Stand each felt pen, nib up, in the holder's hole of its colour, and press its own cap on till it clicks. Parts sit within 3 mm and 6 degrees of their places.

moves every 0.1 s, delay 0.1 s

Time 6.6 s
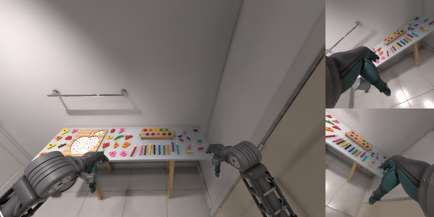C533 R558631336500600500497500600096t515488623i521606624m504606625r487607622e597634247 L436620315501600499502499400096t515512623i521394624m504394625r488393622e378616237 E499533

hold
B501500502
B504500509
B508500518
B512500528
B517499536
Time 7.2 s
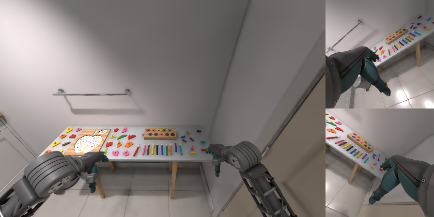C533 R558631336500600500497500600096t515488623i521606624m504606625r487607622e598634245 L436620315501600500502499400096t515512623i521394624m504394625r488393622e378616238 E499533

B521499544
B524498551
B528496558
B531495565
B534493570
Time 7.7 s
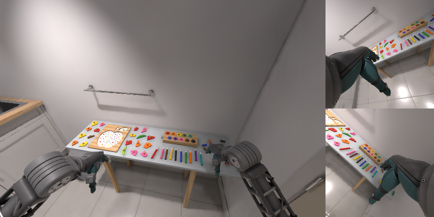C533 R558631336500600500497500600096t515488623i521606624m504606625r487607622e598634243 L436620315501600500502500400096t515512623i521394624m504394625r488393622e378616239 E499533

B536491574
B537488577
B537485580
B538483581
B537480581
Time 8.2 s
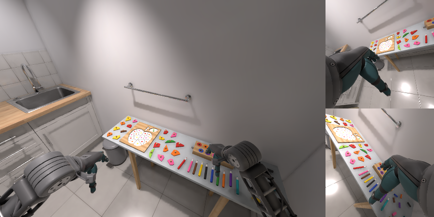C533 R558631336500600500497500600096t515488623i521606624m504606625r487607622e598634242 L436620315501600500502500400096t515512623i521394624m504394625r488393622e378616239 E499533

B535478580
B533477579
B530476576
B526476572
B523477567
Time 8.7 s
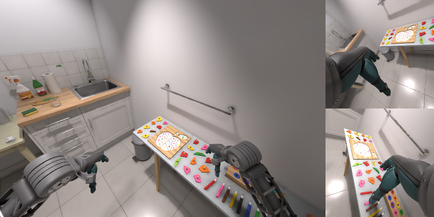C533 R558631336500600500497500600096t515488623i521606624m504606625r487607622e597634243 L436620316501600500502500400096t515512623i521394624m504394625r488393622e377616239 E499533

B520478562
B516479556
B513482549
B510485541
B507488532
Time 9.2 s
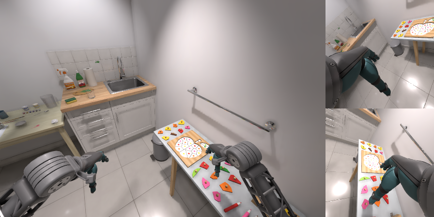C533 R558631336500600500497500600096t515488623i521606624m504606625r487607622e597634245 L436620315501600500502500400096t515512623i521394624m504394625r488393622e377616239 E499533

B505491523
B503494514
B501498506
hold
hold
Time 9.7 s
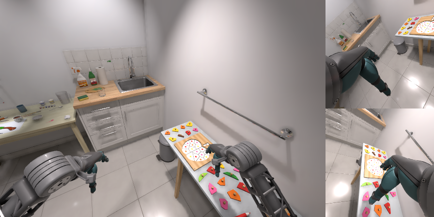C533 R558631336500600500497500600096t515488623i521606624m504606625r487607622e597634247 L436620315501600500502500400096t515512623i521394624m504394625r488393622e378616237 E499533

hold
hold
hold
hold
hold
R500505500e500505500 L500505500e500505500
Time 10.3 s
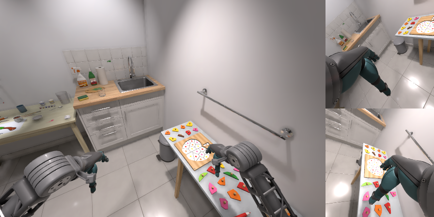C533 R558631336500600500497500600096t515488623i521606624m504606625r487607622e597634247 L436620315501600500502499400096t515512623i521394624m504394625r488393622e378616237 E499533

R500513500e500513500 L500513500e500513500
R500521500e500520499 L500521500e500520499
R500525500e500522498 L500525500e499522498
R500524500e500522498 L500524500e499522498
R500521500e500521499 L500521500e500521499
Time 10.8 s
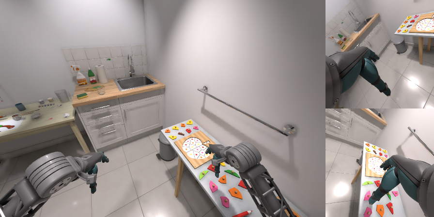C533 R558633336500600500497500600096t515488623i521606624m504606625r487607622e597635246 L436621316501600499502499400096t515512623i521394624m504394625r488393622e377616237 E499533

R500519500e500519500 L500519500e500520500
R500516500e500518502 L500516500e500518502
R500509500e500513503 L500509500e500513503
hold
hold
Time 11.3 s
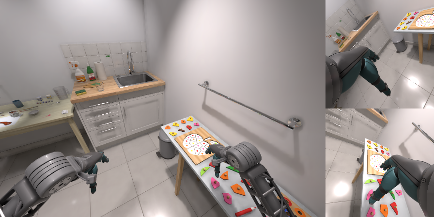C533 R558632336500600500497500600096t515488623i521606624m504606625r487607622e597634246 L436620315501600499502499400096t515512623i521394624m504394625r488393622e377616237 E499533

R500500500 L500500500
hold
hold
E490503
E467509
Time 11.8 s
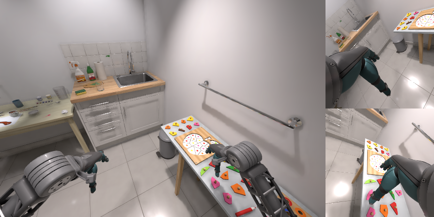C533 R558631336500600500497500600096t515488623i521606624m504606625r487607622e597634247 L436620315501600499502499400096t515512623i521394624m504394625r488393622e378616237 E499533

E435517
E403525
E376533
E359538
E352539
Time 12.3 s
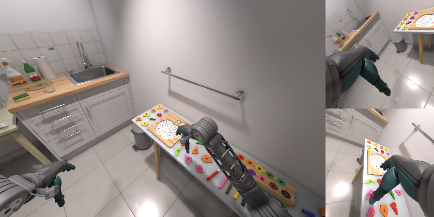C538 R515629350500600500462500592096t515488623i521606624m504606625r487607622e584632281 L409618288501600500538499407096t515512623i521394624m504394625r488393622e382614194 E478538

E358537
E375533
E402526
E437517
hold
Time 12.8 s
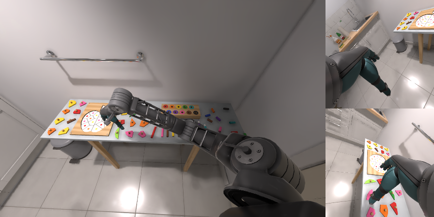C549 R430625333500600500410500544096t515488623i521606624m504606625r487607622e528628327 L392614216501600500590499456096t515512623i521394624m504394625r488393622e434610128 E436549

hold
hold
hold
hold
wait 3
Ri501500500r500487501
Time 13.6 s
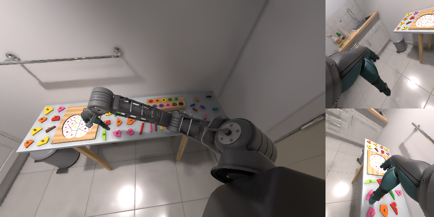C551 R419625325500600500406500534096t515488623i521606624m504606625r487607622e517628330 L394613204501600501594499466096t515512623i521394624m504394625r488393622e446609121 E430551

Ri502500500m501500500r500460494
Ri502500500m502500500r502440468
Rm502500500r503452451
Rr503479455
hold
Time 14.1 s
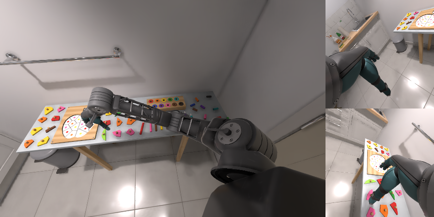C551 R419625325500600500406500534096t515488623i523605624m506606625r490541581e517628330 L394613204501600501594499466096t515512623i521394624m504394625r488393622e446609121 E430551

Rr500500492
Rt500502501i500497501m500498500r500500498
R502501501t500512501i500485501m500488500
R505503503t500511501m500488500
R508505506t500513500i501490500m500488500
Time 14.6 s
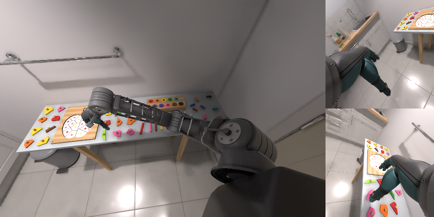C551 R420625325500600500406500534086t515496624i523595626m506599625r490540567e517628330 L394613204501600501594500466096t515512623i521394624m504394625r488393622e446609121 E430551

R509507508500499500500t500512500i501490500m500488500
R512509510499498501500t500513500i500489500m500488500
R516510512499498501500t500513500i500490500m500488500
R521514515499497501500t500511500i500488500m500488500
R525517519498496501500t500510500i500488500m500488500
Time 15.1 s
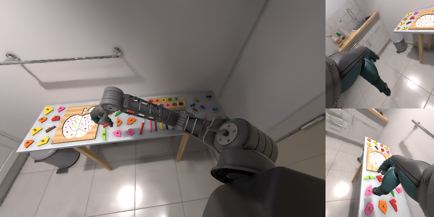C551 R427630330498600499405499531049t515515624i524579626m506580625r490540567e525630332 L394613204501600501594499466096t515512623i521394624m504394625r488393622e446609121 E430551

R528519521497496501500t500509500m500488500
R529520522498496502500t500509500i500494500m500495500
R529521522498496502500t500503500i500496500m500496500
R529521522497496501500t500503500
R528521523497496501500t500506499i499496499m500495499r500500499
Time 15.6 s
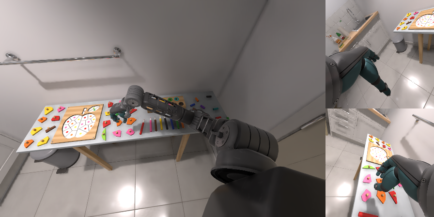C551 R442640342496600495403497523025t515526624i524566626m506567626r490540567e547632334 L394613204501600501594499466096t515512623i521394624m504394625r488393622e446609121 E430551

R528521523498496501500t500502500i500500499m500499500
R528522522498495501500i500501500
R528523521498495501500
R526522520498496501500
R523521517498497501500
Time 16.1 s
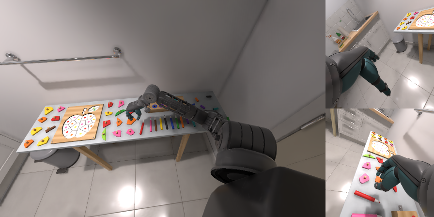C551 R457652354494599490401496515021t515529624i524565625m506565625r490540566e564632332 L394613204501600501594499466096t515512623i521394624m504394625r488393622e446609121 E430551

R517520513498497501500
R512517509
R507514506499499500500
R503511503
R501507501
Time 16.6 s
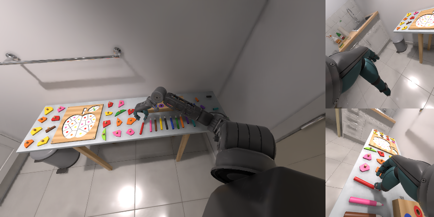C551 R464662359493599487401495511022t515529624i524565625m506565625r490540566e571632328 L394613204501600501594499466096t515512623i521394624m504394625r488393622e446609121 E430551

hold
hold
hold
R499510499
R499520497500501500500
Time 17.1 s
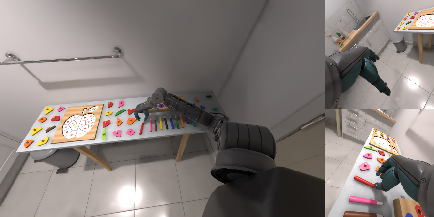C551 R464663359493599487401495511022t515529624i524565625m506565625r490540566e571633328 L394613204501600501594500466096t515512623i521394624m504394625r488393622e446609121 E430551

R499525496
R499526497
R499521499
R500515499e498506493
R500510500
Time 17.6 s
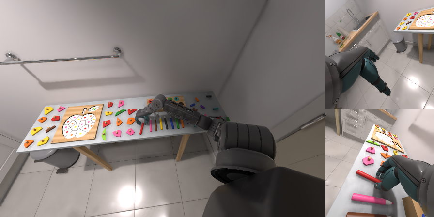C551 R463676358493599486401495512022t515529624i524565625m506565625r490540566e571635324 L394613204501600501594500466096t515512623i521394624m504394625r488393622e446609121 E430551

R500507500
hold
Rt499505500i500495500m500495500
hold
Ri500494500m500495500
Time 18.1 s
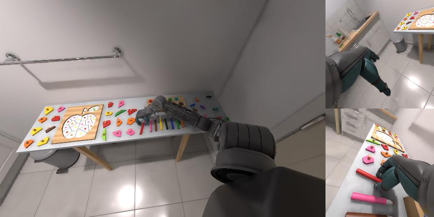C551 R463677358493599487401495512019t516528625i524563626m506563626r490540566e570636323 L394613204501600501594500466096t515512623i521394624m504394625r488393622e446609121 E430551

Rt498507500i500494500m500495500
Ri500494500m500495500
Rt498508499i500494500m500494500
Rt498506498i500498499m500499499
Rt499511497i499497498m500498498
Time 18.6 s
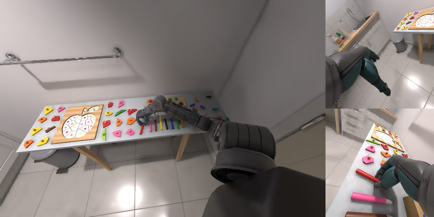C551 R463676358494599487401495512011t517529626i524556626m506556626r490540566e570636323 L394613204501600501594499466096t515512623i521394624m504394625r488393622e446609121 E430551

Rt500516495i499495497m500496497r500500497
Rt500519495i498494498m500494498
Rt500518495m500494498r500500497
Ri499493498r500500497
R500506498m499494497
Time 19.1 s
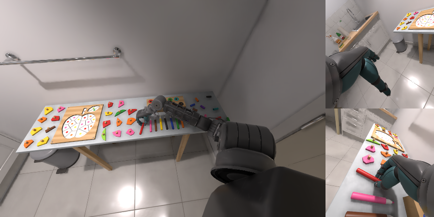C551 R463677358494599487401495512010t517531625i523556626m507556625r490540562e570636323 L394613204501600501594500466096t515512623i521394624m504394625r488393622e446609121 E430551

Ri499493497r500500497
hold
R500503498r500501497
R500497499
R501488502501500500500
R502478508503500500500r500501499
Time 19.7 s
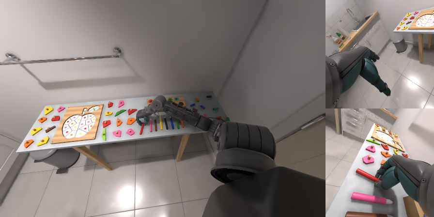C551 R464676358494599487401495512010t516532625i524556625m506557625r490541557e571636324 L394613204501600501594499466096t515512623i521394624m504394625r488393622e446609121 E430551

R503475514509500499500t501514496i498493498m500494497
R504475518516501498500t500512497i499494499m500495498r499501499
R505477520521501497500i499494498
R505479520524501496500r500501499
R506482521525501496500
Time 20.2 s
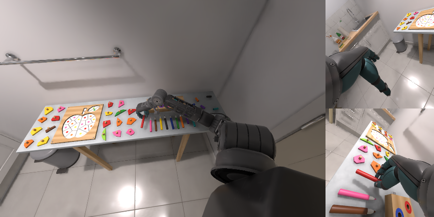C551 R466664367496600509401495512010t516532625i524556626m506557626r489543556e573632328 L394613204501600501594500466096t515512623i521394624m504394625r488393622e446609121 E430551

R506484521525501496500
R505485522526501496500
R505487522526501495500
R505488522526501495500
R506489522526501496500t501512496
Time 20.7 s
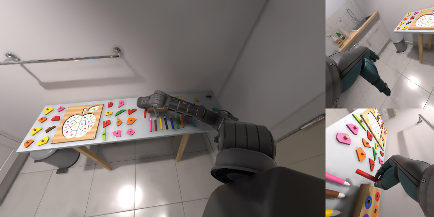C551 R469655380505584554401497513010t516532625i524556626m506557626r490543555e577628330 L394613204501600501594499466096t515512623i521394624m504394625r488393622e446609121 E430551

R506490522526501496500
R506491521527501495500t502513496m499494497
R505492522527501495500
R505493522527500496500
R506495521525500496500t501512497m500495498
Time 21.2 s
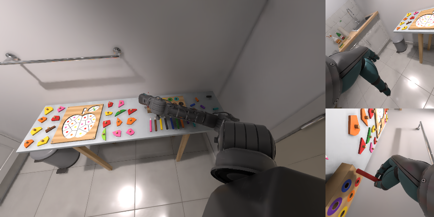C551 R472648394512548587401499514010t517532625i524556626m506557625r490543555e578630328 L394613204501600501594499466096t515512623i521394624m504394625r488393622e446609121 E430551

R505498517521500496500t501513497
R503501513516500497500t501512497
R502504510510500498500
R502505506
R501503503501500500500
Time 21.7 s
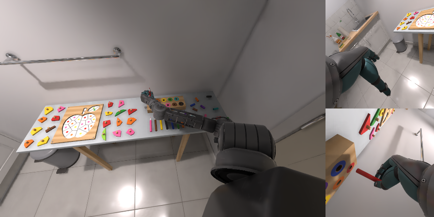C551 R474646403513515598401500514010t517532625i524556626m506557626r490543555e577634323 L394613204501600501594500466096t515512623i521394624m504394625r488393622e446609121 E430551

hold
hold
hold
R499503499499500499500
R499506498498500499500
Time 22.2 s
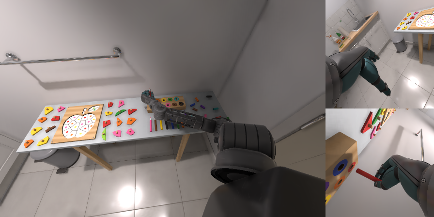C551 R474647403513514598401500514010t517532625i524556626m506557626r490543555e577634323 L394613204501600501594499466096t515512623i521394624m504394625r488393622e446609121 E430551

R499508498
R499509499
R500507500
R500505500
R500504500
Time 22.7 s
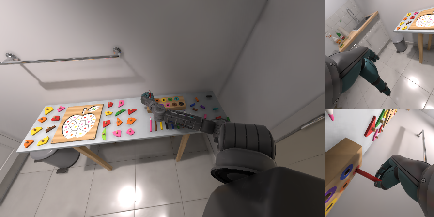C551 R474651403514516598401501514010t517532625i524556626m506557626r490543555e576635322 L394613204501600501594499466096t515512623i521394624m504394625r488393622e446609121 E430551

R500504500
hold
hold
hold
R500504500
R501509500
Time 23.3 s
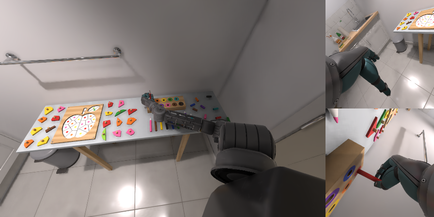C551 R474652403513516598401501514010t517532625i524556626m506557626r490543555e576636321 L394613204501600501594499466096t515512623i521394624m504394625r488393622e446609121 E430551

R501512500
R500513500
R499512500
R500509500t501509498i499495498m500496498
R500505500t500503499i500498499m500499499
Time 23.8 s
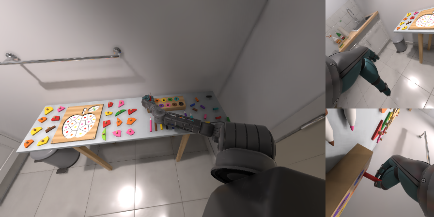C551 R474658403514516598401501514010t517532625i524556626m506557626r490543555e575638319 L394613204501600501594499466096t515512623i521394624m504394625r488393622e446609121 E430551

Rt500499500i500501500m500501500
R500501500t500497500i500503500m500503500
Rt500496500i500505500m500505500
Rt499495499i500509500m500508500r500498504
Rt499499499i499506500m500506500r500497506
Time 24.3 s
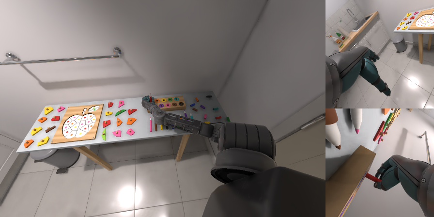C551 R474659403514516598401501514017t517528625i524560625m506560625r490543555e575638318 L394613204501600501594500466096t515512623i521394624m504394625r488393622e446609121 E430551

Rm500503500r500498508
Rt499502500
Rr500500504
hold
hold
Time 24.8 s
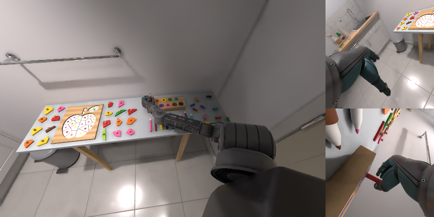C551 R474659403513516598401501514023t515528625i523565625m506566625r490541565e575638318 L394613204501600501594499466096t515512623i521394624m504394625r488393622e446609121 E430551

hold
R501499493
R504498486
R514498483498502500500e516497493
R525498483496503501500e523494491
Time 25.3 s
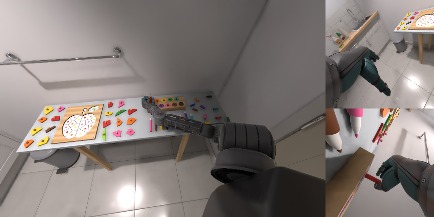C551 R475659400513516598401501514023t515528625i523565625m506566625r490540566e576638317 L394613204501600501594500466096t515512623i521394624m504394625r488393622e446609121 E430551

R536497485492507502500e528492487
R544496486488510503500
R546496487485512504500
R546497489484513505500
R545496491485513506500
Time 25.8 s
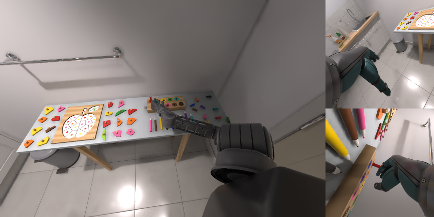C551 R495658392525534591404500527023t515528625i523565625m506566625r490540566e591634310 L394614204501600501594499466096t515512623i521394624m504394625r488393622e446609121 E430551

R546496492485513507500
R547497493485514508500
R547497493486514508500e521489480
R546497493486513509500
R547498494486513509500
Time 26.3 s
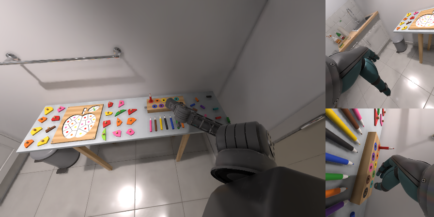C551 R521657386539562569413499550023t515528625i523565625m506566625r490540566e603628299 L394613204501600501594499466096t515512623i521394624m504394625r488393622e446609121 E430551

R547498495487513510500
R547498495488513511500e508497465
R548498494488513512500e505498464
R548500494488513513500
R548499495489513513500
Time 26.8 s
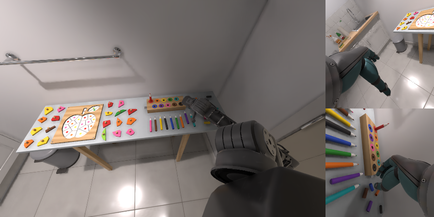C551 R547657382537583541428497570023t515528625i523565625m506566625r490540566e610624282 L394613204501600501594500466096t515512623i521394624m504394625r488393622e446609121 E430551

R548499496490513513500
R548500495490513514500e503493475
R548501494491513515500e498498476
R547501494492513516500e503491480
R547501495492513516500
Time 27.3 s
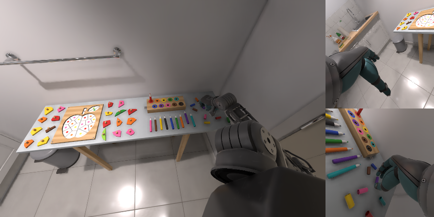C551 R572658378519597516448496585023t515528625i523565625m506566625r490540566e614619269 L394613204501600501594500466096t515512623i521394624m504394625r488393622e446609121 E430551

R548502495493513516500
R546504495494512516500
R541505494496511515500
R535507495497509512500
R524510497498505507500
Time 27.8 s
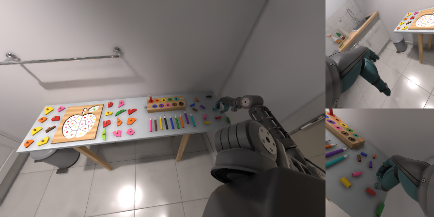C551 R596659375492600503470495595023t515528625i523565625m506566625r490540566e615614262 L394613204501600501594499466096t515512623i521394624m504394625r488393622e446609121 E430551

R513511498
R505507499500501500500
hold
hold
hold
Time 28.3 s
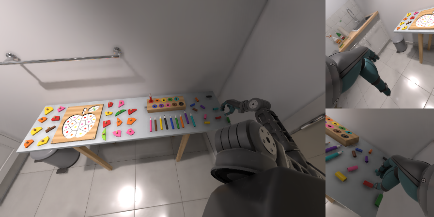C551 R603663374485599502476495597023t515528625i523565625m506566625r490540566e614615261 L394613204501600501594499466096t515512623i521394624m504394625r488393622e446609121 E430551

R495509499e502497499
R490518498500501500500e504493498
R489523497e506489499
R491524497e504494500
R494521498e499502501
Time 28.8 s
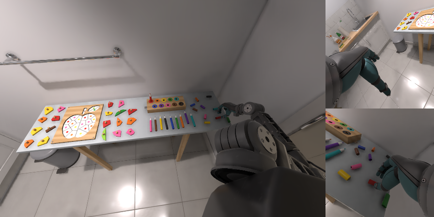C551 R599671373485599502476495597023t515528625i523565625m506566625r490540566e616613260 L394613204501600501594500466096t515512623i521394624m504394625r488393622e446609121 E430551

R497516499
R498511500
R500507500
R501503500
Rt499506500i500495500m500495500
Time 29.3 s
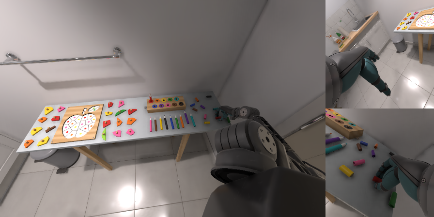C551 R598677372485599502477495597023t516528625i523565625m506566625r490540566e615614261 L394614204501600501594499466096t515512623i521394624m504394625r488393622e446609121 E430551

hold
Ri500495500m500495500
Rt499507499i500495500m500495500
Rt499505499i500494500m500494500
Ri500498499m500498499
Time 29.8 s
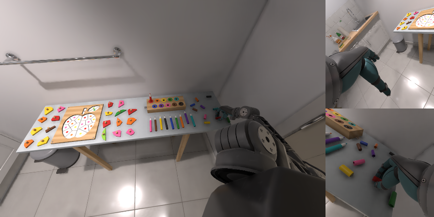C551 R598677372485599502477495597014t516531625i524559626m507560626r490540566e615614261 L394614204501600501594499466096t515512623i521394624m504394625r488393622e446609121 E430551

Rt500509497i499498498m500498498r500500498
Rr500500497
Rr500500497
Rr500500497
hold
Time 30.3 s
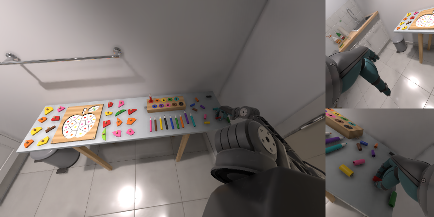C551 R598677372485599502476495597013t516532624i523560625m507560625r490541562e615614261 L394614204501600501594499466096t515512623i521394624m504394625r488393622e446609121 E430551

Rr500501498
hold
R499501500
R497496500
R494490501
R486484504500499499500e500501501
R476482506501498497500e494511503
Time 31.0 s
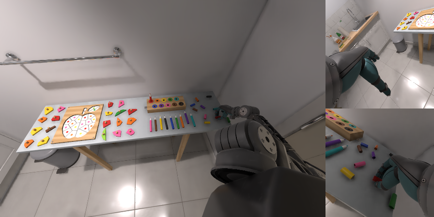C551 R596675373486599502476495597013t515532624i523560625m507560625r490542560e615613261 L394613204501600501594500466096t515512623i521394624m504394625r488393622e446609121 E430551

R464482509502496492500e487521506
R456482510503494488500e486524512
R452482511504493486500e491518518
R452484511505493485500t501507499m499496499r500500499e494513523
R453485511505492484500
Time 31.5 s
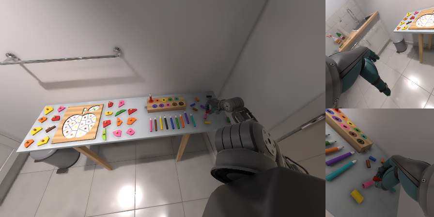C551 R575665378504600507466495594013t515532624i523560625m507560625r490542560e610622266 L394613204501600500594500466096t515512623i521394624m504394625r488393622e446609122 E430551

R452486511506492484500
R451487511507492484500
R452488510507492484500
R453488510507492485500
R453488510508492485500
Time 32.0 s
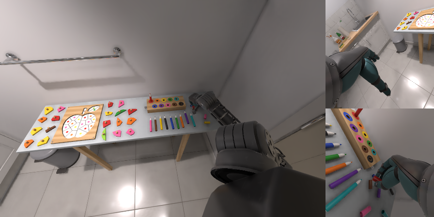C551 R551657384532592521452497587013t516532625i523560625m506559626r490542559e606628283 L394613204501600500594500466096t515512623i521394624m504394625r488393622e446609121 E430551

R452489510509491485500
R453490510509491485500e483500546
R454490510509492486500e481498546
R454490510510492486500e478497544
R454491509511491486500e475495542
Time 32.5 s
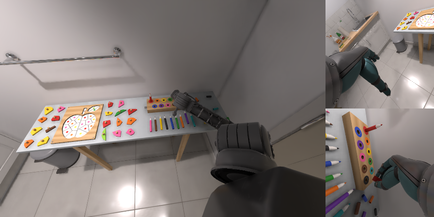C551 R526650390550575542438498578013t516532625i523560625m506559626r490542559e597630308 L394613204501600500594500466096t515512623i521394624m504394625r488393622e446609121 E430551

R454491509511491487500e474494540
R455492509511491487500
R455492510512491487500
R456493510513490488500
R456494509513490488500
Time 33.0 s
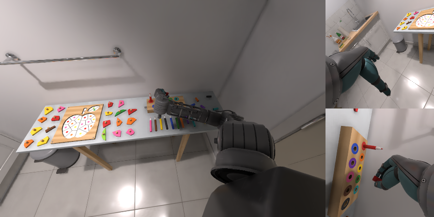C551 R501644396558549566425499567013t516532625i523560625m506559626r490542559e582627329 L394613204501600500594500466096t515512623i521394624m504394625r488393622e446609121 E430551

R457495509514490488500
R459495509514491489500
R464497508512492491500
R470499507510493493500
R479503505506495496500
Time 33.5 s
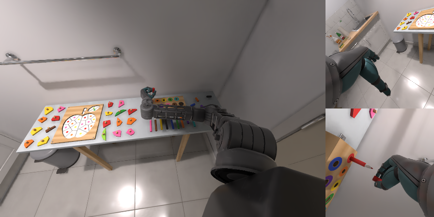C551 R479640402553519583416500554013t516532625i523560625m506559626r490542559e565625338 L394613204501600500594500466096t515512623i521394624m504394625r488393622e446609121 E430551

R486505503503497499500
R493504501501499500500
hold
hold
R500500501
hold
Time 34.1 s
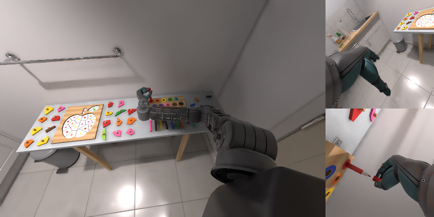C551 R474642403550514585414500551013t516532625i523560625m506559626r490542559e560627338 L394613204501600501594500466096t515512623i521394624m504394625r488393622e446609121 E430551

hold
R501503500
R501506501t499507498m500497498
R501510502
R500512501
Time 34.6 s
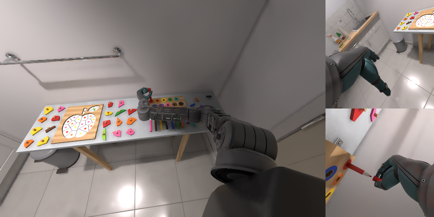C551 R474643403550514585414500551013t516532625i523560625m506559625r490542559e560627338 L394613204501600501594499466096t515512623i521394624m504394625r488393622e446609121 E430551

R500514500
R500513500
R500512500
R500510500
R500506500
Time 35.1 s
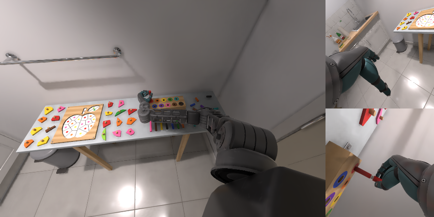C551 R474650404550514585414500551013t515532625i523560625m506560625r490542559e559629336 L394613204501600501594499466096t515512623i521394624m504394625r488393622e446609121 E430551

R500503500t501505499i500498500m500497499
Rt500502500i500499500m500499500
Rt500499500i500501500m500501500
Rt500497500i500504500m500503500
R501501500t500496500i500505500m500504500
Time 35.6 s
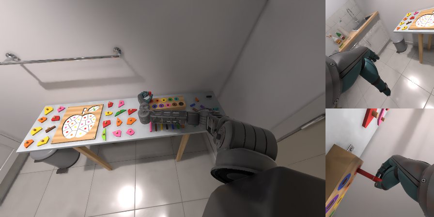C551 R474652404550514585414500551015t515531625i523560625m506560625r490542559e559629336 L394613204501600501594500466096t515512623i521394624m504394625r488393622e446609121 E430551

Ri500503500
Rm500502500r500499503
Rt500500499i500501500r500499505
Rm500501500r500499505
Rt500501499
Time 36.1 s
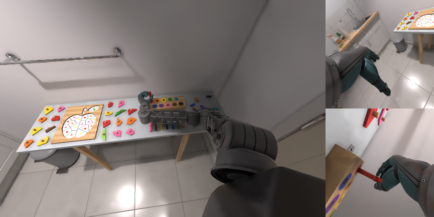C551 R474652404550514585414500551022t515527625i523564625m506565625r490541562e559629336 L394613204501600501594499466096t515512623i521394624m504394625r488393622e446609121 E430551

Rr500500502
hold
hold
R497498494
R497496487e499500500
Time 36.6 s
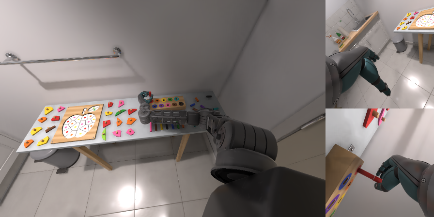C551 R474652404550514585414500551022t515528624i523565625m506565625r490540566e559629336 L394613204501600501594499466096t515512623i521394624m504394625r488393622e446609121 E430551

R503493481499499500500
R513491478497499501500
R524489478492497505500
R531489479486494508500
R534490481482491510500e555475498
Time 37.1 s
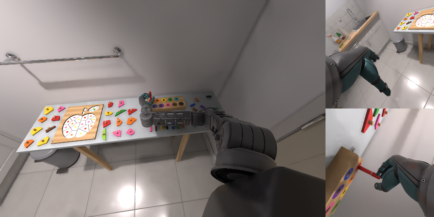C551 R479648394547521586413500548022t515528624i523565625m506565625r490540566e567627336 L394613204501600501594500466096t515512623i521394624m504394625r488393622e446609122 E430551

R533493483480490510500e556483483
R533495485479490509500e553487473
R533497486478491509500e551484471
R533499489478491508500e546479472
R532500491478490507500e540482468
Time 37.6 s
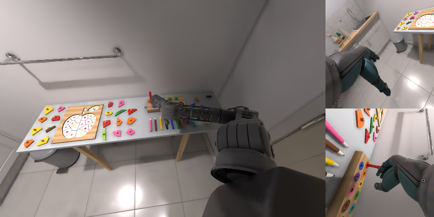C551 R496646384525559577405499532022t515528624i523565625m506565625r490540566e596617327 L394613204501600501594499466096t515512623i521394624m504394625r488393622e446609122 E430551

R531502491477490507500e532488466
R531504491476490506500e525490470
R530506492476490505500e518491477
R529507493476490504500e510497483
R527509493475490504500e502506488
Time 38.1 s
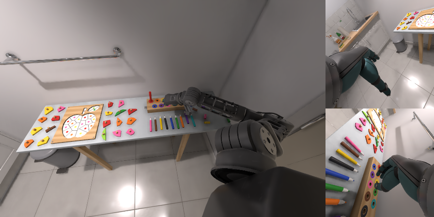C551 R512649378504588547401498513022t515528624i523565625m506565625r490540566e613609311 L394613204501600501594499466096t515512623i521394624m504394625r488393622e446609121 E430551

R525511493475489503500e494515493
R524514493475488501500e487520500
R523516494475489500500e483521506
R519516495479490500500e483517510
R514515496483492499500e488508512
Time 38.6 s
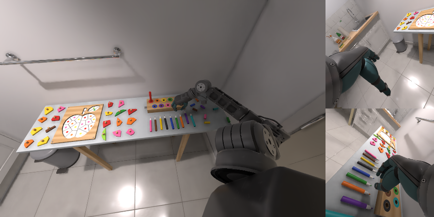C551 R526656373495600503400496494022t515528624i523565625m506565625r490540566e609617308 L394613204501600501594500466096t515512623i521394624m504394625r488393622e446609121 E430551

R509515497489495499500
R506515499495498499500
R503510499
hold
hold
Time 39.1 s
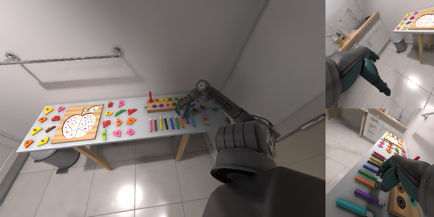C551 R531663371497599485401495487022t515528624i523565625m506565625r490540566e606619311 L394613204501600501594499466096t515512623i521394624m504394625r488393622e446609121 E430551

hold
R500509500
R499519499
R499524499
R499524500
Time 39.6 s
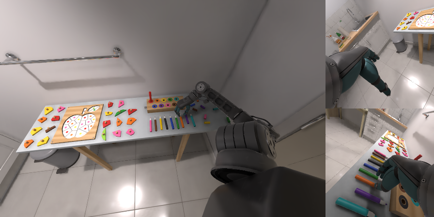C551 R531667371497599485401495487022t515528624i523565625m506565625r490540566e605620311 L394613204501600501594499466096t515512623i521394624m504394625r488393622e446609121 E430551

R500520500
R500515499
R500510500
R500506500
R500503500
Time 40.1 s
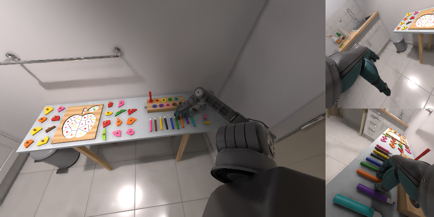C551 R530677371497599485401495487022t515528624i523565625m506565625r490540566e603623310 L394613204501600501594499466096t515512623i521394624m504394625r488393622e446609121 E430551

hold
Rt499503500i500495500m500495500
hold
Ri500495500m500495500
Rt499504500i500495500m500495500
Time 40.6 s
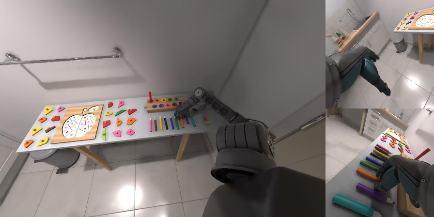C551 R530677371497599486401495487017t516529624i523561625m506561625r490540566e603623310 L394613204501600501594499466096t515512623i521394624m504394625r488393622e446609121 E430551

Ri500495500m500495500
Rt499504500i500495500m500495500
Rt499500500i500499500m500495500
Rt500506499i500498499m500499499
Rt500511497i499496498m500498498r500500498
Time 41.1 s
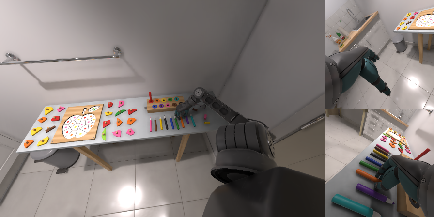C551 R530677371497599486401495487012t516529625i524556626m506556626r490540566e603623310 L394613204501600501594500466096t515512623i521394624m504394625r488393622e446609121 E430551

Rt501515496i499494498m499496498r500500497
Rm499495498r500500497
Rt501514496i499493498m500494498r500500497
Rr500500497
Rr500500497
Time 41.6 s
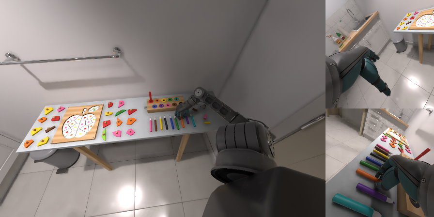C551 R530677371497599486401495487010t516531624i524556626m506556625r490540561e603623310 L394613204501600501594499466096t515512623i521394624m504394625r488393622e446609121 E430551

hold
R500499499t500514496r500501497
R499493499
R496485502501500500500
R492478506503500500500t501514496m499494497r500501499
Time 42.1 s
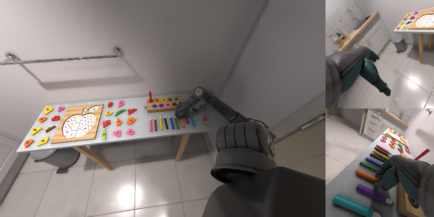C551 R530675371497599486401495487010t515531624i524556626m507556625r490541557e603623310 L394613204501600500594499466096t515512623i521394624m504394625r488393622e446609122 E430551

R486475510509501501500
R480475513516501502500
R478479514521501502500r500501499
R477481514524501503500
R477482515525501503500e501503493
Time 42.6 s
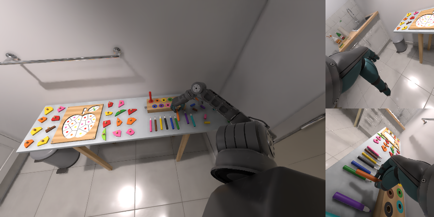C551 R521663378494599512401496487010t515531624i524556626m506556625r490543556e604622311 L394613204501600501594500466096t515512623i521394624m504394625r488393622e446609121 E430551

R477484515526501502500
R477486515526501502500
R476487514526501503500
R477488515526500503500
R477489515526500502500
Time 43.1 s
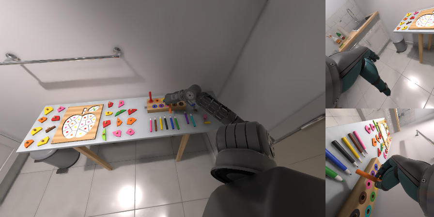C551 R508654388491581557401497488010t515531624i524556626m506556625r490543556e602625308 L394613204501600500594499466096t515512623i521394624m504394625r488393622e446609121 E430551

R477490515526501502500
R477491515527501503500
R478493516527500503500
R479494516527500502500
R480495515525500502500
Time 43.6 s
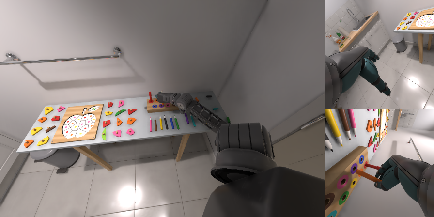C551 R495647398488544589401499487010t515531624i524556626m506556625r490543556e594635303 L394613204501600500594500466096t515512623i521394624m504394625r488393622e446609122 E430551

R482498512522500502500t502514496
R487502509516500501500
R491506507509500501500
R495506505504500501500
hold
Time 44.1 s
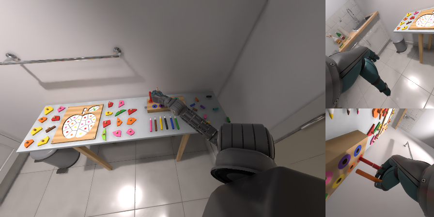C551 R487647404488515598401499487010t516531624i524556626m506556625r490543556e583642299 L394613204501600500594500466096t515512623i521394624m504394625r488393622e446609121 E430551

R500501500
hold
hold
R499503500
R498506499
R498508499
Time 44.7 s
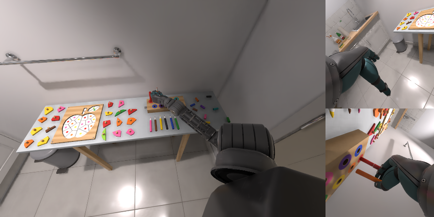C551 R487647404488514598401499487010t516531624i524556626m506556625r490543556e582643299 L394613204501600501594499466096t515512623i521394624m504394625r488393622e446609121 E430551

R500509499
R500508500
R500506500
R500504500
R500504500
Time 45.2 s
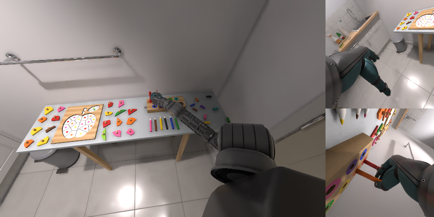C551 R487651404487514598401499487010t516531624i524556626m506556625r490543556e581644298 L394613204501600501594499466096t515512623i521394624m504394625r488393622e446609121 E430551

hold
hold
hold
R500503501499500500500
R501507502498500500500
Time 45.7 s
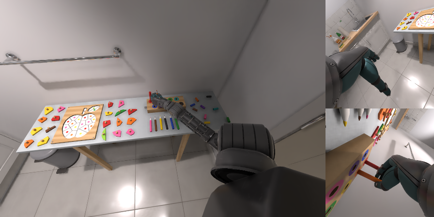C551 R487653404488514598401499487010t516531624i524556626m506556625r490543556e581644298 L394613204501600501594499466096t515512623i521394624m504394625r488393622e446609121 E430551

R501511502
R500513500
R499511499t502514496i498493497
R500509500t502510497i498494498m500496498
Rt501504499i500498499m500499499
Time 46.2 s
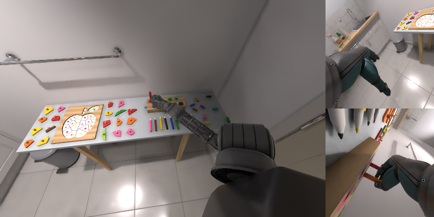C551 R487658404487516598401499487010t516531624i524556626m506556625r490543556e581644298 L394613204501600500594499466096t515512623i521394624m504394625r488393622e446609121 E430551

R500502500t500499500i501501500m500501500
Rt500497500i500503500m500503500
Rt500495500i500505500m500505500
Rt499495500i499509500m500508500r500498504
Rt499500500i500507500m500506500r500499505
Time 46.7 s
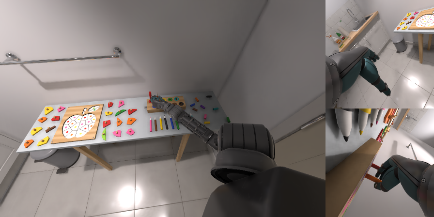C551 R487659404487516598401499487019t516527625i524560626m507561625r490543556e581644298 L394613204501600501594500466096t515512623i521394624m504394625r488393622e446609121 E430551

Rr500499506
Rt500503500r500499506
hold
Ri500499500r500499503
hold
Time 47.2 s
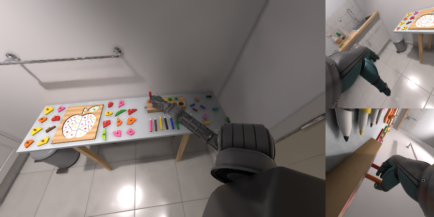C551 R487659404487516598401499487023t515528625i524566626m507566625r490541565e581644298 L394613204501600501594499466096t515512623i521394624m504394625r488393622e446609121 E430551

hold
hold
hold
R503498494
R507496488499500499500
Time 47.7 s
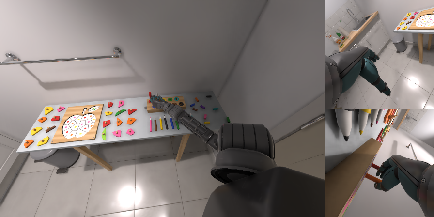C551 R487659404487516598401499487022t515528625i524565626m507566625r490540566e581644298 L394613204501600501594500466096t515512623i521394624m504394625r488393622e446609121 E430551

R515494487495500499500
R522492491491500499500
R529489497484500498500e533478510
R532488502477501497500e536470521
R531489503474504498500
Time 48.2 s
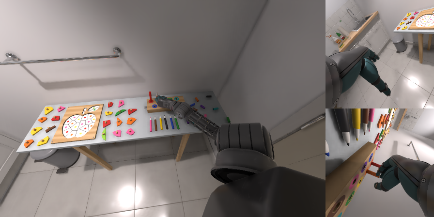C551 R498656399488534593401500488022t515528625i524565626m507566625r490540566e592638297 L394613204501600501594499466096t515512623i521394624m504394625r488393622e446609121 E430551

R529490504474508498500
R527492505475512499500
R526494506477516501500
R526495506479519502500
R525496506481521503500
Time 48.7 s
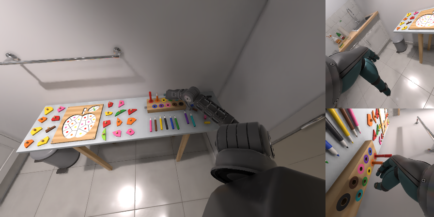C551 R514653401505573568400499509022t515528625i524565626m507566625r490540566e599629306 L394613204501600501594499466096t515512623i521394624m504394625r488393622e446609121 E430551

R524497507482523504500
R524498508483524505500
R523498508485524506500
R523499507487525507500
R523500506488526508500
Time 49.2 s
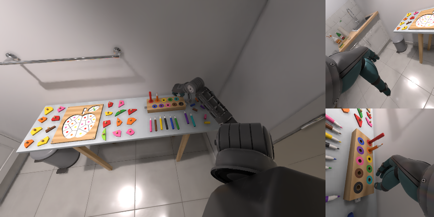C551 R528652404520591536414499551022t515528625i524565626m507566625r490540566e593633308 L394613204501600501594500466096t515512623i521394624m504394625r488393622e446609121 E430551

R523500506490526509500
R523501507491527509500
R522501506493527509500
R522501506495527509500
R522502505496528509500
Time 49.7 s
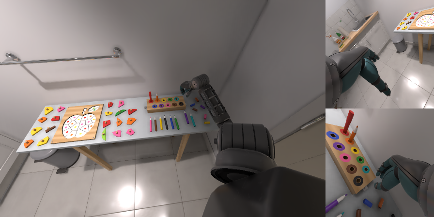C551 R540653406514599510449499586022t515528625i524565626m507566625r490540566e586638308 L394613204501600501594500466096t515512623i521394624m504394625r488393622e446609121 E430551

R521503505497529508500
R521503505498529507500
R520503505500529506500
R520503504501529504500
R519504504501530502500
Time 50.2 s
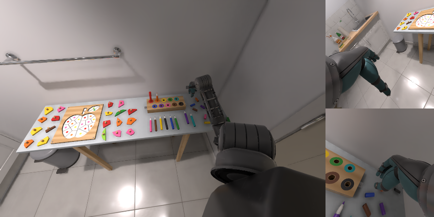C551 R551654409502600502502498600022t515528625i524565626m507566625r490540566e578643305 L394613204501600501594500466096t515512623i521394624m504394625r488393622e446609121 E430551

R518505504500530501500
R516504504500530500500
R516504504501531500500
R516505504501531500500e485500511
R515506503500530499500e486498514
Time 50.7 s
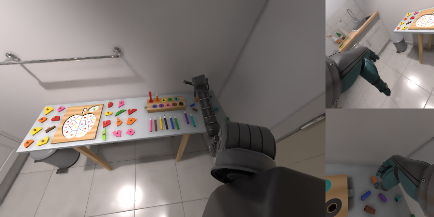C551 R561657411500600502557498582022t515528625i524565626m507566625r490540566e568645307 L394613204501600501594500466096t515512623i521394624m504394625r488393622e446609121 E430551

R514506503500530499500e484497515
R512507503500530499500
R510507503500527499500
R508508502500522500500
R506509501500514500500
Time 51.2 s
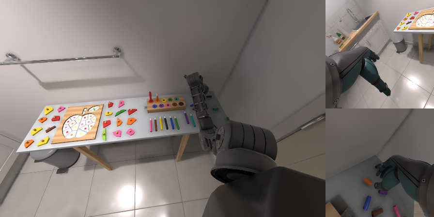C551 R568661412502600501591498541022t515528625i524565626m507566625r490540566e559644315 L394613204501600501594500466096t515512623i521394624m504394625r488393622e446609121 E430551

R503509500500507500500
R502506500500503499500
hold
R500500500500500500500
hold
R499501500499500500500
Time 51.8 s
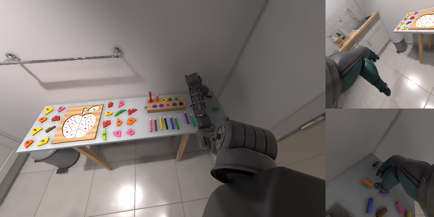C551 R569664412503600501595497531022t515528625i524565626m507566625r490540566e556643317 L394613204501600501594499466096t515512623i521394624m504394625r488393622e446609121 E430551

R498504503495499498500
R498509507492499495500
R497517511492499495500
R496525512494499497500
R497525509497499498500
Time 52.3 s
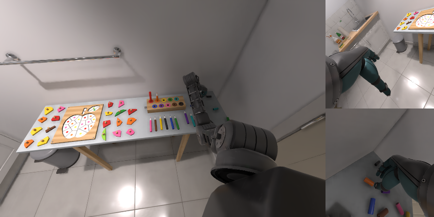C551 R568668415508599491594495533022t515528625i524565626m507566625r490540566e556641322 L394613204501600501594500466096t515512623i521394624m504394625r488393622e446609121 E430551

R498519504
R499513502500500500500
R500509501
hold
Rt501500500
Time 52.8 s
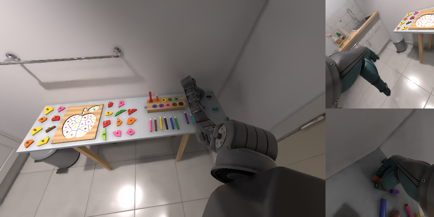C551 R567677418510599489594495533022t514528624i524565626m507566625r490540566e554639324 L394613204501600501594500466096t515512623i521394624m504394625r488393622e446609121 E430551

Rt502506500i500494500m500495500
R500503498
Ri499494500m500495500
Rt502507500i499494500m500495500
Rt502502500i500498500m500495500
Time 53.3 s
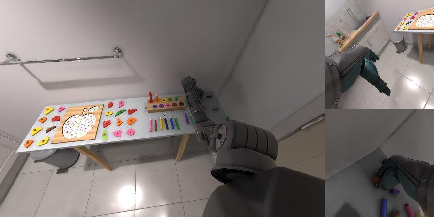C551 R567677418509599489594495533015t513530625i524560626m507561625r490540566e554639324 L394613204501600501594500466096t515512623i521394624m504394625r488393622e446609121 E430551

Rt502505499i500497499m500499500
Rt502509497i499496498m499499498r500501498
Rr500500497
Rt502510498i499495499m500496499r500500497
Rr500500497
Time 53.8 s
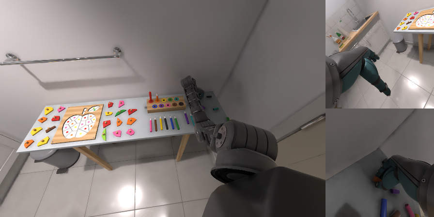C551 R567677418509599489594495533013t514531625i524558626m506560625r490541564e554639324 L394613204501600501594500466096t515512623i521394624m504394625r488393622e446609121 E430551

hold
Rr500501498
hold
R501502498
R499497498r500501499
R496489497500500500500
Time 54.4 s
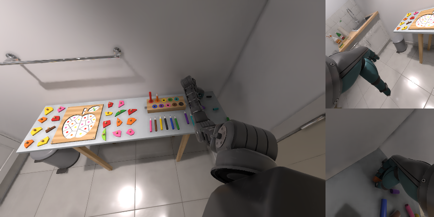C551 R567677418509599489594495533012t514531625i524558626m507559626r490541560e554639324 L394613204501600501594500466096t515512623i521394624m504394625r488393622e446609121 E430551

R488482497503498501500
R479478497506496502500e500506491
R471478494511493505500
R467479492516490508500
R465480491518488510500
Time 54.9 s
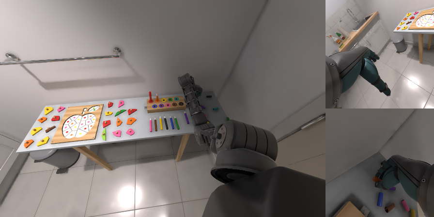C551 R558667416506600499592495539012t514531625i524558626m507559626r490542559e553642320 L394613204501600501594500466096t515512623i521394624m504394625r488393622e446609121 E430551

R464482492519488511500
R465483493519488512500
R465483493518487512500e511509471
R465484493518487513500e525505476
R466486493517488515500e532501479
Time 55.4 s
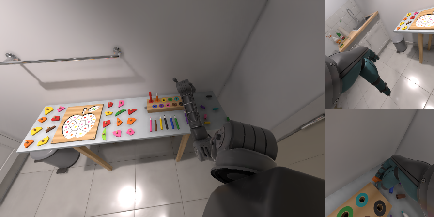C551 R538657413482593532582496557012t514531625i524558626m507559626r490542559e554649303 L394613204501600500594500466096t515512623i521394624m504394625r488393622e446609122 E430551

R466487493516488516500e534498482
R466487494516487516500e535496485
R466488494515487517500e534494489
R466488495515487518500e532492492
R467489496514487519500e529491495
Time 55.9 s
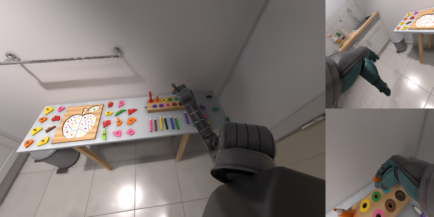C551 R518649410448570549567498574012t514531625i524558626m507559626r490542559e571648294 L394613204501600500594499466096t515512623i521394624m504394625r488393622e446609121 E430551

R467490496513487520500e518494495
R467492496512487521500e505499493
R467493496511487521500e496503493
R470495496510489519500e493503496
R476496498508491516500e493503500
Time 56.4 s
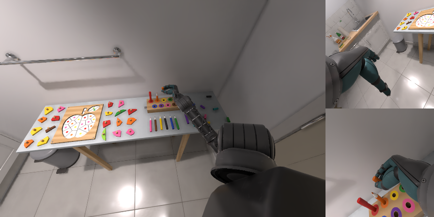C551 R499642407417533545548500588012t514531625i524558626m507559626r490542559e578647291 L394613204501600501594499466096t515512623i521394624m504394625r488393622e446609121 E430551

R482501498505494510500e493503500
R487505498502497505500
R493504499501499502500
hold
Rt500509497m499496498
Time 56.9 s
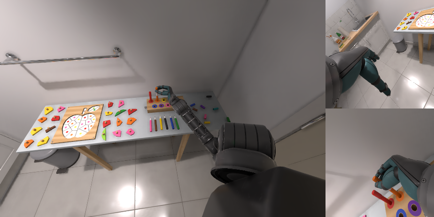C551 R489641406409514539539500592012t514531625i524558626m507559626r490542559e574648291 L394613204501600500594500466096t515512623i521394624m504394625r488393622e446609122 E430551

hold
hold
hold
R501503501
R501506501
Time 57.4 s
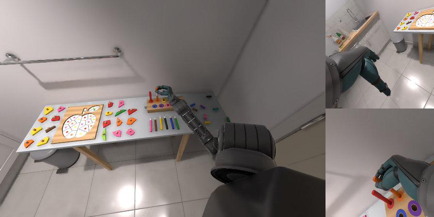C551 R489641406409514539539500592012t513531625i524558626m506559626r490542559e574648291 L394613204501600501594500466096t515512623i521394624m504394625r488393622e446609121 E430551

R500509501
R500512500
R500513500
R500512500t502509498i499495498
R500511500
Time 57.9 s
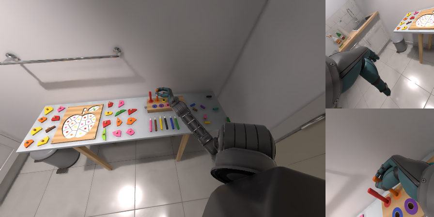C551 R489646406409514539539500592012t513531625i524558626m506559626r490542559e573649290 L394613204501600501594499466096t515512623i521394624m504394625r488393622e446609121 E430551

R500509500
R500506500
R500503500t501507499i499497499m500497499
Rt500502500i500499500m500499500
Rt500499500i500501500m500501500
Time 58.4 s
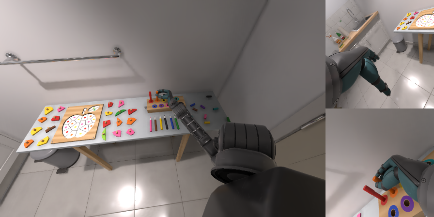C551 R489651406409514539539500592012t513531625i524558626m506559626r490542559e572649289 L394613204501600501594499466096t515512623i521394624m504394625r488393622e446609121 E430551

Rt500497500i500503500m500503500
Rt500495500i500505500m500505500
Rt501496499i500507499m500506499r500499503
Rt501500499r500499504
R500500500t501502500i500502500m500501500r500499505
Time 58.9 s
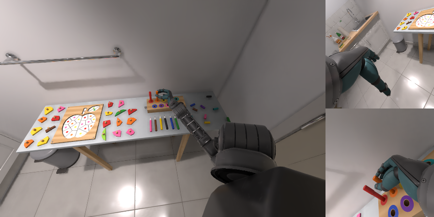C551 R489651406409514539539500592023t513526625i524563626m506564625r490542560e572649289 L394613204501600501594499466096t515512623i521394624m504394625r488393622e446609121 E430551

Rt501502500
Rr500499502
hold
hold
R506499497r500500501
R512497493
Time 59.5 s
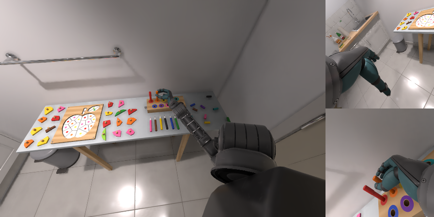C551 R490651406409514539539500592022t515528624i524565626m506565625r490540566e572649289 L394613204501600501594500466096t515512623i521394624m504394625r488393622e446609121 E430551

R514495488498500496500
R512493484496500491500
R508491482493499483500
R505491482490498477500e533482517
R502492484490495474500e536475532
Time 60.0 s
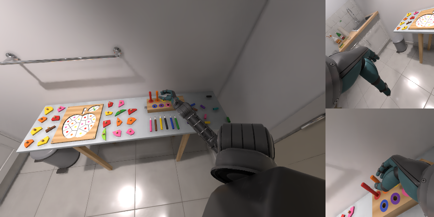C551 R496648398413534536539500592022t515528624i524565626m506565625r490540566e582645286 L394613204501600501594499466096t515512623i521394624m504394625r488393622e446609122 E430551

R500494485491491474500e536468542
R499496486492486475500
R498497486494483476500
R498498487496480477500
R497500487498478478500
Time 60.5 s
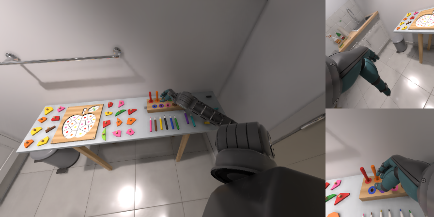C551 R497647389434574512516499599022t515528624i524565626m506565625r490540566e599628307 L394614204501600501594499466096t515512623i521394624m504394625r488393622e446609121 E430551

R497501488500477480500
R496501488501477482500e504472526
R496502488503476483500e499485517
R496503488505475485500e496495510
R497505487506473487500e496500505
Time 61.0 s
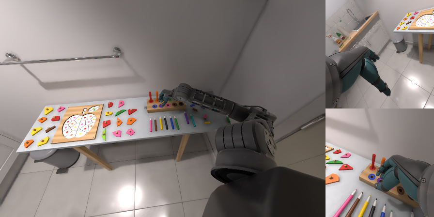C551 R496649381465593492472498596022t515528624i524565626m506565625r490540566e604612323 L394613204501600501594499466096t515512623i521394624m504394625r488393622e446609121 E430551

R497505487506472488500e497499504
R498506488506472491500e498499502
R498507488506472494500e500499501
R498508488505471496500e501497502
R498508489503470498500e498501501
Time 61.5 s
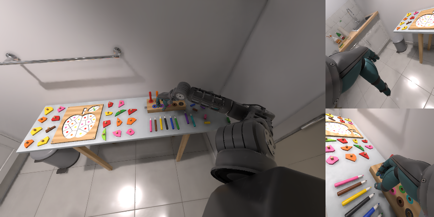C551 R496652374487599490427497568022t515528624i524565626m506565625r490540566e603611325 L394613204501600500594499466096t515512623i521394624m504394625r488393622e446609121 E430551

R498508491502469500500e497501503
R498509491501469501500
R499510491500470500500
R499511492500470500500
R498511493500473501500
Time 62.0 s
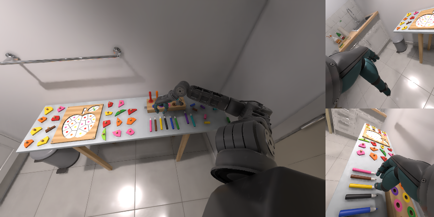C551 R495657369494599487402496518022t515528624i524565626m506565625r490540566e601609328 L394613204501600501594499466096t515512623i521394624m504394625r488393622e446609121 E430551

R498510495500479501500
R500511497500486501500
R500511498500492500500
hold
R500502499
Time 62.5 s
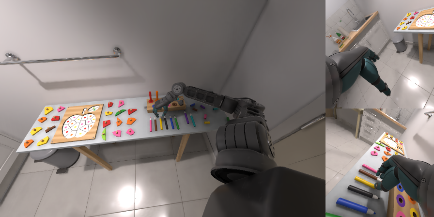C551 R494663367497599486401495488022t515528624i524565626m506565625r490540566e596609333 L394613204501600501594499466096t515512623i521394624m504394625r488393622e446609122 E430551

R501500500500500500500
hold
hold
R499510500
R499520500
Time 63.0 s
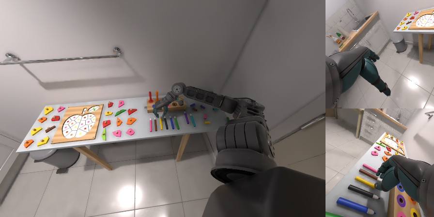C551 R495664367497599486401495488022t515528624i524565626m506565625r490540566e596609333 L394613204501600501594500466096t515512623i521394624m504394625r488393622e446609121 E430551

R499524500
R499524500
R499520500
R499514500e498501501
R500509500
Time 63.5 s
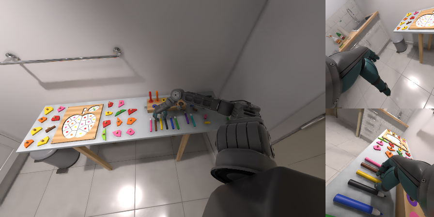C551 R494675367497599485401495488022t515528624i524565626m506565625r490540566e594613333 L394613204501600500594499466096t515512623i521394624m504394625r488393622e446609122 E430551

R501506500
R500504500
hold
Rt499504500i500493500m500495500
hold
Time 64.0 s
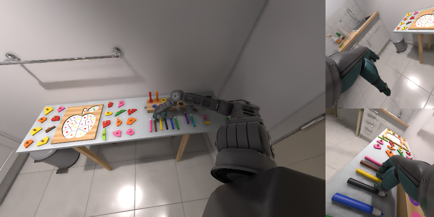C551 R494677367497599486401495488022t516528624i524565626m506565625r490540566e593613333 L394613204501600501594500466096t515512623i521394624m504394625r488393622e446609121 E430551

Rt499505500i500493499m500495500
Rt499506500i500493500m500495500
Rt499506500i500494500m500495500
Rt499502499i499499499m500495499
Rt499506498i499496498m500499499
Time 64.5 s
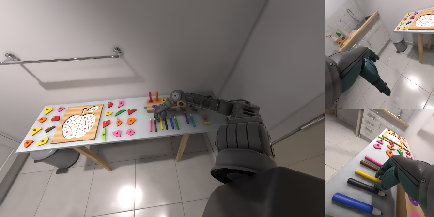C551 R494677367497599486401495488012t516529626i525555626m506557626r490540566e593612333 L394613204501600501594499466096t515512623i521394624m504394625r488393622e446609121 E430551

Rt500511497i499494498m500498498r500500499
R501504499t500516496i499492498m500496498r500500497
Rt500518495i498492498m499494498
Rr500500497
Ri498492497r500500497
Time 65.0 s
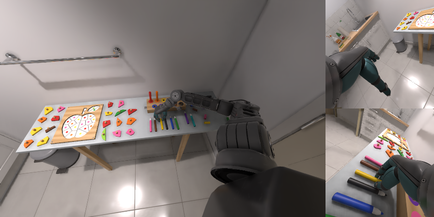C551 R494677367497599486401495488010t516530625i524555626m506556625r490540564e593612333 L394613204501600501594499466096t515512623i521394624m504394625r488393622e446609121 E430551

Rr500500497
hold
Rr500501497
R501500499
R502494499
R505484500501500500500m500494497r500501498
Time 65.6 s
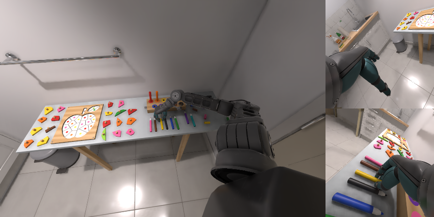C551 R494677367497599486401495488010t515531625i524554626m506556625r490541558e593612333 L394613204501600501594500466096t515512623i521394624m504394625r488393622e446609121 E430551

R511476502502500500500
R517472505507499501500
R522470507514498502500t502516495r500501499
R524470508520497502500e522505470
R522473510524497502500e518512466
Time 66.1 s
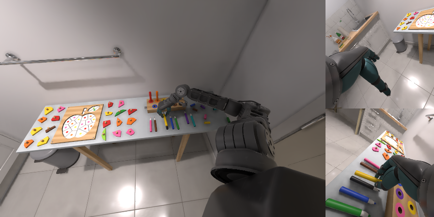C551 R501664369495600497401495486010t515531625i524554626m506557625r490542556e601610328 L394613204501600501594500466096t515512623i521394624m504394625r488393622e446609121 E430551

R518476513526497503500e512518464
R515479515526496504500e509516467
R512482517526496505500
R508485518527496505500
R505488520527496505500e497520472
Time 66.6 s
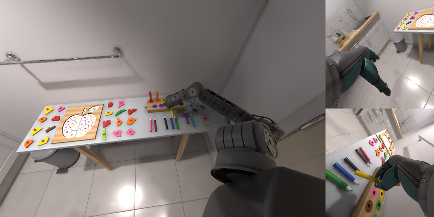C551 R510651378487589543402496478010t515531625i525554626m506557625r490543556e608617310 L394613204501600501594499466096t515512623i521394624m504394625r488393622e446609121 E430551

R501490521527496506500e492524473
R496492522527496507500
R494495523527496507500
R492497525527496507500
R488500525526495508500
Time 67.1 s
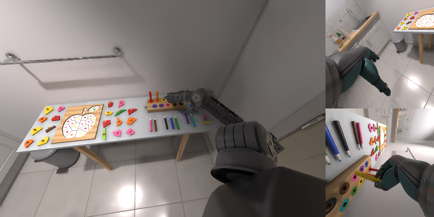C551 R510645392474555579405498469010t515531625i525554626m506557625r490543556e606625299 L394613204501600500594500466096t515512623i521394624m504394625r488393622e446609122 E430551

R486503524523496507500
R486505523520497506500
R487507517515498505500
R489509511508499503500
R493508506504499500500
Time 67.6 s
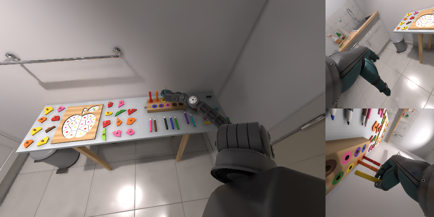C551 R502645404463517591407499463010t515531625i525554626m506557625r490543556e596634299 L394613204501600501594500466096t515512623i521394624m504394625r488393622e446609121 E430551

R498504503t503516496i497491497
R500501501500500500500
hold
hold
R499503499498500502500
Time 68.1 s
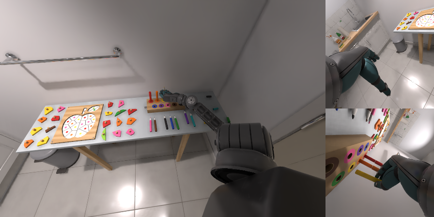C551 R500647406463514592407499462010t516531625i524555626m506556625r490543556e592637299 L394613204501600501594500466096t515512623i521394624m504394625r488393622e446609121 E430551

R498506499497500504500
R498508499497500503500
R499508499
R501507500
R501506500
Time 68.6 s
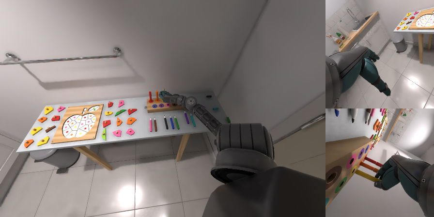C551 R499650405462516591407495462010t516531625i524555626m506556625r490543556e590639297 L394613204501600500594500466096t515512623i521394624m504394625r488393622e446609121 E430551

R500505500
R499504500
hold
hold
hold
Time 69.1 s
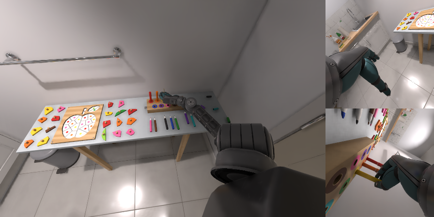C551 R499651406462515591408495462010t515531625i523555626m506556625r490543556e588641296 L394613204501600501594500466096t515512623i521394624m504394625r488393622e446609121 E430551

R501499499
R501496499
R500493500
R500493501
R500496501
R500499500
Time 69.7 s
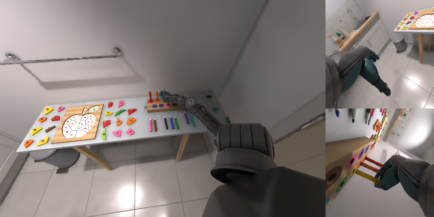C551 R499649405462516591407495462010t516531625i523555626m506556625r490543556e590639297 L394613204501600501594499466096t515512623i521394624m504394625r488393622e446609121 E430551

Rt501516495
hold
hold
R501500500
hold
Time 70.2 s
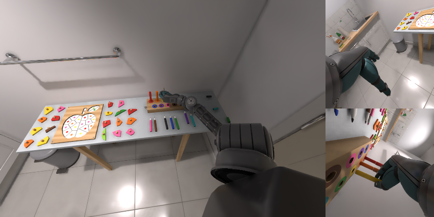C551 R499649405462516591407495462010t516531625i523555626m506556625r490543556e590639297 L394613204501600501594500466096t515512623i521394624m504394625r488393622e446609121 E430551

R501503500
R501505500e499501499
R500506500e498501499
R500506500e497501499
R500505500
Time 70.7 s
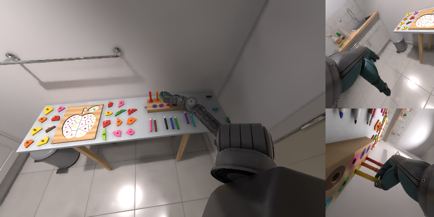C551 R500651406462516591407495462010t516531625i523555626m506556625r490543556e589640297 L394613204501600501594499466096t515512623i521394624m504394625r488393622e446609121 E430551

R500504500
hold
hold
hold
R500504500
R500508500
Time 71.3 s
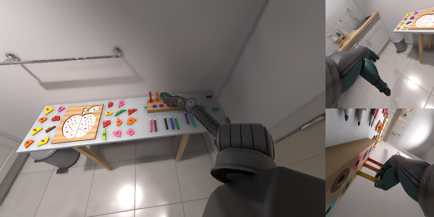C551 R500653406462516591407495462010t516531625i523555626m506556625r490543556e588640296 L394614204501600501594499466096t515512623i521394624m504394625r488393622e446609121 E430551

R500511500
R500513500
R500512500
R500509500t501512497i499493498m500495498
R500505500t500504499i500498499m500498499
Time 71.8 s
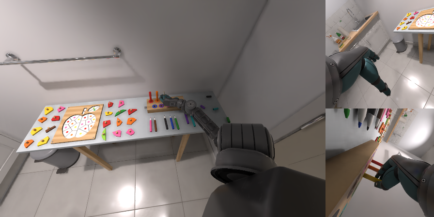C551 R500658406462516591408494462010t516531625i523555626m506556625r490543556e584643294 L394614204501600500594499466096t515512623i521394624m504394625r488393622e446609121 E430551

R500502500t500499500i500501500m500501500
Rt500497500i499503500m500503500
Rt500495500i500505500m500505500
Rt500494500i499512499m500508500r500498504
Rt500499499i500508499m500506500r500499505
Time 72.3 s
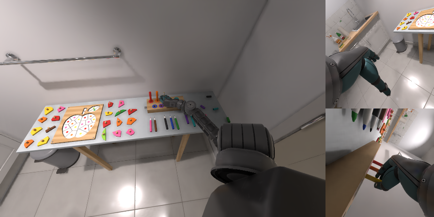C551 R500660406462516591407495462016t515528625i523558627m506560626r490543556e583644294 L394614204501600501594500466096t515512623i521394624m504394625r488393622e446609121 E430551

Rt500502499i500504499r500499505
Rr500499505
Rt500502500r500499505
hold
hold
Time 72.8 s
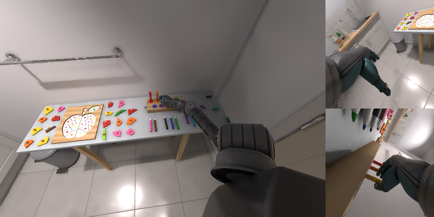C551 R500660406462516591407495462023t515527624i523566625m506566626r490541564e584643294 L394614204501600501594499466096t515512623i521394624m504394625r488393622e446609121 E430551

hold
hold
hold
hold
hold
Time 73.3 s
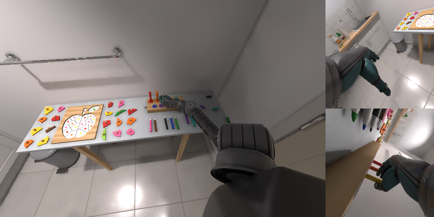C551 R500660406462516591408495462023t515528624i523566625m506566626r490541566e584643294 L394614204501600501594499466096t515512623i521394624m504394625r488393622e446609121 E430551

R503499494
R508497488
R515495482498500499500i500499500e520492487
R521493480495500498500e532483489
R528490480488499495500e547468499
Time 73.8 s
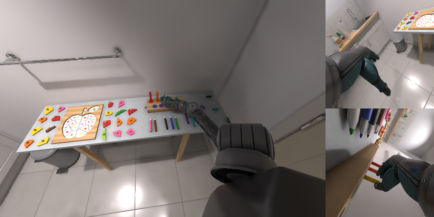C551 R503658401462517591407495463022t515528624i523566625m506566626r490541566e588642290 L394613204501600501594500466096t515512623i521394624m504394625r488393622e446609121 E430551

R531488481482499493500e556452510
R531488482478497491500e549449514
R530490483477496491500e532461509
R530491484477494490500e517477504
R531493485477492490500e508488505
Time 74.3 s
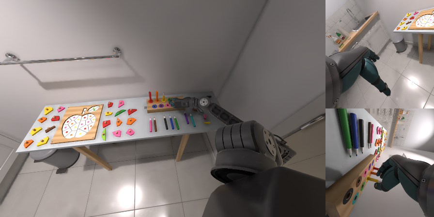C551 R520654390464551578408495461022t515528624i523565625m506566626r490541566e612620292 L395613204501600501594499466096t515512623i521394624m504394625r488393622e446609121 E430551

R532494486478490489500e503493509
R532495487479488489500e500495514
R531496487480486489500e497497518
R531497487481485488500e494499521
R531499487483484487500e493500522
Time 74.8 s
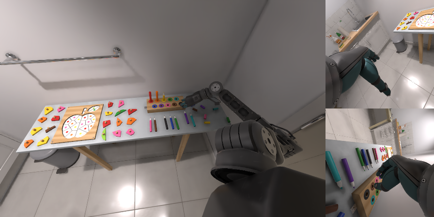C551 R537652381466583544417495445022t515528624i523565625m506566626r490541566e614616298 L394613204501600501594499466096t515512623i521394624m504394625r488393622e446609121 E430551

R532501487484483487500e493499522
R532502487486481487500e498491521
R532503486488479488500i500501500e503482519
R533505485492478490500e506480514
R534507484495477493500
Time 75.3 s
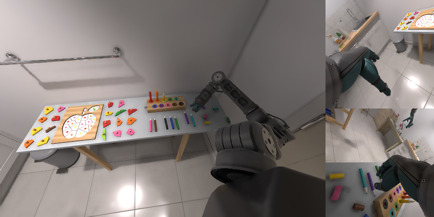C551 R555653372480597510438495421022t515528624i523565625m506566626r490541566e613612308 L394613204501600501594500466096t515512623i521394624m504394625r488393622e446609121 E430551

R533510484497475496500
R531512485499475498500
R526512488499478499500
R520513491499481500500
R513513495500487500500
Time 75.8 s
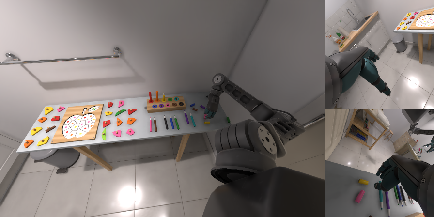C551 R573658363485599498478495403023t515528624i523566625m506566626r490541566e616605310 L394613204501600501594499466096t515512623i521394624m504394625r488393622e446609121 E430551

R507512497501493499500
R503508498
R500503500500500500500
hold
hold
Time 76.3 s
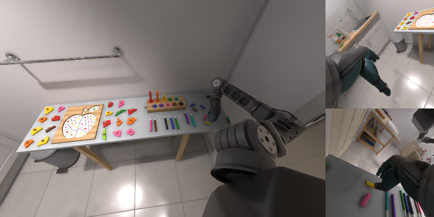C551 R577663362486599496491495401023t515528624i523566625m506566626r490541566e616604309 L394613204501600501594499466096t515512623i521394624m504394625r488393622e446609121 E430551

R498508499500498500500
R496517499500496500500
R496522499
R496523499500499500500
R498520500
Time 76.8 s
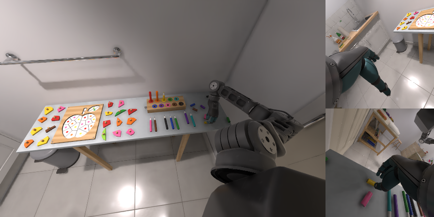C551 R575669361486599496494495400023t515528624i523566625m506566626r490541566e615606311 L394613204501600501594500466096t515512623i521394624m504394625r488393622e446609121 E430551

R499515500
R500510500e499500502
R500506500
R500503500
Rt500499500
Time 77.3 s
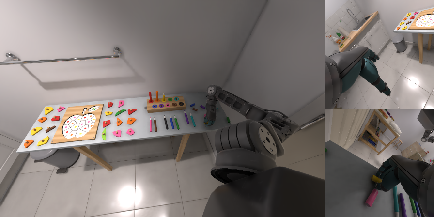C551 R575677361486599496494495400023t515528624i523566625m506566626r490541566e614607312 L394613204501600501594500466096t515512623i521394624m504394625r488393622e446609121 E430551

hold
Rt500504500i500495500m500494500
hold
Ri500495500m500494500
Rt500505500i500495500m500494500
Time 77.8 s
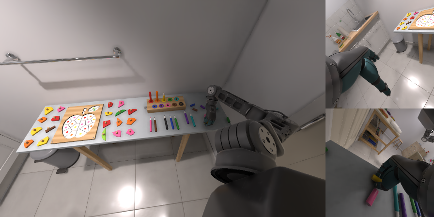C551 R575677362486599496494495400016t515531625i523562625m506561626r490541566e614607312 L394613204501600501594499466096t515512623i521394624m504394625r488393622e446609121 E430551

Rt499500500i500495500m500499499
Rt500502499i500499499m500498498
Rt500507498i500498499m500496498r500500499
Ri500499499m500496499r500500497
Rm500497499
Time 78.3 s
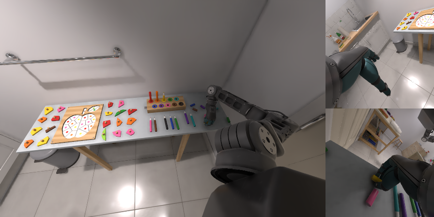C551 R575677361486599496494495400013t515531625i524559625m506559625r490541565e614607312 L394613204501600501594499466096t515512623i521394624m504394625r488393622e446609121 E430551

R500501499r500500497
Rt501507498r500500497
hold
hold
R500494500i499498499r500501498
R500486500
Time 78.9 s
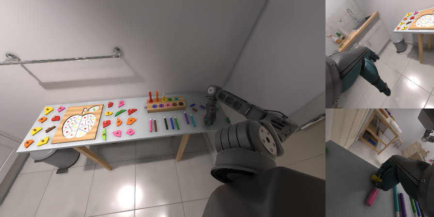C551 R575677361486599496494495400013t515531624i524560625m507559625r490541560e614607312 L394613204501600501594500466096t515512623i521394624m504394625r488393622e446609121 E430551

R499479503500504498500
R496476506499508495500
R492476508498515492500
R489478510498521489500
R487480511496524487500
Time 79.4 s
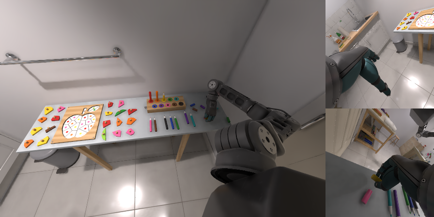C551 R573666364492600496481495402013t516531624i523560625m507559625r490542559e614605313 L394613204501600501594500466096t515512623i521394624m504394625r488393622e446609121 E430551

R486482512495525487500
R485484513494525487500e493496516
R484485513492525488500e492495518
R484486513491525489500
R483487514491525489500
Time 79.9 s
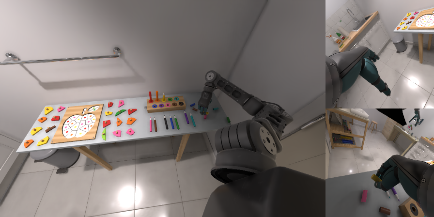C551 R566657370513598484438496421013t516531624i523560625m507559625r490542559e610604320 L394613204501600501594500466096t515512623i521394624m504394625r488393622e446609121 E430551

R482489515489525490500
R481490515488525492500
R481490516488525493500
R482490515488525494500
R481491515487525496500e491498510
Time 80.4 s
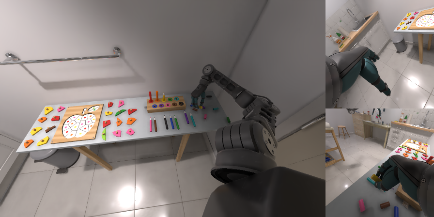C551 R557650377516589457409497459013t516531624i523560625m507559625r490542559e603604330 L394613204501600501594500466096t515512623i521394624m504394625r488393622e446609121 E430551

R480492516487525497500
R480492516487525498500
R480493515487525499500
R480494515486524501500
R480495515486524502500
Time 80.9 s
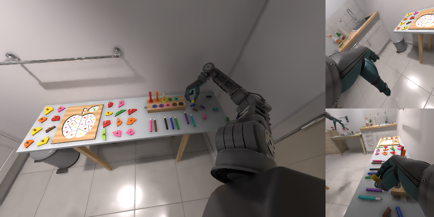C551 R545645384495574433400498506013t516531624i523560625m507559625r490542559e599605334 L394613204501600501594500466096t515512623i521394624m504394625r488393622e446609121 E430551

R479495515487525503500e499508496
R478496515488525504500
R478497514488524506500
R477497514488524507500
R477497514489524508500
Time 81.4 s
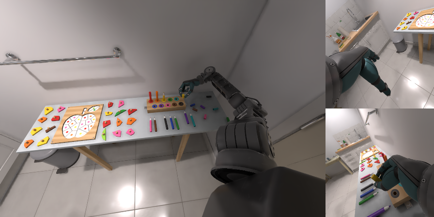C551 R532642392458555428413499550013t516531624i523560625m507559625r490542559e597611331 L394614204501600501594499466096t515512623i521394624m504394625r488393622e446609121 E430551

R477498513490524509500
R476499513491524509500e502519480
R475500513492524510500e501519478
R474501513493524511500
R473502512494524511500
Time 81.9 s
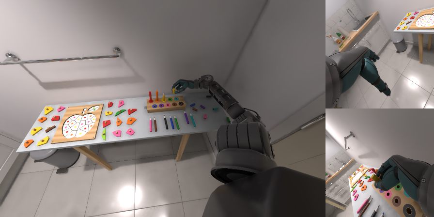C551 R517639401422532447444499583013t516531624i523560625m507559625r490542559e597621322 L394613204501600500594499466096t515512623i521394624m504394625r488393622e446609121 E430551

R474503511495521510500
R477504509497516508500t499506499
R483506508498510505500
R488507507
R493505504
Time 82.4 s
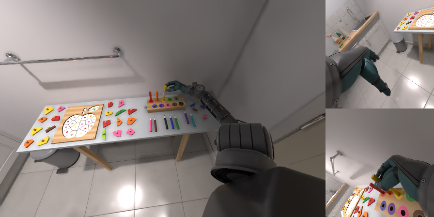C551 R503641407404514474474500597013t515531624i523560625m507559625r490542559e591631314 L394613204501600500594500466096t515512623i521394624m504394625r488393622e446609122 E430551

hold
hold
hold
hold
R501503500
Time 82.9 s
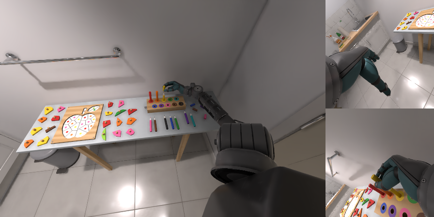C551 R502642408404514475474501597013t515531625i523560625m507559625r490542559e590632315 L394613204501600501594499466096t515512623i521394624m504394625r488393622e446609121 E430551

R501506500
R501510499
R500512499
R500513500
R500512500
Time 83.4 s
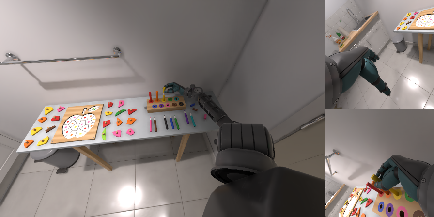C551 R502646408404514475474500597013t515531625i523560625m507559625r490542559e588633314 L394613204501600501594499466096t515512623i521394624m504394625r488393622e446609121 E430551

R500511500
R500509500
R500506500t501507498i500498500m499497499
Rt500505499m500498500
R500501500t500502500i500499500m500499500
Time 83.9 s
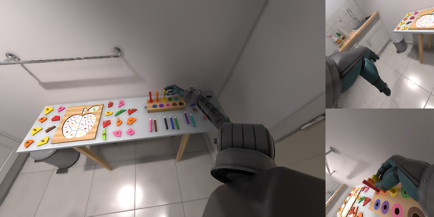C551 R502651408404514474474500597013t515531625i523560625m506559625r490542559e586635313 L394613204501600501594500466096t515512623i521394624m504394625r488393622e446609121 E430551

R500501500t500498500i500501499m500501499
Rt500497500i500503500m500503500
Rt500496500i500504500m500504500
Rt500498500m500505500r500500501
Rr500499504
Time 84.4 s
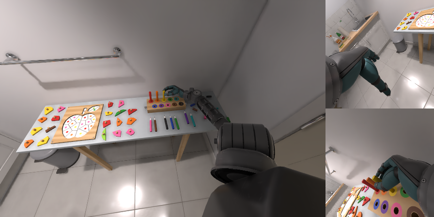C551 R502651408404514474474500597019t515528625i524563625m506562626r490542559e585636313 L394613204501600501594500466096t515512623i521394624m504394625r488393622e446609121 E430551

Ri500501500r500499505
Rr500499505
Rt500501500i500501500
Rr500500502
hold
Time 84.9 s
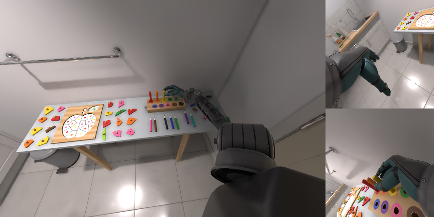C551 R502651408404514475474500597023t515528625i524565625m506566626r490540565e585636313 L394613204501600501594499466096t515512623i521394624m504394625r488393622e446609121 E430551

hold
hold
hold
hold
hold
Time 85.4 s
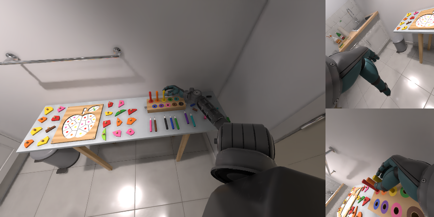C551 R502651408404514475474500597022t515528625i524565625m506566626r490540566e585635313 L394613204501600501594499466096t515512623i521394624m504394625r488393622e446609121 E430551

R507499501e505497500
R513498501e508496500
R517498497501497497500
R517499492503493494500
R515499488505487490500
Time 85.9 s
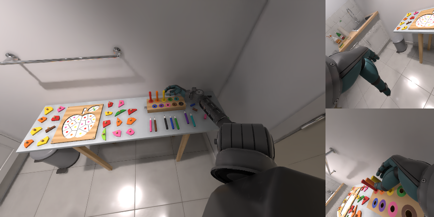C551 R507651408405516473473500596022t515528625i524565625m506566626r490540566e588634313 L394613204501600501594499466096t515512623i521394624m504394625r488393622e446609122 E430551

R511499484506482486500
R508499483508479484500
R506500482510478484500
R505500481511478485500e509477517
R504500481512478486500e508478515
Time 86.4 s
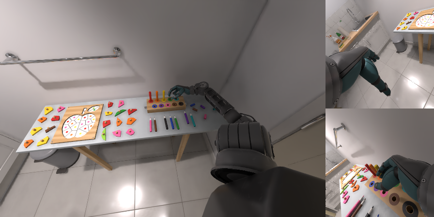C551 R513652398425543449443499582022t515529625i524565625m506566626r490540566e596623320 L394613204501600501594499466096t515512623i521394624m504394625r488393622e446609121 E430551

R504501481514478487500e506481512
R503502480515478489500e506484509
R502502479515479490500
R502502478516479491500
R502502478517479492500
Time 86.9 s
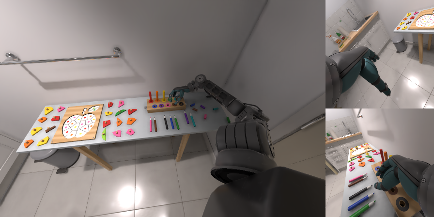C551 R517654387462571441415497552022t515529625i524565625m506566626r490540566e600614326 L394613204501600501594499466096t515512623i521394624m504394625r488393622e446609121 E430551

R502503478518479493500
R503504479518478495500
R503505478518478497500
R503505478518479499500e505507487
R503506478518480500500e505510484
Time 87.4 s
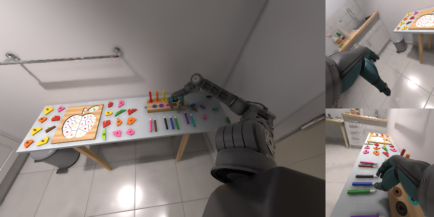C551 R520656376491592461401496513022t515529625i524565625m506566626r490540566e603610325 L394613204501600501594499466096t515512623i521394624m504394625r488393622e446609121 E430551

R503508481516482501500
R503509485512485501500
R502511490507491501500
R501512494503496501500
R500508497
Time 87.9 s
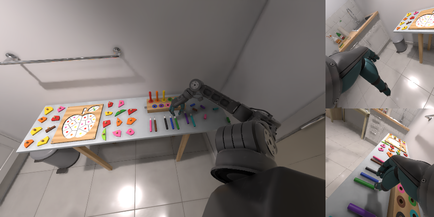C551 R521661368498599484402495483022t515529625i524565625m506566626r490540566e606614318 L394613204501600501594499466096t515512623i521394624m504394625r488393622e446609121 E430551

R500503499
hold
hold
R500509500
R499518501500499500500
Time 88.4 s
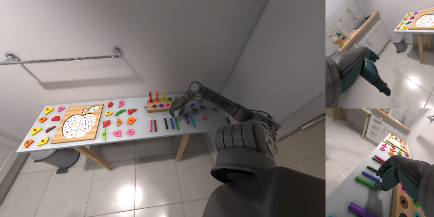C551 R522663367498599485402495481022t515529625i524565625m506566626r490540566e606614317 L394613204501600501594500466096t515512623i521394624m504394625r488393622e446609121 E430551

R499524501
R499524501
R500520500
R500514499
R500510500
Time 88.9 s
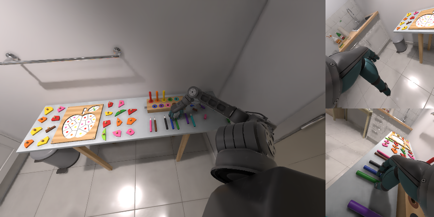C551 R521675367498599485402495480022t515529625i524565625m506566626r490540566e604618317 L394613204501600500594499466096t515512623i521394624m504394625r488393622e446609121 E430551

R500506500
R501504500
hold
R500503499t499505500i500496500m500495500
hold
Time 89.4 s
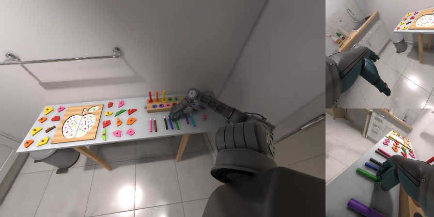C551 R521677368498599485402495480021t516529625i524565625m506566625r490540566e603618317 L394613204501600501594500466096t515512623i521394624m504394625r488393622e446609121 E430551

R500503499500500500500t499506500i500496500m500494500
Rt499507499i500496500m500495500
Rt499507499i500496500m500494500
Rt499502499i500495500m500499499
Rt500506498i500499499m500499499
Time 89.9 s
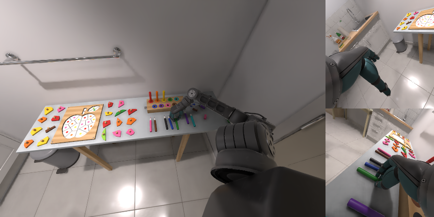C551 R521677368498599486402495480011t516532625i524559626m507558626r490540566e603618317 L394613204501600501594500466096t515512623i521394624m504394625r488393622e446609121 E430551

Rt500511497i499498499m500497498r500500499
R500503498t501516495i499496498m499494497r500500497
Ri499494498m499493497
Rr500500497
Rr500500497
hold
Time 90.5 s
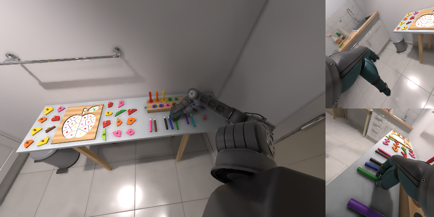C551 R521677368498599486402495480010t515534624i524559625m506558625r490541562e603618316 L394613204501600501594499466096t515512623i521394624m504394625r488393622e446609121 E430551

Rr500500497
hold
R500501499r500501497
R501496499
R502488499
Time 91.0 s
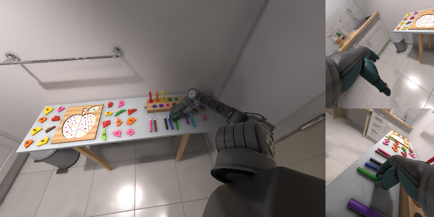C551 R521677368498599486402495480010t516534624i524559625m506558625r490541558e603618316 L394613204501600501594500466096t515512623i521394624m504394625r488393622e446609121 E430551

R507479501502500500500r500501499
R512473504505500501500
R516470507511500502500e510501481
R517469509518500503500e510506472
R515471511523500504500e508510468
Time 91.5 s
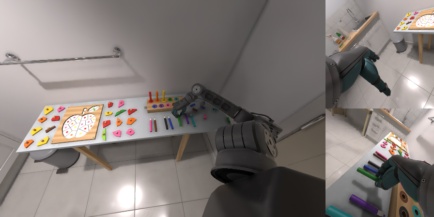C551 R526666369496600494402495480010t516534624i524559625m506559625r490542556e607617312 L394613204501600501594499466096t515512623i521394624m504394625r488393622e446609121 E430551

R512474513525500504500e501517466
R508478515527500504500e497517468
R504481516527500505500
R500484518527500505500
R497487520527500505500
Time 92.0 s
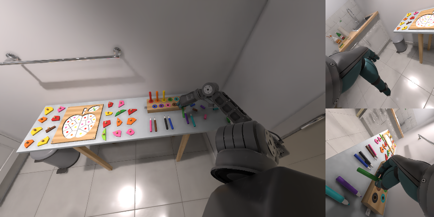C551 R531652379488591540402497479010t516534624i524559625m506559625r490542556e608624295 L394613204501600501594500466096t515512623i521394624m504394625r488393622e446609121 E430551

R493490521527499505500
R489492522527499505500
R486494523527500505500e487514489
R484497524527500506500e488513493
R481499524526499506500
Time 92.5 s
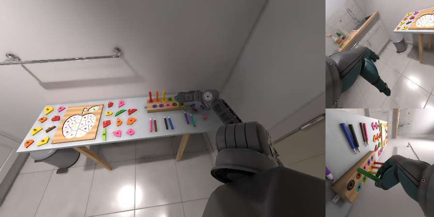C551 R526645392480558579403499477010t516534624i524559625m506559625r490542556e603632286 L394614204501600500594500466096t515512623i521394624m504394625r488393622e446609121 E430551

R479501524525499505500e484513504
R478504522522499504500e485510508
R481506519517500503500e485509510
R486509514510500502500e486508508
R490510509505500501500e488507505
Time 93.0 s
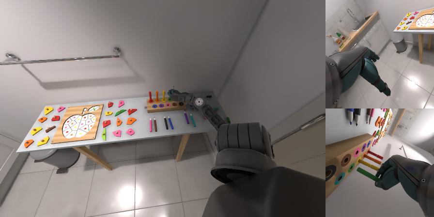C551 R515644405476519595403500475010t516534624i524559625m506559625r490542556e595638289 L394613204501600501594500466096t515512623i521394624m504394625r488393622e446609121 E430551

R494506504
hold
hold
hold
hold
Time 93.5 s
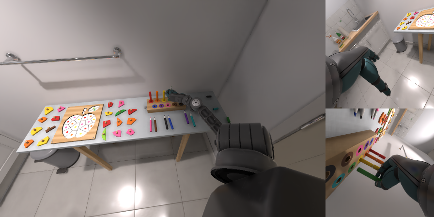C551 R512647407475514596403500475010t516534624i524559625m506559625r490542556e591640290 L394614204501600501594499466096t515512623i521394624m504394625r488393622e446609121 E430551

R501503500500500497500
R501506500500500495500
R501507501500500496500
R500508501t501513496i498493497r500501499
R499507500
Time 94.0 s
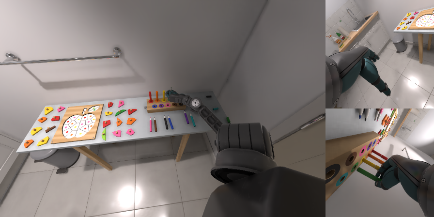C551 R513649408476515596403505475010t516534624i524559625m506559625r490542556e593639291 L394614204501600501594499466096t515512623i521394624m504394625r488393622e446609121 E430551

R500506499
R500504500
R500503500
R500502500
hold
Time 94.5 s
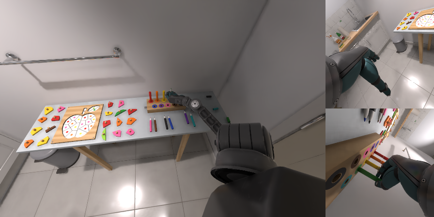C551 R512652408476515596403505475010t516534624i523559625m506558625r490543555e591640291 L394614204501600501594499466096t515512623i521394624m504394625r488393622e446609121 E430551

hold
hold
R500504500
R500509500
R500512500
R500513500
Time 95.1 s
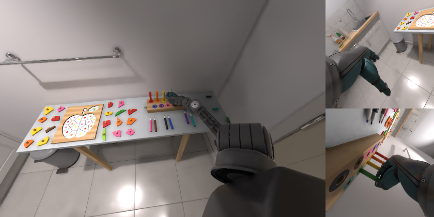C551 R513654408476515596403505475010t516534624i523559625m506558625r490543555e590640290 L394614204501600501594499466096t515512623i521394624m504394625r488393622e446609121 E430551

R500512500
R500510500t500510497i500495498m500495498
R500505500t500503499i500498499m500498499
Rt500499500i500501500m500501500
Rt500497500i499503500m500503500
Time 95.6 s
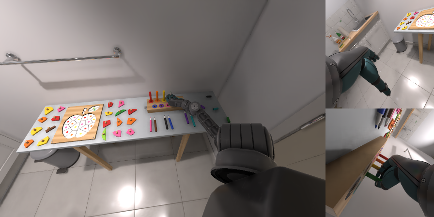C551 R512659408476515596403505475011t515533624i523559625m506558625r490543555e587643288 L394613204501600501594500466096t515512623i521394624m504394625r488393622e446609121 E430551

Rt500496500i500505500m500505500
Ri500504500
R500500500m500504500r500498504
Rr500497506
Ri501501501r500498508
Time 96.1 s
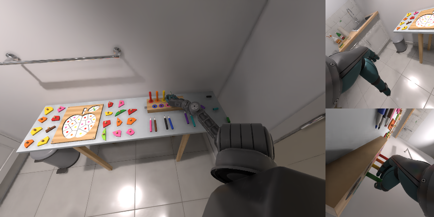C551 R512659408476515596403505475020t515529625i523564625m506564625r490543556e587643288 L394613204501600501594499466096t515512623i521394624m504394625r488393622e446609121 E430551

hold
Rr500500504
hold
hold
Rr500500501
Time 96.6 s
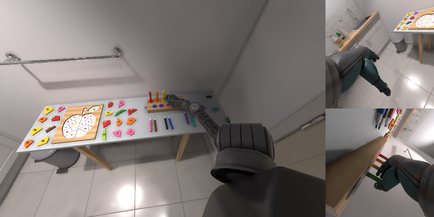C551 R512659408476515596403505475022t515529625i524565626m506565625r490540565e587643288 L394613204501600501594499466096t515512623i521394624m504394625r488393622e446609121 E430551

R502499496
R505498490
R511497484498500500500
R520494480496500499500
R529491480491500498500e535477488
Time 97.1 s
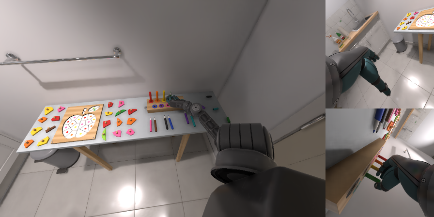C551 R515659404476516596403505475022t515528625i524565626m506565625r490540566e590641285 L394613204501600501594500466096t515512623i521394624m504394625r488393622e446609121 E430551

R536489480485500496500e546465495
R538488481480502495500e544460498
R537490483478505495500e535463497
R535492484478509496500e525470495
R533493486479514498500e516480491
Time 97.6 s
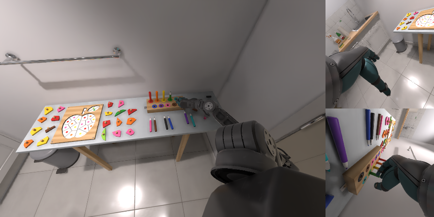C551 R534655393482545588403505477022t515528625i524565626m506565625r490540566e610624280 L394613204501600501594499466096t515512623i521394624m504394625r488393622e446609121 E430551

R531494488480519499500e508489489
R529495489482522500500e502497488
R527496490483523502500e497503488
R526497490484524503500
R526498491485525504500
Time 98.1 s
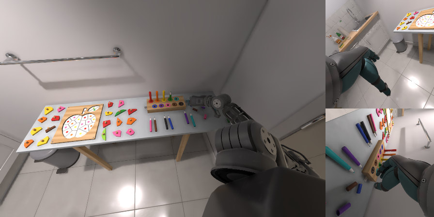C551 R552653385510574567401504510022t515528625i524565626m506565625r490540566e614619275 L394613204501600501594499466096t515512623i521394624m504394625r488393622e446609121 E430551

R526499492487526505500
R525499493488526506500
R524499493489527507500
R524499493491527508500
R525500493492527508500
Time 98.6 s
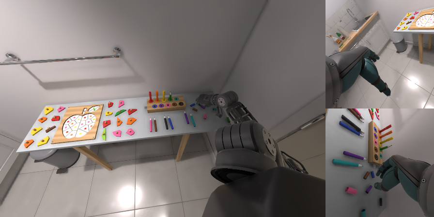C551 R567653380527589537417502555022t515528625i524565626m506565625r490540566e610623270 L394614204501600501594499466096t515512623i521394624m504394625r488393622e446609121 E430551

R524500493493528508500
R524501493495528508500
R523501493496528508500
R523502493497529507500e498501492
R523502494498529507500e511487492
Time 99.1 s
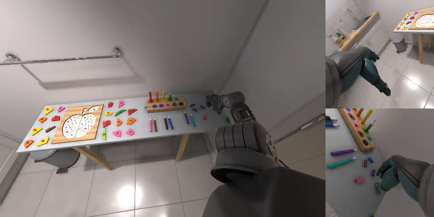C551 R580653375525596512455501589022t515528625i524565626m506565625r490540566e604629265 L394613204501600501594500466096t515512623i521394624m504394625r488393622e446609121 E430551

R524501493499529506500e517480492
R522502493500529505500e517479493
R520503493501530505500e516480496
R520503494502530504500e509489498
R521503494502530502500e497504500
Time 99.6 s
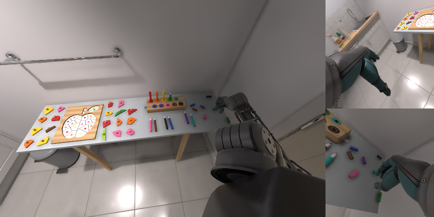C551 R592654371517599499510500600022t515528625i524565626m506565625r490540566e611620262 L394613204501600501594499466096t515512623i521394624m504394625r488393622e446609121 E430551

R520503494501530501500e489514504
R518504494501531500500e488517508
R518504494501531499500
R518504495501531499500
R517505495501530499500
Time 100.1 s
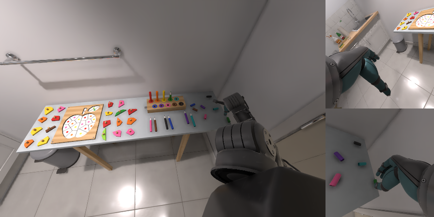C551 R603656367512599493562498578022t515528625i524565626m506565625r490540566e607626265 L394613204501600501594499466096t515512623i521394624m504394625r488393622e446609121 E430551

R516506495500530499500
R515506495500531499500e490513522
R514505496500531499500e490511523
R513506497500528499500e490510521
R510506498500523499500e487511518
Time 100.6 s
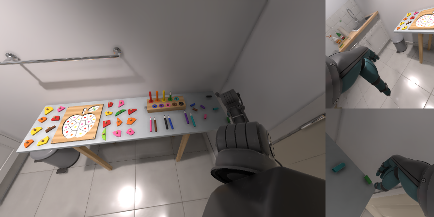C551 R611659364508599488595496531022t515528625i524565626m506565625r490540566e600634275 L394613204501600501594499466096t515512623i521394624m504394625r488393622e446609121 E430551

R508506498500517499500e472521515
R505508498500511499500e470520510
R502510498499506500500e481512505
R502505499500503499500
R501501500500501499500
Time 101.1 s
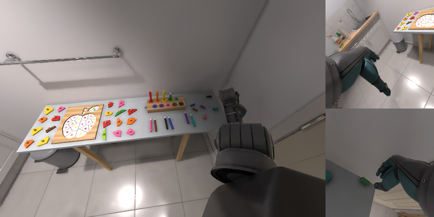C551 R615663363505599486600495502022t515528625i524565626m506565625r490540566e589642281 L394613204501600501594500466096t515512623i521394624m504394625r488393622e446609121 E430551

R500500500
hold
R500501500501500501500
R500505502506500501500
R500511504510500502500
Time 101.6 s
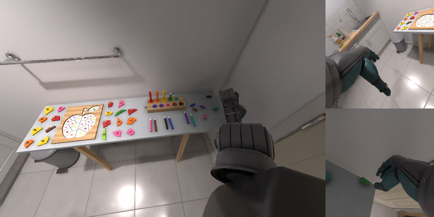C551 R615664363505599487600495501022t515528625i524565626m506565625r490540566e589642281 L394613204501600501594500466096t515512623i521394624m504394625r488393622e446609121 E430551

R499521507509500502500
R499526510507500501500
R499523509
R499518505
R500512501
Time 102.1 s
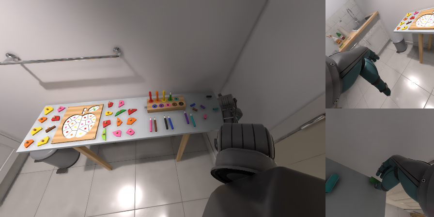C551 R614674367503600500600497500022t515528625i524565626m506565625r490540566e583645278 L394613204501600501594500466096t515512623i521394624m504394625r488393622e446609121 E430551

R500508499
hold
R500502500
Rt500505500i500494500m500495500
hold
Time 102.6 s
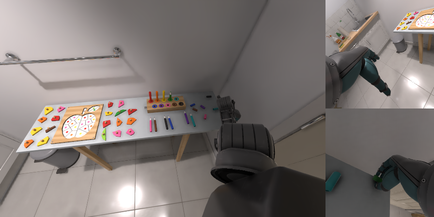C551 R614677368503600500600497500022t514529624i524565626m506565625r490540566e582646277 L394613204501600501594500466096t515512623i521394624m504394625r488393622e446609121 E430551

Rt501505500i500493500m500495500
Rt501506500i500494500m500495500
Rt501502499i500498499m500495500
Rt501506498i499497498m500499499
Rt502509497i499497498m500499498r500500497
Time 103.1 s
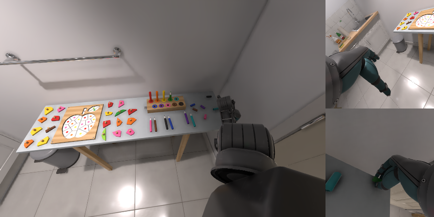C551 R614677368502600500600498500014t514530625i524558626m506559626r490540566e582646277 L394613204501600501594499466096t515512623i521394624m504394625r488393622e446609121 E430551

hold
Rr500500497
Rr500500497
hold
Rr500501497
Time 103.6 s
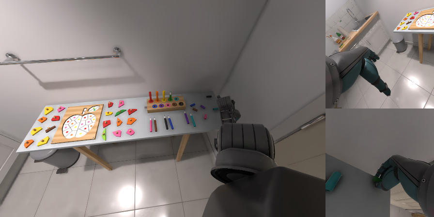C551 R614677368502600500600498500013t514531624i524558625m506560625r490540562e582646277 L394613204501600501594500466096t515512623i521394624m504394625r488393622e446609121 E430551

hold
R501500499
R499493500
R495485502e504498505
R486478506e503498510
R476473510501499500500e499500514
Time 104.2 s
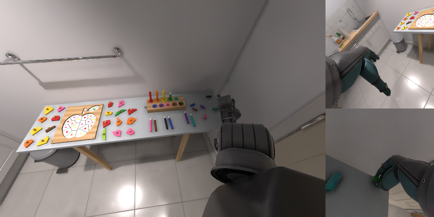C551 R613674368503600500600497500013t514531624i524559625m506560625r490541559e583645279 L394613204501600500594499466096t515512623i521394624m504394625r488393622e446609122 E430551

R464470514505495501500e495502512
R458470516509491501500e494503506
R458473516512487501500e493503499
R460477515514485502500t500507499m500497499e493503493
R461480514515484504500e493503488
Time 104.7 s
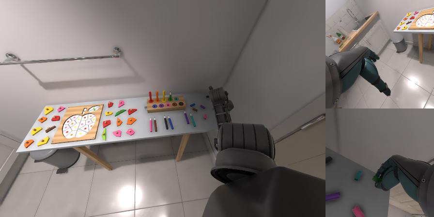C551 R595659376501599513599497512013t514531624i524559625m506560625r490541559e581646282 L394613204501600501594500466096t515512623i521394624m504394625r488393622e446609121 E430551

R462482513516483505500e494503486
R463484513516483506500e495503485
R464486514516483507500e495502485
R465486514516482508500e504497485
R465488514516482509500e519491486
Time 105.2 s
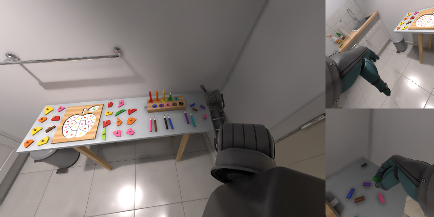C551 R573649384484591539591498542013t514532625i524559625m507560625r490541559e578647276 L394613204501600500594499466096t515512623i521394624m504394625r488393622e446609122 E430551

R467490514515482510500e528486489
R467491514514482512500e517490491
R467492515513481513500e502497492
R467494515513481514500e500499496
R468495515512481515500e507497501
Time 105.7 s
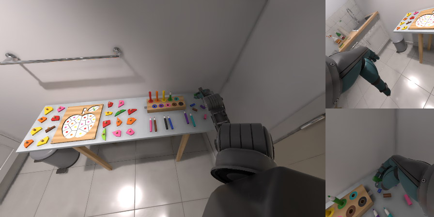C551 R553642393452572550571499570013t514532625i524559625m507560625r490541559e585644270 L394613204501600501594499466096t515512623i521394624m504394625r488393622e446609121 E430551

R470496516512481515500e514493507
R470497517511481516500e521489513
R470498516509481517500
R472500515507482517500
R475501515506484516500
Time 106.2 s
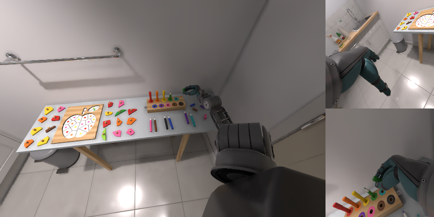C551 R534639400418543539542499591013t514532625i524559625m507560625r490541559e593639276 L394613204501600501594499466096t515512623i521394624m504394625r488393622e446609121 E430551

R482501512504488512500
R490502507502492508500
R492502504501494506500e521473524
R494503505500495505500
R493503506500496505500e488512506
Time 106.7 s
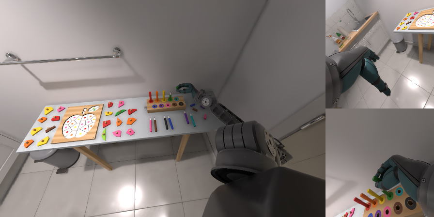C551 R524639405405522522522499597013t514532625i524559625m507560625r490541559e609624292 L394613204501600501594499466096t515512623i521394624m504394625r488393622e446609121 E430551

R492502505501495506500e477526499
R491501504501494506500e474526499
R488503506501492508500e466528504
R484505509501489511500t502507498i499497500e457530510
R484507508501490510500
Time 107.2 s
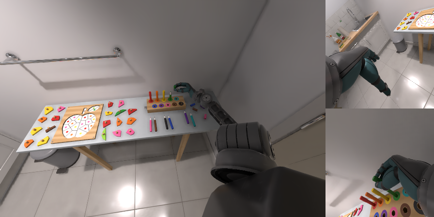C551 R519639407401511511511500599013t514532625i524559625m507560625r490541559e597635294 L394613204501600501594499466096t515512623i521394624m504394625r488393622e446609122 E430551

R487509506500494506500
R494508503500497502500
Ri500495498
R500500500500500500500
hold
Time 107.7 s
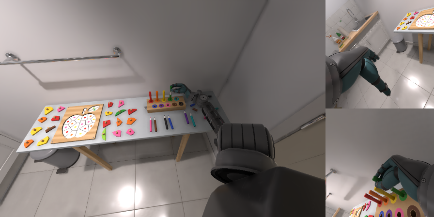C551 R514642409400500500500500600013t515532624i524559626m507560625r490541559e585641298 L394613204501600501594499466096t515512623i521394624m504394625r488393622e446609121 E430551

hold
R499502500
R498505499
R498508499
R499511500
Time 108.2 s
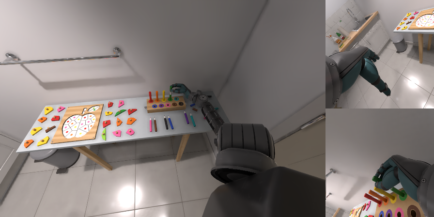C551 R514643409400500501501500600013t515532625i525558626m507560625r490541559e585642298 L394613204501600501594499466096t515512623i521394624m504394625r488393622e446609121 E430551

R500513500
R500513500
R500512500
R500510500
R501506500
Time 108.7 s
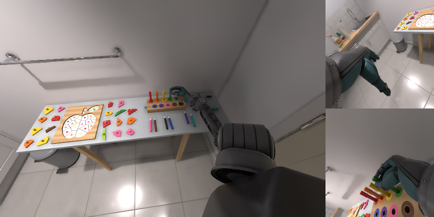C551 R513649409400500501501500600013t515532625i525558626m507560625r490541559e581644297 L394613204501600501594500466096t515512623i521394624m504394625r488393622e446609121 E430551

R501503500t500506498i499497499
Rt500503500i500499500m500499500
R500501500t500499500i500501500m500501500
Rt500498500i500503500m500503500
Rt501496500i500504500m500505500
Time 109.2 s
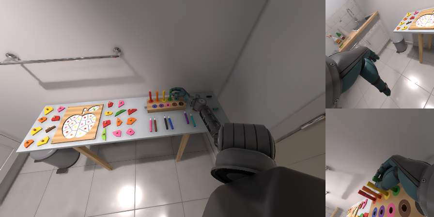C551 R513651409400500501501500600014t514531625i525559626m507561625r490541559e580644297 L394613204501600501594500466096t515512623i521394624m504394625r488393622e446609121 E430551

Ri500504500m500504500
Rt500499500i500504500m500502500r500499503
Ri499503500r500499505
Rt500501500r500499505
hold
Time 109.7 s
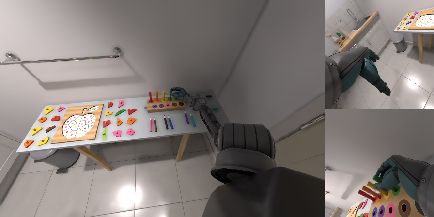C551 R513651409400500501501500600022t514528625i524565626m507565625r490540562e580644297 L394613204501600501594499466096t515512623i521394624m504394625r488393622e446609121 E430551

Rr500500502
hold
hold
R506499500
R514498498
R520498495500497498500
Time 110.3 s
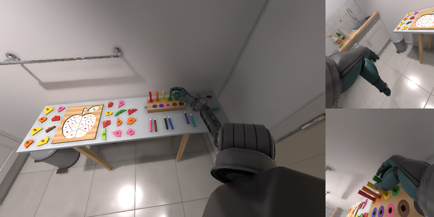C551 R515651409400500501501500600022t515528625i524566626m507565625r490540566e580644297 L394613204501600501594500466096t515512623i521394624m504394625r488393622e446609121 E430551

R522499491500493494500
R522499489501487489500
R519499488503482485500e531475517
R517499488504479483500e529472523
R515499488505478482500e524473524
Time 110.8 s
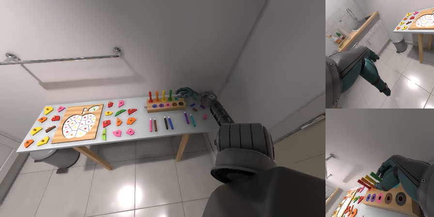C551 R526652403404519479479499598022t515528625i524566626m507565625r490540566e592637300 L394614204501600501594499466096t515512623i521394624m504394625r488393622e446609121 E430551

R513499487507478483500e519475523
R512499486509478484500
R512501486510478484500
R511501486511477484500
R510501485512477486500
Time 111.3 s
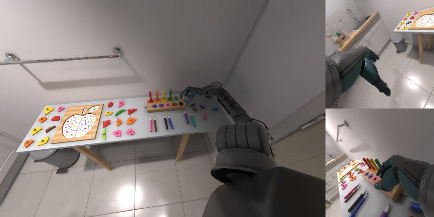C551 R535653394430552450441498581022t515528625i524566626m507565625r490540566e602624311 L394613204501600501594499466096t515512623i521394624m504394625r488393622e446609121 E430551

R509501485513478487500
R509502484515478488500
R509502484516478489500
R509502484516478491500e509486502
R509502483517478492500e505495497
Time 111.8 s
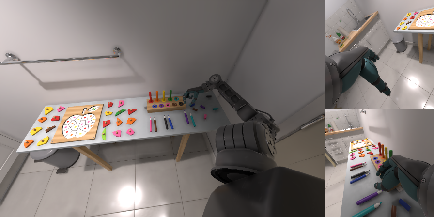C551 R542655386468578447413497549022t515528625i524566626m507565625r490540566e606615317 L394613204501600501594499466096t515512623i521394624m504394625r488393622e446609121 E430551

R509503483518478494500e502505491
R508505483518478496500
R509506483518478497500
R510506484518479498500e501510483
R509507485516482500500e499514481
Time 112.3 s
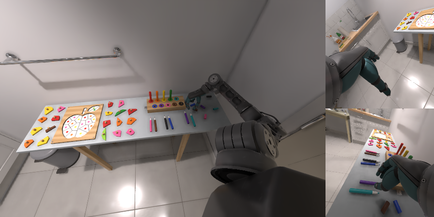C551 R548658377493595470400495507022t515528625i524566626m507565625r490540566e609615312 L394613204501600501594500466096t515512623i521394624m504394625r488393622e446609121 E430551

R506508487513485501500
R505511491508491500500
R504512495503496500500
R502508498
hold
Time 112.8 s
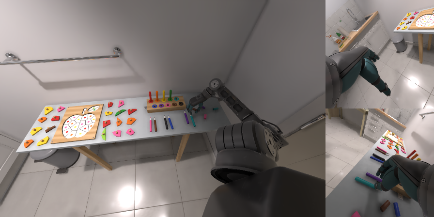C551 R551663373497599485401495488022t515528625i524566626m507565625r490540566e609619305 L394613204501600501594499466096t515512623i521394624m504394625r488393622e446609121 E430551

R500500500500500500500
R500500500
R500502500
R499509501
R499518501500499500500
R499523501
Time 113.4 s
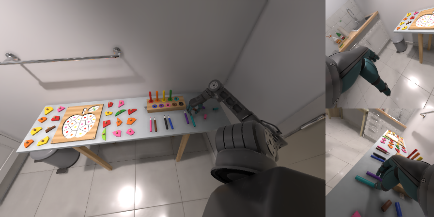C551 R551666373497599485401495488022t515528625i524566626m507565625r490540566e609620304 L394613204501600501594499466096t515512623i521394624m504394625r488393622e446609121 E430551

R500524501
R500520500
R500514500
R500509500
R500506500
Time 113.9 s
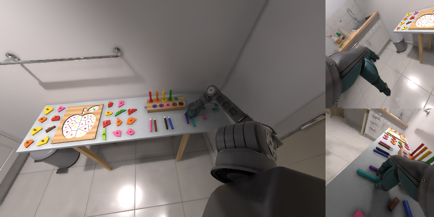C551 R551677373497599485401495487022t515528625i524566626m507565625r490540566e606622305 L394613204501600501594499466096t515512623i521394624m504394625r488393622e446609121 E430551

R500504500
hold
Rt500506500i500493500m499496501
hold
Ri500493499m500495500
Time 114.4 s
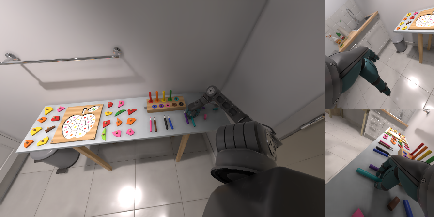C551 R551677373497599486401495487017t515530625i524562626m506562625r490540566e606623304 L394613204501600501594499466096t515512623i521394624m504394625r488393622e446609121 E430551

Rt500507499i500493499m500494499
Ri500494500m500495500
Rt500504499i500499500m499500500
Rt500510498i499498499m500499499r500500499
Rt500515496i498496498m500497498r500500497
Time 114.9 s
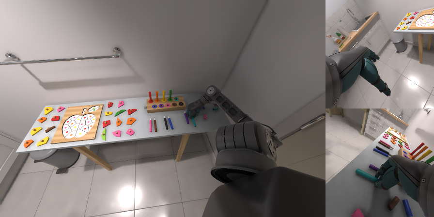C551 R551677374497599486401495487012t516530625i524557626m506558626r490540566e606623304 L394613204501600501594499466096t515512623i521394624m504394625r488393622e446609121 E430551

Rt501517494i498494497m500494497
Rt501516495r500500497
Rt501516495i499492497m500493497r500500497
hold
Rr500500497
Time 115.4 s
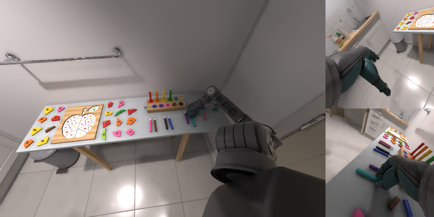C551 R551677374497599486401495487010t515533625i524557625m507558625r490540561e606623305 L394613204501600501594499466096t515512623i521394624m504394625r488393622e446609121 E430551

hold
Rr500501497
R499499499
R500493499
R502483500501500501500m499493497r500501499
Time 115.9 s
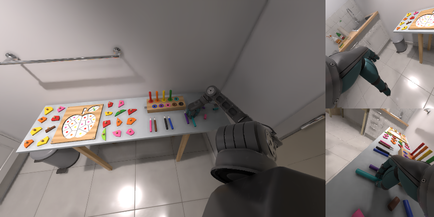C551 R551677373497599485401495487010t515533625i524557625m507558625r490541557e606623305 L394613204501600501594499466096t515512623i521394624m504394625r488393622e446609121 E430551

R507474502503500501500
R510470504508501501500
R510468506516501501500r499501499
R507469508523501502500
R503472510526501503500
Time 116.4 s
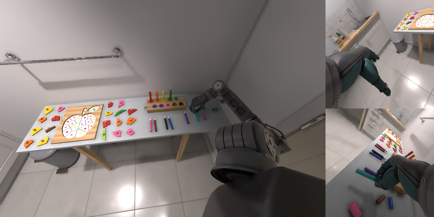C551 R554662376495600504401496487010t515533625i524557625m507558625r490543556e610620300 L394613204501600501594500466096t515512623i521394624m504394625r488393622e446609121 E430551

R499477512527501503500
R494480514528501502500
R490483516528501502500
R487486517527501503500
R484489518527501503500
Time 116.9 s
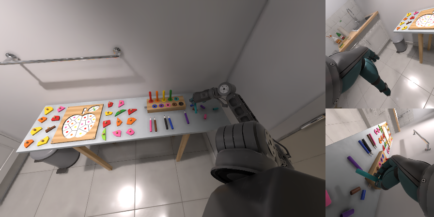C551 R552650386491585553401497487010t515533625i524557625m507558625r489543556e608626286 L394613204501600501594499466096t515512623i521394624m504394625r488393622e446609122 E430551

R481491519527501503500
R478494519527501502500
R475496520527501502500
R473498521526500502500
R471501522525500502500
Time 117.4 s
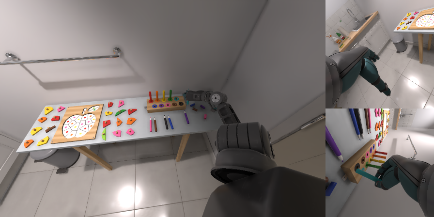C551 R540644398489548587401499488010t515533625i524557625m507558625r489543556e597637278 L394613204501600500594500466096t515512623i521394624m504394625r488393622e446609122 E430551

R472504521523500502500
R473506518519500502500e480512505
R478507514513500501500e493504509
R485509510507500500500t502515496m499492497e504497511
R493508506503500500500e507495509
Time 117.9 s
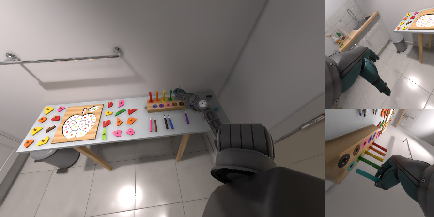C551 R526645408488515598401500488010t515533625i524557625m507558625r489543556e586644281 L394613204501600500594500466096t515512623i521394624m504394625r488393622e446609122 E430551

R497504502
hold
hold
hold
R501503500e504498501
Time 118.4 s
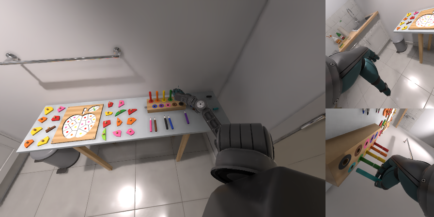C551 R524647409488514598401500488010t516533625i524557625m506557625r489543556e588643283 L394613204501600501594499466096t515512623i521394624m504394625r488393622e446609121 E430551

R500506500e506497502
R500508500e506497502
R500508500e505497502
R500507500
R500505500
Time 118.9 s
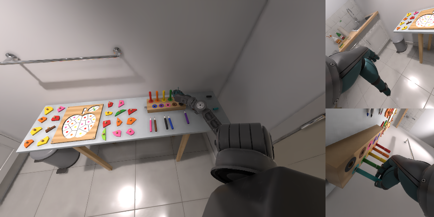C551 R524650409488514598401500488010t516533625i524557625m506557625r489543556e590641283 L394613204501600501594499466096t515512623i521394624m504394625r488393622e446609121 E430551

R500504500
R500504500
hold
hold
hold
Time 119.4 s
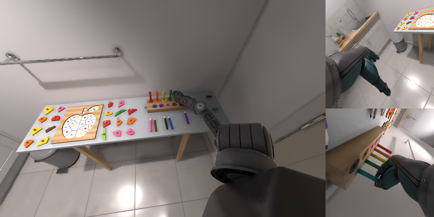C551 R524652409488514598401500488010t516533625i524557625m506557625r489543556e589642283 L394613204501600501594500466096t515512623i521394624m504394625r488393622e446609121 E430551

R500504500
R500509500
R500512500
R500513500
R500512500
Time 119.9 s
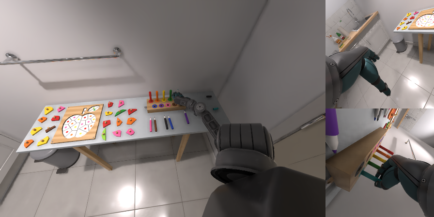C551 R524656409488514598401500488010t516533625i524557625m506557625r489543556e587643282 L394613204501600501594500466096t515512623i521394624m504394625r488393622e446609121 E430551

R500509500t501512497i499494498m500495497
R500505500t500504499i500498499m500498499
R500502500t500499500i500501500m500501500
Rt500497500i500503500m500503500
Rt500495500i500505500m500505500
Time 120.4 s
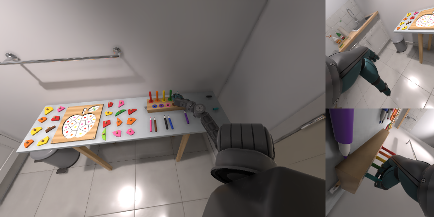C551 R524659409488514598401500488013t515531625i524558625m506559625r489543556e584645281 L394613204501600501594500466096t515512623i521394624m504394625r488393622e446609121 E430551

Rt500495499i500507500m500507500r500498504
Rt500498499m500505500r500499505
Rt500501499r501499505
Rr501499506
hold
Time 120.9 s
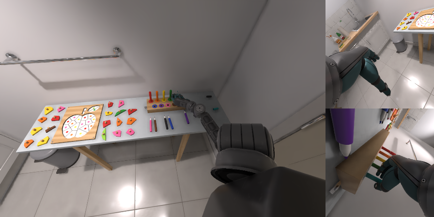C551 R524659409488514598401500488023t515527624i524566625m506565625r490541561e584645281 L394613204501600501594499466096t515512623i521394624m504394625r488393622e446609121 E430551

Rr500499504
hold
hold
hold
hold
hold
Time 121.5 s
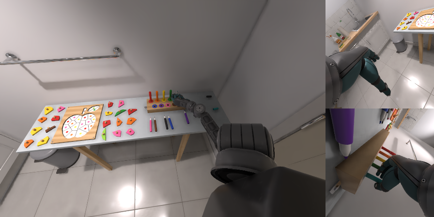C551 R524659409488514598401500488023t515528624i524566625m506566625r490540566e584645281 L394613204501600501594499466096t515512623i521394624m504394625r488393622e446609121 E430551

hold
R502499494
R505497488499500500500
R512495484496500499500
R519492485493500499500e530481493
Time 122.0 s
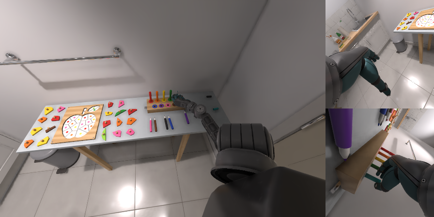C551 R525659406488514598401500488023t515528624i524566625m506566625r490540566e586644279 L394613204501600501594500466096t515512623i521394624m504394625r488393622e446609121 E430551

R525490489486500498500e548467505
R526489493480500498500e554456516
R526489495476500498500e541461518
R526490495474502498500e520479513
R526492496473505498500e507492511
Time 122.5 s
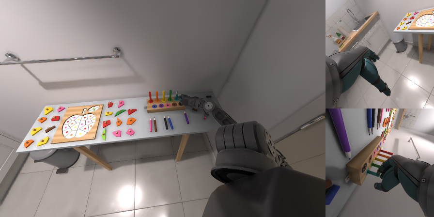C551 R538655400489543590401500488023t515528624i524566625m506566625r490540566e607627282 L395614204501600501594499466096t515512623i521394624m504394625r488393622e446609121 E430551

R527493497473507499500e503495513
R528493499474509500500e501496516
R528494500475511500500e503493518
R527496500475512501500e500497518
R527497499476513502500e498499517
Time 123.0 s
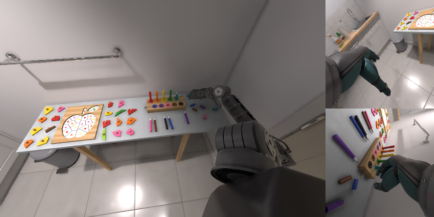C551 R554653398500580560400499502023t515528624i524566625m506566625r490540566e610623290 L394613204501600501594499466096t515512623i521394624m504394625r488393622e446609121 E430551

R528498499477514504500
R529499500478515505500
R530500501479516505500
R530501501481517506500
R530502500483519508500
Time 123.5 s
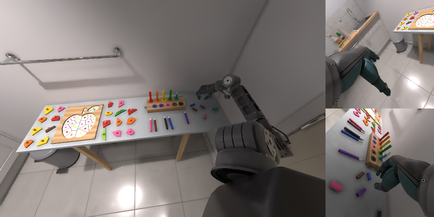C551 R570653396504598519404498529023t515528624i524566625m506566625r490540566e611620298 L394613204501600501594499466096t515512623i521394624m504394625r488393622e446609121 E430551

R531503499485520508500
R532504499488521508500
R532505499491523508500
R532507498494525506500
R531508497498526503500
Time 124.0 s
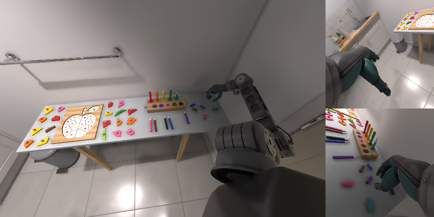C551 R586654395491599494423497564023t515528624i524566625m506566625r490540566e612619297 L394613204501600501594499466096t515512623i521394624m504394625r488393622e446609121 E430551

R529509497500526501500
R527510497501526500500
R522511498501523500500
R516511498501519500500
R511511499501513500500
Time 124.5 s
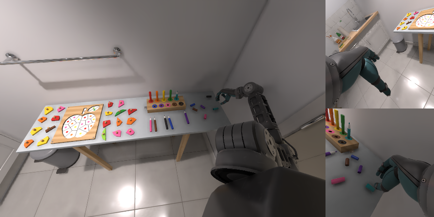C551 R601659394485599498461496592023t515528624i524566625m506566625r490540566e611623285 L394613204501600501594499466096t515512623i521394624m504394625r488393622e446609122 E430551

R506511499501507500500
R502507500500503500500
hold
hold
R500500500
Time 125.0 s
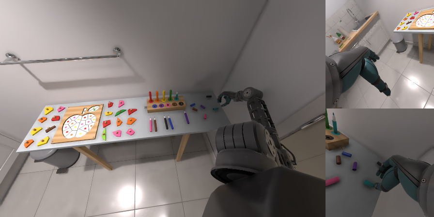C551 R604664394485599501474495597023t515528624i524566625m506566625r490540566e609625282 L394613204501600501594500466096t515512623i521394624m504394625r488393622e446609121 E430551

R500501500
R496508499500501499500
R492516498
R490522497
R491524497
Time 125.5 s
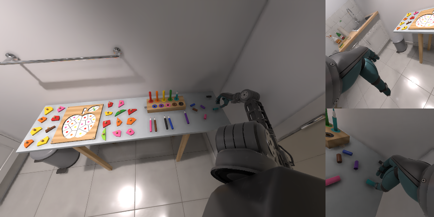C551 R602668393486599501475495597023t515528624i524566625m506566625r490540566e608627281 L394613204501600501594500466096t515512623i521394624m504394625r488393622e446609121 E430551

R494520498
R497515500
R499511500
R500507500
R501504500
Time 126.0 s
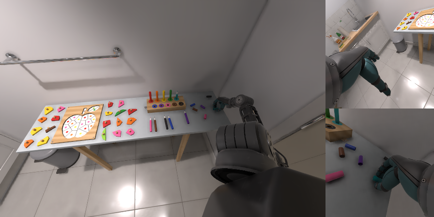C551 R599677393485599501475495597023t515528624i524566625m506566625r490540566e605630280 L394613204501600501594500466096t515512623i521394624m504394625r488393622e446609121 E430551

hold
hold
Rt499504500i499495500m500495500
hold
Rt499504500i500494500m500495500
Rt499505500i500494500m500495500
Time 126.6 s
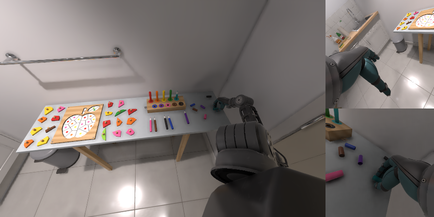C551 R600677393486599501475495597018t516529624i524562626m506562625r490540566e605630281 L394613204501600501594499466096t515512623i521394624m504394625r488393622e446609121 E430551

Ri500494500m500495500
Rt499500500i500499500m500495500
Rt499505499i499498499m500499499r500500499
Rt500508497i499497498m500499498r500500497
Rt500508498
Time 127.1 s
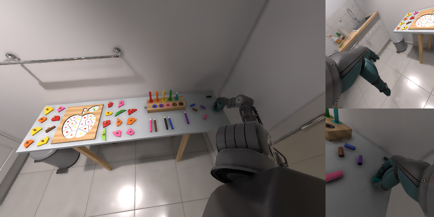C551 R600677393486599501475495597014t516529625i524558626m506558626r490540566e605630281 L394613204501600501594499466096t515512623i521394624m504394625r488393622e446609121 E430551

Rt500509498i500496499m500497499r500500497
Rr500500497
hold
hold
R498495500r500501498
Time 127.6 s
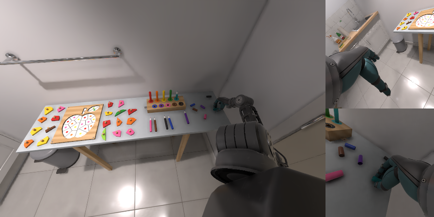C551 R600677393486599501475495597013t516530625i524558626m507558625r490540561e605630280 L394613204501600501594499466096t515512623i521394624m504394625r488393622e446609121 E430551

R496488500
R491481502500498501500
R485477504500494501500
R478475506500486500500
R474475507499479499500
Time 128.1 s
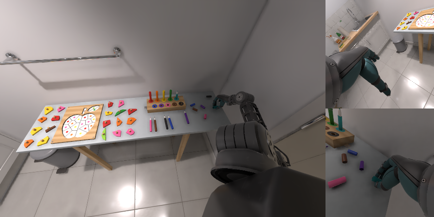C551 R596670393485599501471495596013t516531625i524558626m507558625r490541559e606628282 L394613204501600501594499466096t515512623i521394624m504394625r488393622e446609122 E430551

R472477508500476499500
R471479508501475498500
R471481506502475496500
R471482506504475494500
R470483506507476493500
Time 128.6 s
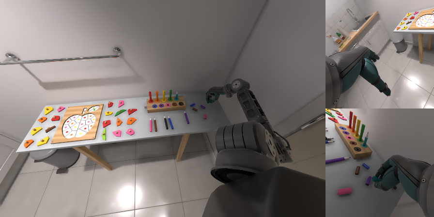C551 R581658397490599496433496574013t516531625i524558626m507558625r490541559e610622295 L394613204501600501594499466096t515512623i521394624m504394625r488393622e446609121 E430551

R470485505509477492500
R471486504511478492500
R472486504513479493500
R472487504515479493500
R472489504516480494500
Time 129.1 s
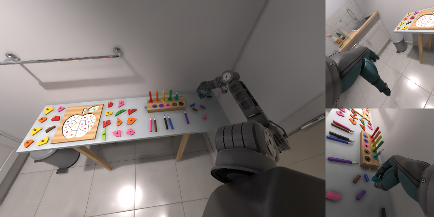C551 R566649400503599514408498539013t516531625i524558626m507558625r490541559e610618303 L394613204501600501594499466096t515512623i521394624m504394625r488393622e446609121 E430551

R472490503518481495500
R472490503520482497500
R472491503521484498500
R473493503522486499500
R473494504523488500500t502508498r500501500
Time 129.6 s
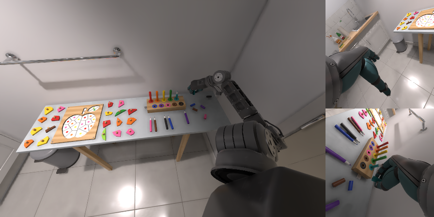C551 R550643403501588548400499504013t516531625i524558626m507558625r490541559e608621303 L394613204501600500594499466096t515512623i521394624m504394625r488393622e446609122 E430551

R473496504525490501500
R473498503526493502500
R474499503527497503500
R475501503528499503500
R477503503528500503500
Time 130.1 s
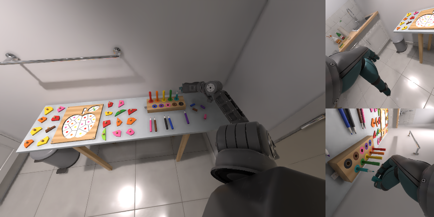C551 R535640407490556582401500488013t517530625i524558626m507558625r490542559e602630295 L394613204501600500594499466096t515512623i521394624m504394625r488393622e446609121 E430551

R480504503525500503500
R485506503520500503500e494506489
R491507502514500502500e502499496
R496508501508500500500e505496500
R498505501504500500500e504497501
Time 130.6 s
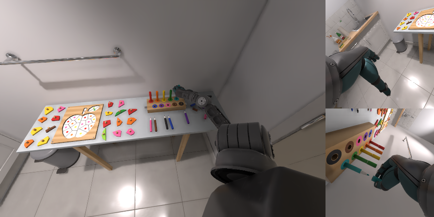C551 R525641409488517598401499488013t517531625i524558626m507558625r490542559e597637287 L394613204501600501594500466096t515512623i521394624m504394625r488393622e446609121 E430551

hold
hold
hold
R500503500
R499506500
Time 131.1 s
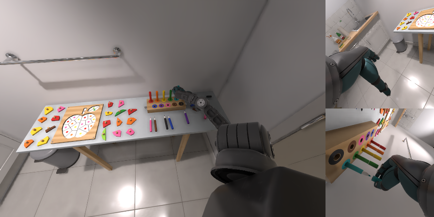C551 R525642409488514598401500488013t517531625i524558626m507558625r490542559e597636287 L394613204501600501594499466096t515512623i521394624m504394625r488393622e446609121 E430551

R499509500
R499511500
R500513500
R500513500
R500511500
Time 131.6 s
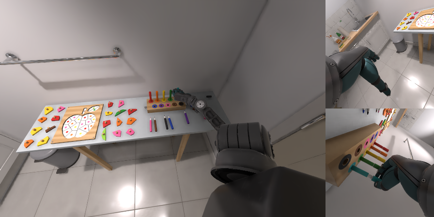C551 R524648409488514598401499488013t517531625i524558626m507558625r490542559e596637286 L394613204501600501594499466096t515512623i521394624m504394625r488393622e446609121 E430551

R500509500
R500505500
R500503500t500506499
Rt500502500i500499500m500499500
Rt500499500i500501500m500501500
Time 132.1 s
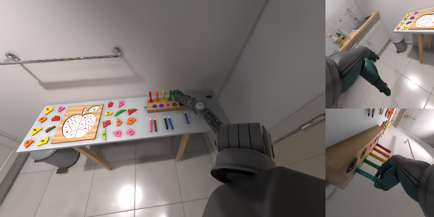C551 R524651409488514598401499488013t516530625i524558626m507558625r490542559e593639285 L394613204501600501594500466096t515512623i521394624m504394625r488393622e446609121 E430551

Rt501497500i500503500m500504500
Rt501495500i500505500m500506500
hold
Rt499501500i500505500m500504500r500499503
Rm500502500r500499505
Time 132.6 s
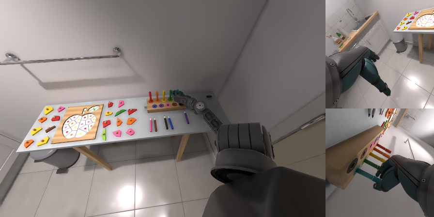C551 R524651409488514598401499488024t517525625i524563626m507564626r490542559e593639285 L394613204501600501594499466096t515512623i521394624m504394625r488393622e446609121 E430551

Rr500499505
hold
Rr500499502
Rt499501499i499499499
Rr500500501
R501500499
R501500493
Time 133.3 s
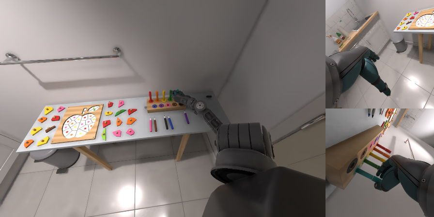C551 R524651409488514598401499488022t515529624i523565625m507566626r490540566e593639285 L394613204501600501594499466096t515512623i521394624m504394625r488393622e446609121 E430551

R501499486499500499500e510494491
R499499479496500499500e526480496
R497498475492499500500e534472500
R494498475487498499500e519484497
R493499478482498498500e501500493
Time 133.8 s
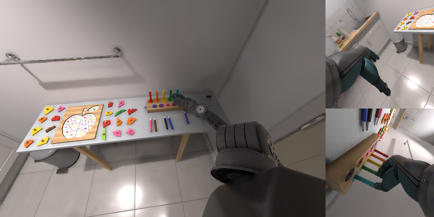C551 R524651399487522597401500487022t515529624i523565625m507566626r490540566e602632283 L395613204501600501594499466096t515512623i521394624m504394625r488393622e446609121 E430551

R492500480478498498500
R492500479474498498500
R493500480471498497500
R492501481470498496500
R490502482470497496500
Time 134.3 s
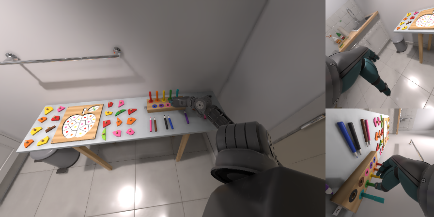C551 R520653387486564576401498483022t515529624i523565625m507566626r490540566e602632284 L394613204501600501594499466096t515512623i521394624m504394625r488393622e446609121 E430551

R489502483471497496500
R490503484471497496500
R490504484470497496500e493493538
R490505485470497495500e489494537
R490507486470497494500e488492537
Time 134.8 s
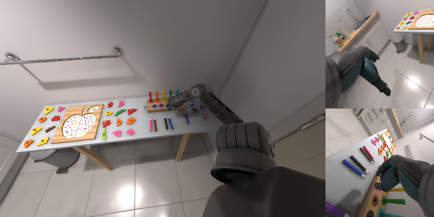C551 R515656376490595530402496480022t515529624i523565625m507566626r490540566e602628303 L394613204501600501594499466096t515512623i521394624m504394625r488393622e446609121 E430551

R491508487472497495500
R492509489476497496500
R494512491482497497500
R496514494490498498500
R498513496496500499500
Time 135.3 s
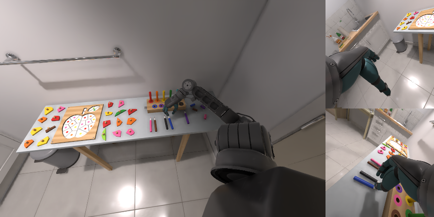C551 R511661368498599487403495476022t515529624i523565625m507566626r490540566e595625319 L394613204501600501594500466096t515512623i521394624m504394625r488393622e446609121 E430551

hold
R500502500500500500500
hold
hold
R500509500
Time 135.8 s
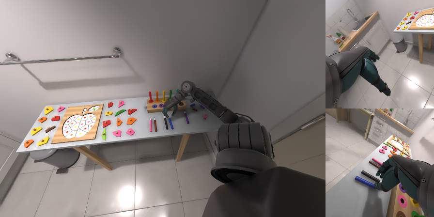C551 R510664368498599485403495476022t515529624i523565625m507566626r490540566e594626319 L394613204501600501594500466096t515512623i521394624m504394625r488393622e446609121 E430551

R500518500
R500523500
R499524501
R499520501
R500514500
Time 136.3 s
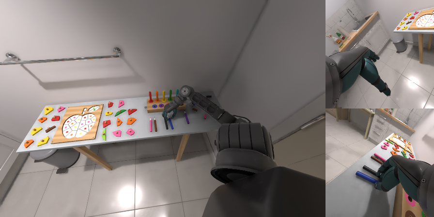C551 R510674368498599485403495476022t515529624i523565625m507566626r490540566e593627318 L394613204501600501594499466096t515512623i521394624m504394625r488393622e446609121 E430551

R501509500
R500506500
hold
R500503499
Rt500504501i500497501m500495500
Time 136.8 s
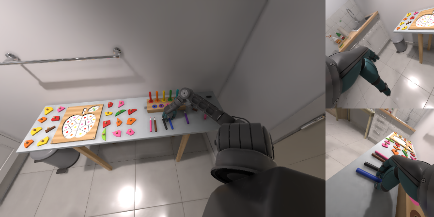C551 R510677368498599485403495476022t515529624i523565625m507565625r490540566e592629317 L394613204501600501594500466096t515512623i521394624m504394625r488393622e446609121 E430551

hold
Rt500505500i500495500m500494500
Rt499507500i500493500m500494500
Ri500494500m500494500
Rt499503499i500494500m500497500
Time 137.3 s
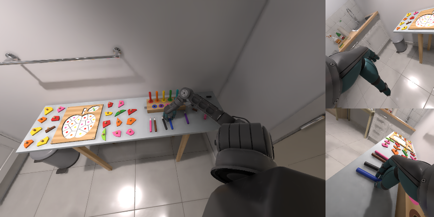C551 R510677368499599486403495476013t516531626i524558626m507558626r490540566e592628317 L395614204501600501594499466096t515512623i521394624m504394625r488393622e446609121 E430551

Rt499508498i500497499m499498499
R500504498t500513496i499496498m499496498r500500498
Rt501518494i499495497m499495497r500500497
Rt501518495m500494497r500500497
Ri499493497r500500497
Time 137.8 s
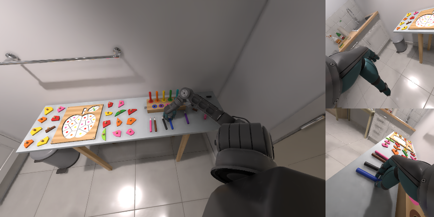C551 R510677368499599486403495476010t516532625i524557626m506557625r490540564e592628317 L394613204501600501594499466096t515512623i521394624m504394625r488393622e446609121 E430551

Rr500500497
Rr500500497
hold
Rt501516495i498493498r500501497
R500500498
R499494499
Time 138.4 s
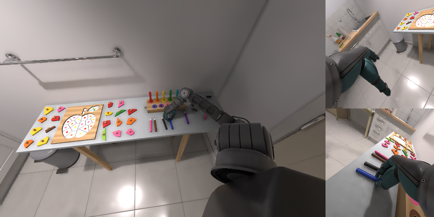C551 R510677368499599486403495476010t516532625i524557625m507557625r490541559e592628317 L394613204501600501594500466096t515512623i521394624m504394625r488393622e446609121 E430551

R498485501501500500500m499493497r500501498
R495478504503500501500
R492476507508502502500
R488476508515505503500
R486478507521506504500
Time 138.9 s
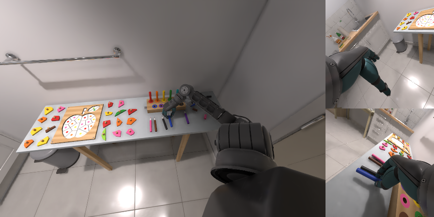C551 R508669370497600491403495477010t516533625i524557626m506557626r490542556e593627318 L394613204501600501594500466096t515512623i521394624m504394625r488393622e446609121 E430551

R486480508524507504500
R486482509526507503500
R485484509526507503500
R484486509526507502500
R484487509526507502500
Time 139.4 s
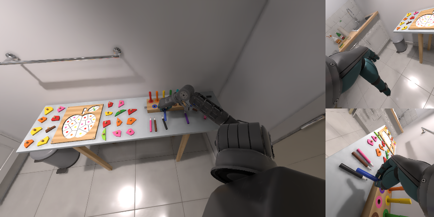C551 R500658376493593536401497488010t516533625i524557626m506557626r490542556e596629311 L394613204501600501594499466096t515512623i521394624m504394625r488393622e446609121 E430551

R484488509526507501500
R485489509527507500500
R485490510527507500500
R485491510527507499500
R485492510527507498500
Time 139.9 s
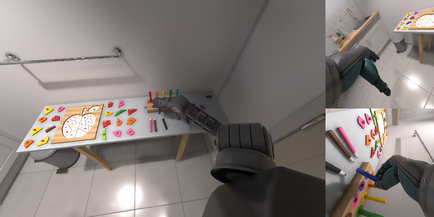C551 R492650383499565576400498500010t516533625i524557626m506557626r490542556e590638301 L394613204501600500594499466096t515512623i521394624m504394625r488393622e446609121 E430551

R485494510528507497500
R486496510526506497500e470518475
R488498508521505497500e477511484
R492501507515504497500e483507490
R495505505510502498500e489504493
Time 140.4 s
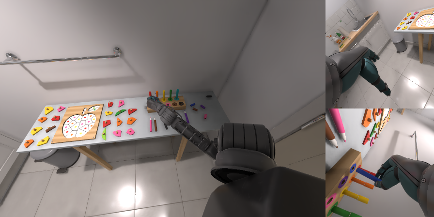C551 R484645389511524597401499512010t516533625i524557626m506557626r490542556e575648289 L394613204501600500594500466096t515512623i521394624m504394625r488393622e446609122 E430551

R497506503505501499500e494502497
hold
hold
hold
R500500500
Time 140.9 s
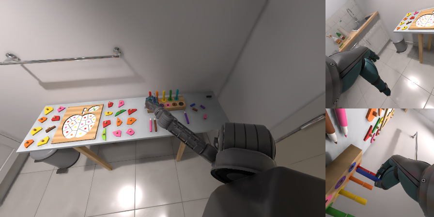C551 R483647390514514598401499514010t516533625i524557626m506557626r490542556e572649287 L394613204501600501594500466096t515512623i521394624m504394625r488393622e446609121 E430551

R500501500500500499500
R499503500500500498500
R498505500500500497500e505498509
R499507500e506497510
R500508500e505498506
R500507500e504498504
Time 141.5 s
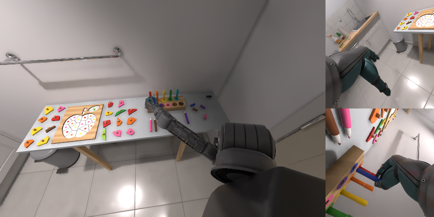C551 R482649390514514598401503514010t516533625i524557626m506557626r490542556e573648289 L394613204501600501594499466096t515512623i521394624m504394625r488393622e446609121 E430551

R500505500e504498505
R500503500e504497505
R500503500e504498505
Re502499504
hold
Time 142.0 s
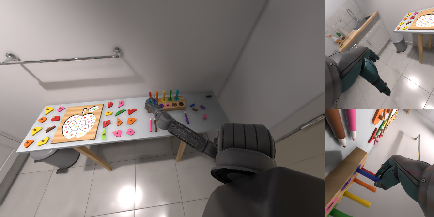C551 R482651390514514598401502514010t516533625i524557626m506557626r490542556e575647292 L394613204501600501594500466096t515512623i521394624m504394625r488393622e446609121 E430551

hold
hold
R500504500
R500509500
R500512500
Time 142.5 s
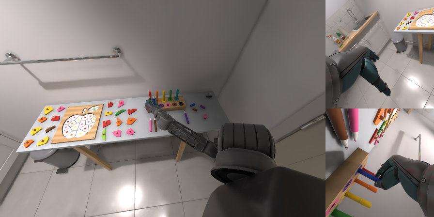C551 R482653390514514598401503514010t516533625i524557626m506557626r490542556e575647292 L394613204501600501594500466096t515512623i521394624m504394625r488393622e446609121 E430551

R500513500e501499500
R500512500e503498504
R501509500t501512497i499494498m500495498r500501500e503498504
R500505500t500504499i500498499m500498499e502499502
R500502500t500499500i500501500m500501500r500499500e500500501
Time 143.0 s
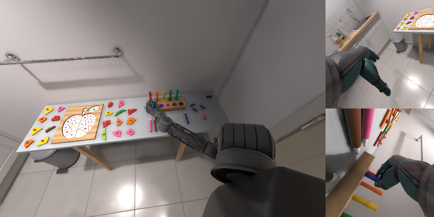C551 R482659390514514598401502514010t516532625i524557626m506557626r490543556e576647291 L394613204501600501594499466096t515512623i521394624m504394625r488393622e446609121 E430551

Rt500497500i500503500m500503500r500499500
Rt500495500i500505500m500505500
Rt500494499i500508499m500507499r500499504
Rt500498500i500505500r500498506
Rt500501499r500498506
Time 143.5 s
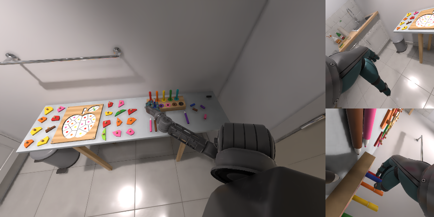C551 R482659390514514598401502514023t515526625i524564625m506564625r490541558e576647292 L394613204501600501594499466096t515512623i521394624m504394625r488393622e446609121 E430551

Rr500500506
hold
hold
Rt499500500r500500501
hold
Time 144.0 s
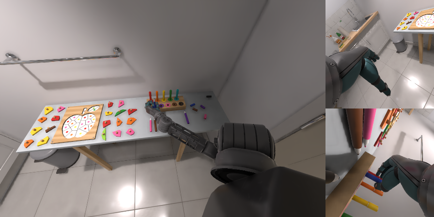C551 R482659390514514598401502514023t516528624i524566626m506566625r490541565e576647292 L394613204501600501594500466096t515512623i521394624m504394625r488393622e446609121 E430551

R500500499
R502499494
R505497488499500500500
R515495486498501500500
R526494488497502500500e525490492
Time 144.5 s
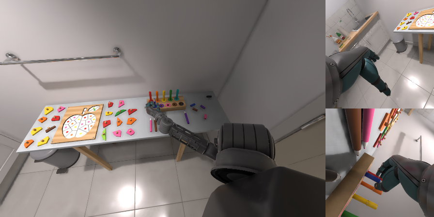C551 R484658387514515598401503514023t515528624i524566626m506566625r490540566e577647290 L394613204501600501594500466096t515512623i521394624m504394625r488393622e446609121 E430551

R538492491493506502500m500499500e531485494
R545490495489509503500
R547490498486511504500
R547491501485512505500
R546492504485513506500
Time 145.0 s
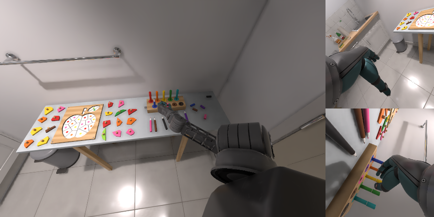C551 R507654383526534590404502528022t515528624i524566626m506565625r490540566e593639287 L394614204501600501594499466096t515512623i521394624m504394625r488393622e446609121 E430551

R545493507484513507500
R544494508484514509500
R543495510484514509500
R541497511484514510500
R539498513484514511500
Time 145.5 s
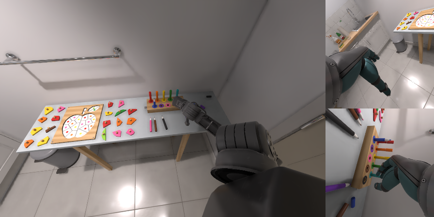C551 R532652387539563567413500550022t515528624i524566626m506565625r490540566e602632286 L394613204501600501594499466096t515512623i521394624m504394625r488393622e446609121 E430551

R538500515485515513500
R536501517485515514500
R533503517485515515500
R531504519486515516500
R528506521487515517500
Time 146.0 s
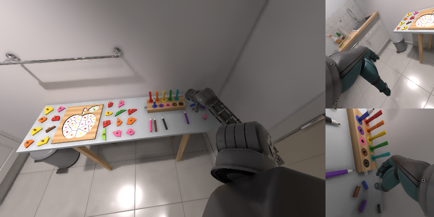C551 R551654394533588535431497572022t515528624i524566626m506565625r490540566e604630289 L394613204501600501594499466096t515512623i521394624m504394625r488393622e446609121 E430551

R524509521488515518500
R518512519491513516500
R513514516493510513500
R507515511496506508500
R503515507499503503500
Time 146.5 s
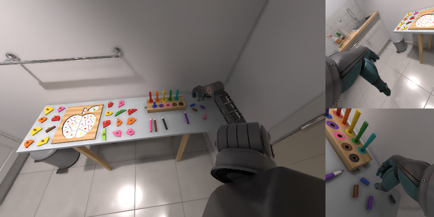C551 R561661403511599512451495587022t515528624i524566626m506565625r490540566e600633295 L394613204501600501594500466096t515512623i521394624m504394625r488393622e446609121 E430551

R501509503
R500503501500500500500
hold
hold
R495508497500501500500
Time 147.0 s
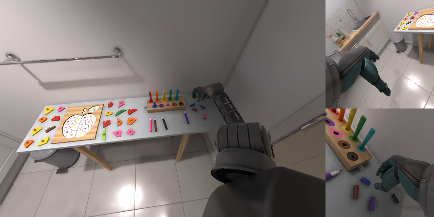C551 R561664405510599511452495588022t515528624i524566626m506565625r490540566e598634296 L394613204501600501594499466096t515512623i521394624m504394625r488393622e446609121 E430551

R491517495
R489523494
R491523495
R495519497
R498515498
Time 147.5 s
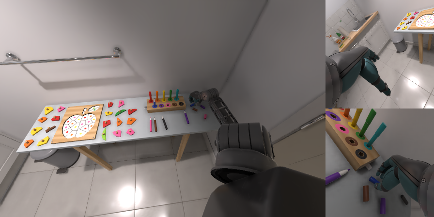C551 R556673402510599511453495588022t515528624i524566626m506565625r490540566e595636293 L394613204501600500594500466096t515512623i521394624m504394625r488393622e446609121 E430551

R499510500
R499507500
hold
hold
Rt501504500i500494499m500496500
hold
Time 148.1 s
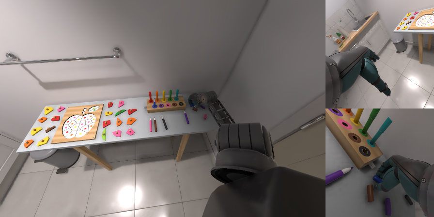C551 R556677402510599511453495588023t514528624i524566626m506565625r490540566e594638292 L394614204501600501594500466096t515512623i521394624m504394625r488393622e446609121 E430551

R501502500t501505500i500495500m500496500
Rt500505500i500496500m500496500
Rt500505500i500496500m500496500
Rt500501500i500499500m500495500
Rt501505499i499499500m500500499
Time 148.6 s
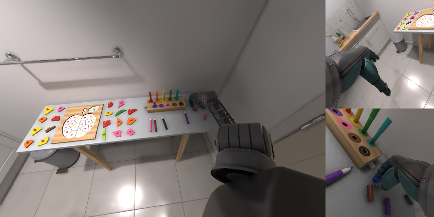C551 R556677402510599511453495588014t515530625i524558625m506559625r490540566e594637292 L394614204501600501594499466096t515512623i521394624m504394625r488393622e446609121 E430551

Rt501508498i499498499m500499499r500500497
hold
Rt501508498i499496499m500497499r500500497
Rr500500497
hold
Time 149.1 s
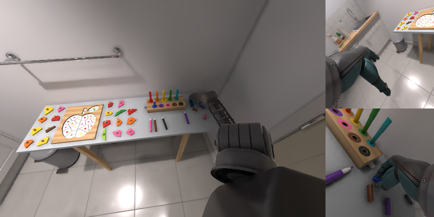C551 R556677402510599511453495588013t515531625i524558625m507559625r490540563e594637292 L394614204501600501594499466096t515512623i521394624m504394625r488393622e446609121 E430551

Rr500501498
R500501499
R499496499
R497488499500501500500
R490479499500502500500
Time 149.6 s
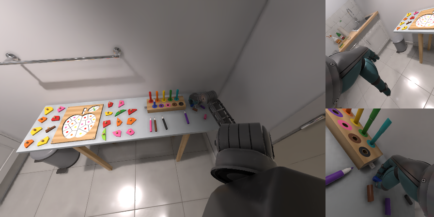C551 R556676402510599511453495588013t515531625i523558626m507559625r490541560e594637292 L394613204501600501594499466096t515512623i521394624m504394625r488393622e446609121 E430551

R482474499500504500500
R472471497500510500500
R465470496499516500500
R462471496497518504500
R463473496496518508500
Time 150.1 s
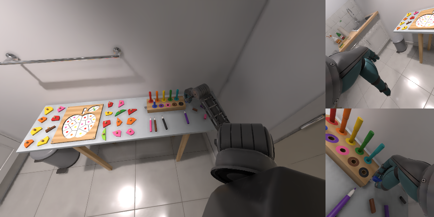C551 R543661400511599508470496595013t515531625i523558626m507559625r490541560e588640297 L394613204501600500594500466096t515512623i521394624m504394625r488393622e446609122 E430551

R465476496496517512500e472509516
R466479495497516515500
R468482495498515518500
R469484495499514521500
R470486495500512522500
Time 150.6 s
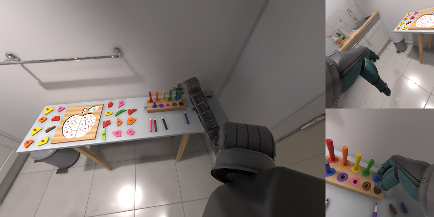C551 R523649397484599502501498600013t515531625i523558626m507559625r490541560e572646303 L394613204501600500594500466096t515512623i521394624m504394625r488393622e446609121 E430551

R471487495501511523500e473510486
R472490495502511524500e486507484
R472491494503509524500e499505482
R473493494505507525500e506503479
R475495495506506526500e510502476
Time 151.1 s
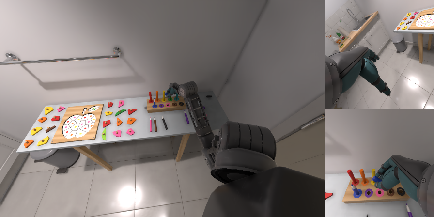C551 R506642395444582512521500598013t515531625i523558626m507559625r490541560e562650296 L394613204501600500594499466096t515512623i521394624m504394625r488393622e446609121 E430551

R475497495506504527500e517500477
R476498495507502527500e522497480
R477501496508501528500e524495482
R479503496508500528500e520495486
R483505496507500525500e509498487
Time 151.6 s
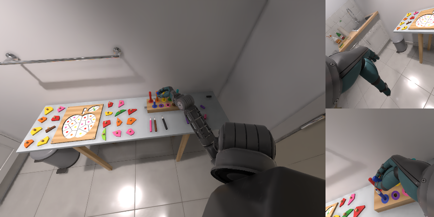C551 R491639393413543524527500596013t515531625i523558626m507559625r490541560e571650285 L394613204501600501594499466096t515512623i521394624m504394625r488393622e446609121 E430551

R487505498506500521500
R490506499504500514500
R494508500503500508500
R497505500501500504500
hold
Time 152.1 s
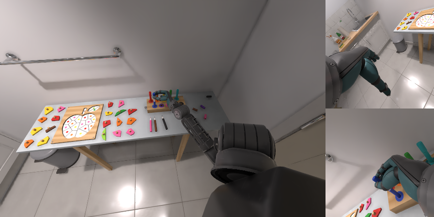C551 R485642392404514526526500596013t515531625i523558626m507559625r490541560e573649281 L394613204501600501594500466096t515512623i521394624m504394625r488393622e446609121 E430551

hold
R500502501
R500505501
R500509500
R500512500
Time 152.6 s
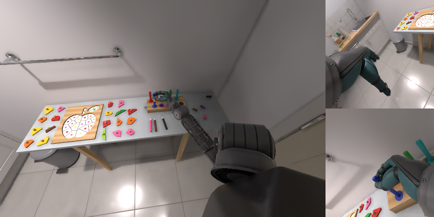C551 R485643392404514526526501596013t515531625i523558626m507559625r490541560e573649281 L394613204501600501594499466096t515512623i521394624m504394625r488393622e446609121 E430551

R501513500
R500512500
R500511500
R500508500
R500505500
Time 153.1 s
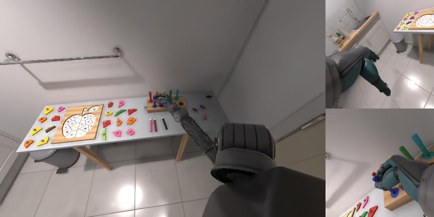C551 R485649392404514526526501596013t515531625i523558626m507559625r490541560e574649281 L394613204501600501594499466096t515512623i521394624m504394625r488393622e446609121 E430551

R500503500t500505499i500497499r500500499
Rt500502500i500499500m500499500
R500501500t500499500i500501500m500501500r500500501
Rt500497500i500503500m500503500r500500501
Rt500496500i500505500m500505500
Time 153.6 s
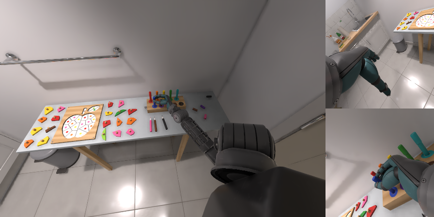C551 R485651392404514526526501596015t514529625i524559626m507560625r490541560e574649281 L394613204501600501594500466096t515512623i521394624m504394625r488393622e446609121 E430551

Rm500504500
Rt501500500i500504500m500503500r500499503
Rr500499504
Rr500499504
Rr500500503
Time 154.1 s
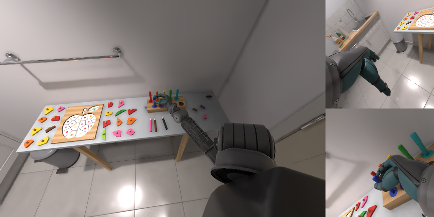C551 R485651392404514526526501596023t515527625i524565626m507565625r490540563e574649281 L394613204501600501594499466096t515512623i521394624m504394625r488393622e446609121 E430551

Rt500501500
hold
hold
R507499498
R514497496
R521495495500500497500
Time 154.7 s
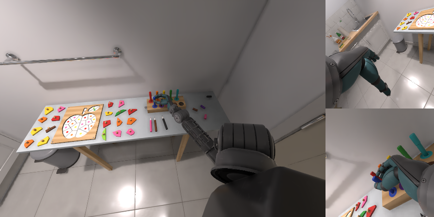C551 R487650392404514526526501596022t515528625i524565626m507565625r490540566e575648280 L394613204501600501594500466096t515512623i521394624m504394625r488393622e446609121 E430551

R525493494498500492500
R526492493496500485500
R526492493494499478500
R525493495494497475500e535480517
R524493496494493474500e548469532
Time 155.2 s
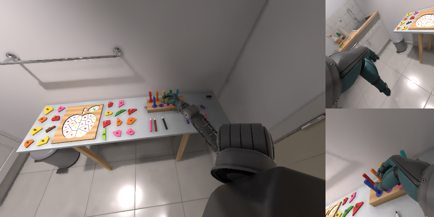C551 R500648388411540523526500597022t515528625i524565626m507565625r490540566e585644277 L394613204501600501594499466096t515512623i521394624m504394625r488393622e446609122 E430551

R522494497495489474500e545464537
R519496498496485475500
R517498497498482477500
R517500497500481478500e521470526
R517501497502480480500e505489514
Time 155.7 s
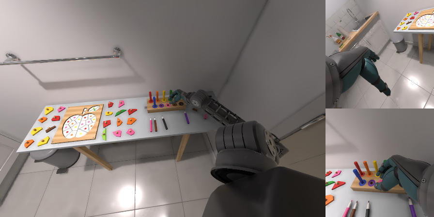C551 R513648385437578501500499600022t515528625i524565626m507565625r490540566e608624296 L394613204501600501594499466096t515512623i521394624m504394625r488393622e446609121 E430551

R515501496503478481500e498499508
R515502496504477482500e498498507
R515503497505476484500e499499506
R516504497507475486500e498501503
R515505497508474488500e499500501
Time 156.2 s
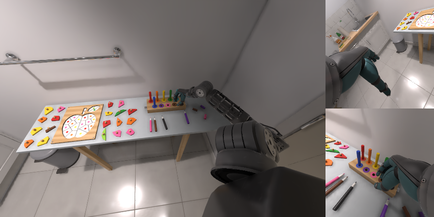C551 R523649383469594488458498591022t515528625i524565626m507565625r490540566e609621301 L394613204501600501594499466096t515512623i521394624m504394625r488393622e446609121 E430551

R514506496507473490500e499501500
R515507496507472492500e498502500
R515508496506471495500e501498501
R515509496504471498500
R515509497502470500500
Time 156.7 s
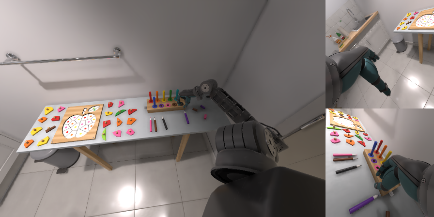C551 R532654381489599489418497557022t515528625i524565626m507565625r490540566e609621301 L394614204501600501594499466096t515512623i521394624m504394625r488393622e446609121 E430551

R514509498501470500500
R512510498501470500500
R510511497500471501500
R508511498500474501500
R507511499500479500500
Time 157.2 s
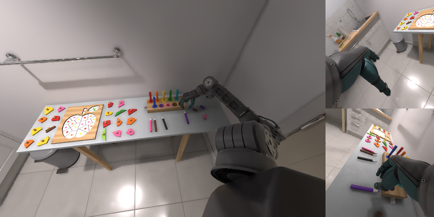C551 R538659379494599486400495506022t515528625i524565626m507565625r490540566e608618309 L394614204501600501594499466096t515512623i521394624m504394625r488393622e446609121 E430551

R505511499500486500500
R502511499500492500500
R501507499
hold
hold
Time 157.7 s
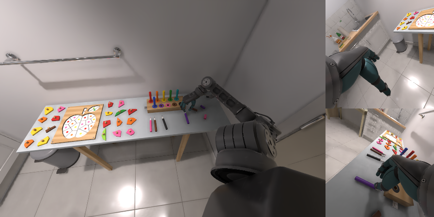C551 R540664379496599485401494487022t515528625i524565626m507565625r490540566e606617314 L394614204501600501594499466096t515512623i521394624m504394625r488393622e446609121 E430551

hold
R500510501
R499519501
R499524500
R500524499
R500520500
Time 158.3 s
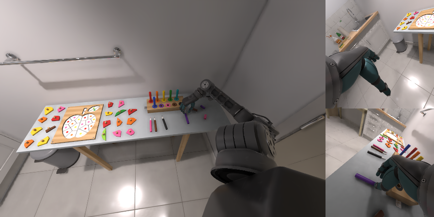C551 R540671379497599485401495487022t515528625i524565626m507565625r490540566e605619313 L394614204501600501594500466096t515512623i521394624m504394625r488393622e446609121 E430551

R500514500
R500509500
R500506500
R500504500
hold
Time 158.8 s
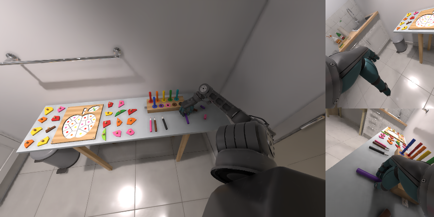C551 R540677379497599486401495487021t516529625i524565626m507565625r490540566e603621313 L394614204501600501594500466096t515512623i521394624m504394625r488393622e446609121 E430551

Rt498505500i500494500m500495500
hold
Rt498506500i500493500m500495500
Rt498507499i500493499m499495500
Rt498507499i500493499m500495500
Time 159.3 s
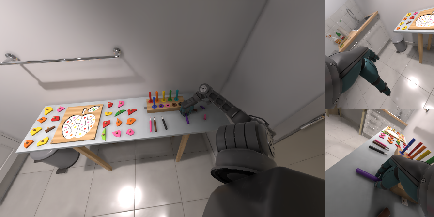C551 R540677379497599486401495487013t517531625i524559626m507560625r490540566e603621313 L395614204501600501594499466096t515512623i521394624m504394625r488393622e446609121 E430551

Rt498503499i500499499m500497500
Rt499509498i499497499m500499499
Rt499514496i498495498m499497498r500500498
Rt500518495i498493498m499495497r500500497
Rr500500497
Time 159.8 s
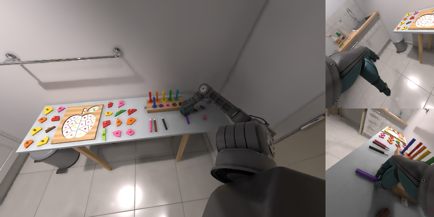C551 R540677379497599486401495487011t516531625i524557626m506557625r490540564e603621313 L395614204501600501594499466096t515512623i521394624m504394625r488393622e446609121 E430551

Rt500517495r500500497
Rr500500497
Rr500500497
hold
Rr500501497
R499500499
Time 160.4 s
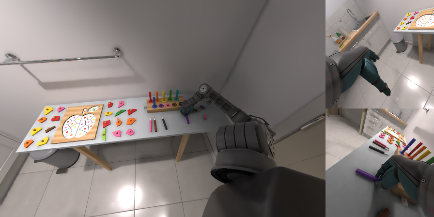C551 R540677379497599486401495487010t516532625i523556626m506557625r490541559e603621313 L395614204501600501594499466096t515512623i521394624m504394625r488393622e446609121 E430551

R498493499
R496484500501500501500i499492497r500501499
R493476502504500501500e506493500
R489474502510500501500
R486475501518501502500
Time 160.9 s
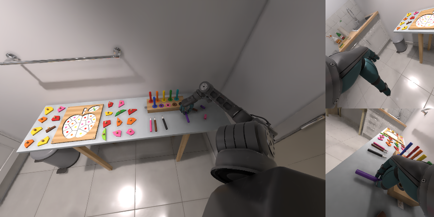C551 R539671379496599488401495487010t516533625i524556626m506558625r490542557e605619313 L394614204501600501594500466096t515512623i521394624m504394625r488393622e446609121 E430551

R484477500525501503500
R484480500528501504500
R484482501528501504500
R483484501528502504500
R482486501528502504500
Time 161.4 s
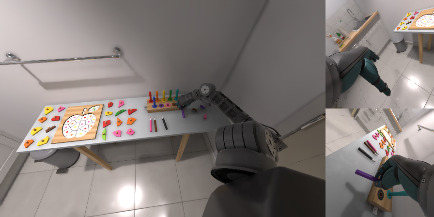C551 R530659382491594532401495487010t515533625i524556626m506558625r490542556e608622300 L394613204501600501594499466096t515512623i521394624m504394625r488393622e446609121 E430551

R481488501529501503500
R481489502529501503500
R480490503528501503500t502516495m500494497r499501499
R479491504528501503500
R478491504529501503500
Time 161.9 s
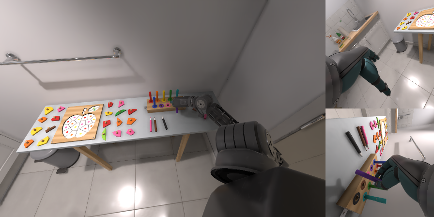C551 R520651385487564576401496487010t516532625i524556626m506558625r490543556e604630284 L394614204501600500594499466096t515512623i521394624m504394625r488393622e446609121 E430551

R476493505528501503500
R473494507527501502500
R469495509522501501500
R464496510513500500500e464524505
R468501509506500499500e465521507
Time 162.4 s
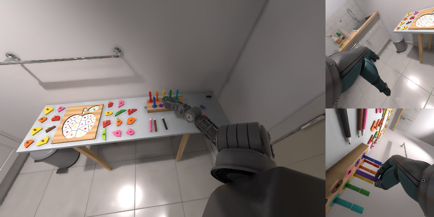C551 R505645389488519597401498488010t516532625i524556626m506558625r489543555e593640277 L394614204501600500594499466096t515512623i521394624m504394625r488393622e446609121 E430551

R479508506
R491510503
hold
hold
hold
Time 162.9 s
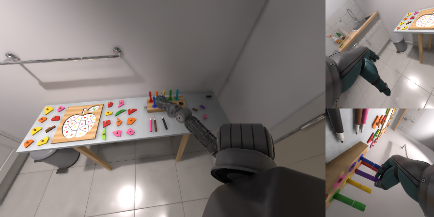C551 R495647392488514598401499488010t516532625i524556626m506558625r489543555e582645279 L394613204501600500594499466096t515512623i521394624m504394625r488393622e446609122 E430551

R498502501498500502500
R498505501497500504500t503516495
R498507500
R499508500500500501500
R500507500
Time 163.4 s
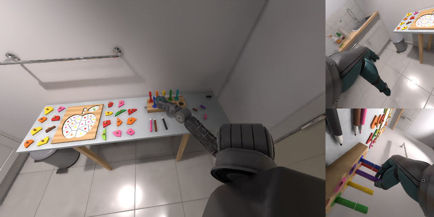C551 R495649392487516598401495488010t517532625i524557626m506558625r489543555e583645280 L394613204501600501594500466096t515512623i521394624m504394625r488393622e446609121 E430551

R500505500
R500504500
R500504500
hold
hold
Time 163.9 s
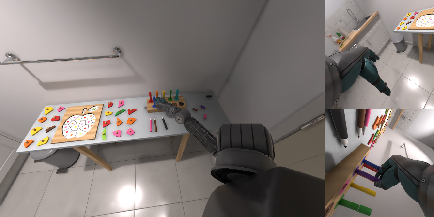C551 R495651392487515598401495488010t516532625i524556626m506558625r489543555e583645280 L394613204501600501594500466096t515512623i521394624m504394625r488393622e446609121 E430551

R501499499
R501495499
R500493500
R499493501
hold
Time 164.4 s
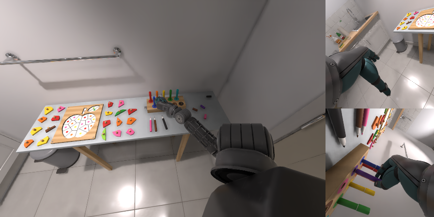C551 R495649392487516598401495488010t517532625i524557626m506558625r489543555e583645280 L394613204501600501594499466096t515512623i521394624m504394625r488393622e446609122 E430551

hold
hold
R502500498
R503500497
R502502497
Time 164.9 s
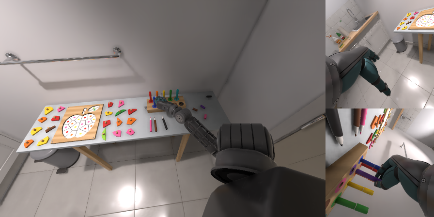C551 R495648392487516598401495488010t517532625i524557626m506558625r489543555e583645280 L394613204501600501594500466096t515512623i521394624m504394625r488393622e446609121 E430551

R501505499
R500506500
R500505500
R500505500
R500504500
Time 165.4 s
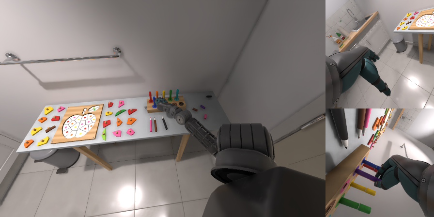C551 R495651391487516598401495488010t517532625i524557626m506558625r489543555e584645279 L394613204501600501594499466096t515512623i521394624m504394625r488393622e446609121 E430551

hold
hold
hold
R500499499
R500495499
R500493500
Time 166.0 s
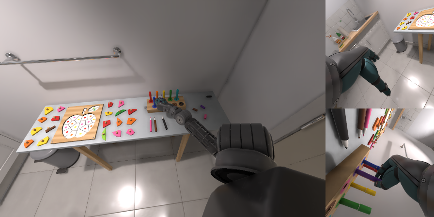C551 R495651391487516598401495488010t517532625i524557626m506558625r489543555e584645280 L394613204501600501594499466096t515512623i521394624m504394625r488393622e446609121 E430551

R500493501i498491497m500495499
hold
hold
hold
R499500501
R498500503
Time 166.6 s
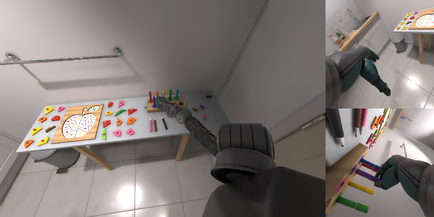C551 R495648391487516598401495488010t517533625i524557626m507558626r489543555e584645279 L394613204501600501594499466096t515512623i521394624m504394625r488393622e446609121 E430551

R498502503
R499505501
R500506500
R500505500
R500504500m499494497
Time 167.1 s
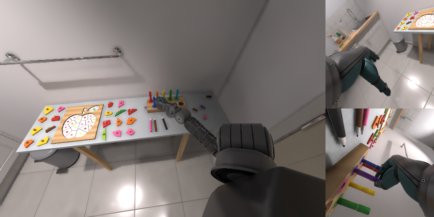C551 R495650392487516598401495488010t517533625i524557626m507558626r489543555e583645280 L394613204501600501594499466096t515512623i521394624m504394625r488393622e446609122 E430551

R500504500
hold
hold
hold
R500504500
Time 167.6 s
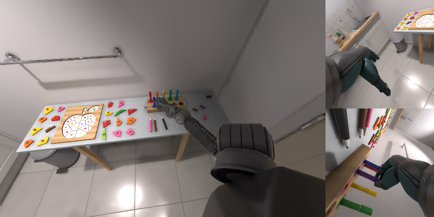C551 R495652392487516598401495488010t517532625i524556626m506558626r489543555e584645281 L394613204501600501594499466096t515512623i521394624m504394625r488393622e446609121 E430551

R500508500
R500512500
R500513500
R500512500
R500508500t502512496i498493497m500496498
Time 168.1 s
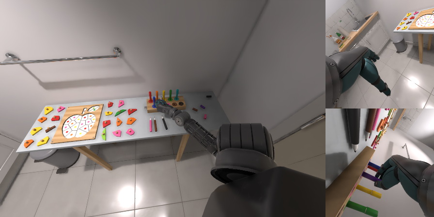C551 R495657392487515598401495488010t517532625i524556626m506558625r489543555e585644281 L394613204501600501594499466096t515512623i521394624m504394625r488393622e446609121 E430551

R500505500t501504499i499498499m500499499
R500502500t500499500i500501500m500501500
Rt500497500i500503500m500503500
Rt500495500i500505500m500505500
Rt499495499i500509500m500507500r500498504
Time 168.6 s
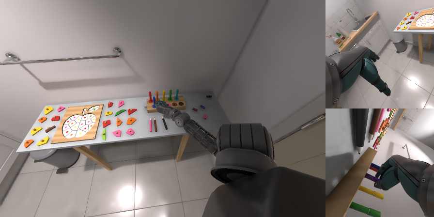C551 R495659392487516598401495488015t516530625i524559626m506560625r489543555e585644282 L394613204501600501594499466096t515512623i521394624m504394625r488393622e446609121 E430551

Rt499498499i500506500m500505500r501497506
Rt499501500m500502500r501498507
Rt499502500r500499506
Rr500500504
hold
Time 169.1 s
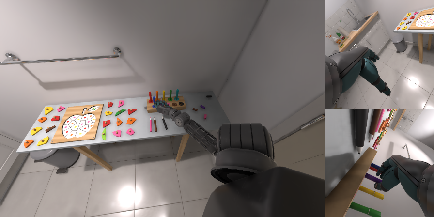C551 R495659392487516598401495488023t515528625i524566626m506566625r490540564e585644282 L394613204501600501594499466096t515512623i521394624m504394625r488393622e446609121 E430551

Rr500500501
hold
hold
hold
hold
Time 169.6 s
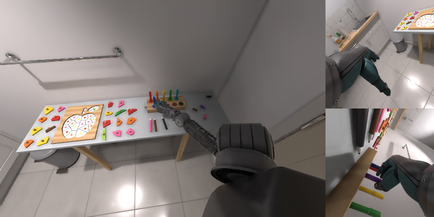C551 R495659392487516598401495488023t515528625i524566626m506565625r490540566e585644282 L394613204501600501594499466096t515512623i521394624m504394625r488393622e446609121 E430551

hold
hold
R502499494
R505497488499500500500
R513495487497500500500
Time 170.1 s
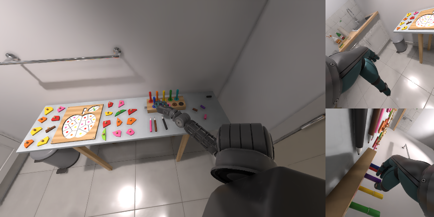C551 R495658390487516598401495488023t515528625i524566626m506565625r490540566e586644281 L394613204501600501594500466096t515512623i521394624m504394625r488393622e446609121 E430551

R522492490494500500500e516490488
R531490496487499498500
R536490501481499498500
R539490505478498497500
R540491506478496497500e542463527
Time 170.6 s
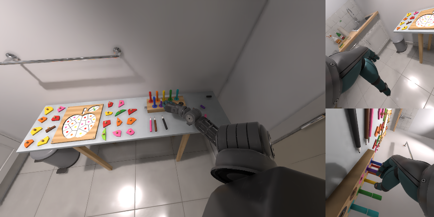C551 R510655387487538592401495488023t515528625i524566626m506565625r490540566e596637278 L394613204501600501594499466096t515512623i521394624m504394625r488393622e446609121 E430551

R540492508478494497500e539459529
R540494510478493496500e524470525
R540496510478491496500e509486520
R540497510479490496500e499497519
R542499510481489495500e497497523
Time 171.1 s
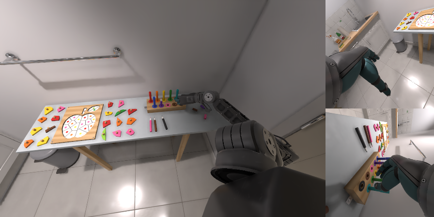C551 R532653391480572566403495476023t515528625i524566626m506565625r490540566e611621291 L394613204501600501594499466096t515512623i521394624m504394625r488393622e446609121 E430551

R543501512482488494500e496496528
R545504513484487494500e495494531
R545507513487486495500
R546511512492484496500
R546514511496483497500
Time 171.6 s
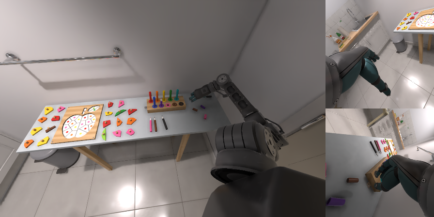C551 R556656396475589537412494454023t515528625i524566626m506565625r490540566e610618306 L394613204501600501594500466096t515512623i521394624m504394625r488393622e446609121 E430551

R539515509498484499500
R530516507500487499500
R518516505500492499500
R509515502500496499500
R504509501500498499500
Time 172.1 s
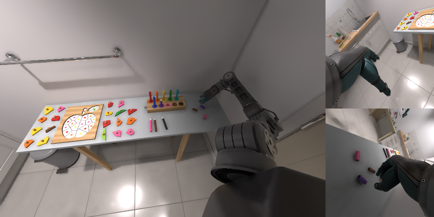C551 R572664400468590529425494434023t515528625i524566626m506565625r490540566e607613317 L394613204501600501594499466096t515512623i521394624m504394625r488393622e446609121 E430551

R501503500
hold
hold
R500499500496500497500
R500497501492500493500
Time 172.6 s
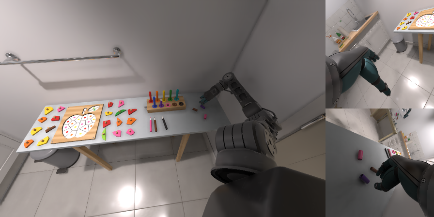C551 R573665400469591528425495434023t515528625i524566626m506565625r490540566e607613318 L394613204501600501594499466096t515512623i521394624m504394625r488393622e446609121 E430551

R499494502489500489500
R499493501486500487500
R499495500484500486500
R500500500483500486500
R501508499484500487500e482484528
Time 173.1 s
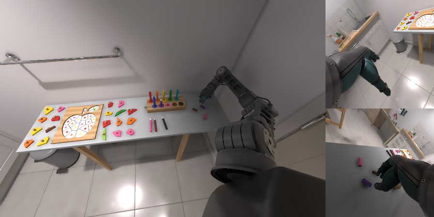C551 R574663399490599504424495435023t515528625i524566626m506565625r490540566e603605329 L394613204501600501594499466096t515512623i521394624m504394625r488393622e446609121 E430551

R502515499486500488500
R503522498491500492500
R502526498496500496500
R502523497
R501516499
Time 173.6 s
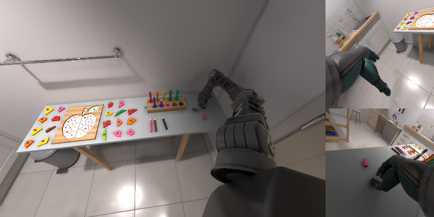C551 R575674398505599486424495436023t515528625i524566626m506565625r490540566e594602340 L394614204501600500594499466096t515512623i521394624m504394625r488393622e446609121 E430551

R501510500
R500506501t500505500i500494500m500495500
R500503500
R500502500t500505500i500494500m500495500
Rt500505500i500493500m500495500
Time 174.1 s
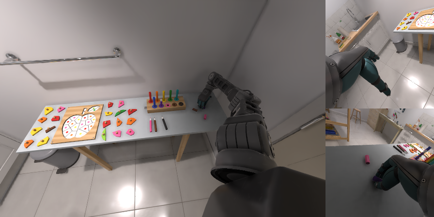C551 R576677398506599486424495435015t515531625i524561626m506561625r490540566e591604340 L394614204501600501594499466096t515512623i521394624m504394625r488393622e446609121 E430551

Rt500501500i500498500m500499500
Rt500506498i499497498m500498499r500500499
Rt500507497i499497498r500500497
Rt500509498i499495499m499496499
Ri499495499r500500497
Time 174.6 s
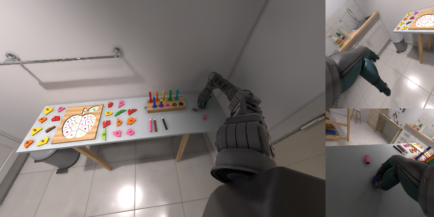C551 R576677398506599486424495435013t515532624i524559626m507560625r490540564e591604340 L394614204501600501594499466096t515512623i521394624m504394625r488393622e446609121 E430551

Rr500500497
hold
R499501499
R498496499m500497499r500501499
R495489499500501501500
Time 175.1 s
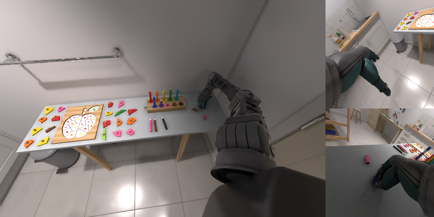C551 R576677398506599486424495435013t515531625i524559626m506559626r490540560e591604340 L394614204501600501594499466096t515512623i521394624m504394625r488393622e446609121 E430551

R488482499502502502500
R480479498505503504500
R472479496509505507500
R467478495514507510500
R465479494517508512500e523515465
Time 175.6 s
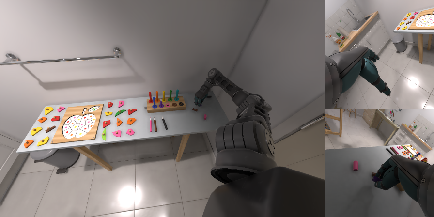C551 R565667397497600497420496440013t515532625i524559626m506560626r490541560e599605333 L394614204501600501594500466096t515512623i521394624m504394625r488393622e446609121 E430551

R464481494518509512500
R463482495519509512500
R462483495520509512500
R462485494520509511500
R462486494520508510500
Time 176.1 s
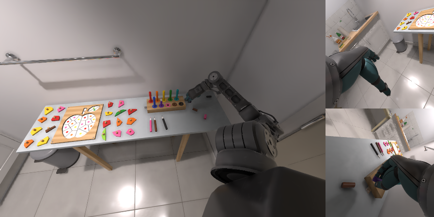C551 R544656395479592534412497453013t515532625i524559626m506560626r490541560e607615314 L394613204501600501594500466096t515512623i521394624m504394625r488393622e446609121 E430551

R462486495521508509500
R462487495521509509500e495520470
R462488494522508508500
R463489494522508507500
R462489495523509507500
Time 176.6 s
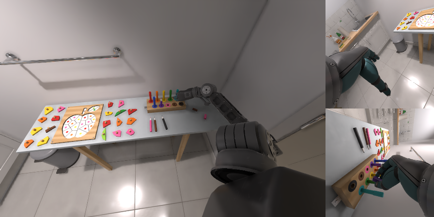C551 R523648394475567570406499467013t515532625i524559626m506560626r490541560e605626298 L394613204501600500594499466096t515512623i521394624m504394625r488393622e446609121 E430551

R462490496523509507500t501508498
R462491496523508506500
R463493496523508504500t501507498i499497499e471523480
R467495496521507503500e469521481
R473497497518506502500e467520481
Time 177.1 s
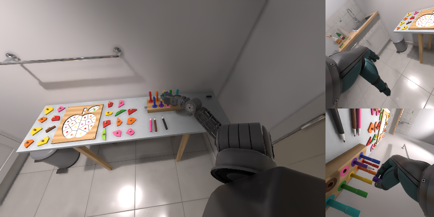C551 R503642393483529594402499482013t515532625i524559626m506560626r490541560e592640285 L394613204501600500594500466096t515512623i521394624m504394625r488393622e446609122 E430551

R480502498511504501500i500496499r500500501e474514486
R487505499506502500500e484507493
R494504500e493503497
Re499501500
hold
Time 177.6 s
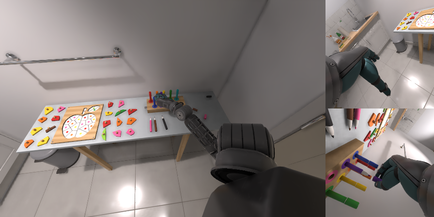C551 R495642392488514598401500488013t515532625i524559626m506560626r490541560e580646279 L394613204501600501594500466096t515512623i521394624m504394625r488393622e446609121 E430551

hold
R500503500
R500507499
R500511499
R501513500
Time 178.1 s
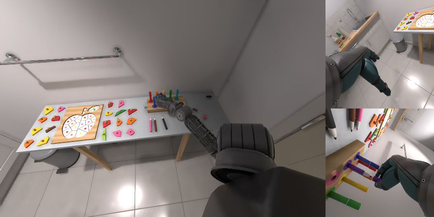C551 R495644392488514598401500487013t515532625i524559626m506560626r490541560e581646279 L394613204501600501594499466096t515512623i521394624m504394625r488393622e446609121 E430551

R500513500
R500513500
R500511500
R500509500
R500507500
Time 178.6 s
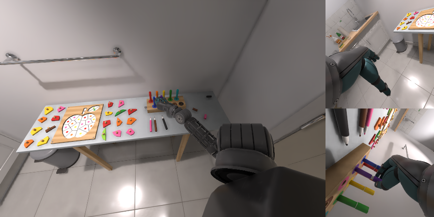C551 R495650392488514598401500487013t515532625i524559626m506560626r490541560e583645279 L394613204501600501594499466096t515512623i521394624m504394625r488393622e446609121 E430551

Rt500505499i499497499m500498499
R500502500t500502500i500499500m500499500
Rt500499500i500501500m500501500
Rt500497500i500503500m500503500
Rt500495500i500505500m500506500
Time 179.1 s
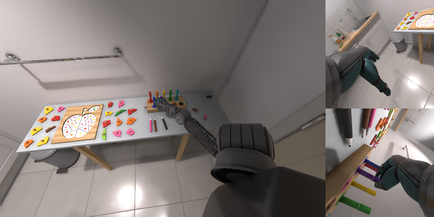C551 R495652392488514598401500487015t515530625i524560626m506560626r490541560e583645279 L394613204501600501594500466096t515512623i521394624m504394625r488393622e446609121 E430551

Rt500496499i500507499r500499502
Rt500500499i500504499r500499504
Rr500499504
Rm500500499r500500503
Ri500499500
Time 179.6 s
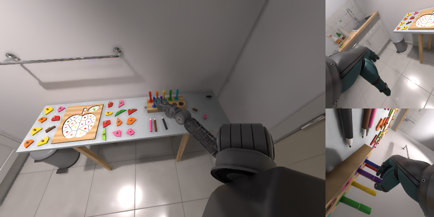C551 R495652392488514598401500487023t515528624i524566625m506566626r490540565e583645279 L394613204501600501594499466096t515512623i521394624m504394625r488393622e446609121 E430551

Rr500500501
hold
hold
R500499493
R500498486
R499499480496500500500
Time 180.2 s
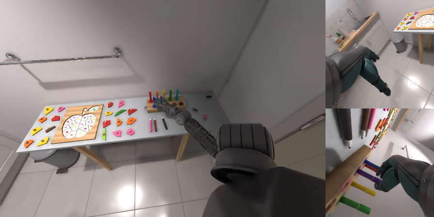C551 R495652390488514598401500487023t515528624i524565625m506566625r490540566e583645278 L394613204501600501594500466096t515512623i521394624m504394625r488393622e446609121 E430551

R495499478491500500500
R491498479483500499500e483506486
R488498482476500498500e486506501
R488498485473501497500e495503521
R488499487471501497500e505500539
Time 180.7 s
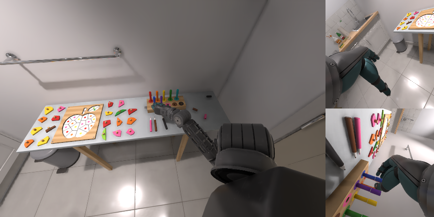C551 R491652379488542590401498488022t515528624i524565625m506566625r490540566e578647271 L394613204501600500594500466096t515512623i521394624m504394625r488393622e446609122 E430551

R488500488470500498500e511495552
R488500489470500498500e510490558
R488502490470500498500e498492551
R487503491470500498500e484498540
R487504492470499498500e476500534
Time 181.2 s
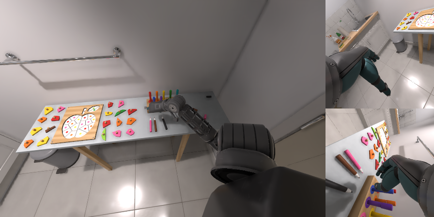C551 R485654371492583555401497489022t515528624i524565625m506566625r490540566e580645296 L394613204501600501594499466096t515512623i521394624m504394625r488393622e446609121 E430551

R487504492470499498500e474499530
R488505493470500498500e473498526
R489507494471500498500e473498522
R490509495474499498500
R491510496479499499500
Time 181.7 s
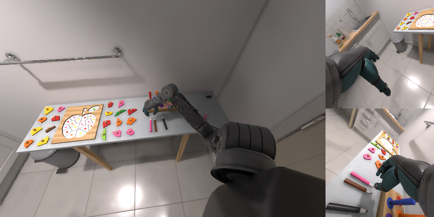C551 R479658365495600503401496490022t515528624i524565625m506566625r490540566e566644312 L394613204501600501594500466096t515512623i521394624m504394625r488393622e446609121 E430551

R494513497487500499500
R497514497494500500500
R499510498
hold
hold
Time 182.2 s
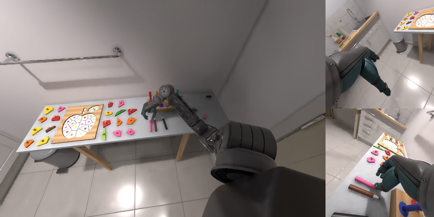C551 R476663363496599485401495490022t515528624i524565625m506566625r490540566e561644314 L394613204501600500594499466096t515512623i521394624m504394625r488393622e446609122 E430551

hold
R501509500500501500500
R501518500
R501524500500501500500
R500524500
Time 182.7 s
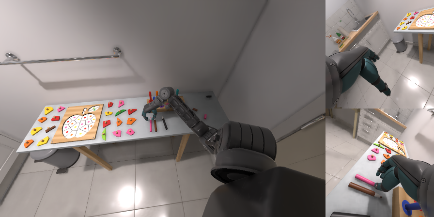C551 R477668363496599485401495491022t515528624i524565625m506566625r490540566e561645313 L394613204501600501594499466096t515512623i521394624m504394625r488393622e446609121 E430551

R500520500
R500514500
R500509500
R500506500
R500503500
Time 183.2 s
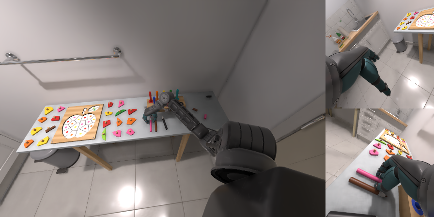C551 R477677363496599486401494492022t515528624i524565625m506566625r490540566e562646311 L394613204501600501594499466096t515512623i521394624m504394625r488393622e446609121 E430551

Rt500504500i500495500m500496500
hold
R500503499i500495500m500496500
Rt499505500i500495500m500496500
Ri500495500m500496500
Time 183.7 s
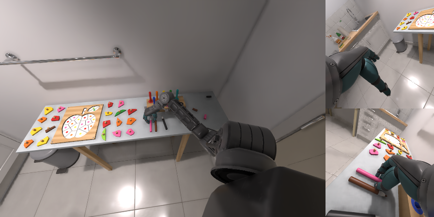C551 R477677363496599486400495492016t516529624i524560625m506561625r490540566e562646311 L394614204501600501594499466096t515512623i521394624m504394625r488393622e446609121 E430551

Rt499505500i499495500m500495500
Rt499502499i499500499m500495500
Rt499503499i499498499m501500500
Rt500509498i499496499m500499499
Rt500514496i499494498m500498498r500500497
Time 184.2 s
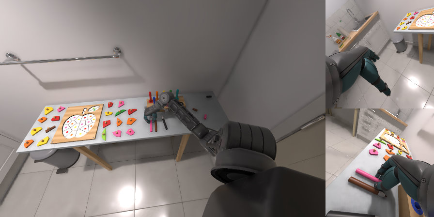C551 R477677363496599486400495492012t516529625i523556625m507557625r490540566e562646311 L394613204501600501594499466096t515512623i521394624m504394625r488393622e446609121 E430551

Rt500517495i499493498m499495497
Rr500500497
Rt501514496i499492498r500500497
hold
Ri498492497r500500497
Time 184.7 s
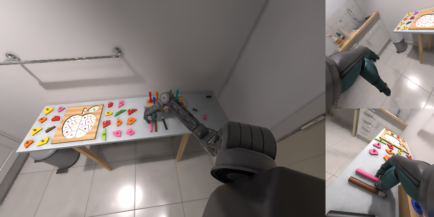C551 R477677363496599486400495492010t516532624i524556626m506557625r490540561e562646311 L394613204501600501594500466096t515512623i521394624m504394625r488393622e446609121 E430551

R500502499
R501496499m500495498r500501497
R504489499
R511480500501500500500
R519475502504499500500r500501499e511498498
R527471503510498501500
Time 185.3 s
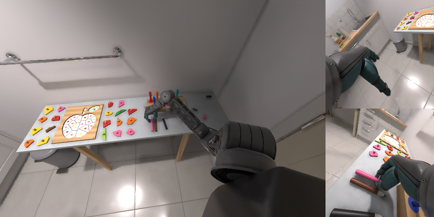C551 R479672363496599486400495492010t515532624i523556626m506557625r490541557e564645311 L394613204501600501594500466096t515512623i521394624m504394625r488393622e446609121 E430551

R532471503516498501500
R534473504520497501500r500501499
R533476506523496502500
R530479508524496503500
R528481510525496503500
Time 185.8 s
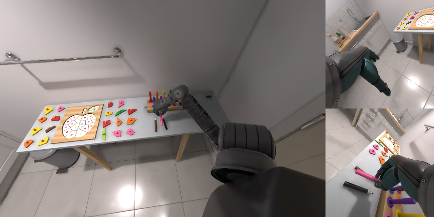C551 R495657367493598517401496485010t515532624i523556626m506557625r490543556e578643304 L394613204501600501594499466096t515512623i521394624m504394625r488393622e446609121 E430551

R525483511526496503500
R522485513526496504500
R519488515527496505500e521494470
R516491516528495506500e532483476
R512493518528495507500e540473485
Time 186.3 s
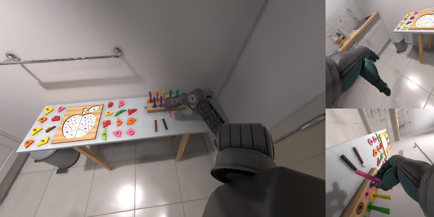C551 R508648375483578561403497476010t515532624i523556626m506557625r490543556e590641289 L394613204501600501594499466096t515512623i521394624m504394625r488393622e446609121 E430551

R509494520528495507500e533474490
R504497521527495508500
R499500521527495509500e508492498
R496504520524496508500e502498503
R496506519520497506500e488511501
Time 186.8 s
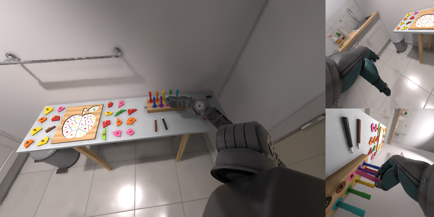C551 R511644387467535588406498466010t515532624i523556626m506557625r490543556e604631284 L394613204501600501594500466096t515512623i521394624m504394625r488393622e446609121 E430551

R495508515513498503500
R493509509507499502500
R496506504
hold
hold
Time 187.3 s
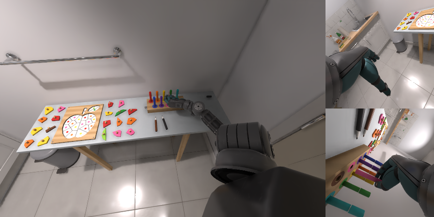C551 R508647394463514592407499463010t515532624i523556626m506557625r490543556e597637284 L394613204501600500594500466096t515512623i521394624m504394625r488393622e446609122 E430551

R500500500t503514496i498491496
R499501500
R499503499498500502500
R499505498497500503500
R499507498498500502500
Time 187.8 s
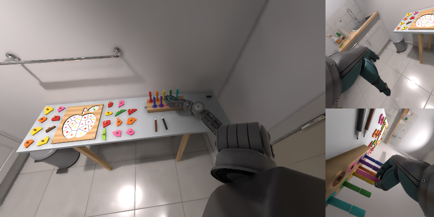C551 R508647393463514592407498463010t516532624i523556625m506557625r490543556e596637284 L394613204501600501594500466096t515512623i521394624m504394625r488393622e446609121 E430551

R499508499
R499507500
R500506500
R500505500
R500503500
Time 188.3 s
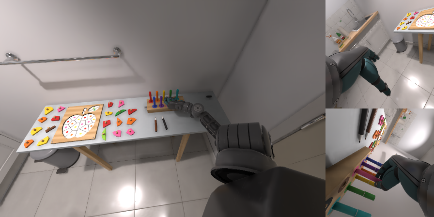C551 R507651393462515591407496463010t516532624i523556625m506557625r490543556e593639282 L394613204501600501594500466096t515512623i521394624m504394625r488393622e446609121 E430551

R501503500
hold
hold
hold
R500499499
R500495499
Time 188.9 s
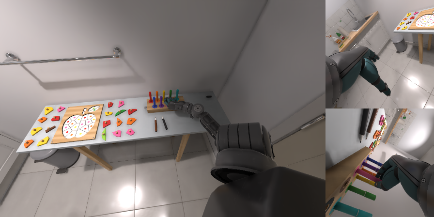C551 R508651393462515591407496463010t515532624i523556625m506557625r490543556e593640281 L394613204501600501594500466096t515512623i521394624m504394625r488393622e446609121 E430551

R500493500
R500493501
R500496500
hold
R500500500
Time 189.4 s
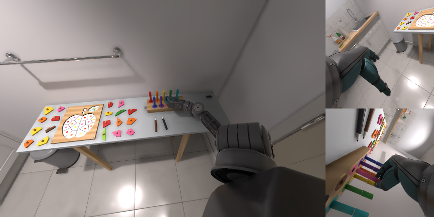C551 R508649393463515591407496463010t516532624i523556625m506557625r490543556e595638282 L394613204501600501594499466096t515512623i521394624m504394625r488393622e446609121 E430551

hold
hold
R500500501501500498500e505496504
R501500501502500497500
R501502501
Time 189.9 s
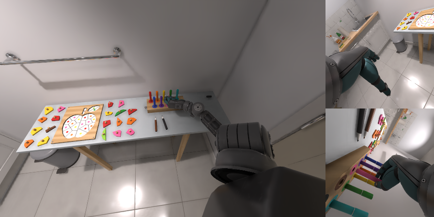C551 R508649393463515592407498463010t516532624i523556625m506557625r490543556e595638283 L394613204501600501594500466096t515512623i521394624m504394625r488393622e446609121 E430551

R500505500
R499506499
R500505500
R500504500500500499500
R500504500
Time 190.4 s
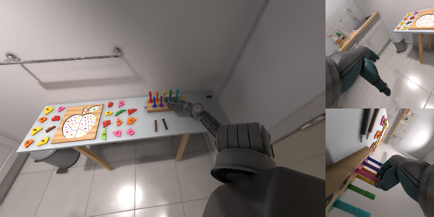C551 R508651393463515592407499463010t516532624i523556625m506557625r490543556e594638283 L394613204501600501594499466096t515512623i521394624m504394625r488393622e446609121 E430551

Rt501514497i499491497m499496499
hold
hold
hold
R500504500
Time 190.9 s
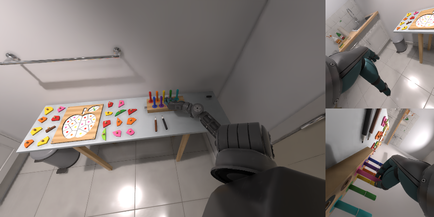C551 R508652393463515592407500463010t516532625i524556626m506557625r490543556e594639283 L394613204501600501594499466096t515512623i521394624m504394625r488393622e446609121 E430551

R500509500
R500512500
R501513500
R501511500
R500509500t501510497i498493497m500497498
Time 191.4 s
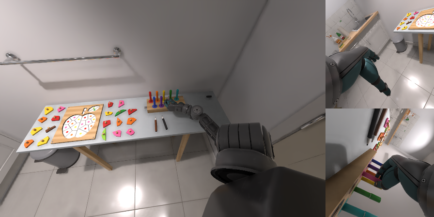C551 R508657393463515592407499463010t516532625i524556626m506557625r490543556e591641281 L394613204501600501594500466096t515512623i521394624m504394625r488393622e446609121 E430551

R500505500t500503499i499497499m500499499
R500503500t500499500i500501500m500501500
Rt500497500i500503500m500503500
Rt500496500i500505500m500505500
Rt500495499i500509499m500507500r500498504
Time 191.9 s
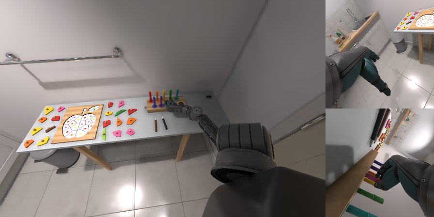C551 R508659393463515592407500463015t516529625i523558626m506559625r490543556e590642280 L394613204501600501594500466096t515512623i521394624m504394625r488393622e446609121 E430551

Rt500499499i500507500r500497506
Ri500503500r500498507
Rr500500506
Rt499501500m501500500
Rr500500502
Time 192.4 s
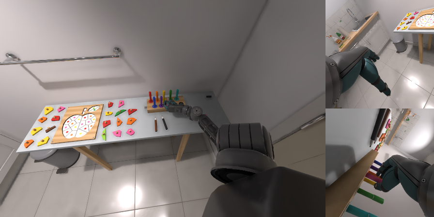C551 R508659393463515592407500463023t516527624i523565625m506566625r490540564e590642280 L394613204501600501594499466096t515512623i521394624m504394625r488393622e446609121 E430551

hold
Rt500501500
hold
hold
hold
R503499495
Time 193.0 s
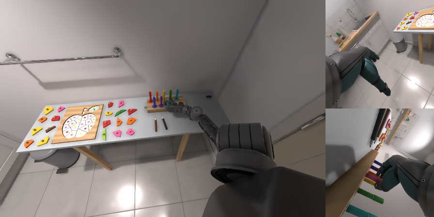C551 R508659393463515592407500463022t515528624i523565625m507565625r490540566e590642280 L394613204501600501594499466096t515512623i521394624m504394625r488393622e446609121 E430551

R507497489
R513495486497500499500e517489490
R519493487494500498500e528481495
R524490490488499495500e542467508
R525488492481499492500e549454521
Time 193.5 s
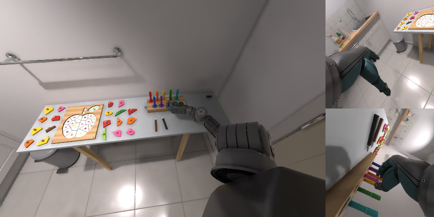C551 R514657387464522590407499463022t515528624i523565625m507565625r490540566e597637277 L394613204501600501594499466096t515512623i521394624m504394625r488393622e446609122 E430551

R524488494477500491500e540457524
R522490496475501491500e523472519
R522492497474503491500e510485515
R523493497474504491500e502493514
R525494499474505492500e498500515
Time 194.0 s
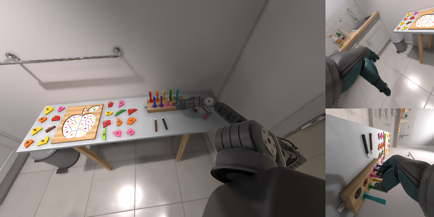C551 R528653384473565571407500465022t515528624i523565625m507565625r490540566e614619287 L394613204501600501594500466096t515512623i521394624m504394625r488393622e446609122 E430551

R525494500474506492500e495504518
R524495500475507493500e492506519
R524497500475507493500e491505519
R526499500475508494500e493502520
R527499500475509495500e493502519
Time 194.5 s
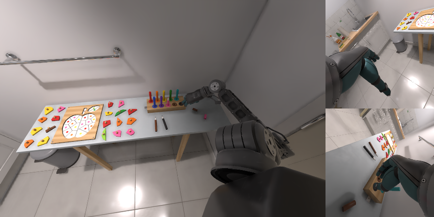C551 R543652382490593535403499476022t515528624i523565625m507565625r490540566e611621296 L394613204501600501594500466096t515512623i521394624m504394625r488393622e446609121 E430551

R528501500476510497500e496498517
R530502500477511498500e501492514
R533504500479513499500
R535506500482515500500
R538510498488518501500
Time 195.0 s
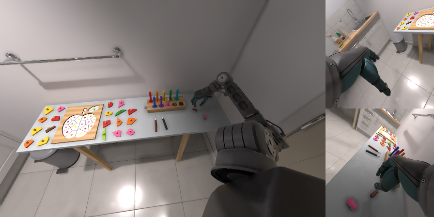C551 R559654381497600494400497499022t515528624i523565625m507565625r490540566e610619303 L394613204501600501594500466096t515512623i521394624m504394625r488393622e446609121 E430551

R538513497495520501500
R532515497499518501500
R524515498500515501500
R514514500501510501500
R507513500501505500500
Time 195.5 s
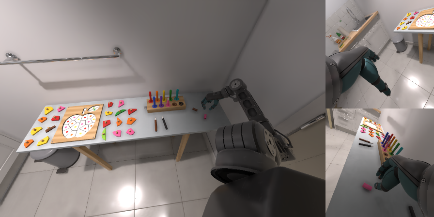C551 R576661379491599488405495531022t515528624i523565625m507565625r490540566e611621294 L394613204501600501594499466096t515512623i521394624m504394625r488393622e446609121 E430551

R503508499
R501503500
R500500501500500500500
hold
hold
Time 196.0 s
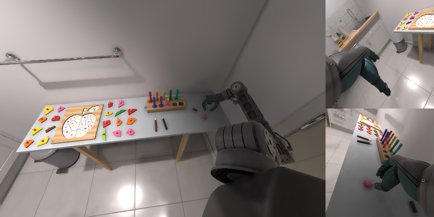C551 R577664379490599489406495533022t515528624i523565625m507565625r490540566e611622292 L394613204501600501594499466096t515512623i521394624m504394625r488393622e446609121 E430551

hold
R498508495
R497517490
R496523487
R496524489
R498520494
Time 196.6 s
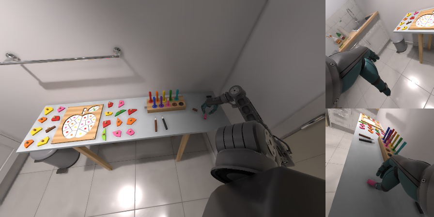C551 R576670376490599489406495533022t515528624i523565625m507565625r490540566e609624289 L394613204501600500594499466096t515512623i521394624m504394625r488393622e446609121 E430551

R499514498
R500510499
R500507500
R500504500
hold
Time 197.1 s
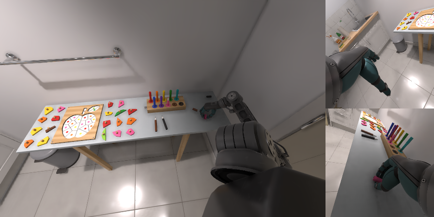C551 R575677374490599489406495533022t515528624i523565625m507565625r490540566e608627287 L394613204501600501594500466096t515512623i521394624m504394625r488393622e446609121 E430551

Rt499504500i500495500m500495500
Rt499504500
Rt499505500i500495500m500495500
Rt499505500i500495500m500495500
Rt499501500i500495500m500495500
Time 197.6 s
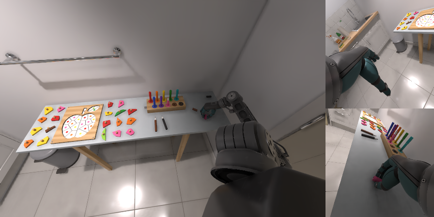C551 R575677374491599489406495533015t516530625i524560626m507560625r490540566e608626287 L394614204501600501594499466096t515512623i521394624m504394625r488393622e446609121 E430551

Rt500503499i500499499m500499499
Rt500508498i499498499m499498499r500500498
Rm499499499r500500497
Rm500498499r500500497
Rt500508498i500497499m500497499r500500497
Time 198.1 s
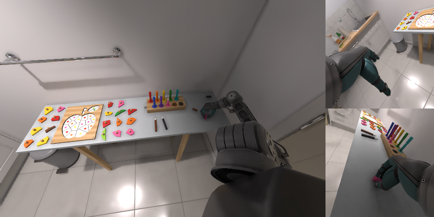C551 R575677374491599489406495533013t516531625i523559626m506559625r490540563e608626287 L394613204501600501594499466096t515512623i521394624m504394625r488393622e446609121 E430551

Rr500500497
Rr500501498
hold
R499501499
R498495500r500501499
R496489500
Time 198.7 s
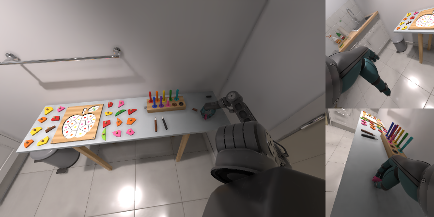C551 R575677374491599489406495533013t515531625i524559626m506559625r490541560e608626287 L394613204501600501594499466096t515512623i521394624m504394625r488393622e446609121 E430551

R491482503502499499500
R484479505505499498500
R475478506511497496500
R469478505516496495500
R467480505519495494500
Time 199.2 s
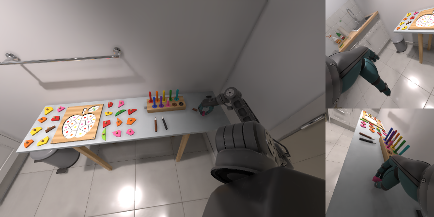C551 R568668376494600497405495530013t515531625i524559626m506559626r490542559e608626286 L394613204501600501594499466096t515512623i521394624m504394625r488393622e446609121 E430551

R466481506521494494500
R466482507522494494500
R467483507522494495500
R467485506522494496500
R467486506522494496500
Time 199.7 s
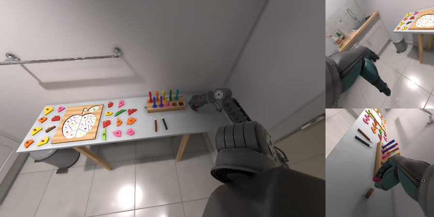C551 R551657381504593536402497519013t515531625i524559626m506559626r490542559e606629282 L394613204501600500594500466096t515512623i521394624m504394625r488393622e446609121 E430551

R467486506523494496500
R467487507523494497500
R468488507523494498500
R469488507523493498500
R469489507523493498500e499501499
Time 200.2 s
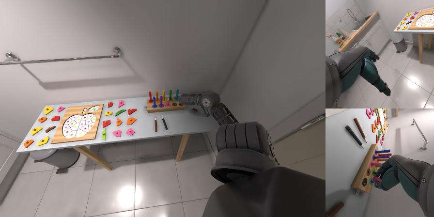C551 R533649387503570572400497506013t515531625i524559626m506559626r490542559e600634278 L394613204501600500594500466096t515512623i521394624m504394625r488393622e446609121 E430551

R469490507524494499500e502498502
R470491507524493500500e498502502
R471493507523493500500e496504504
R475495507521494501500e498502507
R479497506517495501500
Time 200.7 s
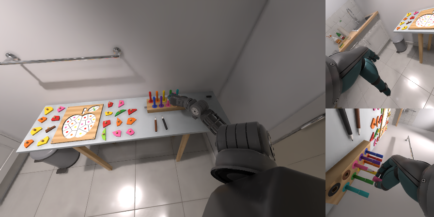C551 R516642391493532594400499493013t515531625i524559626m506559626r490542559e598636279 L394613204501600500594499466096t515512623i521394624m504394625r488393622e446609121 E430551

R485502505511497501500
R490505503506498501500
R495504501
hold
hold
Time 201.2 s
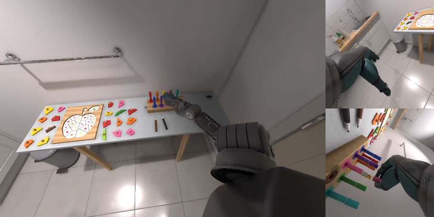C551 R508642394488514598401499488013t515531625i524559626m506559626r490542559e597636283 L394613204501600501594500466096t515512623i521394624m504394625r488393622e446609121 E430551

hold
R499503500498500498500
R499506500497500497500
R499509500
R499512500499500500500
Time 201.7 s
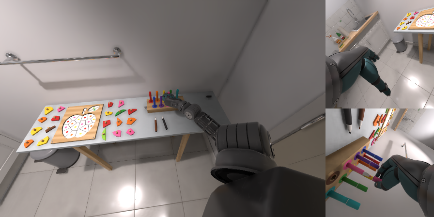C551 R508643394488516598401502488013t515531625i524559626m506559626r490542559e597637283 L394613204501600501594500466096t515512623i521394624m504394625r488393622e446609121 E430551

R500514500
R500513500
R500512500
R500510500
R500506500
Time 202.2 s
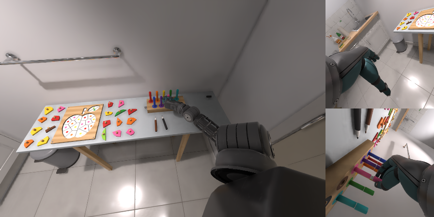C551 R507650394488517598401501488013t515531625i524559626m506559626r490542559e597637283 L394613204501600501594499466096t515512623i521394624m504394625r488393622e446609121 E430551

R501503500t501505499
Rt500502500i500499500m500499500
R500501500t500499500i500501500m500501500
Rt500497500i500503500m500504500
R500501500t500495500i500505500m500505500
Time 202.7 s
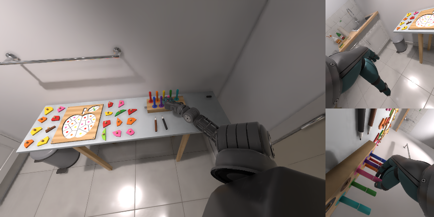C551 R507652394488517598401501488014t515530625i524560626m506560626r490542559e597636283 L394613204501600501594500466096t515512623i521394624m504394625r488393622e446609121 E430551

hold
Rt500500499i500503500m500503500r500499503
Rr500499505
Rr500499505
Rt500501500
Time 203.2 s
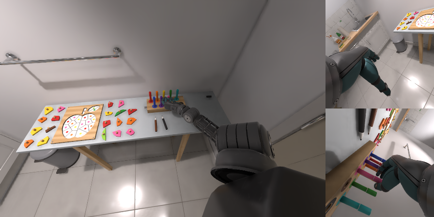C551 R507652394488517598401501488023t515527624i524565626m506565626r490541562e597636283 L394613204501600501594499466096t515512623i521394624m504394625r488393622e446609121 E430551

Rr500500502
hold
hold
hold
hold
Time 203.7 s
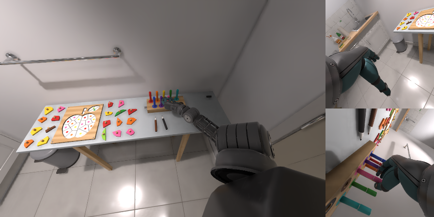C551 R507652394488517598401501488022t515528624i524565626m506566626r490541566e597636283 L394613204501600501594499466096t515512623i521394624m504394625r488393622e446609121 E430551

hold
hold
hold
R500500499
R500499494
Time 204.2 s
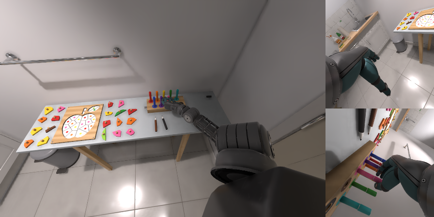C551 R507652394488517598401501488022t515528624i524565626m506566626r490541566e597636283 L394613204501600501594499466096t515512623i521394624m504394625r488393622e446609121 E430551

R500499487499500500500
R498499481496500499500
R494499478492500499500
R490498478484501499500
R487498480477501499500e486510498
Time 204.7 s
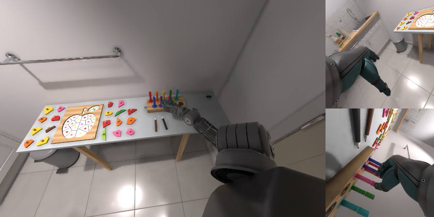C551 R506652386488523597401502488022t515528624i524565626m506566626r490541566e596638277 L394613204501600500594499466096t515512623i521394624m504394625r488393622e446609122 E430551

R486498483473501499500e498502521
R486499486472501498500e507495540
R486500488471501498500e501496544
R485501489470501498500e491500541
R485502489470500498500e484502539
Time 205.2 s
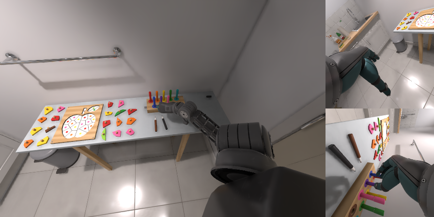C551 R499653376491566575401499489022t515528624i524565626m506566626r490541566e593639288 L395613204501600501594499466096t515512623i521394624m504394625r488393622e446609121 E430551

R485503490470500499500
R486504491470500499500
R486504492471500498500
R486506492471500498500
R487508493471500499500
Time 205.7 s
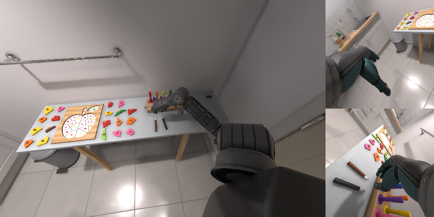C551 R492656369494596528400497491022t515528624i524565626m506566626r490541566e583639307 L394613204501600501594499466096t515512623i521394624m504394625r488393622e446609121 E430551

R489509494475500500500
R491510496480500500500
R494513496487499499500
R496514497494500500500
R498509499
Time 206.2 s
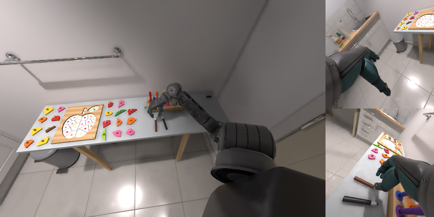C551 R486661364496599487400495492022t515528624i524565626m506566626r490541566e574639316 L394613204501600501594500466096t515512623i521394624m504394625r488393622e446609121 E430551

R500503500500500500500
hold
hold
R500509500
R500519499
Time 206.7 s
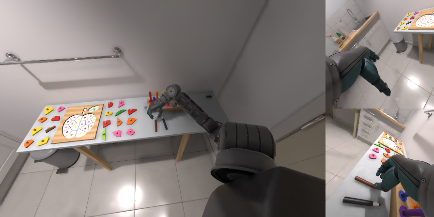C551 R486663364496599486400495492022t515528624i524565626m506566626r490541566e573640316 L394613204501600501594500466096t515512623i521394624m504394625r488393622e446609121 E430551

R500525499
R499524500
R499519500
R500514500
R501510500
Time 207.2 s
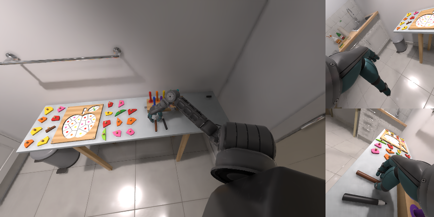C551 R485674364496599485400495492022t515528624i524565626m506566626r490541566e573641313 L394613204501600501594499466096t515512623i521394624m504394625r488393622e446609121 E430551

R500507500e497503497
hold
R500503500
Rt499504500i500494500m500495500
hold
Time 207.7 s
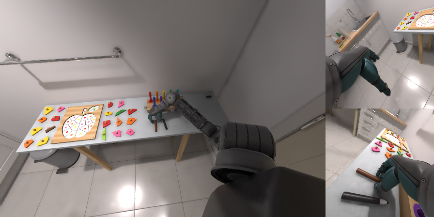C551 R485677364496599486400495492022t516528624i524565626m506565625r490541566e572642312 L394613204501600501594499466096t515512623i521394624m504394625r488393622e446609121 E430551

Rt499505500i500494500m500494500
Rt499505500i500494500m500494500
Rt499505500i500494500m500495500
Rt499501500i500498500m500494500
Rt499506499i499497499m500498499
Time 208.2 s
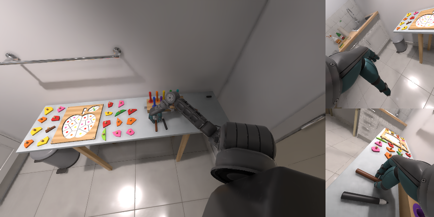C551 R485676364496599486400495492012t516530625i524557626m507558626r490541566e572642312 L394613204501600501594500466096t515512623i521394624m504394625r488393622e446609121 E430551

Rt499511497i498495498m499497498r500500498
Rt500516495i498493497m499496497r500500497
Rm499495497r500500497
Rr500500497
Rr500500497
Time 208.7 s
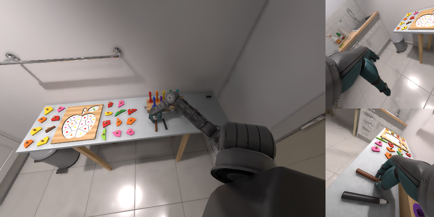C551 R485677364496599486400495492010t516532625i524556626m506557625r490541563e572642312 L394613204501600501594499466096t515512623i521394624m504394625r488393622e446609121 E430551

Rm500495498
Rr500501497
hold
R500500499
R502493499r500501498
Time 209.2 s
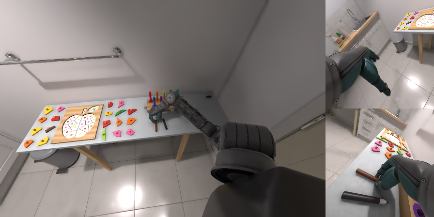C551 R485677364496599486400495492010t516532625i524556626m506557625r490542558e572642312 L394613204501600501594499466096t515512623i521394624m504394625r488393622e446609121 E430551

R507484499
R515477501502500500500
R524473503507500500500
R532471503513499501500
R535472504518498501500
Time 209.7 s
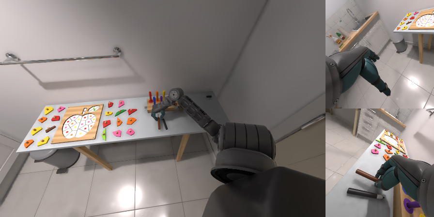C551 R492668365496599491400495492010t516532625i524556626m506557625r490543556e578640312 L394613204501600501594500466096t515512623i521394624m504394625r488393622e446609121 E430551

R535475505522498501500
R533477507524498502500
R531480509524498502500
R528482511525498502500
R525484513526498503500
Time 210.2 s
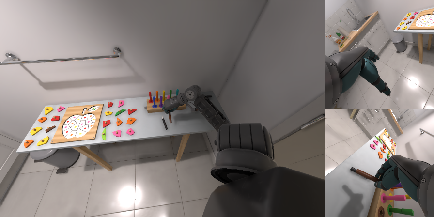C551 R510654370492595531401496487010t516532625i524556626m506557625r490543556e593637298 L394613204501600501594499466096t515512623i521394624m504394625r488393622e446609121 E430551

R522487514527498503500e515494466
R519489515528498503500e518489468
R516491517528498504500e512492470
R512493519528497505500
R507497521528497505500
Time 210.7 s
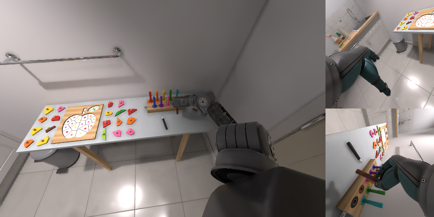C551 R521646379485567572402498481010t516532625i524556626m506557625r490543556e601633281 L394613204501600501594499466096t515512623i521394624m504394625r488393622e446609121 E430551

R503499522529497505500
R500502522527498505500
R498505520523498504500e486511497
R495507517517499503500e480515499
R494509512510499502500
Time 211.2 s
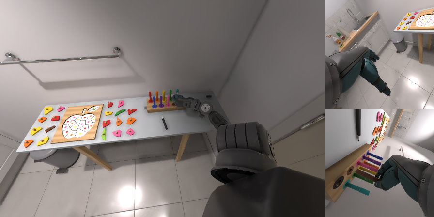C551 R522644392476523594403499476010t516532625i524556626m506557625r490543556e598636274 L394613204501600501594499466096t515512623i521394624m504394625r488393622e446609121 E430551

R496509506505499500500
hold
R500501500
hold
hold
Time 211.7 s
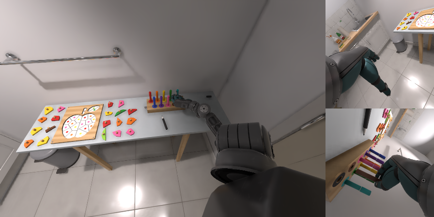C551 R520647395475514596403500475010t516532625i524556626m506557625r490543556e592640274 L394613204501600501594499466096t515512623i521394624m504394625r488393622e446609121 E430551

R498503500498500501500
R497506500498500502500
R498507500
R499508500
R500507500499500500500
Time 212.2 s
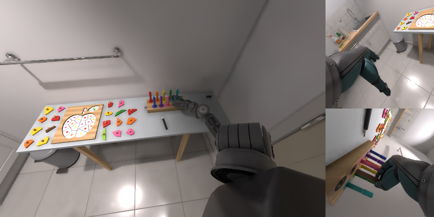C551 R519649395475515596403498475010t516532625i524556626m506557625r490543556e591640274 L394613204501600501594500466096t515512623i521394624m504394625r488393622e446609121 E430551

R501506500
R501504500
R500504500
hold
hold
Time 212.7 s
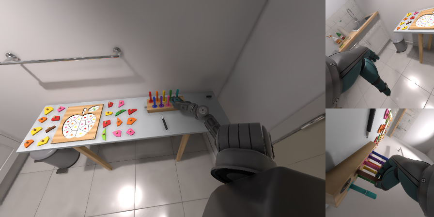C551 R519652395475516595403498475010t516532625i524556626m506557625r490543556e590641274 L394613204501600501594500466096t515512623i521394624m504394625r488393622e446609121 E430551

hold
R500504500
R500509500
R500512500
R500513500
R500511500
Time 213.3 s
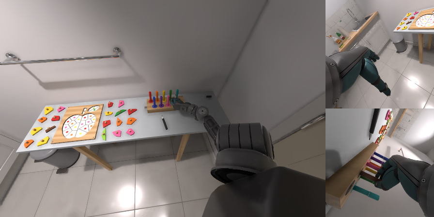C551 R519655395475516595403497475010t516532625i524556626m506557625r490543556e588642273 L394613204501600501594499466096t515512623i521394624m504394625r488393622e446609121 E430551

R500509500t501511497i499494498m500496498
R500505500t500504499i500498499m500498499
R500503500t500499500i500501500m500501500
Rt500497500i500503500m500503500
Rt500495500i500505500m500505500
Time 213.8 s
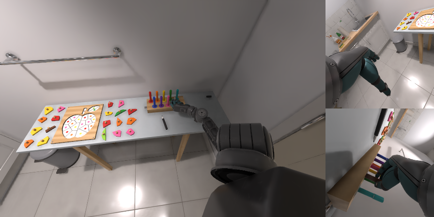C551 R519659395475515595403498475012t515531625i524557626m506558625r490543556e585644272 L394613204501600501594500466096t515512623i521394624m504394625r488393622e446609121 E430551

Rt500495500i500509500m500507500r500499504
Rt500499500i500506500m500505500r500498506
Rt500502500r500498507
Rr500499505
Rr500500503
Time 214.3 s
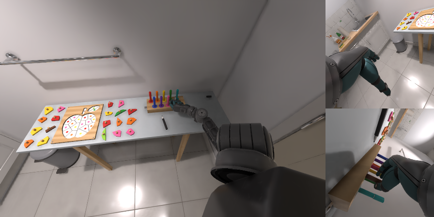C551 R519660395475516595403497475023t515527625i524565626m506565625r490541562e585644272 L394613204501600501594499466096t515512623i521394624m504394625r488393622e446609121 E430551

Rr500500502
hold
hold
hold
hold
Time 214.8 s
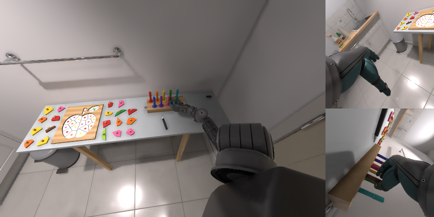C551 R519660395475516595403498475022t515528625i524565626m506565625r490540566e585644272 L394613204501600501594499466096t515512623i521394624m504394625r488393622e446609121 E430551

hold
R502499494e505497495
R505498489e512492491
R511497486497498499500
R516496487493496498500
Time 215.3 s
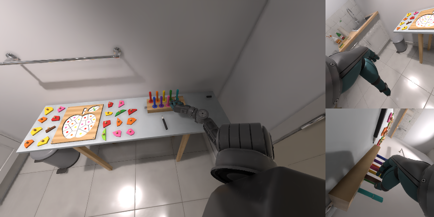C551 R520659393475516595403497475022t515528625i524565626m506565625r490540566e588642270 L394613204501600501594500466096t515512623i521394624m504394625r488393622e446609121 E430551

R520495492487492496500
R523494497482488494500
R525494502479485493500
R523495504478485491500e530469542
R521495505478485489500e516479542
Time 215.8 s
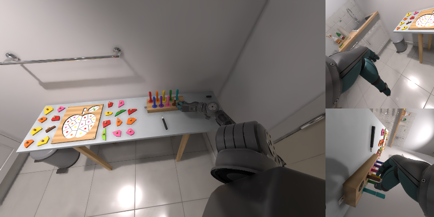C551 R531658388462542582409497459022t515528625i524565626m506566625r490540566e606628279 L394614204501600501594499466096t515512623i521394624m504394625r488393622e446609121 E430551

R521496506479485488500e505487542
R521497507480485487500e500487545
R520498507480485486500e495488547
R519499508481485485500e493484549
R518500508482484484500e488484549
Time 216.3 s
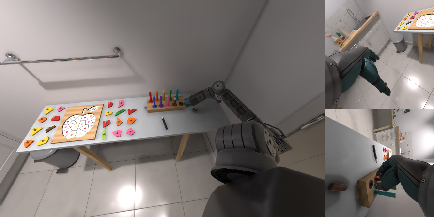C551 R543657390458578546423496436022t515528625i524565626m506566625r490540566e610619303 L394613204501600501594499466096t515512623i521394624m504394625r488393622e446609121 E430551

R517502508483484483500e486479548
R516503507484485482500
R514505506487487483500
R511507505490489486500
R507511503494493491500
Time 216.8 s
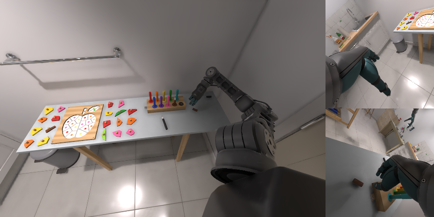C551 R553659392478597510443495418022t515528625i524565626m506566625r490540566e603608327 L394614204501600501594499466096t515512623i521394624m504394625r488393622e446609121 E430551

R504513501
R503509500499500499500
R501503500500500499500
hold
hold
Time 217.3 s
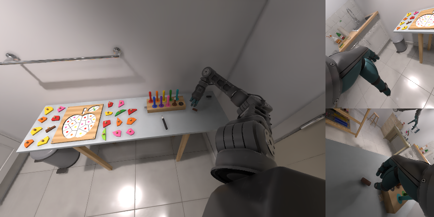C551 R556664393486599503448495415022t515528625i524565626m506566625r490540566e600605333 L394614204501600500594499466096t515512623i521394624m504394625r488393622e446609121 E430551

R504508497500499500500
R508517494
R509523493
R508523495
R505520497
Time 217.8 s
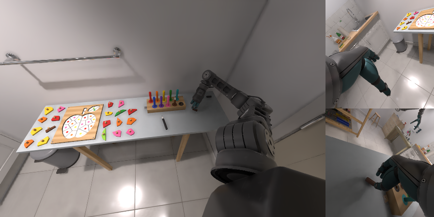C551 R558670391486599503448495414022t515528625i524565626m506566625r490540566e600607331 L394614204501600501594499466096t515512623i521394624m504394625r488393622e446609121 E430551

R502514499
R501510500
R500507500
hold
hold
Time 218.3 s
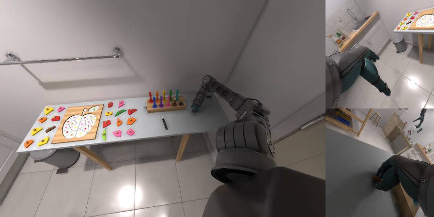C551 R560677390486599503448495414022t515529625i524565626m506566625r490540566e599609330 L394614204501600501594499466096t515512623i521394624m504394625r488393622e446609121 E430551

hold
Rt499505500i500494500m500495500
hold
Rt500506500i500493500m500495500
Rt500504500i500493500m500495500
Rt500504499i499497499m500499499
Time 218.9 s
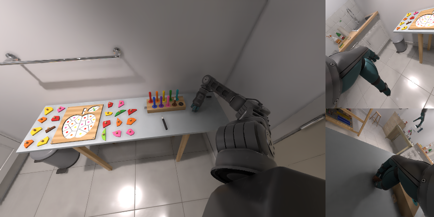C551 R560677391486599503448495414014t515531625i524560626m506561626r490540566e599609330 L394614204501600501594499466096t515512623i521394624m504394625r488393622e446609121 E430551

Rt500508497i499497498m500498498r500500498
Rr500500497
Rt501509498i500496499m500497500r500500497
Rr500500497
hold
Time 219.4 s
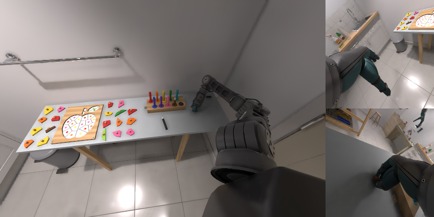C551 R560677391486599503448495414013t515532625i524559626m506560625r490540563e599609330 L394614204501600501594499466096t515512623i521394624m504394625r488393622e446609121 E430551

Ri499495499m500496499r500501497
R500498499
R501492498
R502484498499501500500e507493498
R504477498498505498500e510491496
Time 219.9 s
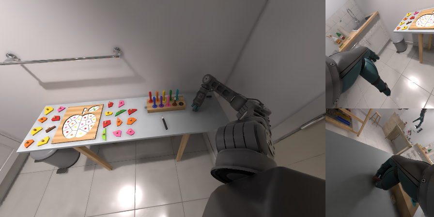C551 R560675390486599503448495415012t515532625i524559626m507560626r490541559e600609330 L394613204501600501594500466096t515512623i521394624m504394625r488393622e446609121 E430551

R504475498496511495500e510492495
R502477497494518492500
R500479497491522490500
R498480499489524490500
R497482501488525491500
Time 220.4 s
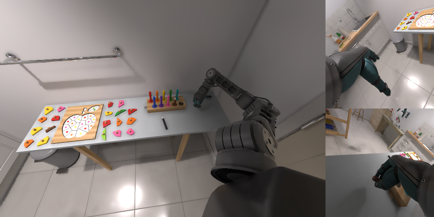C551 R562662388499600494425495434012t515532625i524559626m507560626r490541559e604605328 L394613204501600501594499466096t515512623i521394624m504394625r488393622e446609122 E430551

R496484501488526492500
R495485501487526493500e501497501
R495486502486525494500e500496503
R494487503485525496500e500498501
R493488503485526497500e501501498
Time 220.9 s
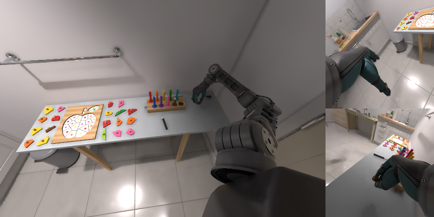C551 R559654388504595469403496477012t515532625i524559626m507560626r490541559e605603328 L394613204501600501594500466096t515512623i521394624m504394625r488393622e446609121 E430551

R493489502485526499500e502503496
R492490503485526500500e501506494
R492491503485526502500t502509498m499496498e498516491
R490491503485526504500e498519488
R490493503486525505500
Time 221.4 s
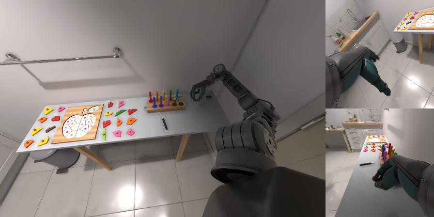C551 R554647389482582446404497527012t515532625i524559626m506559626r490541559e605607326 L394613204501600501594500466096t515512623i521394624m504394625r488393622e446609121 E430551

R490493503486525506500
R489493503487526507500
R488494503488526508500
R487495502489526510500
R486496502490525511500
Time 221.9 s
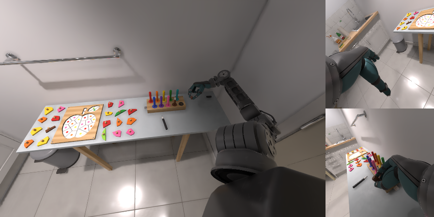C551 R546643391446563445428498569012t515532625i524559626m506559625r490541559e606615316 L394614204501600501594499466096t515512623i521394624m504394625r488393622e446609121 E430551

R485496502491525512500e501518469
R484497503492526512500
R484498502493526513500
R482499502494525514500
R480500502496525514500
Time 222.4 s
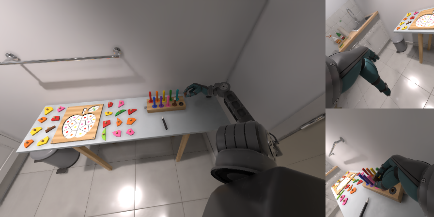C551 R536640393413539471468499595012t515532625i524559626m506559625r490541559e605626298 L394613204501600500594499466096t515512623i521394624m504394625r488393622e446609121 E430551

R479501503497525514500e488518466
R480503503499523513500e489514472
R481503503500519511500
R483504502500514508500
R487507502500508505500
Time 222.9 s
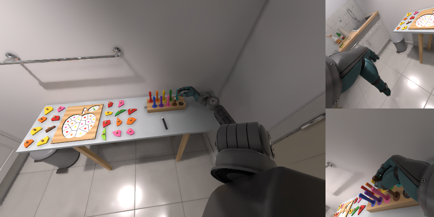C551 R525640396402517509509500600012t515532625i524559626m506559625r490541559e599635283 L394613204501600500594499466096t515512623i521394624m504394625r488393622e446609122 E430551

R492507502t500509498i499495498m500498499
hold
R499501501
hold
hold
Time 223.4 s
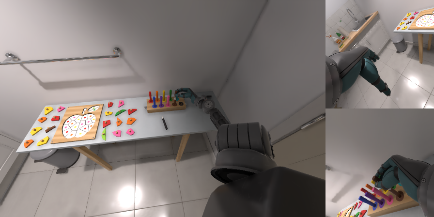C551 R522642397402514513513501599012t514532625i524558626m506560626r490541559e595638281 L394613204501600501594499466096t515512623i521394624m504394625r488393622e446609121 E430551

R500503501
R500506501
R500510501
R500513500
R500514499
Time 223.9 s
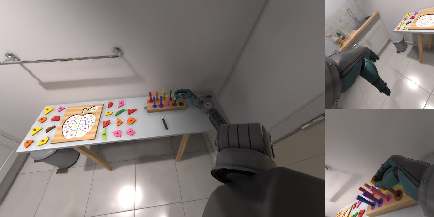C551 R522645397402514513513501599012t514532625i524558626m506560626r490541559e593639281 L394613204501600501594499466096t515512623i521394624m504394625r488393622e446609121 E430551

R500513500
R500511500
R500510500t502509498m500496499
R500507500
Rt502507498i499497499m500497499
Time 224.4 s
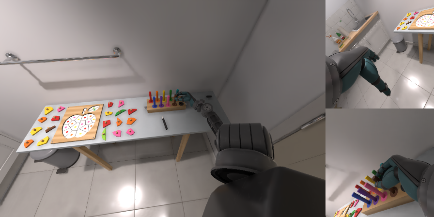C551 R522651397402514513513500599012t515532625i524559626m506560626r490541559e589642280 L394613204501600501594500466096t515512623i521394624m504394625r488393622e446609121 E430551

R501502500500501500500t500502500i500499500m500500499
Rt499499500i500501500m500502500
Rt498497500i500502500m500504500
Rt499495499i500504499m500506500
Ri499506499m500504500r500499503
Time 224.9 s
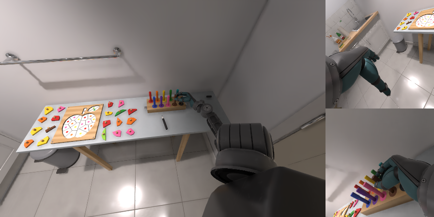C551 R522652397402514514514500599017t515529625i524561626m506562626r490541559e588642279 L394613204501600501594499466096t515512623i521394624m504394625r488393622e446609122 E430551

Rt500499500i499504500r500499505
Rt500501500r500499505
hold
Rr500500502
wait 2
R506498498
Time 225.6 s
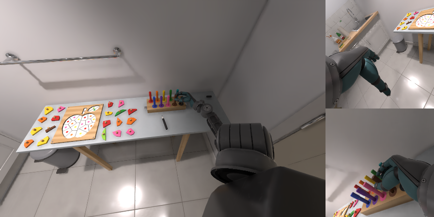C551 R522652397402514514514500599023t515528625i523566626m506565625r490540566e588643279 L394613204501600501594499466096t515512623i521394624m504394625r488393622e446609122 E430551

R513497496500499500500
R519496492500497498500
R521494488500494496500
R518493484500487492500
R514492484501480487500e531477514
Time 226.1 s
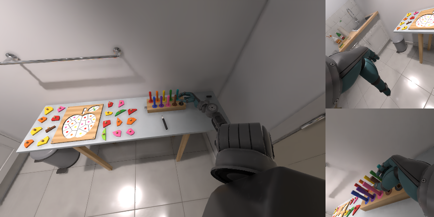C551 R529650394402517509509500600023t515528625i523566626m506565625r490540566e592640277 L394613204501600501594499466096t515512623i521394624m504394625r488393622e446609122 E430551

R508492486502477485500e531474523
R504494487503476485500
R499496486504475485500
R495497487506475485500
R492498488507475485500
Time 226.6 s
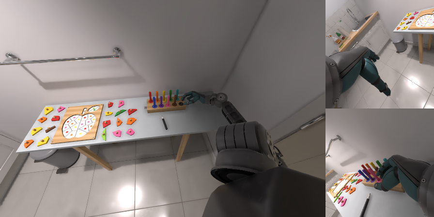C551 R533648384414542472468499595023t515528625i523566626m506565625r490540566e606628288 L394614204501600501594499466096t515512623i521394624m504394625r488393622e446609121 E430551

R491499489508475486500
R488500488510475487500
R485500488511475488500
R483502489512475489500e500485529
R482502490513476491500e498487527
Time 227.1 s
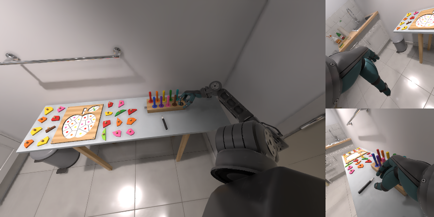C551 R529649376448568448428498569023t515528625i523566626m506565625r490540566e609620304 L394613204501600501594499466096t515512623i521394624m504394625r488393622e446609121 E430551

R481503490514476492500e495490525
R479504490514476493500e493491524
R477506490514477495500e491493523
R476506491515477497500e490494521
R476507491515477498500
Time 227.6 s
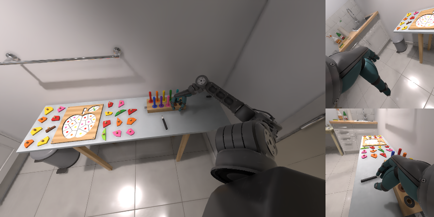C551 R520652371482587453405497530023t515528625i523566626m506565625r490540566e606614318 L394613204501600501594500466096t515512623i521394624m504394625r488393622e446609121 E430551

R476508492515477499500
R474510493515477500500
R474511494515479501500
R476511495512482503500
R479512496509486503500
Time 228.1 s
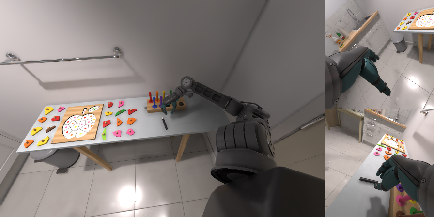C551 R507657368499597476401496486023t515528625i523566626m506565625r490540566e599612328 L394614204501600500594499466096t515512623i521394624m504394625r488393622e446609121 E430551

R485514498505492501500
R491514500502497501500e495499506
R496508500e498499503
R499503500
hold
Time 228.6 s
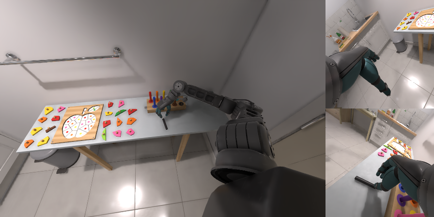C551 R500663367499599485404495471023t515528625i523566626m506565625r490540566e595612333 L394613204501600500594500466096t515512623i521394624m504394625r488393622e446609121 E430551

R500500500
R500501500
R500509500
R500518500
R500523499
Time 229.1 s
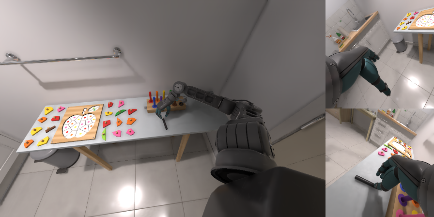C551 R500666367499599485404494471023t515528625i523566626m506565625r490540566e594612332 L394613204501600501594499466096t515512623i521394624m504394625r488393622e446609121 E430551

R500524499
R500520500
R499514500
R499509500
R500506500
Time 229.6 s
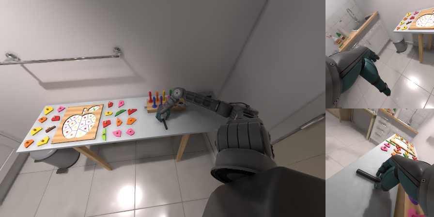C551 R499677367499599485404494471023t515528625i523566626m506565625r490540566e592616331 L394613204501600501594499466096t515512623i521394624m504394625r488393622e446609121 E430551

hold
hold
Rt499506500i500493500m500495500
hold
Rt499506500i500493500m500494500
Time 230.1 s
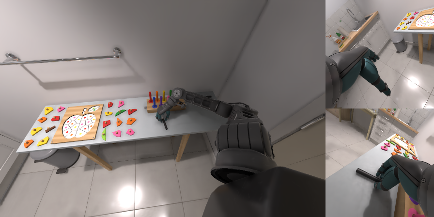C551 R499677367499599485404495471018t516529625i524562626m506563626r490540566e592616331 L394614204501600501594499466096t515512623i521394624m504394625r488393622e446609121 E430551

Rt499507499i500493499m500494499
Rt499508499m500494499
Rt499505499i500497499m500499500
Rt499510497i499497499m500499499r500500499
Rt500515496i499494498m500496498r500500497
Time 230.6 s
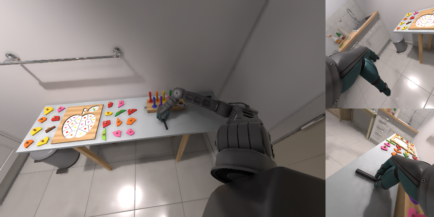C551 R499677367499599485404495471012t516531626i524557626m506558626r490540566e592616331 L394614204501600501594499466096t515512623i521394624m504394625r488393622e446609121 E430551

Rt501517494i498492497m500494497
R500503498500500500500t501516495r500500497
Rm499494497r500500497
R500503499
Rr500500497
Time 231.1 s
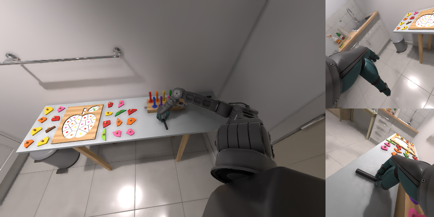C551 R499677367499599485404495472010t516532625i524557626m506558625r490540561e592616331 L394613204501600501594499466096t515512623i521394624m504394625r488393622e446609121 E430551

hold
Rr500501497
R501499499
R502493499
R506484500r500501499
R514477501502499501500
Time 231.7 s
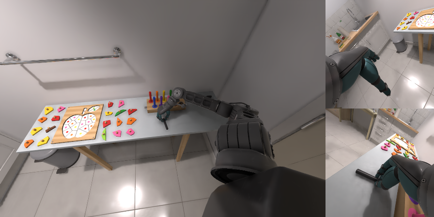C551 R500676367499599485404495472010t516533625i524557626m506558625r490541557e593616331 L394613204501600501594499466096t515512623i521394624m504394625r488393622e446609121 E430551

R524474502506499502500
R532472502512500503500r500501499
R536472503518500505500
R535474505521500506500e524510453
R533477507523500506500e515519449
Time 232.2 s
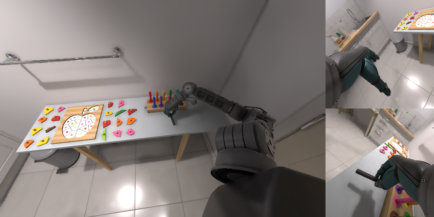C551 R513662369494600503405495470010t516533625i524557626m506558625r490543556e605614319 L394613204501600501594499466096t515512623i521394624m504394625r488393622e446609121 E430551

R530480508524499506500e507522449
R528482510524499506500e505517452
R525484512525499507500
R522487514526499508500
R519489515526499508500
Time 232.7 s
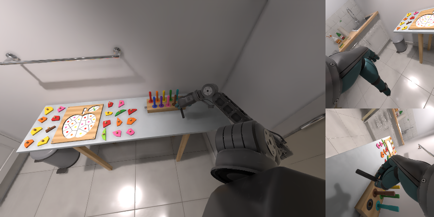C551 R529650375481587546406497467010t516533625i524557626m506558625r490543556e610623293 L394613204501600501594500466096t515512623i521394624m504394625r488393622e446609121 E430551

R515491516527499509500
R511493518528499509500e488514472
R507496520528499509500e483517479
R504499522527499509500
R499502522526499508500
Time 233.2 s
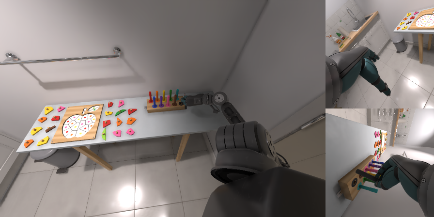C551 R536644386468550581407498464010t516533625i523557626m506558625r490543556e604631276 L394613204501600500594499466096t515512623i521394624m504394625r488393622e446609122 E430551

R495505519522499507500
R494508515516499505500
R495510511509500503500
R496508507504500501500
R498504503
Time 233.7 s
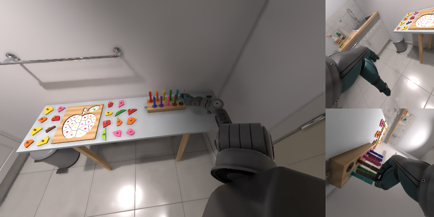C551 R533646396463515592407499463010t516533625i524557626m506558625r490543556e588642275 L394613204501600501594500466096t515512623i521394624m504394625r488393622e446609121 E430551

hold
hold
hold
R498503499499500501500
R497507499
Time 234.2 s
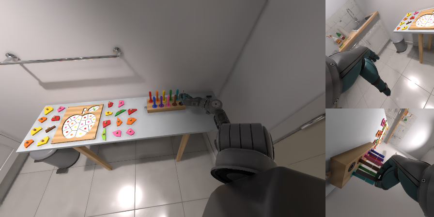C551 R533647397463514592407500462010t516533625i524557626m506558625r490543556e588643275 L394613204501600501594499466096t515512623i521394624m504394625r488393622e446609122 E430551

R498509500499500501500
R499509500
R500507500
R500506500
R500504500
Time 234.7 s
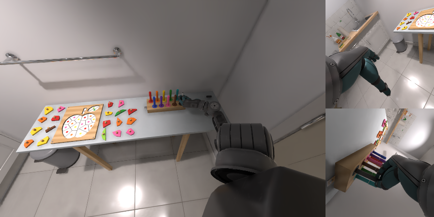C551 R532651397463515592407498462010t516533625i524557626m506558625r490543556e586644275 L394613204501600501594499466096t515512623i521394624m504394625r488393622e446609122 E430551

R500504500t503515495
hold
hold
R501499499
R500496499
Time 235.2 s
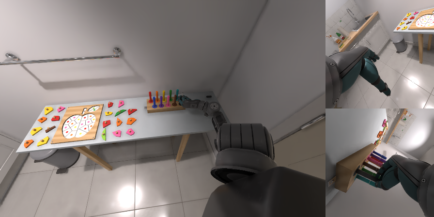C551 R532652397462514592407498462010t515533625i523557626m506558625r490543556e585644275 L394613204501600501594500466096t515512623i521394624m504394625r488393622e446609121 E430551

R500494500
R500493500
hold
R500499500
hold
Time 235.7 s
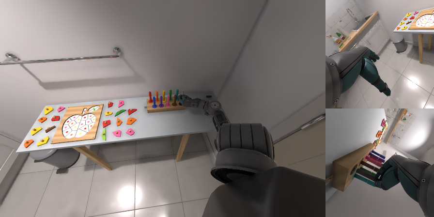C551 R532649396463515592407498462010t516533625i523557626m506558625r490543556e586643275 L394613204501600501594499466096t515512623i521394624m504394625r488393622e446609121 E430551

hold
R500500502
R501500503
R501502502
R500505501
R499506500
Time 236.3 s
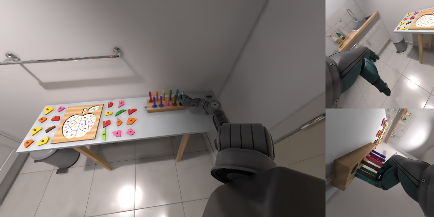C551 R532650397463515592407498462010t516533625i523557626m506558625r490543556e586644276 L394613204501600501594500466096t515512623i521394624m504394625r488393622e446609121 E430551

R500505499
R500504500
R500504500
hold
hold
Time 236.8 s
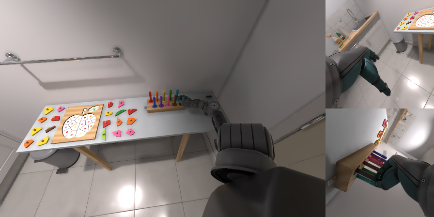C551 R532652397462514592407498462010t515533625i523557626m506558625r490543556e585644276 L394613204501600501594500466096t515512623i521394624m504394625r488393622e446609121 E430551

hold
R501499499
R501495500
R501493500
R500493500
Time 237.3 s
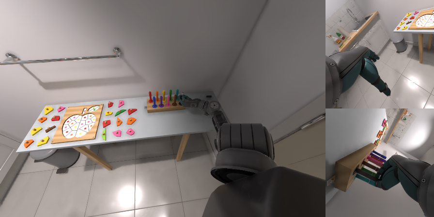C551 R532650397463515592407498462010t516533625i523557626m506558625r490543556e585644276 L394613204501600500594499466096t515512623i521394624m504394625r488393622e446609122 E430551

hold
R500499500
hold
hold
R502500499
R503501498
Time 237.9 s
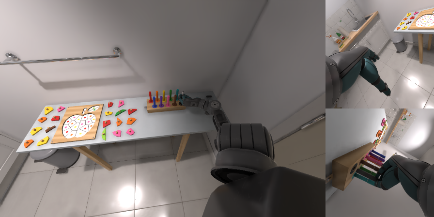C551 R532649397463515592407498462010t516533625i523557626m506558625r490543556e586644276 L394613204501600501594500466096t515512623i521394624m504394625r488393622e446609121 E430551

R502503498
R501505499
R500506500
R500505501
R500504500e501499500
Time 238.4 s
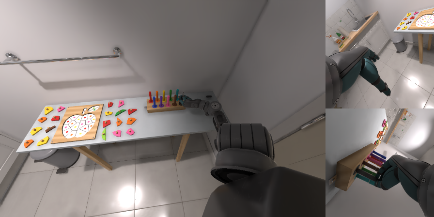C551 R533651397463515592407498462010t516533625i523557626m506558625r490543556e585644275 L394613204501600501594500466096t515512623i521394624m504394625r488393622e446609122 E430551

R500504500e502499500
hold
hold
hold
R499504500501500499500
R499509499502500499500
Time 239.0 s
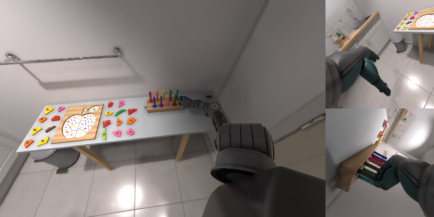C551 R533652397463515592407498462010t516533625i524557626m506558625r490543556e586644275 L394613204501600501594499466096t515512623i521394624m504394625r488393622e446609121 E430551

R499512499i499491497
R500512499
R501511500500500499500
R500509500t502511497i498493497m500496498
R500505500t500504499i499498499m500499499
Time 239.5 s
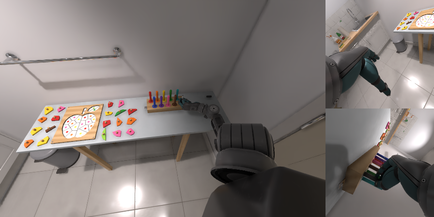C551 R533658396463514592407500462010t516533625i524557626m506558625r490543556e583645274 L394613204501600501594500466096t515512623i521394624m504394625r488393622e446609122 E430551

Rt500499500i500501500m500501500
Rt500497500i500503500m500503500
R500501500t500495500i500505500m500505500
Rt500495499i500509499m500506500r500498504
Rt499498500i500506500r500497506
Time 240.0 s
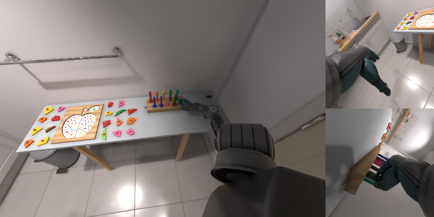C551 R533659396463514592407500462017t516529625i524560626m506561625r490543556e583645274 L394613204501600501594499466096t515512623i521394624m504394625r488393622e446609121 E430551

Rt499500500i500502500r500498507
Rt499501500r500500506
Rt500501500r500500504
Rt500501500
hold
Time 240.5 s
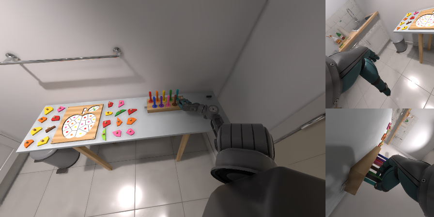C551 R533659396463514592407500462023t515528624i524565626m506565625r490540565e583645274 L394613204501600501594499466096t515512623i521394624m504394625r488393622e446609122 E430551

hold
hold
R504498495
R509496490
R516494491496500499500
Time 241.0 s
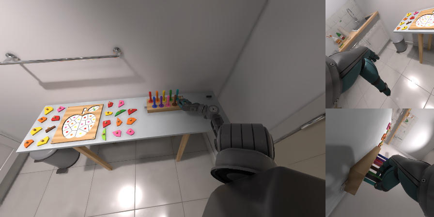C551 R533659396463514592407500462022t515528625i524565626m506565625r490540566e583645273 L394613204501600501594500466096t515512623i521394624m504394625r488393622e446609121 E430551

R522491497491500497500
R527488505484500494500
R529487511479501491500
R528488513476503491500e545465529
R526490514475507492500
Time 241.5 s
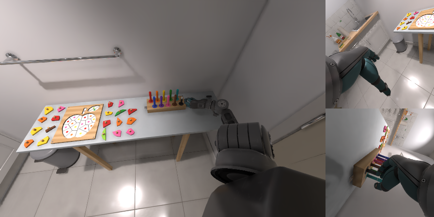C551 R546655395466537586407500463022t515528625i524565626m506565625r490540566e598636277 L394613204501600501594499466096t515512623i521394624m504394625r488393622e446609121 E430551

R525492514476511493500
R524493515477514494500e517478526
R523495515478517496500e507487524
R522496516478519498500e500494523
R522497516479520500500e496497523
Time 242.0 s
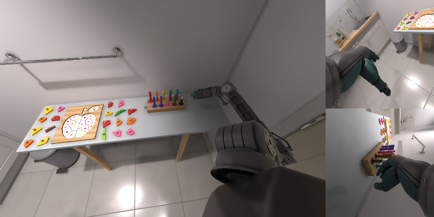C551 R560653402489574566401499484022t515528625i524565626m506565625r490540566e611622292 L394613204501600501594499466096t515512623i521394624m504394625r488393622e446609121 E430551

R522498516481522501500e498494522
R522499516482523502500
R523500515484523503500
R523501515486524505500
R522502515487525506500
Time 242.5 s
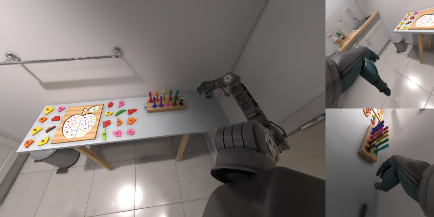C551 R574653410508593536403498525022t515528625i524565626m506565625r490540566e610618303 L394614204501600501594499466096t515512623i521394624m504394625r488393622e446609121 E430551

R522502515490526506500
R522503515492527506500
R521505514495528505500
R520506513497529504500
R520506512499529502500
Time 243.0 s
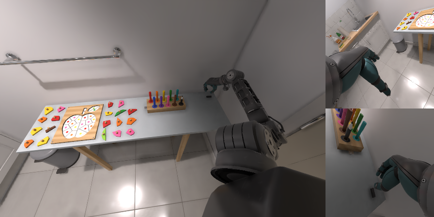C551 R586655417509599514427497569022t515528625i524565626m506565625r490540566e609617308 L394614204501600501594499466096t515512623i521394624m504394625r488393622e446609121 E430551

R519507512501529501500
R517508511501529500500
R515509510501529500500
R512509509501526500500
R510510507501522500500
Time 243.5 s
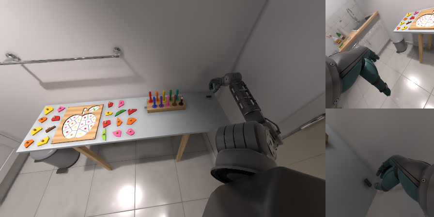C551 R596659424512599508474496597022t515528625i524565626m506565625r490540566e607620308 L394613204501600501594499466096t515512623i521394624m504394625r488393622e446609121 E430551

R507510504501515500500
R504510502500508499500
R501507501500503499500
hold
hold
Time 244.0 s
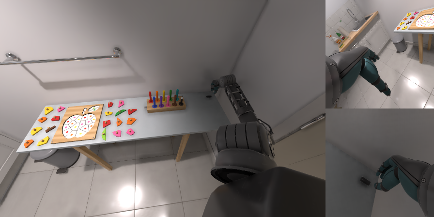C551 R599664426514599505498495600022t515528625i524565626m506565625r490540566e603623310 L394613204501600501594500466096t515512623i521394624m504394625r488393622e446609121 E430551

hold
R496508499500498500500
R492516499500496500500
R489522499500496500500
R489524500
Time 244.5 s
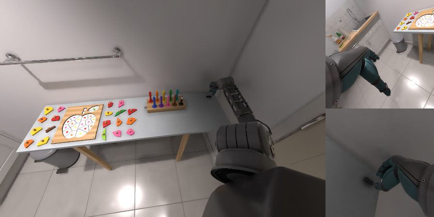C551 R597668426514599506495495600022t515528625i524565626m506566625r490540566e603624309 L394613204501600501594499466096t515512623i521394624m504394625r488393622e446609121 E430551

R493521500
R497515500
R500510500
R500507500
R500504500
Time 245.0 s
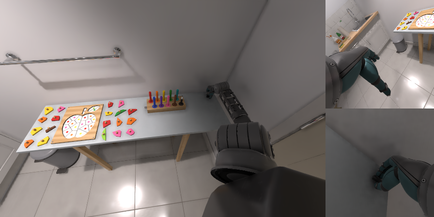C551 R594677426514599506494495600022t515528624i524565626m506565625r490540566e600627309 L394613204501600501594499466096t515512623i521394624m504394625r488393622e446609121 E430551

hold
Rt500506500i500494500m500495500
hold
Ri500494500m500495500
Rt501507500i500494500m500495500
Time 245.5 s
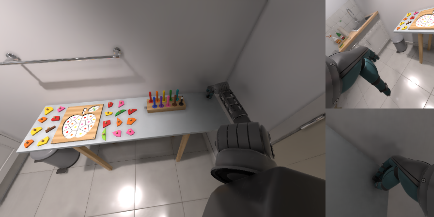C551 R594677426514599506493495600016t514530625i524560626m506561625r490540566e600627309 L394614204501600501594499466096t515512623i521394624m504394625r488393622e446609121 E430551

Rt501502499i500496500m500495500
Rt501505498i499498499m500499499
Rt501509497i499497498m500499498r500501498
Rm500499499r500500497
Rr500500497
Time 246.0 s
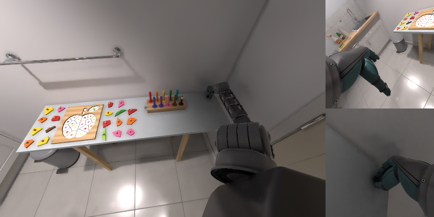C551 R594677426514599506493495600013t514531624i524558626m506559625r490541564e600627309 L394614204501600501594499466096t515512623i521394624m504394625r488393622e446609121 E430551

Rr500500497
hold
Rm500497499r500501498
hold
R500501499
R499496499
R497489498500500501500
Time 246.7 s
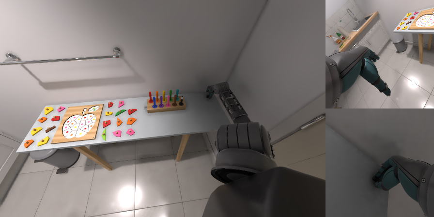C551 R594677425514599506494495600012t514532624i524559625m507560625r490541560e600627309 L394614204501600501594499466096t515512623i521394624m504394625r488393622e446609121 E430551

R492482496500499503500
R487479494499498505500
R481478491498495511500
R476478490498493517500
R475479489497492521500
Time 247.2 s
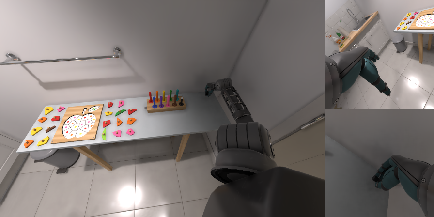C551 R586667422501600505489496599012t514532624i524559625m507560625r490541560e602626307 L394613204501600501594500466096t515512623i521394624m504394625r488393622e446609121 E430551

R474481488495491522500
R474482489495490522500
R473482490494490522500
R474484489493491523500
R474485489493491523500t502507499i499496499r500501499
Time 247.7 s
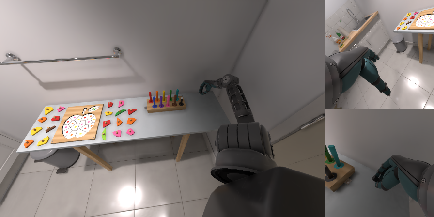C551 R571657415461592492473497596012t514532624i524559625m507560625r490541560e600627308 L394613204501600501594499466096t515512623i521394624m504394625r488393622e446609121 E430551

R474486490492491522500
R473487490491491521500
R473487490490491521500
R473488490490491521500
R473489490489491521500
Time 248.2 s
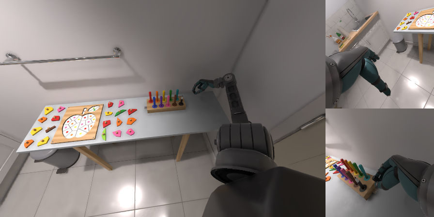C551 R555648409432566470458498591013t515532625i524559626m507560625r490542559e594630313 L394613204501600501594499466096t515512623i521394624m504394625r488393622e446609121 E430551

R473491490488491521500
R473492490487491520500
R473493491487491519500
R476495492488492517500
R481497493490494514500
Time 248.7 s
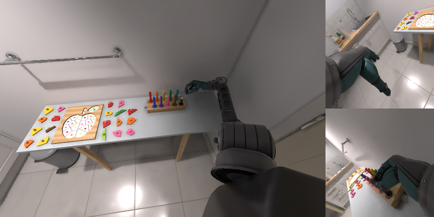C551 R540642402421528446444500583013t515532625i524559626m507560625r490542559e584632320 L394613204501600500594500466096t515512623i521394624m504394625r488393622e446609121 E430551

R486502494494496509500
R491506496497498504500
R495504498
R498501500499500500500
R500500500
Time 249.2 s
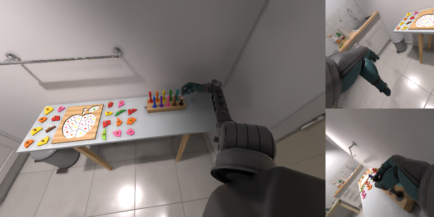C551 R534642400421514440439500580013t515532625i524559626m507560625r490542559e579634321 L394613204501600501594500466096t515512623i521394624m504394625r488393622e446609121 E430551

hold
hold
hold
R500503500
R500507500
R499510499
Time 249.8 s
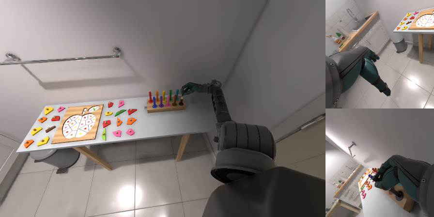C551 R534643400421514440440500580013t515532625i524559626m507560625r490542559e579634321 L394614204501600501594499466096t515512623i521394624m504394625r488393622e446609121 E430551

R499512499
R500514500
R501514500
R500512500
R500509500
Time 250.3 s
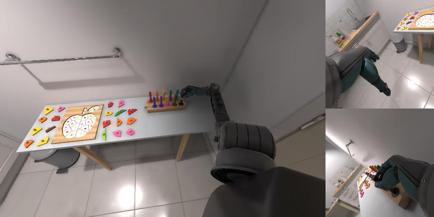C551 R534650400421514440440500580013t515532625i524559626m507560625r490542559e577635322 L394613204501600501594499466096t515512623i521394624m504394625r488393622e446609121 E430551

R500506500
R500503501t500505499i499497500
R500502501t500502500i500499500m500499500
R500501500t500499500i500501500m500501500
Rt500497500i500503499m500504500
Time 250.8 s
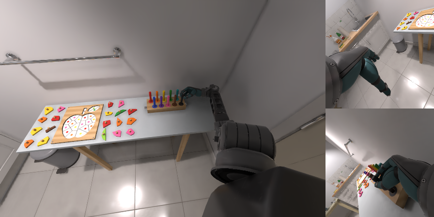C551 R534652400421514440439500580014t515531625i524559626m507560626r490542559e577634322 L394613204501600501594500466096t515512623i521394624m504394625r488393622e446609121 E430551

Rt500495500i500505500m500506500
Ri500506500r500499503
Rt500499499i500503500r500499505
Rt500501499r500499505
Rr500499503
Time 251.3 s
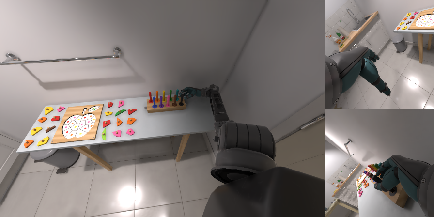C551 R534652400421514440439500580024t515527625i524565626m507566626r490541563e577635322 L394613204501600501594499466096t515512623i521394624m504394625r488393622e446609121 E430551

Rt500501500r500499502
hold
hold
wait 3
R505499504
R510497508501500500500
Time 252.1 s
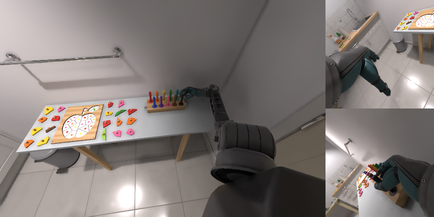C551 R534652400421514440439500580022t515528624i524565626m507566626r490540566e577635322 L394613204501600501594499466096t515512623i521394624m504394625r488393622e446609121 E430551

R512492509504500497500
R510489507509500492500
R506486503515501487500
R501484500520501483500e519501485
R498484497522502481500e520502481
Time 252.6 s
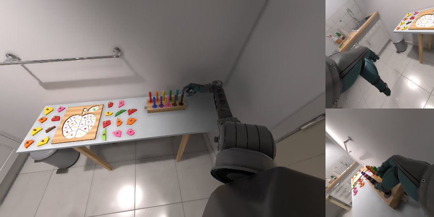C551 R539648403423530443440496580022t515528624i524565626m507566626r490540566e581631324 L394614204501600501594499466096t515512623i521394624m504394625r488393622e446609121 E430551

R496484496523503481500e518503479
R495484494523503481500
R493485493523504481500
R493486493523505481500
R492487492523506481500
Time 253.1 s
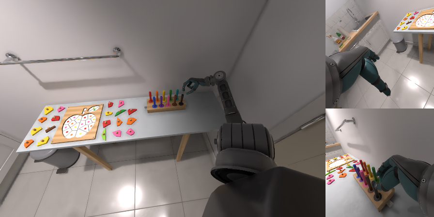C551 R537641402441575471441484579022t515528624i524565626m507566626r490540566e591633313 L394613204501600501594499466096t515512623i521394624m504394625r488393622e446609121 E430551

R492488491523506481500
R492490491522507482500
R492492493520507484500
R493494494516506487500
R495498496511504491500
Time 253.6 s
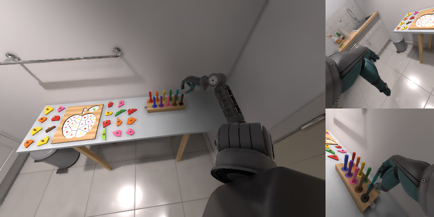C551 R535636400470594513443471577022t515528624i524565626m507566626r490540566e596634300 L394613204501600500594499466096t515512623i521394624m504394625r488393622e446609122 E430551

R497500497507502494500
R499501499504501497500
hold
hold
hold
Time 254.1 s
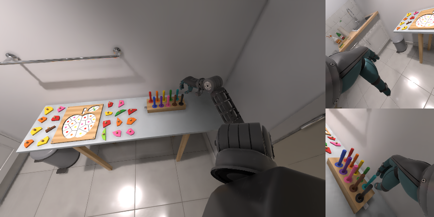C551 R534636399480594526443467575022t515528624i524565626m507566626r490540566e596635297 L394613204501600501594500466096t515512623i521394624m504394625r488393622e446609121 E430551

Rt504502500i500505500
Rt527513497i502526500m500512503r500499507
Rt546532485i503554490m500545502r498508533
Rt544549469i502562477m499563493r495549553
Rt519556458i500544477m497565476r491593530
Rt496545463m498539479r493589498
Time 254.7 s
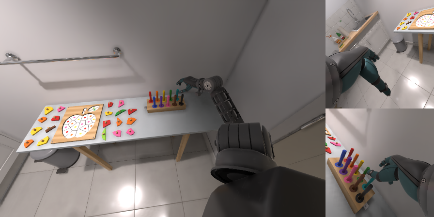C551 R534636399480594526443467575041t562558610i527619617m507610628r488551605e596635297 L394613204501600501594499466096t515512623i521394624m504394625r488393622e446609121 E430551

Rt491524479i500508492m499517487r499550481
Rt494507495i499500500m499502498
Rt499492507i493479517m499477514r502497502
Rt493478514i490445527m499428515r503451517
Rt482466512i493422520m501404480r506410496
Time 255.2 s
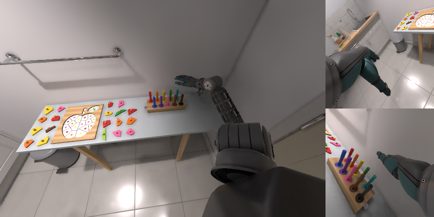C551 R534636399480594526443467575023t561599578i524634607m504642613r483638604e596635297 L394613204501600501594499466096t515512623i521394624m504394625r488393622e446609121 E430551

Rt469459501i498434505m502430455r506417461
Rt472466494i501462496m502471456r504456450
Rt481477495i501488497
Rt490489497i500496499
Rt497497498i500497499m500500498r500500495
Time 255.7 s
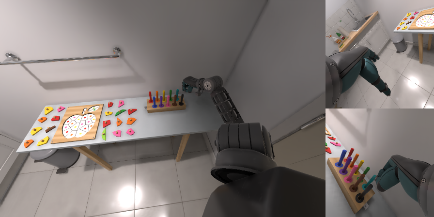C551 R534636399480594526443467575000t526548585i517550625m506544577r490540571e596635297 L394613204501600501594499466096t515512623i521394624m504394625r488393622e446609121 E430551

R500504499t498499497i500498499m500500499
R500511499
R500516500i500499500
R500517500i500498500
R500515500i500499500
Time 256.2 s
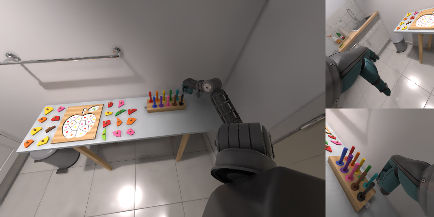C551 R534640399480595526443467575000t521545581i517548624m506544575r490540566e596636295 L394613204501600501594499466096t515512623i521394624m504394625r488393622e446609121 E430551

R500513499i500501500
R501511499
R502510498
R502513497
R502515496
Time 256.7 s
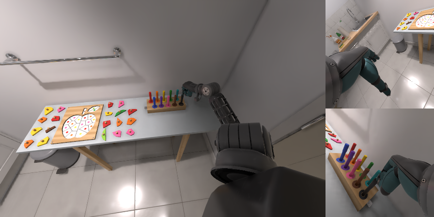C551 R534645399480594527443466575000t521544580i517547624m506544575r490540566e595637292 L394613205501600501594500466096t515512623i521394624m504394625r488393622e446609121 E430551

R502516496
R503516495i500501500
hold
R502516496
hold
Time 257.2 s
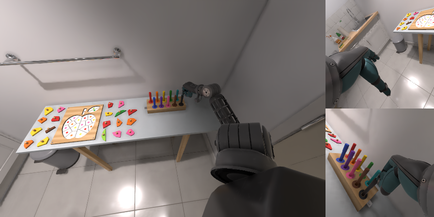C551 R534645398479594528443465575000t521544580i517549625m506544575r490540566e595637290 L394614205501600501594500466096t515512623i521394624m504394625r488393622e446609121 E430551

hold
R502517496
hold
hold
hold
R502505495
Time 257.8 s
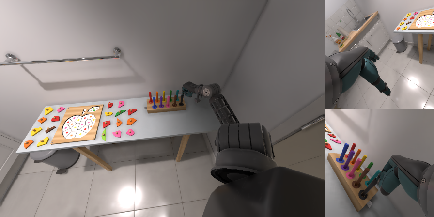C551 R534645399479593528443464574000t521544580i517549625m506544575r490540566e595637290 L394614205501600501594500466096t515512623i521394624m504394625r488393622e446609121 E430551

R501493495
R494488498
R485486501i500501500
R476492500i500501500
R472499498
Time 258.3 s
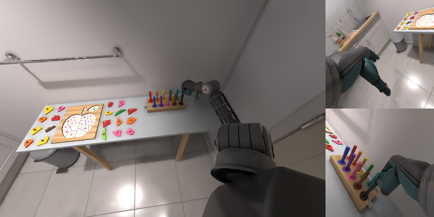C551 R531641398480594526443467575000t521544580i518546624m506544575r490540566e595636294 L394613204501600501594499466096t515512623i521394624m504394625r488393622e446609121 E430551

R477506498i500501500
R485510499
R493512499i500501500
R499512499
R501511498i499500500
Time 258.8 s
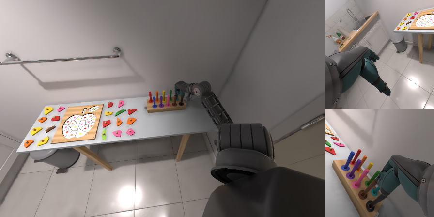C551 R521644397480595526443467575000t521544580i518546624m506544575r490540566e591639296 L394613204501600501594500466096t515512623i521394624m504394625r488393622e446609121 E430551

R502513497
R503516496i500501500
R503518496i500502501
R503518496i499502501
hold
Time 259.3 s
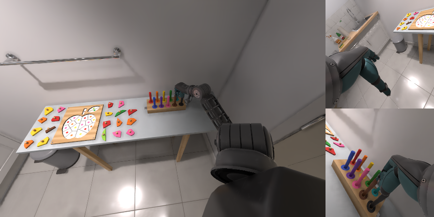C551 R521645397479594528443465575000t521544580i517549625m506544575r490540566e591639294 L394614205501600501594500466096t515512623i521394624m504394625r488393622e446609121 E430551

Ri500498499
Ri501496499
hold
Ri501493498
R502515496
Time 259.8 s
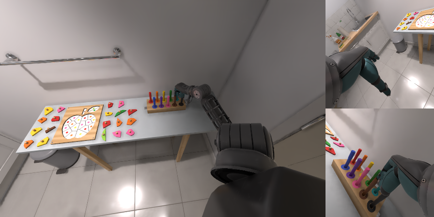C551 R521645397479593528444464574000t521545580i516555626m506544575r490540566e591640293 L394613205501600501594500466096t515512623i521394624m504394625r488393622e446609121 E430551

R502506496i501493498
R502494496i501492498
R496488498i501493498
R488486500i501493498
R479491500i500499500
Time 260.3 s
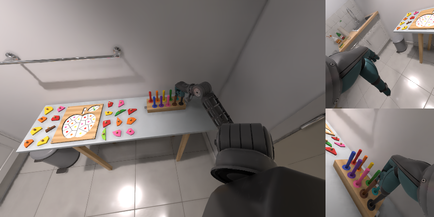C551 R521643396480594526443467575000t521545580i517547624m506544575r490540566e591639296 L394613204501600500594499466096t515512623i521394624m504394625r488393622e446609122 E430551

R473498499i500502501
R475504498
R482508498
R491511499
R498512499
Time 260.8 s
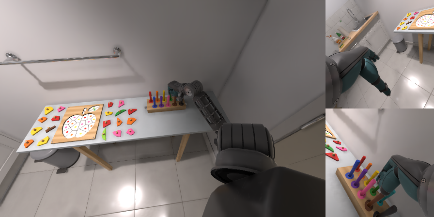C551 R509642395480594526443467575000t521545580i518547624m506544575r490540566e585641301 L394613204501600501594500466096t515512623i521394624m504394625r488393622e446609122 E430551

R501512498
R503513498
R503516497
R503518496i500496499
R503519496
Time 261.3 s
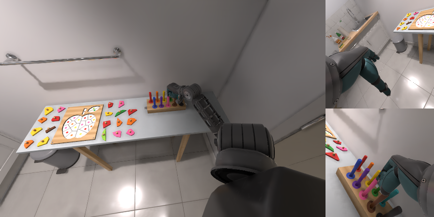C551 R509645395479594528443465575000t521545580i517551626m506544575r490540566e585642298 L394613205501600501594500466096t515512623i521394624m504394625r488393622e446609121 E430551

Ri500494498
hold
Ri501494498
Ri501494498
Ri501494498
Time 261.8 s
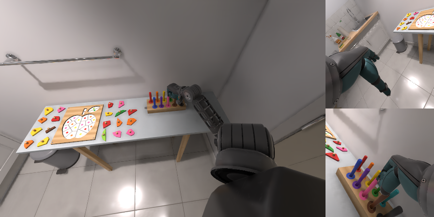C551 R508645395478593529444464574000t521545580i517550625m506544575r490540566e585642297 L394614205501600501594500466096t515512623i521394624m504394625r488393622e446609121 E430551

R504518496i501494498
R504509496
R503496496
R497489497
R489486499
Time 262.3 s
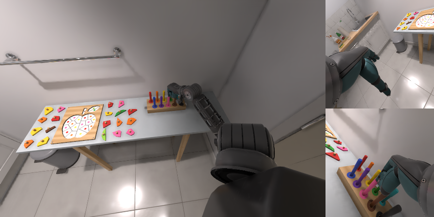C551 R509644395480594526443467575000t521544580i518545624m506544575r490540566e585641299 L394613204501600501594500466096t515512623i521394624m504394625r488393622e446609121 E430551

R479491500i500501500
R472498499
R475504498
R483508499i499504501
R491511499
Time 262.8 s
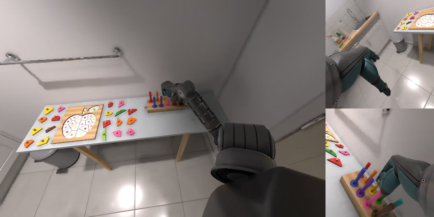C551 R499641394480594526443467575000t521544580i518545623m506544575r490540566e579642305 L394613204501600501594500466096t515512623i521394624m504394625r488393622e446609122 E430551

R498512499i500502501
R501512498
R502513498i500502501
R503516497
R503518496
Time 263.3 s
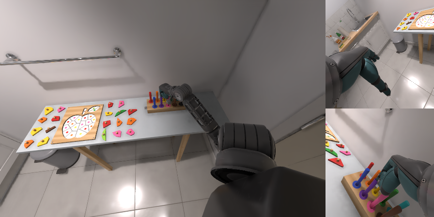C551 R496644394479594527443466575000t521544580i517549625m506544575r490540566e578643303 L394613205501600501594500466096t515512623i521394624m504394625r488393622e446609121 E430551

R503518496
R503518497i500498499
R503518497i500497499
Ri500496499
hold
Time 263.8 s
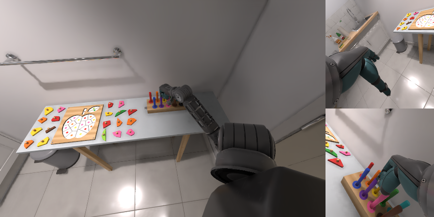C551 R496645393478593528444464574000t521545580i517550625m506544575r490540566e579644301 L394613205501600501594500466096t515512623i521394624m504394625r488393622e446609121 E430551

R503509497
R503496497
R497489498i501495498
R488487499
R479491500i500501500
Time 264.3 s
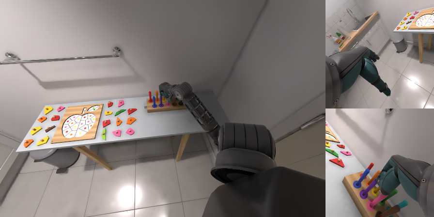C551 R495642393480594526443467575000t521545580i518545624m506544575r490540566e578643305 L394613204501600500594499466096t515512623i521394624m504394625r488393622e446609122 E430551

R473497499i500501501
R475504498i500500501
R482509499i500500501
R491511499i500501500
R498512499
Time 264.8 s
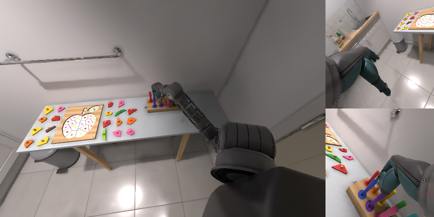C551 R484643392480594526443467575000t521545580i518546624m506544575r490540566e571644309 L394613204501600501594500466096t515512623i521394624m504394625r488393622e446609122 E430551

R501511498i499500500
R502513498i500499500
R503516497
R504518496i500498499
R504518496
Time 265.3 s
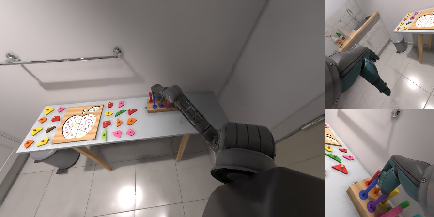C551 R484645392478594528444465575000t521545580i517551625m506544575r490540566e571645306 L394613205501600501594500466096t515512623i521394624m504394625r488393622e446609121 E430551

Ri501496499
Ri501492498
hold
Ri501494498
R503518497
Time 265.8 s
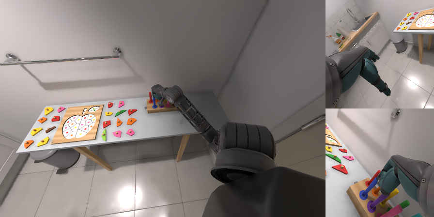C551 R484644392478593529444464574000t521545580i517551626m506544575r490540566e572645305 L394613205501600501594500466096t515512623i521394624m504394625r488393622e446609121 E430551

Ri501494498
R503512497
R503500497
R500491501i501493498
R495487509i501493498
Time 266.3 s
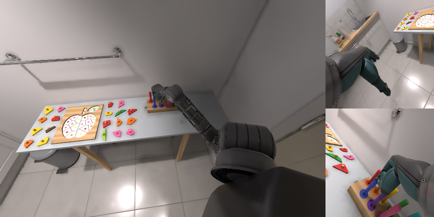C551 R484644391480594527443466575000t521545580i517547624m506544575r490540566e571645307 L394613204501600501594499466096t515512623i521394624m504394625r488393622e446609121 E430551

R488489519i500499500
R483495527i500502501
R483502527i499503501
R487507520
R493510512
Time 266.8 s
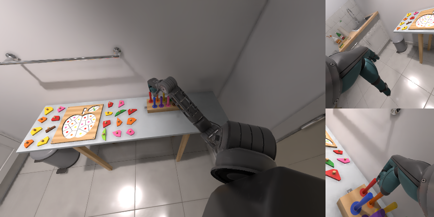C551 R477641403480595526443467575000t521544580i517547624m506544575r490540566e564642317 L394613204501600501594500466096t515512623i521394624m504394625r488393622e446609121 E430551

R498512504
R501512500
R502511498
R502514497
R503516496
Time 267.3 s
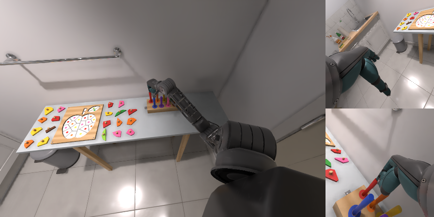C551 R476644405479594527443466575000t521545580i517550625m506544575r490540566e563642317 L394613204501600501594500466096t515512623i521394624m504394625r488393622e446609121 E430551

R503517495
R503517496i501495498
Ri501494498
Ri501495498
Ri502491497
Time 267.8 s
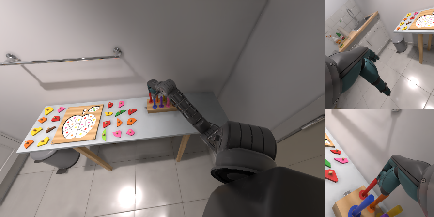C551 R476644405478593528444464575000t521545580i516552626m506544575r490540566e563643316 L394613205501600501594500466096t515512623i521394624m504394625r488393622e446609121 E430551

Ri502490497
Ri502489496
R502512495i501493498
R502500495i501492497
R505492496i501493497
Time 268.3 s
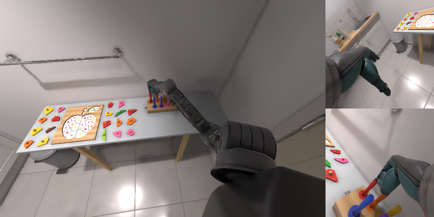C551 R476644404479594528444465575000t521545580i518549625m506544575r490540566e563642316 L394613204501600501594500466096t515512623i521394624m504394625r488393622e446609121 E430551

R509488500
R515489504i499502501
R523495506i499505502
R525502504i499505502
R518507502
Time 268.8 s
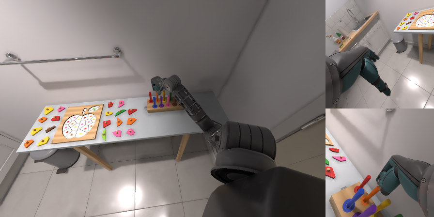C551 R485640406480594526443467575000t521544580i518546624m506544575r490540566e566641318 L394613204501600501594500466096t515512623i521394624m504394625r488393622e446609121 E430551

R510510502
R504511501
R502512499
R501511498
R502514497
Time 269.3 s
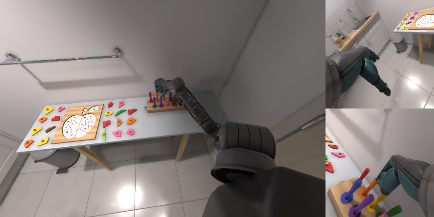C551 R488644406479594527443466575000t521545580i517550625m506544575r490540566e570642315 L394613204501600501594500466096t515512623i521394624m504394625r488393622e446609121 E430551

R502516496i500498499
R503517496i500497499
R502517496
Ri501496499
hold
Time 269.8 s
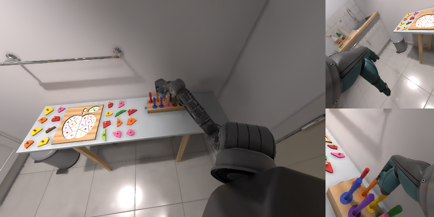C551 R489645406478593528444464574000t521545580i517551625m506544575r490540566e571642313 L394613205501600501594500466096t515512623i521394624m504394625r488393622e446609121 E430551

hold
Ri501494498
Ri501493498
R502511496i501492497
R502500496i501491497
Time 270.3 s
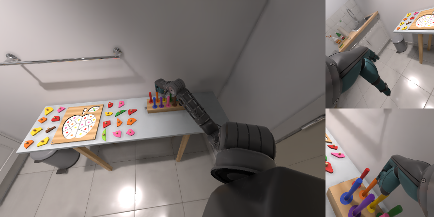C551 R489645406478593528444464575000t521545580i517551625m506544575r490540566e571642313 L394613205501600501594500466096t515512623i521394624m504394625r488393622e446609121 E430551

R504491497i501495498
R509487501i501496499
R515489504i500499500
R523496506i499501501
R524502504i499503501
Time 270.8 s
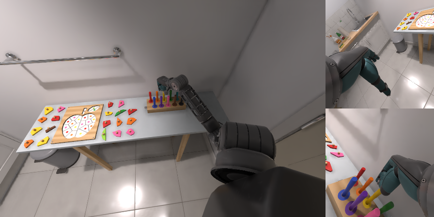C551 R494640407480594526443467575000t521544580i518544623m506544575r490540566e572641315 L394613204501600501594500466096t515512623i521394624m504394625r488393622e446609121 E430551

R519508503i499503501
R511510502
R505511500
R501511499
R501512498
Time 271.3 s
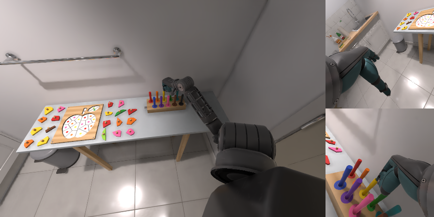C551 R501644408480594527443467575000t521545580i517548625m506544575r490540566e577641312 L394613204501600501594500466096t515512623i521394624m504394625r488393622e446609121 E430551

R502515497
R502517496
R502518496
R502518496i501496499
Ri501494498
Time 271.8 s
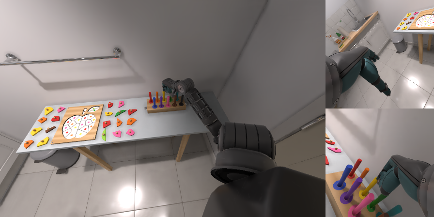C551 R501645408478593528444464574000t521545580i516552626m506544575r490540566e577641310 L394613205501600501594500466096t515512623i521394624m504394625r488393622e446609121 E430551

Ri501493498
hold
Ri501492497
Ri501491497
R502512496i502491497
R501500496
R503491497i502491497
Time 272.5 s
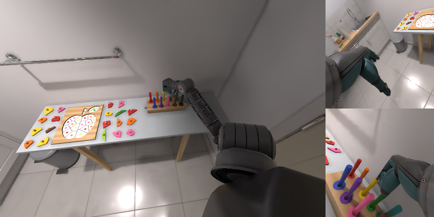C551 R501645408479594528444465575000t521545580i517550625m506544575r490540566e577641310 L394613205501600501594500466096t515512623i521394624m504394625r488393622e446609121 E430551

R508487500
R516489504i500501500
R523496506i499502501
R524502505
R518507503
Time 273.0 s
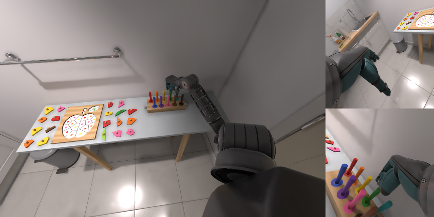C551 R508640409480594526443467575000t521544580i518545623m506544575r490540566e580639311 L394613204501600501594500466096t515512623i521394624m504394625r488393622e446609121 E430551

R511510501i500502501
R505512500i500502501
R502512499
R501511498
R501514497i499500500
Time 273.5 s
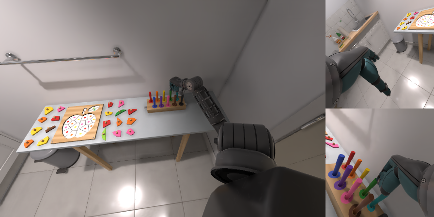C551 R513644409480594527443466575000t521544580i518548625m506544575r490540566e583639308 L394613204501600501594500466096t515512623i521394624m504394625r488393622e446609121 E430551

R502517496
R502518496
hold
Ri500497499
hold
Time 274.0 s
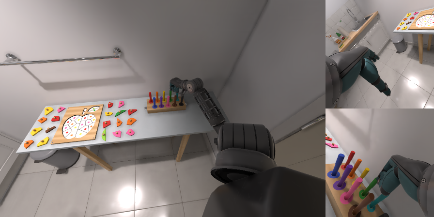C551 R514645409478593528444464574000t521545580i517550625m506544575r490540566e583640306 L394614205501600501594500466096t515512623i521394624m504394625r488393622e446609121 E430551

Ri501495499
hold
Ri501495498
R502512496i501495498
R502500496
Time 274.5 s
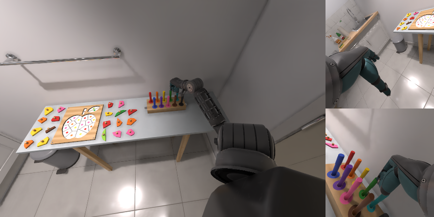C551 R514645409478593528444464574000t521545580i517549625m506544575r490540566e583640306 L394613205501600501594500466096t515512623i521394624m504394625r488393622e446609121 E430551

R504491497i500497499
R508487500i500497499
R514488504i500501500
R523495506i500502501
R524502505
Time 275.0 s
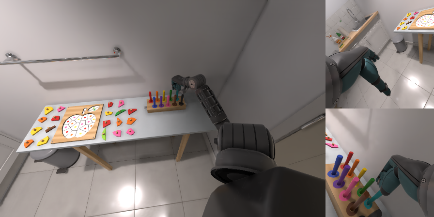C551 R518640409480594526443467575000t521544580i518544623m506544575r490540566e585638309 L394613204501600501594500466096t515512623i521394624m504394625r488393622e446609121 E430551

R518508503
R510511501i499502501
R505511500
R502511499
R501511498
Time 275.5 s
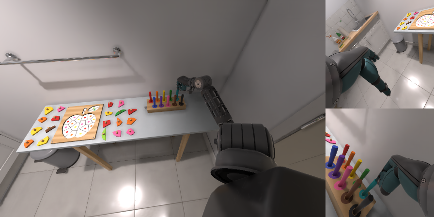C551 R526644411480594526443467575000t521544580i517548624m506544575r490540566e588638306 L394613204501600501594500466096t515512623i521394624m504394625r488393622e446609122 E430551

R502514497
R502517496
R502518496
hold
hold
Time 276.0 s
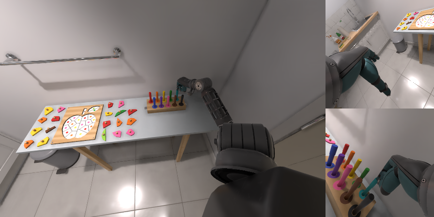C551 R526645411479593528443464574000t521545580i517552626m506544575r490540566e588639303 L394614205501600501594500466096t515512623i521394624m504394625r488393622e446609121 E430551

Ri501496499
Ri501495499
R502516496i501494498
R502507496i501493498
R501496494
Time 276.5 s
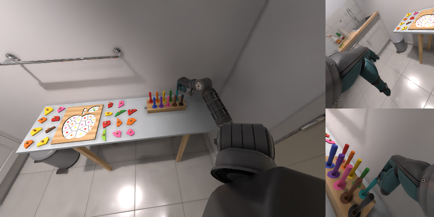C551 R526645411478593528443464574000t521545580i517552626m506544575r490540566e588639303 L394613205501600501594500466096t515512623i521394624m504394625r488393622e446609121 E430551

R501480488i501493498
R502465481
R504468467i500501500
R505481455
R505493456
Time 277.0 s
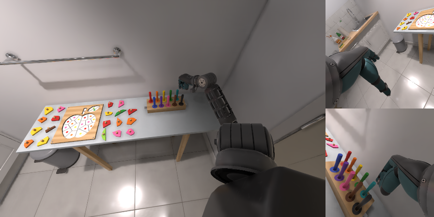C551 R527633402480594527443467575000t521544580i518545624m506544575r490540566e591637302 L394613204501600501594500466096t515512623i521394624m504394625r488393622e446609121 E430551

R504499468
R502499485
hold
hold
hold
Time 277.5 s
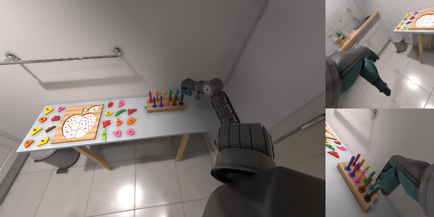C551 R529631388480594526443467575000t521544580i518545624m506544575r490540566e593638291 L394613204501600501594499466096t515512623i521394624m504394625r488393622e446609121 E430551

R500501500
hold
R500501500
hold
R500501500
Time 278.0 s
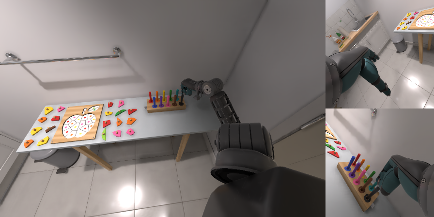C551 R529632388480594526443467575000t521544580i518545624m506544575r490540566e593638291 L394613204501600501594499466096t515512623i521394624m504394625r488393622e446609121 E430551

hold
hold
hold
hold
hold
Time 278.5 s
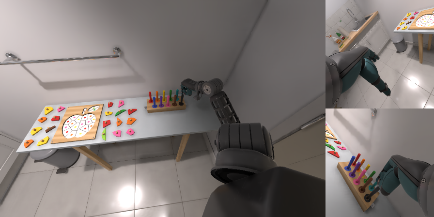C551 R529632388480594526443467575000t521544580i518545624m506544575r490540566e593638291 L394613204501600501594499466096t515512623i521394624m504394625r488393622e446609121 E430551

hold
hold
hold
hold
hold
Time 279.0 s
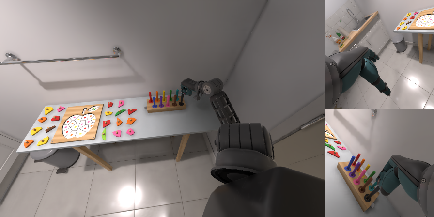C551 R529632388480594526443467575000t521544580i518545624m506544575r490540566e593638291 L394613204501600501594499466096t515512623i521394624m504394625r488393622e446609121 E430551

hold
Rt500501503i499507502m500500501
Rt499496522i498522505m499502515r500499508
Rt496476541i499539505m498514536r499502528
Rt495453538i502545501m498545546r498530551
Rt496453519i503534497m499558532r498557544
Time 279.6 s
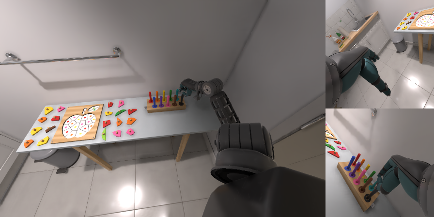C551 R529632388480594526443467575017t519531615i516575629m505551604r490539588e593638291 L394613204501600501594499466096t515512623i521394624m504394625r488393622e446609121 E430551

Rt498469502i504517497m500545511r499559522
Rt499486497i503512496m500521500r499537503
Rt499493498m500507499r500515498
Rr500506499
hold
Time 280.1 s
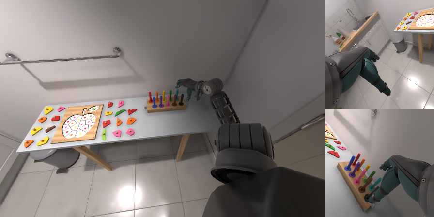C551 R529632388480594526443467575096t515488623i521601626m504606625r488605622e593638291 L394613204501600501594499466096t515512623i521394624m504394625r488393622e446609121 E430551

hold
hold
hold
hold
hold
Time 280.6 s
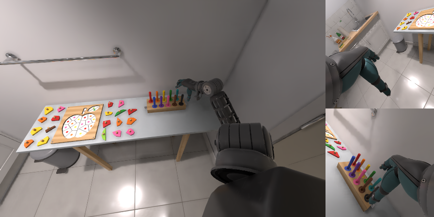C551 R529632388480594526443467575096t515487623i521602626m504606625r488607622e593638291 L394613204501600501594499466096t515512623i521394624m504394625r488393622e446609121 E430551

hold
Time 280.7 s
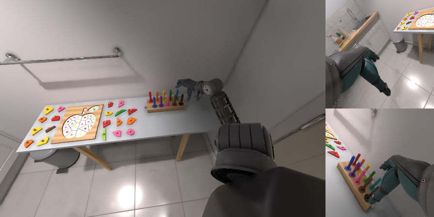C551 R529632388480594526443467575096t515487623i521602626m504606625r488607622e593638291 L394613204501600501594499466096t515512623i521394624m504394625r488393622e446609121 E430551

hold
hold
hold
hold
hold
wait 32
done
